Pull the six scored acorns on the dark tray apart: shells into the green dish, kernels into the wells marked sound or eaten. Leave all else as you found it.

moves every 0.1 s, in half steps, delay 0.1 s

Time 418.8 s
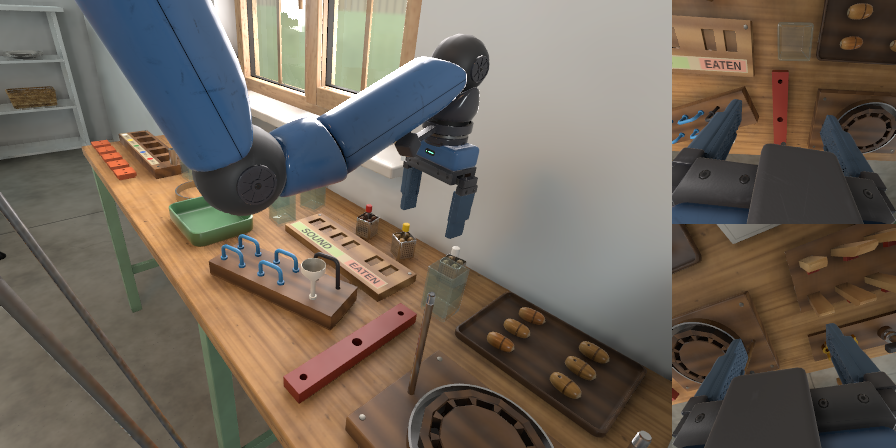C530 R592593288500600500553500415094e525546247 L541578384500600500553500415094e476543344

hold
B501502505
B503509518
L499500502 B506518535
B508525549
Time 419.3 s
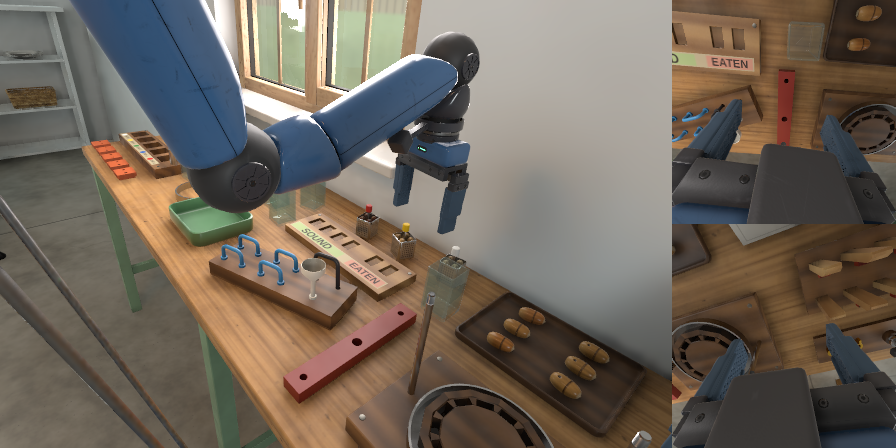C530 R591593297500600501557501418094e525546254 L534577391500600501557501418094e471543349

B509530559
B510533565
B510533564
B509530559
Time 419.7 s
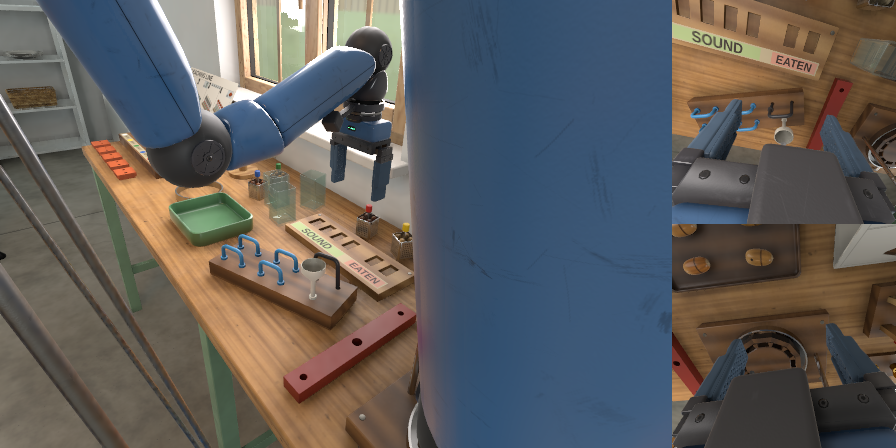C530 R578593338500600500572500431094e523546281 L505578419500600500572500430094e452543364

B507524548
B504516535
B502508518
hold
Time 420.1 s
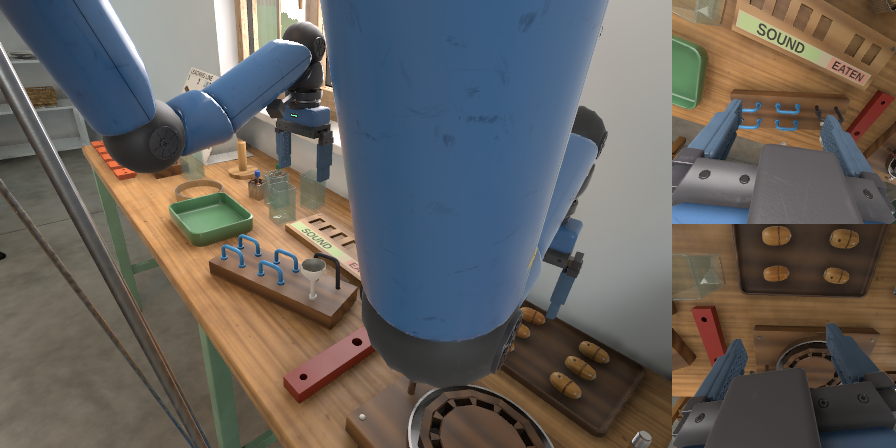C530 R567593359500600499579499439094e519546296 L485578431501600499579499439094e439543370

B500500500
B501501502
B501502505
B502503507
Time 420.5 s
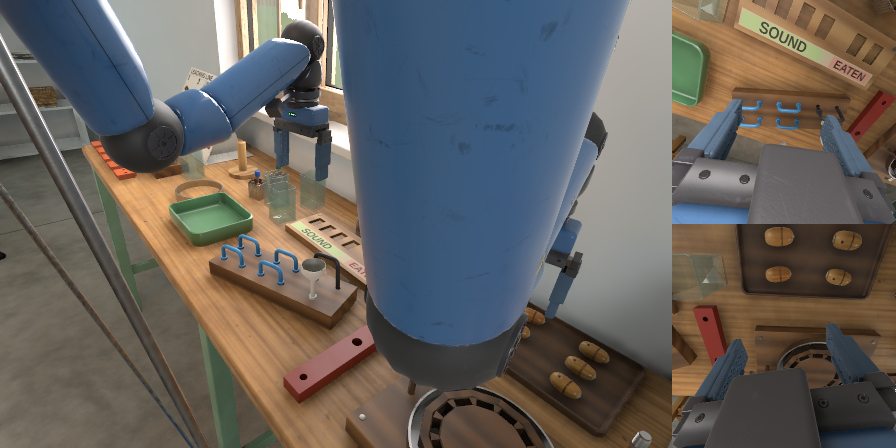C530 R568593358500600500580500440094e519546296 L485578430500600500579500439094e439543370

B502505508
B502506509
B501505510
B502505511
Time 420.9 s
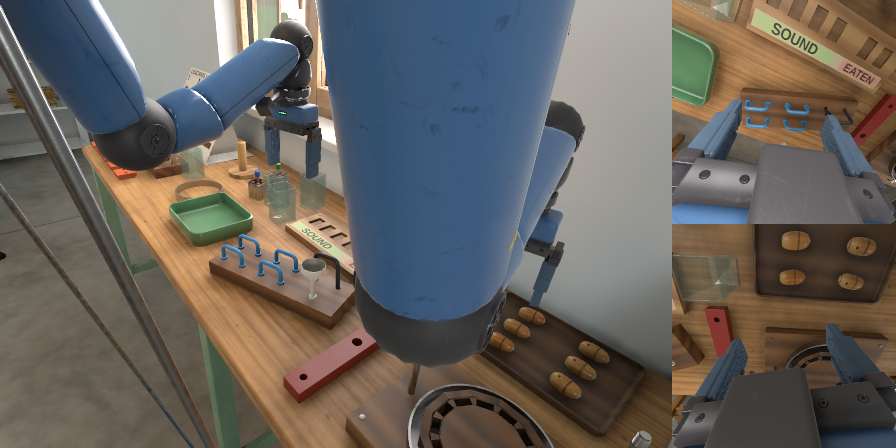C530 R564593364500600500581500442094e517546300 L479578434500600500581500442094e435543372

B502506512
B502507513
B502507514
B503507515
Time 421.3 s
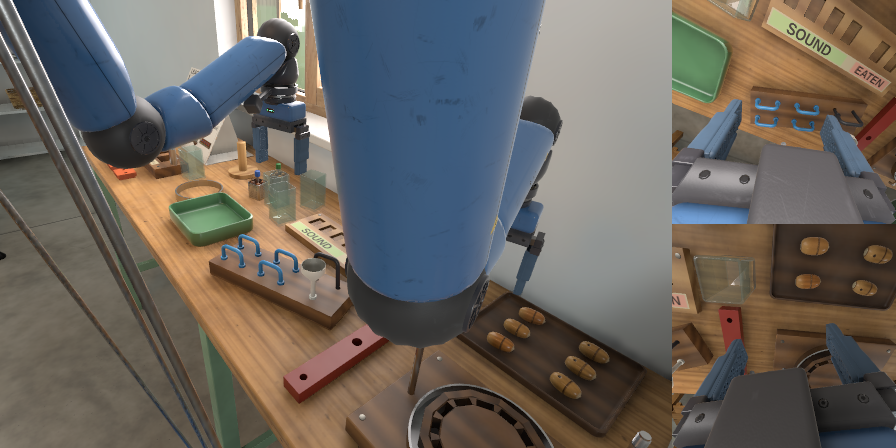C530 R560593371500600500584500445094e515546305 L472578437500600500583500445094e430543373

B503508516
B503508516
B503508517
B503508517
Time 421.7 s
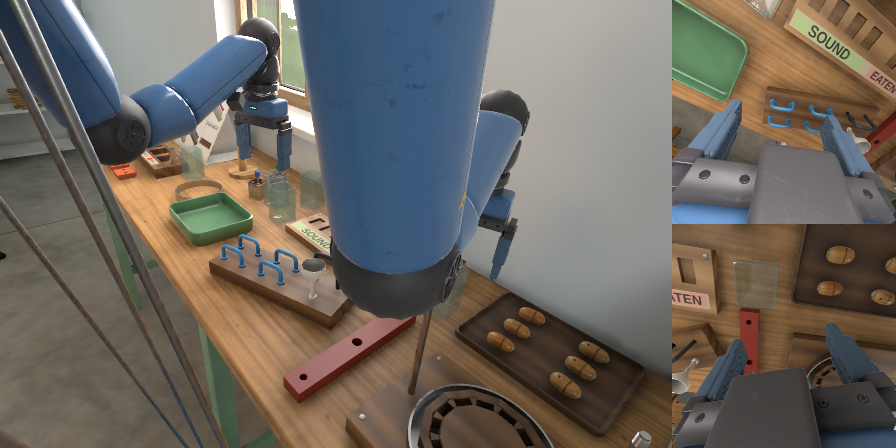C530 R554593380500600500586500449094e513546312 L463578441500600500586500449094e424543376

B503509517
B503509517
B503509517
B503508517
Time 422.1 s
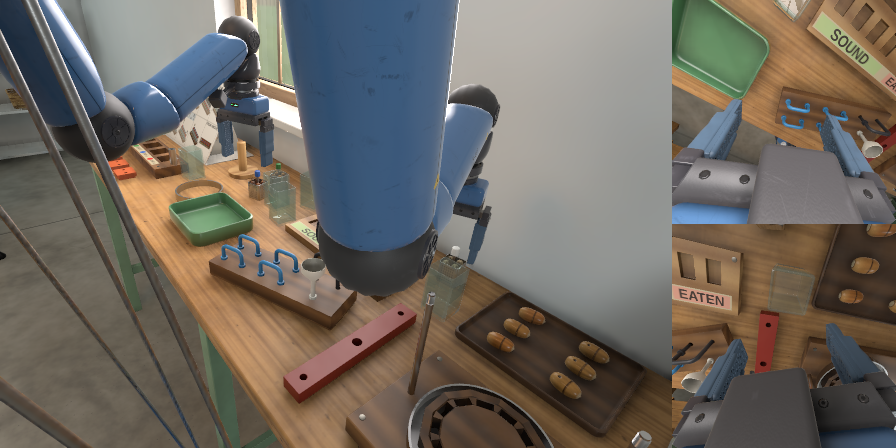C530 R547593389500600500589500454094e509546319 L453578445500600500589500454094e418543377

B502508517
B502508516
B503508515
B503507515
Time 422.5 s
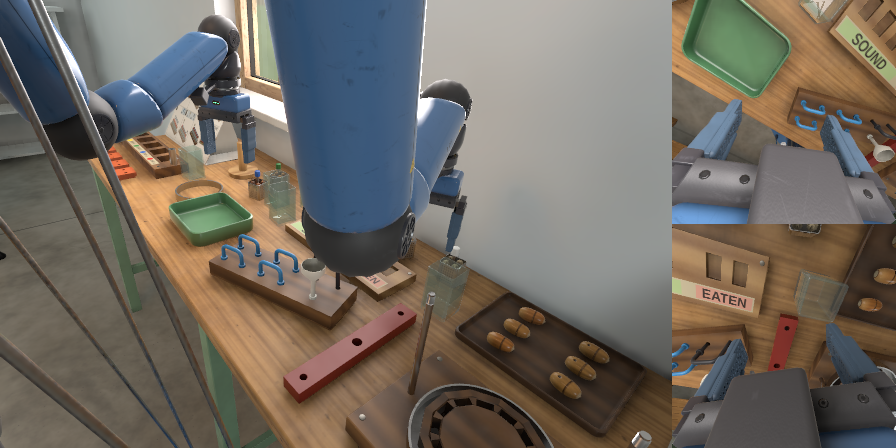C530 R540593396500600500591500459094e506546325 L443578448500600500591500458094e412543379

B502506514
B502506513
B502506512
B502506511
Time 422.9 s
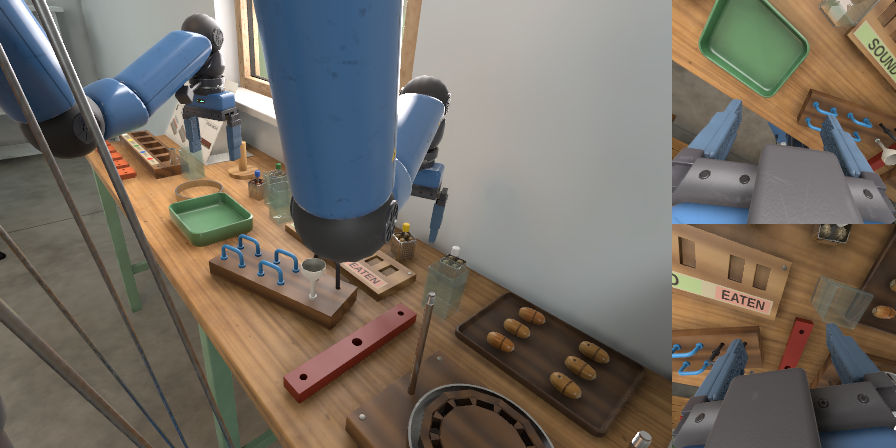C530 R534593403500600500593500462094e503546330 L435578450500600500593500462094e407543380

B502505509
B502504508
B501503507
B501502505
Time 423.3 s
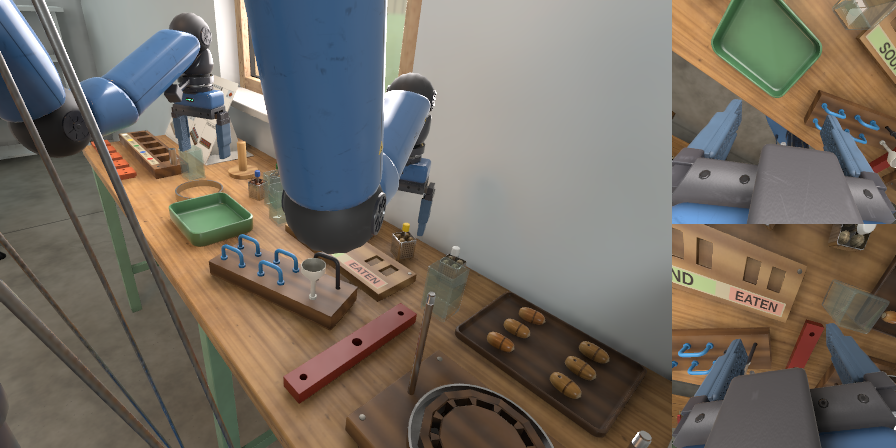C530 R530593406500600500594500465094e501546333 L430578452500600500594500465094e403543380

B501502503
B500501502
hold
hold
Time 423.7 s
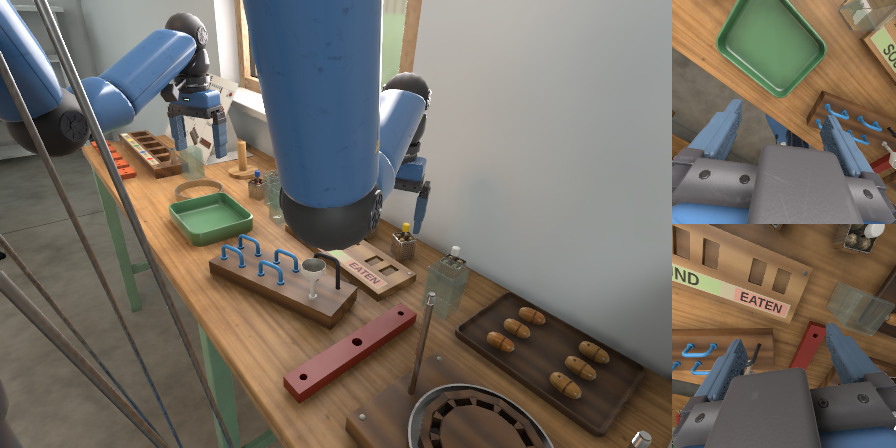C530 R529593407500600500594500466094e501546333 L429578452500600500594500465094e402543380

hold
hold
hold
hold
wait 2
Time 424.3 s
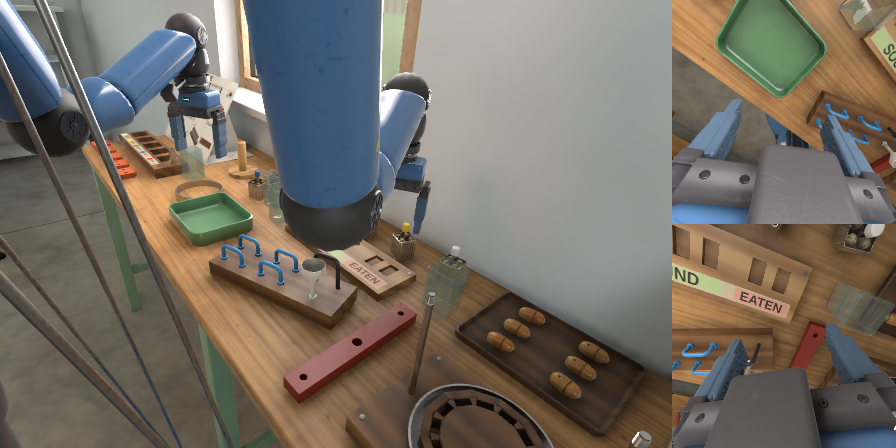C530 R529593407500600500594500466094e501546333 L429578452500600500594500465094e402543380

hold
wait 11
B500501504
B498503517
B496507534
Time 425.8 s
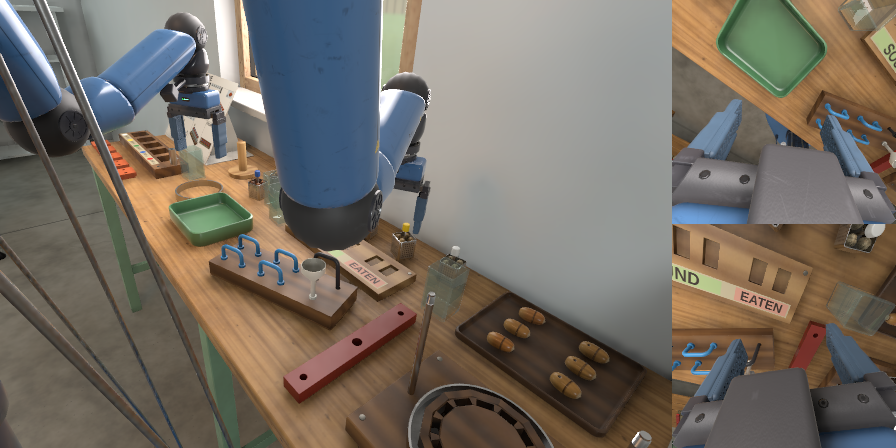C530 R528593408500600500594500466094e500546335 L427578452500600500594500466094e400543379

B494510548
B493512558
B492512563
B492512562
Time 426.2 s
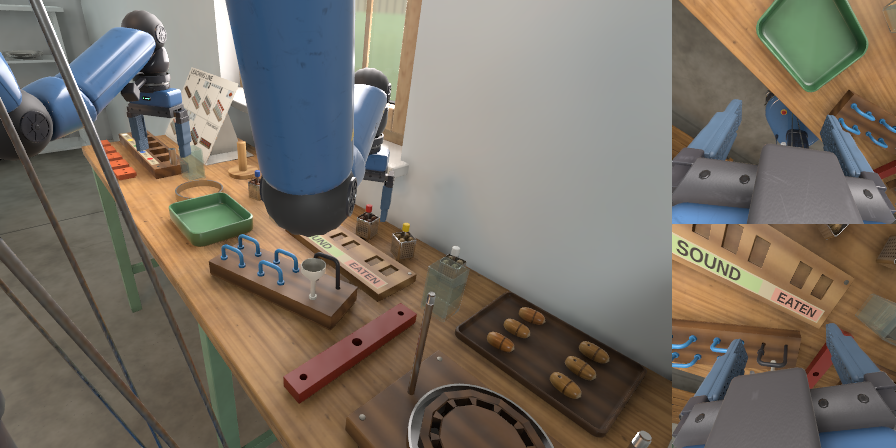C530 R506593420500600500598500482094e489546344 L400578448500600500598500481094e384543371

B494511554
B495508542
B497504527
hold
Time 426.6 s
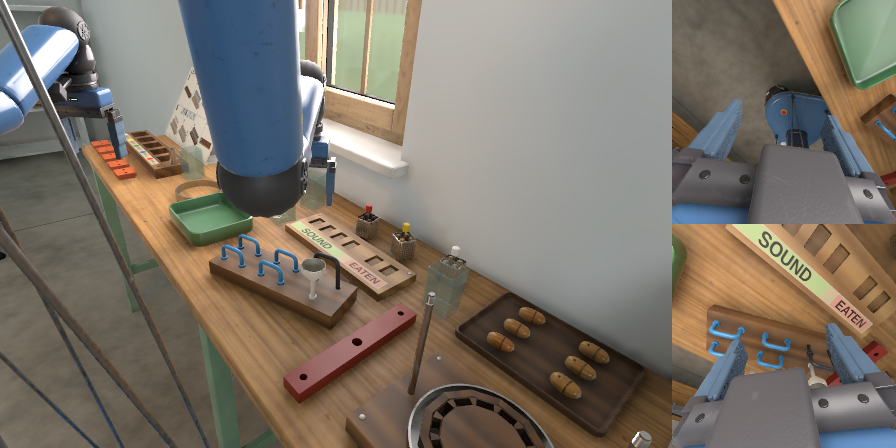C530 R484593428500600500600500497094e480546350 L374578439501600500600499496094e372543363

hold
hold
hold
hold
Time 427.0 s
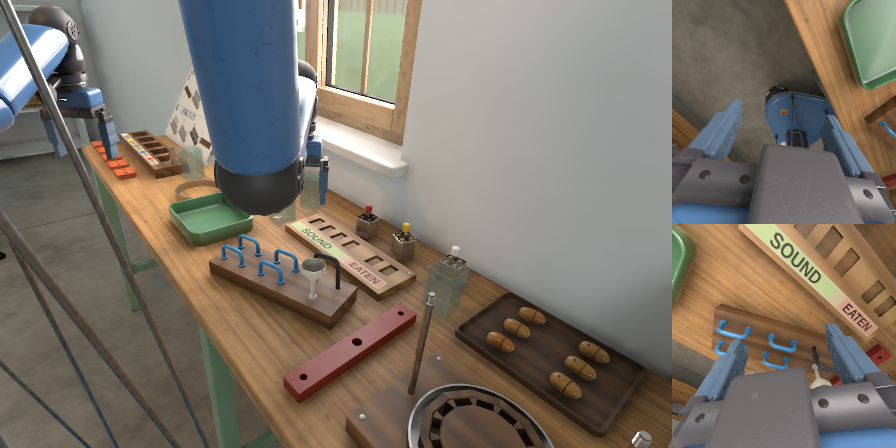C530 R484593429500600500600500497094e480546350 L375578439500600500600500497094e373543363

hold
R498500499 L498500499
R500512500e500512500 L500510500e500512500
R502528501e500528500 L502528501e500528500
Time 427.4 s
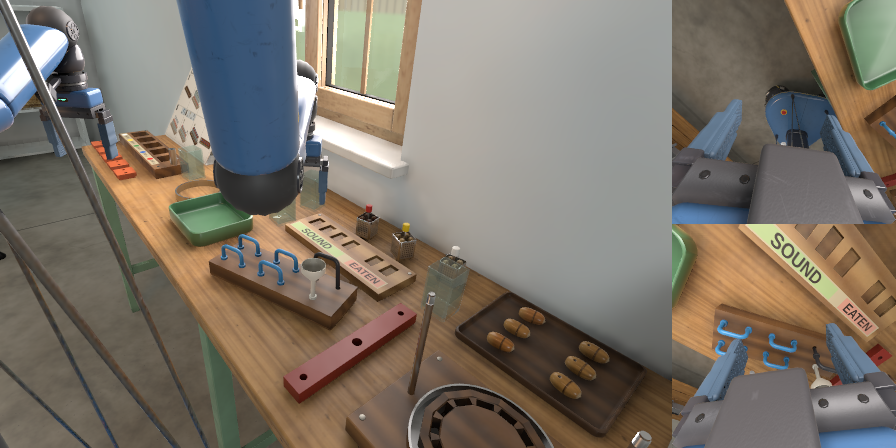C530 R483593429500600500600500498094e480547350 L374578439500600500600500497094e372544363

R502538501e500540500 L503540499e500540500
R500538500e500542500 L500538500e500542500
R500530500e500534500 L498530499e500534500
R498514499e500518500 L498514499e500518500
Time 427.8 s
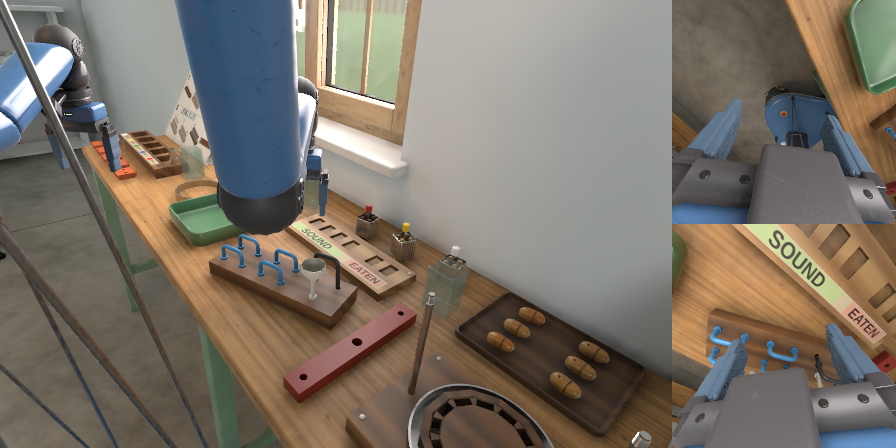C530 R483602429500600500600500497094e480556350 L374587439500600500600500497094e372552363

hold
R501500498
hold
hold
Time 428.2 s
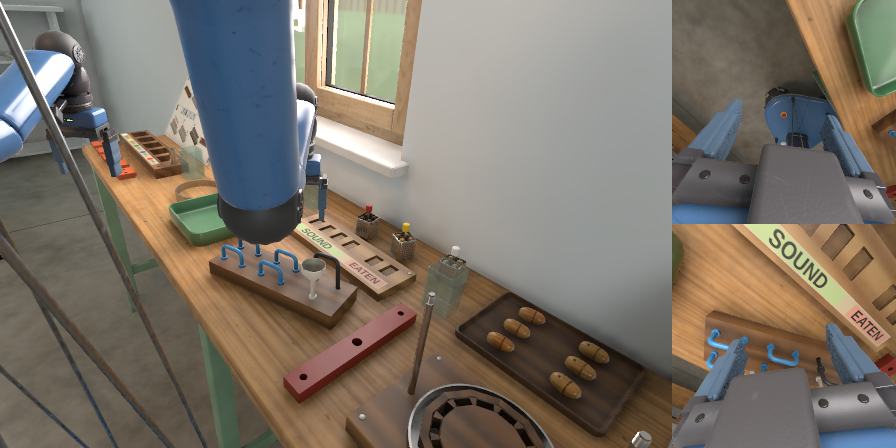C530 R483603429500600500600500498094e480556350 L374587439500600500600500497094e372553363

R527494482500494500460
R555488465500486500460
R575488452498482499460
R583490445498480499460
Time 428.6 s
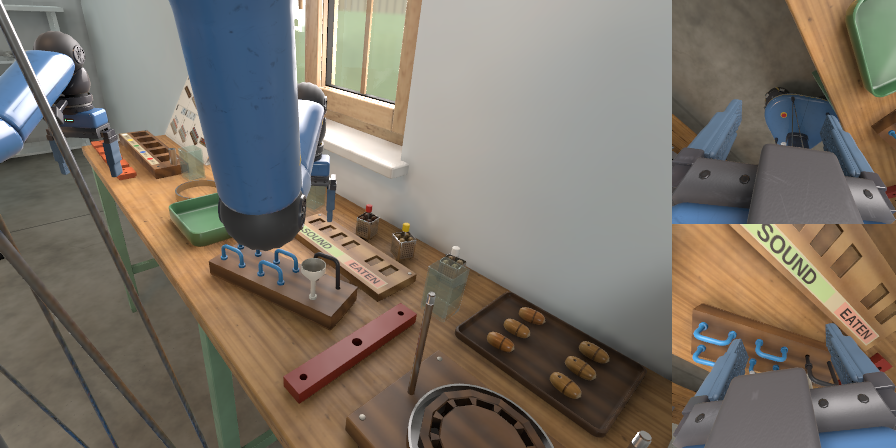C530 R491601424500600500600500504079e482557345 L374588439500600500600500497094e372553363

R586492442498480499463
R588494443498480499500
R588498443498478499500
R589498446499478497500
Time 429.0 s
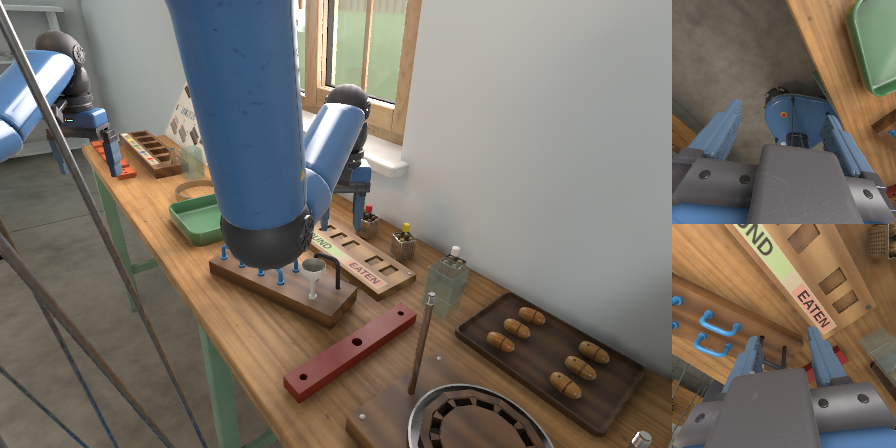C530 R511600412500600499598500520054e484558338 L374587439500600500600500497094e372553363

R590500444499480497500 L500500500
R588500443498480499500
R588500443496478498500
R590500444497478496500
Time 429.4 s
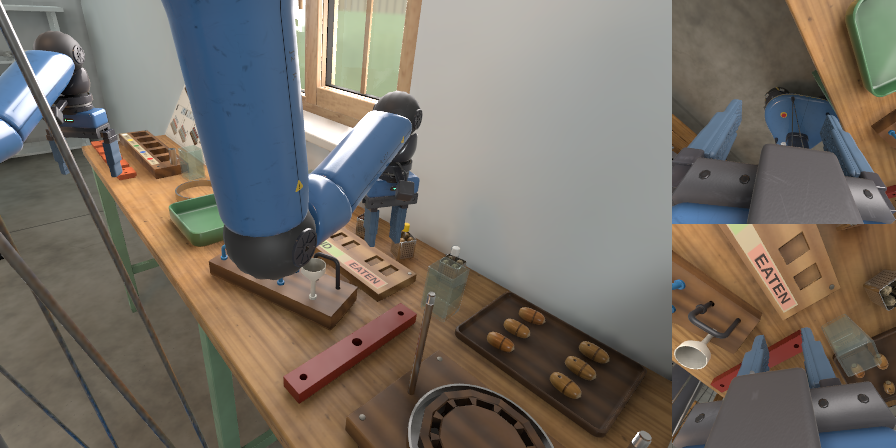C530 R530600399500600498593500536035e486558336 L374588439500600500600500497094e372553363

R590498444499480497500
R590500444498480499500
R590504444498478499500 L500500500
R590510444499478497500
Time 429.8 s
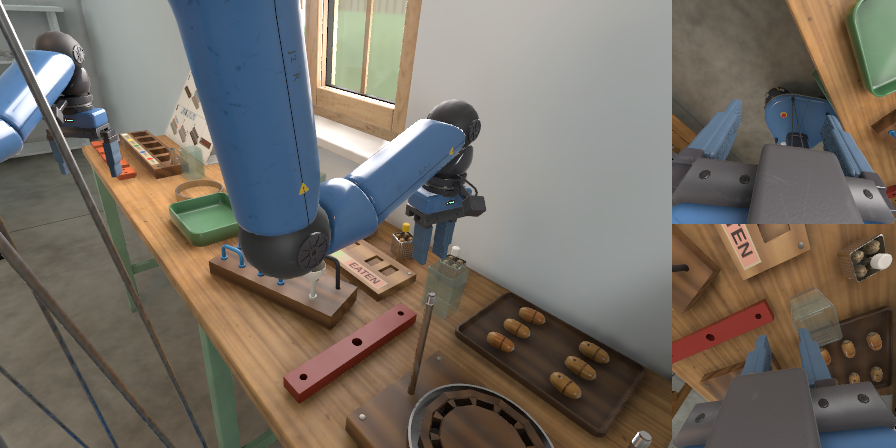C530 R550600387501600498586500550035e491558338 L374588439500600500600500497094e372553363

R586524447497478496500
R582538451497478496500
R570558457498480499500
R557570466498482499500
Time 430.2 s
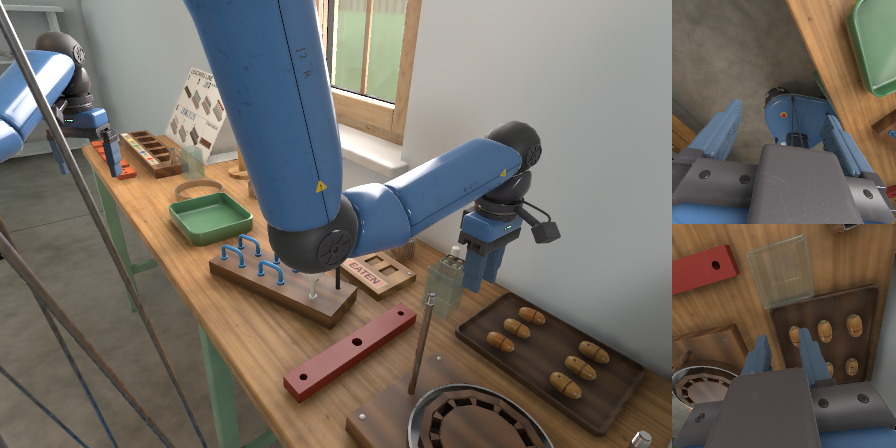C530 R569606376502600497577500564035e499556338 L374588439500600500600500497094e372553363

R538562477499484497500
R521546488499488497500
R509524495
R503506499
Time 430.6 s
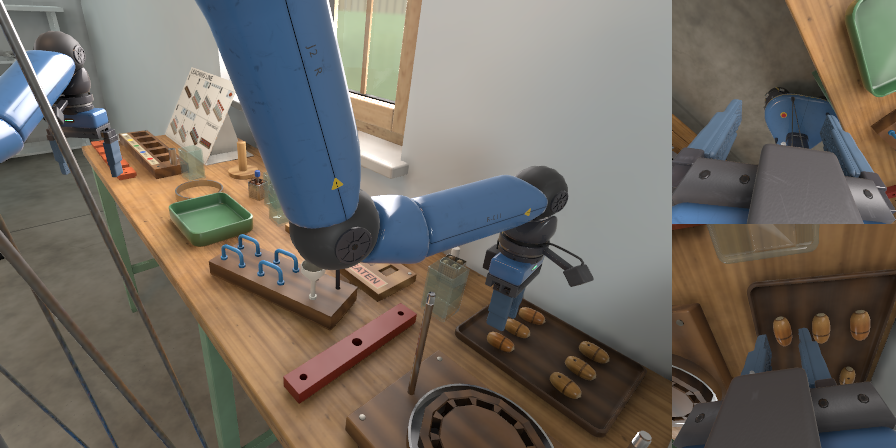C530 R576619371503600497570500572035e502555339 L374588439500600500600500497094e372553363

hold
R500500500
R500504500
R496528503500498500500
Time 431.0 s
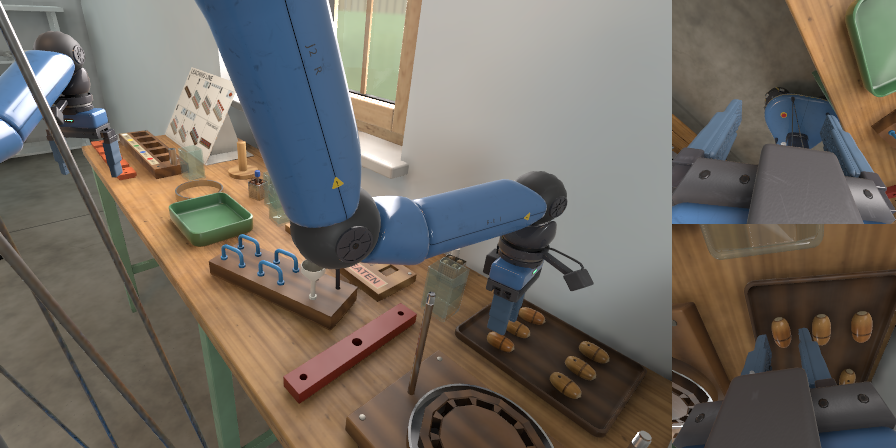C530 R576619371503600497570500572035e502555339 L374588439500600500600500497094e372553363

R493550505
R494548504
R498532499
R501516498
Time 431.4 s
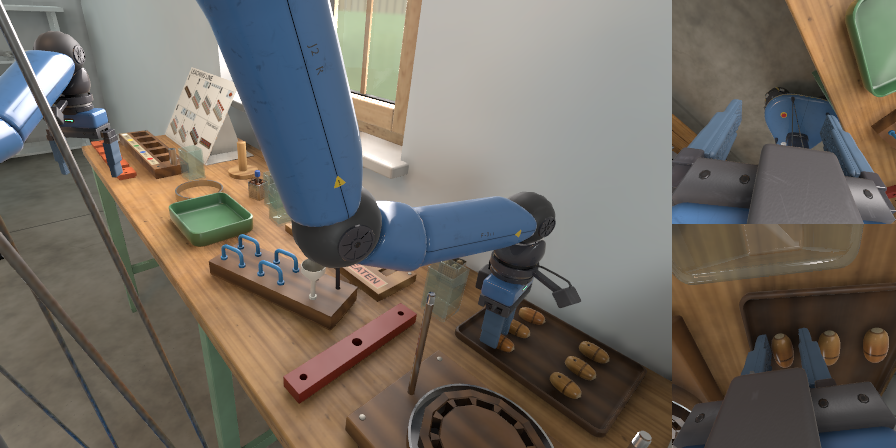C530 R575629372503600497569500572035e502555339 L374588439500600500600500497094e372553363

R500504500
hold
R498500499500500500465
hold
hold
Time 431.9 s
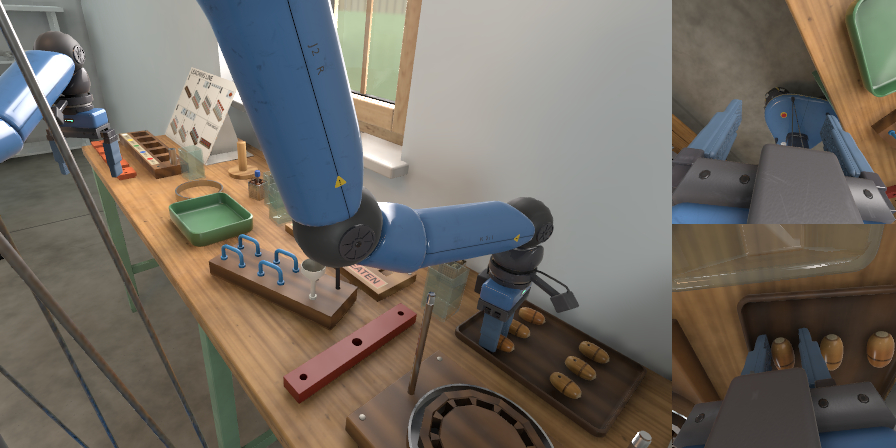C530 R575629372503600497569500572030e503555339 L374588439500600500600500497094e372553363

hold
hold
hold
R500494500
R494466504499502502500
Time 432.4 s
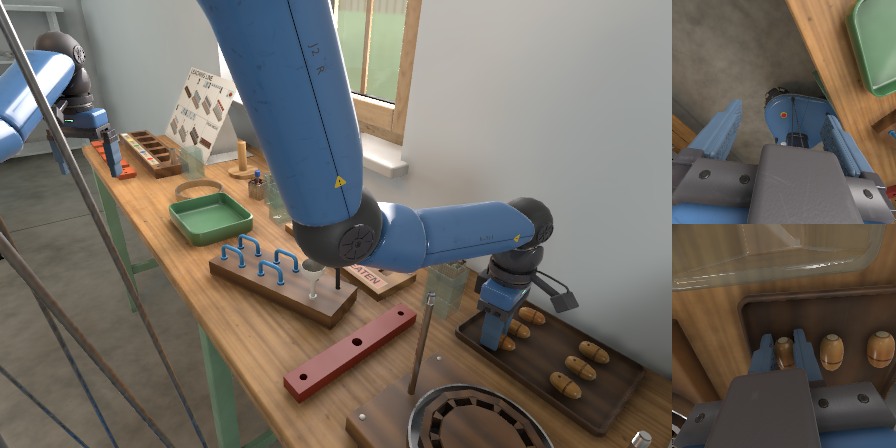C530 R575629372503600497569500572024e502555339 L374588439500600500600500497094e372553363

R486434506498506504500
R478414509495510506500
R469404514491516509500
R455406523491520509500
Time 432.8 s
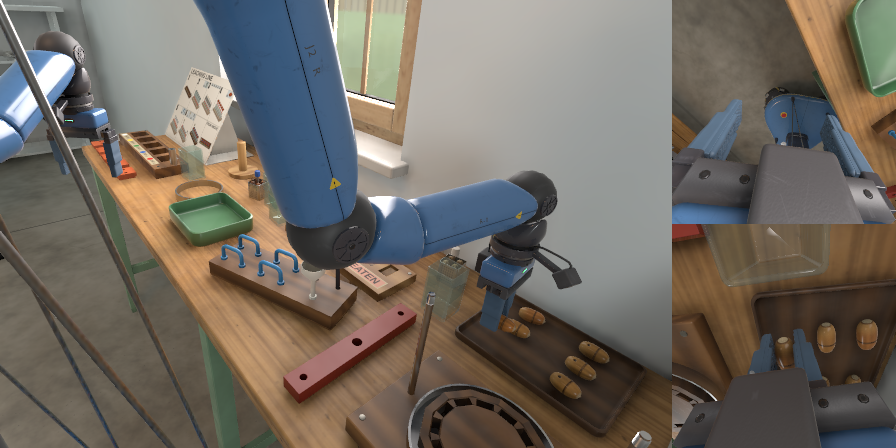C530 R571614373500600494573504568024e501556339 L374588439500600500600500497094e372553363

R444418533494520508500
R430438542502518501500
R420456550511518492500
R413476555512518493500
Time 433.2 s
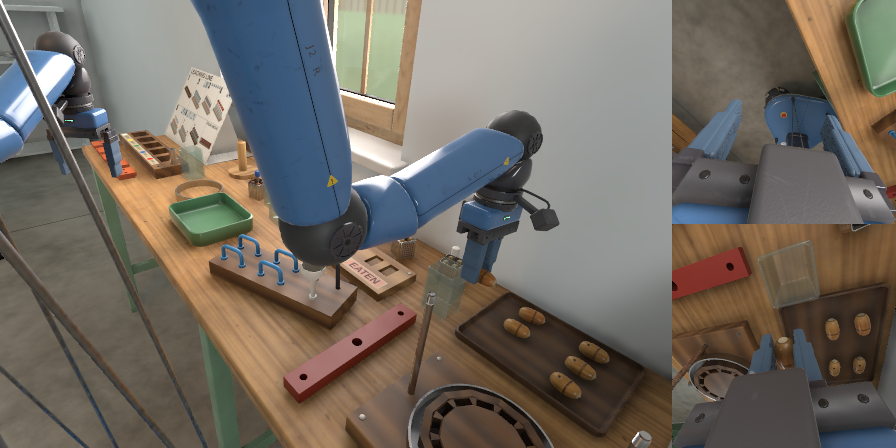C530 R558598381498600493582506556024e494557339 L374588439500600500600500497094e372553363

R407490557511520501500
R405496558510520507500
R405500558510520512500
R403502557510522516500
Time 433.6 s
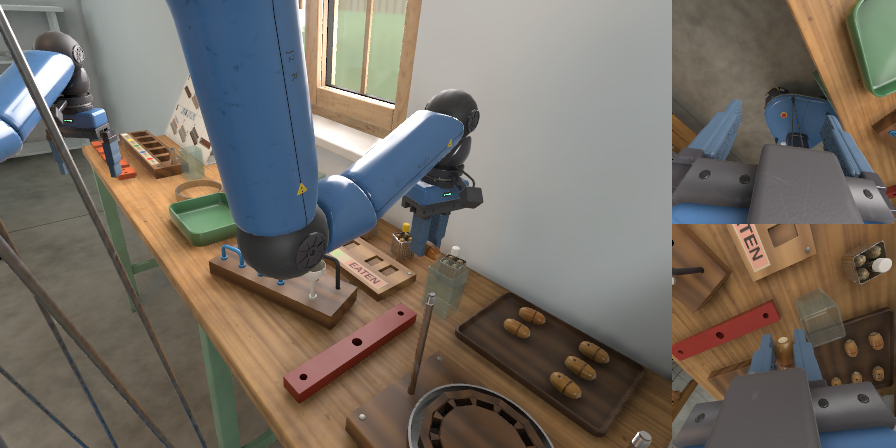C530 R537595393497600501590502544024e486558336 L374588439500600500600500497094e372553363

R403500557508524520500
R401500556505522522500
R399500555503522526500 L504500500501500498460
R399498555499522529500 L527500500502500487460
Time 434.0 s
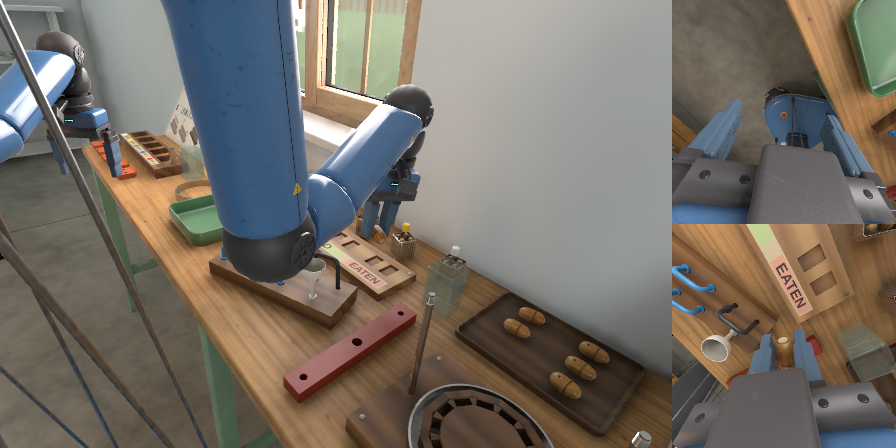C530 R516596405484598507595514528024e484558336 L374588439500600500600500497094e372553363

R401498556495520529500 L551502501503500477460
R402498554489520528500 L569502500497498470500
R400498553484518528500 L576502500490498466460
R400498553481516529500 L577502498485500466469
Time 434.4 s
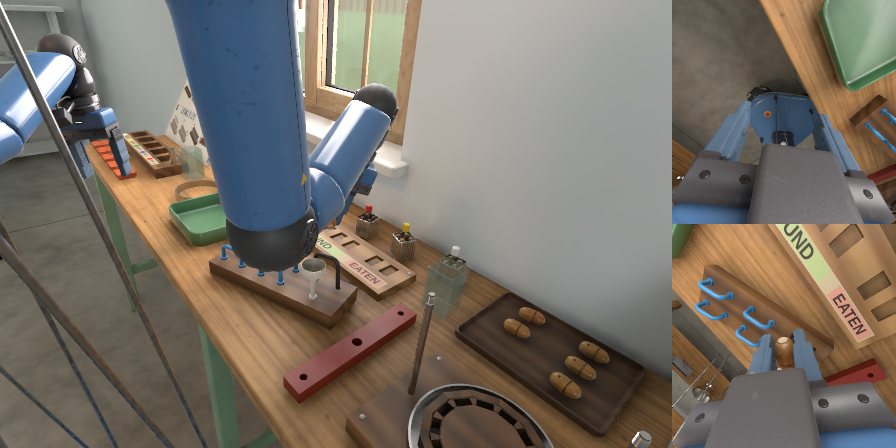C530 R494595417465594505593534512024e485557343 L386588439518598499598482498060e373553364

R401496552478514527500 L575502497483500467500
R402496550473510523500 L571500497480502468500
R402496550471508519500 L569500496477504469500
R405496549471508517500 L568500493477504471500
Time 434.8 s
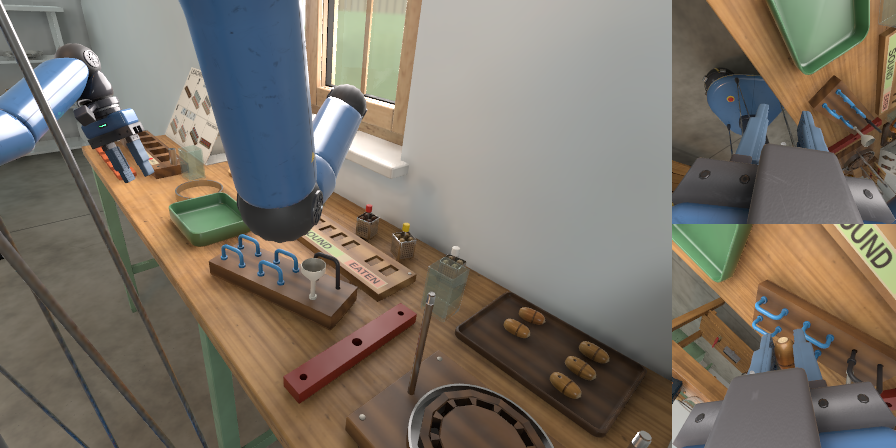C530 R472595428449586492586550495024e485554357 L403588439542590485591458502036e374550370

R405496549475510514500 L568502493477504471500
R405498553482514514500 L571506492480504468500
R404502555489518513500 L573510492483502467500
R407514552492520512500 L574516490486500471500
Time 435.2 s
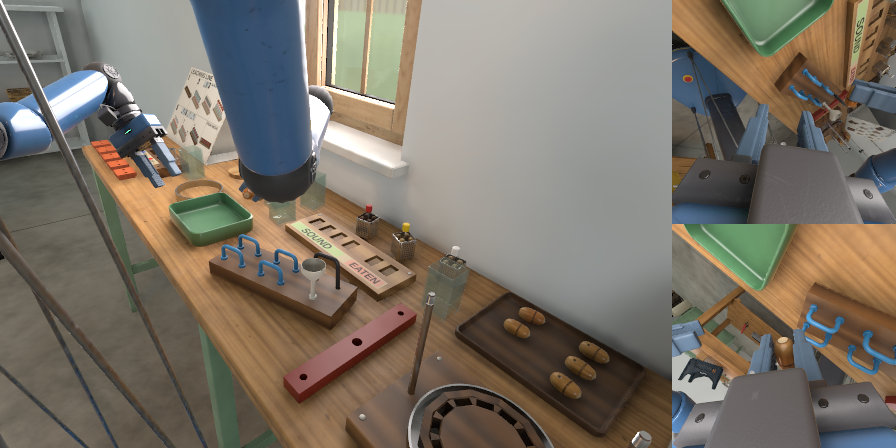C530 R451595439440578482580557479024e481548370 L419590437561574470579439508036e376547376

R416526548493518510500 L571522488488498474500
R443534534494516508500 L559526489494500486500
R473536518496512507500 L542528492498500495500
R492524507 L523518494
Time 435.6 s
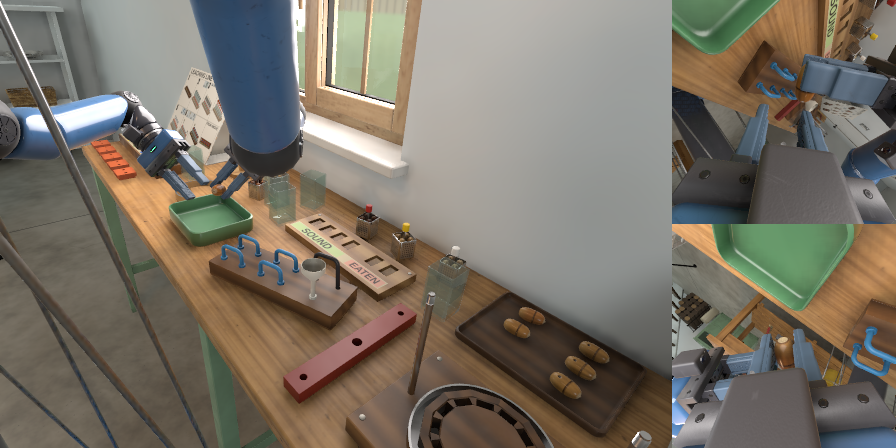C530 R436601447433573486572560467024e478544377 L433595435571561465568428513036e379545378

hold
hold
hold
R498500499 L507510512
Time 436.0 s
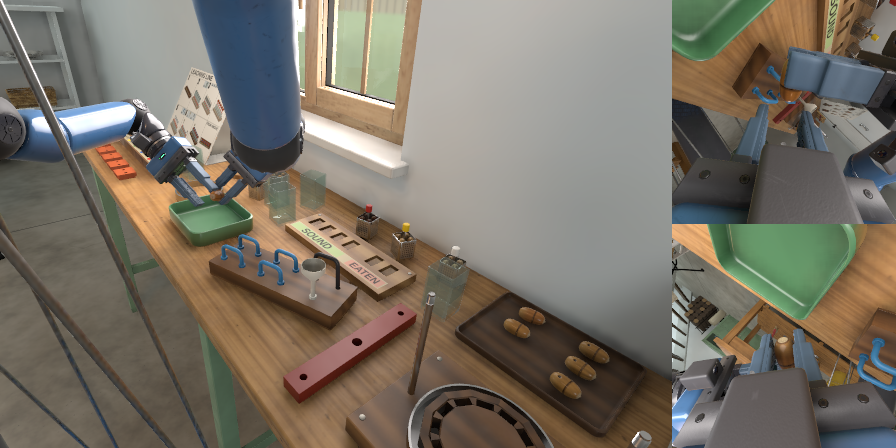C530 R436603448432572487571561465024e478544377 L435596435571561465568428513036e380545378

L517518524
L516516526
L509512522
L503504513
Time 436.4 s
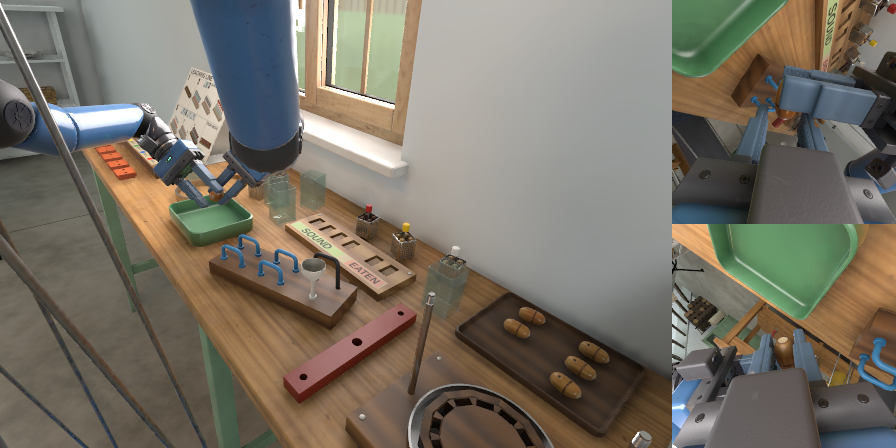C530 R435603448432572487571561465024e478544377 L437600439571561465568428513036e382540385

hold
hold
L498500499500500500464
L500500500
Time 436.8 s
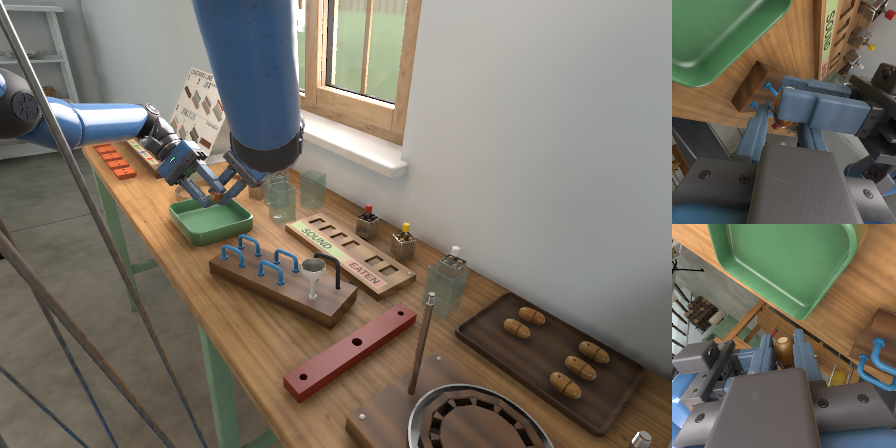C530 R435603448432572487571561466024e478544377 L437600440571561465568428513036e382539386

hold
hold
hold
hold
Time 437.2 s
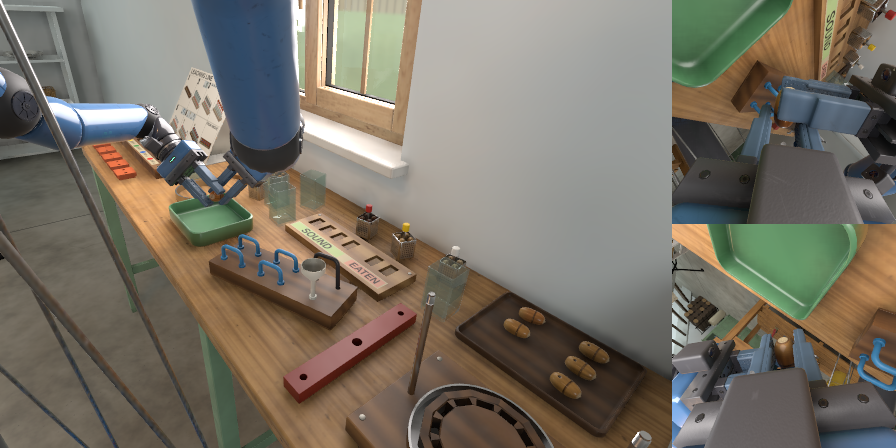C530 R436603448432572487571561465024e478544377 L438600440571561465568428513024e382539386

hold
hold
R500500500501504507500 L500500500499496493500
R497498501505508522500 L502498501495492478500
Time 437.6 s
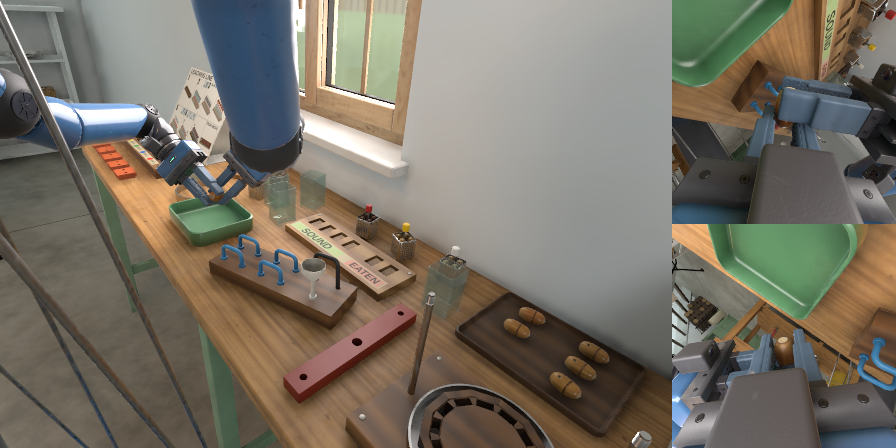C530 R435603448431572487571562465024e478544377 L438600440572560465568428513024e381539386

R497498501505510527500 L501496498495490473500
R500498500503506517500 L500496496497494483500
R502498501501502503500 L499498493499500497500
R502498501500498491500 L497496492501502507500
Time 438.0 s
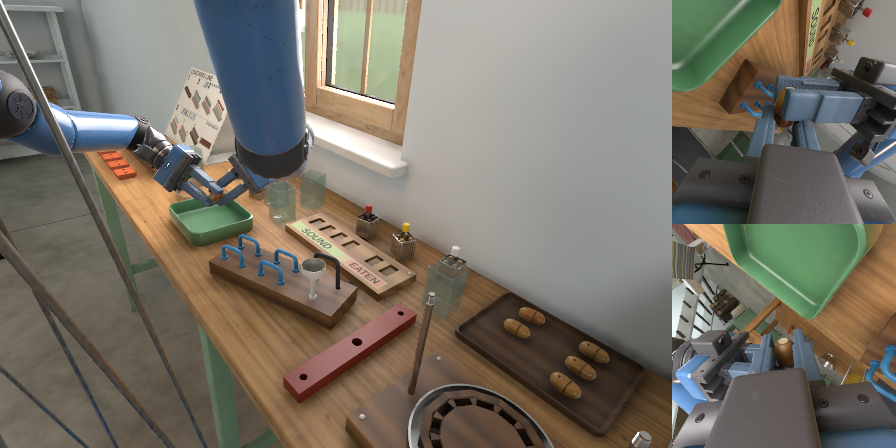C530 R435603448421561492559572464023e480546375 L438600440581549468556419518024e380540386

R504500502498496486500 L497498492502504514500
R504502504497496483500 L499500493503508517500
R504502504498496481500 L498500490503508517500
R503502504499496484500 L496498489502506514500
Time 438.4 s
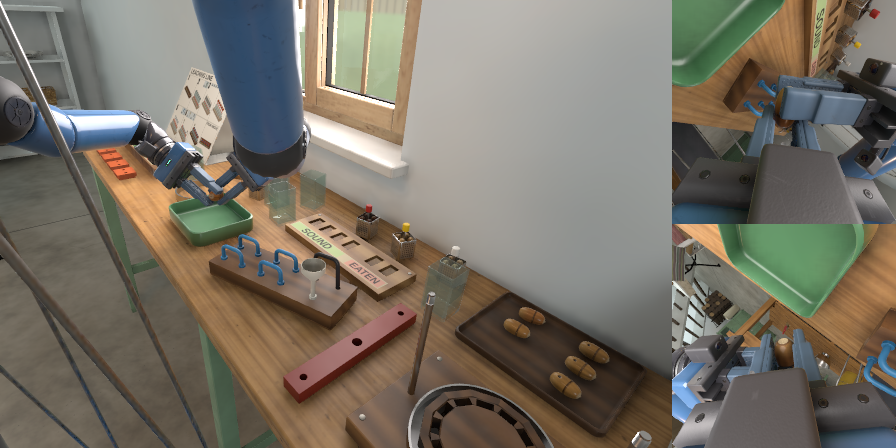C530 R435602447427567489566566464023e479545376 L438599440575557467564424515024e381541384

R501500503499496488500 L497498487500504509500
L498494486
L495490473
L491484455
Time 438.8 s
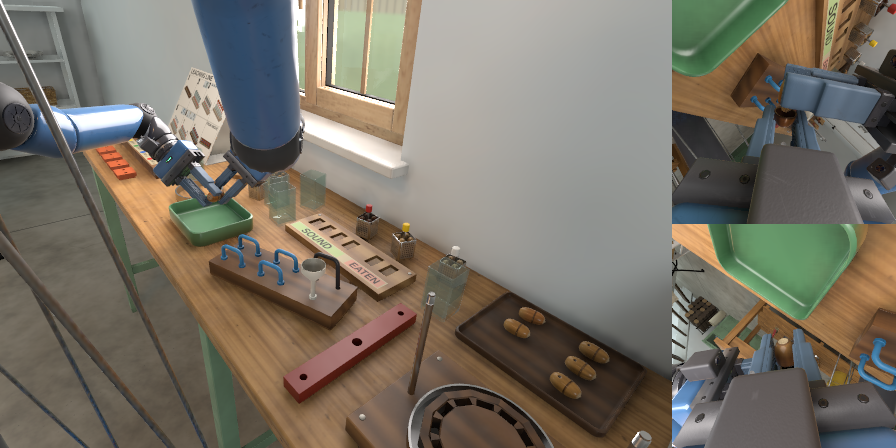C530 R436603448432572487571561465023e478544377 L437599436571561465568428514023e381545379

L493484456
L496490476500502500500
hold
hold
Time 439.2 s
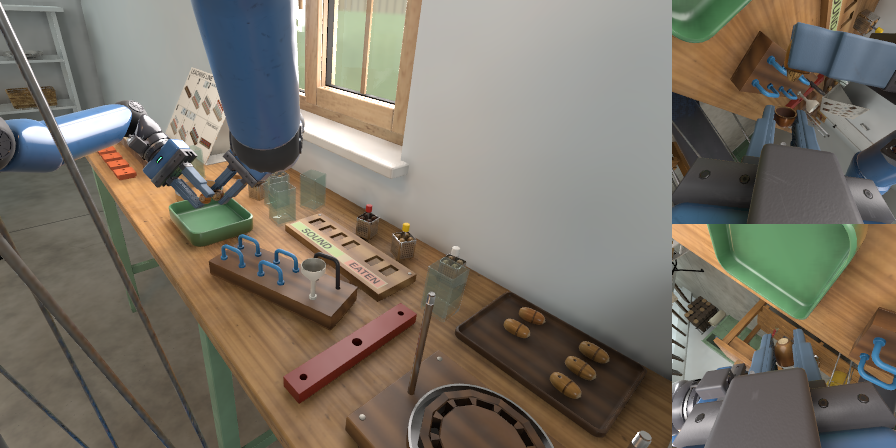C530 R435603448432572487571561465023e478544377 L436596429571561465568428513023e379548372

hold
hold
R514476503500506491500 L501498512511504505500
R533456505498512481500 L503494521521510508500
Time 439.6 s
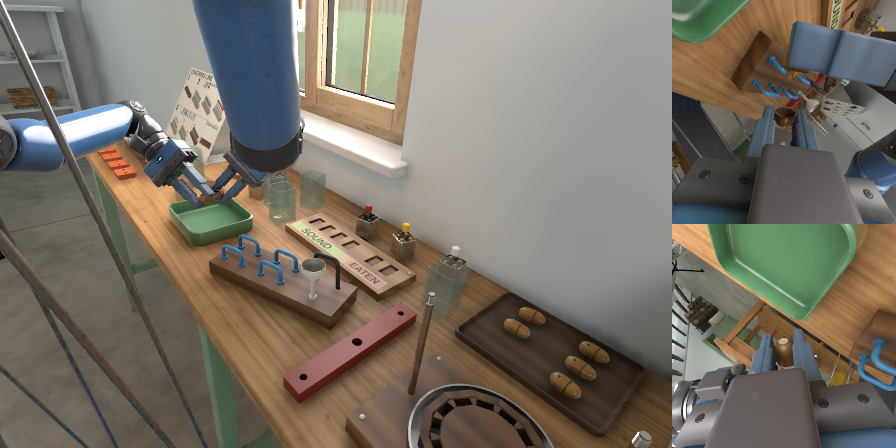C530 R436602448432573487572560465023e478545376 L436596430570562465569428512023e380548373

R562462510498516477500 L504492529528514511500
R585478517497520474500 L506494534531516513500
R597490521496520471500 L506498537531516515500
R600498523496520471500 L506498538531516515500
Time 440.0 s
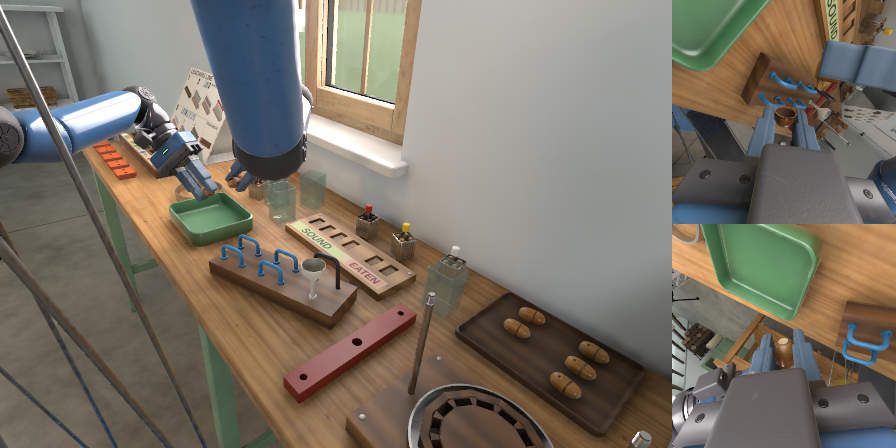C530 R451595451446584494576546454023e481546375 L436595437561574472575435489023e383546376

R600504523496520471500 L506498538533516514500
R599510522499520470500 L504500538531516513500
R598518519499520470500 L502504537531516513500
R596526518497518470500 L504506538531516513500
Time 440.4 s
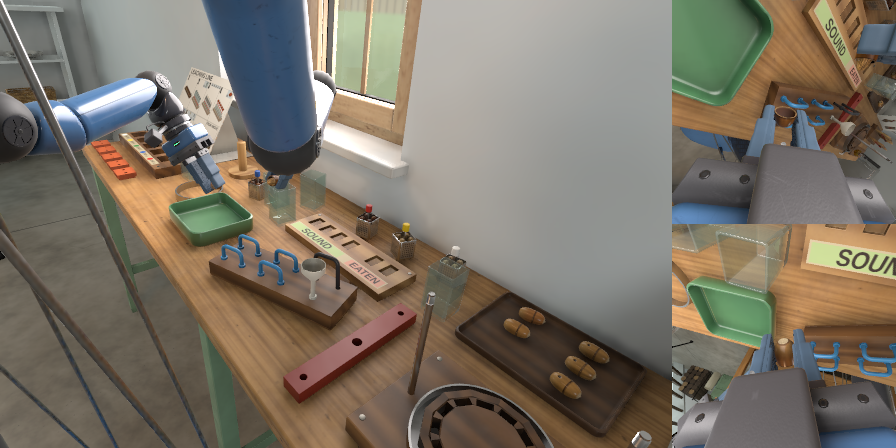C530 R473597457465594500576528441023e486544378 L438595445549586485578449465023e386544378

R593536519497520470500 L505512536531516513500
R589546519499520470500 L504520533533516514500
R581554516499518470500 L503524530533516514500
R573556514498518472500 L503526526531516513500
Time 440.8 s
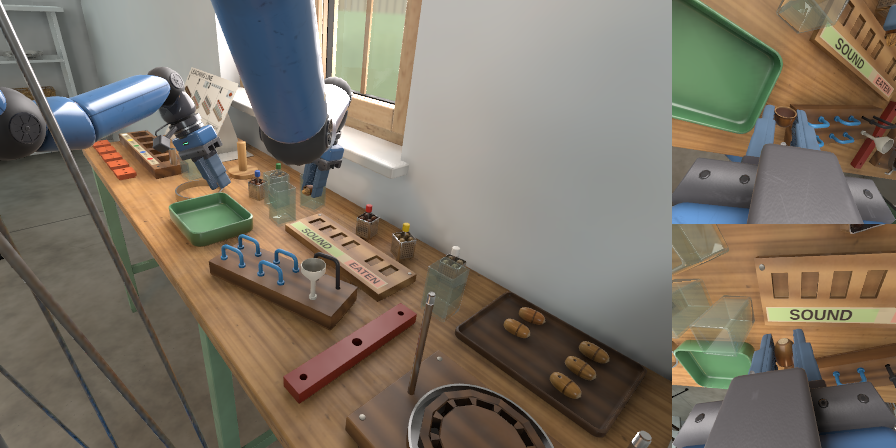C530 R494606461486599501570511430023e489541382 L438599453539592501577468445023e389544377

R556548510499514479500 L502528523531516513500
R535534506501510485500 L502528523531516513500
R516518503 L500528522531516513500
L499530520531516513500
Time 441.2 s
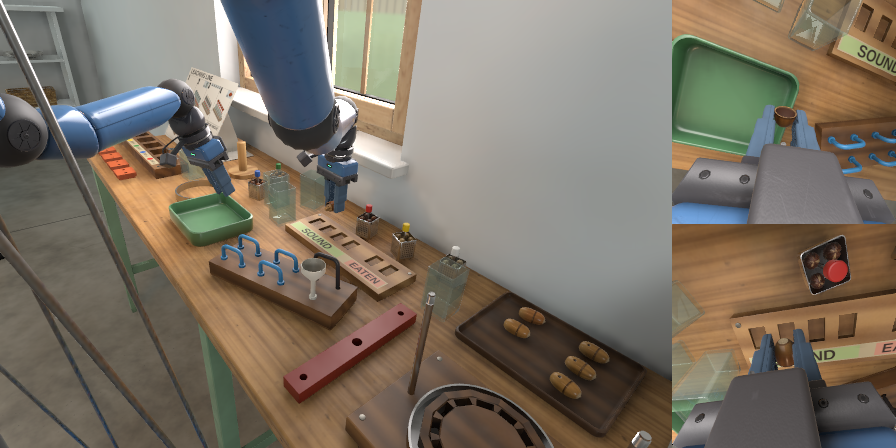C530 R505615463501600501564500423023e490537386 L439605459530593519571491430023e390546373

L500530518533516514500
L502528519533516514500
L503528517531516513500
L501526516530516511500
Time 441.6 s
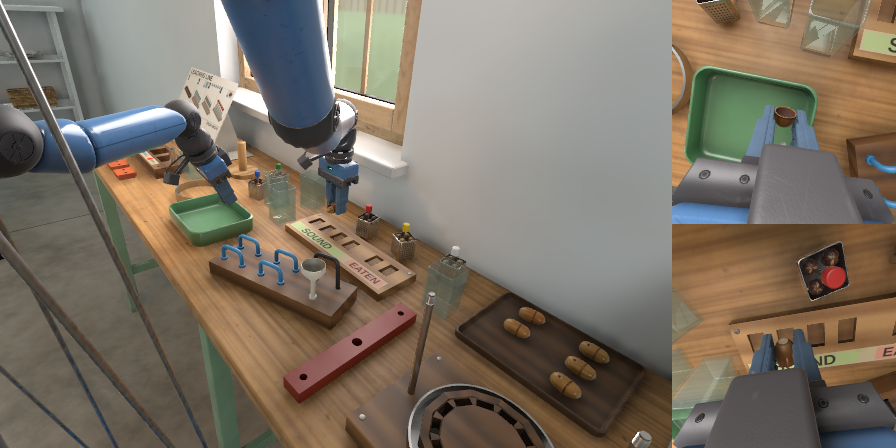C530 R505615463501600501564500423023e490538386 L439612463524589538561517423023e391548369

L501522512524512510500
L500516509517508506500
L500508504509504504500
hold
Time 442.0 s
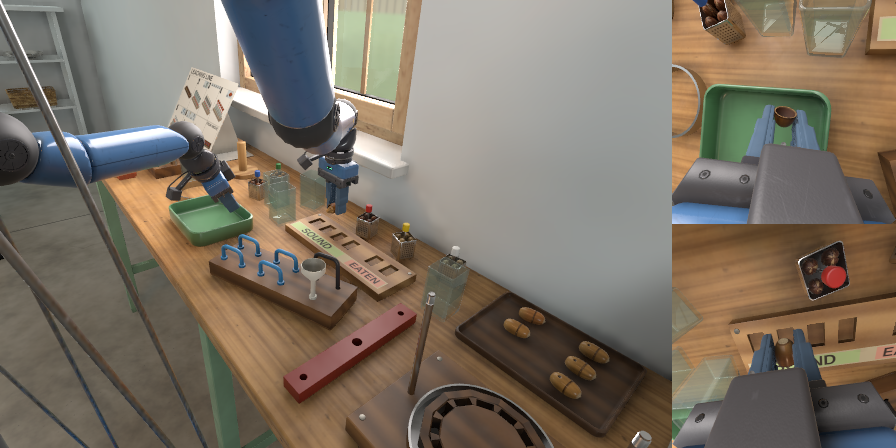C530 R505615463501600501564500423023e490538386 L439616466522584550553533422023e390549367

hold
hold
hold
R500516500506502492500 L500520500
R502532501512502484500 L499540497
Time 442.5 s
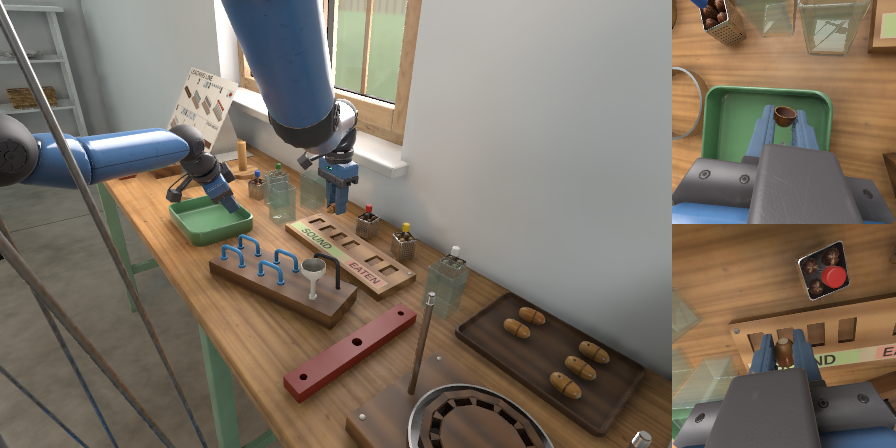C530 R505616463502600502564500423023e489538385 L439617466521583551553534422023e391549367

R502536501515500478500 L497540496
R501532503518500478500 L498530499501500498510
R501520503520500477500 L498516499
R502504501522500473500
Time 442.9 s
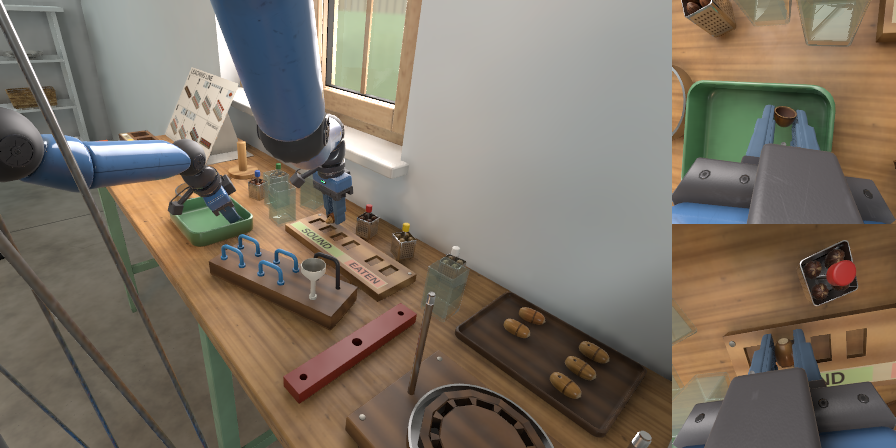C530 R505623463518597514563500423023e485544378 L439625465522583551553534422023e392548369

R501496498522500473500
R499496497522500473500
R500496500521500475500
R500496500519500476500
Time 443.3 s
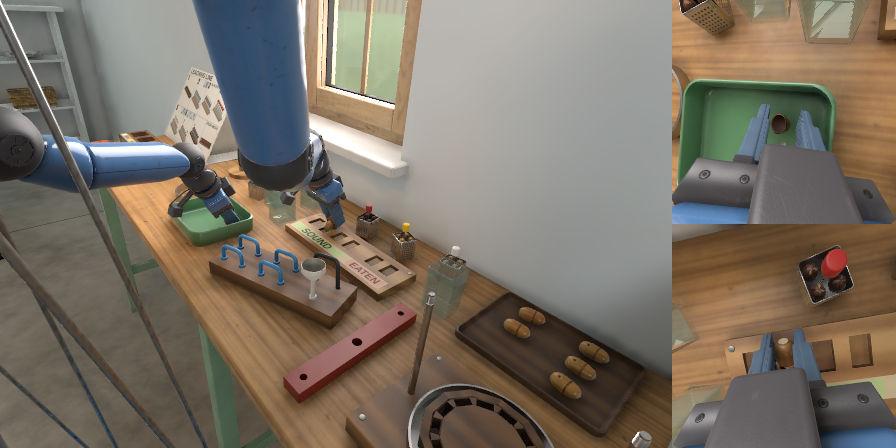C530 R505623463537588530563500423023e481550368 L439625465522583551553534422033e391548369

R500496500516500481500
R500498500512500486500
R500498500506500492500
hold
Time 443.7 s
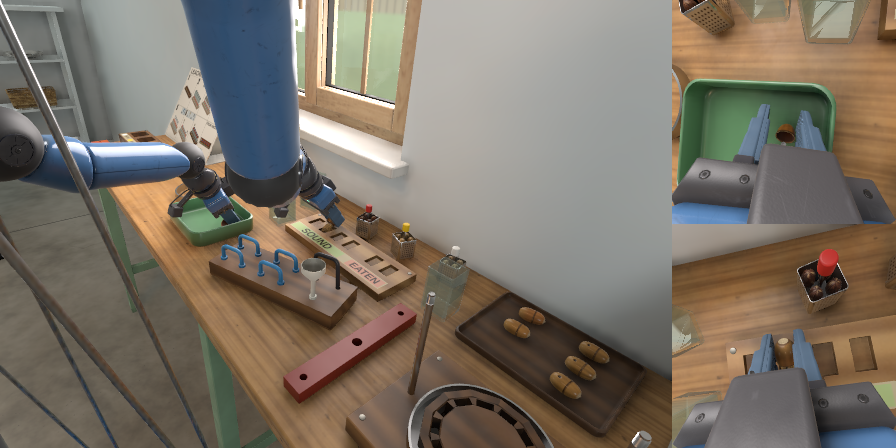C530 R505622463548579539563500423023e479551364 L439625465522583551553534422033e391548369

R500498500
hold
hold
hold
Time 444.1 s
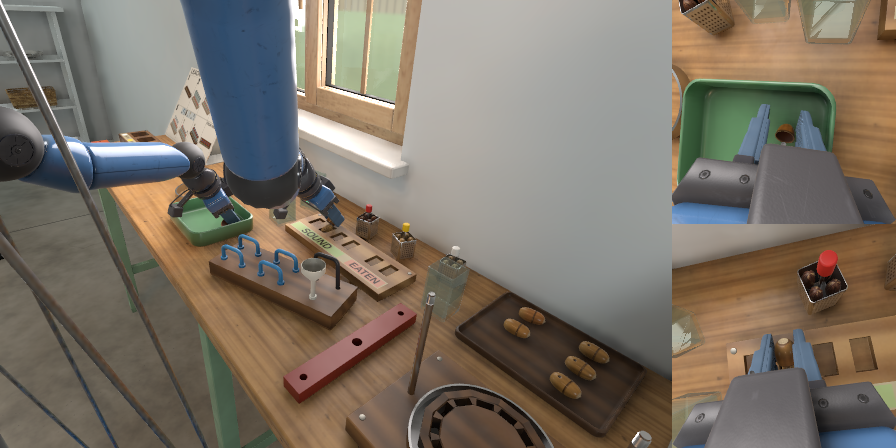C530 R505622463548579539563500423023e479551364 L439625465522583551553534422033e391548369

hold
R501500498
hold
hold
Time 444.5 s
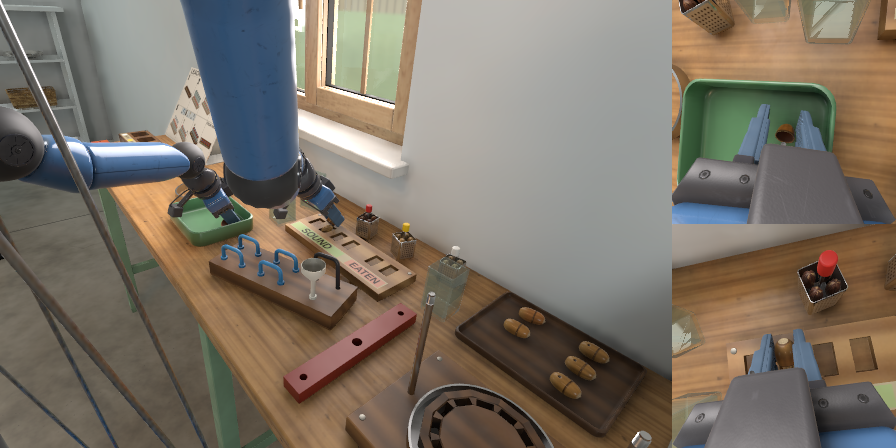C530 R505622463548579539563500423023e479551364 L439625465522583551553534422033e391548369

hold
R504496502 L494470504496498498500
R506488505 L483438507492496498500
R494460508501494503500 L471422513487494496500
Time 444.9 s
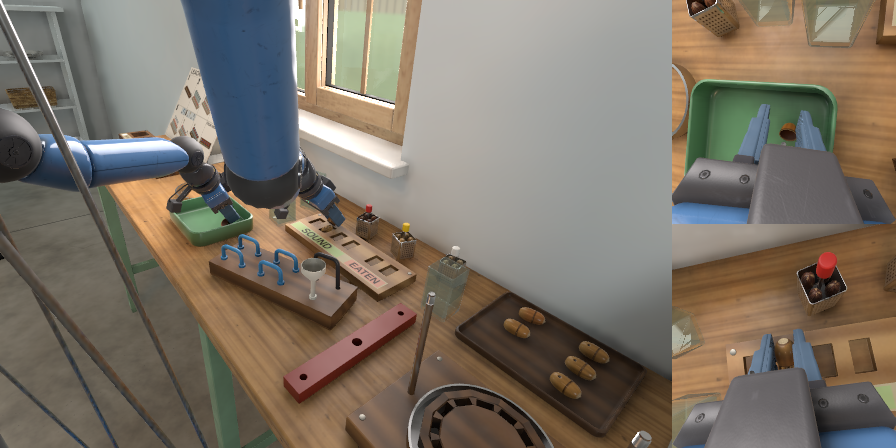C530 R506621464548579539563500423023e479551364 L437618466522584549555531422033e390549368

R477432506501488507500 L463420515482490491500
R458416508500484509500 L448424524478488489500
R443414512501480512500 L435438528478490491500
R425424517501478512500 L424456536478490491500
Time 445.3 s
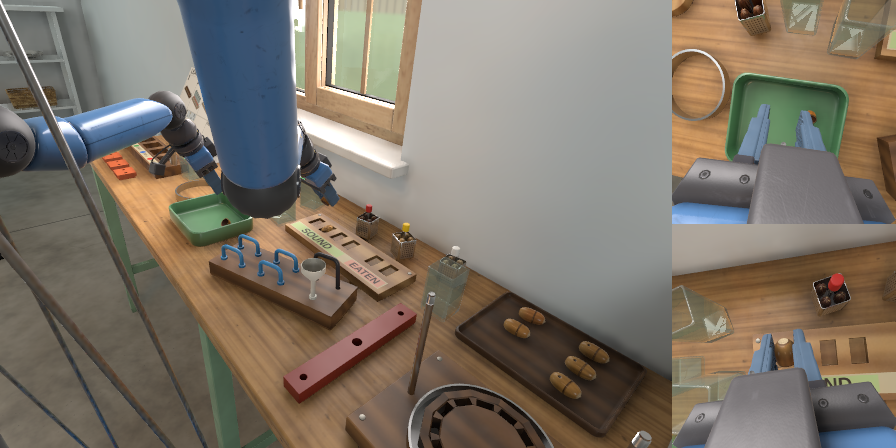C530 R497604466537581545572505431023e478553360 L426602471525589537562515423033e386547373

R408442519500476513500 L418472540478488491500
R396462525500476513500 L414486543478488491500
R390480524500476513500 L414496543479490492500
R387492522500476513500 L413500540479488492500
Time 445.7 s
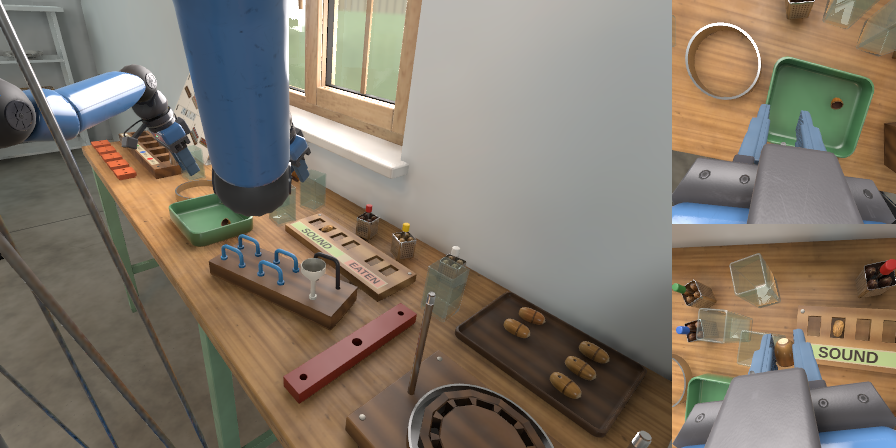C530 R475595470520584550583513445023e475552362 L407599480528593524569498428033e379539387

R387498522501478512500 L419500538480488490500
R387502522503478513500 L436498531484492492500
R387510522502476514500 L456498521488496496500
R392526520500476513500 L478498509
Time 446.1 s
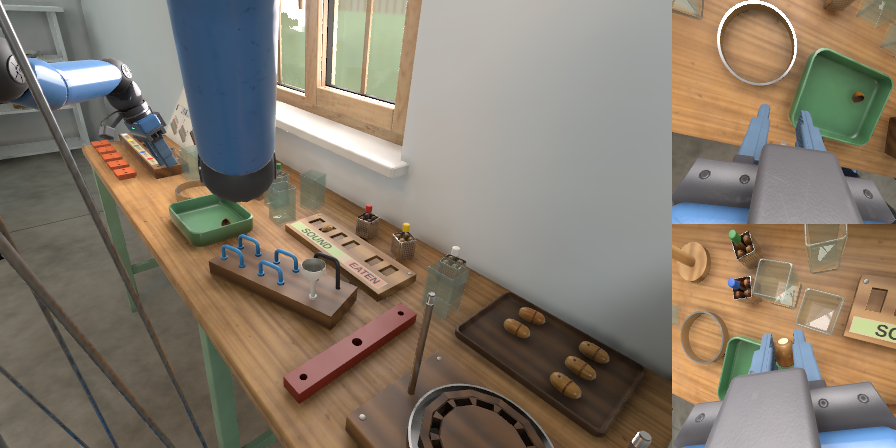C530 R449596475503585553589521460023e469549367 L393599487533593514573485433033e373527400

R400544518500476513500 L495498502500498500500
R414564516502476514500
R429574512502478514500
R453568506501482512500
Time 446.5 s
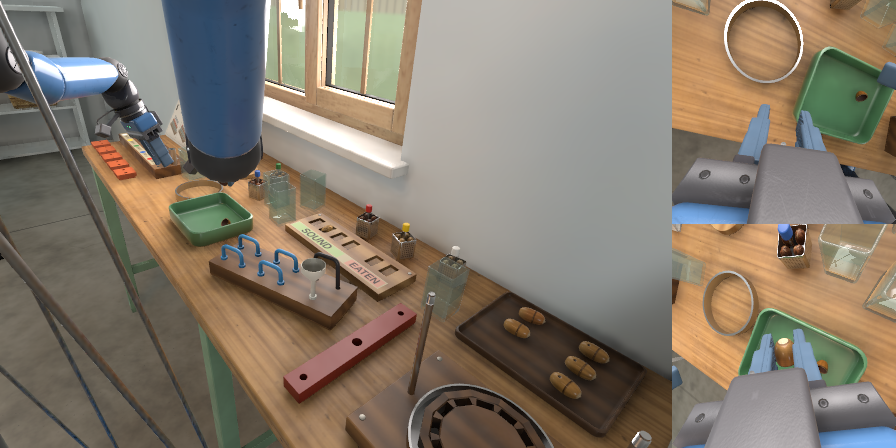C530 R430609479486584552592530477023e464545374 L392599487533593515573485434033e372527400

R476554504501486507500
R492530503
hold
hold
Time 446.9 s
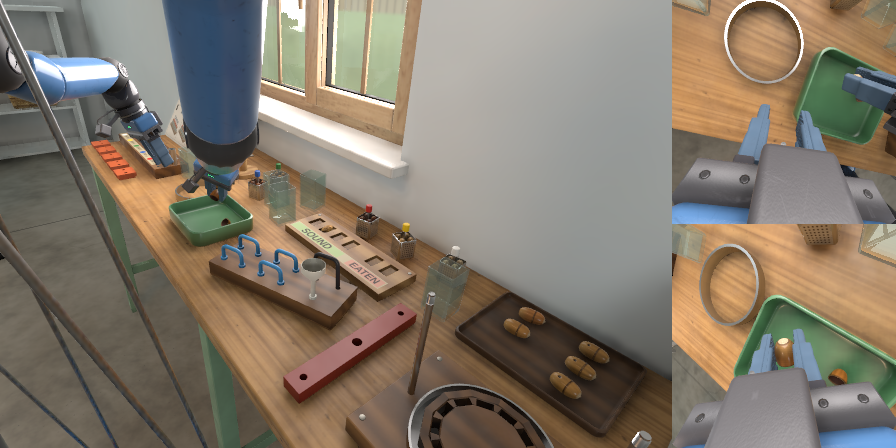C530 R426616479480583551593533483023e463543377 L392599487533593515573485434033e372527400

hold
R501500498
hold
R501500498
L503498499
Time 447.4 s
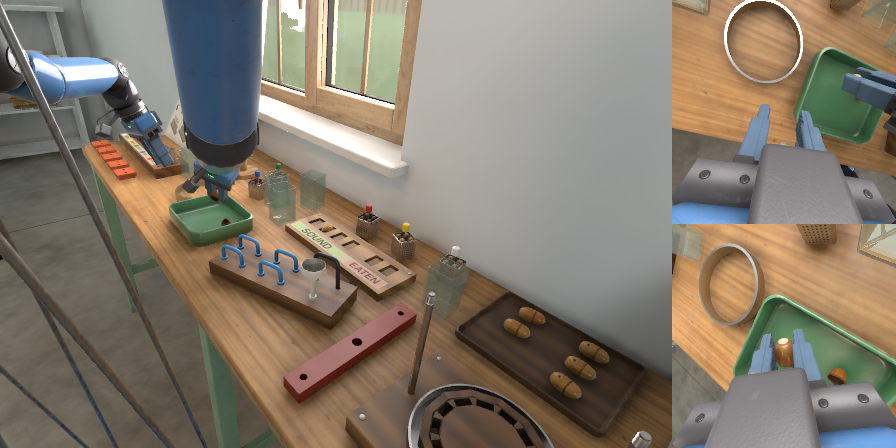C530 R426616479480583551593533483023e463543377 L392599487533593515573485434033e372527400

hold
hold
hold
R498520499
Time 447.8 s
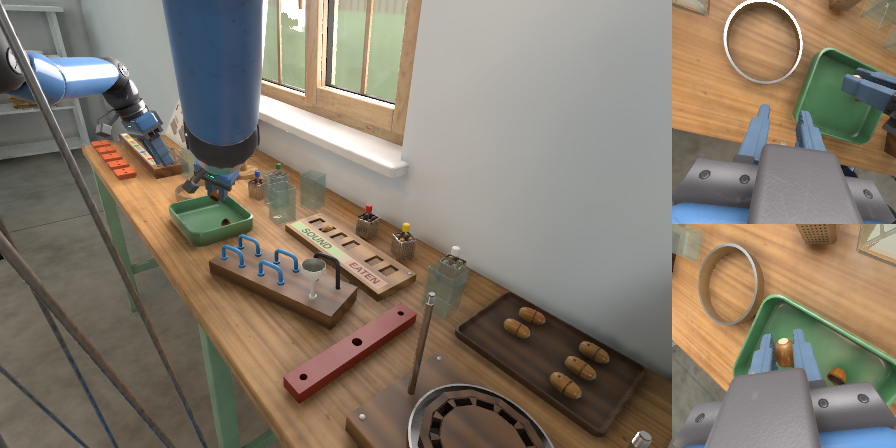C530 R426616479480583551593533482023e463543377 L392598487533593515573485434033e372527400

R494542499
R494542499
R498528499500500500510
R501514498
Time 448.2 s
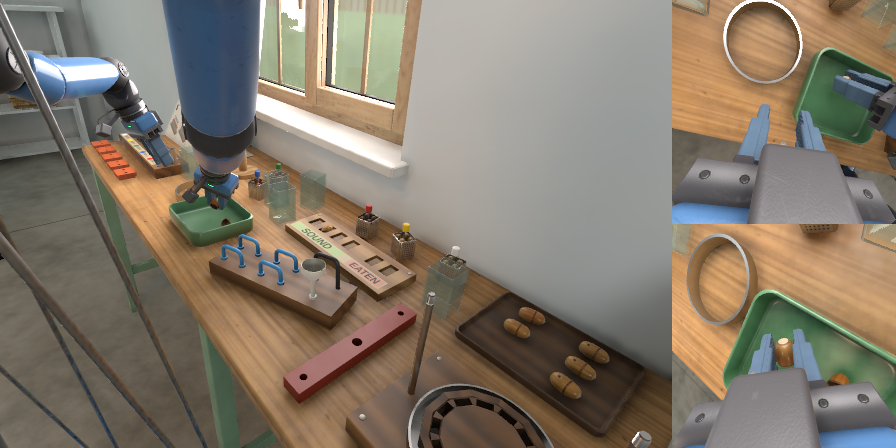C530 R425624479480583551593533482023e461539381 L392599487533593515573485434033e372527400

hold
hold
hold
hold
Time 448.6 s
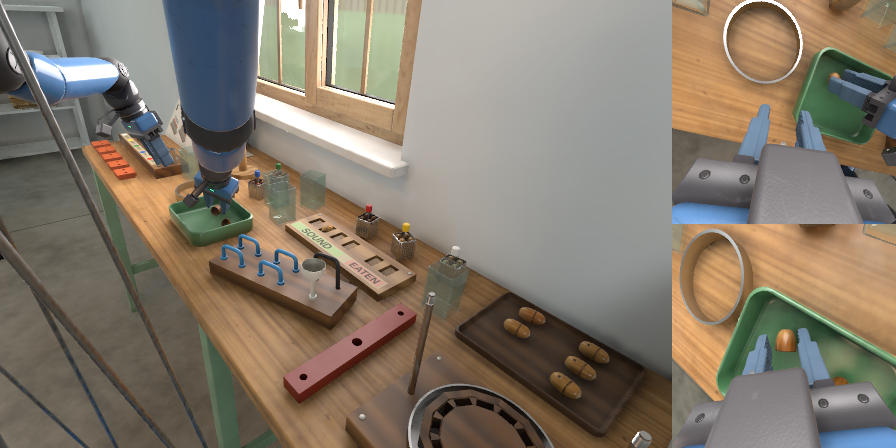C530 R426625479480583551593533482033e461539381 L392598487533593515573485434033e372527400

hold
hold
R501494498
R507468495500498500503
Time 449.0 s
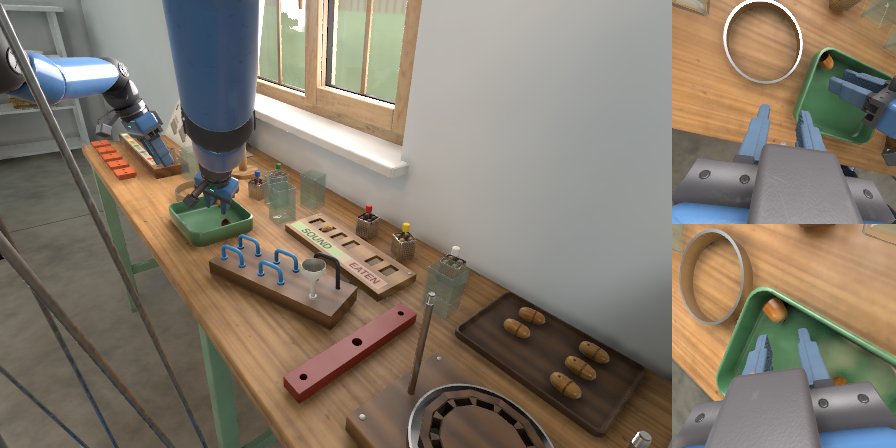C530 R426625479480583551593533482033e461540381 L392599487533593515573485434033e372527400

R516440490498494499500
R529420481496490496500
R544412470495488493500
R560420460493486492500
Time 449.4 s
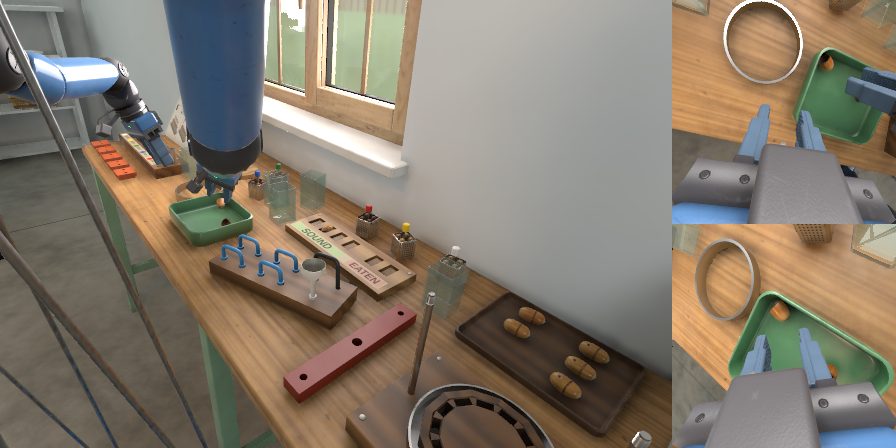C530 R430611476479585548594531487036e467547371 L392599487533593515573485434033e372527400

R574438454493484492500
R584460448493484492500
R590478444493484492500 L500500500
R594492441492484494500
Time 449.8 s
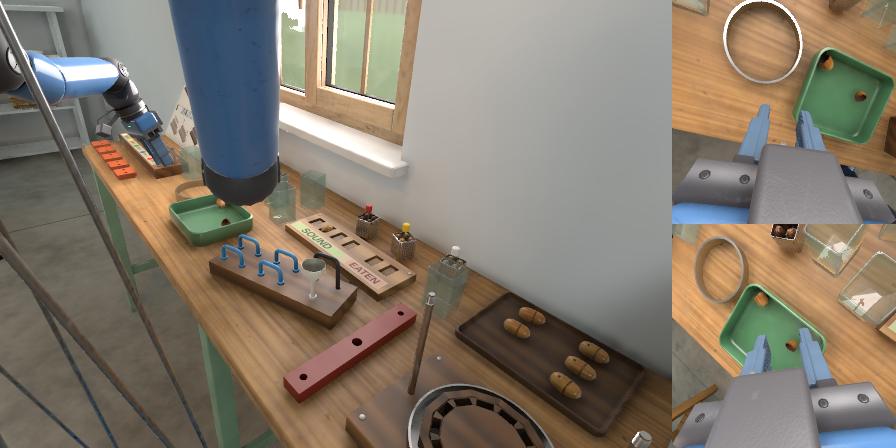C530 R447599465479588542597525496036e474553361 L392599487533593515573485434033e372527400

R596500440493484492500
R596502440493484492500
R596502440493484492500
R596502440493484492500
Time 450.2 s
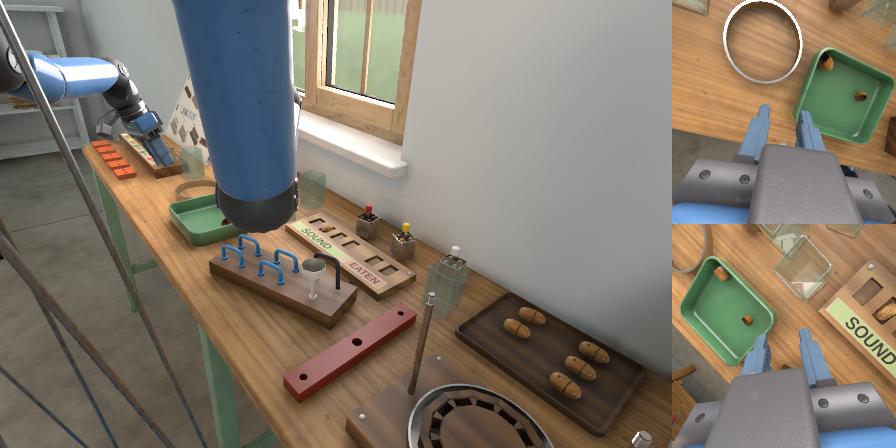C530 R468598452479591535598520507036e480556352 L392599487533593515573485434033e372527400

R596502440493484492500
R596502440491484491500
R597502439491484491500
R597502439493486492500
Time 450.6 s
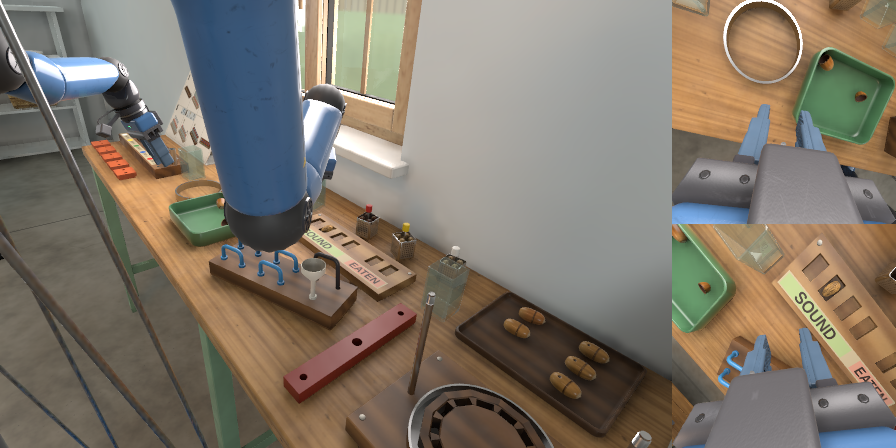C530 R489598439481594527597515518036e484557346 L392599487533593515573485434033e372527400

R596502440493486492500
R596502440493484492500
R598502441494484490500
R598502441492484489500
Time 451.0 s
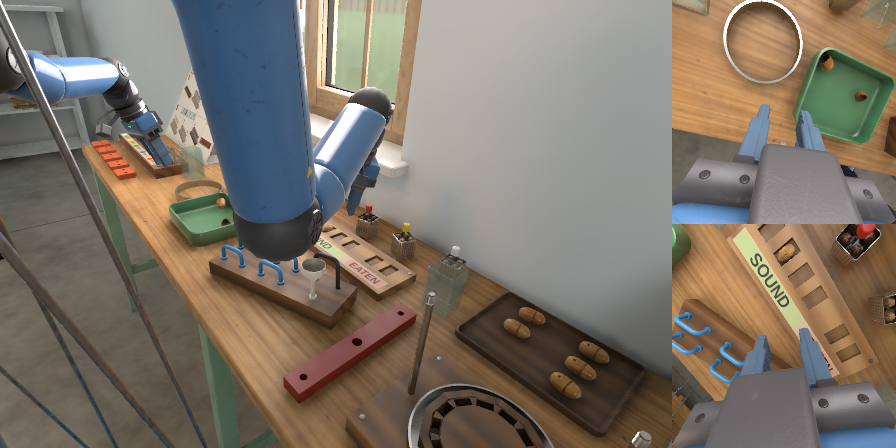C530 R511598426483596521595510529036e487557343 L392599487533593515573485434033e372527400

R599502439491484491500
R599502439493484492500
R599502439493484492500
R599500439491486491500
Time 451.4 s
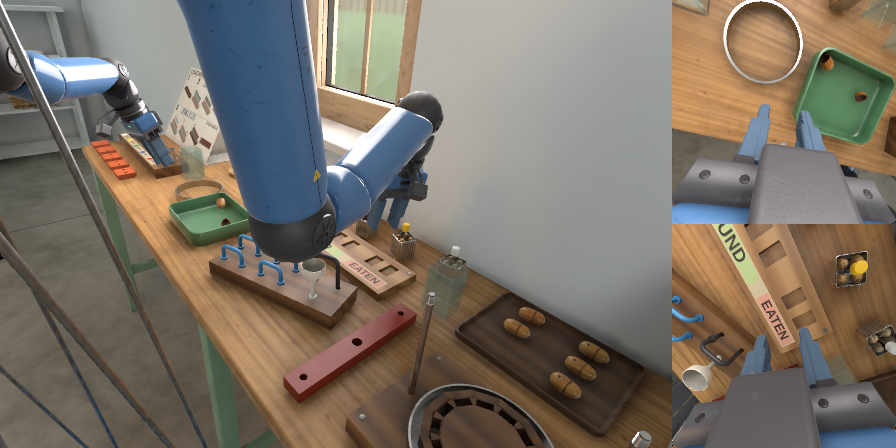C530 R532599413487598514591506540036e492557343 L392599487533593515573485434033e372527400

R598500441491486491500
R598502441493484492500
R600502442494484490500
R599504439492484489500
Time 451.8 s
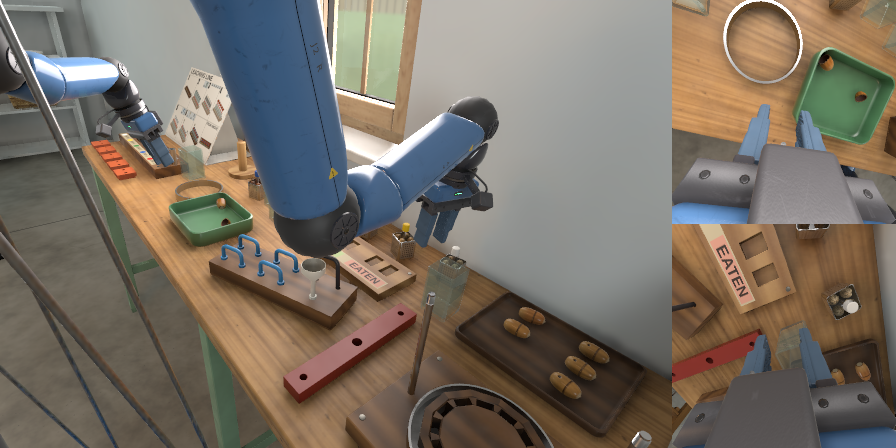C530 R554599400491599508587504550036e500555345 L392599487533593515573485434033e372527400

R597510439491484491500
R594526444493484492500
R588542448493484492500
R577562453493486492500
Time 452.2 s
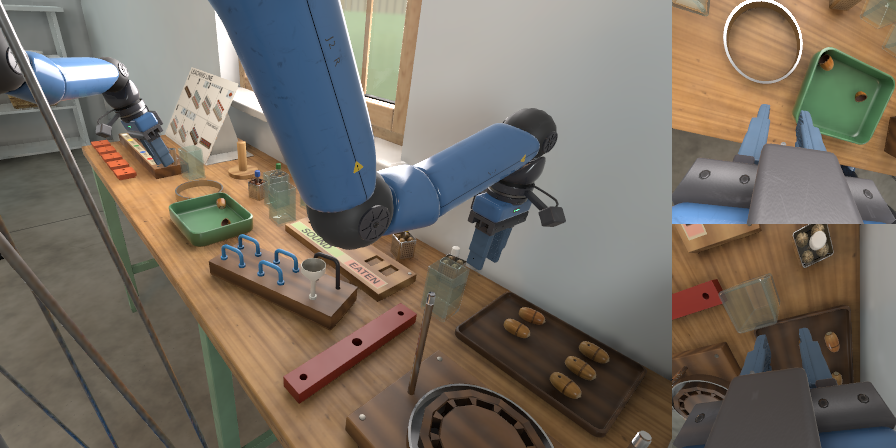C530 R574603388497600502580502560036e509552345 L392599487533593515573485434033e372527400

R562578464494486490500
R541572476494488490500
R523554485495490493500
R512530493
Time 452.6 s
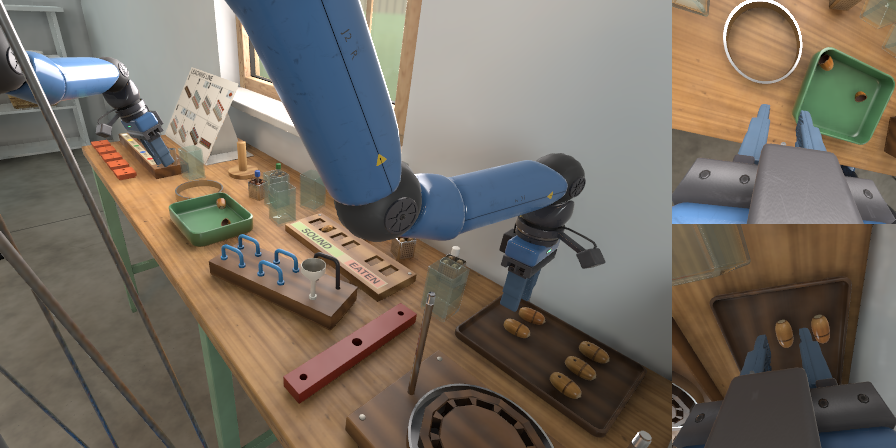C530 R586618381502600497574501567036e515550346 L393599487533593515573485434033e372527400

R504510497
hold
hold
hold
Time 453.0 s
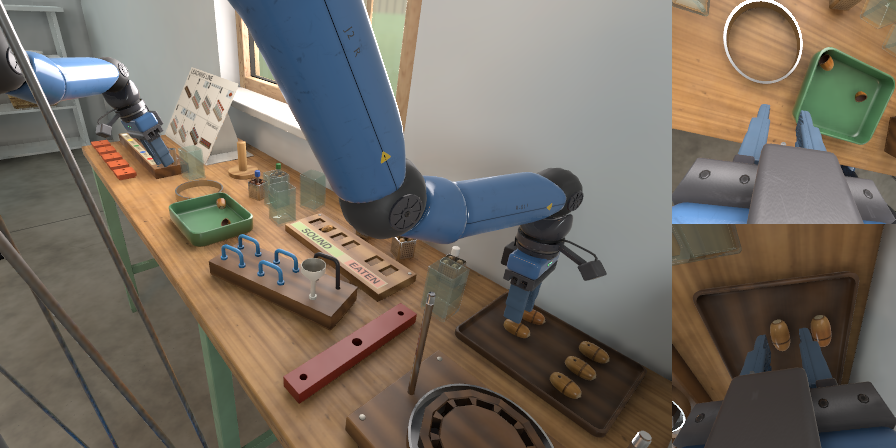C530 R587621380503600496573500568036e515550346 L392599487533593515573485434033e372527400

hold
R499500502
hold
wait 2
R494522499500498500500
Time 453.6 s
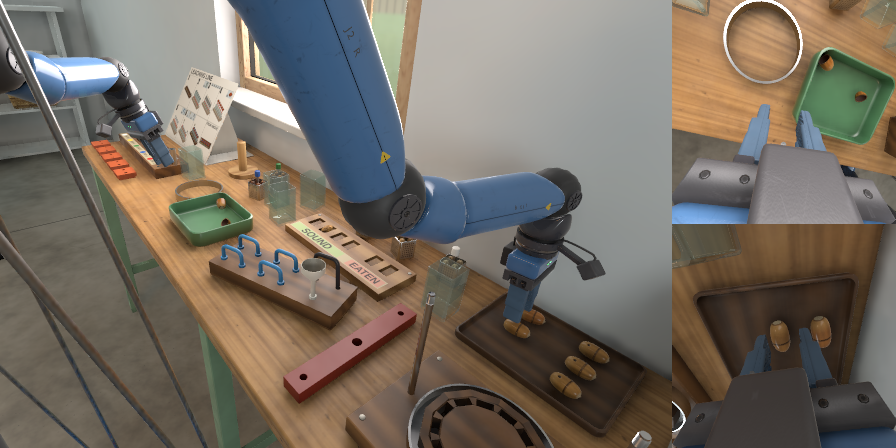C530 R587621380503600496573500568036e515550346 L392599487533593515573485434033e372527400

R489542499
R491542500
R497528501
R500514500
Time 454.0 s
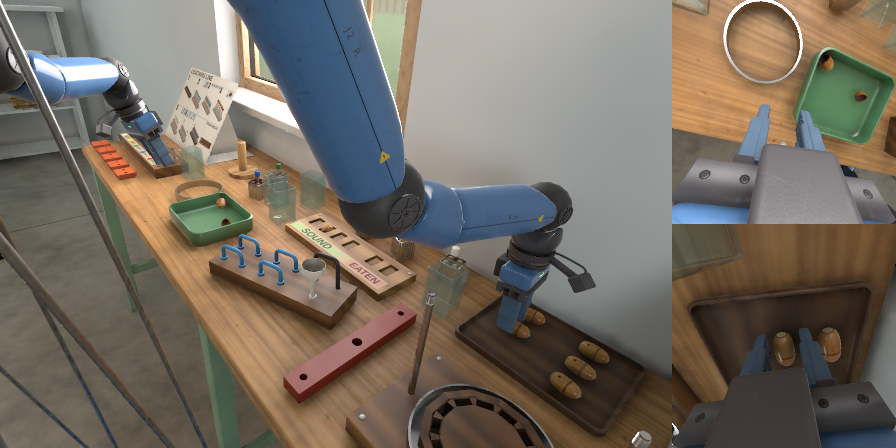C530 R585628380503600496572500569036e515550347 L392599487533593515573485434033e372527400

hold
R501498498
R501498498500500500464
hold
hold
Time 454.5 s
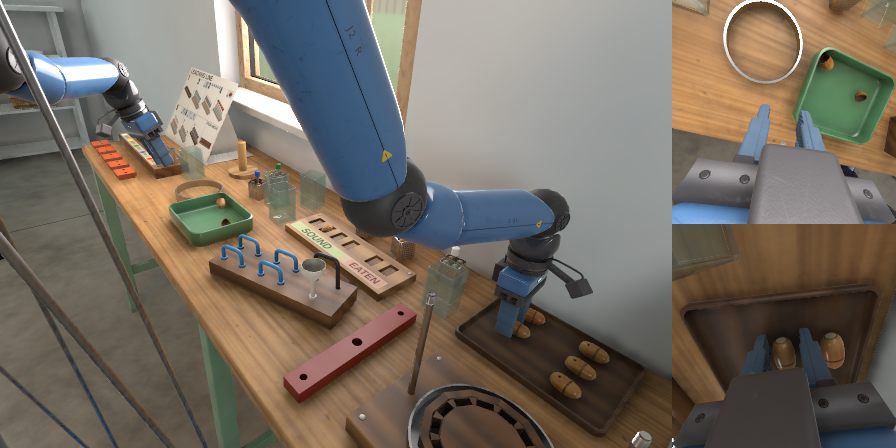C530 R585629380503600496572500569036e515549347 L392599487533593515573485434033e372527400

hold
hold
hold
R497494501
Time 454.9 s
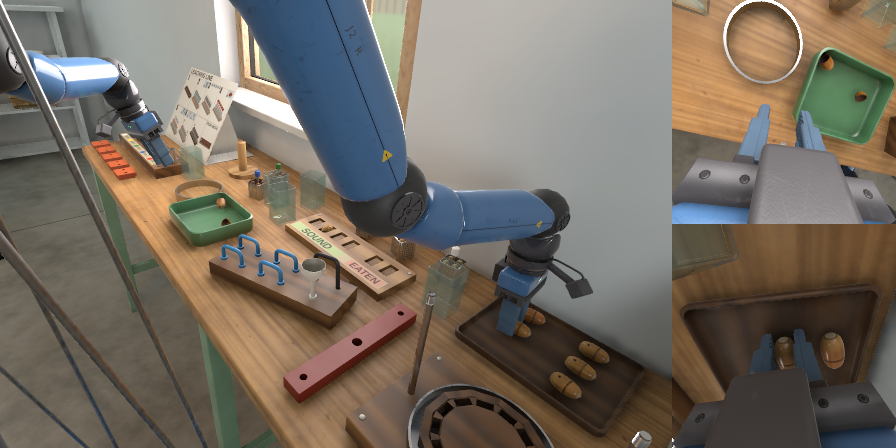C530 R586629380503600496572500569024e515549347 L392599487533593515573485434033e372527400

R492466503499502502500
R486434506498506504500
R476410508495510506500
R467400513493516510500
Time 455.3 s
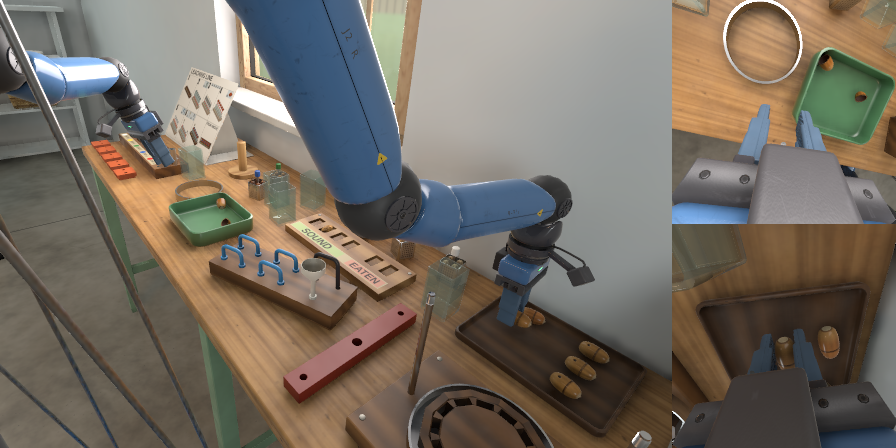C530 R583619381502600495574502567024e512551346 L393599487533593515573485434033e372527400

R452406521492518512500
R436418526492518512500
R422440537498518504500
R411460545504518496500
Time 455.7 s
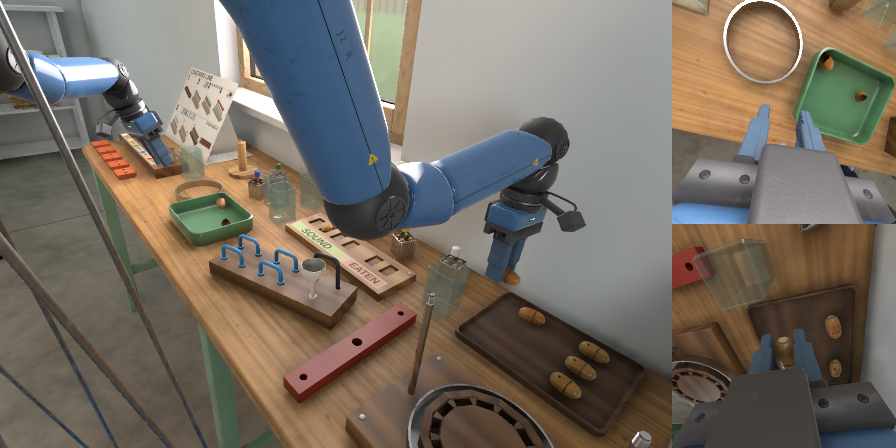C530 R572600386495599491582510556024e507552347 L392599487533593515573485434033e372527400

R403478548509518495500
R400490549512520499500
R399498551511520505500
R399502551509520509500
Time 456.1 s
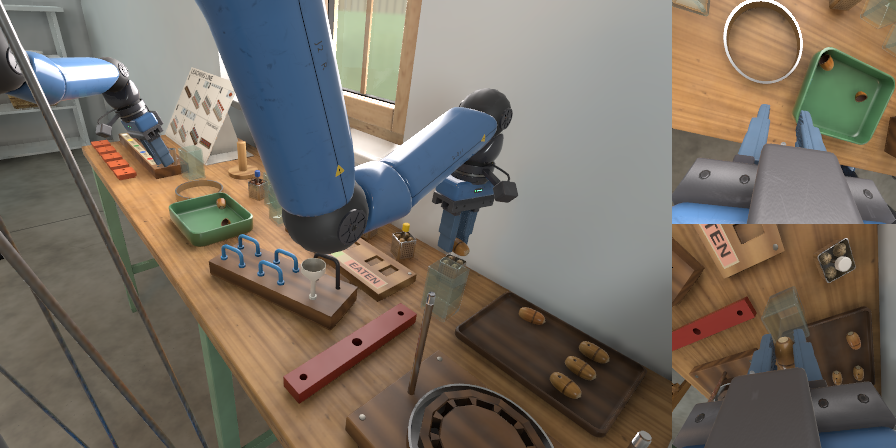C530 R550595397497600498590504544024e495556344 L392599487533593515573485434033e372527400

R397502550509520513500
R397500552509522518500 L502500496498500499503
R395500551505522521500 L512498479490496497500
R393500550503522521500 L524496461481490493500
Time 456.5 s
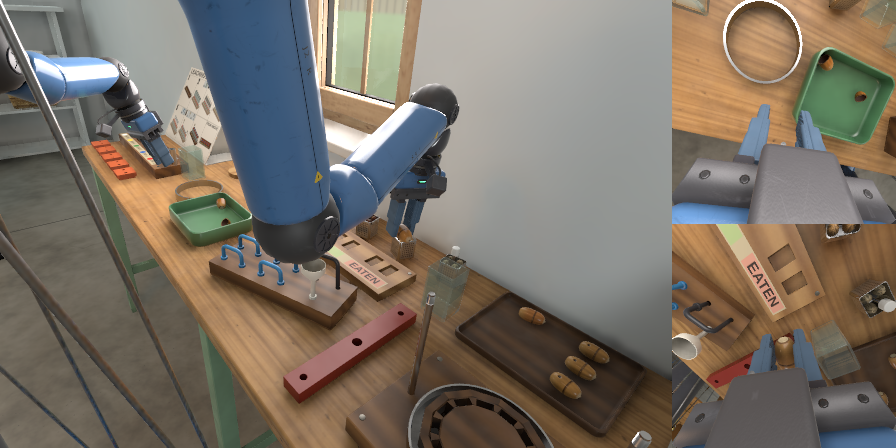C530 R528596408487599505595511530024e490557342 L393599486533593513574483435033e373527400

R394498548499522524500 L534494445475486488500
R394498548496520527500 L537490438471484486500
R392498547490518529500 L540488437469484487500
R392498547486518529500 L540486437469484487500
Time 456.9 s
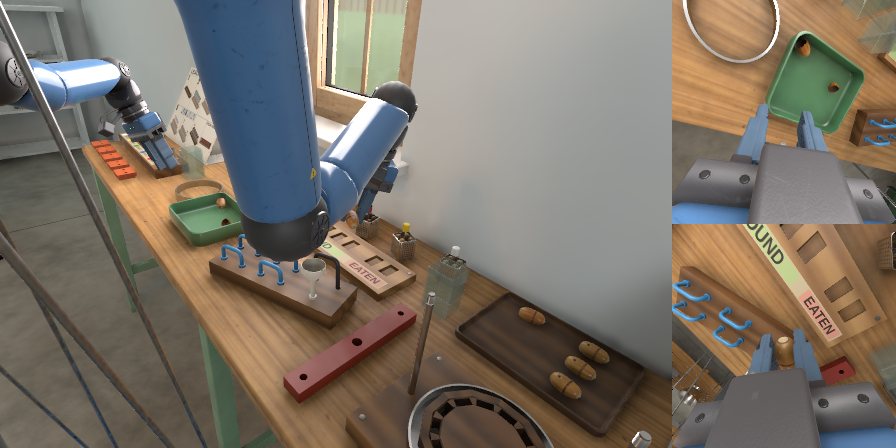C530 R504595418471595506595528514024e488557346 L400597474540591499578465448036e374532395

R395498546482516527500 L540486437469484487500
R393498545479514525500 L540486437469486487500
R394496544475510523500 L539484439469486487500
R394496544472508522500 L539484439469484485500
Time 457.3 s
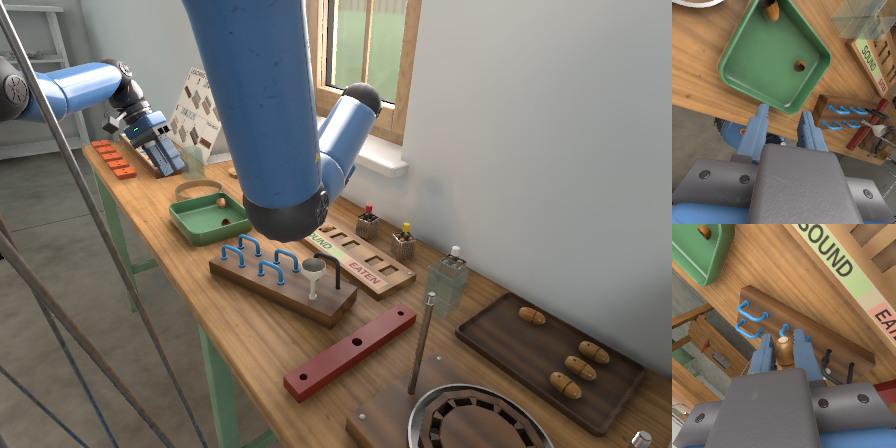C530 R481595428453588496588547498024e487554356 L409594460550585483579447468036e375537390

R397496543471508517500 L541486440469484485500
R398496544475510514500 L543490439467484486500
R397498545482514514500 L546492442469484487500
R398502548489516513500 L549496446471486486500
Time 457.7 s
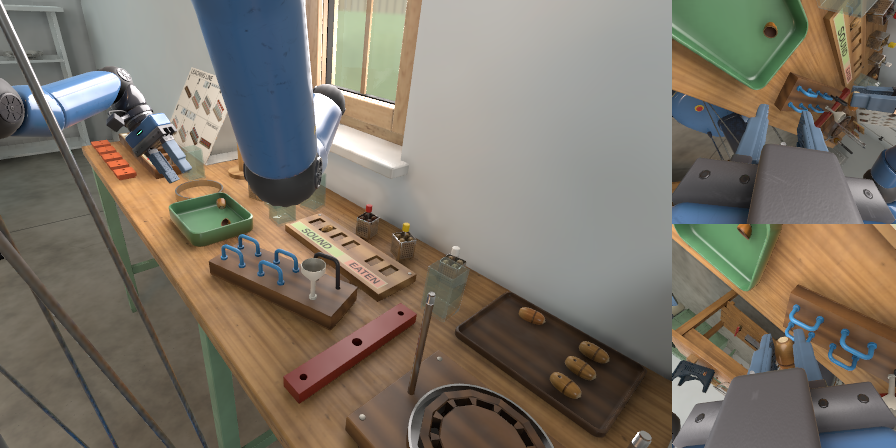C530 R459594437442580482582555482024e483549369 L419591447562573472575434493036e376542383

R400512549492518512500 L552506448473488487500
R409524544494518513500 L554516453477488489500
R438534530496516509500 L550524467486492493500
R468538515496512507500 L538526481
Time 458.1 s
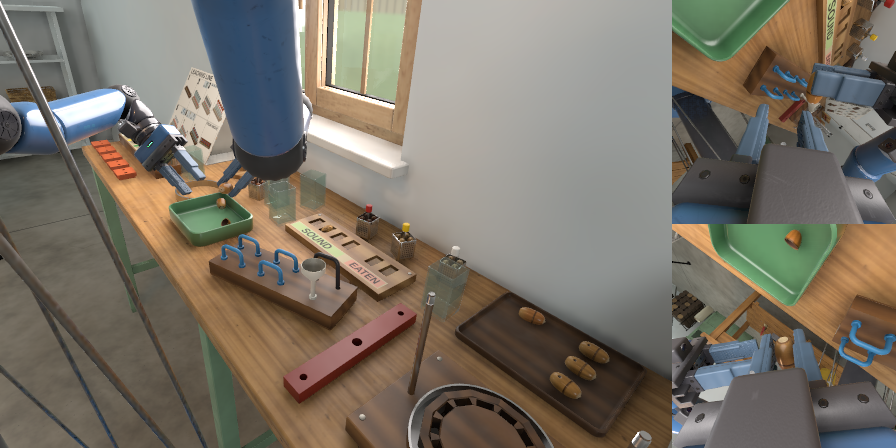C530 R438598447434574485574560469024e478545377 L431593436571561465568428512036e379545378

R488526505 L521514493
L508504497
hold
L498500499
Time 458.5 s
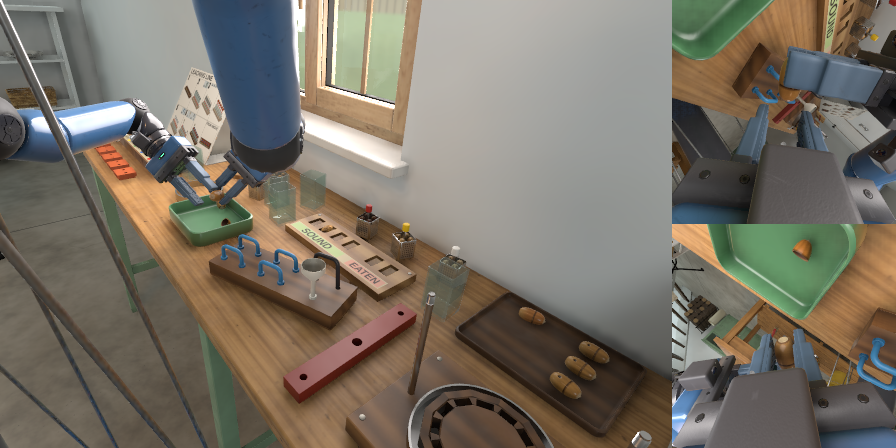C530 R436603448432572487571561466024e478544377 L435596435571561465568428513036e380545378

hold
R500500500
hold
L499500502
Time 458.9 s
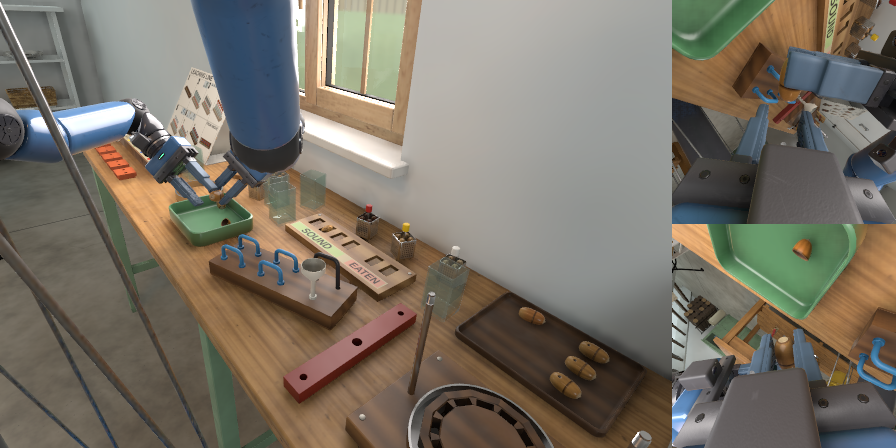C530 R436603448432572487571561466024e478544377 L435596435571561465568428513036e380545378

hold
L500498500
hold
hold
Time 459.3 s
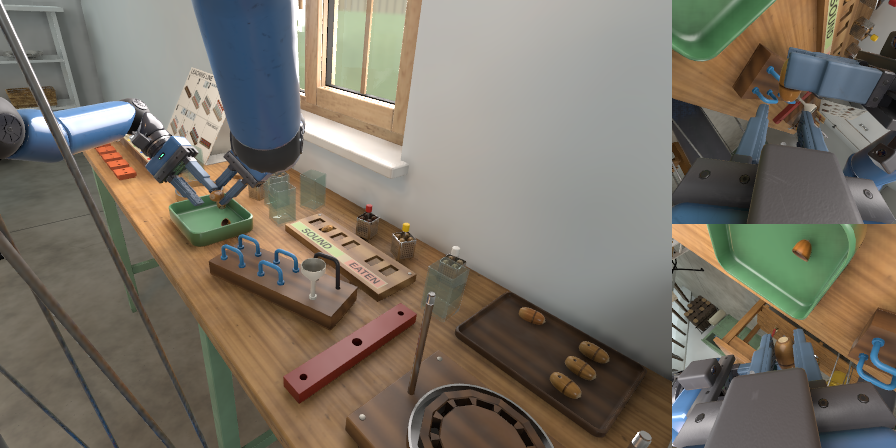C530 R436603448432572487571561466024e478544377 L435596435571561465568428513036e380545378

L508510511
L517518524
L516516526
L509512522
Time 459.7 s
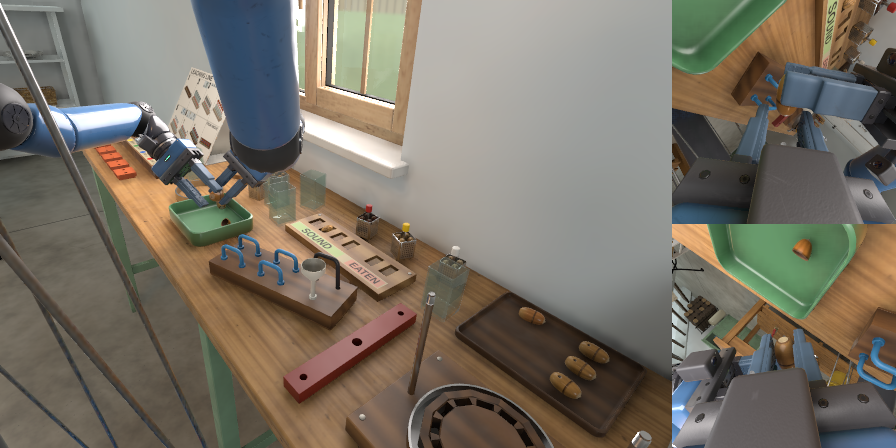C530 R436603448432572487571561466024e478544377 L437599439571561465568428513036e381541384

hold
hold
L498500499
hold
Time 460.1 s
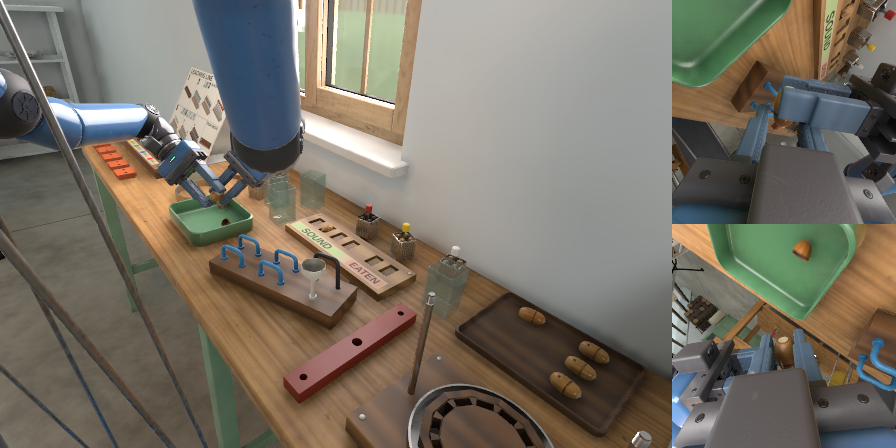C530 R436603448432572487571561466024e478544377 L438600440571561465568428513036e382539386

L500500500500500500464
hold
hold
hold
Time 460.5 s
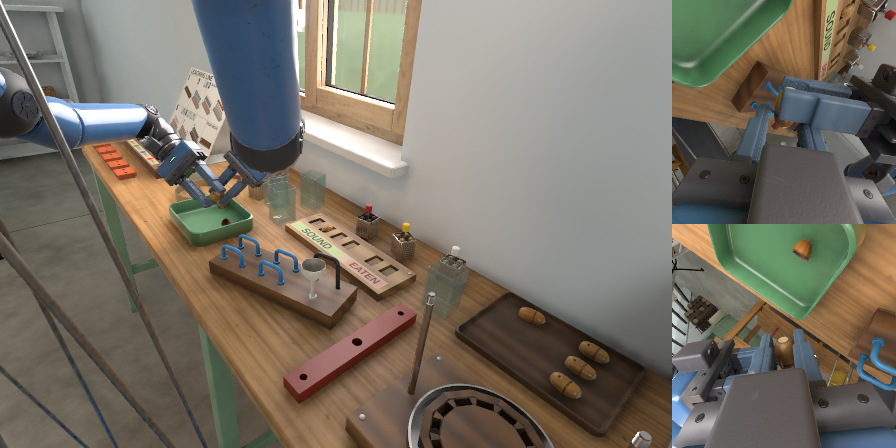C530 R436603448432572487571561466024e478544377 L438600440571561465568428513036e382539386

hold
hold
hold
hold
R499500502501504507500 L500498500499498493500
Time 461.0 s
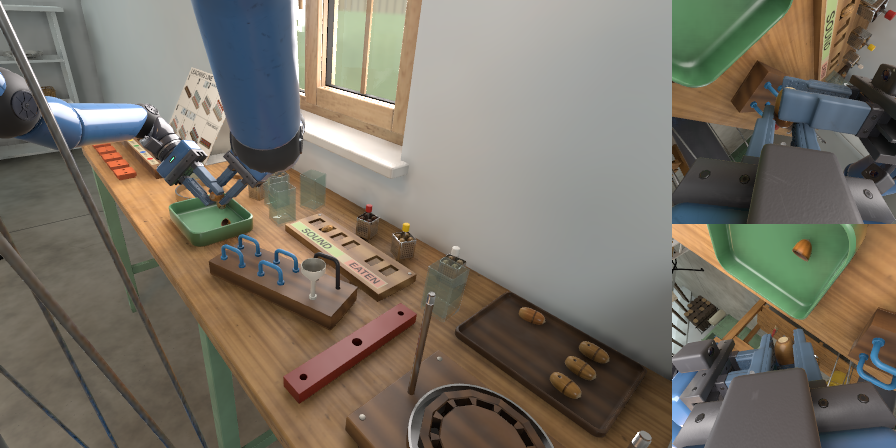C530 R436603448432572487571561466024e478544377 L438600440571561465568428513024e382539386

R497498501503510521500 L500498500495492478500
R499498502505510527500 L502496496495490473500
R500498500503506517500 L501496494497494483500
R502498501502502501500 L499496493499500497500
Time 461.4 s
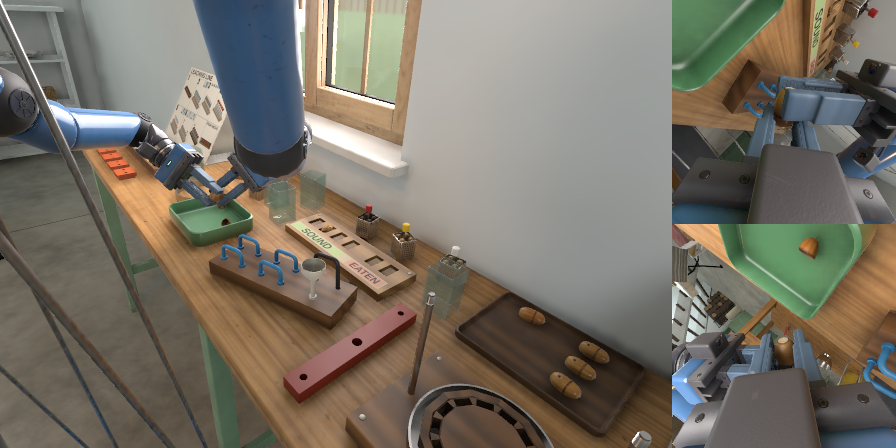C530 R435603448422562492560571463023e480545375 L438600440581550468557420518024e380540386

R501498503500498491500 L497496492501502507500
R503500504498496486500 L497498492502504514500
R504502504500496482500 L497500492501508516500
R504502504500496482500 L498500490501508516500
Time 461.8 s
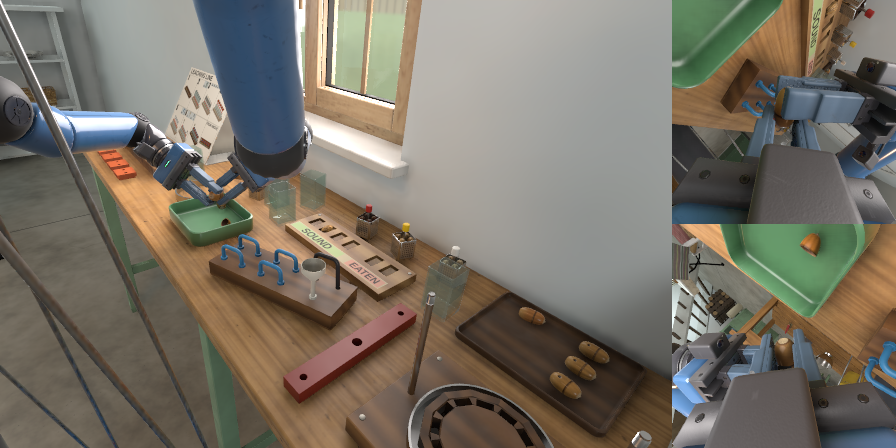C530 R435602448425565490564568464023e479545376 L437599440578554468561423517024e380541384

R503502504499496484500 L497498487502506514500
R502500505499496488500 L496496485502506510500
L498494486
L495490473
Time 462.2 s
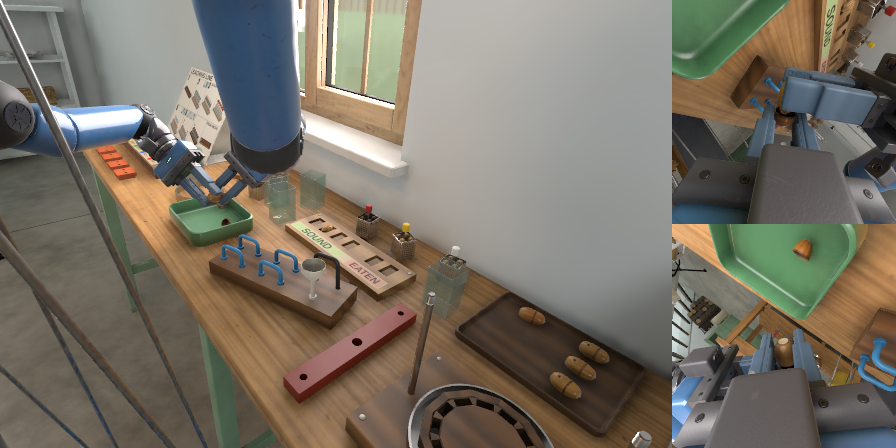C530 R436603448432572487571561465023e478544378 L437599437571561465568428513023e381543381

L491484455
L492484458
L497490479
L500496496
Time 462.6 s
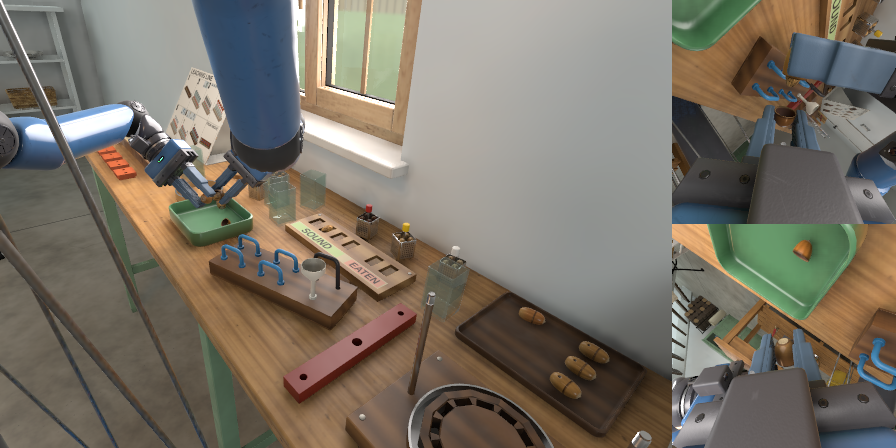C530 R436603448432572487571561465023e478544378 L435596430571561466568428513023e379548372

hold
hold
L500500500
R503496499499502497500 L498498499502502501500
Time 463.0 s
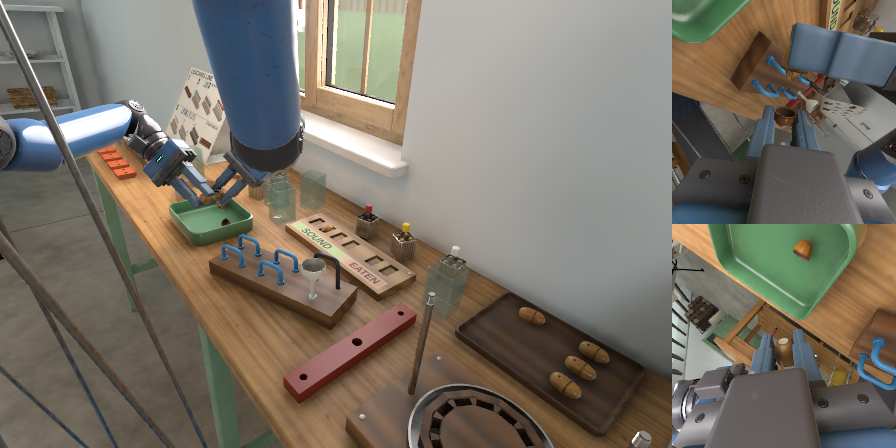C530 R436603448432572487571561465023e478544378 L436596430571561465568428513023e379548372

R518476500500506491500 L497494501509506504500
R539456502499512484500 L498488508518510509500
R569462505498516477500 L496490518527514513500
R597478507498518472500 L491494527531516513500
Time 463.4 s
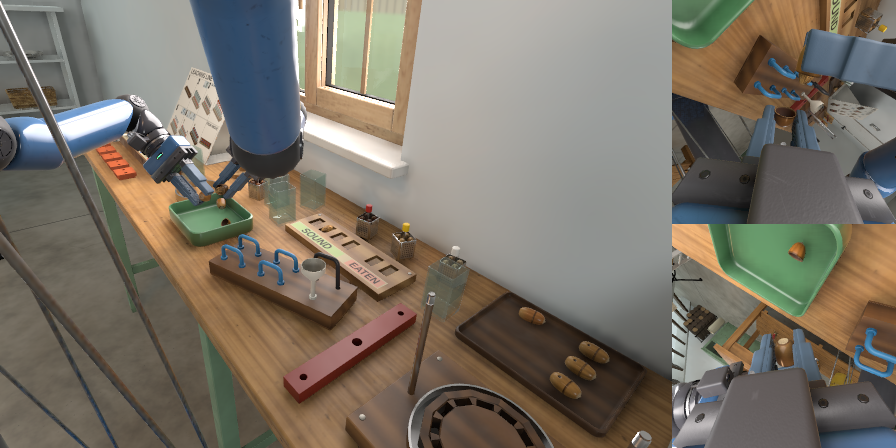C530 R442597449438578491574554460023e480546374 L435595431566567468572430502023e380548372

R607492508496520471500 L491500531531516513500
R611500510496520471500 L491504531531516513500
R611504510496520471500 L491506531531516513500
R609508509496520471500 L491510531531516513500
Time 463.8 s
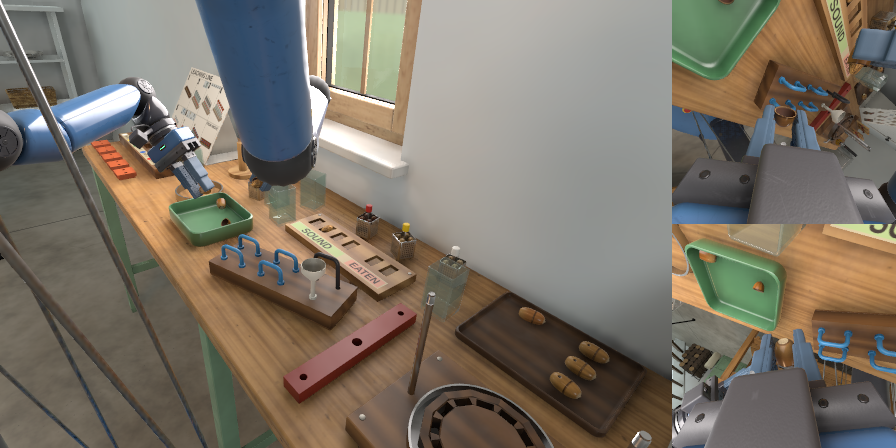C530 R466595451455589497577537448023e485547373 L433595438555580478577441477023e382548373

R607516508499520470500 L491514527533516514500
R608526507499520470500 L492520525533516514500
R604540507497520470500 L493522523531516513500
R598552506497520470500 L493522523531516513500
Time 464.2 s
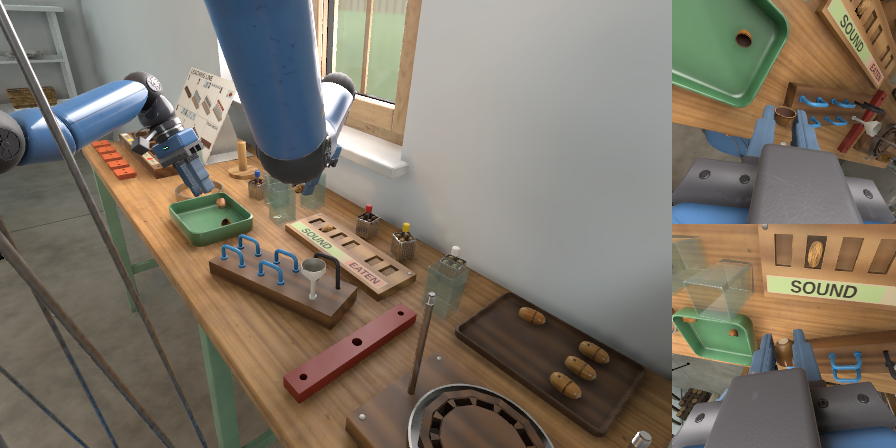C530 R490600453475597501574520435023e489546374 L431599444544589493578458454023e383548371

R589564506499520470500 L494526522531516513500
R578568505498518472500 L493526519531516513500
R558556504498514477500 L494524517531516513500
R538540501499510484500 L494524517531516513500
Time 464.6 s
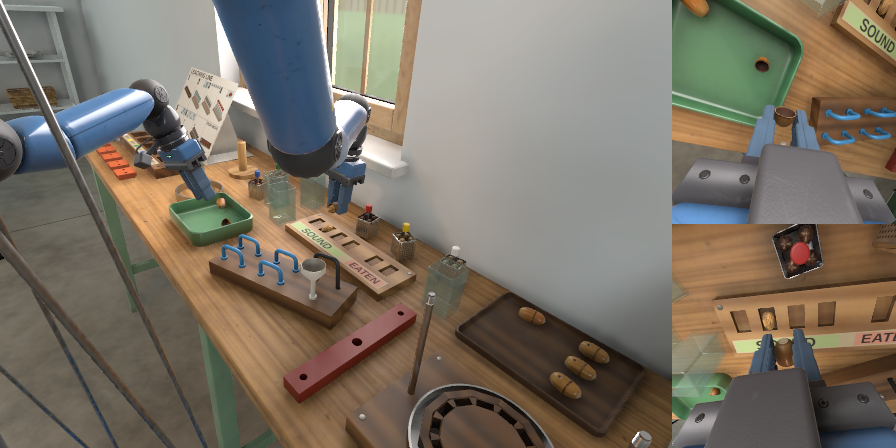C530 R509613454496600501566503425023e492544377 L430604449535593510574479437023e384551366

R518522500 L496524518533516514500
R504506500501502498500 L497526516533516514500
L497524516531516513500
L495524515531516513500
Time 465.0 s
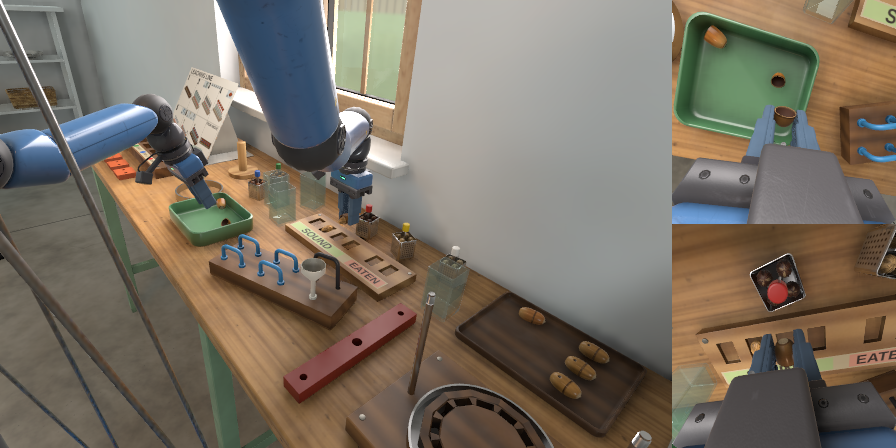C530 R512617454501600501563500422023e492543377 L429610453527592529566504425023e384553361

L495524515531514513500
L496522513530514512500
L499516511524512510500
L499512506517510506500
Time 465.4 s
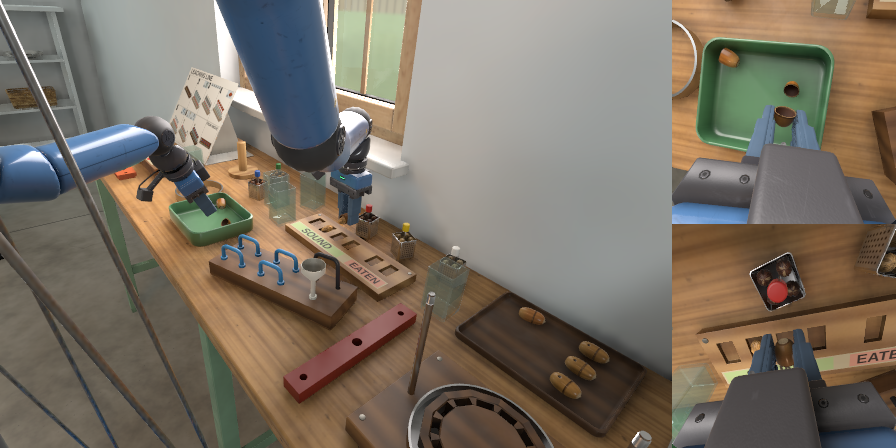C530 R512617454501600501563500422023e492543377 L428615456522586546556527422023e383555356

L498506504510504503500
L500500500504500502500
hold
L500500500
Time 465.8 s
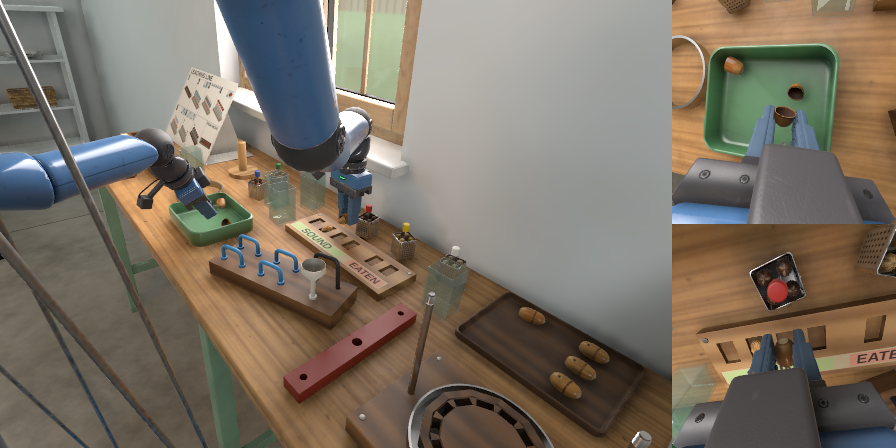C530 R512617454501600501563500422023e492543377 L428616457522583551553534422023e383555355

R500502500501500498500 L500504500
R500512500506500492500 L499522502
R502522501512500484500 L499538502
R502526501517500479500 L500538500
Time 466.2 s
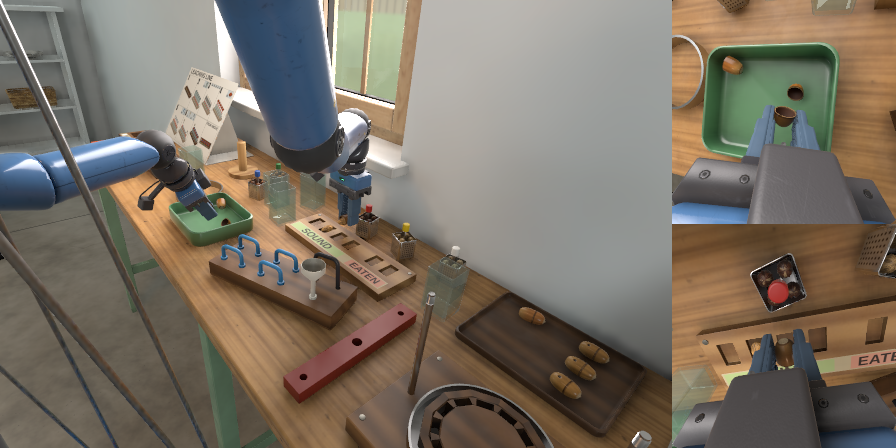C530 R512619454505600504563500422023e490545375 L428620457522583551553534422023e383555356

R502522501520500477500 L500528500500500500510
R500512500521500475500 L500514500
R500502500522500473500
R500498500520500472500
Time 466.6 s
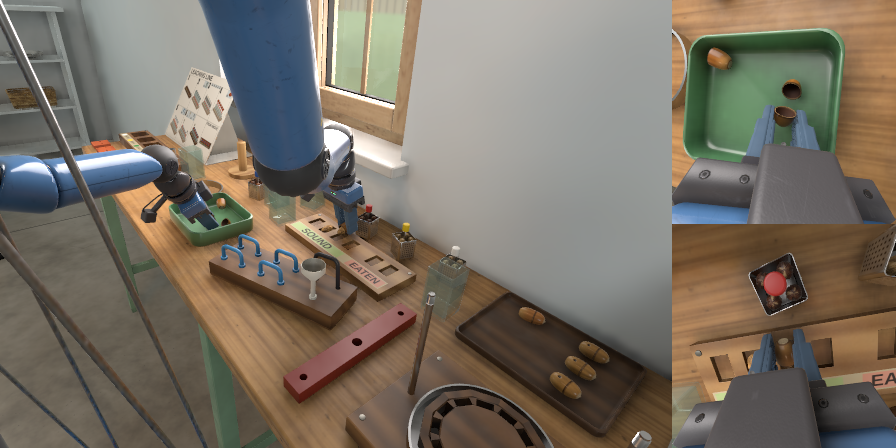C530 R512623455523595519563500422023e485551365 L428625457522583551553534422025e384554357

R500496500520500474500
R500496500521500475500
R501496498520500477500
R501496498515500483500
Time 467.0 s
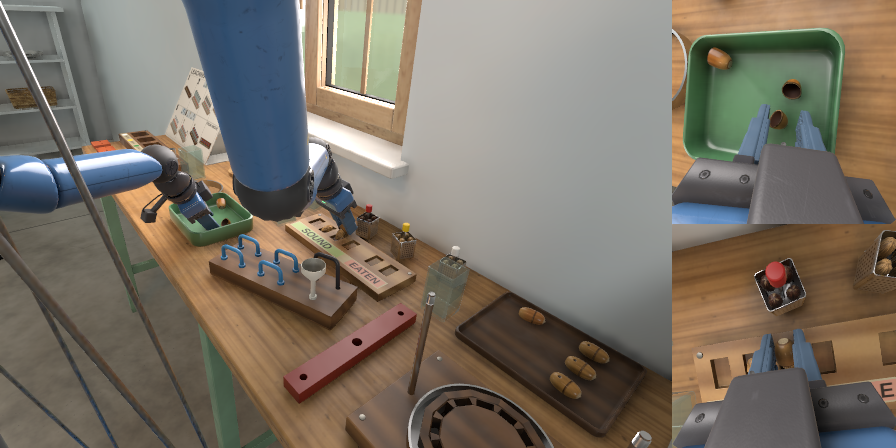C530 R512623455541585534563500422023e482554356 L428625457522583551553534422033e384554357

R500496500511500487500
hold
hold
L500502500
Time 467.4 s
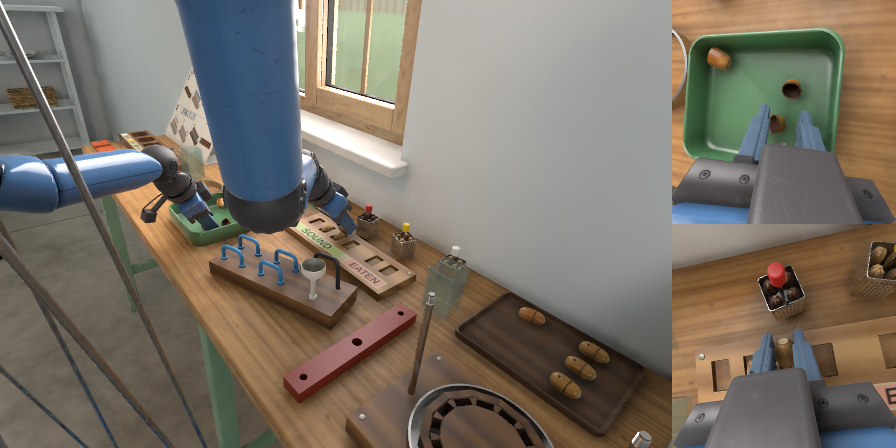C530 R512622455548579539563500423023e481555354 L428625457522583551553534422033e384554357

hold
hold
hold
hold
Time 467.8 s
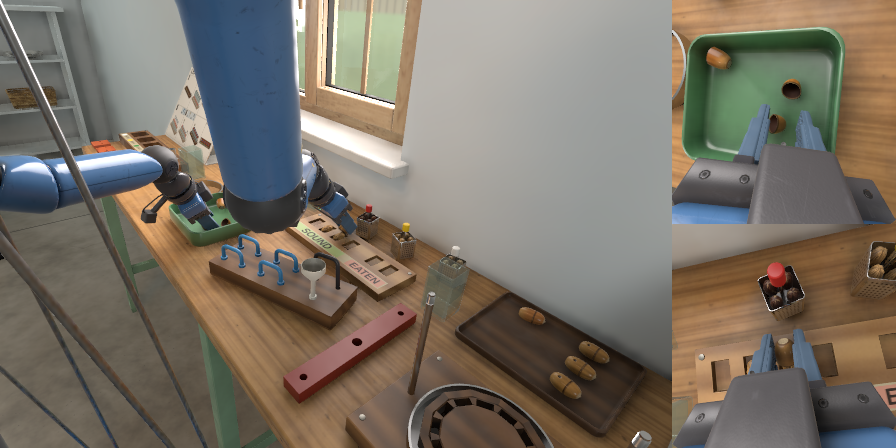C530 R513622455547579539563500423023e481555354 L428625457522583551553534422033e384554357

R504496502 L493464505496498498500
R504488506 L483430512491496496500
R494462508499496502500 L472414522484492492500
R479432507500490504500 L463412531476488490500
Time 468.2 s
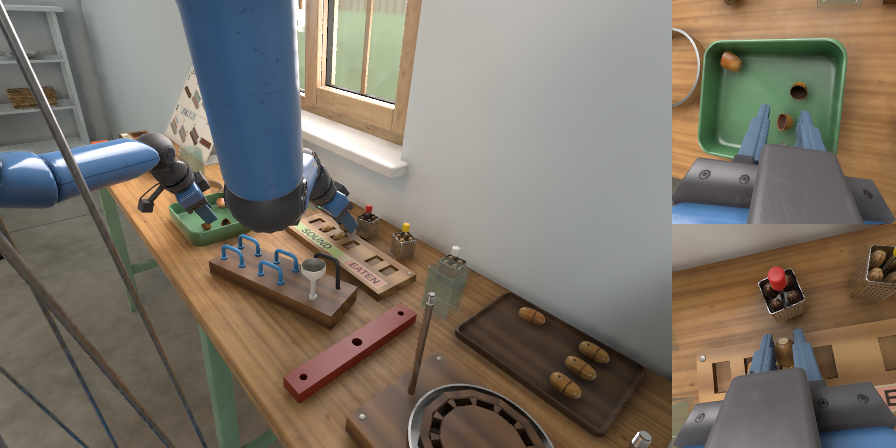C530 R513620455547579539563500423023e481555354 L425615459522585547555529422033e382554359

R460416509501484507500 L447422543474486489500
R442414514502480510500 L435440555474486489500
R423424520501480512500 L427462562474486489500
R409442522499480511500 L423480567474486489500
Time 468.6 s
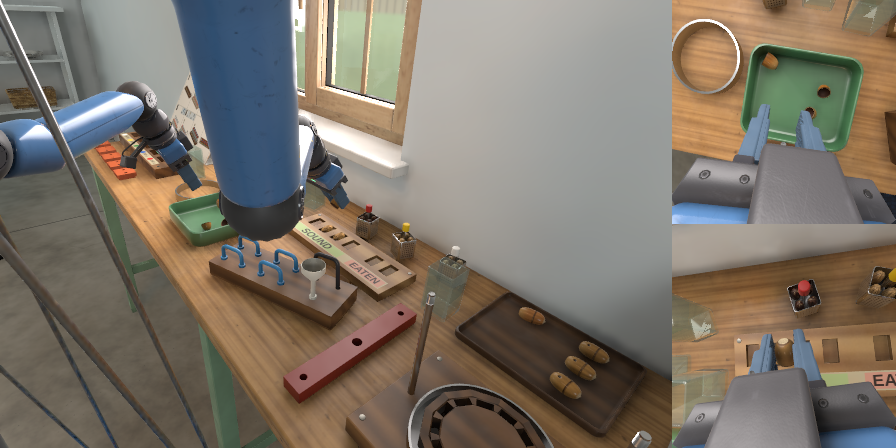C530 R503602458537581545573505432023e480556352 L413600469526591533565509425033e380547375

R398462526499480511500 L422494568474488489500
R393480527501480512500 L425498566476488490500
R391492527501480512500 L439498550482490491500
R387500525500478513500 L456498534487492494500
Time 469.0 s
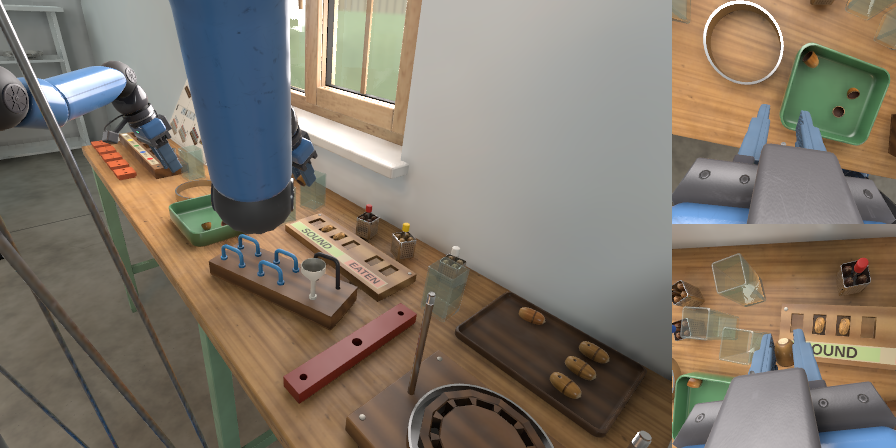C530 R480595463523584550582512443023e476554356 L396599484531593518572489431033e374532396

R387500525500478513500 L476500517492496498500
R388502523501480512500
R387510525503480513500
R389518526503478513500
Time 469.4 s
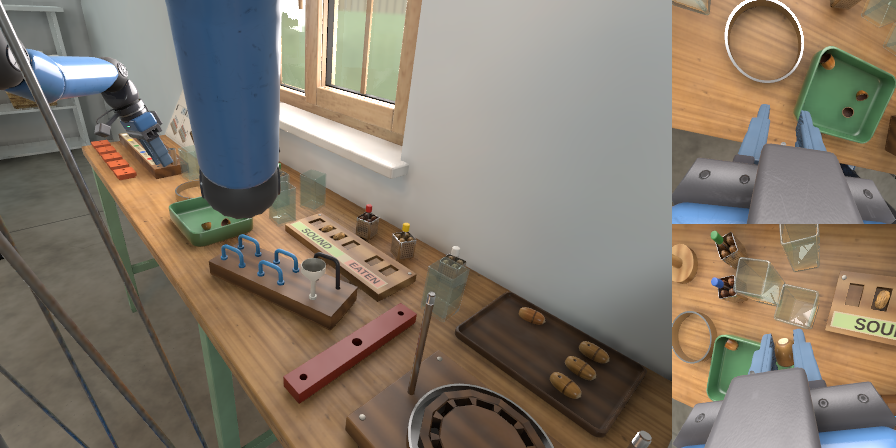C530 R454595469507585552588519457023e470552362 L392599487533593514573484434033e372526401

R395532524501478512500
R398546521501480512500
R406560518501480512500
R418568517501480512500
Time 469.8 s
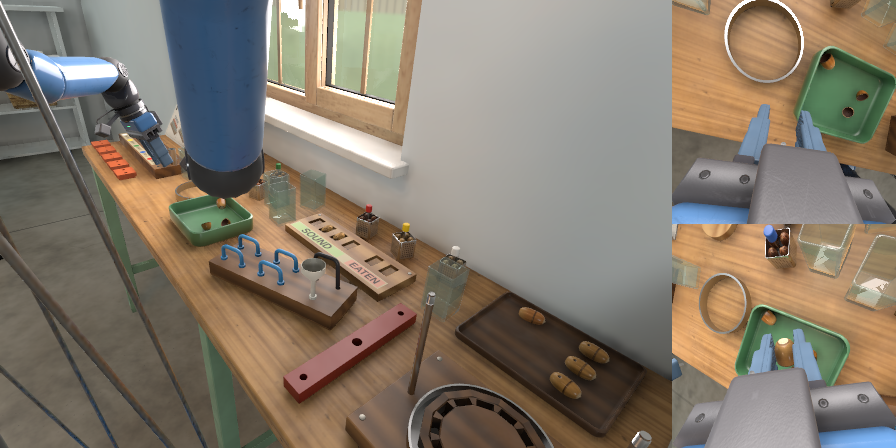C530 R431604474491584553592527471023e463547369 L392599487532594514573485434033e372526401

R437560514501482512500
R458546508500486509500
R480526504
hold
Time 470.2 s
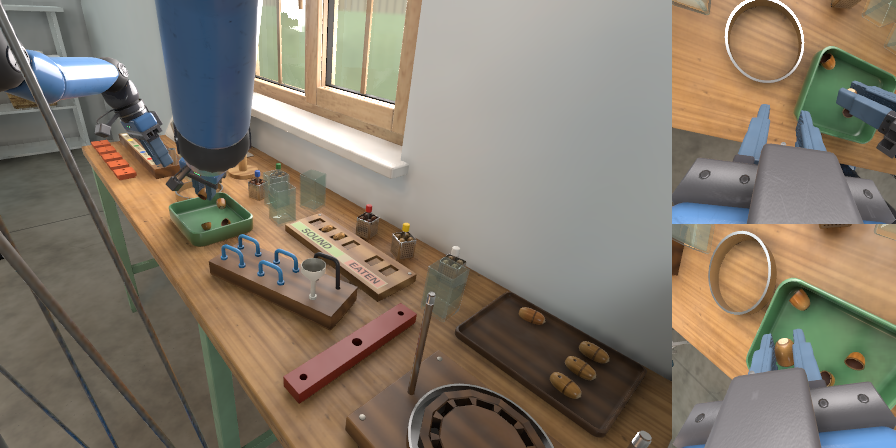C530 R418616476479584551593534482023e459543376 L392599487532594514573485434033e372526401

hold
hold
hold
hold
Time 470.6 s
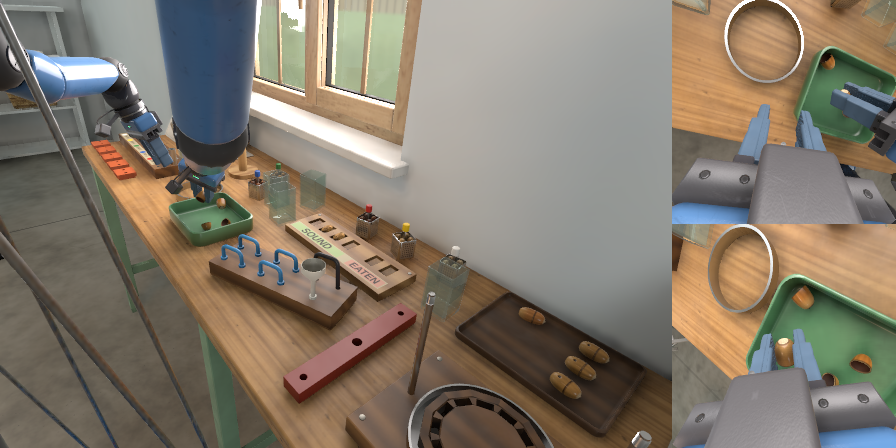C530 R418616476479583551592534482023e460543376 L392599487532594514573485434033e372526401

R493520496
R487540494
R491540496
R496530498500500500510
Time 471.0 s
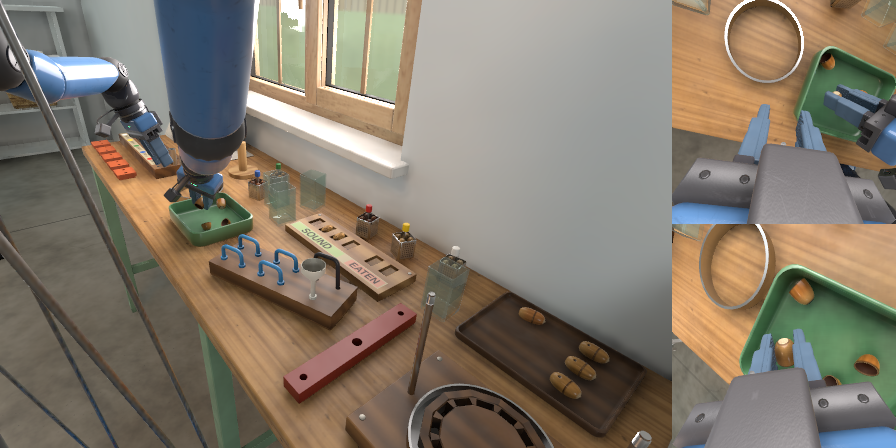C530 R417623476479583551592534482023e457540379 L392599487532594514573485434033e372526401

R500514500
hold
R500498500
hold
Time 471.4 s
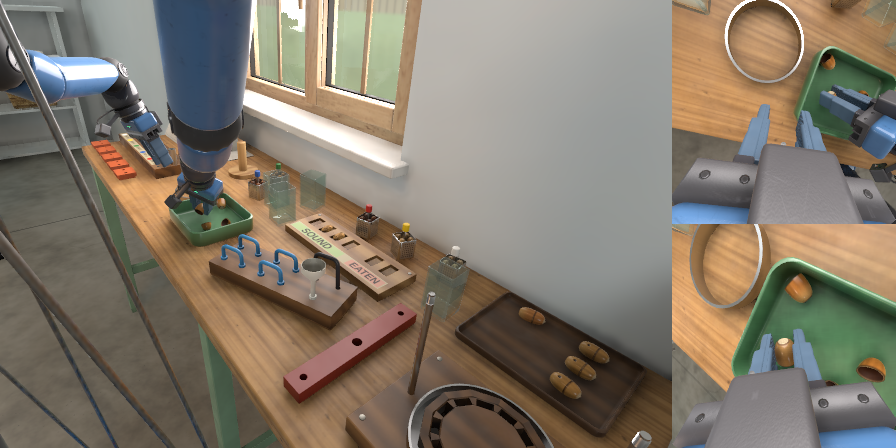C530 R417625476479584551592534482033e457539381 L392599487532594514573485434033e372526401

hold
hold
hold
R503494499
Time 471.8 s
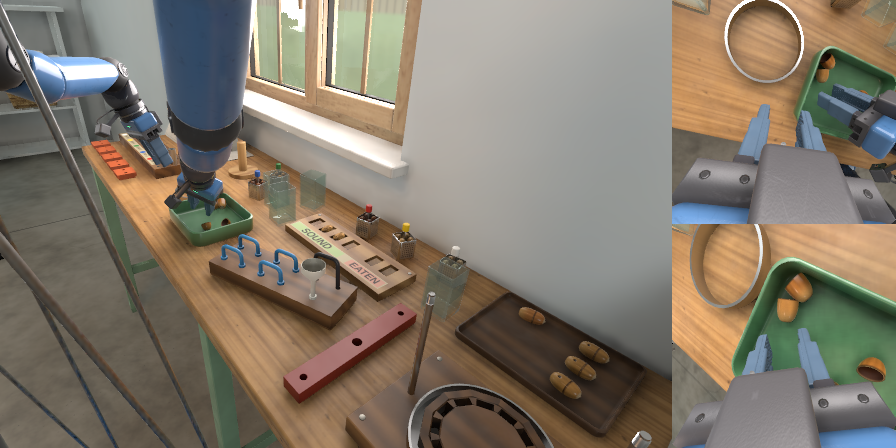C530 R416625476479584551592534482033e457539381 L392599487532594514573485434033e372526401

R509468495501498498503
R518440491499494497500
R533420483496490494500
R548412475495488491500
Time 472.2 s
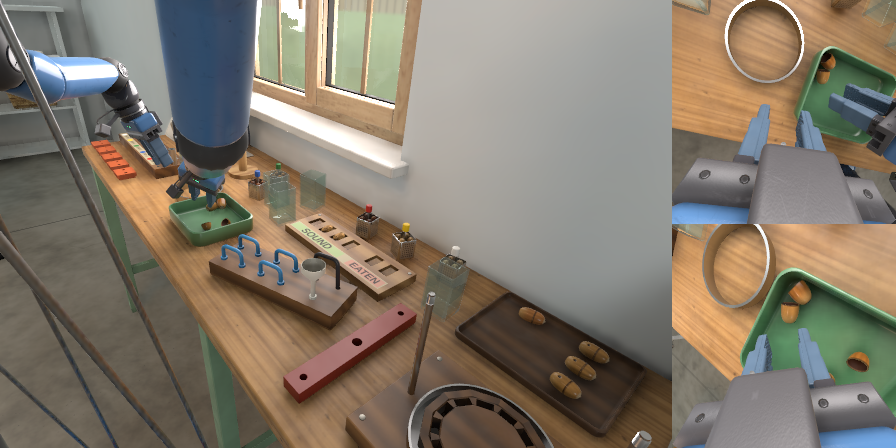C530 R420613474479585549594531486036e462545372 L392599487532594514573484434033e372526401

R563420467495486491500
R578438460494484490500
R591460456494484490500
R599478453495484488500
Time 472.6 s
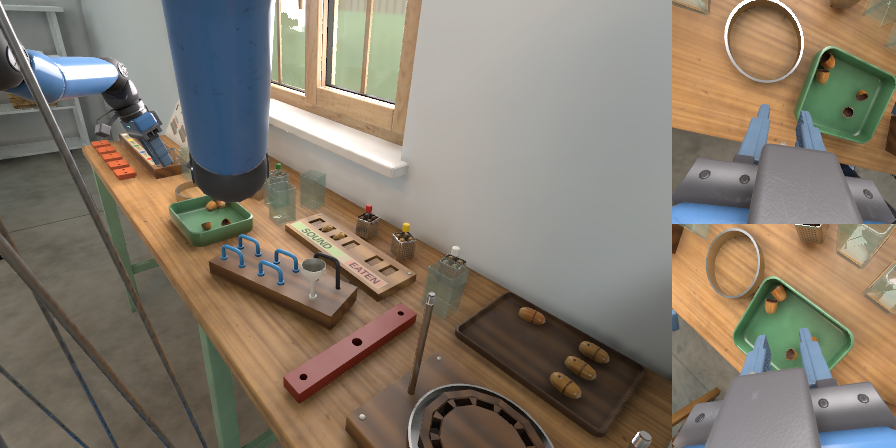C530 R437599465480588544597524496036e470551363 L392599487533594514573484434033e372526401

R601492449495484488500
R601500449494484490500
R603502450494486490500
R603502450495486488500
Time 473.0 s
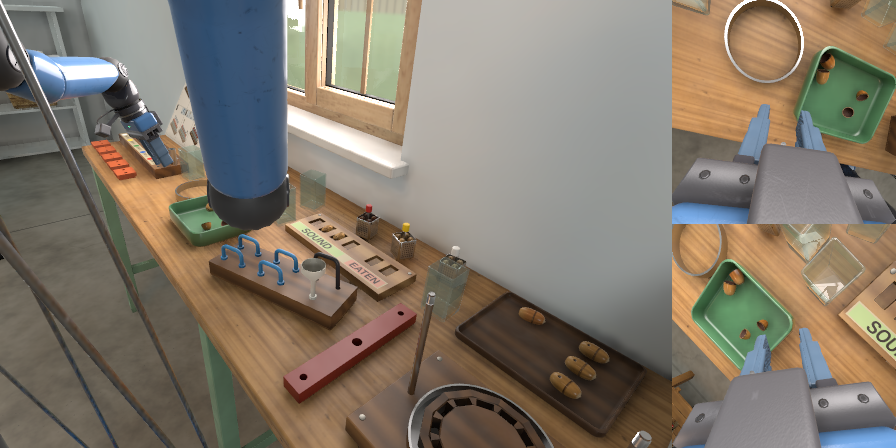C530 R459598455482591538598516507036e477555353 L392599487532594514573485434033e372526401

R603504448495484488500
R602504448494484490500
R601502449494486490500
R603502450495486488500
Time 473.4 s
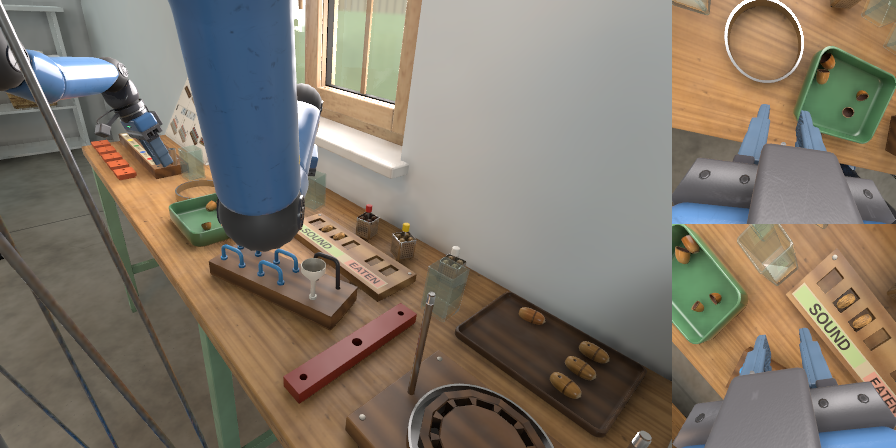C530 R482598444485593533598509518036e482557346 L392599487532594514573485434033e372526401

R603502450495484488500
R603502450495484488500
R603502450495486488500
R603502450494486490500
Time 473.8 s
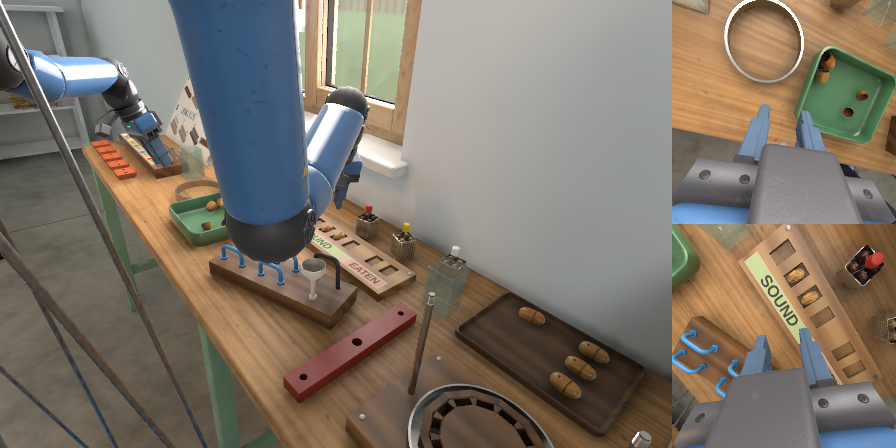C530 R504598433489595528596502529036e485558342 L392599487532594514573485434033e372526401

R603502450494484490500
R603500450493484488500
R605500449493486488500
R604502451495486488500
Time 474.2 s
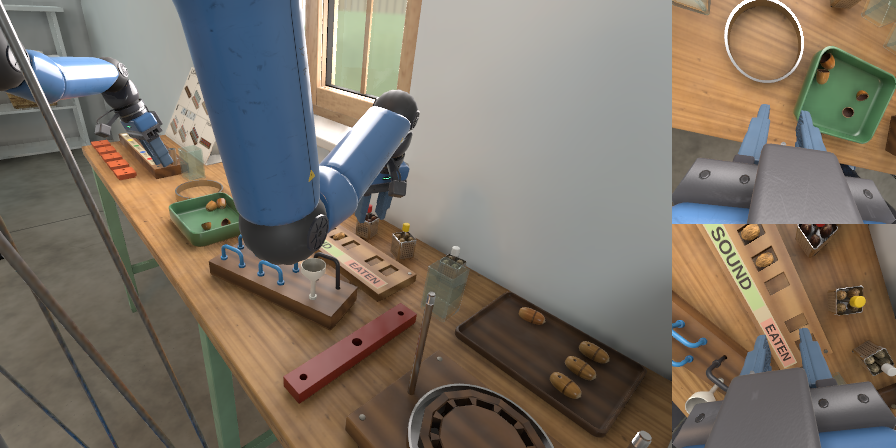C530 R527598422493597523591497541036e489557343 L392599487532594514573485434033e372526401

R603502450495484488500
R603500448495484488500
R604500451495486488500
R603502450494486490500
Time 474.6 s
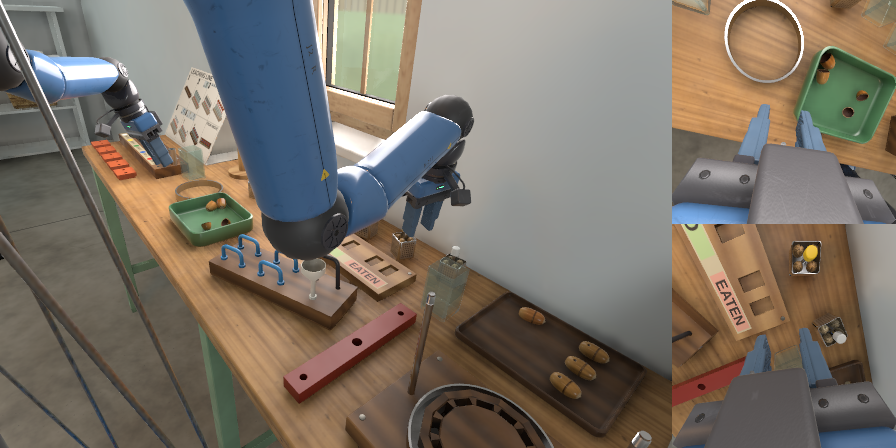C530 R550599411499598519585491551036e496556344 L392599487532594514573485434033e372526401

R604500451494484490500
R603500450495484488500
R603500450495486488500
R602504452495486488500
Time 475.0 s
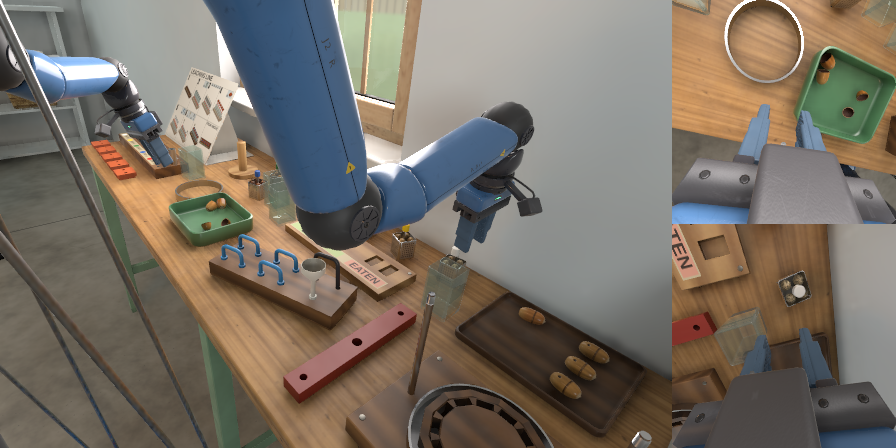C530 R573599400504599515578488562036e506553346 L392599487532594514573485434033e372526401

R599516453495486488500
R594534455495486488500
R573560465495484488500
R550580476495484488500
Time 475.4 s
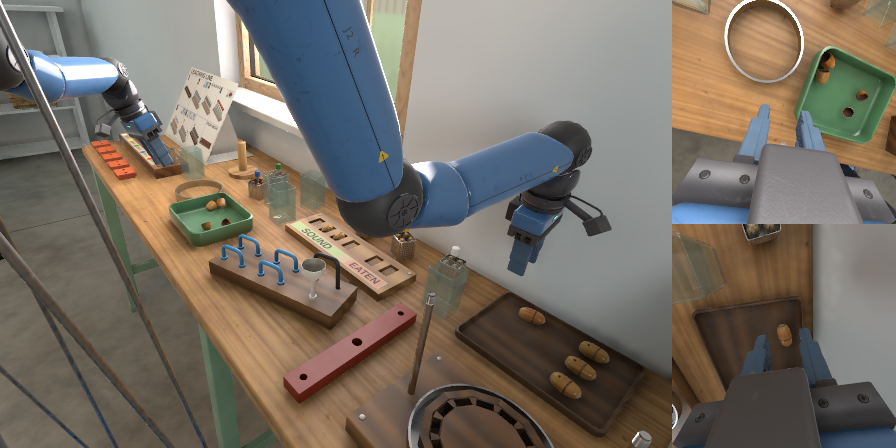C530 R593607391510599512569484571036e516549347 L392599487532594514573485434033e372526401

R527576486495488491500
R509558495497492492500
R502532501
R497512501
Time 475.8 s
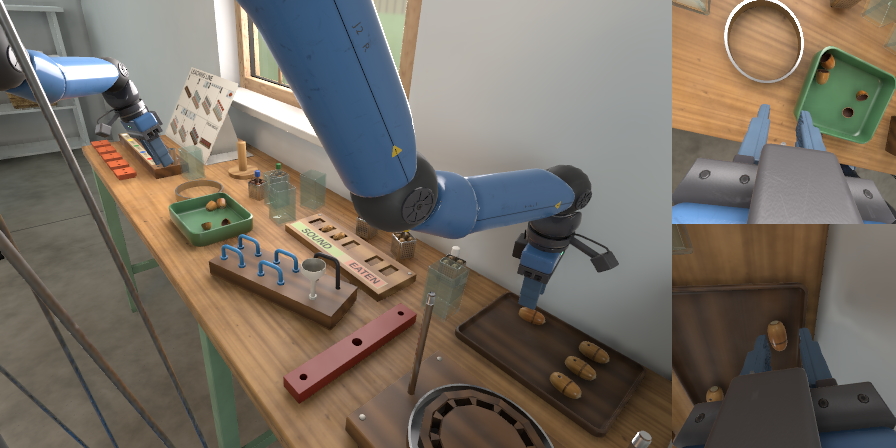C530 R596620389514598510563483576036e518548347 L392599487532594514573485434033e372526401

hold
hold
R498522499
R496544498
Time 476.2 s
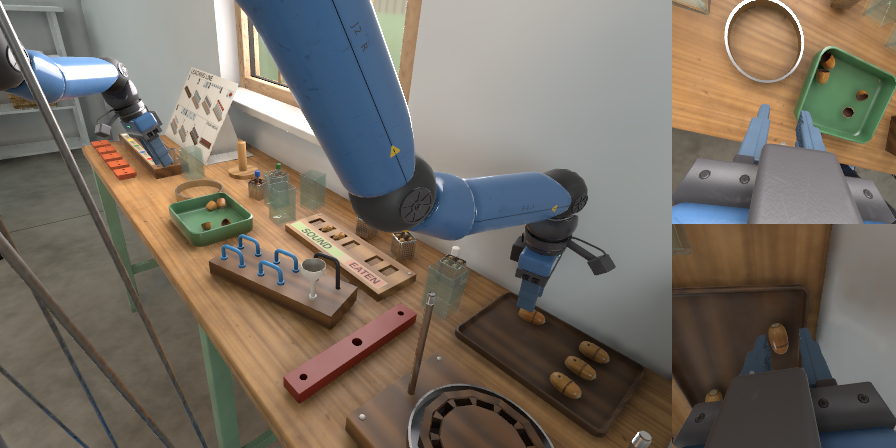C530 R596622389514598511563483576036e518548347 L392599487532594514573485434033e372526401

R496540498
R498528499
hold
hold
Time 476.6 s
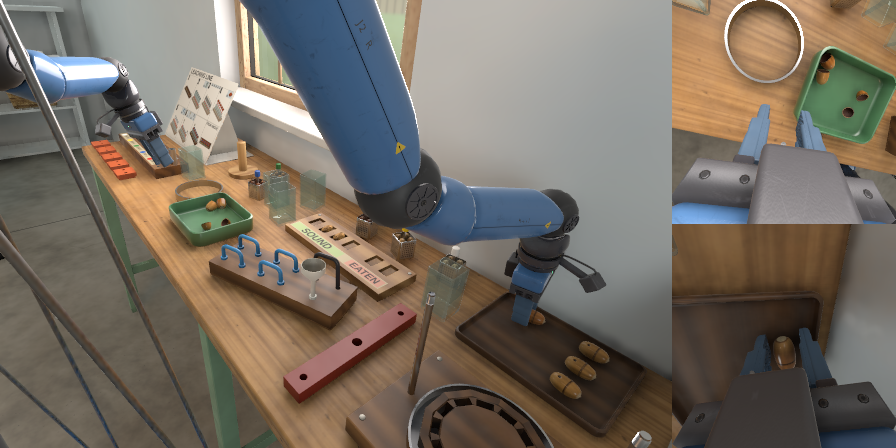C530 R596629389514598511563483576036e519547348 L392599487532594514573485434033e372526401

R501502498500500500464
hold
hold
R500502500
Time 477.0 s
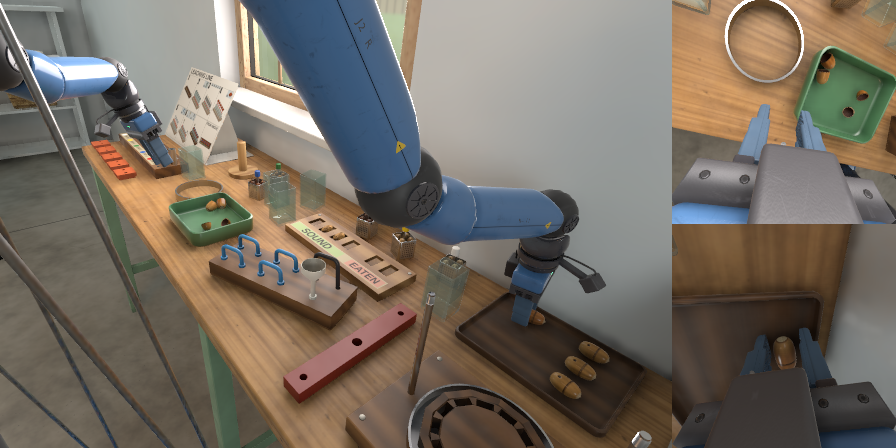C530 R596629389514598511563483576026e519547348 L392599487532594514573485434033e372526401

hold
hold
R498494499
R493468501497502501500
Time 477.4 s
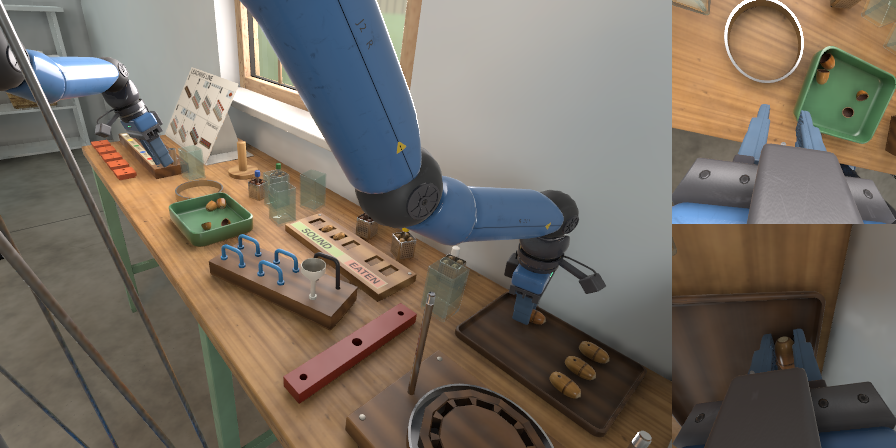C530 R596629389514598511563483576023e519547348 L392599487532594514573485434033e372526401

R487436505496506503500
R476414508495512506500
R467406508492516512500
R453408515490518515500
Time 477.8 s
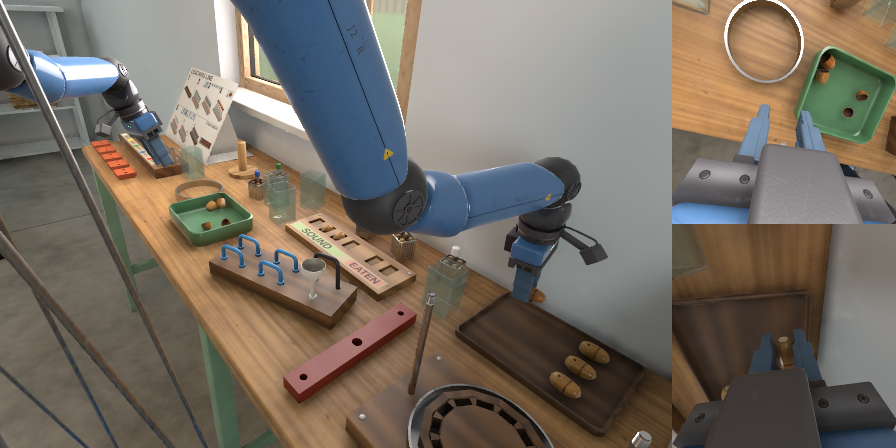C530 R591612390511599505570489571023e515549348 L392599487532594514573485434033e372526401

R440418522490518515500
R424438527488518514500
R411456532488520514500
R400474535491520513500
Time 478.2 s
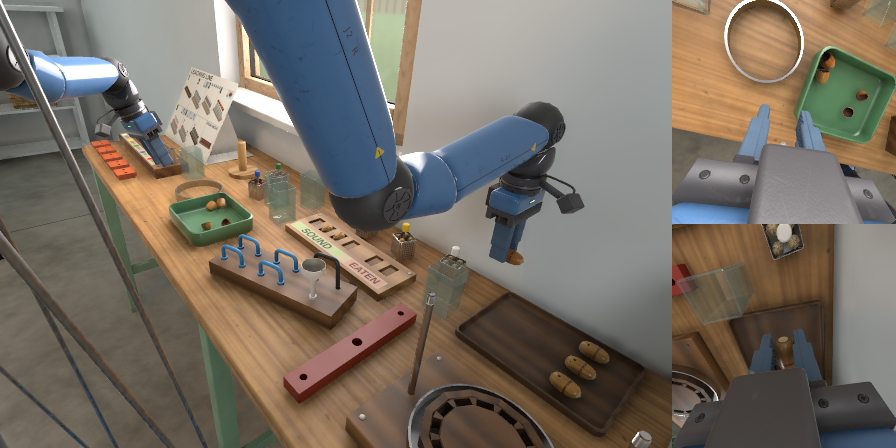C530 R574597396501600497580501560023e510550351 L392599487532594514573485434033e372526401

R397488536493520514500
R398496539497520510500
R400500540503518504500
R399502542505518503500
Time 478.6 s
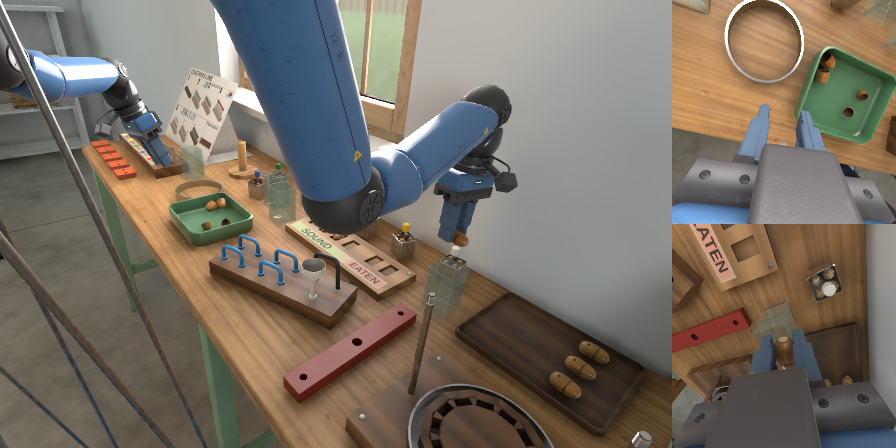C530 R552596404494600495587507548023e501553351 L392599487532594514573485434033e372526401

R401500543508520506500
R401498543508522511500
R397500541507522512500 L502498496498498499503
R397500541504522515500 L512498479491494496500
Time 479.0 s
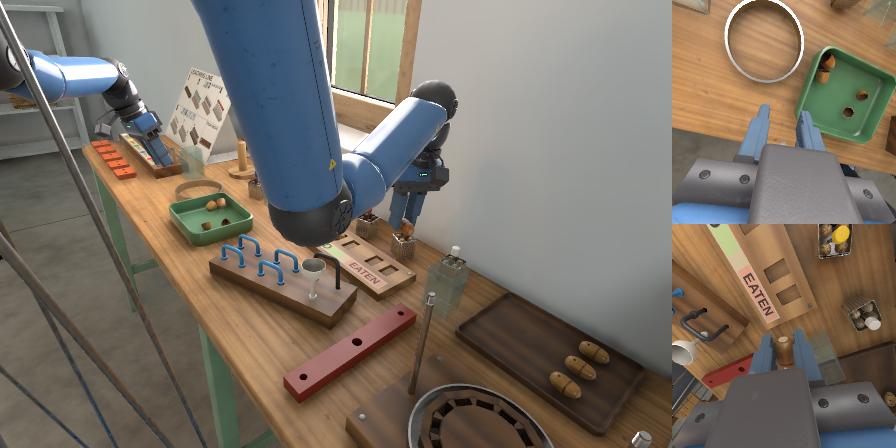C530 R530596413488599502593510534023e493556348 L392599487533594514574484434033e372526401

R397498543501522521500 L524496461482490491500
R397498541497520523500 L533494447475488488500
R396500540495520524500 L539490439470486488500
R396498540492520525500 L543488436469484487500
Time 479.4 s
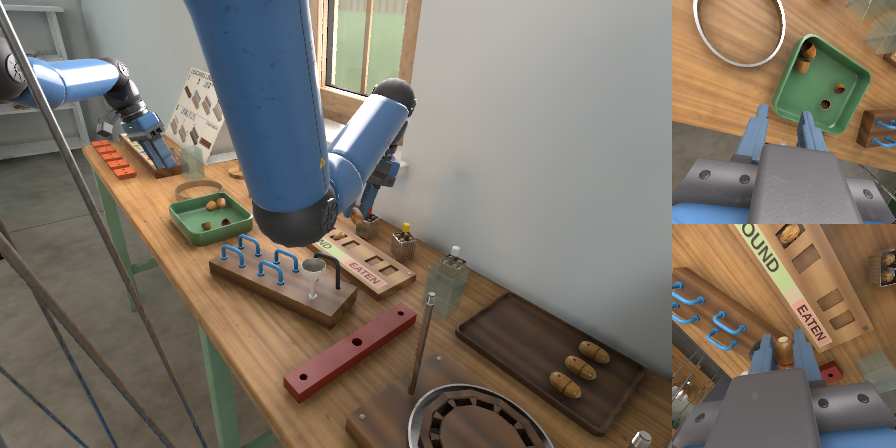C530 R507596422474596503595525518023e490556350 L399597476539592501577467446036e373531397

R396496538488518525500 L541488435469484487500
R395496537483516525500 L540486437469484487500
R395498537480516523500 L539484439469484487500
R397496536476514522500 L540484437469486487500
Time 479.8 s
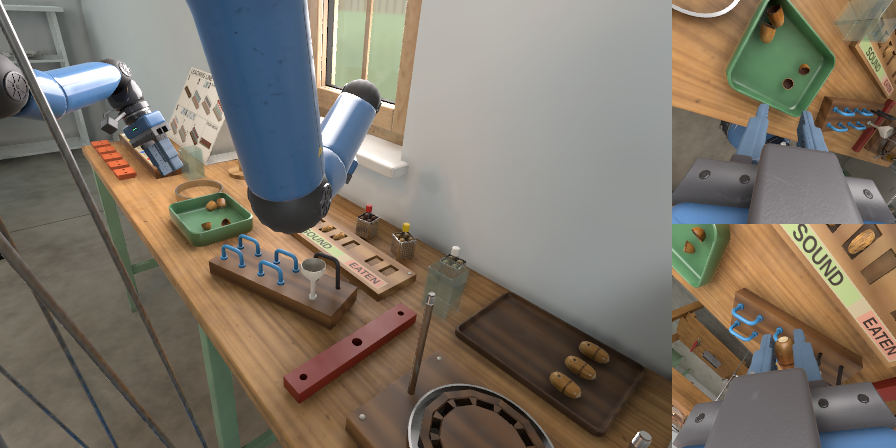C530 R483595430457590495590543502023e488554357 L408594462549586485579449466036e375536391

R397496536472510520500 L542484438469486485500
R399496537475510519500 L543486439469484485500
R399496537480512517500 L543490441469484487500
R398498539486516515500 L546492442469484487500
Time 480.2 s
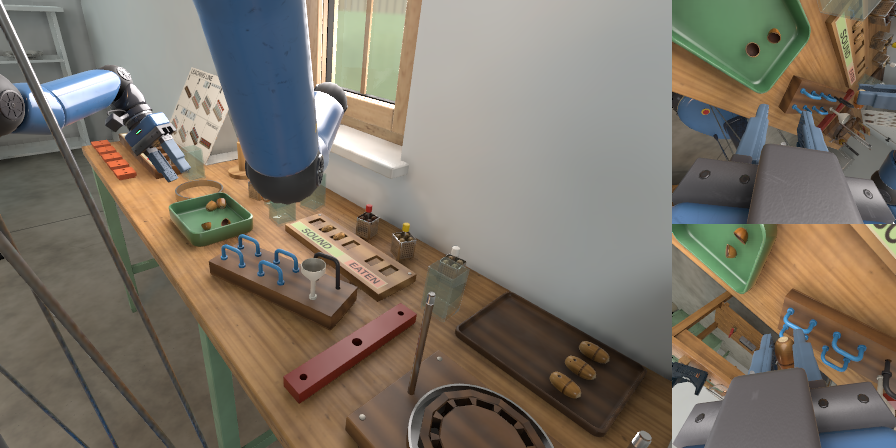C530 R461595438445581483583554486023e484549368 L417591449560575473576435489036e376541385

R400500540489518513500 L550496444469484485500
R402512541491520513500 L552506448473486487500
R412524539493520514500 L556516454477488489500
R442534527495516511500 L552524467486494493500
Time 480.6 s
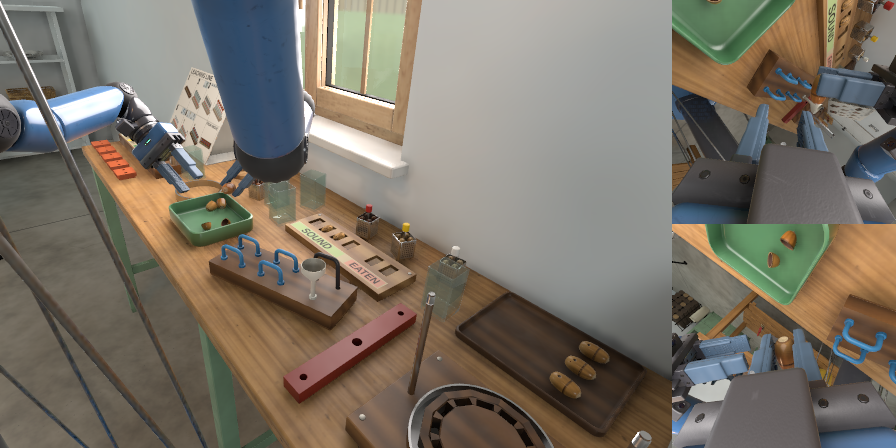C530 R439597446435574485575559470023e479545376 L429593437570562466569428511036e378545379

R473538514496510507500 L538526481
R493524505498506504500 L521516493
hold
hold
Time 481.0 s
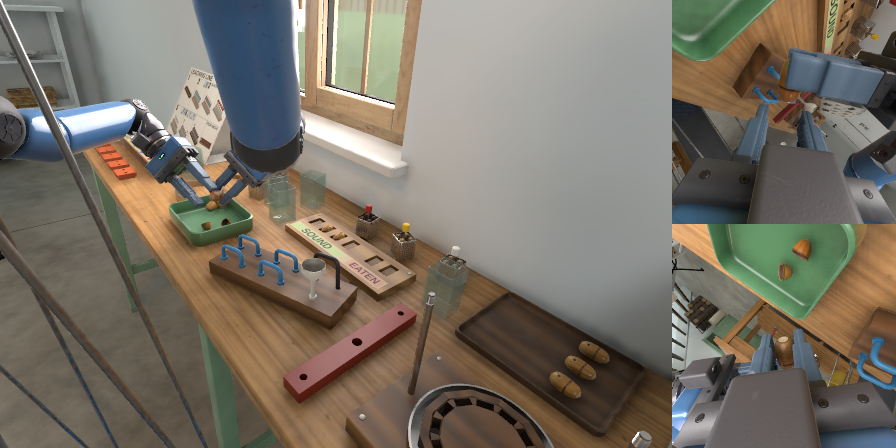C530 R436603448432572487571561465023e478544377 L435597435571561465568428513036e380545378

R498498499
hold
R500500500
L504504506
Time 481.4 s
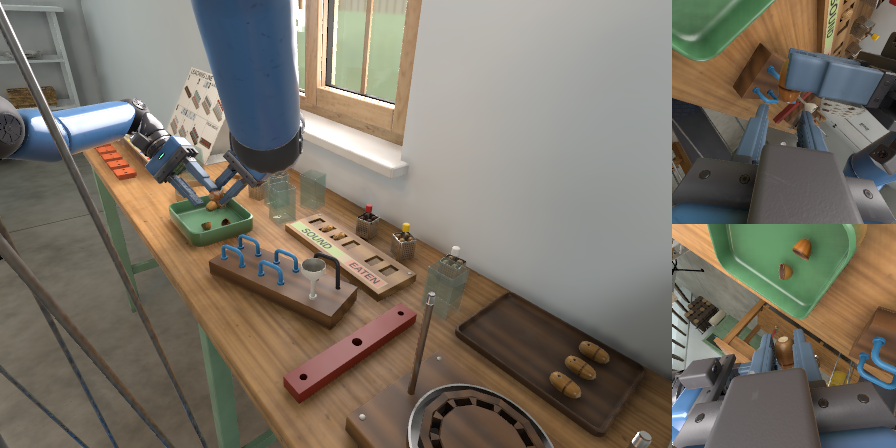C530 R436603448432572487571561465023e478544377 L434596435571561465568428513036e380545378

L513516515
L515520523
L511514523
L505506518
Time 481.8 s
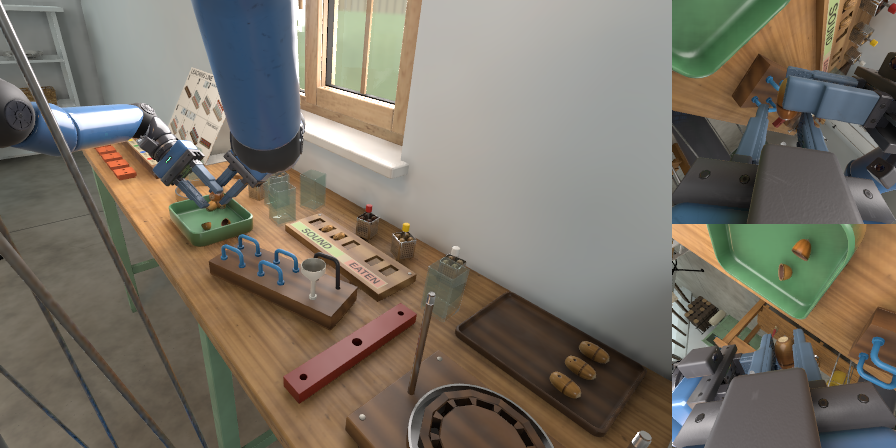C530 R436603448432572487571561465023e478544377 L437600439571561465568428513036e381540385

L501502507
hold
hold
L501500498500500500464
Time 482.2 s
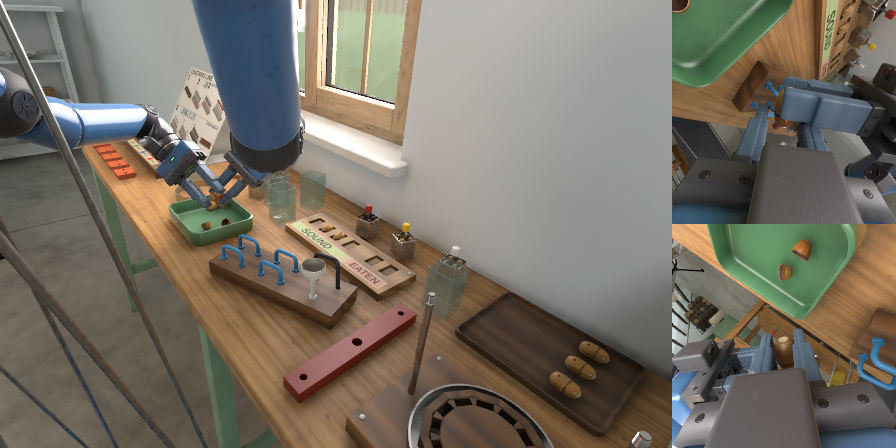C530 R436603448432572487571561465023e478544377 L437600440571561465568428513036e382539386

hold
hold
hold
hold
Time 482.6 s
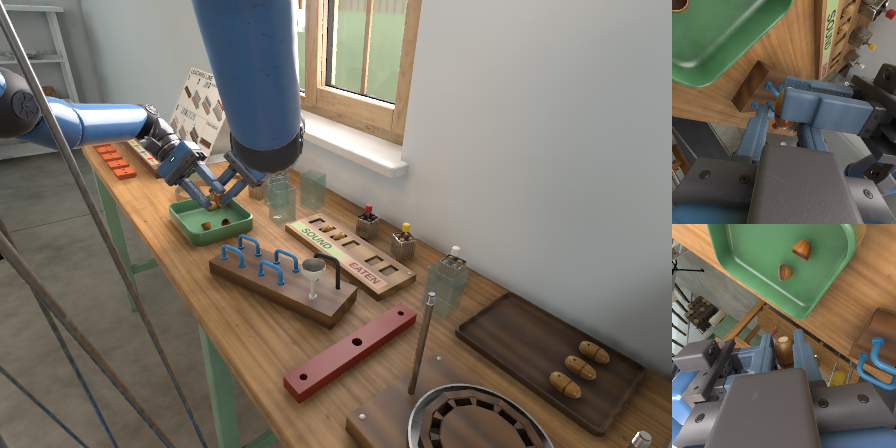C530 R436603448432572487571561465023e478544377 L437600440571561465568428513025e382539386

hold
hold
hold
R500498500502504510500 L500498500499496493500
R497498501505508522500 L500498500495492478500
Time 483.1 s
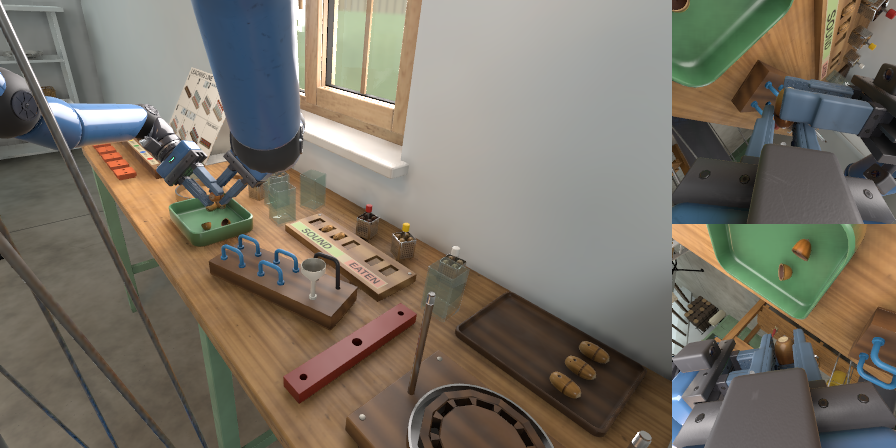C530 R436603448431571487571562465023e479545377 L437600440572560465568427513024e381539386

R497498501506510525500 L501498498495490473500
R499498502503506517500 L500496496497494483500
R500500500500502504500 L499496493499500497500
R502500501500498491500 L499496493501504507500
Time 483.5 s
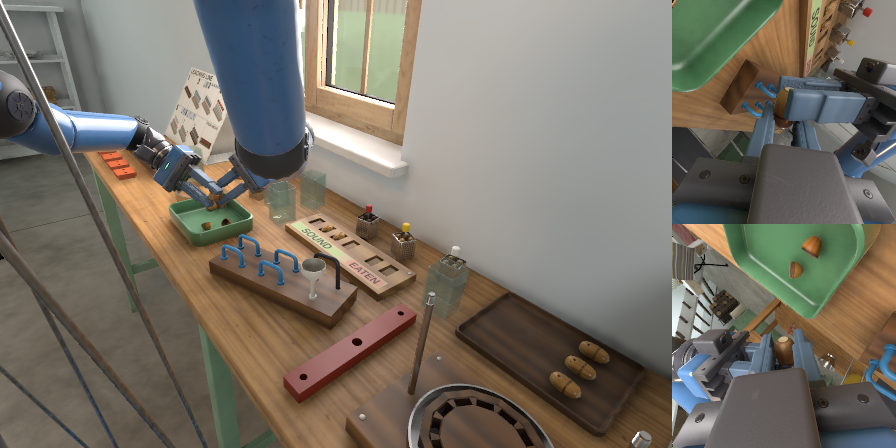C530 R435602448421561492559572463023e480546375 L437600440581549468556419518024e379540386

R504500502499496484500 L499498493502504514500
R504500502497494483500 L498498495503506517500
R500500500498494486500 L498498495502506514500
R500500500499496488500 L498498495501504512500
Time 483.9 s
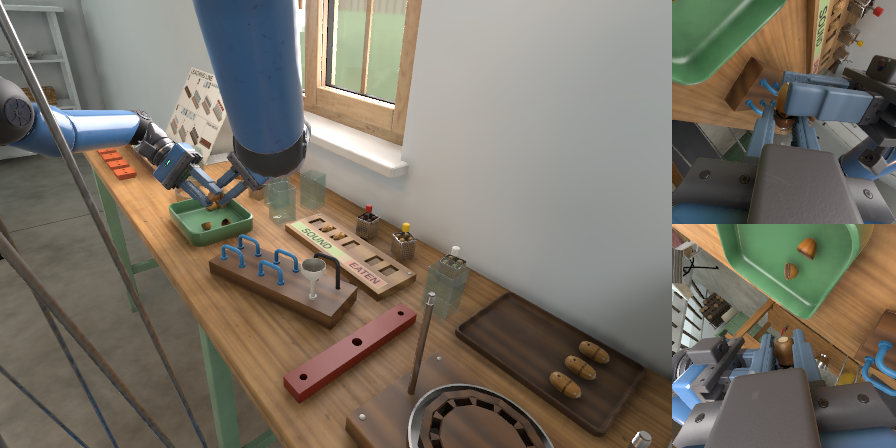C530 R436602448428568489567565465023e479545377 L437599439575557466564425515024e381541384

R500500500497498492500 L498498490503504508500
L498496486
R501500498 L495490473
L491484455
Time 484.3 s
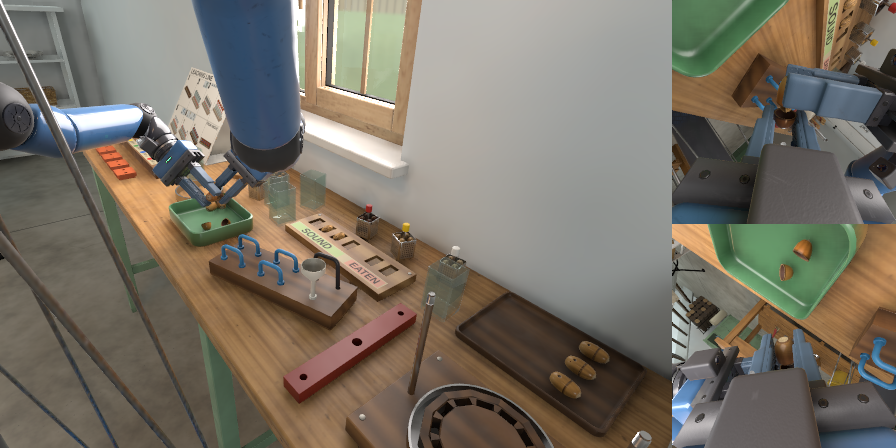C530 R436603448431572487571561465023e478544378 L437599436571561465568428513024e380545379

L491484455
L496490476498500499500
hold
hold
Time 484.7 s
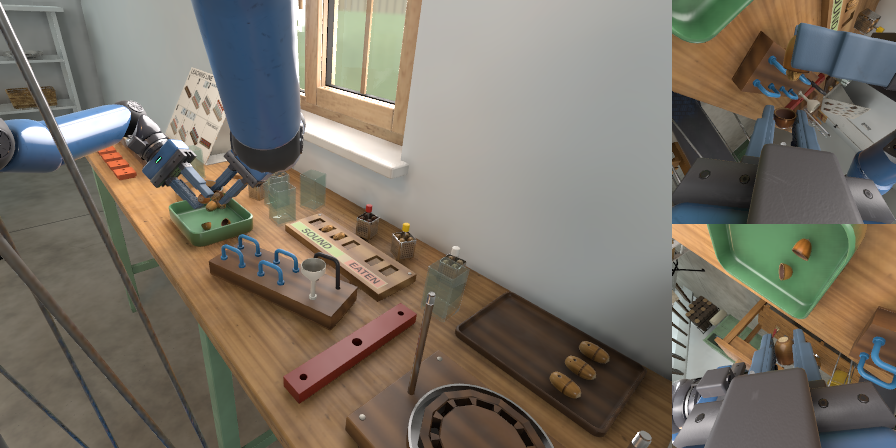C530 R436602448431572487571561465023e478544377 L435596429571561465568428513024e379548372

hold
hold
R519474498500506491500 L497494510511506505500
R544452497498512481500 L497488521522510509500
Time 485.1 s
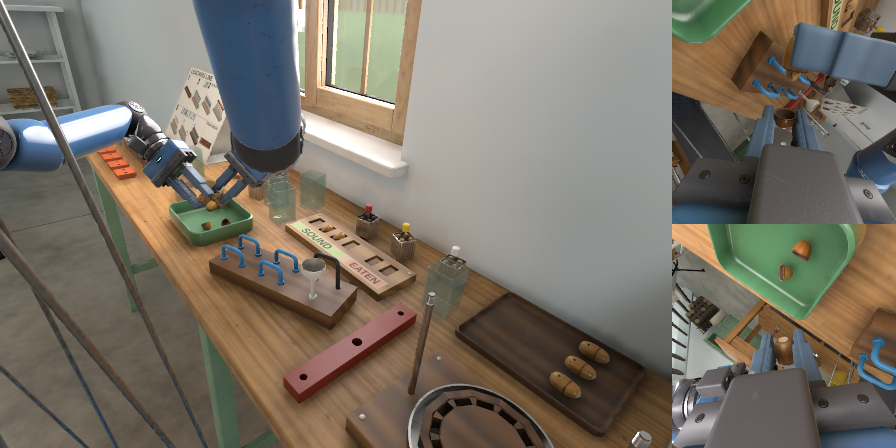C530 R436602448432572487571561464023e478545376 L435596430571561465568428512024e380548373

R575460497499516475500 L496488531528514511500
R602478497498518472500 L493494541530516512500
R613494498495520473500 L494498548531516515500
R615506497496520471500 L496502549531516515500
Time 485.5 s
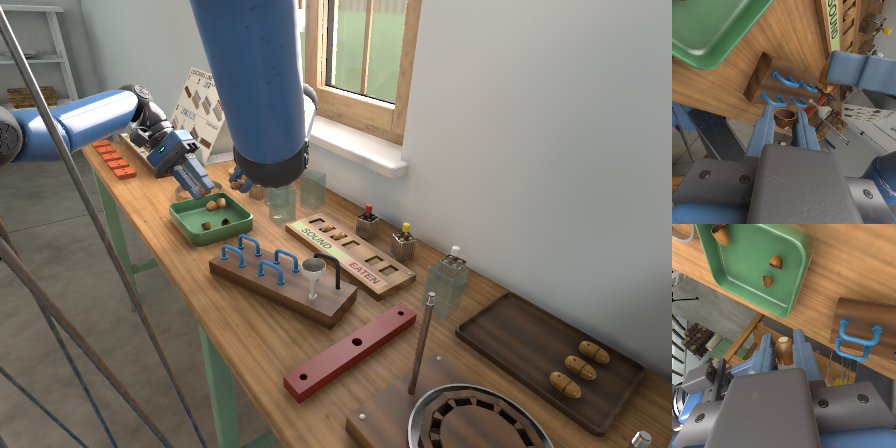C530 R455594448446584495576546454023e483548371 L434594438561574472575434489024e382546377

R615514497496520471500 L494502548533516514500
R615520497496520471500 L492502547533516514500
R613528493497520470500 L493504546531516513500
R610538494499520470500 L495504547531516513500
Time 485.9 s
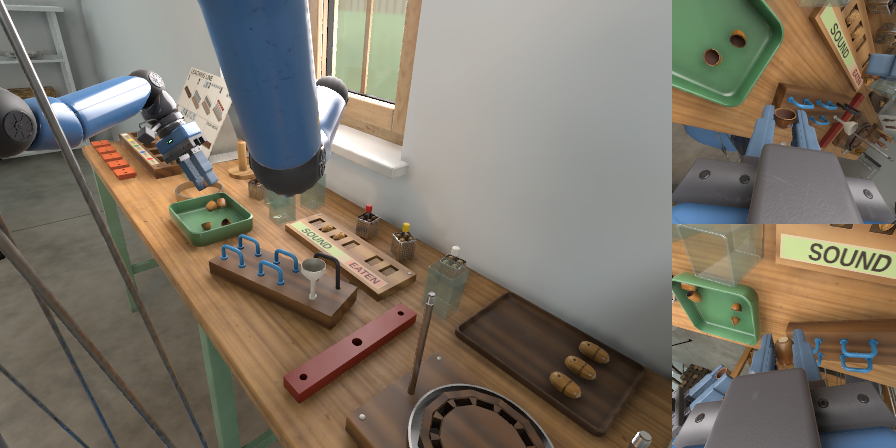C530 R480598447464593499576529441023e487549369 L432595449549586485578449465024e384543380

R607546495499520470500 L494506548533516514500
R605552496497520470500 L494512548531516513500
R603556495497520470500 L495516547531516513500
R597556497498518472500 L494518544533516514500
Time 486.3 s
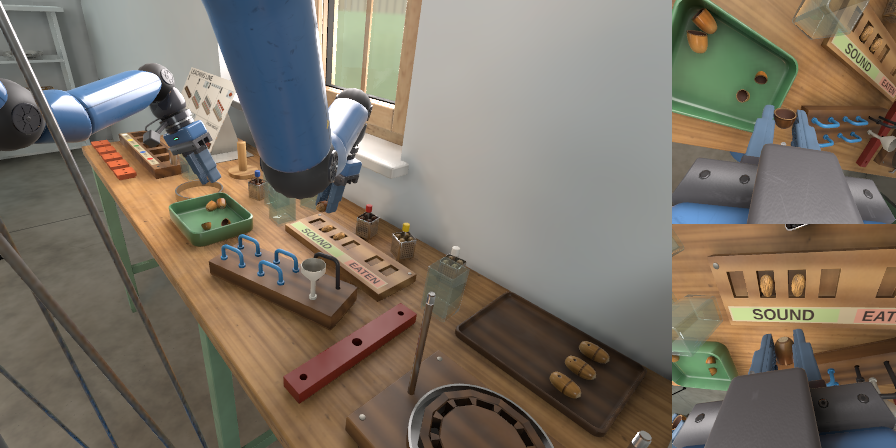C530 R504608446486599502570511429023e491549368 L431597459539592501577468445024e386542382

R578544496498514477500 L495522542533516514500
R554530495499510484500 L495526538531516513500
R527516500500506491500 L496528536531516513500
L496532531531516513500
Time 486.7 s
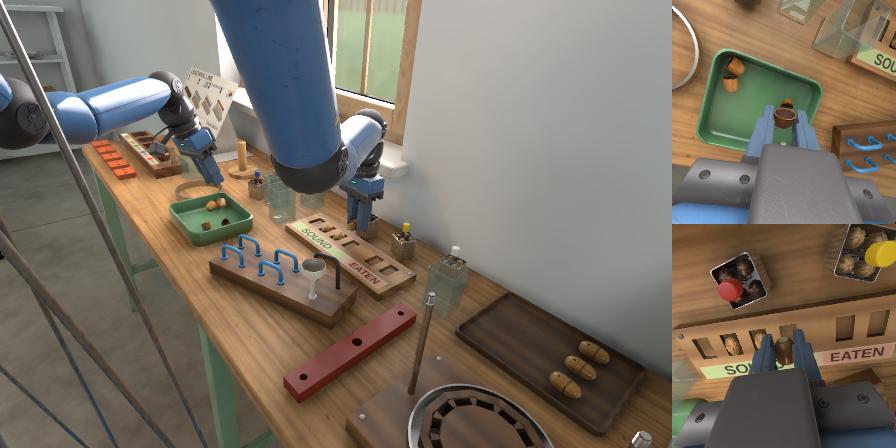C530 R519617445500600501563501423023e493548370 L430603468530593519571491430024e388542381

R500500500 L497534530531516513500
L496536527531516513500
L497536523534516512500
L497536519532514511500
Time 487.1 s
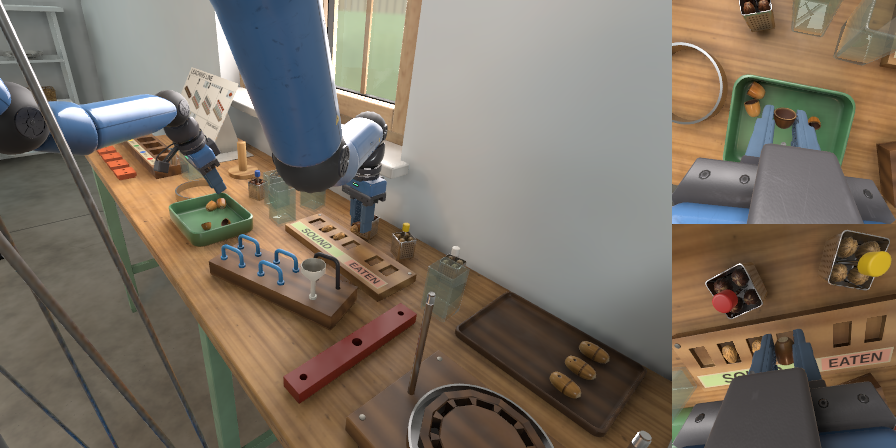C530 R519617446501600501563500422023e493548370 L429611475524589538561516422024e389544378

L497528514524510510500
L499518511516508508500
L500510504509504504500
hold
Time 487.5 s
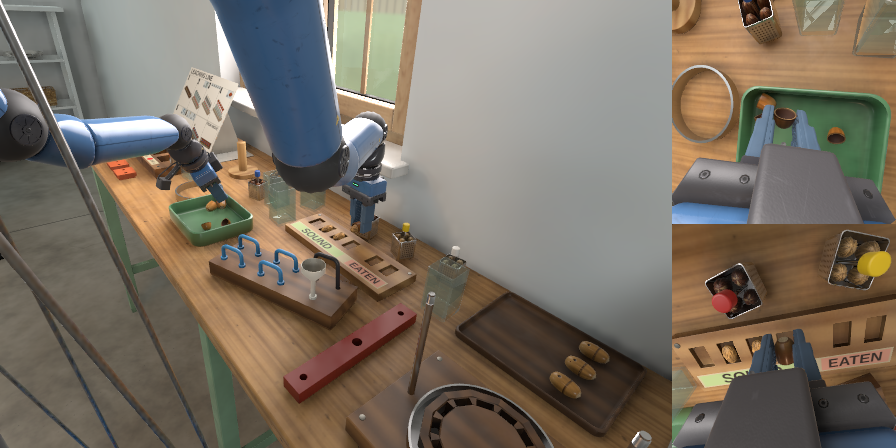C530 R519617445501600501563500422023e493547370 L429616478522584550553533422024e389544377

hold
hold
hold
R500512500506500492500 L503520499
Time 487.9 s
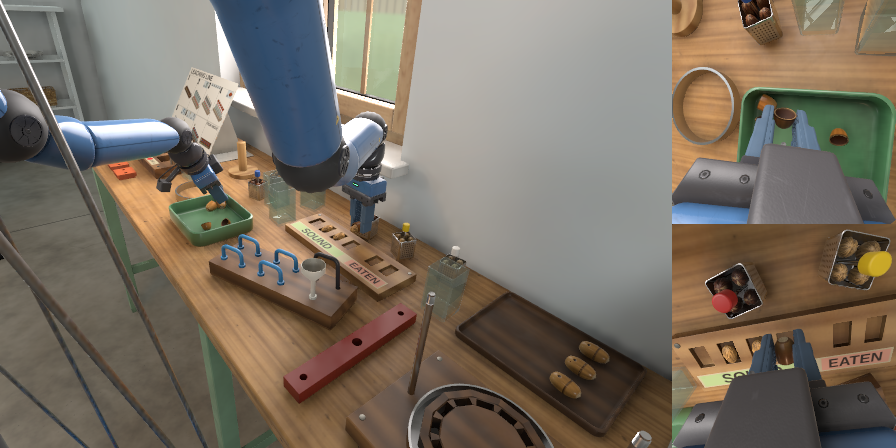C530 R519617445501600501563500422023e493547370 L429616478522583551553534422024e389544377

R502524501512500484500 L505540498
R502526501518500478500 L505540498
R502520501521500475500 L503528499500500500510
R503512499521500475500 L501514498500500500509
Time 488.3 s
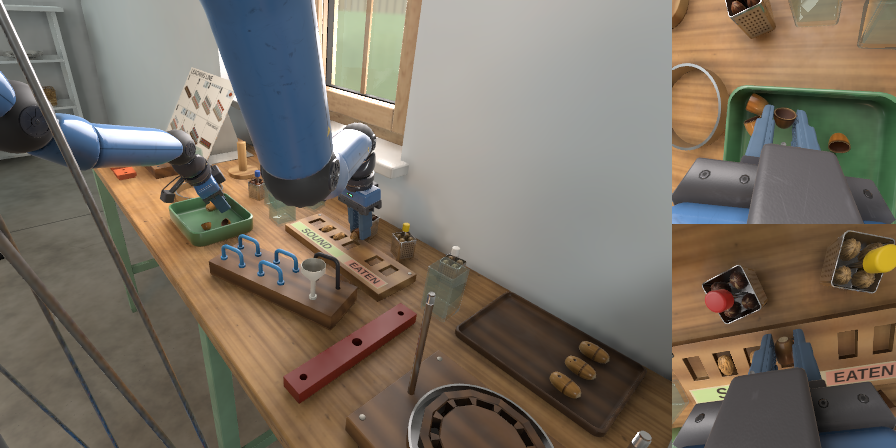C530 R520623446516598513563500422023e489552362 L430625478522583551553534422024e391541381

R501502498521500475500
R500498500520500474500 L498500499
R500496500520500474500 L498500499
R500494500521500475500
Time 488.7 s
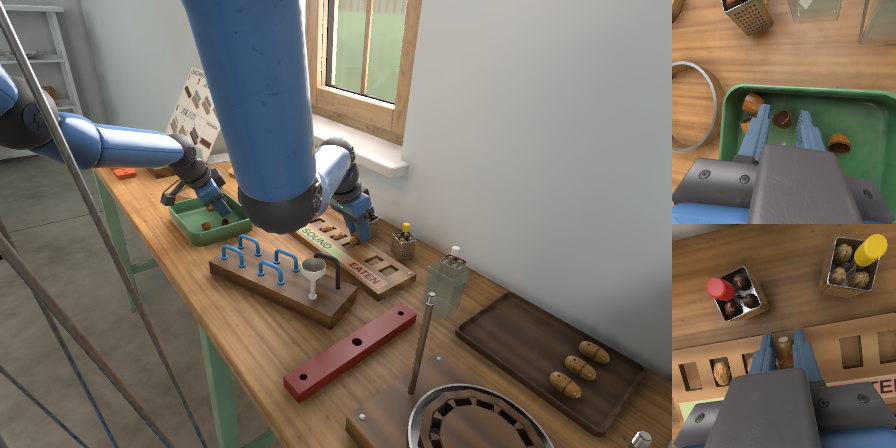C530 R520623446535589528563500422023e484555352 L430625478522583551553534422033e391541381

R500496500520500477500
R498496499514500480500
R498496499511500487500
R500498500505500494500
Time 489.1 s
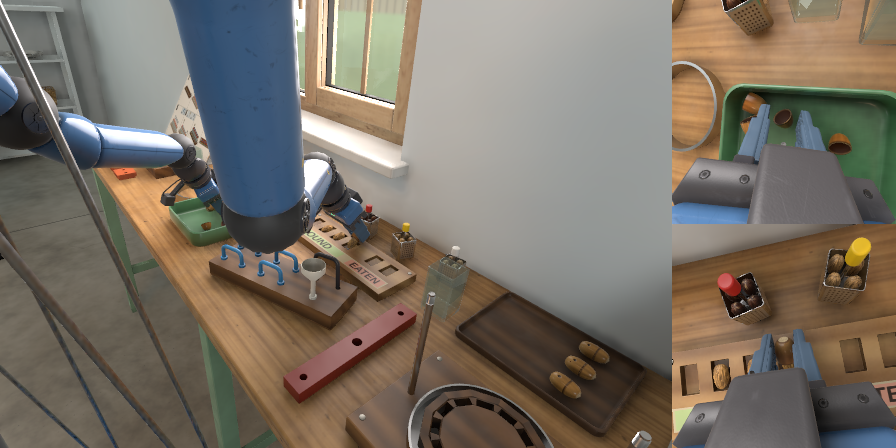C530 R520622446547579538563500422023e482557346 L430625478522583551553534422033e391541381

hold
hold
hold
hold
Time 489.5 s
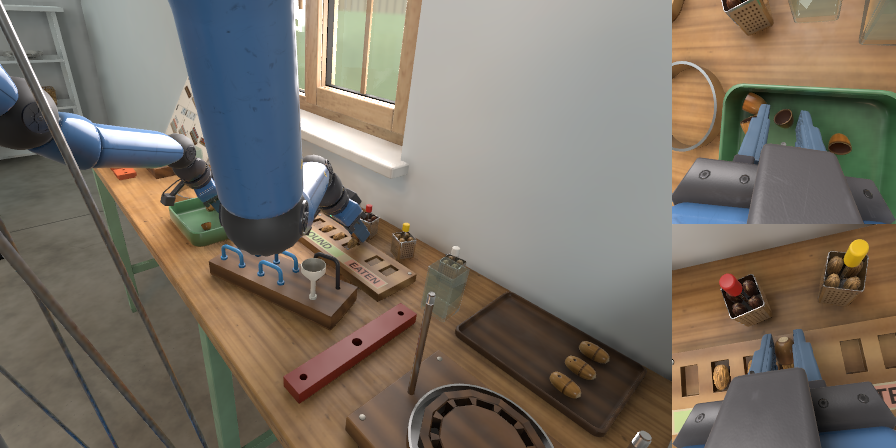C530 R520622446548579539563500422023e482557346 L430625478522583551553534422033e391541381

R504496502 L493470501496500498500
R504488504500498500500 L483440503491496496500
R495462506501496503500 L472422506484492492500
R481438506500492504500 L462418508478488491500
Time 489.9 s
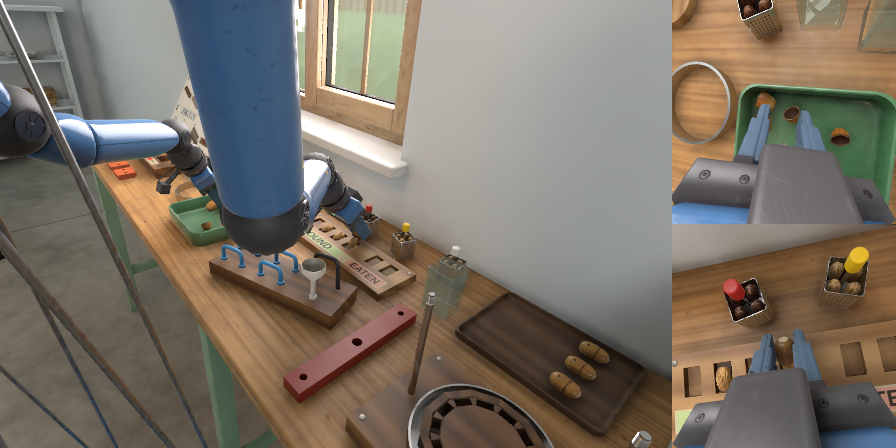C530 R520618447547579540564501423023e482557345 L426614479523586546557526422033e388544378

R463422511501486507500 L450422511474486489500
R448416515500482509500 L437434516472486489500
R432424520499482511500 L423454520472486489500
R419440525501482512500 L412474524474486489500
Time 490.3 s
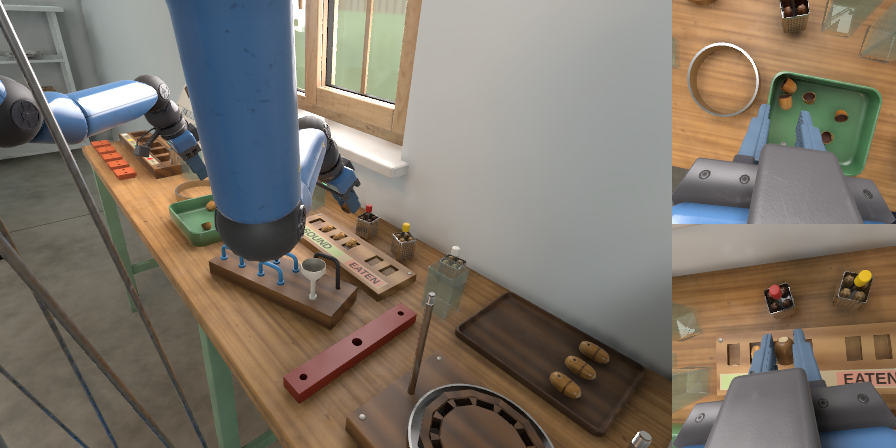C530 R509601450536582545573505432023e481557344 L413600482527591531566506425033e382540386

R405460529502482510500 L410490525474486489500
R398476530500482509500 L413498522474488489500
R395490528501480512500 L431500517480490490500
R395498528501480512500 L454498513487494494500
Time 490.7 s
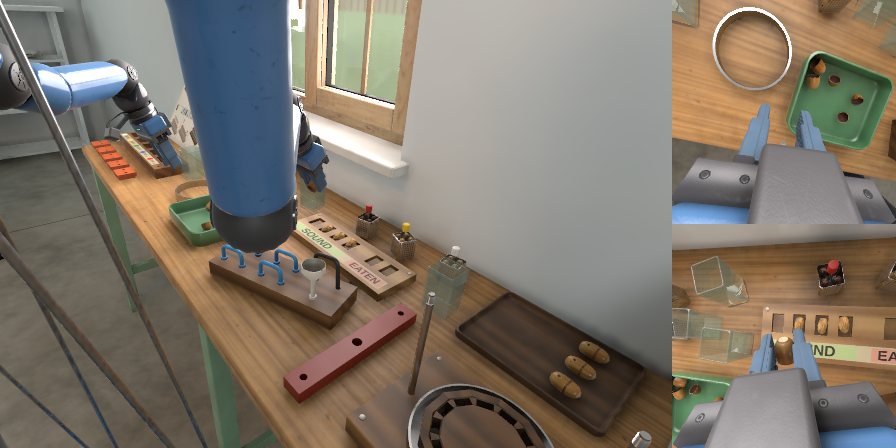C530 R486595456523584550581512443023e478557348 L395599486532593516572487432033e374529398

R395500528501482512500 L478498505494496499500
R396500527501482512500
R396500527501480512500 L501500498
R396500527501480512500
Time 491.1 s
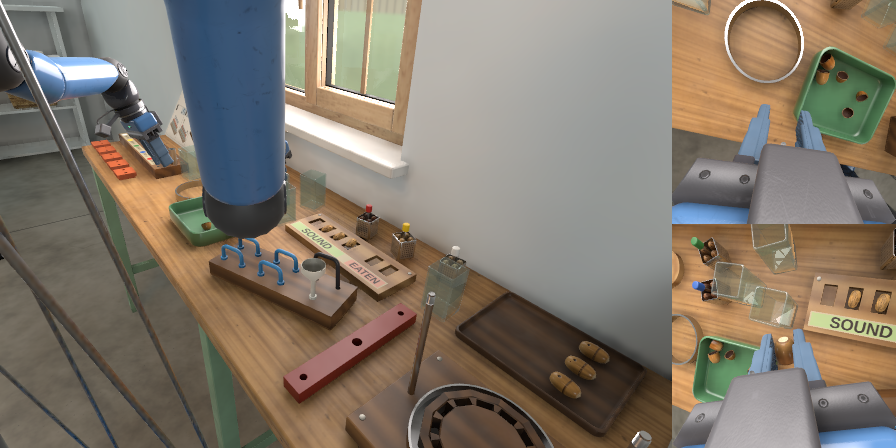C530 R463595462509585552587519455023e474555354 L392599487533593514574484434033e372526401

R395504528502480510500
R396512529502480510500
R403528526501482512500
R409544522501482512500
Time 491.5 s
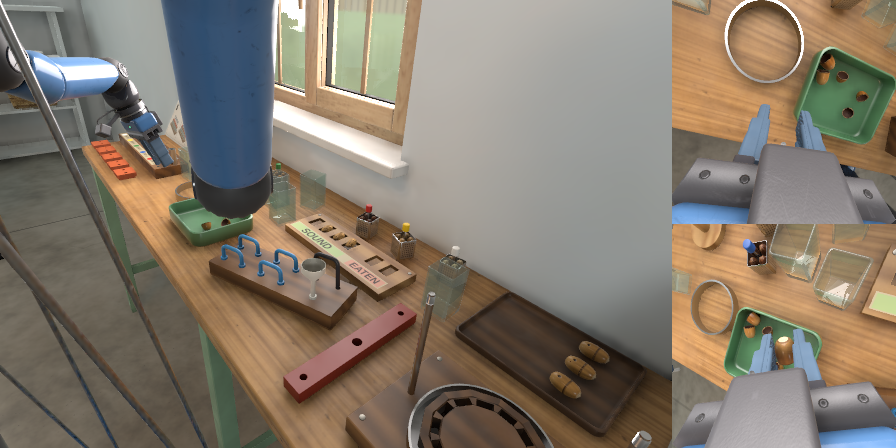C530 R440598468495585553591526468023e468552361 L392599487532593514574485434033e372526401

R422564517501480512500
R439574515501482512500
R460564509500486509500
R479548505500490504500
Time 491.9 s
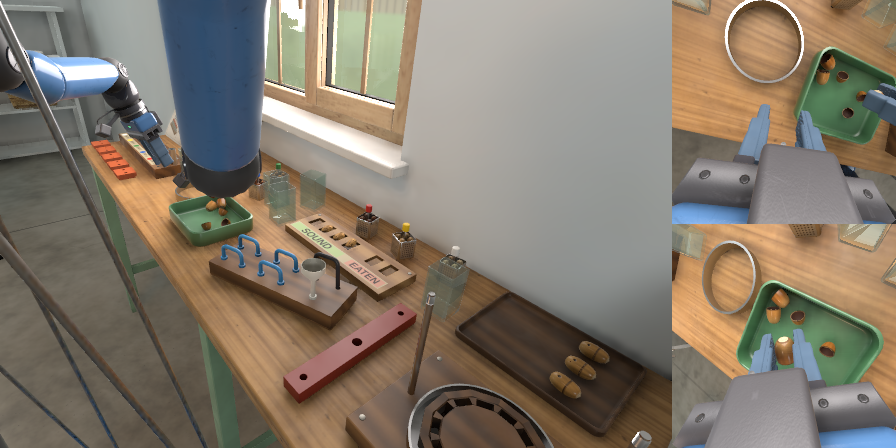C530 R425612471481584552592533480023e464548368 L392599487532594514574485434033e372526401

R493526501
hold
hold
R503500499
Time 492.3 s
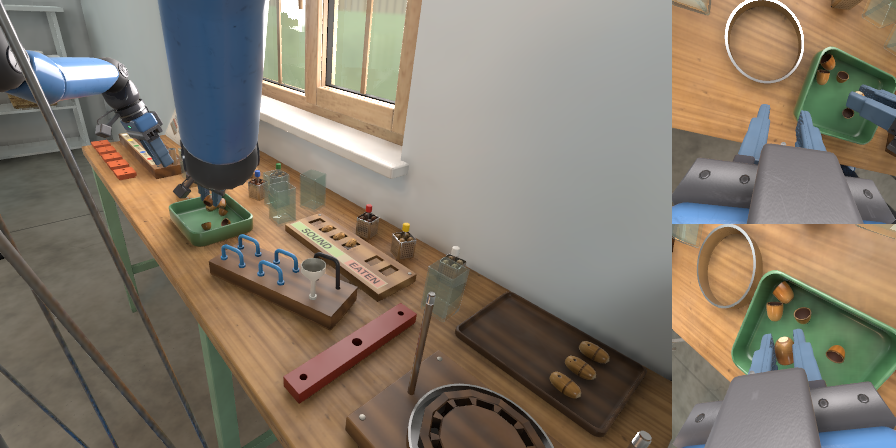C530 R424616472480583551593533482023e464548369 L392599487532593514574485434033e372526401

R503504499
R498522499
R496538500
R497538501
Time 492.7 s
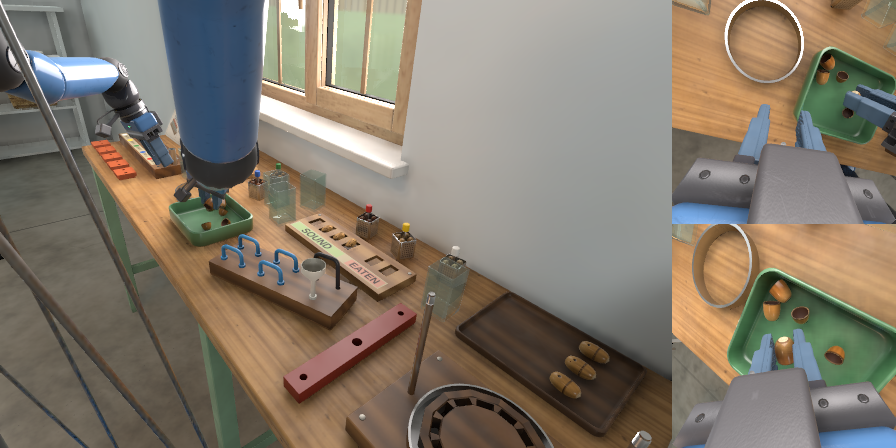C530 R424621471480584551593533482023e463547370 L392599487532593514574485434033e372526401

R498530499500500500510
R500516500
hold
hold
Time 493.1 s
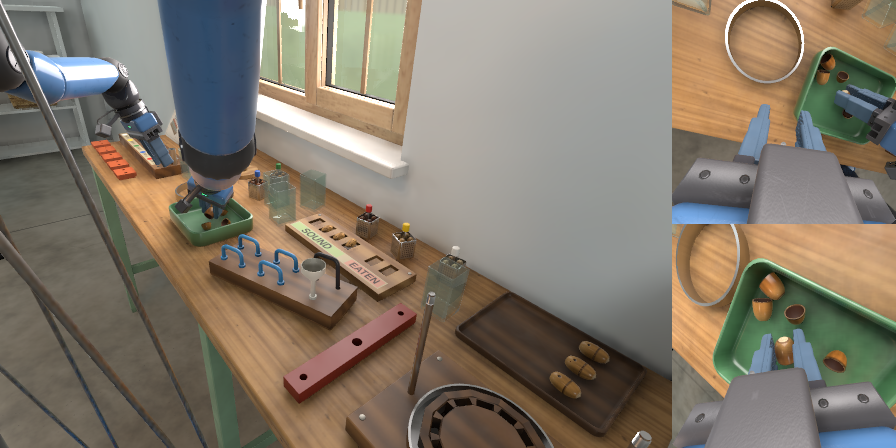C530 R424625472480583551593533482031e462545372 L392599487532593514574485434033e372526401

hold
hold
hold
hold
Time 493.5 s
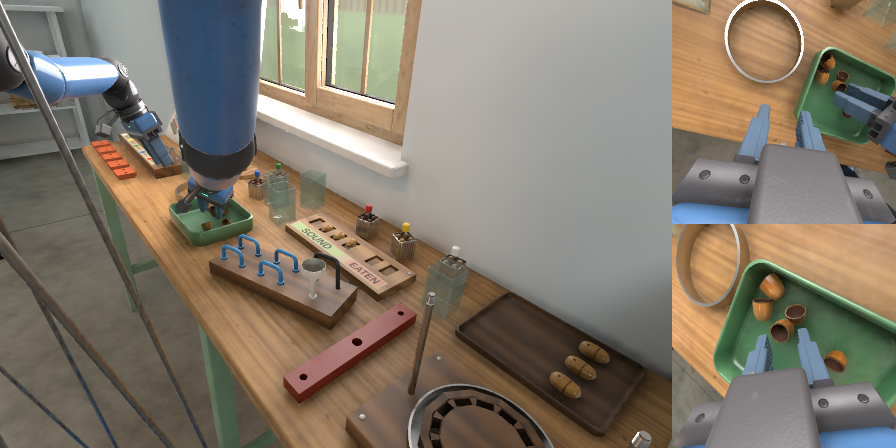C530 R424625472480584551593533482033e462545372 L392599487532593514574485434033e372526401

R501494498
R507468495500498500503
R515438487498496499500
R529420477496492496500
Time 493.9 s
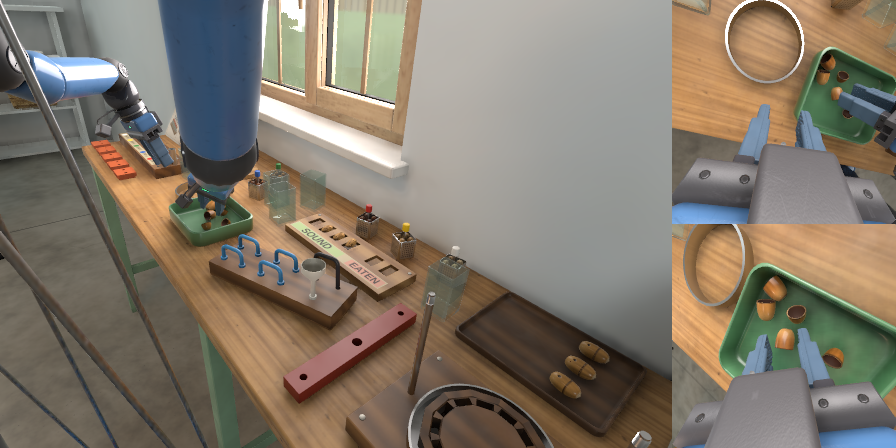C530 R426618470479584550593533483033e465548368 L392599487532593514574485434033e372526401

R540414468494490495500
R554422458494490495500
R569438451494488495500
R577460444492488494500
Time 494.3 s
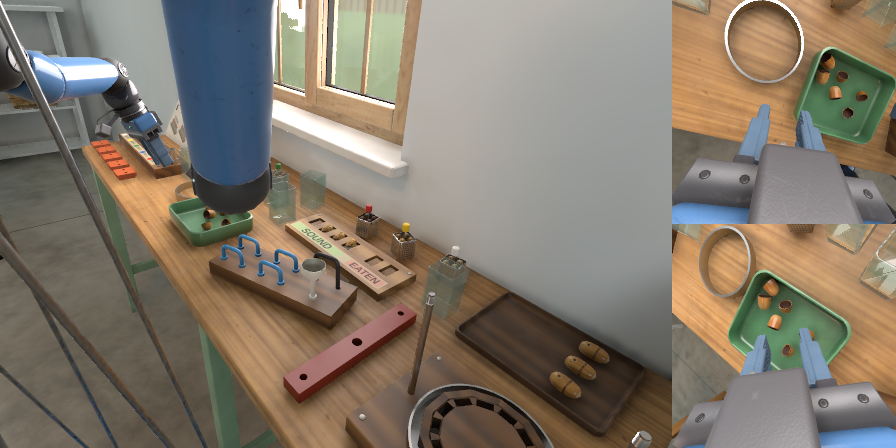C530 R437601462479587545595529490036e471553358 L392599487533593514574485434033e372526401

R584478439492490494500
R587492436494490495500
R587500436494488495500
R589502437493488492500
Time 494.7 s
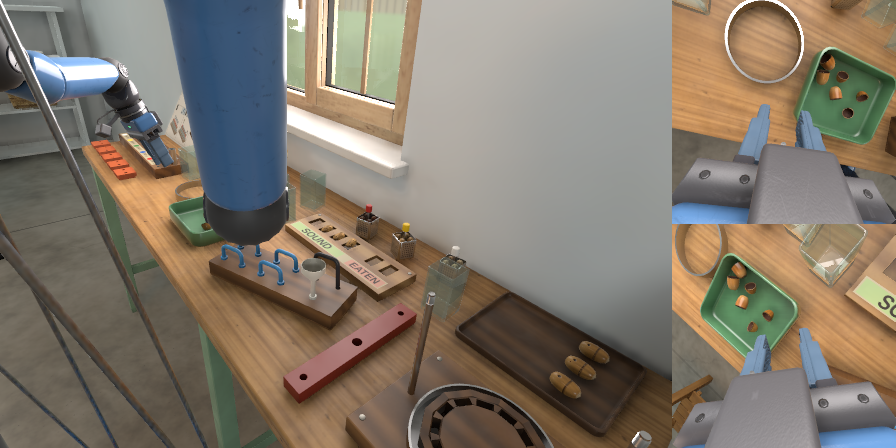C530 R456598448479590539597524497036e477557347 L392599487532593514574485434033e372526401

R589502437493490492500
R590502435492490494500
R588502434492488494500
R588504434493488492500
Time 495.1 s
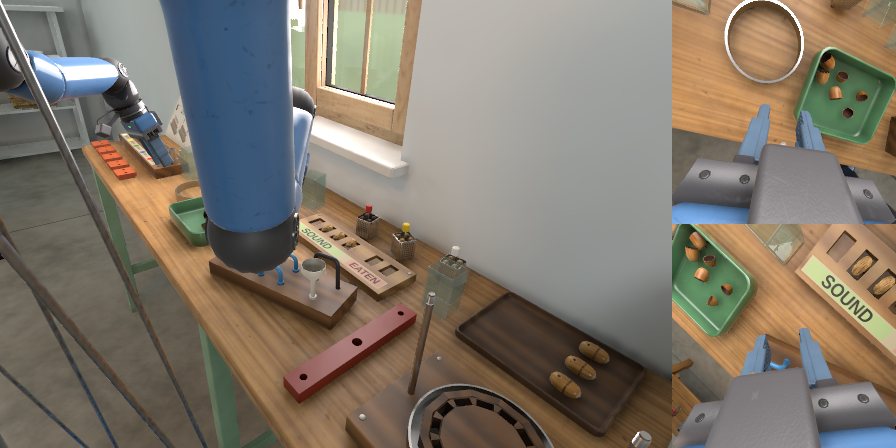C530 R476598434480592533598519504036e480558337 L392599487532593514574485434033e372526401

R589504437493490492500
R589502437492490494500
R590502435492490494500
R590502435492490494500
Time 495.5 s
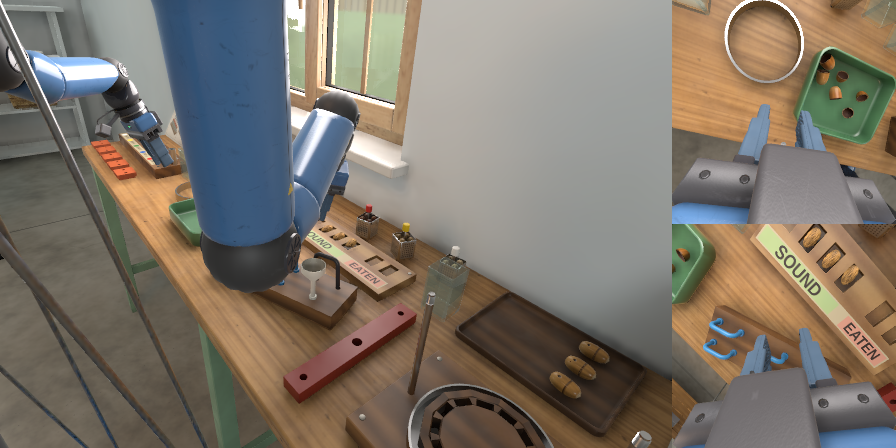C530 R496598420482595526598515511036e480559331 L392599487532593514574485434033e372526401

R589502437493488492500
R589502437493488492500
R590502435492490494500
R590502435492490494500
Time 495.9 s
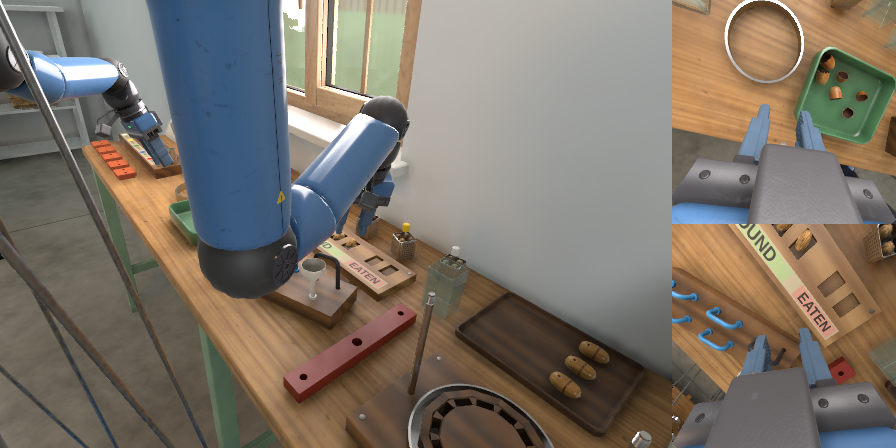C530 R515598406485597520598512519036e481559329 L392599487532593514574485434033e372526401

R592502436493490492500
R592502436493490492500
R592502436492488494500
R590502435492488494500
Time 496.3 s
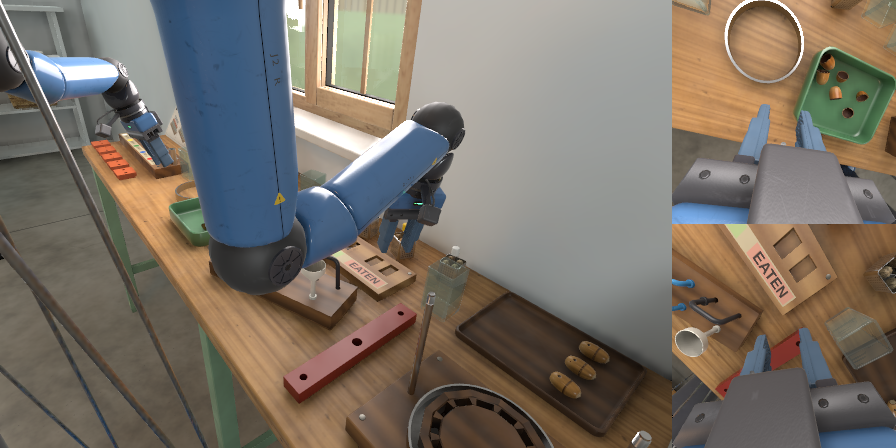C530 R535598392487598515596508527036e484559332 L392599487532593514574485434033e372526401

R592502436491490491500
R592502436491490491500
R592502436492488494500
R593502434492488494500
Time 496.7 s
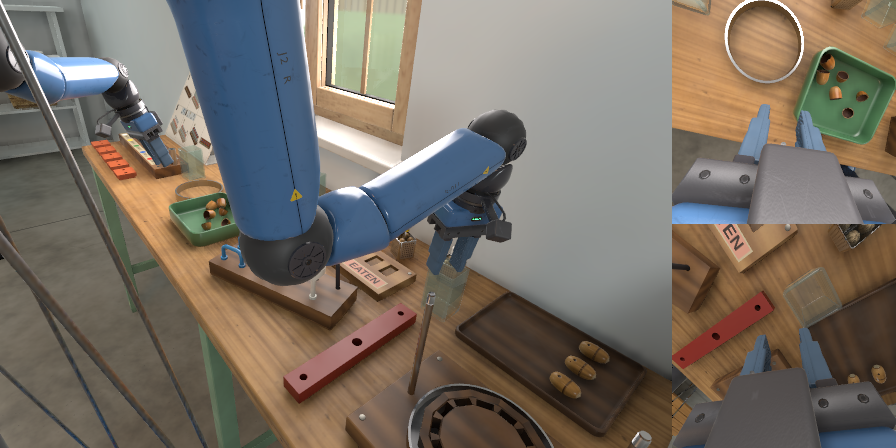C530 R555599378491599508594505534036e492558335 L392599487532593514574485434033e372526401

R592506436493490492500
R589514437493490492500
R587524436492488494500
R586538440492488494500
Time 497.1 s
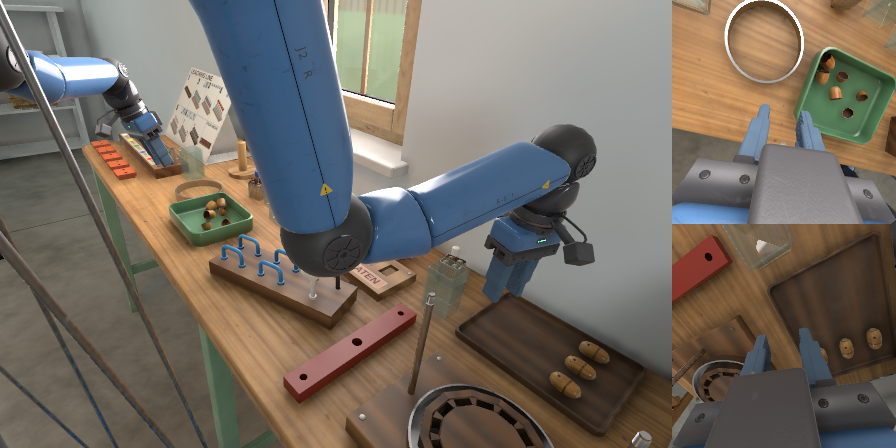C530 R574602364495600503591503542036e503556336 L392599487532593514574485434033e372526401

R581552444493490492500
R572562449493490492500
R563566453493490492500
R548558466495492493500
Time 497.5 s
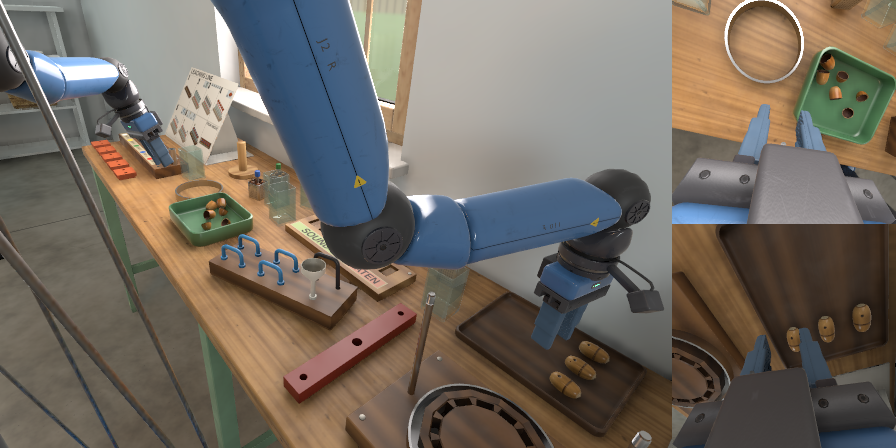C530 R590615353500600498587501549036e512552336 L392599487532593514574485434033e372526401

R534544477496494496500
R517524488497496496500
hold
hold
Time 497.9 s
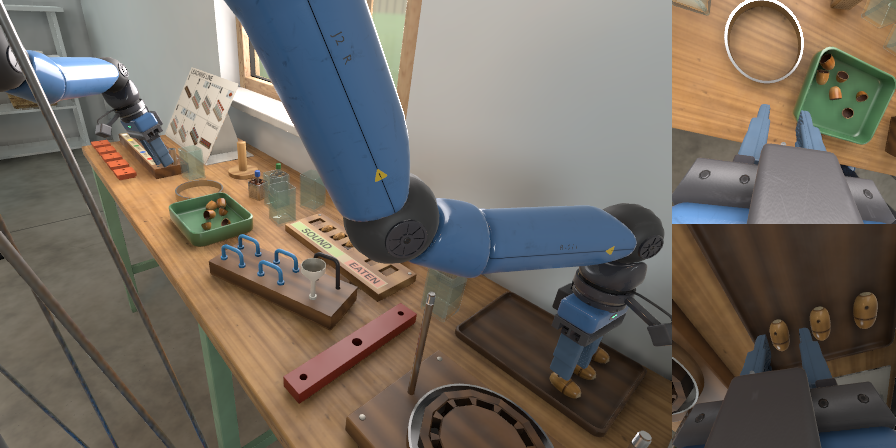C530 R595621350502600496586500552036e516551336 L392599487532594514574485434033e372526401

hold
R495522502500502500500
R489542504
R490542502
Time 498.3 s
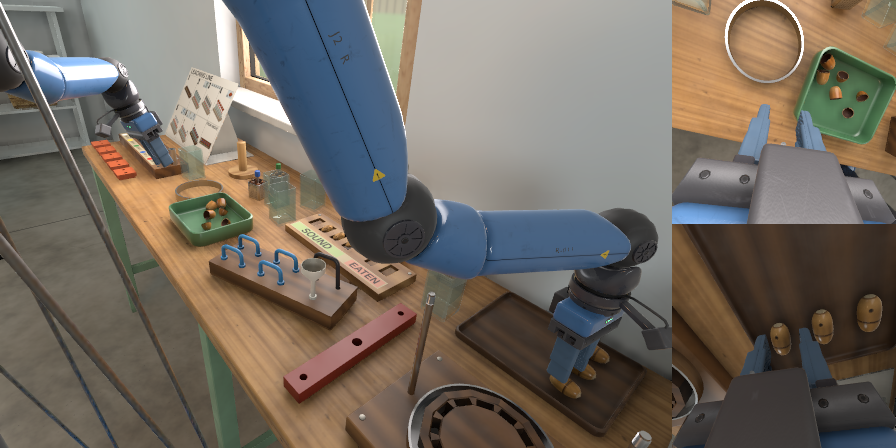C530 R593625351502600496586500551036e516551336 L392599487532593514574485434033e372526401

R497528501
R500514500
hold
hold
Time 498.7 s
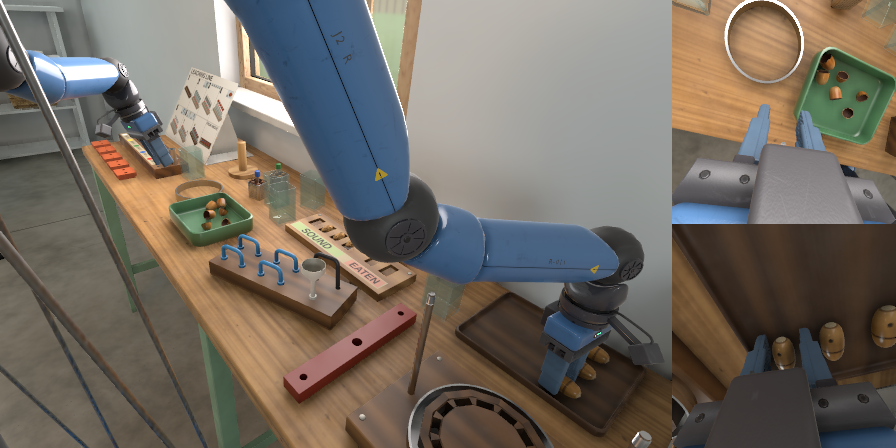C530 R593629351502600496586500551036e516551336 L392599487532593514574485434033e372526401

R500498500500500500464
hold
R500500500
hold
hold
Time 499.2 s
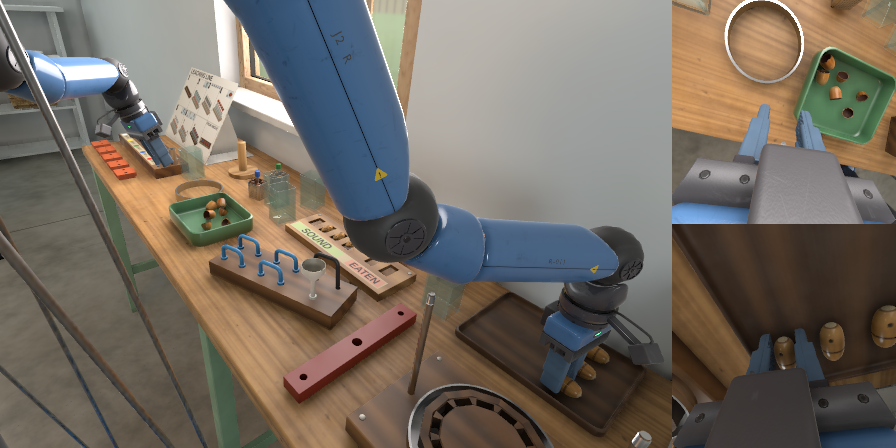C530 R593629351502600496586500551024e516551336 L392599487532593514574485434033e372526401

hold
R498494499
R494466504499502502500
R487436509498504504500
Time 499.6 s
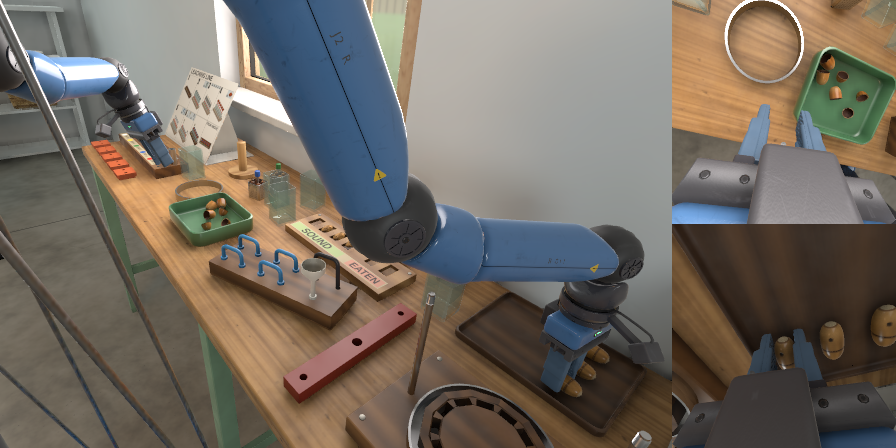C530 R592626351502600496586501550024e515551336 L392599487532594514574485434033e372526401

R479414512497508505500
R471402514494510508500
R457406524492512512500
R443418534495514511500
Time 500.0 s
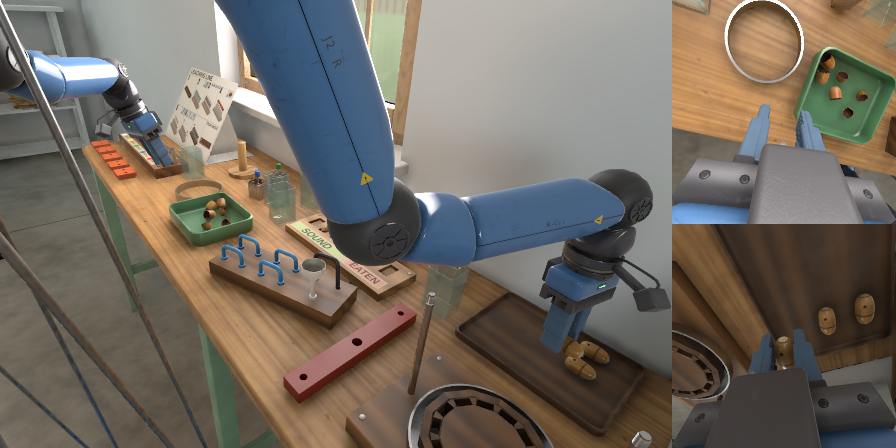C530 R586606355496600492590507544024e511553337 L392599487532593514574485434033e372526401

R431438546499512502500
R421458552503512495500
R414476558504512491500
R410490560507512495500
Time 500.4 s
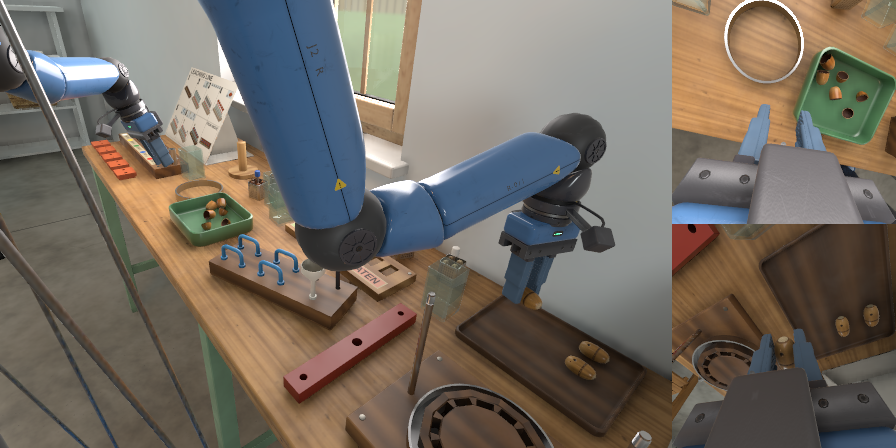C530 R569596366499600493594503535024e499556337 L392599487532594514574485434033e372526401

R409498562510512498500
R409500562511514501500
R409502562511514505500
R407502561511514510500
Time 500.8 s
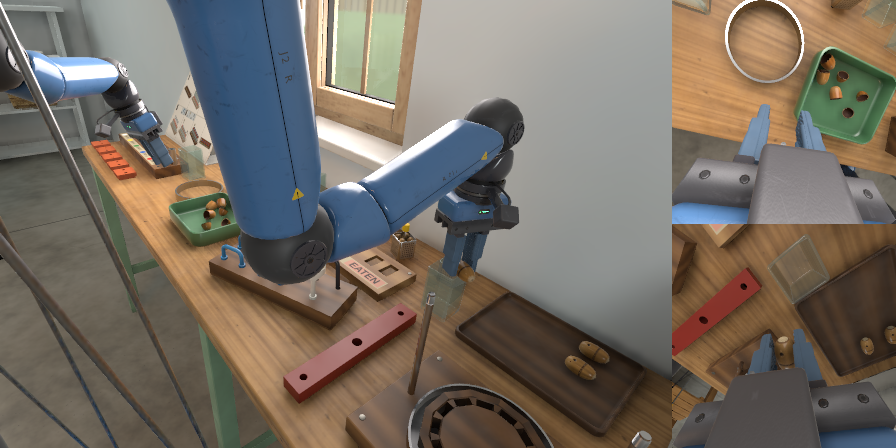C530 R549596379499600500597501526024e488558334 L392599487532594514574485434033e372526401

R406500563512516512500
R405500562511516514500
R405500562509516518500
R403500561506516523500 L502498496498500499503
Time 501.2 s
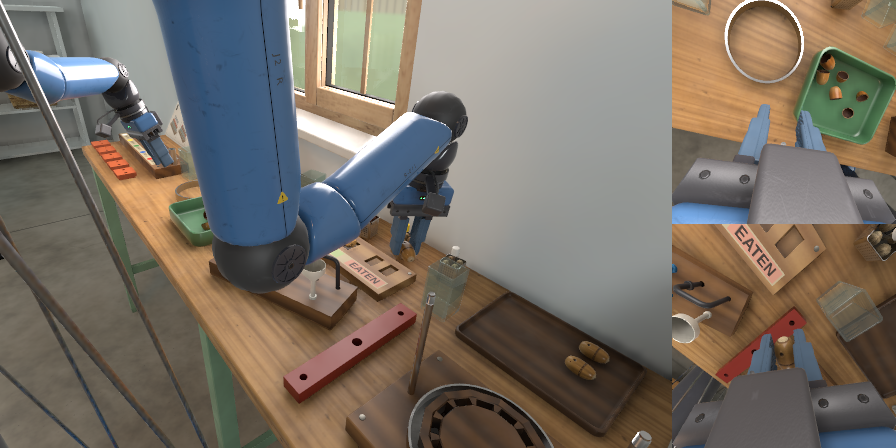C530 R528596393489599508598509515024e483559331 L392599487532593514574485434033e372526401

R403498561505516527500 L512498479491496496500
R403498561502516528500 L524496461482490491500
R403498561497514528500 L534494445474486489500
R404498560493514528500 L539490439470486488500
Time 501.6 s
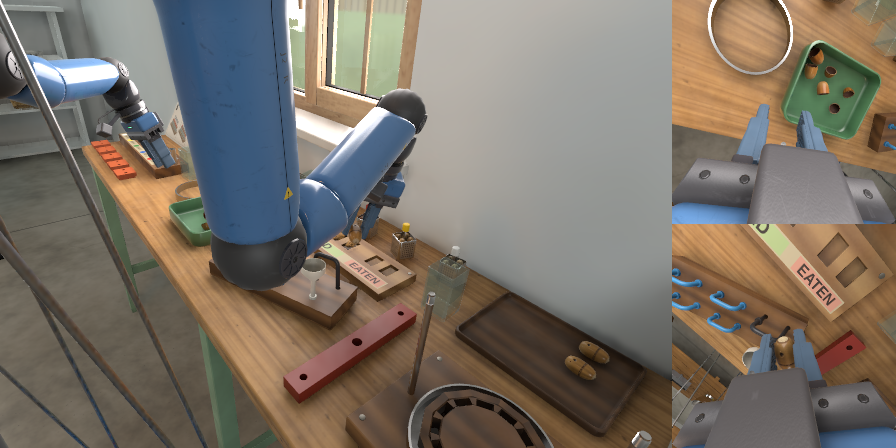C530 R507595406472595510596528503024e483559334 L397598479537593505577473442036e373530398

R402498559489512528500 L542488438469486487500
R402498559487510527500 L540488437469484487500
R403496557483508525500 L540488437469484487500
R404496555480506523500 L540484437469484485500
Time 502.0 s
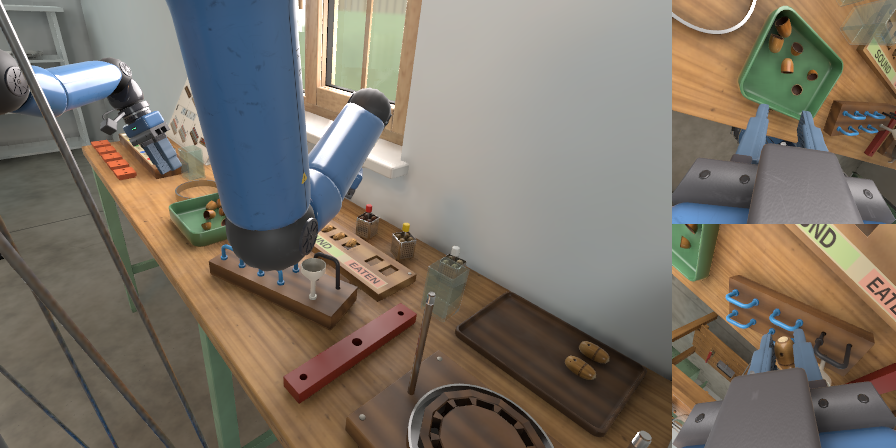C530 R485595418455589503589545492024e485557343 L406595466546588489579453460036e375534393

R404496555475502519500 L540484437469484485500
R404496555473500518500 L542484438469484487500
R406496556477502515500 L543486441467486486500
R407498557480506513500 L543488441468486484500
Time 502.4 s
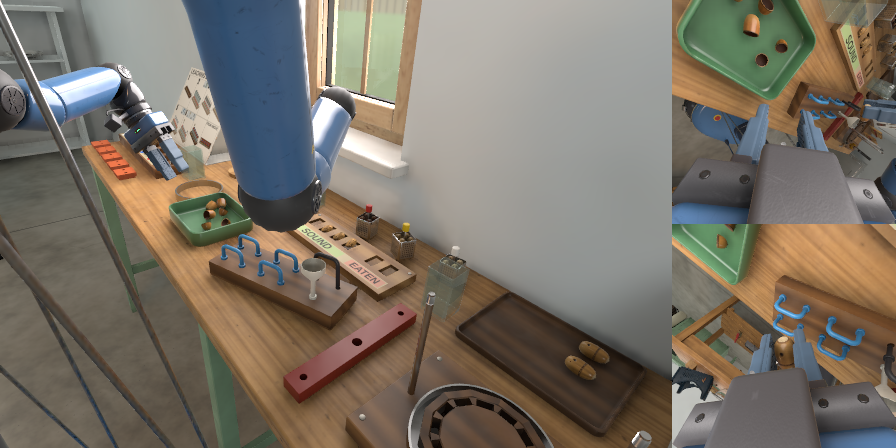C530 R464594430444582487582554482024e485553359 L415592452558578475577438483036e376539387

R406498559488510512500 L544492442469484485500
R406502559492512512500 L550498444470484488500
R409512558494512513500 L555506447472486489500
R418524553495514511500 L556516454477488489500
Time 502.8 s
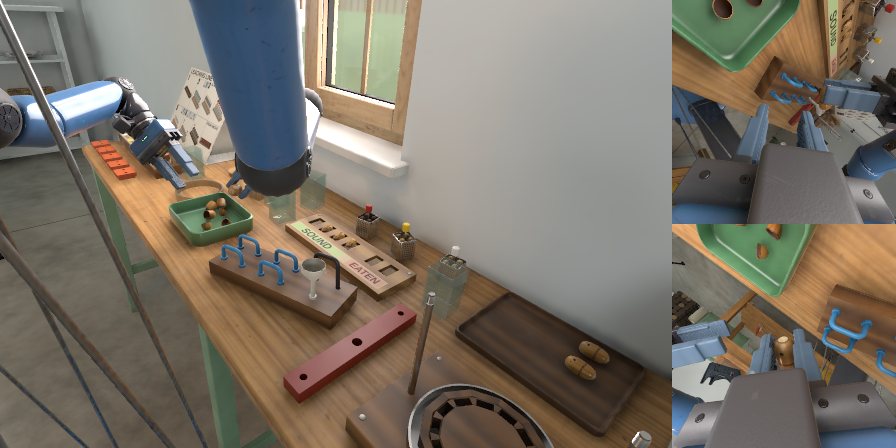C530 R444596443436575484576559471024e480548372 L426592440568565467571430507036e377544380

R446536538496512507500 L549524468486494493500
R472538520497508505500 L538526481
R489524508 L522514491
R499508502 L506504496
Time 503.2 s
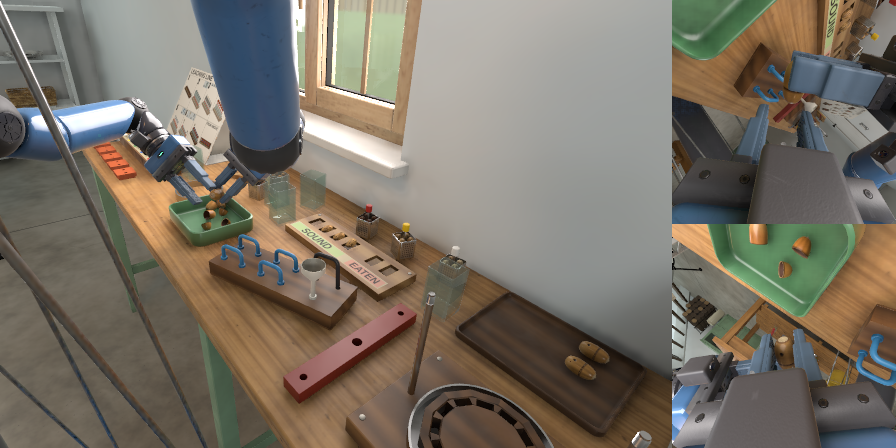C530 R436603448432572486571561465024e478544377 L435596435571561464568428513036e380545378

R501500498
hold
hold
hold
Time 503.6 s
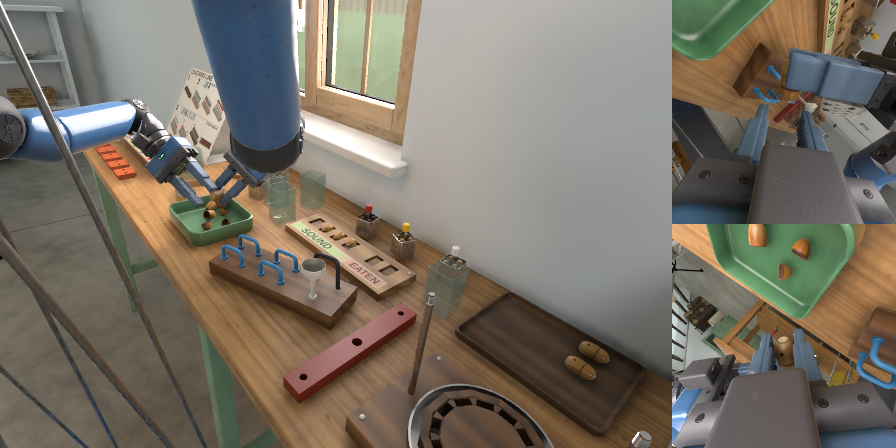C530 R436603448432572487571561465024e478544377 L435596435571561465568428513036e380545378

L509510513
L517520524
L514518525
L507512521
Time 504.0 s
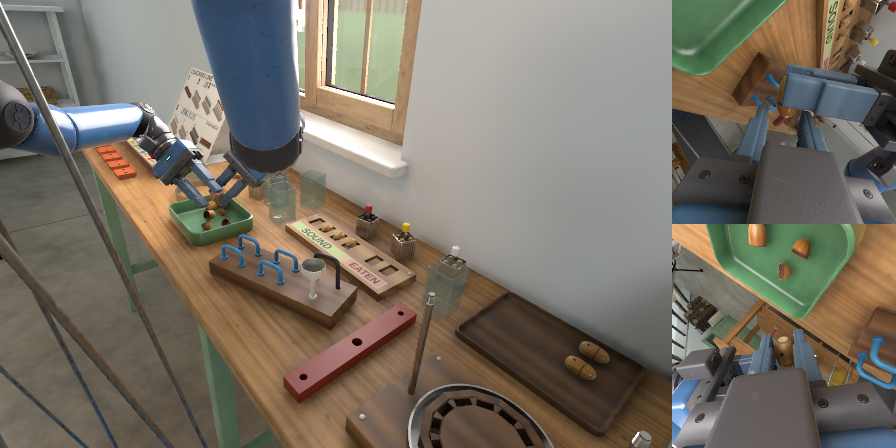C530 R436603448432572487571561465024e478544377 L437600439571561464568428513036e381541384

hold
L501500503
hold
L500500500500500500464
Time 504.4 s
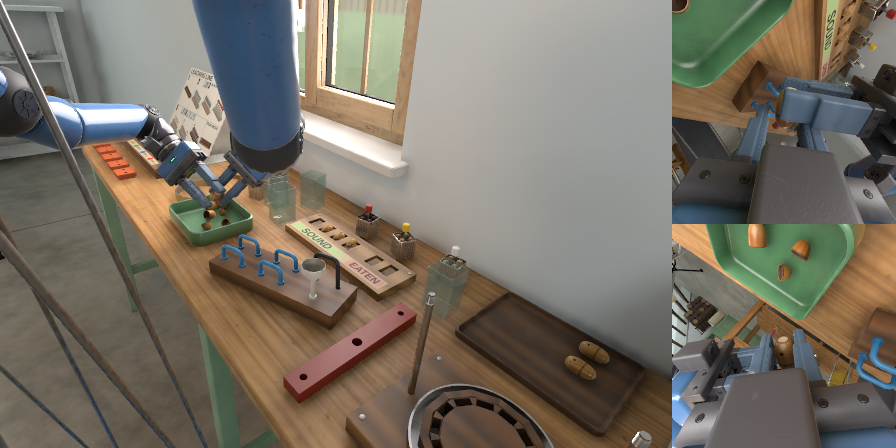C530 R436603448432572487571561465024e478544377 L437600440571561464568428513036e382539387

L500500500
hold
hold
hold
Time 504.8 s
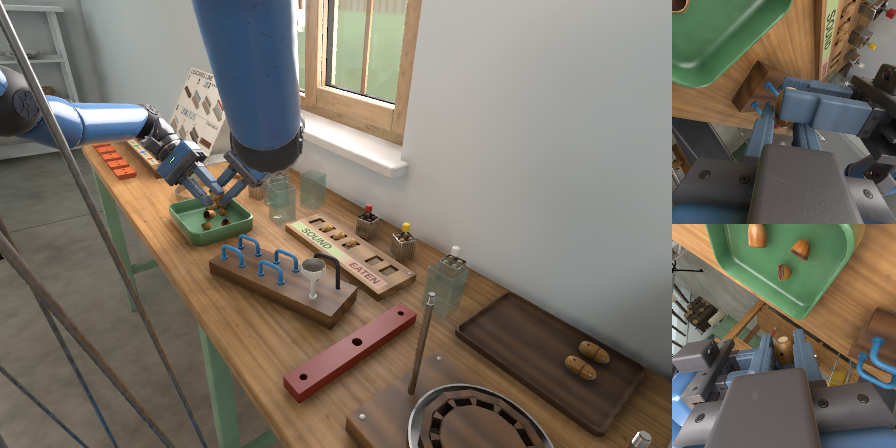C530 R436603448432572487571561465024e478544377 L438600440571561464568428513024e382539387

hold
R500498500501502503500 L498500499501498498500
R500498500503506517500 L500500500498494486500
R500496500506510528500 L501498498494490475500
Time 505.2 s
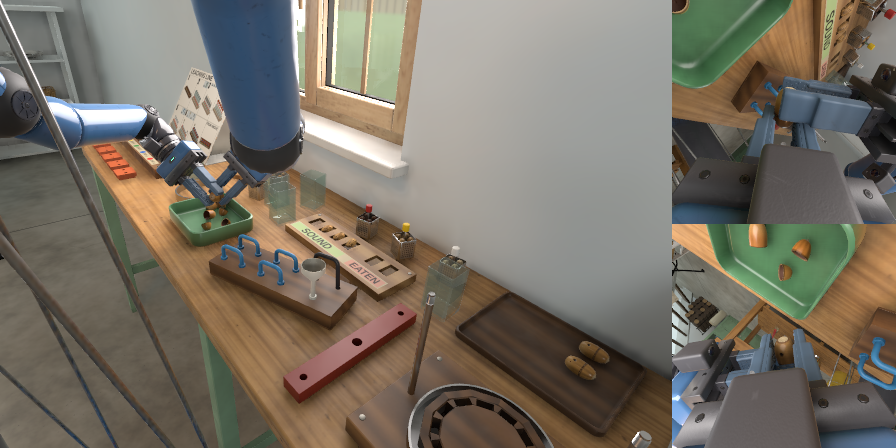C530 R436603448428569489568565464024e479545377 L437600440574557465564425514024e381539387

R499496502505508522500 L502496496495492478500
L499496493498496490500
R499500502499500497500 L499498493501500503500
R501500503499498488500 L497498492502504510500
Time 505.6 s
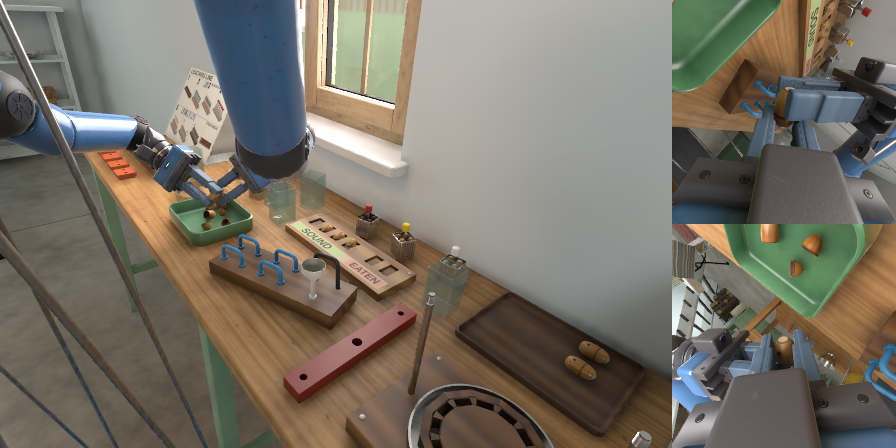C530 R435602448422562491560571463023e480546375 L437600440580550468557420518024e379540385

R503500504499496484500 L497498492502508514500
R504502504498496481500 L500500491501508516500
R504502504497496483500 L498498490501508516500
R503502504500496487500 L497498487500506513500
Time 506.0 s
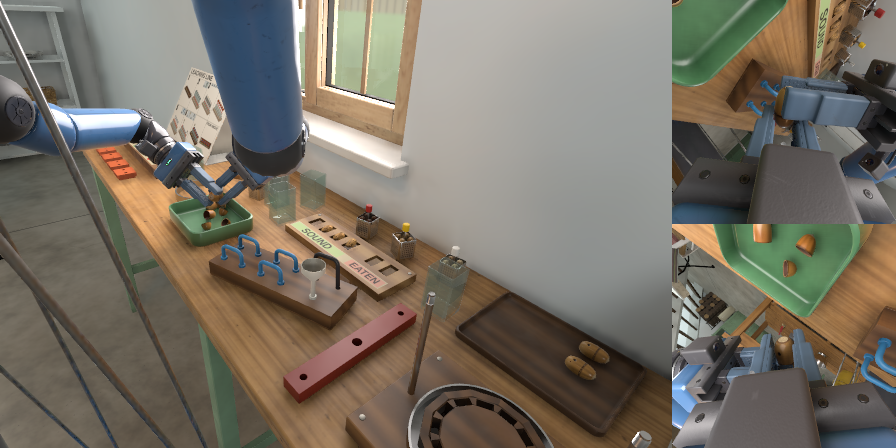C530 R435602447429569487568564464023e479545377 L437600439574558466565426514024e381541384

L498496481
R500500500500500496500 L497492479501502503500
L493486465
L490482453
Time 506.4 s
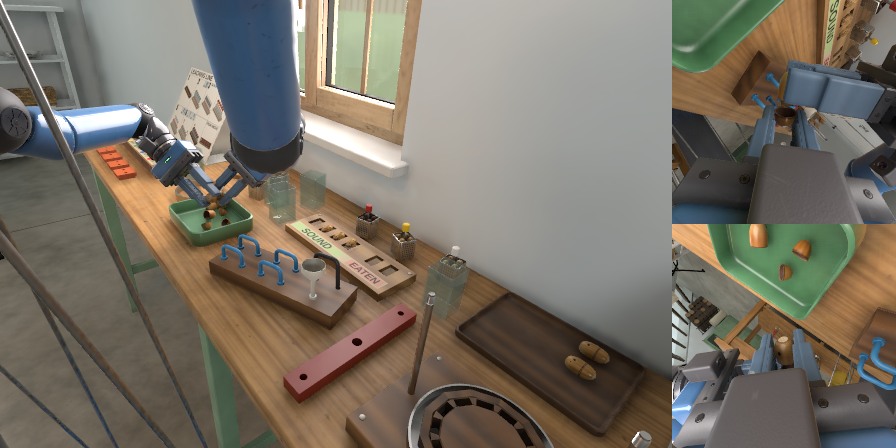C530 R436603448432572487571561465023e478544377 L436598434571561465568428513023e380545378

L493488465
hold
L500498500
hold
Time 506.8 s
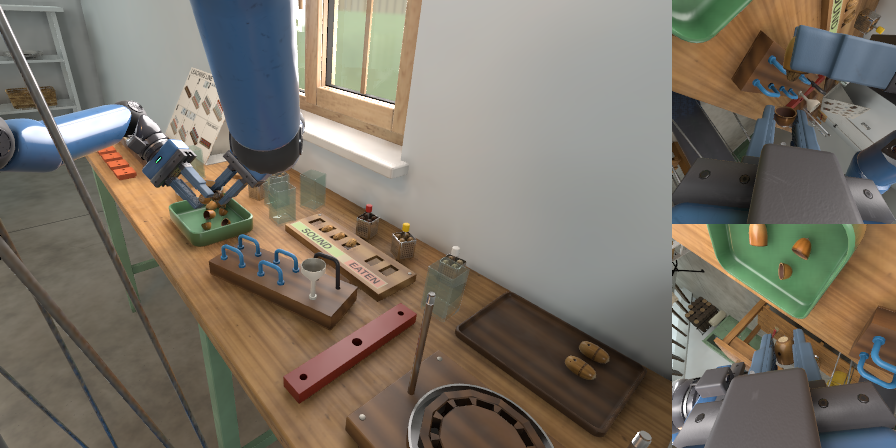C530 R436603448432572487571561465023e478544377 L435596429571561465568428513023e379548372

hold
hold
R521474495496506489500 L496492507511506505500
R546452492494512481500 L489488517521510508500
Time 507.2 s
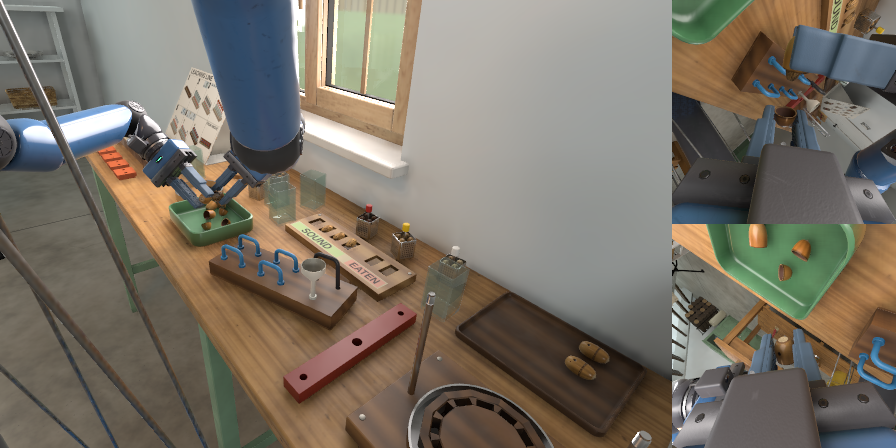C530 R438601448434574488572558463023e478545376 L435596431570563466569429509023e379548373

R576460486493518474500 L484490528526514511500
R602480479490520471500 L480496537531516515500
R612492477490520471500 L479498543532516516500
R616500477491520469500 L479500543531516513500
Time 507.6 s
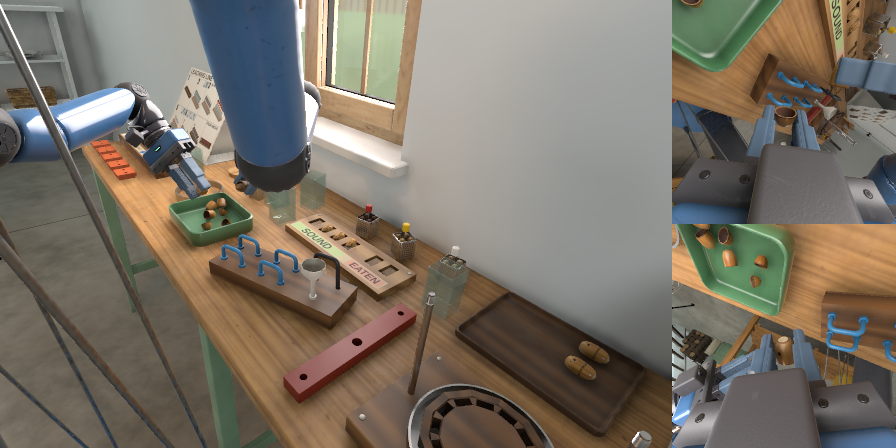C530 R458595444449586492576540449023e482549369 L431595438559576474576436486023e380547375

R617506475489520468500 L479502543531516513500
R616506477489520468500 L478502545531516513500
R614512476491520469500 L477504542531516513500
R615520474491520469500 L477506542533516514500
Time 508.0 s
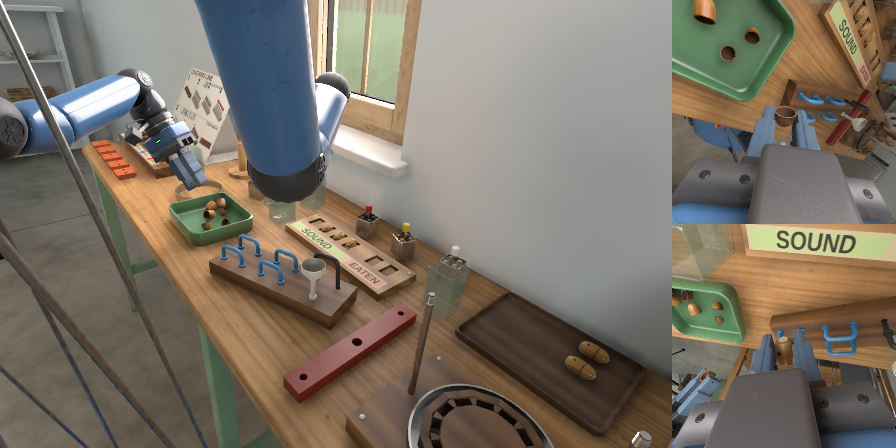C530 R484596439469595492574518435023e487550366 L426595448548586486578450462023e381545377

R615528474489520468500 L479508543533516514500
R613534475489520468500 L481510542531516513500
R609544478491520469500 L481516542531516513500
R606550479491520469500 L481520539533516514500
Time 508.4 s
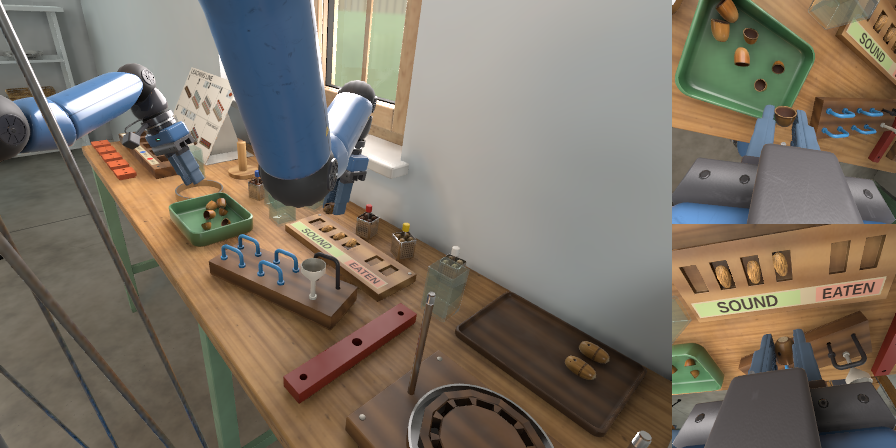C530 R508604434490599488564497423023e491550364 L421598457538592503576470443023e382545378

R603554477489518468500 L482524536533516514500
R596554478491518469500 L483526534531516513500
R578544483493514474500 L484530532531516513500
R555530487496510480500 L485532531531516513500
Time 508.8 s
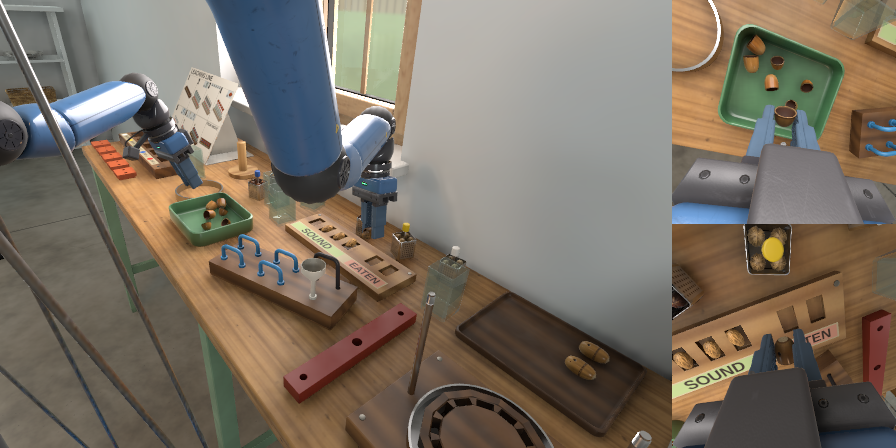C530 R529615429509598481550479416023e494549366 L417604465530593521570494429023e382547375

R529516494 L487534527531516513500
L489534523533516514500
R500500500498500499500 L492536521533514514500
L493534519530514512500
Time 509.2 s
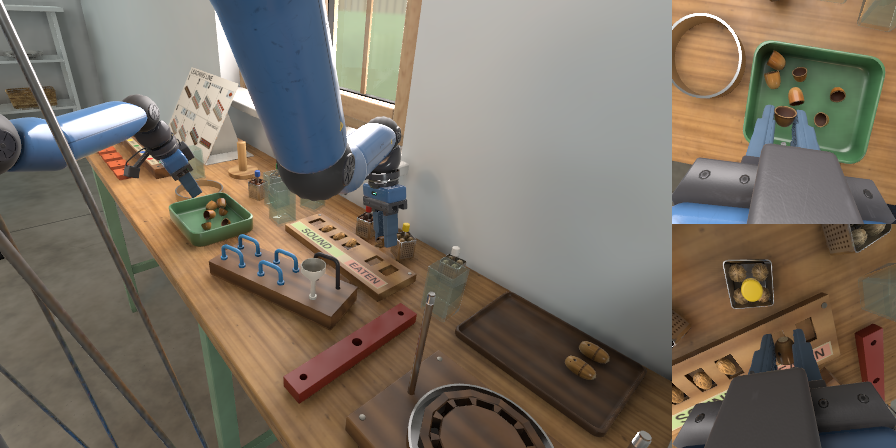C530 R532617428513597480547476415023e495549367 L415612471524588540560520422023e382549370

R498500499500500500500 L495526515524512510500
L496518509517508506500
L498512504509504504500
L500502500504502502500
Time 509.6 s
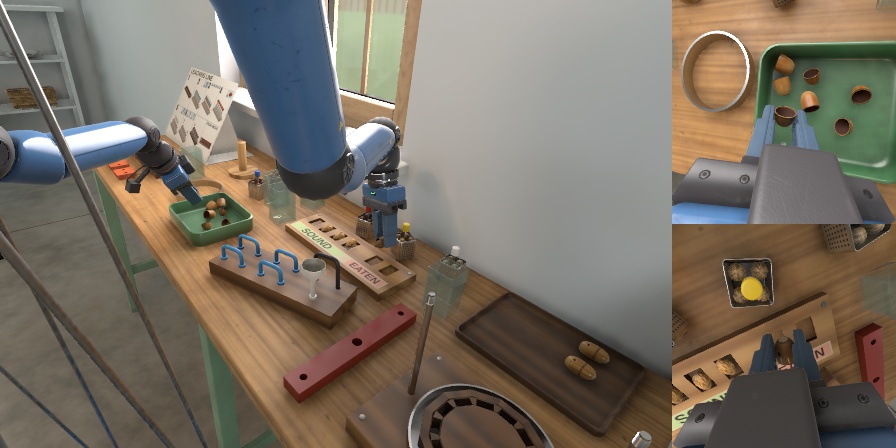C530 R532617428513597480547476415023e495549367 L414617473522583551553533422023e381550368

L500498500
hold
R500502500501500498500 L500500500
R502512501504500491500 L501510498
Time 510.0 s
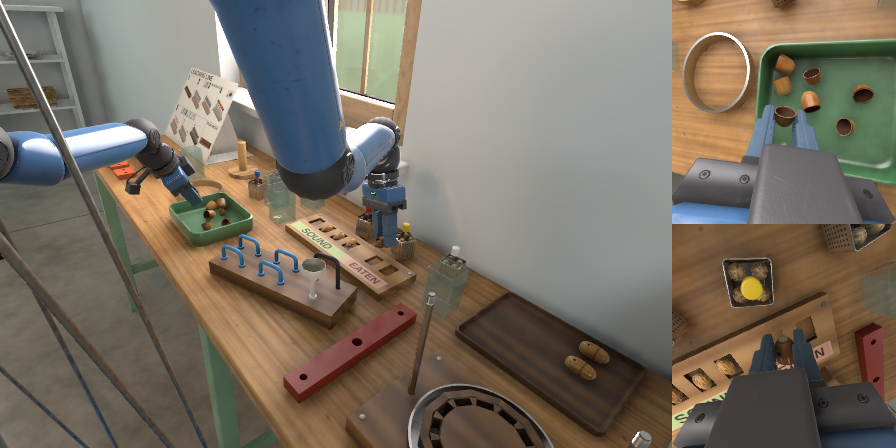C530 R532617428514597480547476415023e495549367 L414617473522583551553534422023e381550368

R504522502511500483500 L503518499500500500510
R504526502513500478500 L503512499
R502524501516500472500
R502514501517500470500
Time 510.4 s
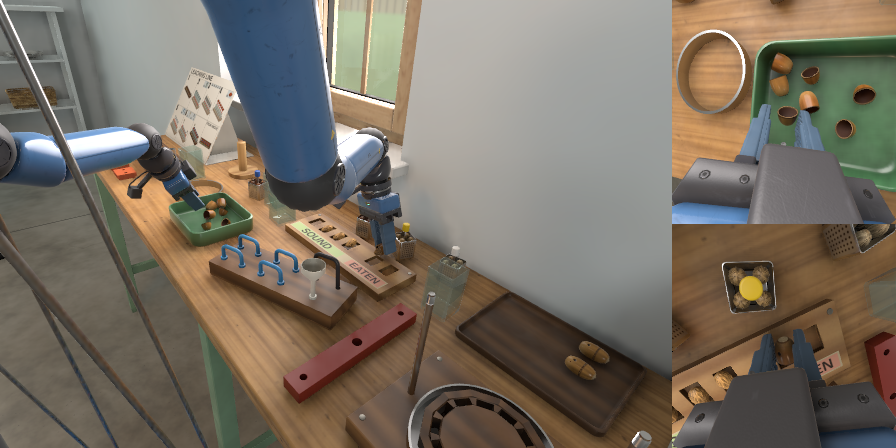C530 R533623429530595489543476413023e491552361 L414619473522583551553534422033e382550369

R500502500517500470500
R500496500517500470500
R498496499516500472500
R500496500514500471500
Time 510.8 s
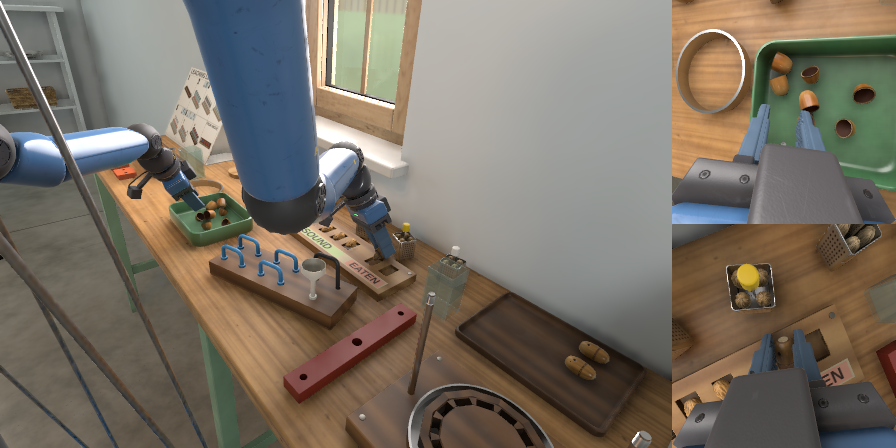C530 R533622429550587500538479410023e485555352 L414619473522583551553534422033e382550369

R500496500513500473500
R498496499512500479500
R498498499509500487500
R500498500504500493500
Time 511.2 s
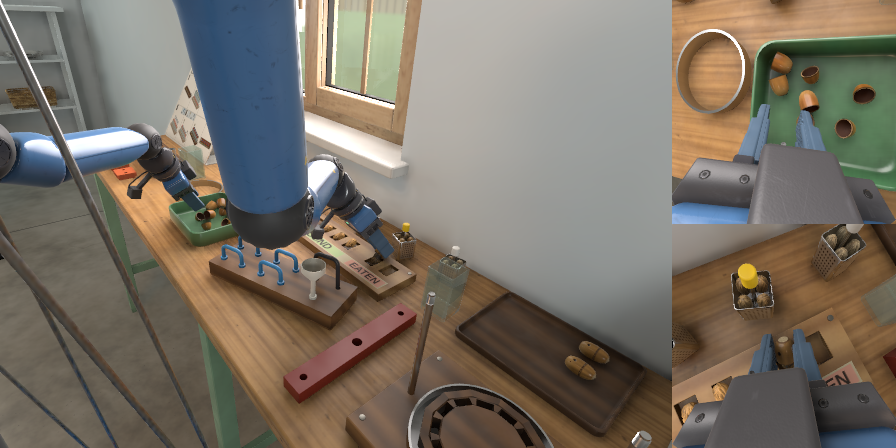C530 R533622429563577508534481408023e483557348 L414619473522583551553534422033e382550369

hold
hold
hold
hold
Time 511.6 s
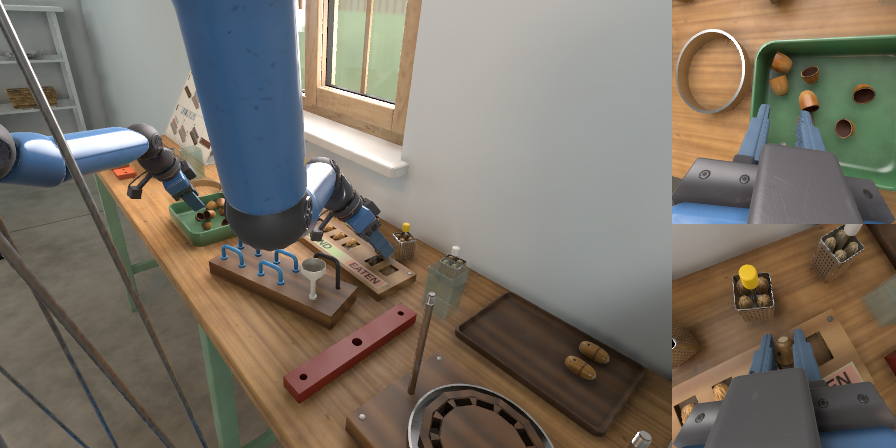C530 R533622429564576508534481408023e483557348 L414619473522583551553534422033e382550369

hold
R504498502 L492476503496498498500
R507490504 L485452508493496496500
R497464505501494503500 L480440513486492493500
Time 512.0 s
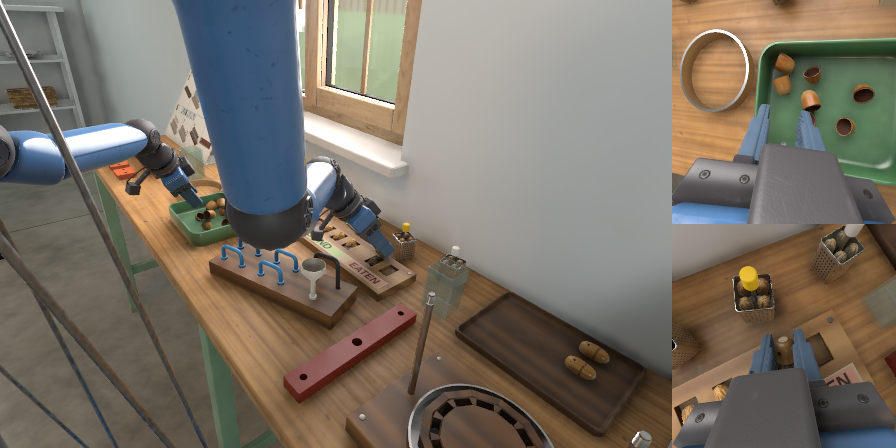C530 R534621429564577508534481408023e483557348 L413614474522584549554531422033e381550369

R482438509504488506500 L478440514476488490500
R464420514505484509500 L472440515472486489500
R450414520504478511500 L469446518472486489500
R433424527505476513500 L458464526472486489500
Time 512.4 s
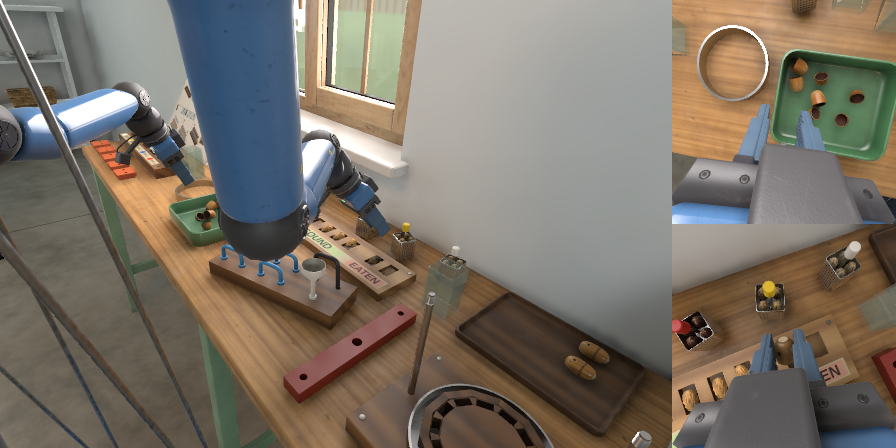C530 R526604432557580518547486413023e482558343 L407601477525590534564511424033e379545378

R418440531505476513500 L451480532474486489500
R407462535505476513500 L447492534474486489500
R401478538505476513500 L450498533476488490500
R396490540505476513500 L461500525482492491500
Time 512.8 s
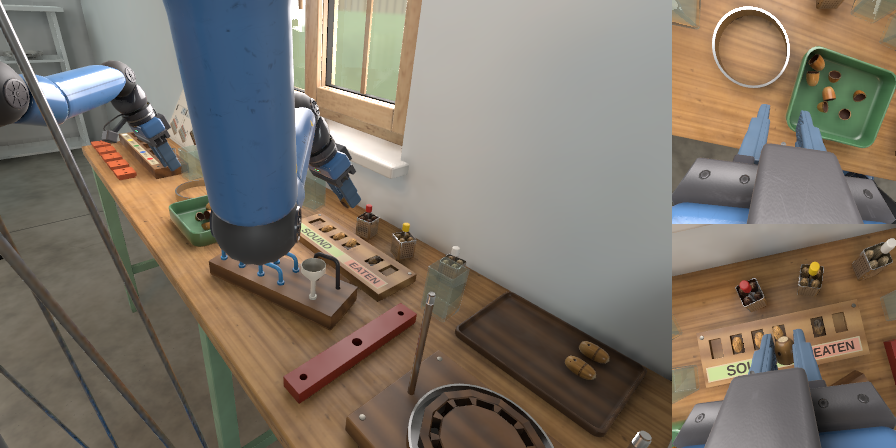C530 R506595440544584530563495423023e480558343 L396599485531593519571491431033e374533394

R395498537505476513500 L474500516487494494500
R396502536505476513500 L488498507
R395502537504476515500
R395500537505476516500
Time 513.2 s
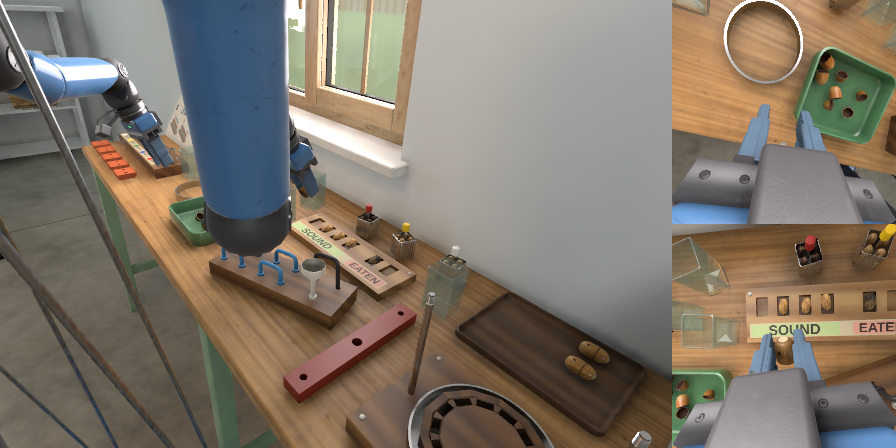C530 R483595448529587539576504435023e477557347 L392599487533593514573485433033e372526400

R395500537506476514500 L500500500
R393500536505476513500
R393500536505476513500
R396504536506476514500
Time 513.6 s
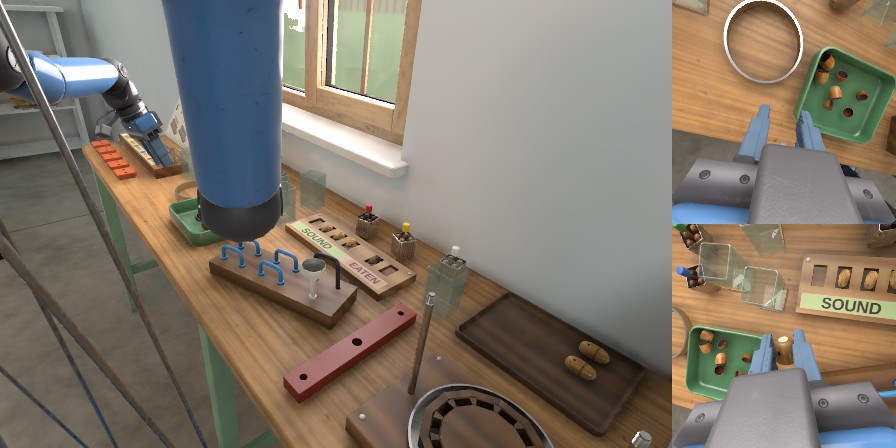C530 R459595456512588547586514451023e473555352 L392599487533593515573485433033e372526400

R396512534506476514500
R400528531505476513500
R407544530505476513500
R422564526506476514500
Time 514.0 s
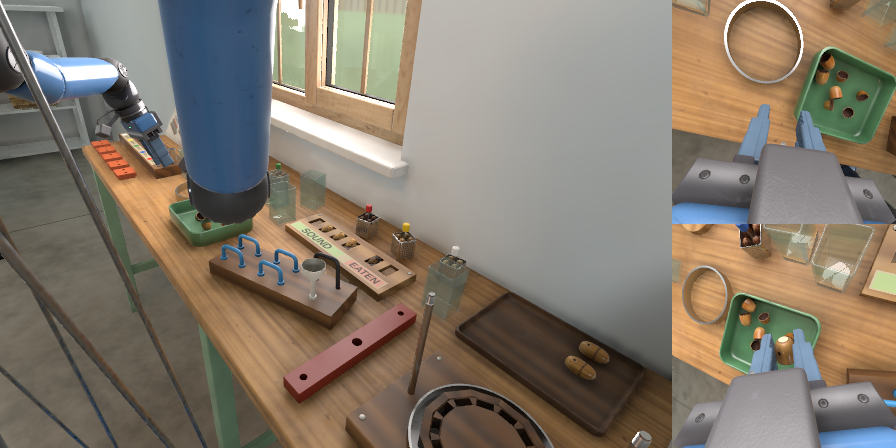C530 R437601463495586550591524468023e468553358 L392599487533593515573485433033e372526400

R438576521506476514500
R461566512504482511500
R478548505503488508500
R490526502502494505500
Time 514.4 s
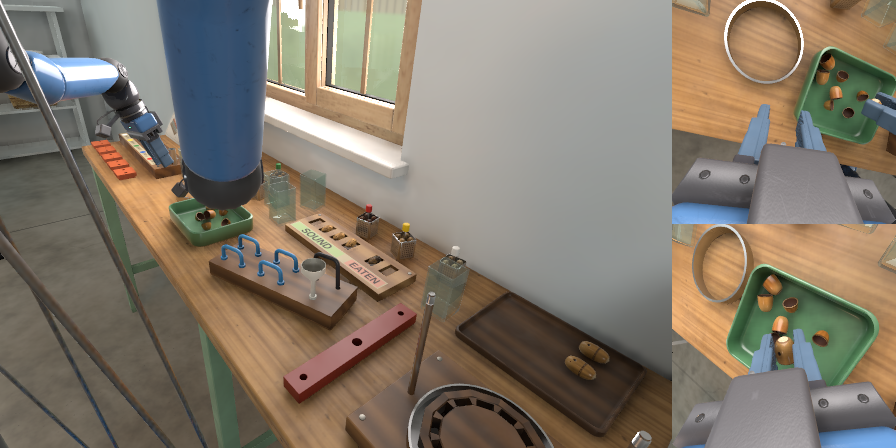C530 R426615466481584551593533481023e466551362 L392599487533593515573485433033e372526400

R500508500
hold
hold
R501510503
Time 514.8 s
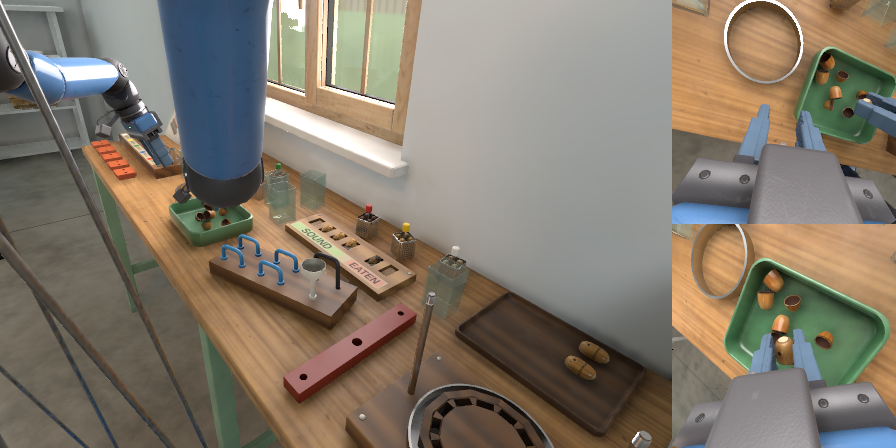C530 R426616466479583551592534482023e466551363 L392599487533593515573485433033e372526400

R500518504500500500510
R501514503
hold
hold
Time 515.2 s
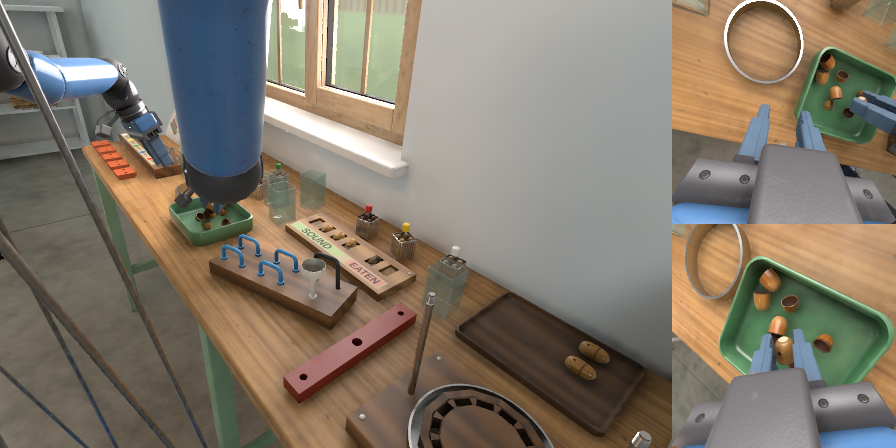C530 R426619467479583551592534482023e466550364 L392599487533593515573485433033e372526400

hold
hold
hold
hold
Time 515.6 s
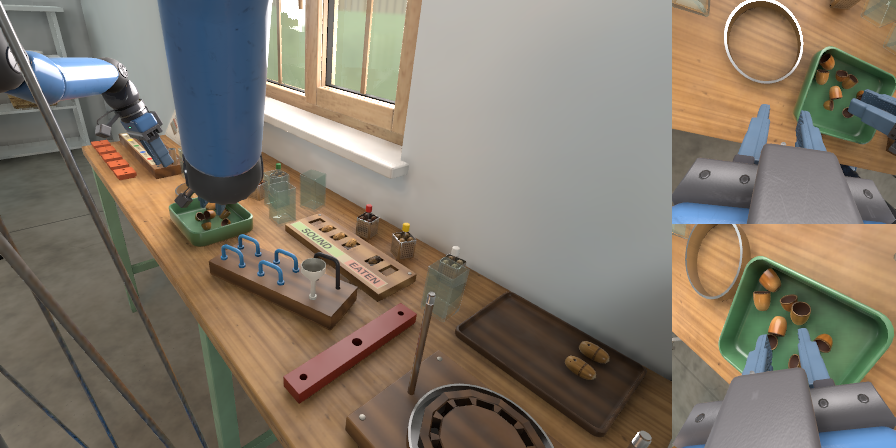C530 R426619467479583551592534482033e466550364 L392599487533593515573485433033e372526400

R500494500500498500500
R503464499498498499503
R510434494497496496500
R528420480496492496500
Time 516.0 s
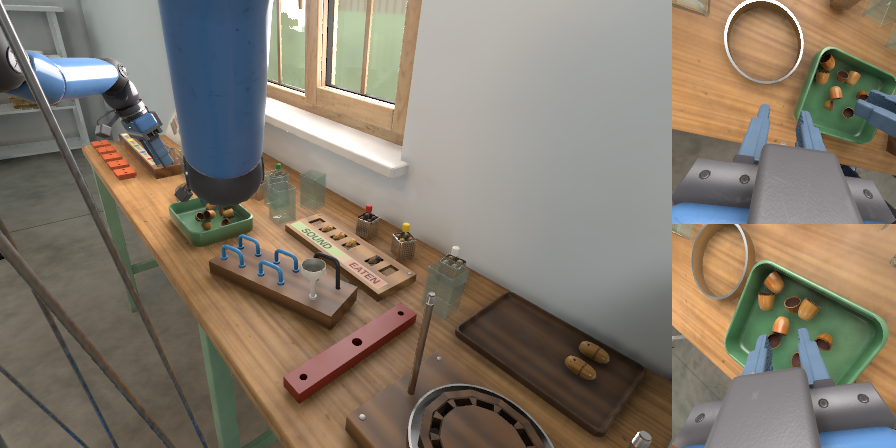C530 R427611466479584550593533484033e467551362 L392599487533593515573485433033e372526400

R550422467494488495500
R571442455494488495500
R586468447492488494500
R593488443493488492500
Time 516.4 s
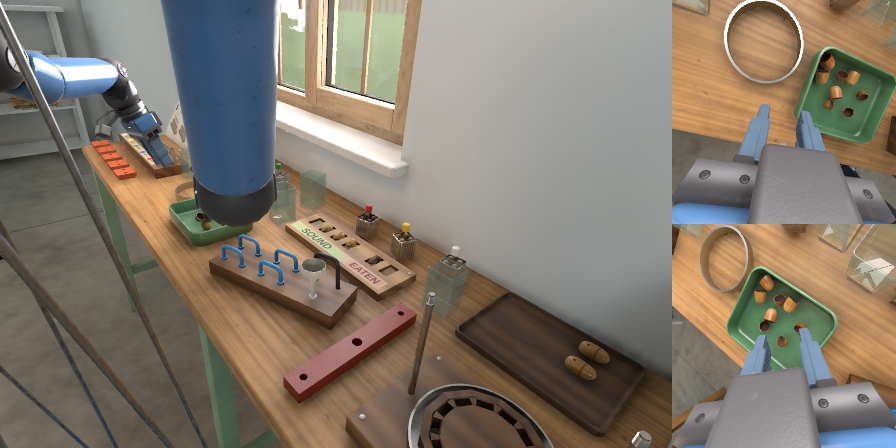C530 R442598457479587544596528490036e473555354 L392599487533593515573485433033e372526400

R595498442493488492500
R596502440492488494500
R596502440492486494500
R596502440493486492500
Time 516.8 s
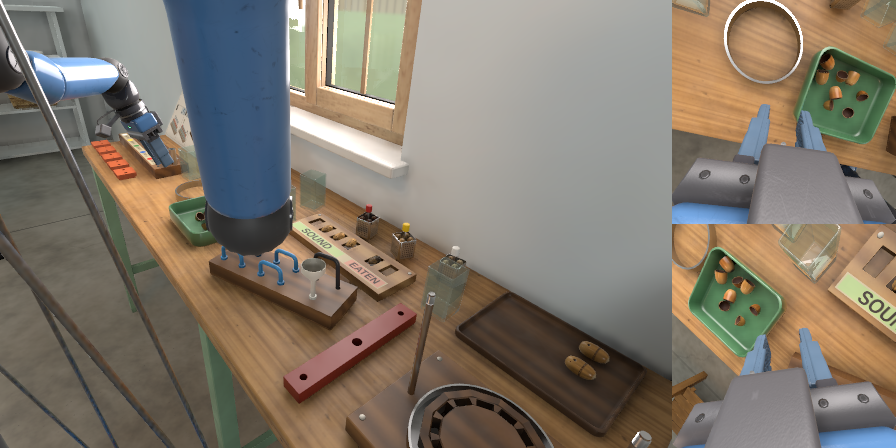C530 R463598444479590538597523499036e479558343 L392599487533593515573485433033e372526400

R596504440493488492500
R596504440492488494500
R596504440492488494500
R596502440493488492500
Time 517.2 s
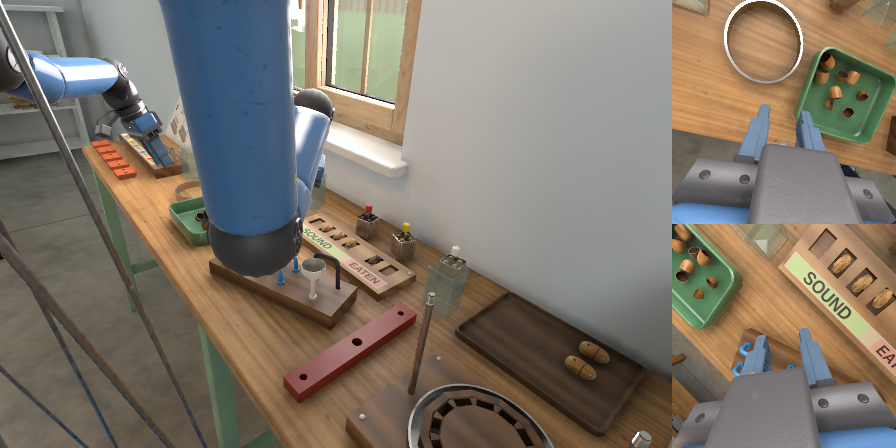C530 R484598431480593531598518507036e481558336 L392599487533593515573485433033e372526400

R597502439493488492500
R597502439493488492500
R596504440493488492500
R598504441493488492500
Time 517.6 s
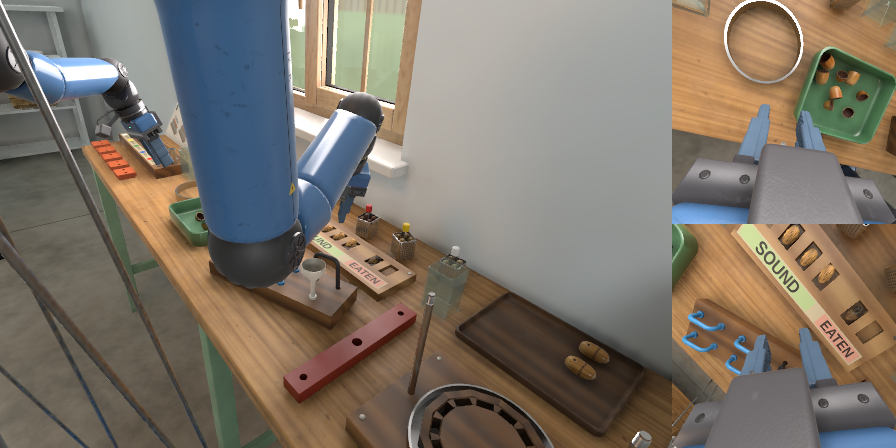C530 R506598418483595525598514516036e482559333 L392599487533593515573485433033e372526400

R599502439492488494500
R597502439490488493500
R598502441491488491500
R598502441493488492500
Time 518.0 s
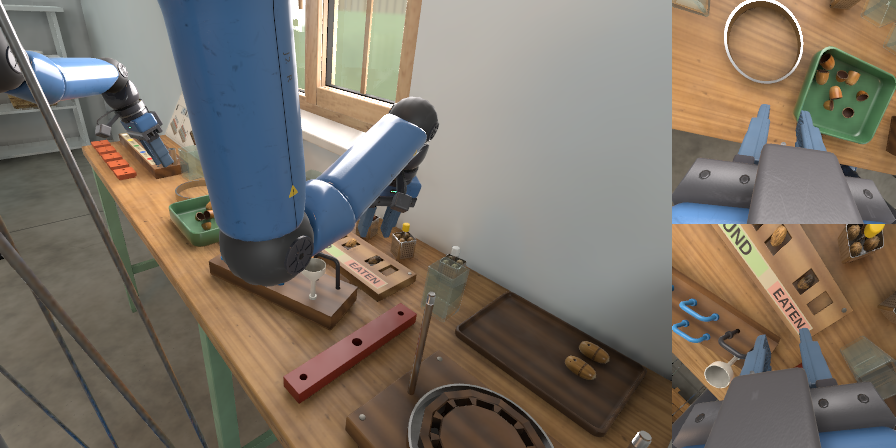C530 R527598406486597518597510524036e485558335 L392599487533593515573485433033e372526400

R599502439493488492500
R598502441493488492500
R598502441492488494500
R599502439493488492500
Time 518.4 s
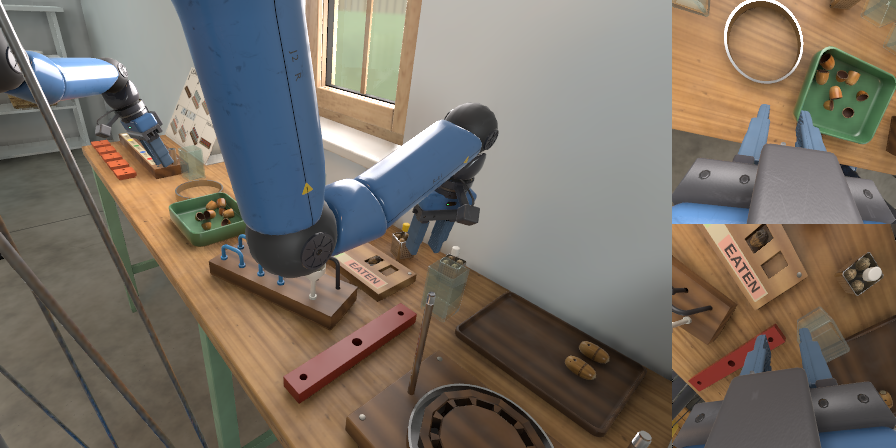C530 R549599393489599512594507533036e493557338 L392599487533593515573485433033e372526400

R599506439491488491500
R598512441491488491500
R598518441493486492500
R596528440493486492500
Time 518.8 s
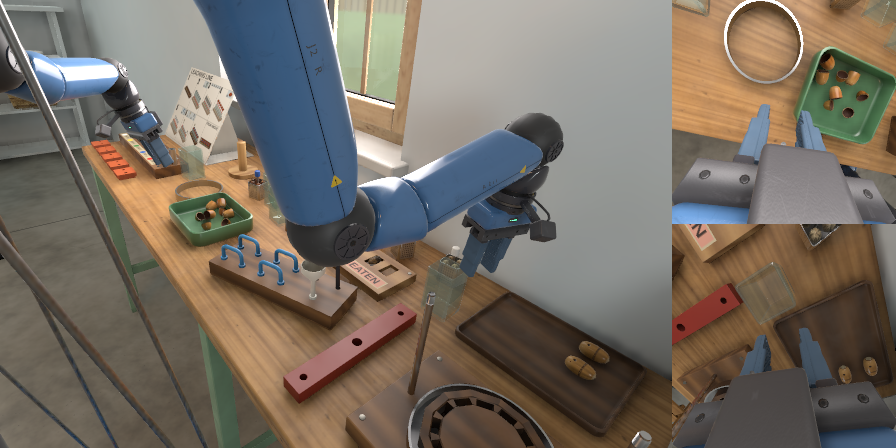C530 R570601380493600506591503542036e504555340 L392599487533593515573485433033e372526400

R593536443492488494500
R592544445492488494500
R589550446493488492500
R586554449494488490500
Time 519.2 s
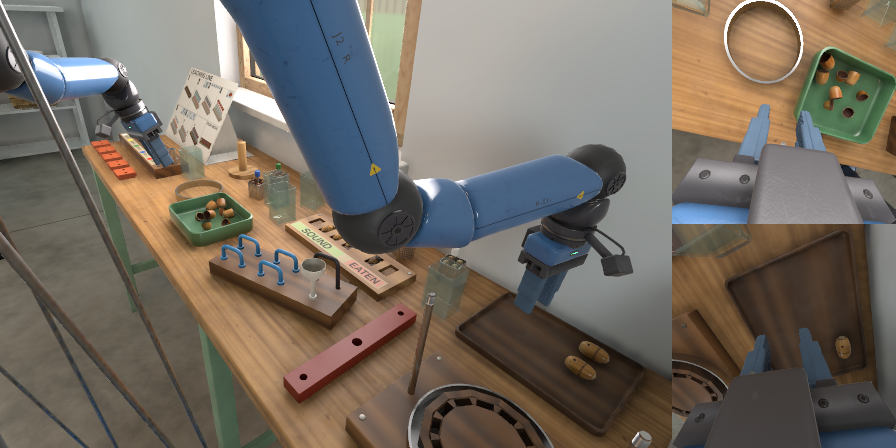C530 R590610368497600501587502550036e516550341 L392599487533593515573485433033e372526400

R579554452493488492500
R563544462493490492500
R545530471496494494500
R523516485497496496500
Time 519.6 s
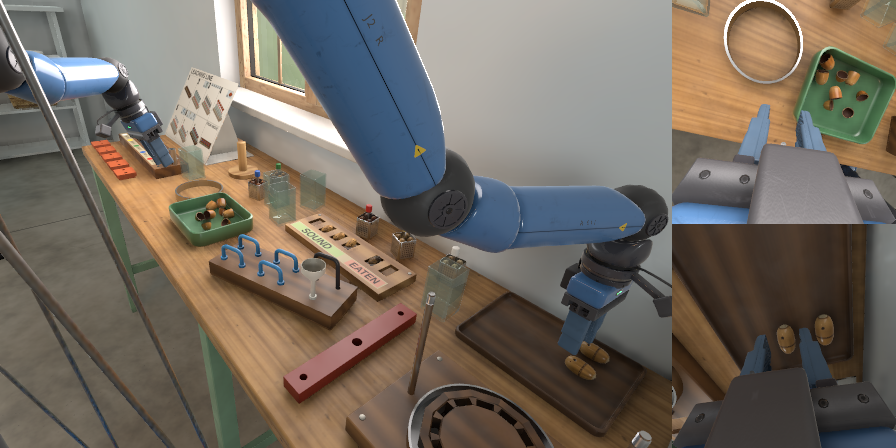C530 R604620360502600497583500556036e527544341 L392599487533593515573485433033e372526400

R507504495
R502500501
hold
R500500500
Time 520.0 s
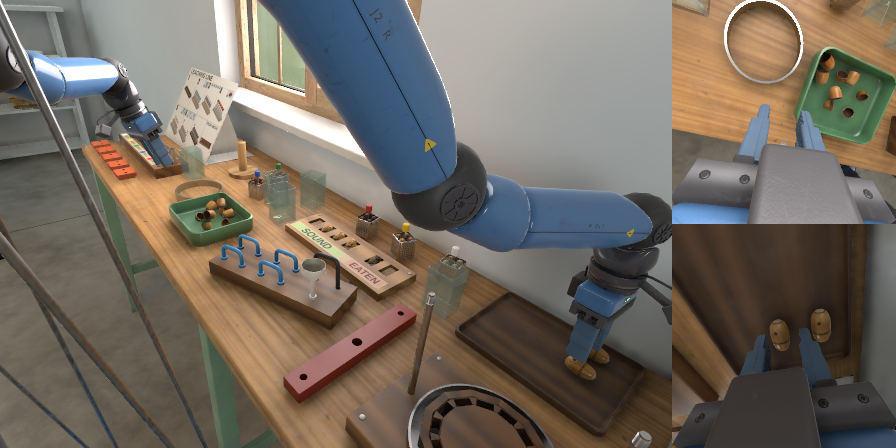C530 R605620359503600496582500557036e528544341 L392599487533593515573485433033e372526400

R498504499
R493524501
R490542502
R492540503
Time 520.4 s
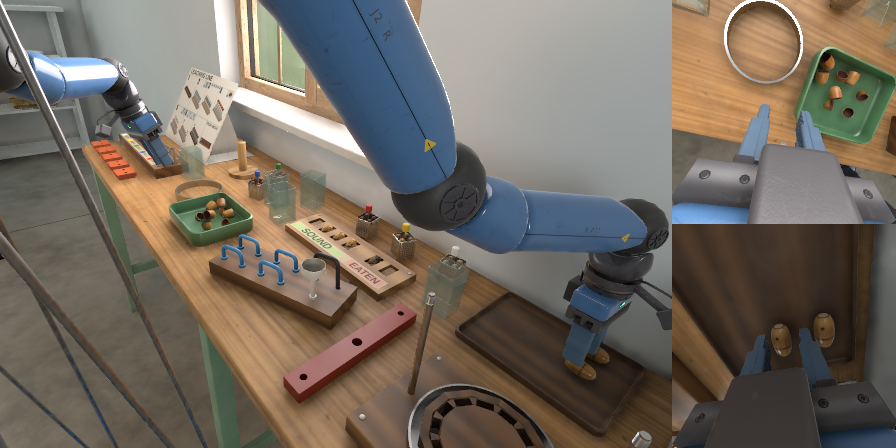C530 R604626359503600496582500557036e529543341 L392599487533593515573485433033e372526400

R497526501
R498514499
hold
hold
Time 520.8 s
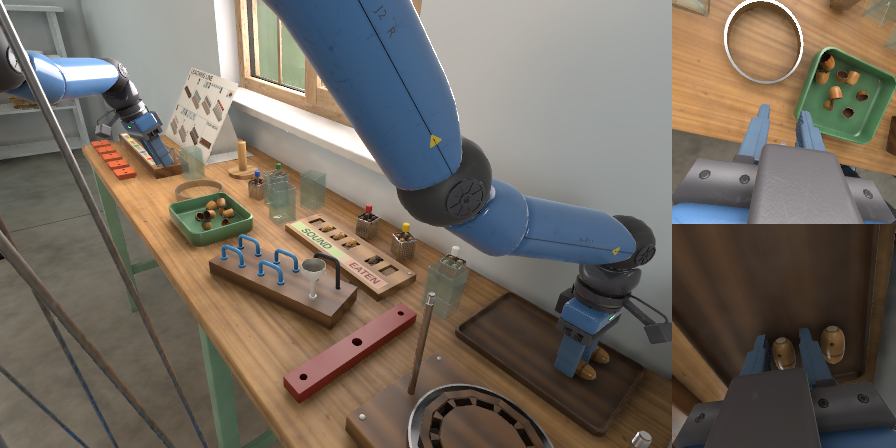C530 R603629359503600496582500557036e530543342 L392599487533593515573485433033e372526400

R500498500500500500464
hold
hold
hold
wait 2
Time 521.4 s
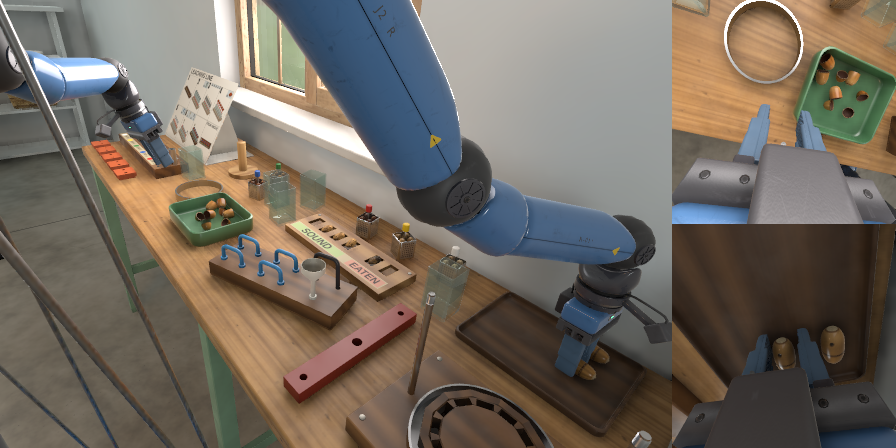C530 R603629360503600496582500557024e530543342 L392599487533593515573485433033e372526400

R498494499
R495466502499502502500
R486434506498504504500
R477410511497508505500
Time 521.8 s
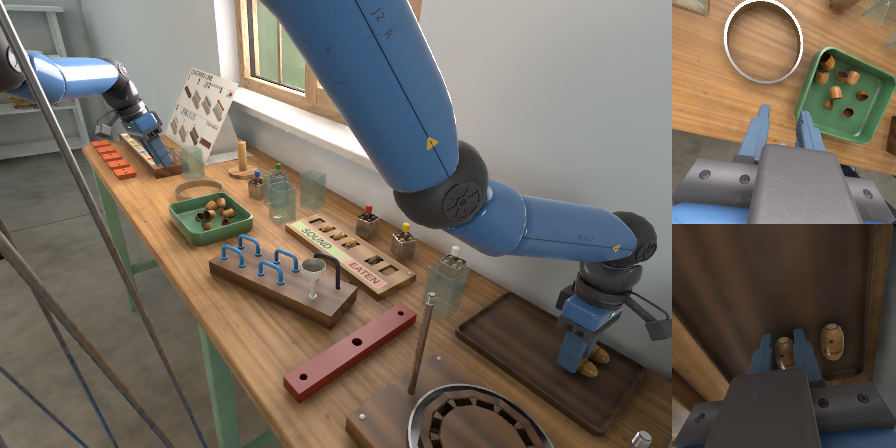C530 R603624360502600495583501556024e526545341 L392599487533593515573485433033e372526400

R466402515496512509500
R453406524493514510500
R438418532492514512500
R422438542496514509500
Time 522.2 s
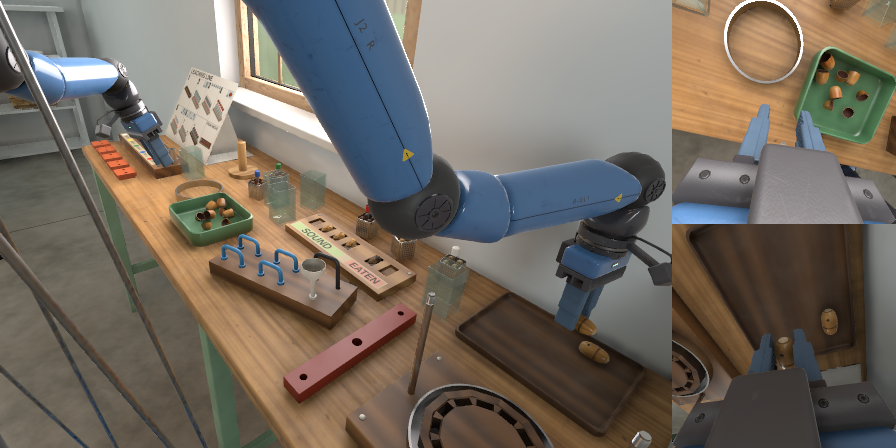C530 R594604364496600492588507548024e520548343 L392599487533593515573485433033e372526400

R414458549497512505500
R406478554501512498500
R406492556506514492500
R404500555510514494500
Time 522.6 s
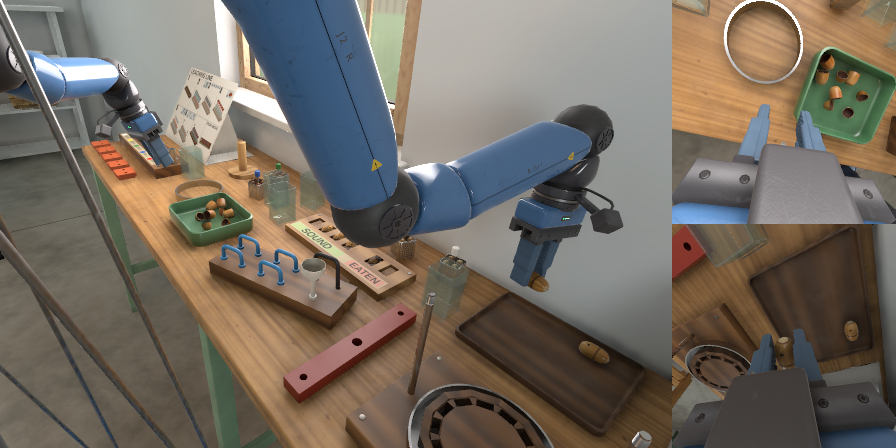C530 R575596375495600491592508539024e506554343 L392599487533593515573485433033e372526400

R403502557510514498500
R403502557511514501500
R403500557512516504500
R402500559511516510500
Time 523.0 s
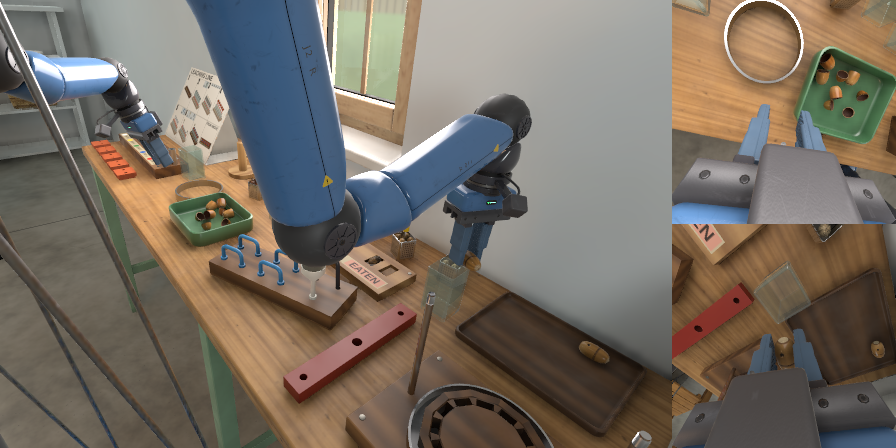C530 R553596387497600499596503529024e493557339 L392599487533593515573485433033e372526400

R400500558511516514500
R398500557510516516500
R398500557508518520500 L502498496498498499503
R398500557506518525500 L512498479489494495500
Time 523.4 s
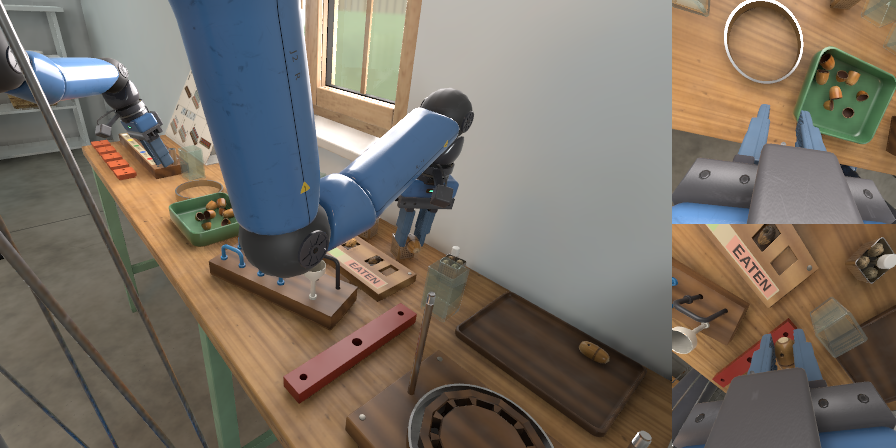C530 R531596399488599507598511517024e487558337 L392599487533593514573485433033e372527400

R397500556503516526500 L525496459479490492500
R397500554498516526500 L534494445474488489500
R397498554495514529500 L539490439470486488500
R397498554490512529500 L540488437469484487500
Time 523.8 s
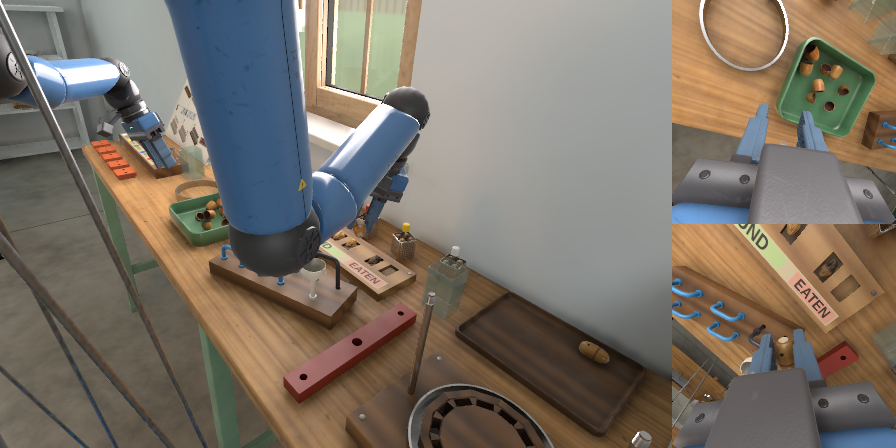C530 R508595411471595509596529505024e486558339 L398598478538592503577470443036e374530397

R396498553486512529500 L540488437469484487500
R397498552480510526500 L540486437469484487500
R397496552480506523500 L540484437469484487500
R397496550476504522500 L540484437469484485500
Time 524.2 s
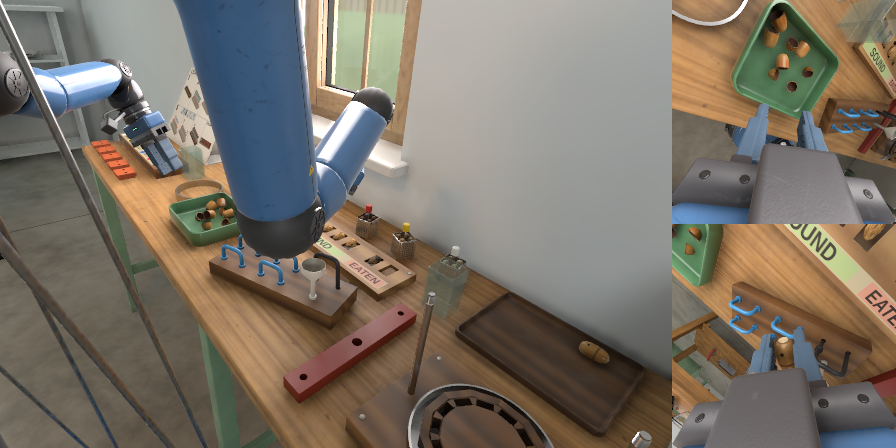C530 R486595422454589501588546493024e486556349 L407595464548587487579451463036e375536391

R400496549473502518500 L541484440469484485500
R399496551474502516500 L541486440469486487500
R400496553480506514500 L543488441469486487500
R400498553485510513500 L546494442469484487500
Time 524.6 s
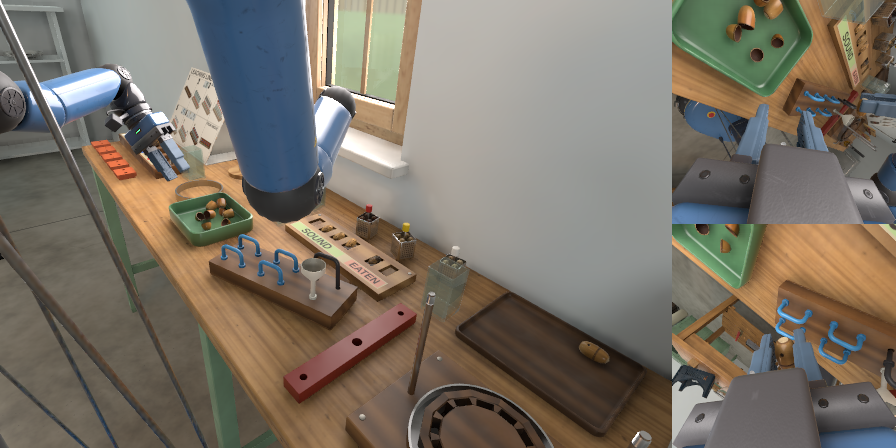C530 R463594433443581485582555481024e484551364 L416592450559577474576437486036e376541385

R400502553490512511500 L550498444469484485500
R405512553495514511500 L553506446473486487500
R413524551495514511500 L554514453477488489500
R440534535496512509500 L549522468486494493500
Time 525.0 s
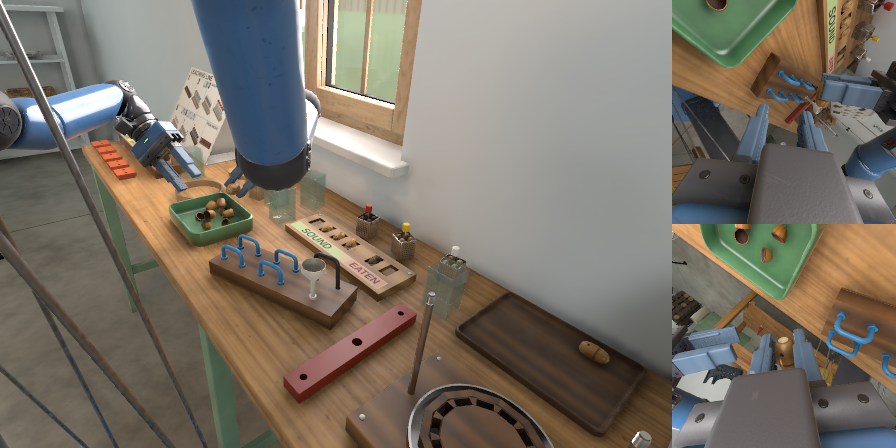C530 R442596444435575485575559470024e479546375 L428592438569564466570429509036e378545379

R469538518497510505500 L538526481
R489526508 L521516493
hold
L500498500
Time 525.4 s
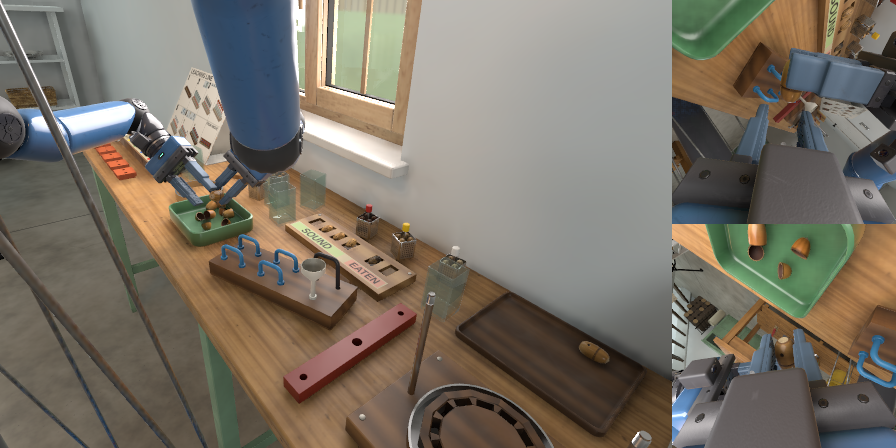C530 R436603448432572487571561465024e478544377 L435596435571561464568428513036e380545378

hold
hold
L500500500
L505506507
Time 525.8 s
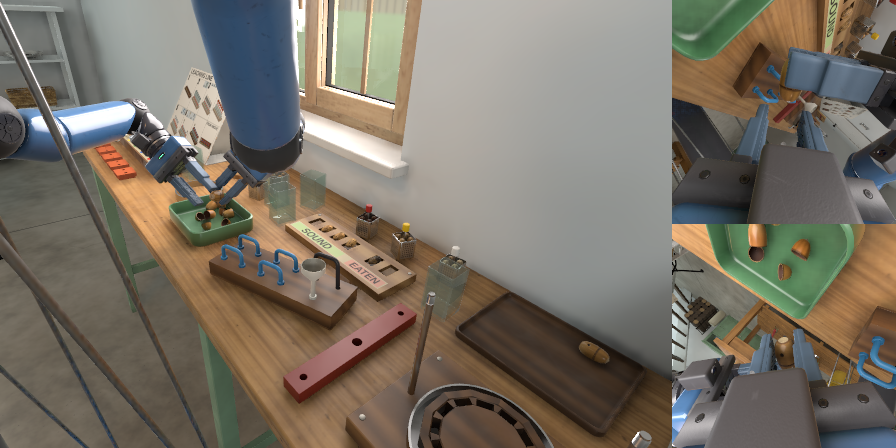C530 R436603448432572487571561465024e478544377 L434596435571561465568428513036e380545378

R500500500 L512516517
L514518522
L511514523
L505506516
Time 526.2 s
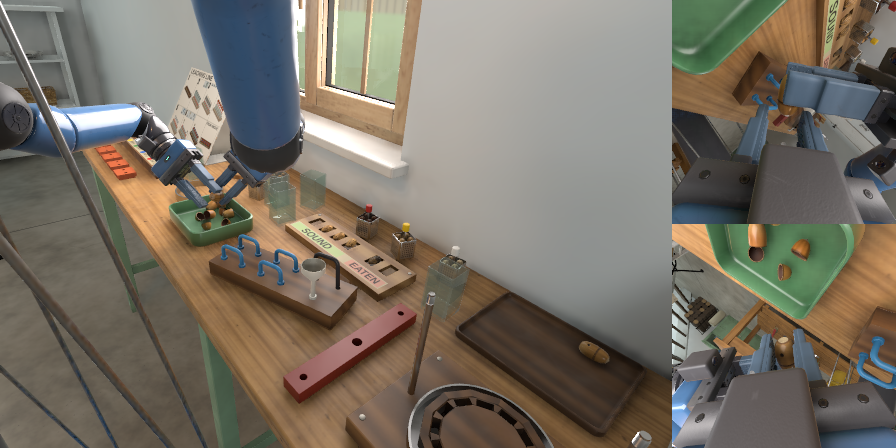C530 R436603448432572487571561465024e478544377 L437599438571560464568428513036e381540385

L501502507
hold
hold
L501498498500500500464
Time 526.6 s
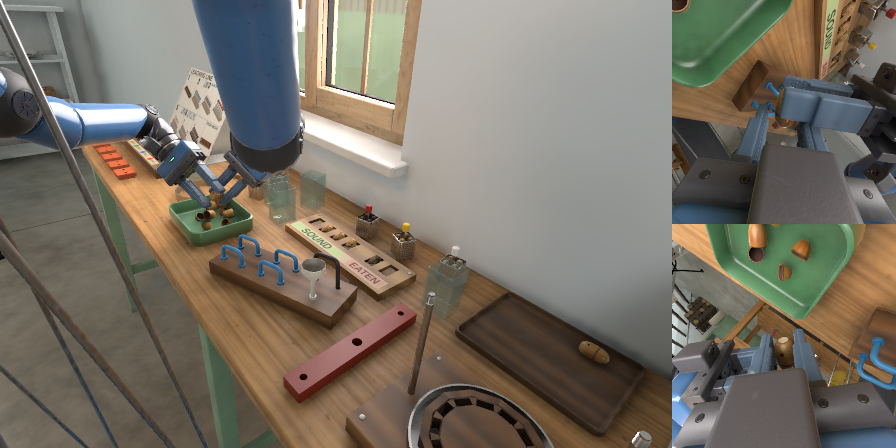C530 R436603448432572487571561465024e478544377 L437600440571561464568428513036e382539386

hold
L500500500
hold
hold
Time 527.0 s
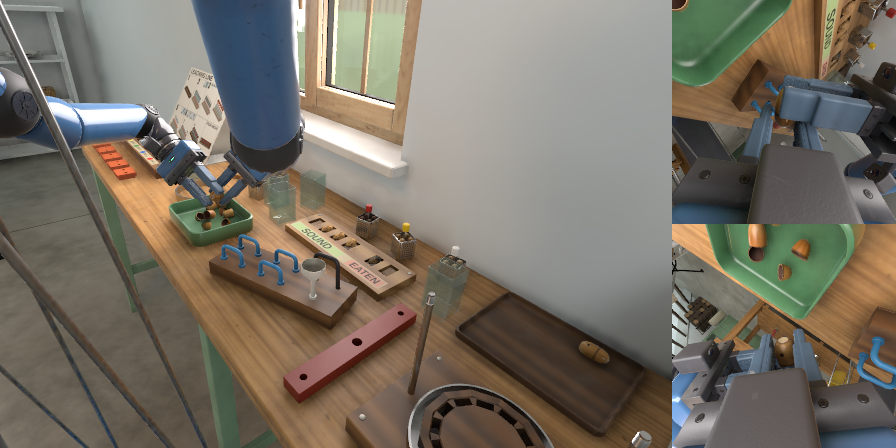C530 R436603448432572487571561465024e478544377 L437600440571560464568428513024e382539386

hold
R501498498501500503500 L500500500501498498500
R500498500504506515500 L500498500498494486500
R499498502506510528500 L500498500495490473500
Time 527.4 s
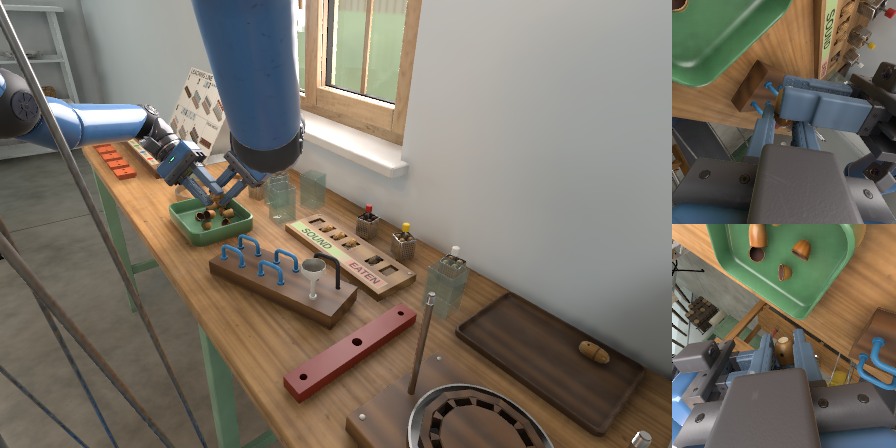C530 R436603448429569489568564464024e479545376 L437600440574557465564425514024e381539386

R500498500505508522500 L502498496495492478500
L499496493
R500498500499498497500 L497496492501500503500
R501500503498498490500 L497498492502504510500
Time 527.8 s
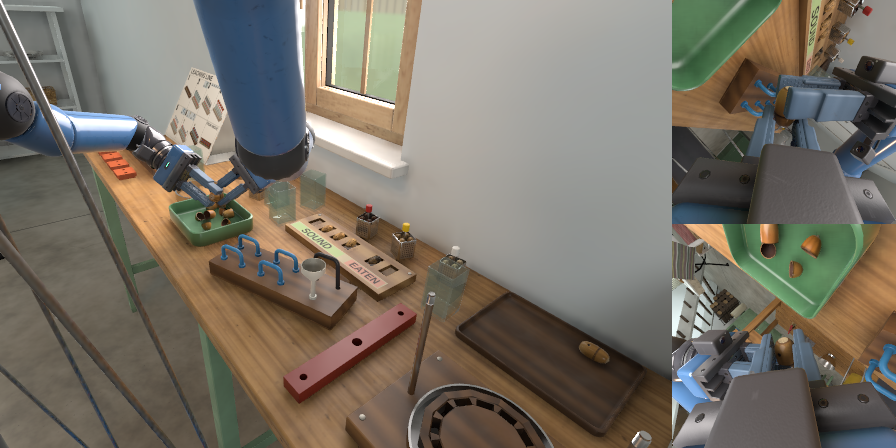C530 R435602448422562491560571464023e480546375 L437599440580550468557420518024e379541385

R503502504499496484500 L497498492502506514500
R504502504498496481500 L499498493501508516500
R504502504497496483500 L498498490501508516500
R501500503499496488500 L497496492501506512500
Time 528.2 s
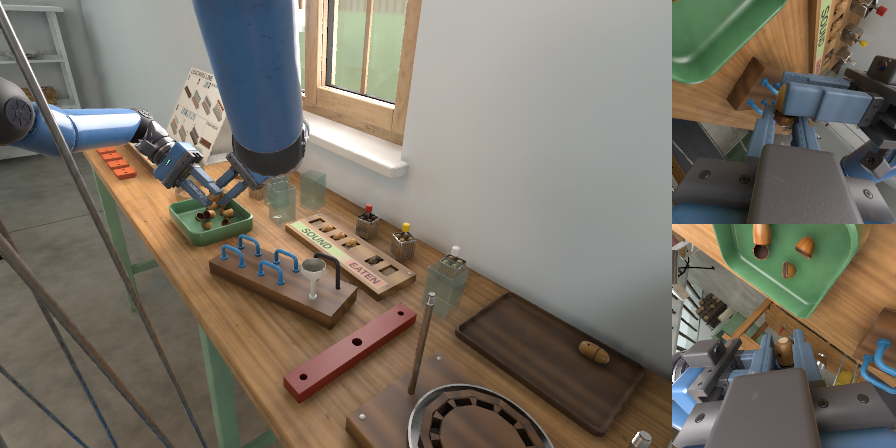C530 R436603448430570488569563464023e479544377 L437599439573559465566426514023e381541383

R501500498499498493500 L497496487
L498492481501500503500
L494488463
L491482451
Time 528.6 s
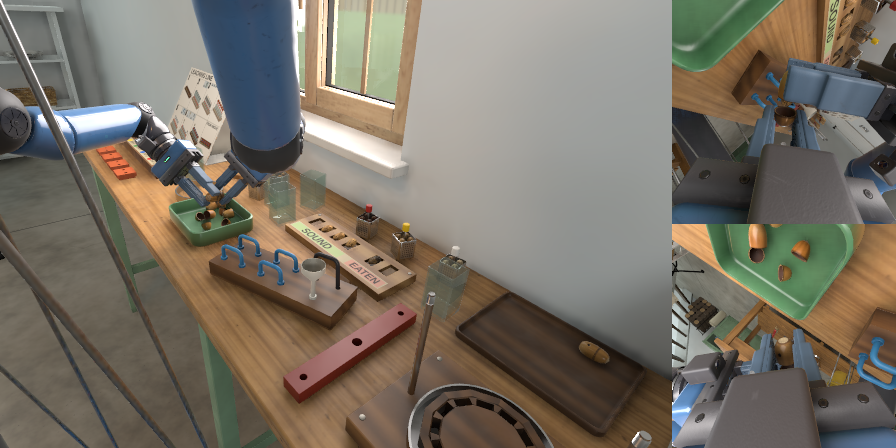C530 R436603448432572487571561465023e478544377 L436598434571561465569428513023e380546377

L493486465
hold
hold
hold
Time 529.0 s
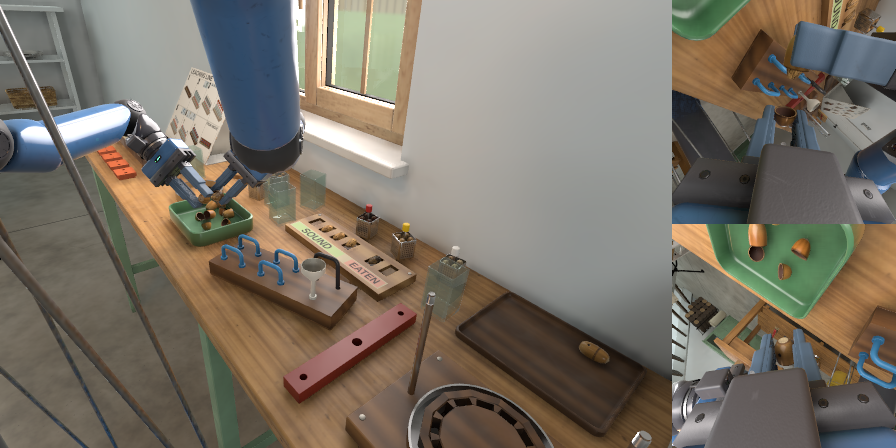C530 R436603448432572487571561465023e478544377 L435596429571561465568428513023e379549372

hold
R517474506502506492500 L499498511510506503500
R541452516503514486500 L499494524521512508500
R571460528503520479500 L499492533528514511500
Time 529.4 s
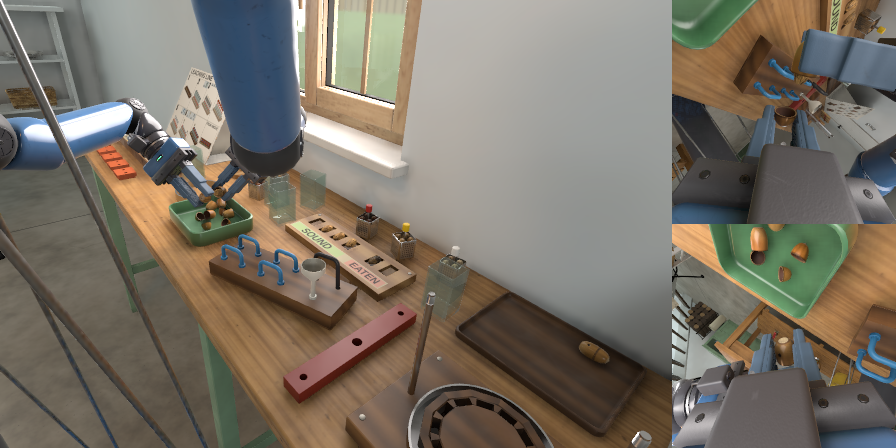C530 R440598450435576491572557462023e479546375 L435596432568565467571429505023e380548374

R595478538503522477500 L499494538531514513500
R607492541503524477500 L499498542531516515500
R608500544503524477500 L498500544531516515500
R608506544503524475500 L497500543533516514500
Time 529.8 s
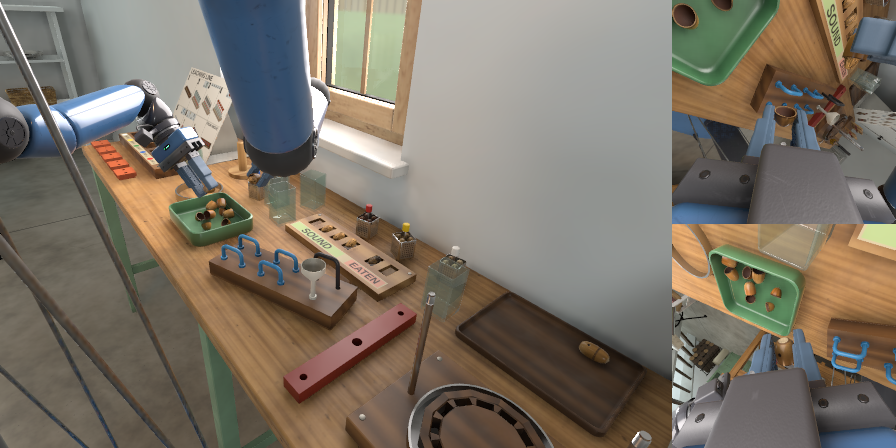C530 R463595459449586504573545449023e484544377 L435595441556579476577439480023e383545377

R607514541503522475500 L498500541533516514500
R602526537503522475500 L498500541531516513500
R597544534504524473500 L499502542531516513500
R584564533504524473500 L500510540531516513500
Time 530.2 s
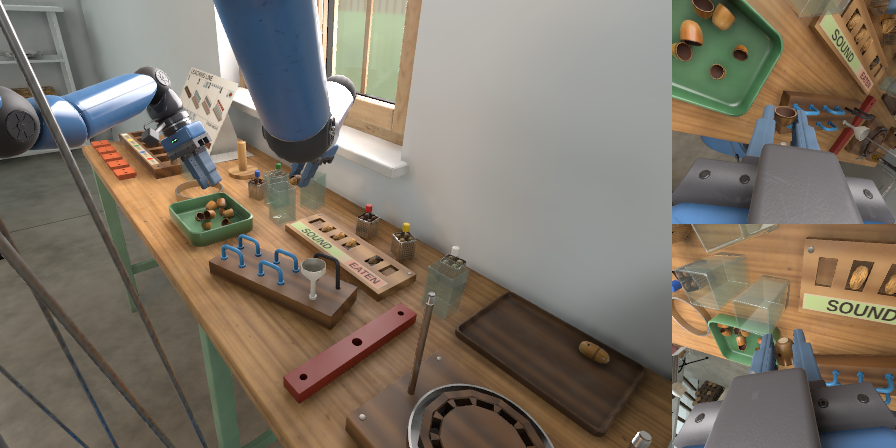C530 R485601468468594513571533438023e490541382 L434595451545589490578455457023e385543379

R570578526503522475500 L498514541531516513500
R545570518504518482500 L497520538531516513500
R524554510504512487500 L498524535533516514500
R510528503502506492500 L498528530533516514500
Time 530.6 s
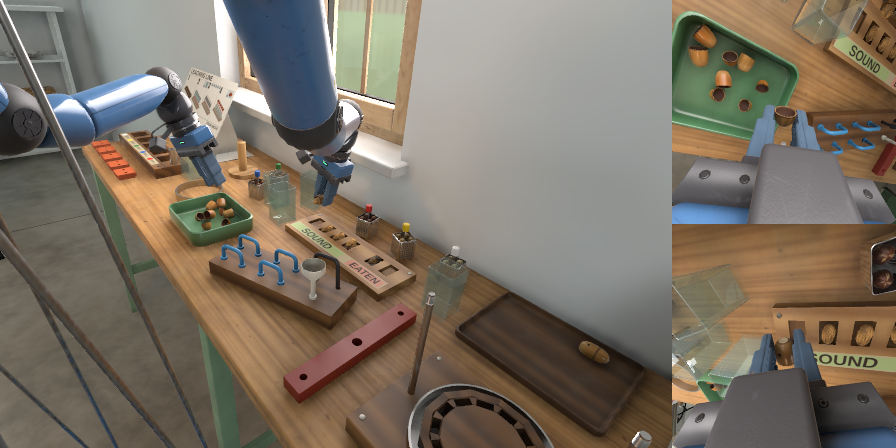C530 R497616472484597519566525429023e491538385 L434600459536593507575476438023e388543379

L497528528531516513500
R499500497 L498528526531516513500
L499532524531516513500
R500500500 L498534521531516513500
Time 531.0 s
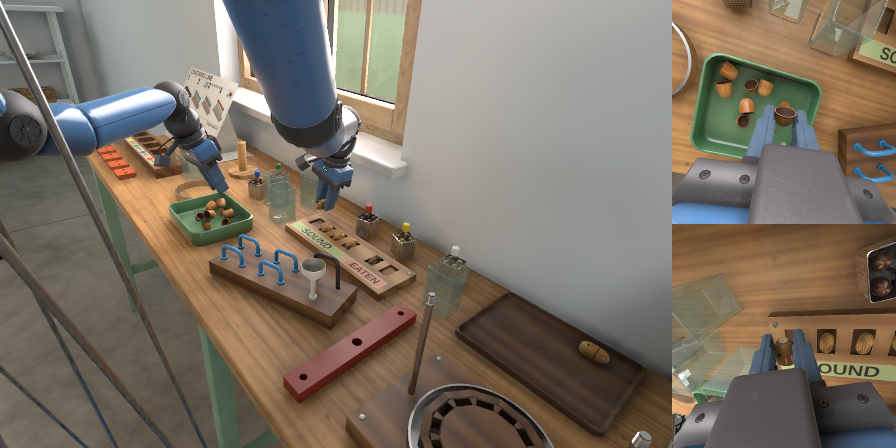C530 R497617472485597519566524428023e491537386 L433607465528593526568500426023e389545376

L498532521534516512500
L499532520534516512500
L498530517530514512500
L500522513524512510500
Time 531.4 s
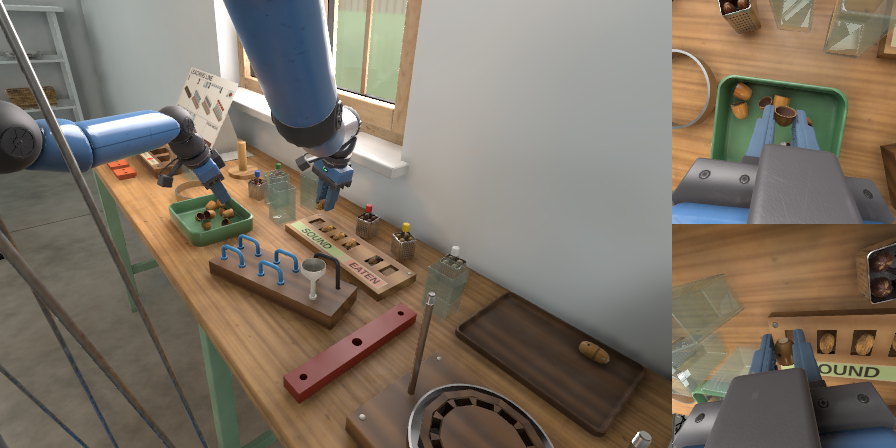C530 R497617472485597519566524428023e491537386 L433614470523586545557525422023e389547372

L500516509517508506500
L500508504509504504500
L499502502
hold
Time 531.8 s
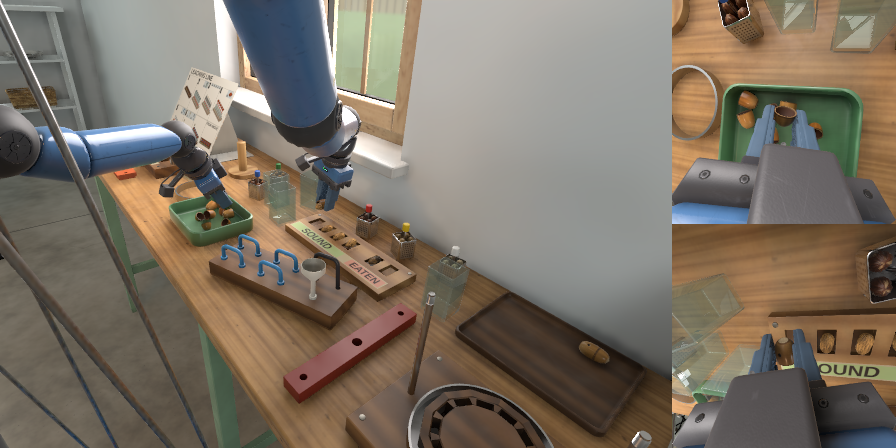C530 R497617472485597519566524428023e491537386 L433617471522583551553534422023e389548371

hold
R502512501506500492500 L489504490
R504526502514500485500 L479512483
R504530500519500480500 L484512488
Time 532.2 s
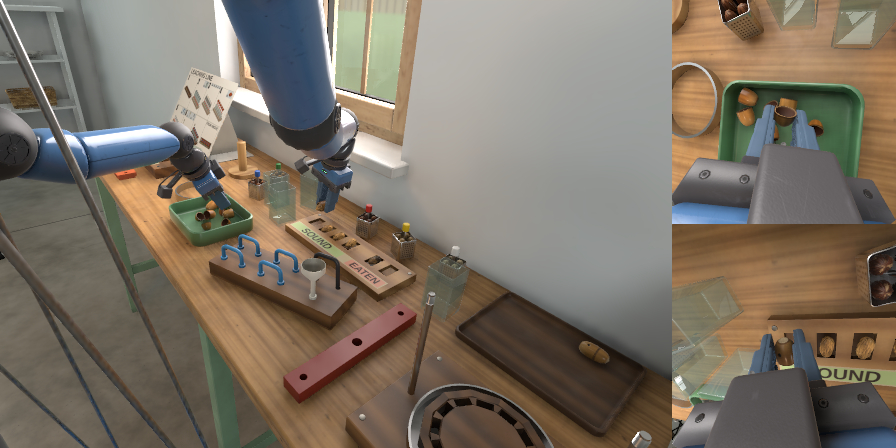C530 R498620472490597524567524430023e490540383 L431618470522583551553534422023e388549368

R504524500521500475500 L494508495500500500510
R502514501524500474500
R502504501523500476500
R502498501521500475500
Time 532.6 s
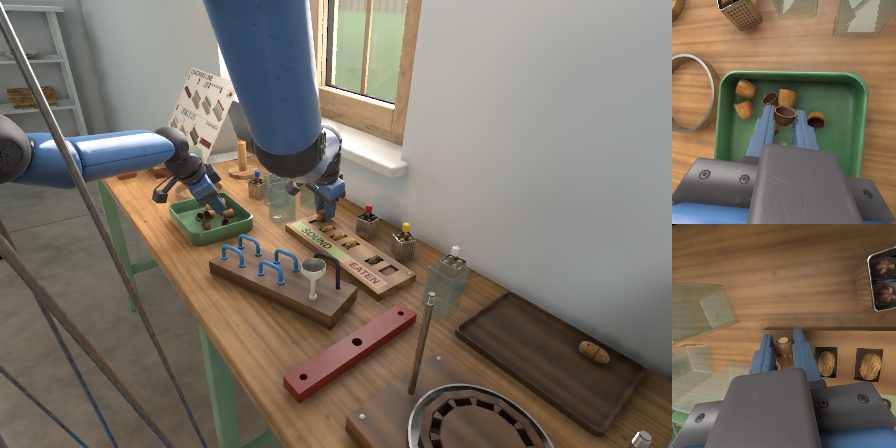C530 R498623473508591540571523434023e485547373 L430619469522583551553534422027e387549368

R500496500521500475500
R498494499522500478500
R498494499521500479500 L500500500
R499496497516500481500
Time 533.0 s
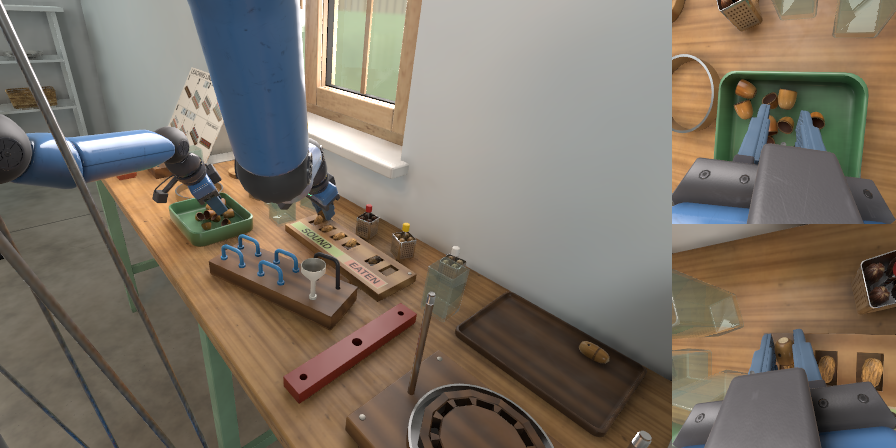C530 R498622473523581554575520437023e481551365 L430619469522583551553534422033e387549368

R500498500511500487500
R500498500505500494500
hold
R500500500
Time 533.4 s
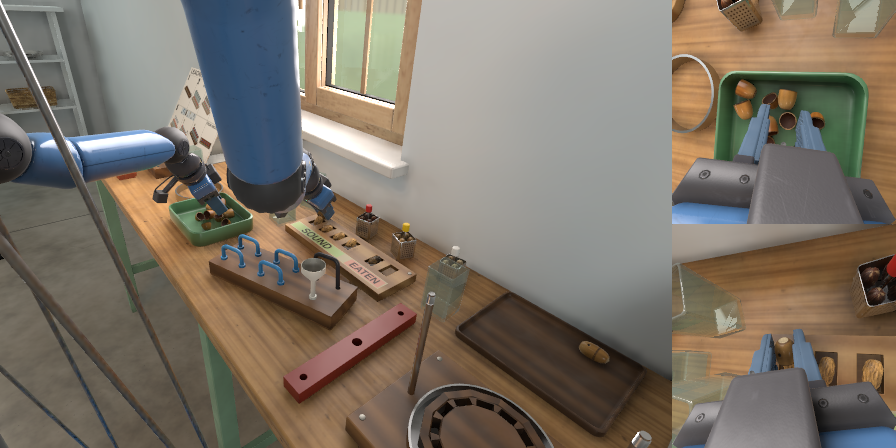C530 R498622472528576558576519438023e480552362 L430619469522583551553534422033e387549368

hold
hold
hold
R504496502 L491472505496498498500
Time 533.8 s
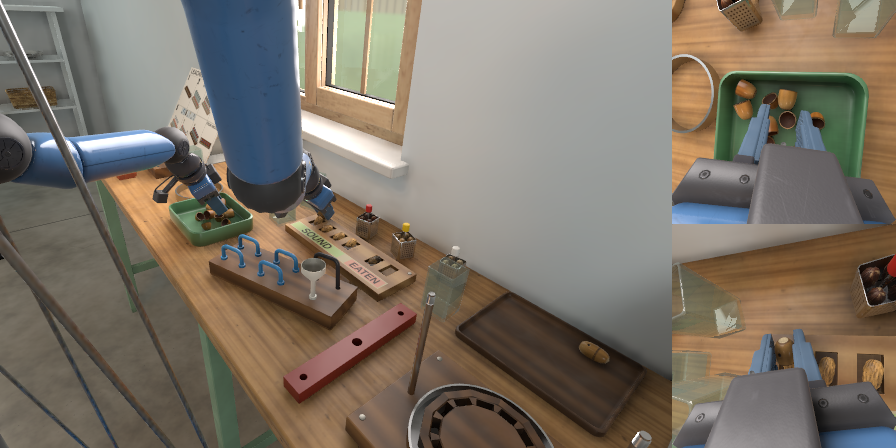C530 R498622473528577558576519438023e480552363 L430619469522583551553534422033e387549368

R506488505 L479446510493496496500
R494462504499496502500 L466432515486492493500
R478434500498492504500 L455430520476488490500
R460416496497488505500 L441438529472486489500
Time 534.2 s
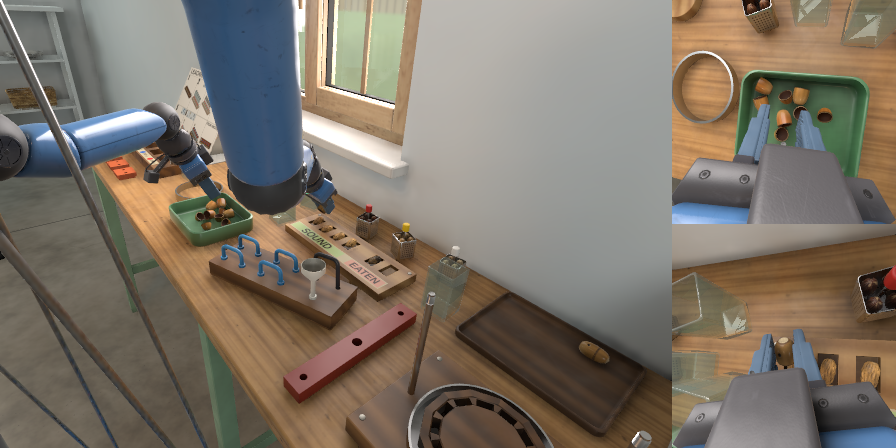C530 R496614473525577558578520440023e480553360 L423605472523587542559522422033e385548372

R445412495497484505500 L430454534472486489500
R426424492496482507500 L422474537474486489500
R408440493496482507500 L418488540474486489500
R395462491496482507500 L418496540474486489500
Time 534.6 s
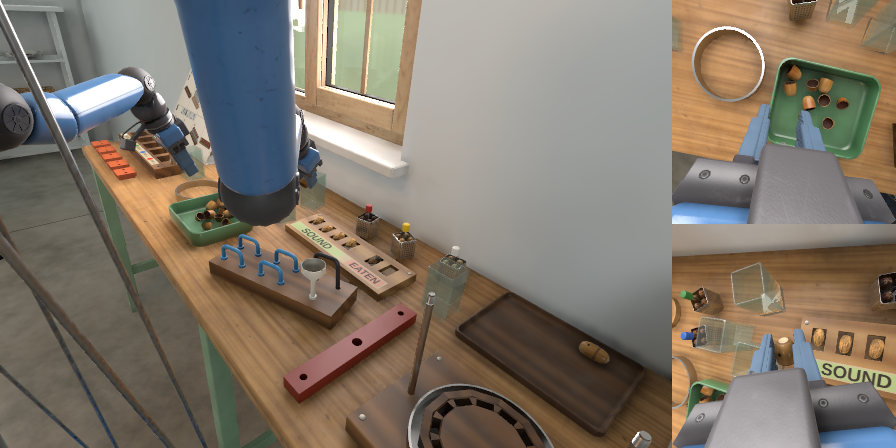C530 R481597471514580559584522450023e478554357 L407599480528592527568500427033e379540386

R389482490496482507500 L423500538476488490500
R387492489496482507500 L441500529479490492500
R387498489496482509500 L462498519487494494500
R388502487496482509500 L480498508495498497500
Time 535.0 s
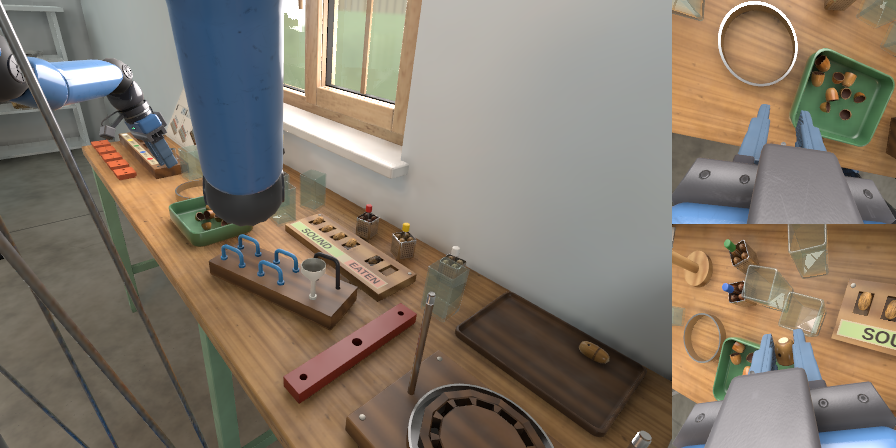C530 R456595469502582557589526461023e473554357 L393599487533593515573485433033e373527400

R388506487496482507500
R393520487498482508500
R400538486498482508500
R420564490496482507500
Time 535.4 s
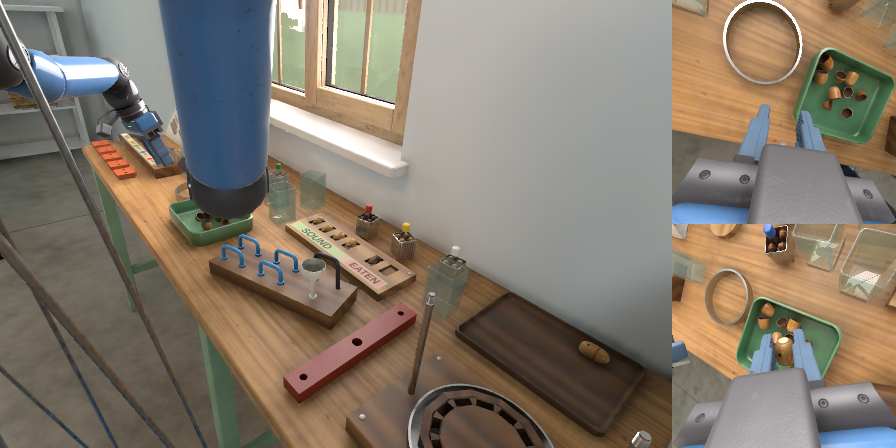C530 R432599466489583555592530473023e467553359 L392599487533593514573484433033e372526401

R447582494496484507500
R473576496496486507500
R492554498497490505500
R503528499
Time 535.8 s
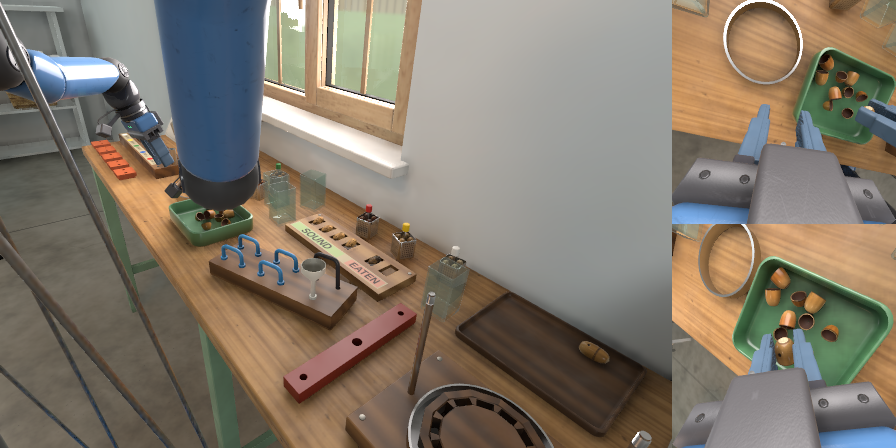C530 R424615465480584551593533482023e465551362 L392599487533593514573484433033e372526401

hold
R501500498
hold
R500502500
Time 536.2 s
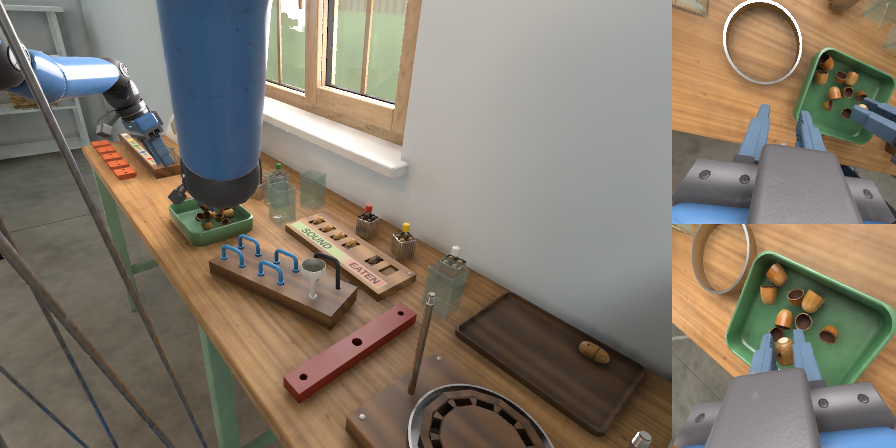C530 R424616465480584551592533482023e466551362 L392599487533593514573485433033e372526401

R502510501 L500500500
R502518501500500500510
hold
R500502500
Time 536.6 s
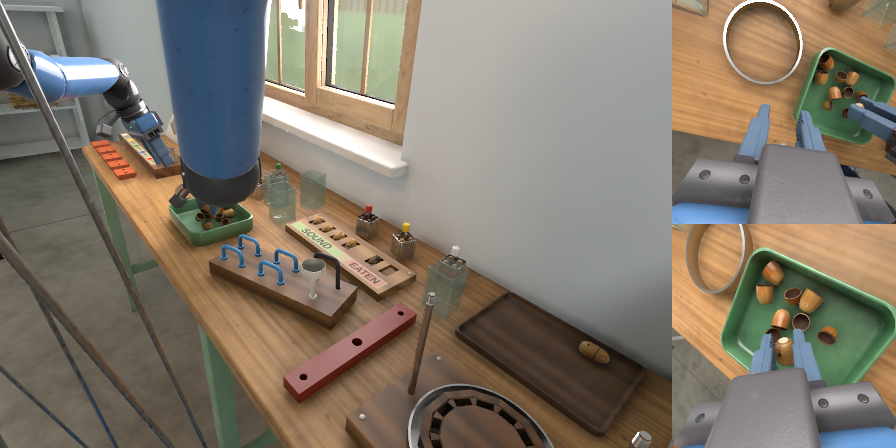C530 R424619465480584551593533482024e465551363 L392599487533593514573484433033e372526401

hold
hold
hold
R500494500
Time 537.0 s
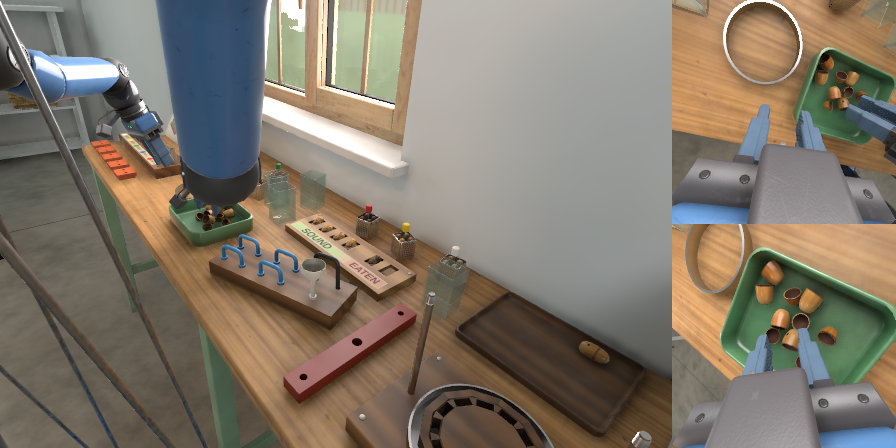C530 R424619465480584551593533482033e465551363 L392599487533593514573484433033e372526401

R503466499500498500500
R509436495499496497503
R529420483496492494500
R550422471495490493500
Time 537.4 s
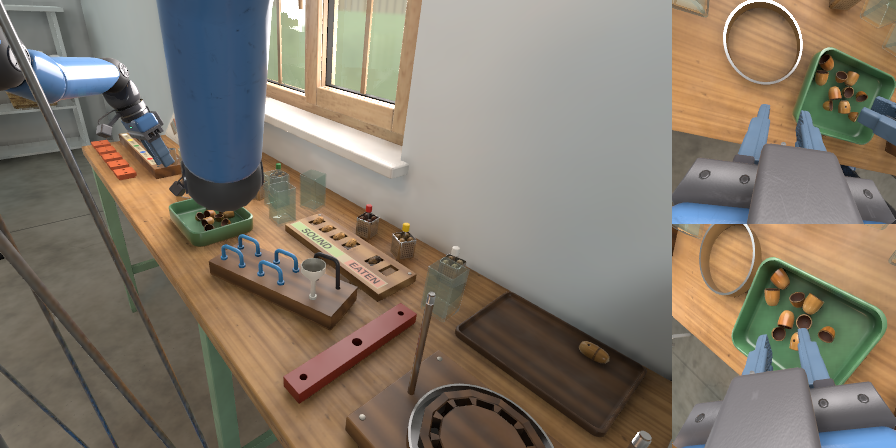C530 R427607463480585549594531485033e467552360 L392599487533593514573484433033e372526401

R573442460493488492500
R589466455494488490500
R598486450494488490500
R599496448493490492500
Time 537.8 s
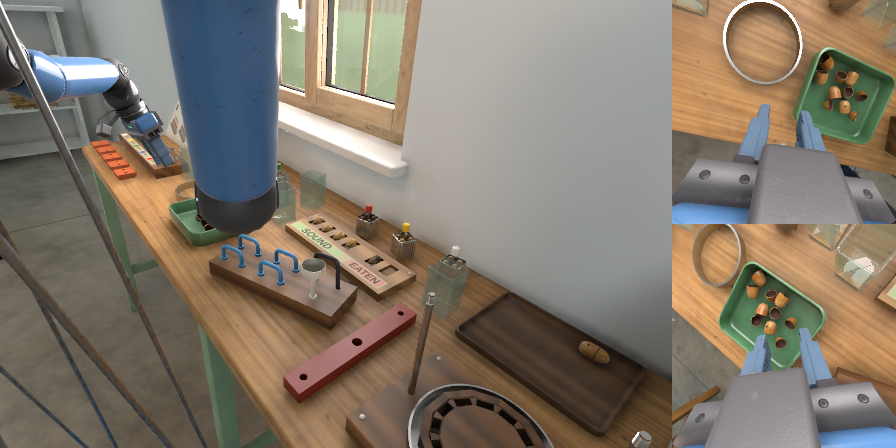C530 R446598454481588544597524492036e474556351 L392599487533593514573484433033e372526401

R599502448494490490500
R599504448494488490500
R599502448494488490500
R599502448494490490500
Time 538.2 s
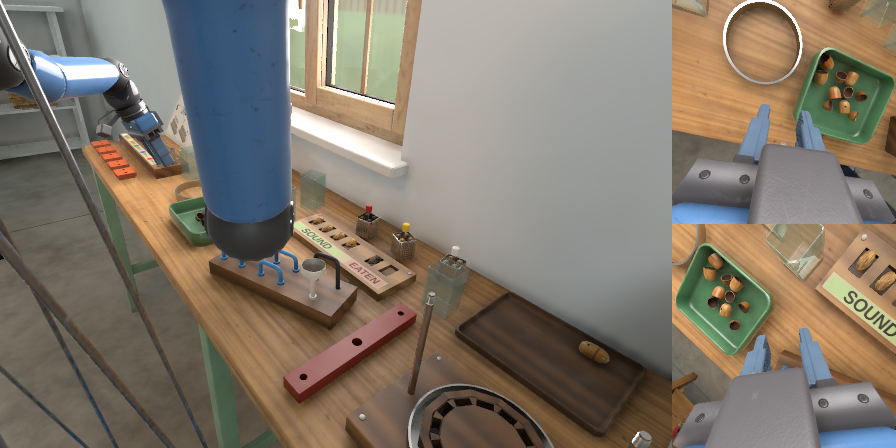C530 R467598443484591538598518500036e479558341 L392599487533593514573484433033e372526401

R599502448494490490500
R602502448494490490500
R601502449494490490500
R599504448493488492500
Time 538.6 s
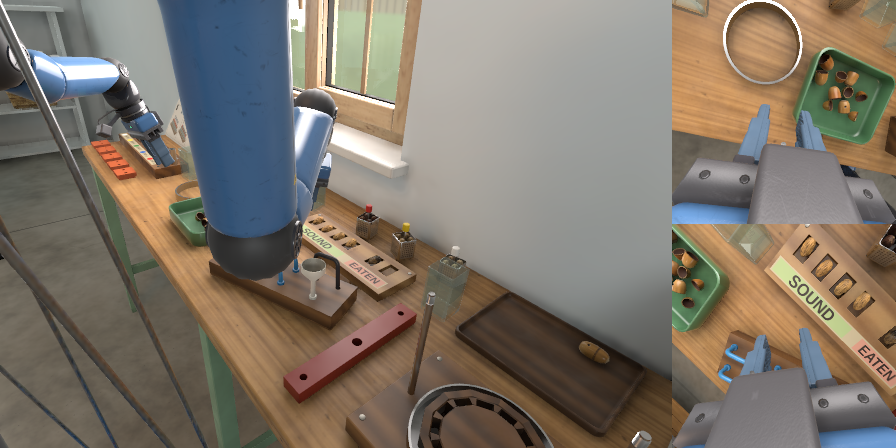C530 R489598431487593533599511507036e481559335 L392599487533593514573484433033e372526401

R600502447493488492500
R602502448494490490500
R601502449494490490500
R599502448492490489500
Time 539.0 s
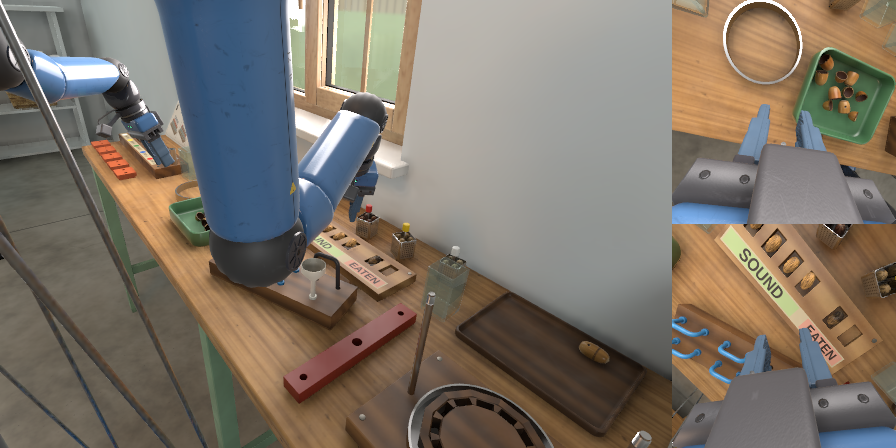C530 R511598420490596528599506516036e482559334 L392599487533593514573484433033e372526401

R602502448492490489500
R602502448494488490500
R602502448494488490500
R602502448494490490500
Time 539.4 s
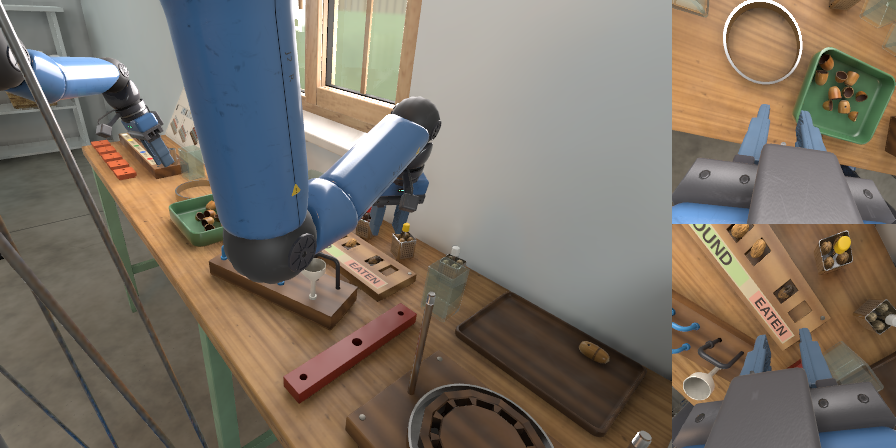C530 R533598409494597523597500524036e486558336 L392599487533593514573484433033e372526401

R601500449494490490500
R601502449492488489500
R603502448492488489500
R603500448494490490500
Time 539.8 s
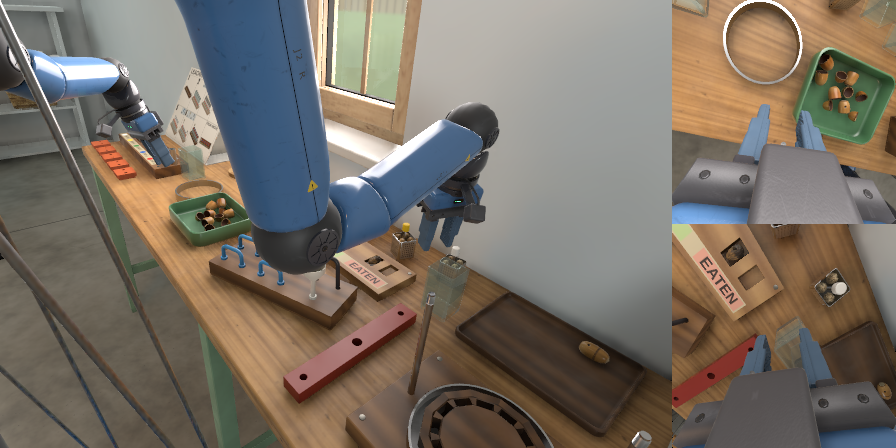C530 R556599398499598518594495533036e494557339 L392599487533593514573484433033e372526401

R602500448494490490500
R602500448494490490500
R601500449494490490500
R599500448494488490500
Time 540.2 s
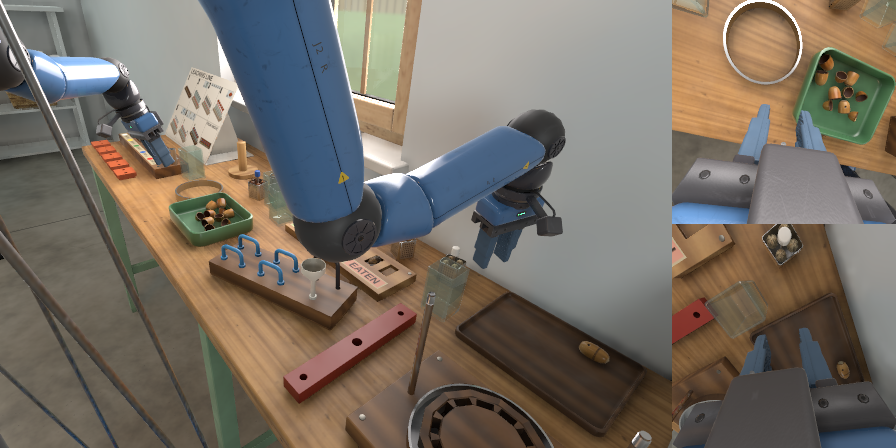C530 R578599387504599514591490541036e506554342 L392599487533593514573484433033e372526401

R599504448492488489500
R599510448492490489500
R595526451494490490500
R589542455494490490500
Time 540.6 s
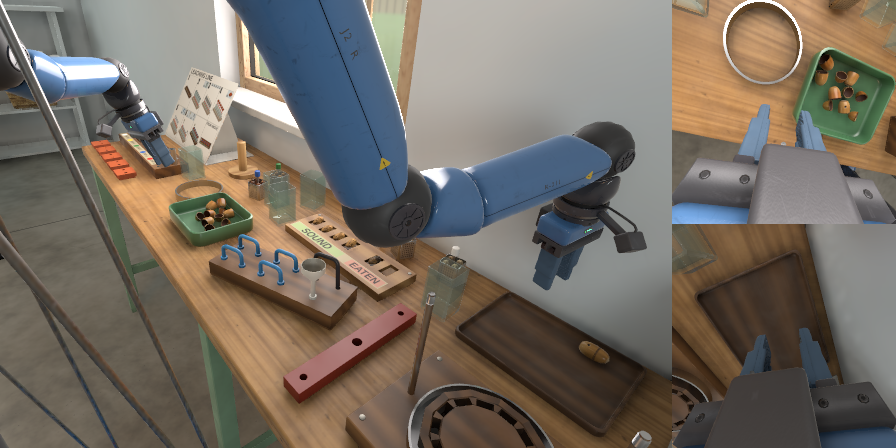C530 R600602376510599510586487549036e519549342 L392599487533593514573484433033e372526401

R575562461494490490500
R560574469494490490500
R539568479495490491500
R523552489497494492500
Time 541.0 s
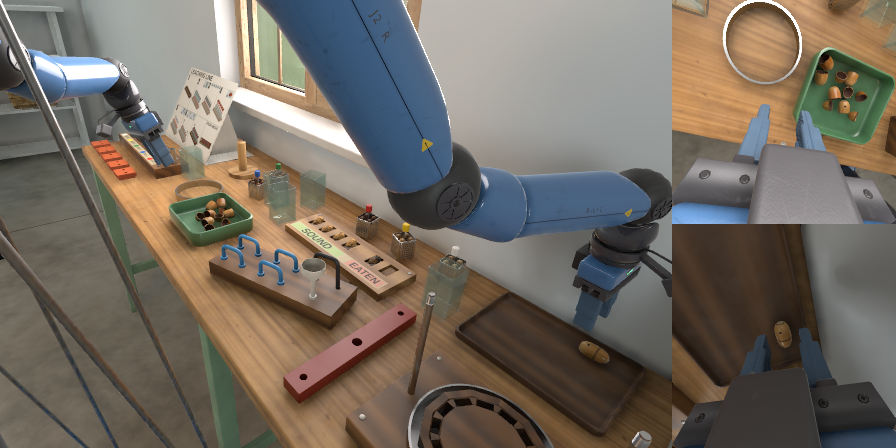C530 R613616369515599506581484557036e529543343 L393599487533593514573485433033e372526401

R509528495
hold
hold
R500522500500498500500
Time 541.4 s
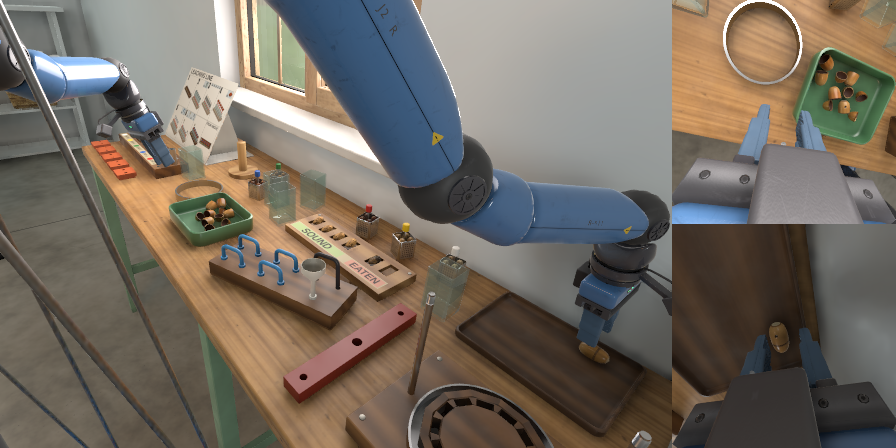C530 R614620368517598506580483557036e530542343 L392599487533593514573484433033e372526401

R500544500500496500500
R501542498
R501530498
R500514500
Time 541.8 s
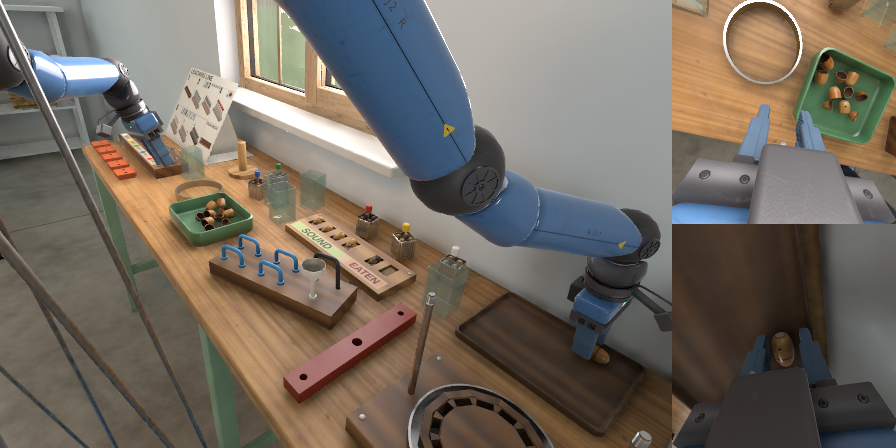C530 R615628368517598506579483559036e534539344 L393599487533593514573485433033e372526401

hold
hold
R500500500500500500464
R500500500
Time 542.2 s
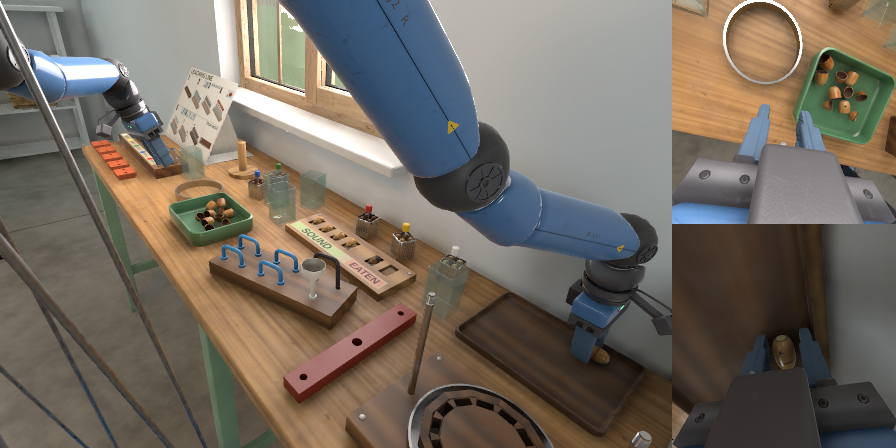C530 R614629368517598506579483559036e534539344 L392599487533593514573484433033e372526401

hold
hold
hold
hold
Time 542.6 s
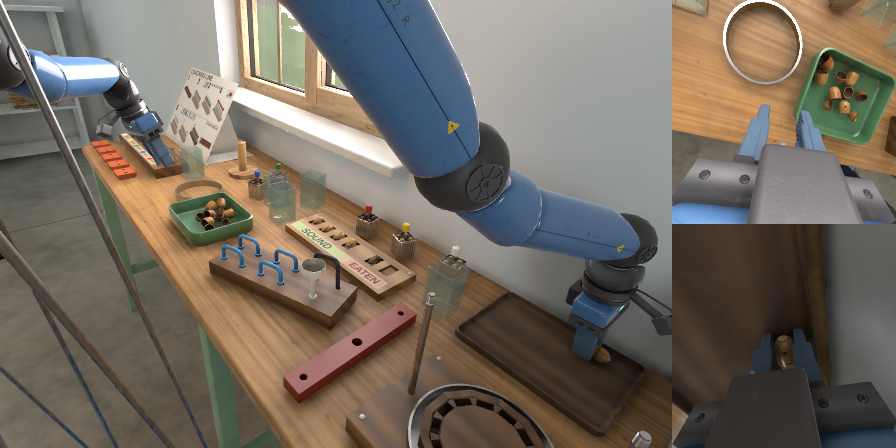C530 R614629368517598506579483559023e534539344 L393599487533593514573485433033e372526401

R498494499
R494468504499502502500
R486436506498504504500
R476414508496506507500
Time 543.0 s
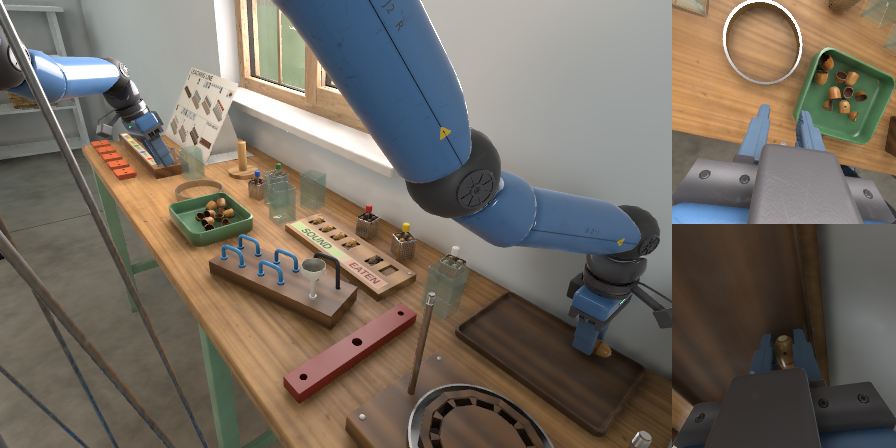C530 R613622369516599505580484558023e530542343 L393599487533593514573485433033e372526401

R468406511495510511500
R453408519494514513500
R438418525493514514500
R424438532491514513500
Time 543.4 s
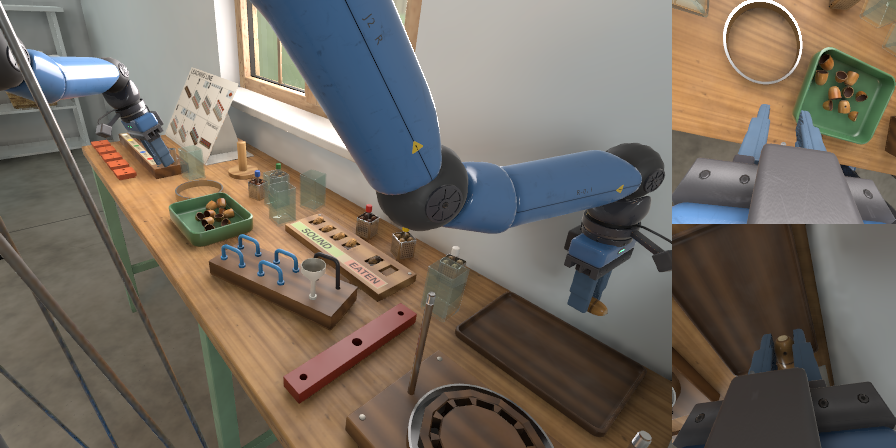C530 R603602372508600500586493550023e523546344 L392599487533593514573485433033e372526401

R412458539493514514500
R405478544493514514500
R402490545493514514500
R400498544495514511500
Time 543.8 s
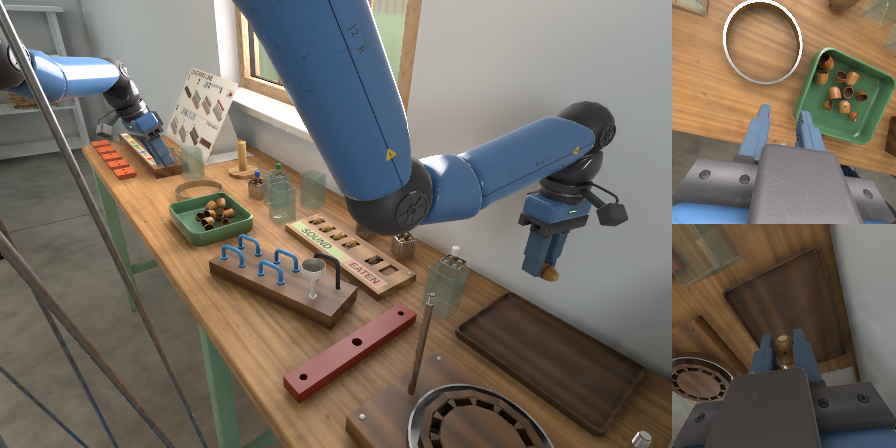C530 R582596382499600494591504541023e514550347 L392599487533593514573485433033e372526401

R399500546497514510500
R403500548502512505500
R405500549507512499500
R403502548509514500500
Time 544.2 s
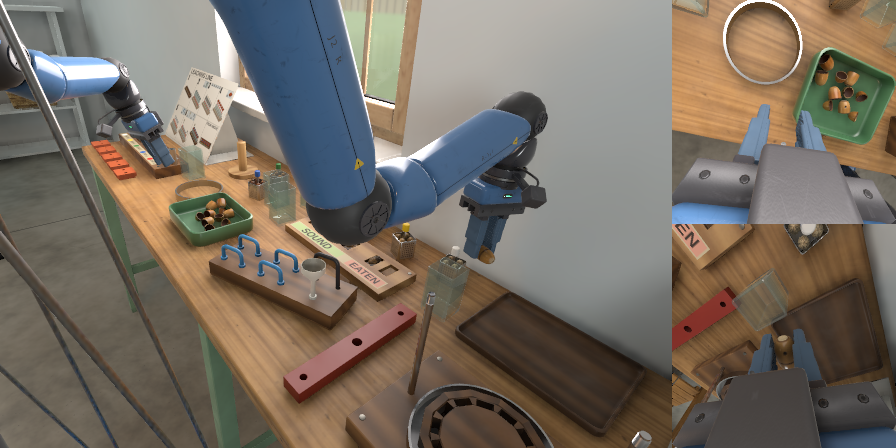C530 R561596392496600495595506532023e502554346 L393599487533593514573485433033e372526401

R403500548510516503500
R402500550510516507500
R402500550508516511500
R402500550507516512500
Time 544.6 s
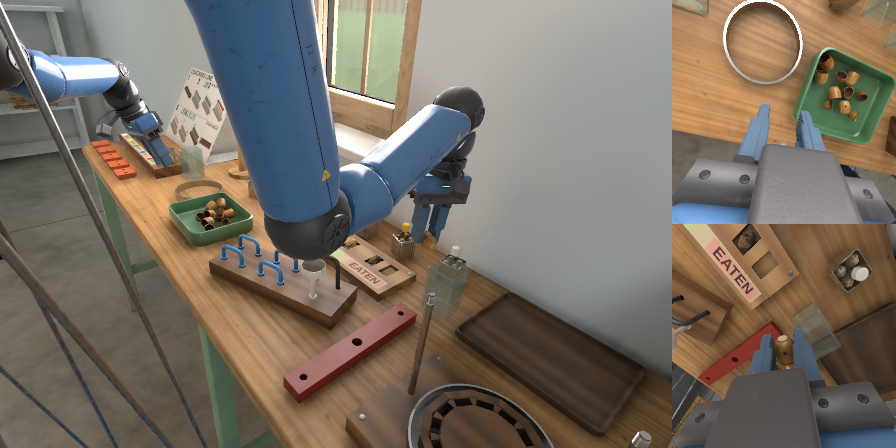C530 R539596402492600502598508521023e493557343 L392599487533593514573485433033e372526401

R400500549507516517500 L502500496498498499503
R400500549505516521500 L512498479491494496500
R398500548502516523500 L524496461481490493500
R397498547497514525500 L533492447474488489500
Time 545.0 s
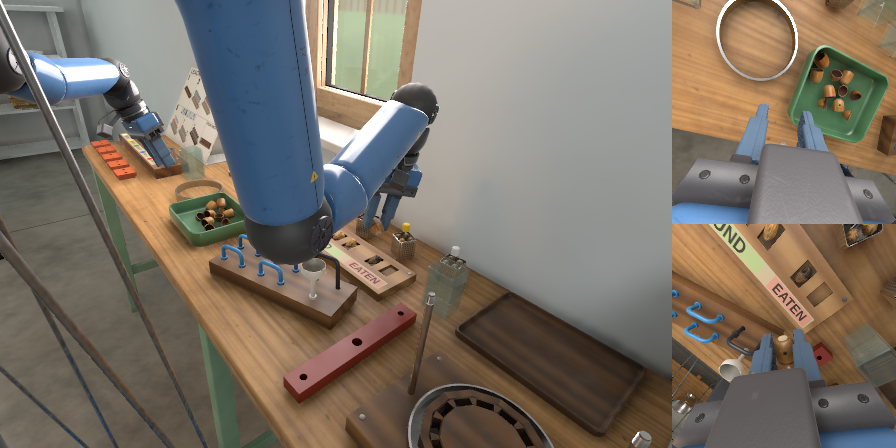C530 R517596413479598507597520509023e488557342 L395598483535593509575478438036e373528399

R397498547494514526500 L537490438470486488500
R399498546492514525500 L541488435469484487500
R399498546488512525500 L541488435469484487500
R397498545483510525500 L538486436469484487500
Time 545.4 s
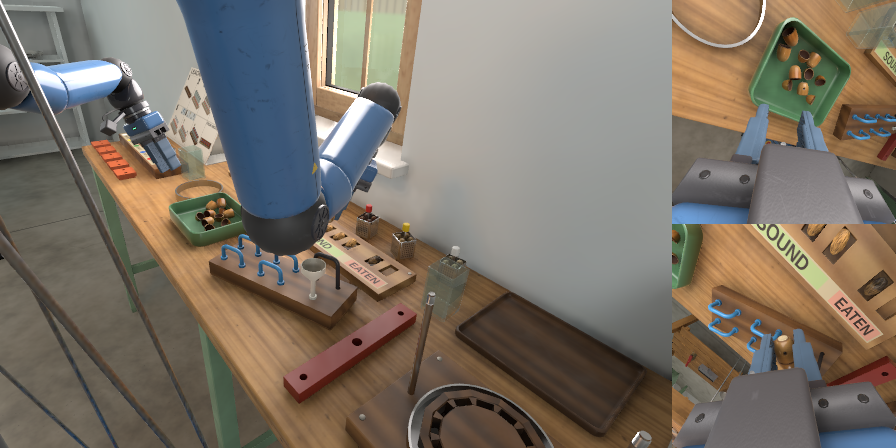C530 R494595423462593503592538497023e487556348 L404596469544590493578458455036e374533394

R398498544480508523500 L540484437467484486500
R398496544476506522500 L540484437468484484500
R400496544475504519500 L539484439469484485500
R400496544479504516500 L541486440469486487500
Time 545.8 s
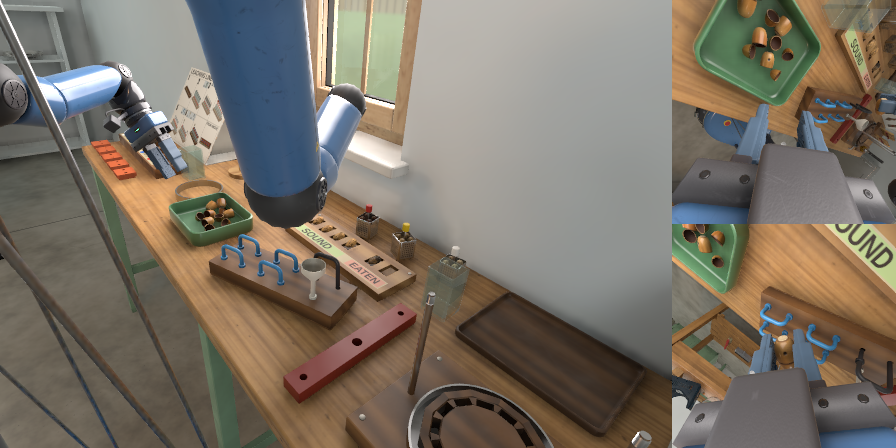C530 R472595432448585489585550485023e486553360 L413593455555581478577441477036e375538388

R400496544483508516500 L543488441469486487500
R401498547488512514500 L544492442469484487500
R403502548491512513500 L548498443469484485500
R405512547494514513500 L553506446473486487500
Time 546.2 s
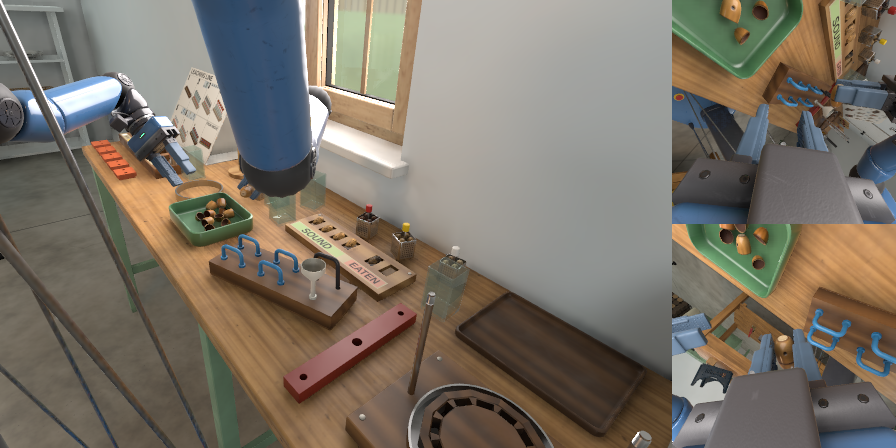C530 R450595441439577484578556474023e482548371 L423591442566568468572430501036e377543382

R414524543496514512500 L556516454478488489500
R441534529497512510500 L549524468487494494500
R471536517496508507500 L538526481
R491524509498506504500 L522514491
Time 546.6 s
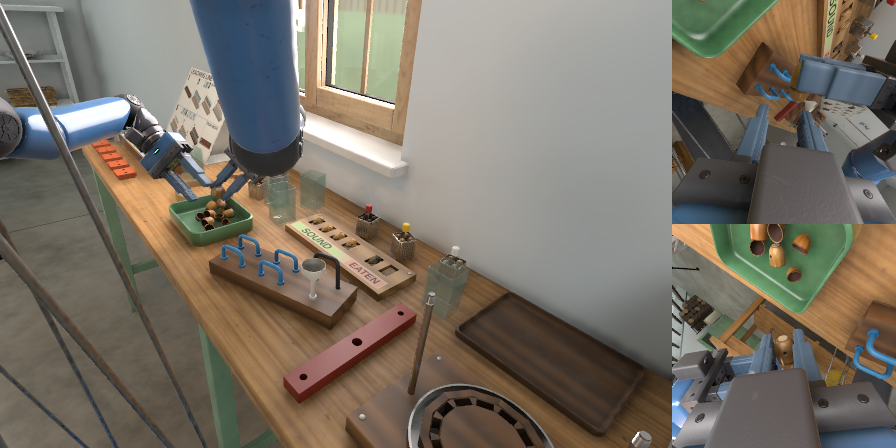C530 R436602448432572486572560466023e478544377 L434596435571561465568428513036e379545378

L508504497500500500500
hold
hold
L505512512
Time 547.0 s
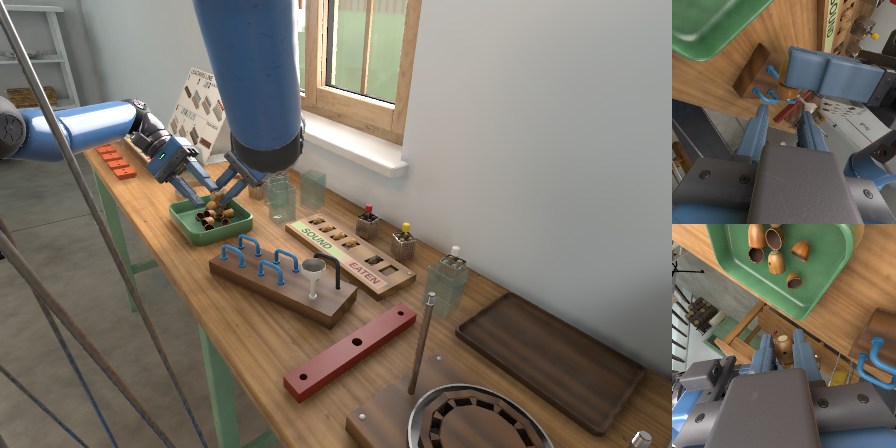C530 R436603448432572487571561465023e478544377 L435596435571561465568428513036e380545378

L514522525
L514520529
L508512524
L503506513
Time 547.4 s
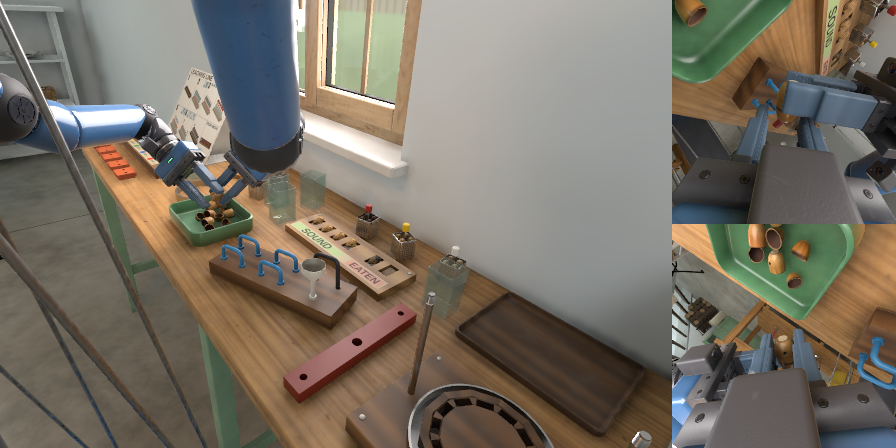C530 R436603448432572487571561465023e478544377 L437600440571561464568428513036e382539386

hold
R499498497
hold
hold
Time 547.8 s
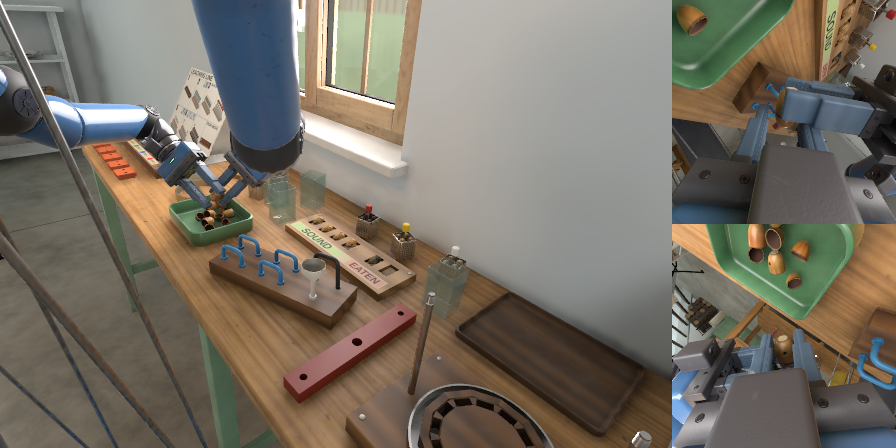C530 R436603448432572487571561465023e478544377 L437601440571561465568428513036e382539387

L500500500500500500464
hold
hold
hold
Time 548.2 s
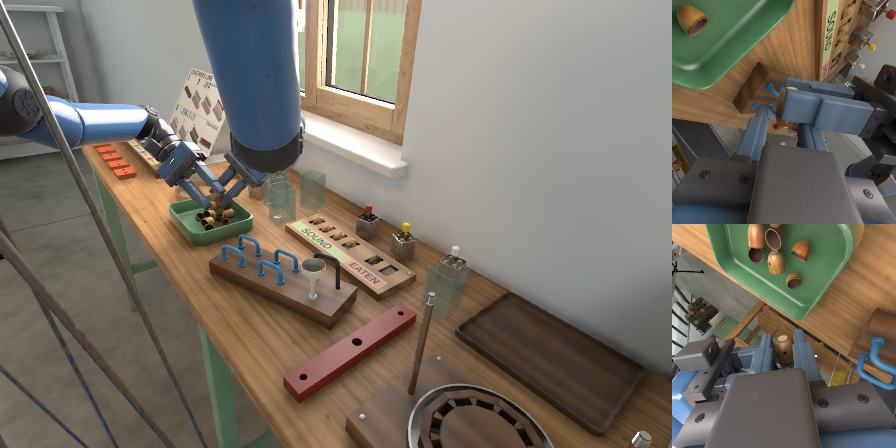C530 R436603448432572487571561465023e478544377 L437601441571561465568428512030e382539387

hold
hold
R500498500502502510500 L500500500497496492500
R499498502504508524500 L502498501495490478500
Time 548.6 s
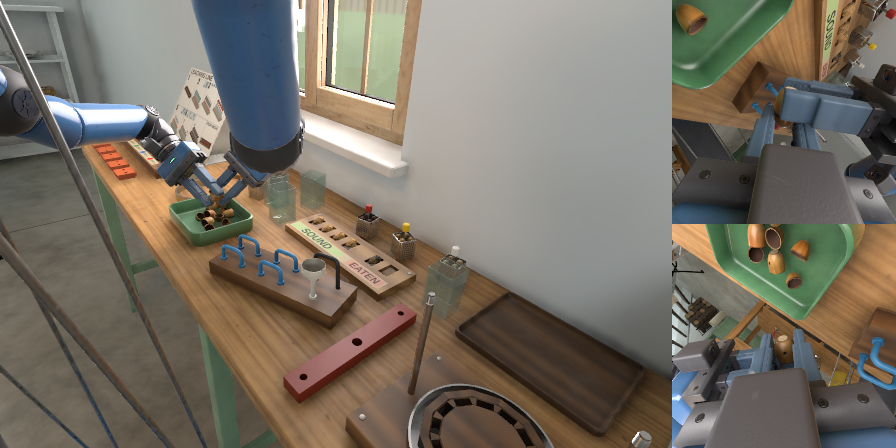C530 R436603448430570488569563464023e478544377 L437601440573559465566426514025e381539387

R499496502506508525500 L501498498494490475500
R500498500504506515500 L500496496496494485500
R502498501501502503500 L499496493499500497500
R504498502499498493500 L497496492501504507500
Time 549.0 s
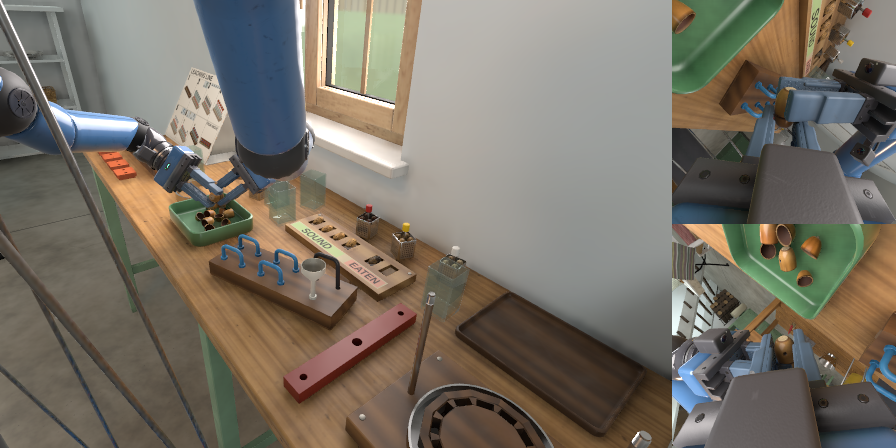C530 R435603448422562492560571463023e480546375 L438600440581549468556419518024e380539387

R504500502498496486500 L497498492502506514500
R504502504498496481500 L496500494503506517500
R504502504500496482500 L497498492504506515500
R503502504499496484500 L496498489502508514500
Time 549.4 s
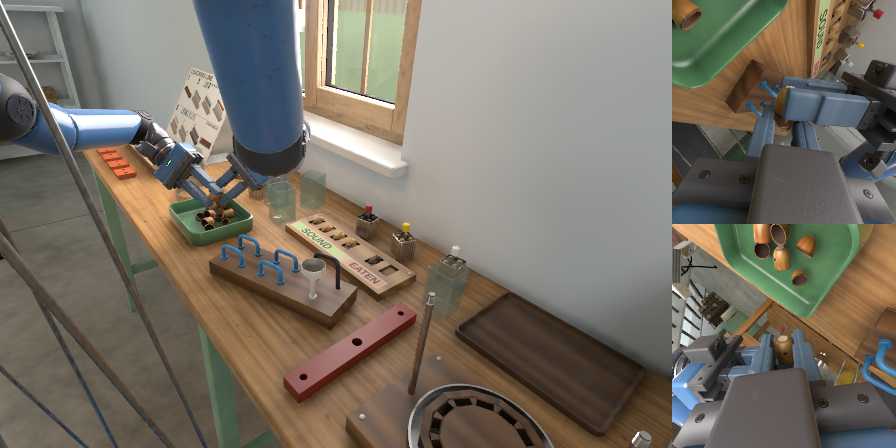C530 R436603448429569489568564464023e479545377 L437600439574558466565425515023e381541384

R500500500498496490500 L498496490
L497494487501502503500
L495490473
L493484456
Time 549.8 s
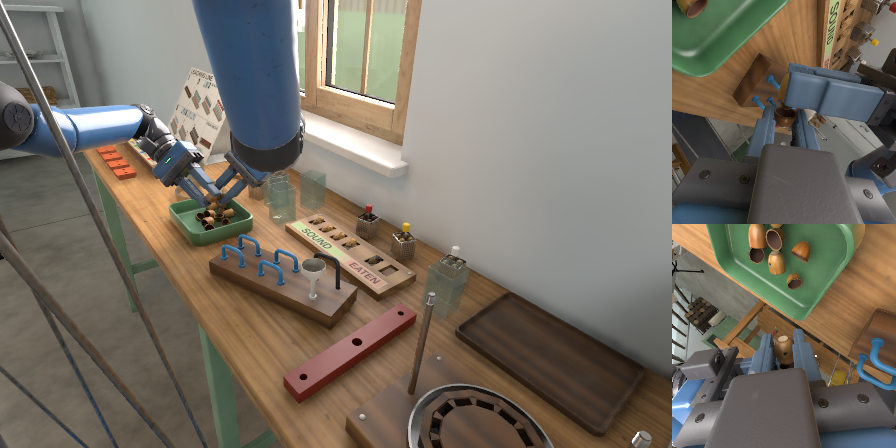C530 R436603448432572487571561465023e478544378 L436599436571561465568428513023e381544380

L493484456
L496490476
hold
R500500500
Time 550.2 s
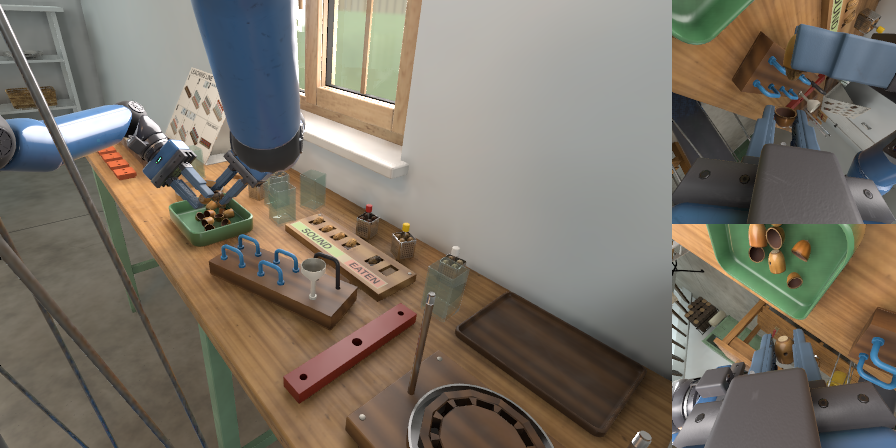C530 R436603448432572487571561465023e478544377 L435597429571561465568428513023e379548373

hold
hold
R519474494500504496500 L498492504509504504500
R541452489503506490500 L496486507520510510500
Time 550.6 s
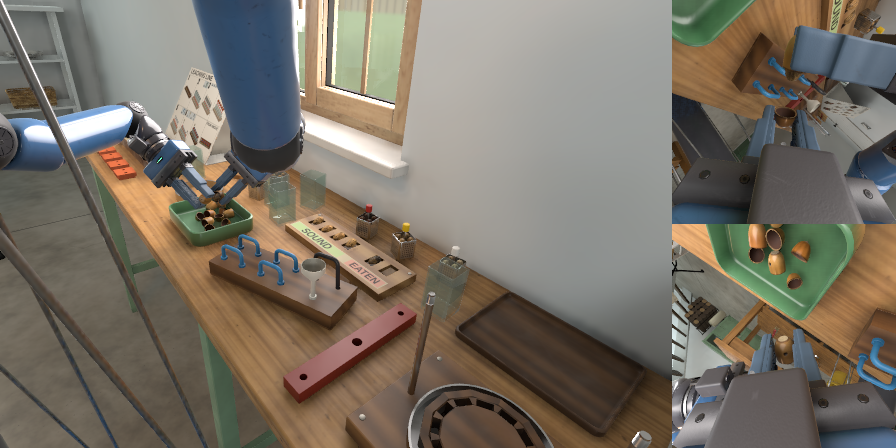C530 R437601448433573488572560464023e479545376 L435596431570563465569428510023e380548373

R570458481504508487500 L495488515528514511500
R594476473503510486500 L493492523531516513500
R605490472503510486500 L495496529531516513500
R609500473503510484500 L495502533531516513500
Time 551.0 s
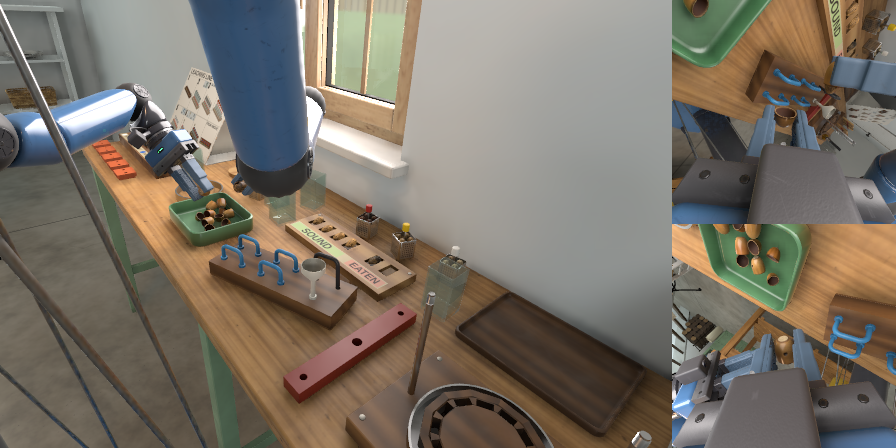C530 R456594443440580495575553461023e483550366 L434594435560576474575436486023e381548373

R608504471502510483500 L492506534531516513500
R608502471502510483500 L493510532531516513500
R608504471503510484500 L493514528533516514500
R608508471503510484500 L494518526533516514500
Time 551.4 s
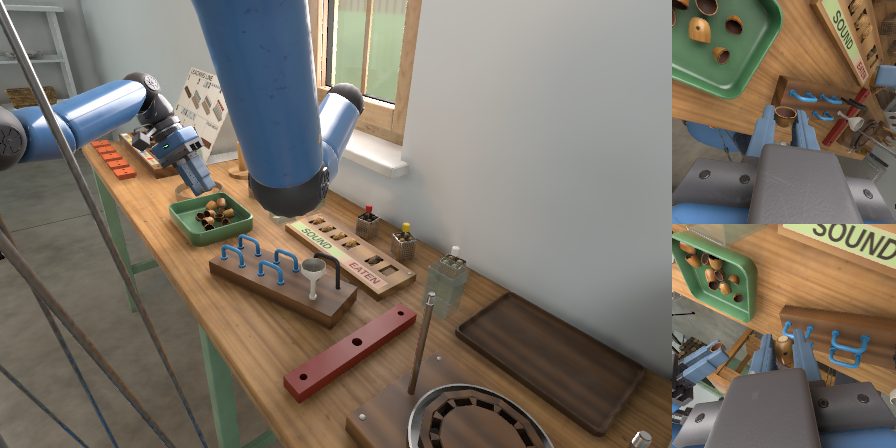C530 R480595437450587502577545456023e488553359 L432597442548586487578450462023e383548373

R608512471504510482500 L495522524531516513500
R607520473504510482500 L495524524531516513500
R605530472503510484500 L496526522531516513500
R603536473503510484500 L495526520531516513500
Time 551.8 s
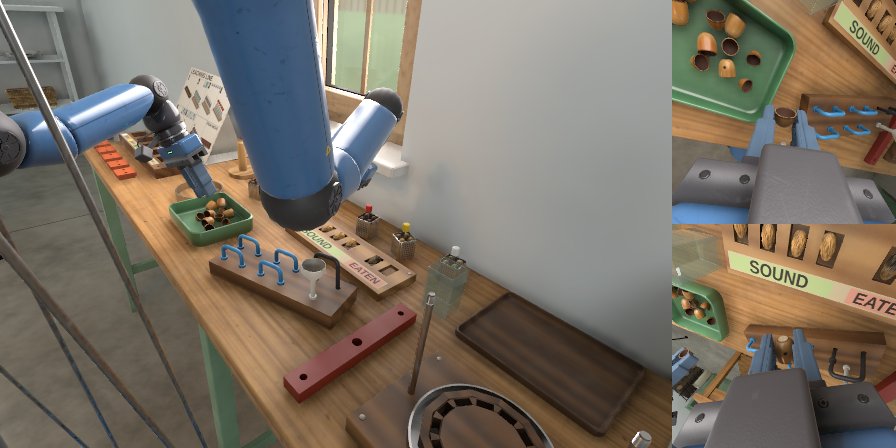C530 R504599431461592508579537451023e492554354 L431602448538592503576470443023e384549370

R600544473503510481500 L495524520533516514500
R597550474503510481500 L496524518533516514500
R595554475503512484500 L497526516531516513500
R590554475503510484500 L496524518531516513500
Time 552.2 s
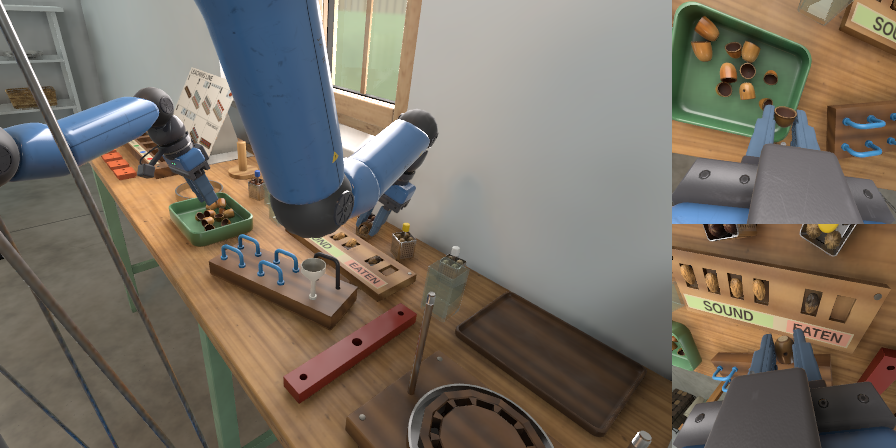C530 R526610425474596513578529445023e496554352 L430608452530593522570494429023e384551364

R571544482503508486500 L497524516531516513500
R550530489503506490500 L498524517531516513500
R526516493 L497524516531514513500
R508504497 L497522514531514513500
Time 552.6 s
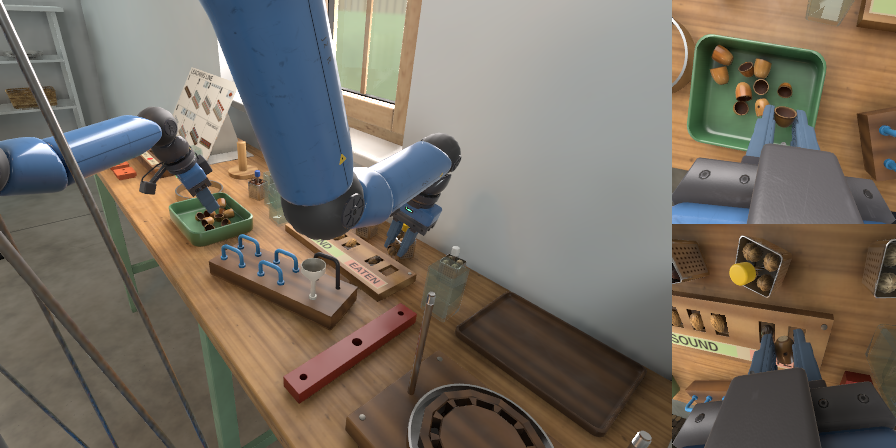C530 R537617422481597516578525442023e498554351 L430613456524588540560519422023e384553359

L497520510524512510500
L498512508517508506500
L498506504510504503500
L500502500
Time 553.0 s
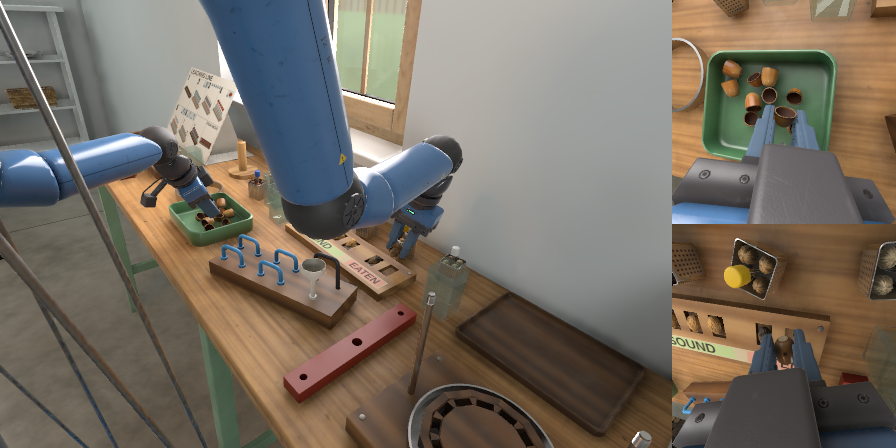C530 R537617422481597516578524442023e498554351 L429616458522583551553533422023e383554356

R500500500
hold
R500502500501500498500 L500500500
R500512500508500493500 L500504509
R500522500515500487500 L498508517
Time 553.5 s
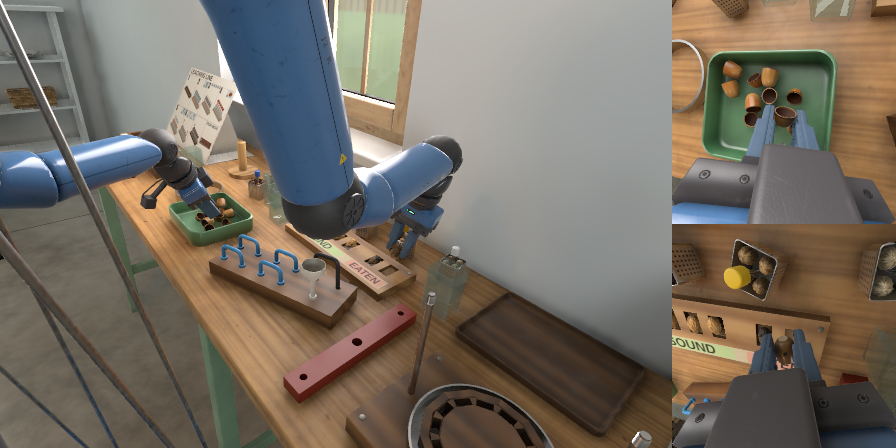C530 R538617422483597517578524443023e497554350 L429617458522583551553533422023e384554357

R502526501521500484500 L498510513
R502524501525500481500 L498512504500500500510
R500514500528502480500 L500506500
R500504500528500480500
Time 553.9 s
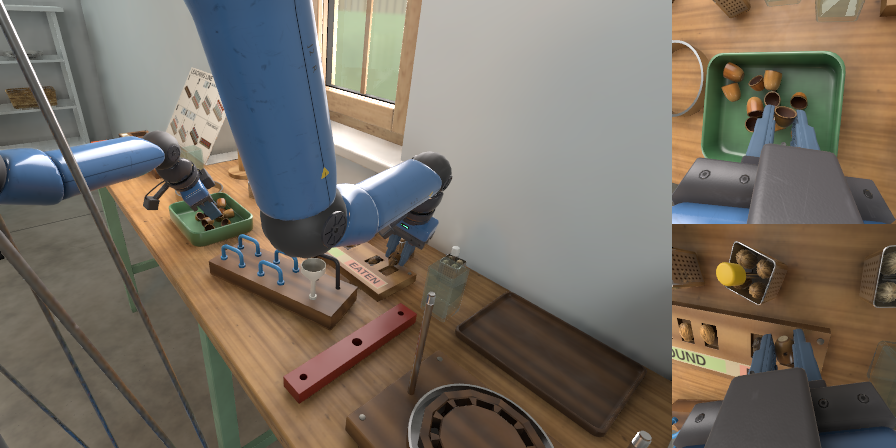C530 R538623423495594533581523446023e490557340 L429619460522583551553533422023e384554359

R500498500528500480500
R498496499526500479500
R498496499526500479500
R500496500525500481500
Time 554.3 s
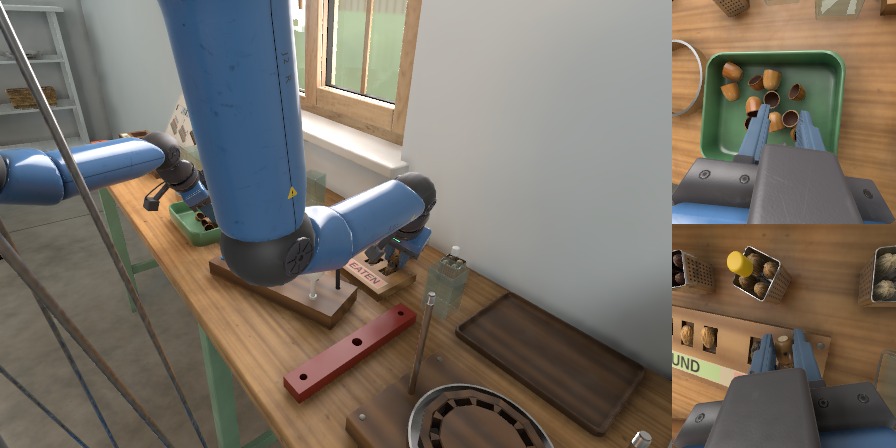C530 R538622423509585551585521451023e482559330 L429619460522583551553533422033e384553359

R500496500520500487500
R501496498513500491500
R501498498507500495500
hold
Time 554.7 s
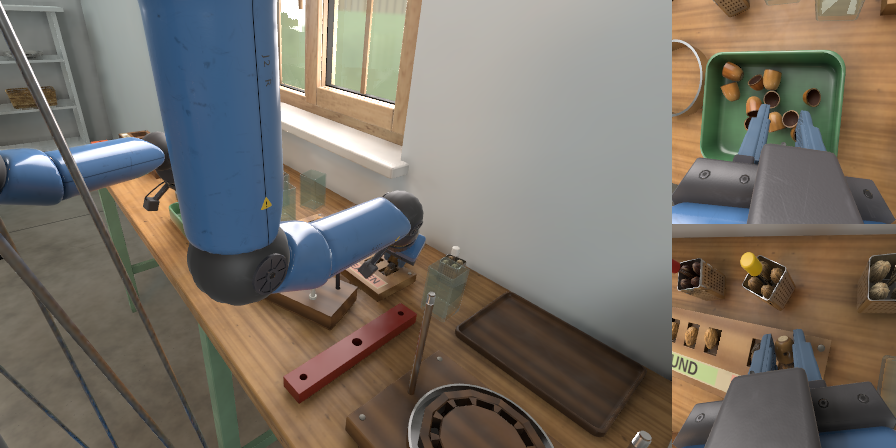C530 R538622422516577562587519454023e478559326 L429619460522583551553533422033e384553359

hold
hold
hold
hold
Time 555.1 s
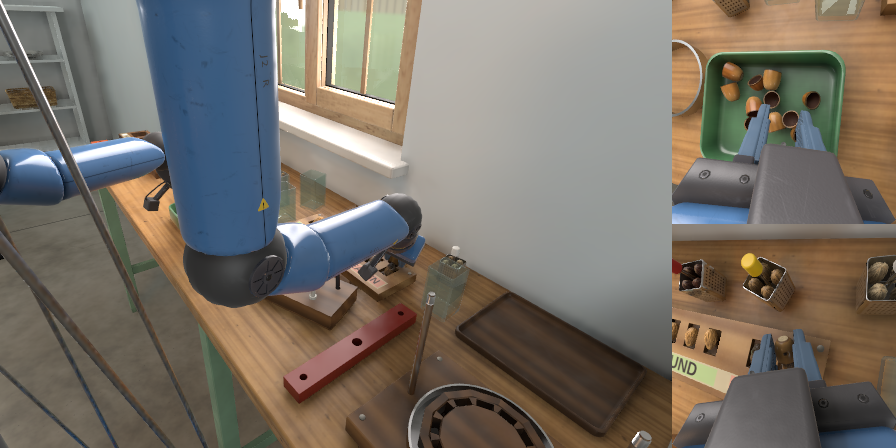C530 R538622422516576563587519454023e478559326 L429619460522583551553533422033e384554359

hold
hold
hold
hold
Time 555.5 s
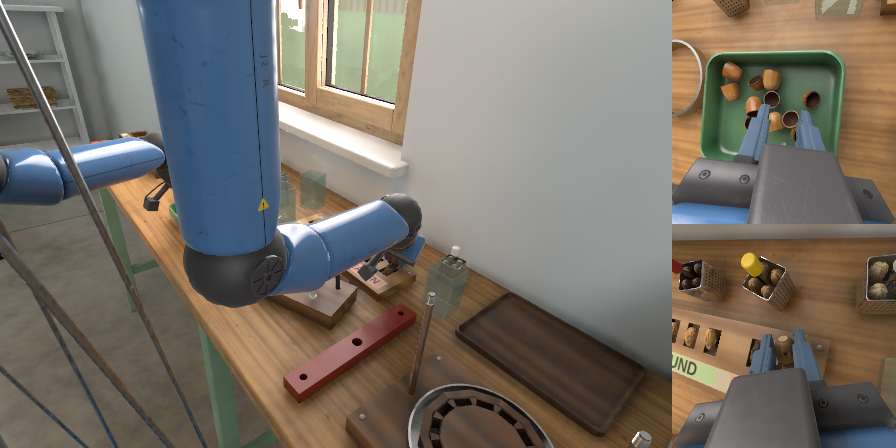C530 R538622422516576562587519454023e478559326 L429619460522583551553533422033e384554359

hold
R503496504 L490470506496498498500
R504488506 L480442514490496497500
R502464505 L466430523483492494500
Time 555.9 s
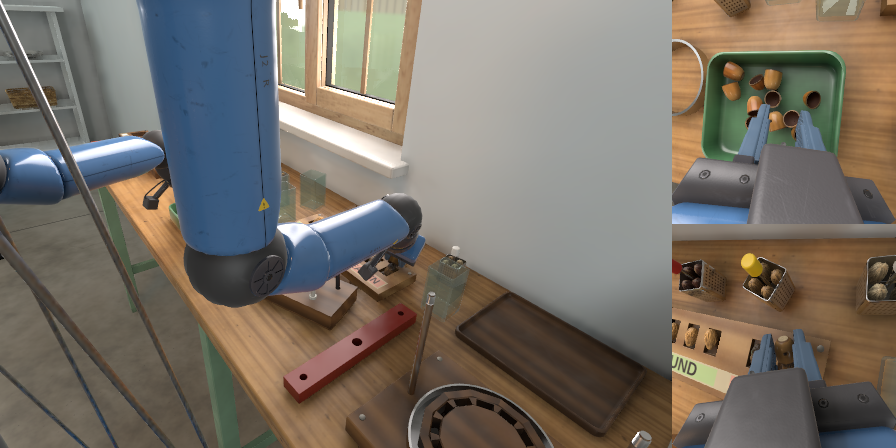C530 R538621423516576562587519454023e478559327 L428615461523584549554531422033e384553360

R498436504499496502500 L453430532478488491500
R486418506496494503500 L440440544474488489500
R470412512496494504500 L432458551472488489500
R448420524497492505500 L426478555472486489500
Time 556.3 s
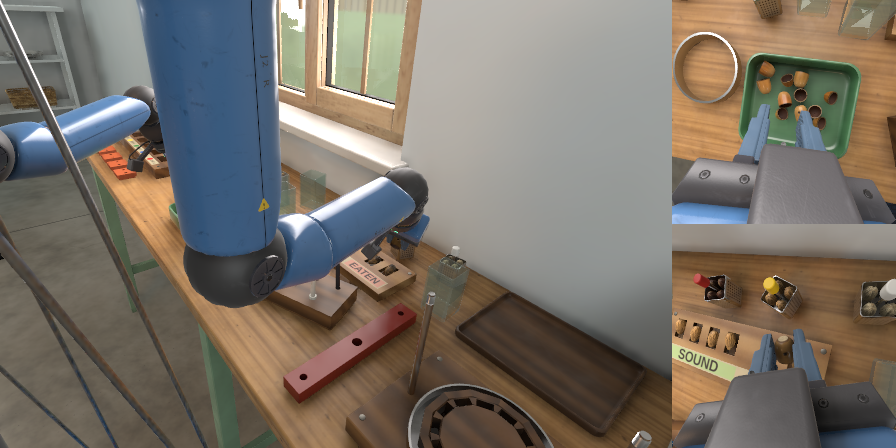C530 R536606424514578562588520456023e478559326 L416601469525590536562514423033e381548373

R430438533497492505500 L423490556474486489500
R418462540497492505500 L423496556476486490500
R410480543497492505500 L426500555476488490500
R405492543498492504500 L441500542479490492500
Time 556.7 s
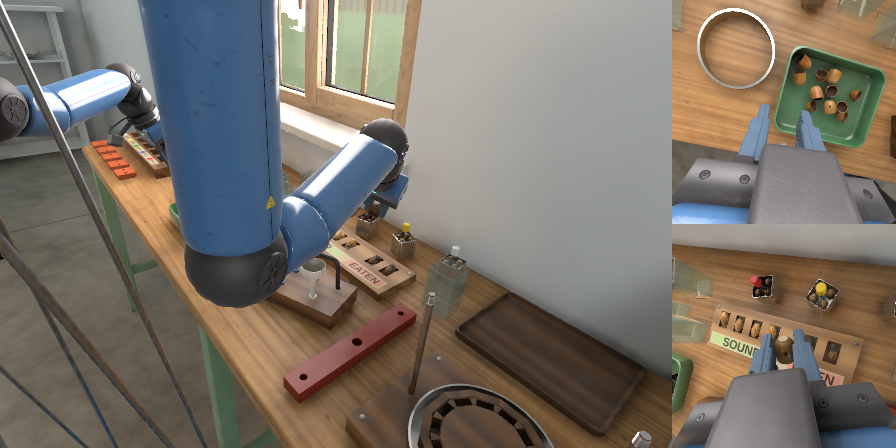C530 R520595431507580560589522460023e479559326 L399599482530593521570493429033e375534393

R405498544500490504500 L460498527487492496500
R405500543499490506500 L480500513
R405500543497492505500
R405500543497492505500 L501500498500500500500
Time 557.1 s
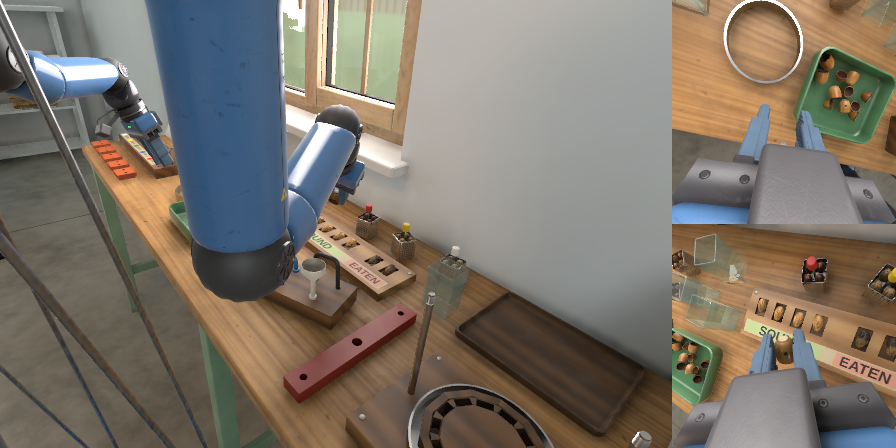C530 R499594441501581559591524466023e480559330 L392599487533593514573484433033e372526401

R405500543497492505500
R405500543497492505500
R405500544497492505500
R407500543497492505500
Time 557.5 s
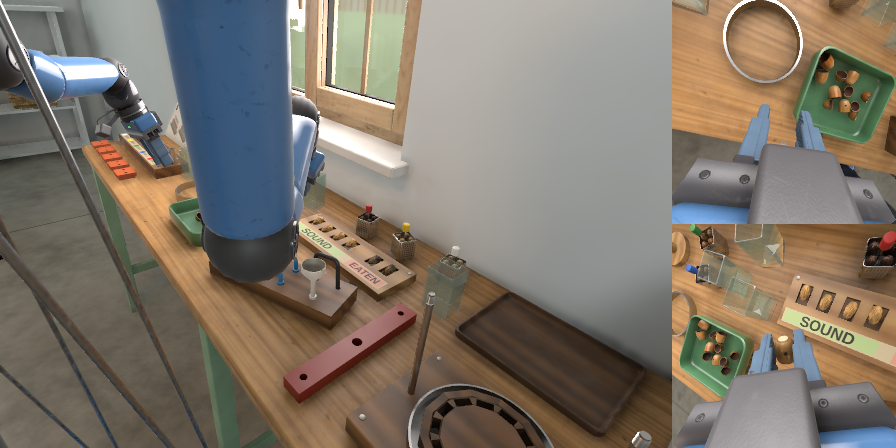C530 R478594451495582557592526470023e479558339 L392599487533593514573484433033e372526401

R405500543497492505500
R406506541497492505500
R408514542499492506500
R413530540499492506500
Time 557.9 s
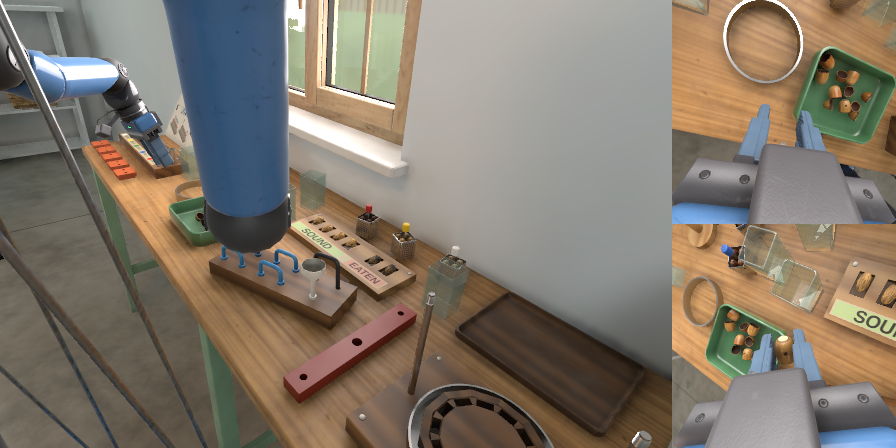C530 R456596460489583555592529475023e475556351 L392599487533593514573484433033e372526401

R420546536497492505500
R432562529497492505500
R449572522497492505500
R466564515498494504500
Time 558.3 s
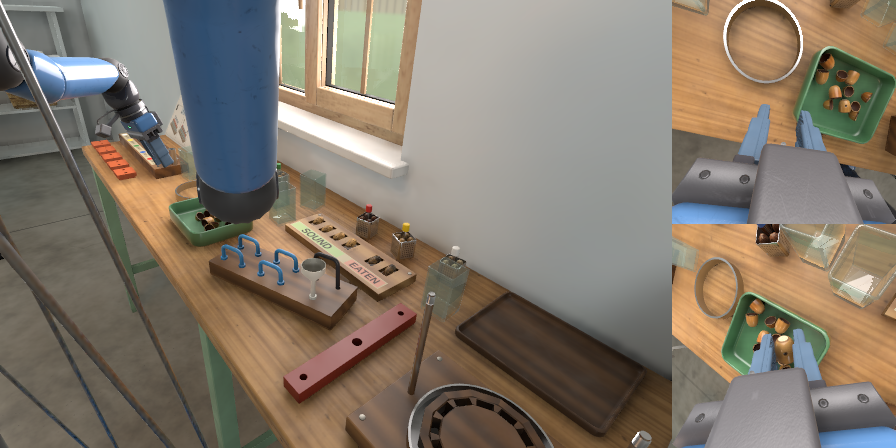C530 R439608467482583552592532480023e470552361 L392599487533593514573484433033e372526401

R483548507499496502500
R495526502
hold
hold
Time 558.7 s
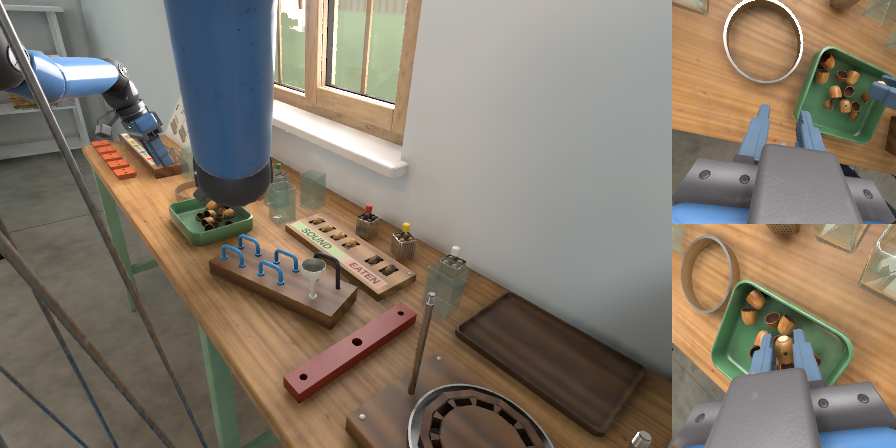C530 R436616469480584551593533482023e469551364 L392599487533593514573484433033e372526401

hold
hold
R498510495
R495518491500500500510
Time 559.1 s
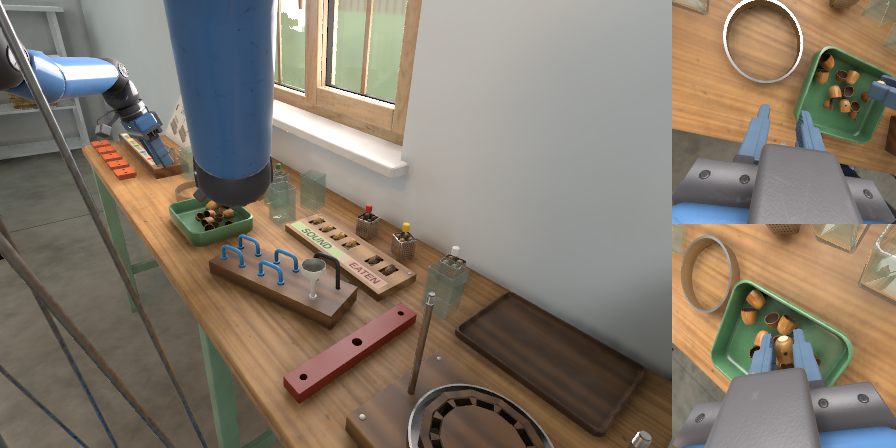C530 R436617469480584551593533482023e469551363 L392599487533593514573484433033e372526401

R496514494
R499504497
hold
hold
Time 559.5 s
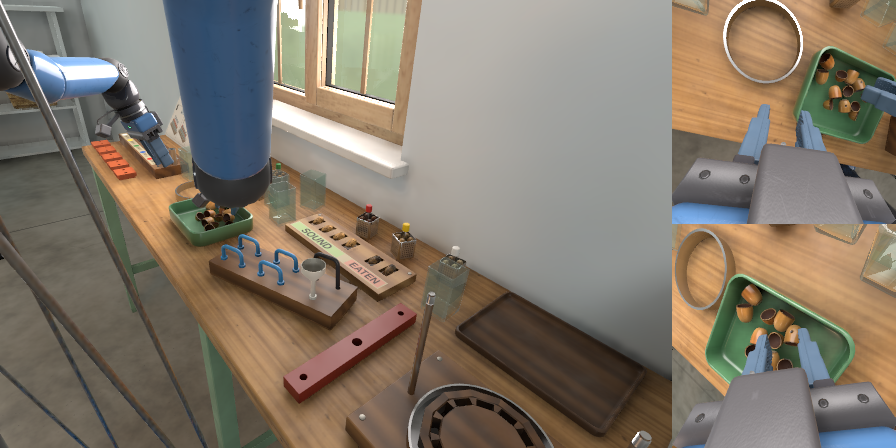C530 R435619468480584551593533482033e469551363 L392599487533593514573484433033e372526401

hold
R500494500 L500498500500500500540
R500470500 L500498500500500500540
R500442500500500500540 L500500500500500500540
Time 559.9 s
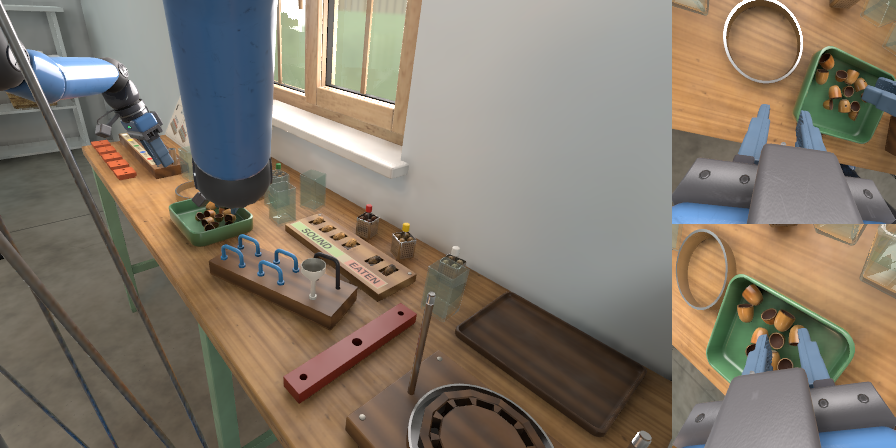C530 R435616468480584551593533482033e469551362 L392599487533593514573484433033e372526401

R500422500500500500540 L501500498500500500540
R494414495500500500540 L501498498500500500540
R471434477500500500540 L500498500500500500540
R451464460500500500539 L498500499500500500527
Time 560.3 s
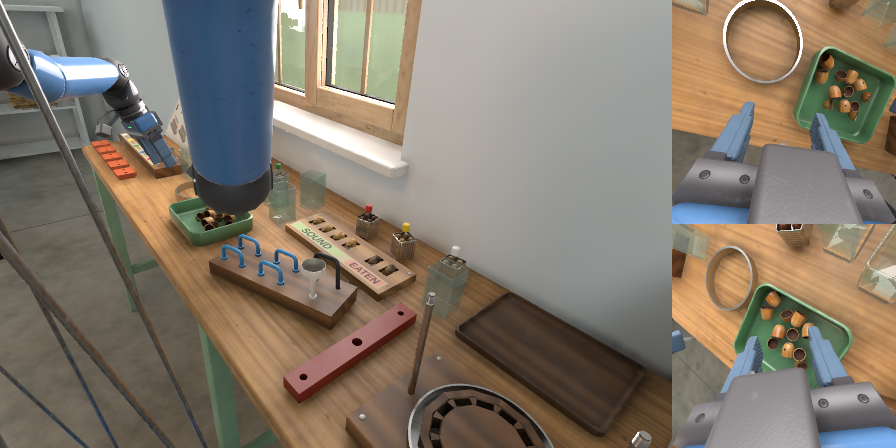C530 R432600466480583551593533482070e469553359 L392599487533593514573484433073e372526401

R452486461 L498500499
R465496472
R480500486
R495500497
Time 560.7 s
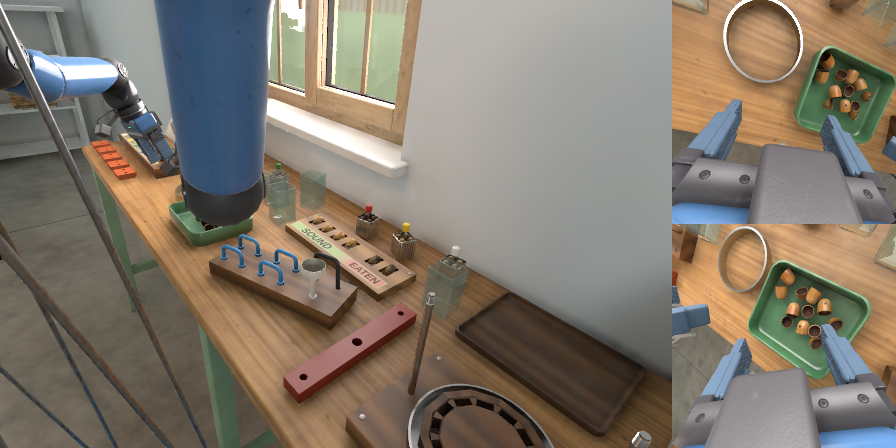C530 R425598459480584551593533482094e468554356 L392599487533593514573484433094e372526401

hold
hold
hold
hold
hold
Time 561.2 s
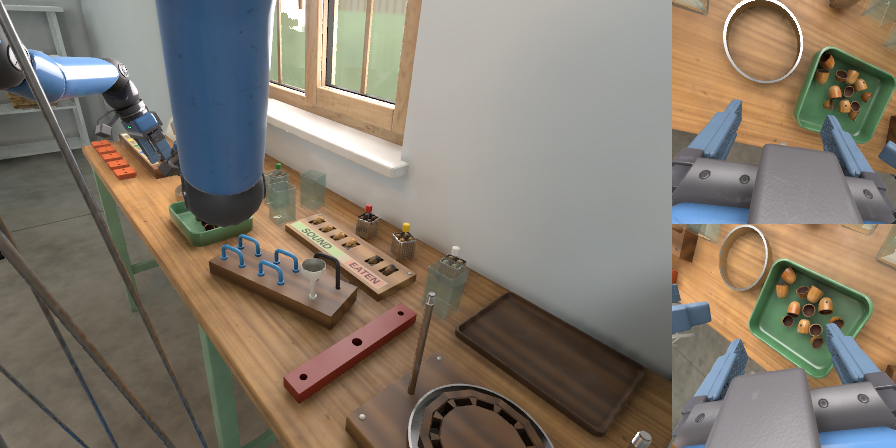C530 R425598459480584551593533482094e468554356 L392599487533593514573484433094e372526401

hold
L501498498
hold
L501500498
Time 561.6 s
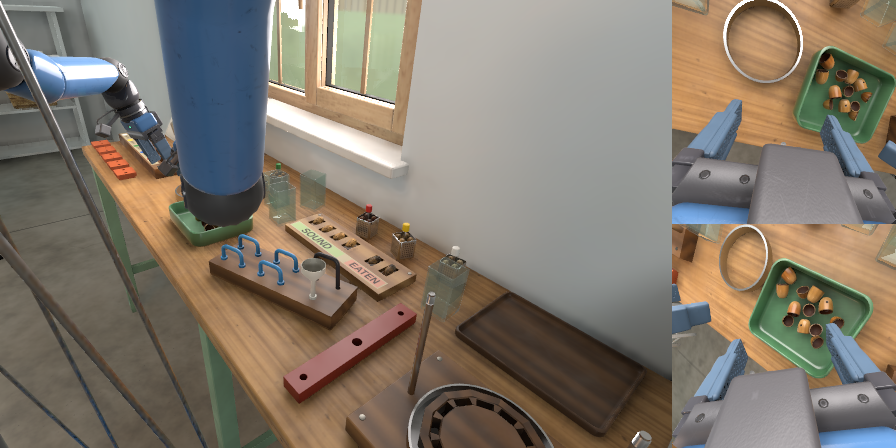C530 R425598459480583551593533482094e468554356 L392599487533593514573484433094e372526401

hold
hold
hold
hold
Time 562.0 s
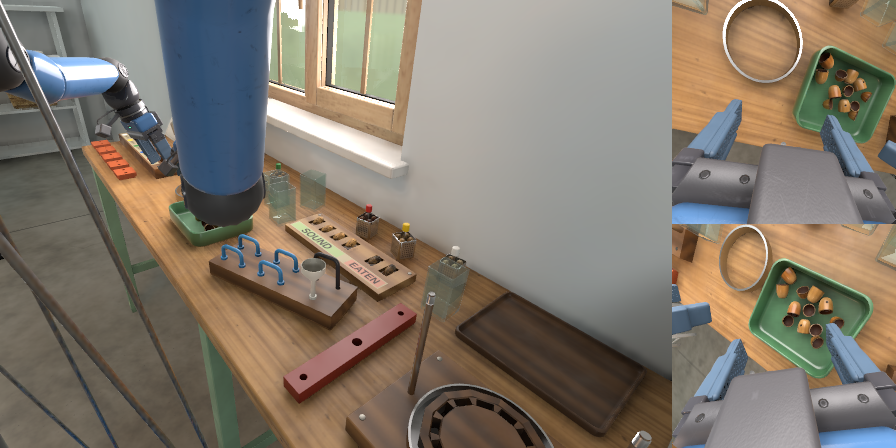C530 R425598459480583551593533482094e468554356 L392599487533593514573484433094e372526401

hold
hold
hold
hold
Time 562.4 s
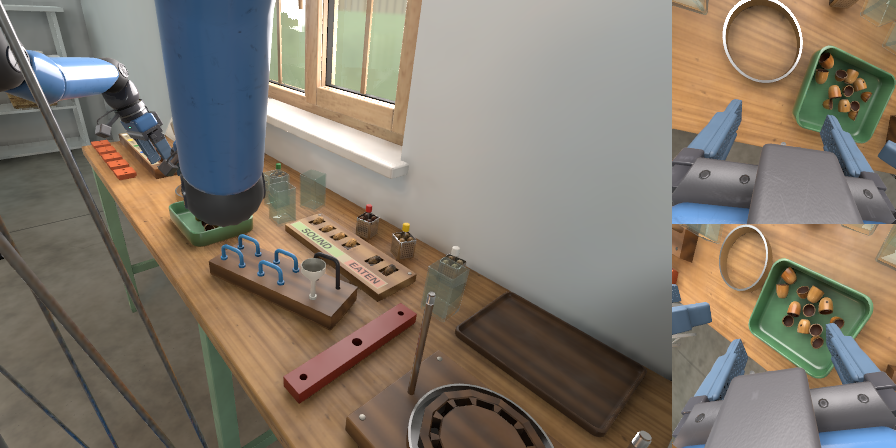C530 R425598459480583551593533482094e468554356 L392599487533593514573484433094e372526401

done
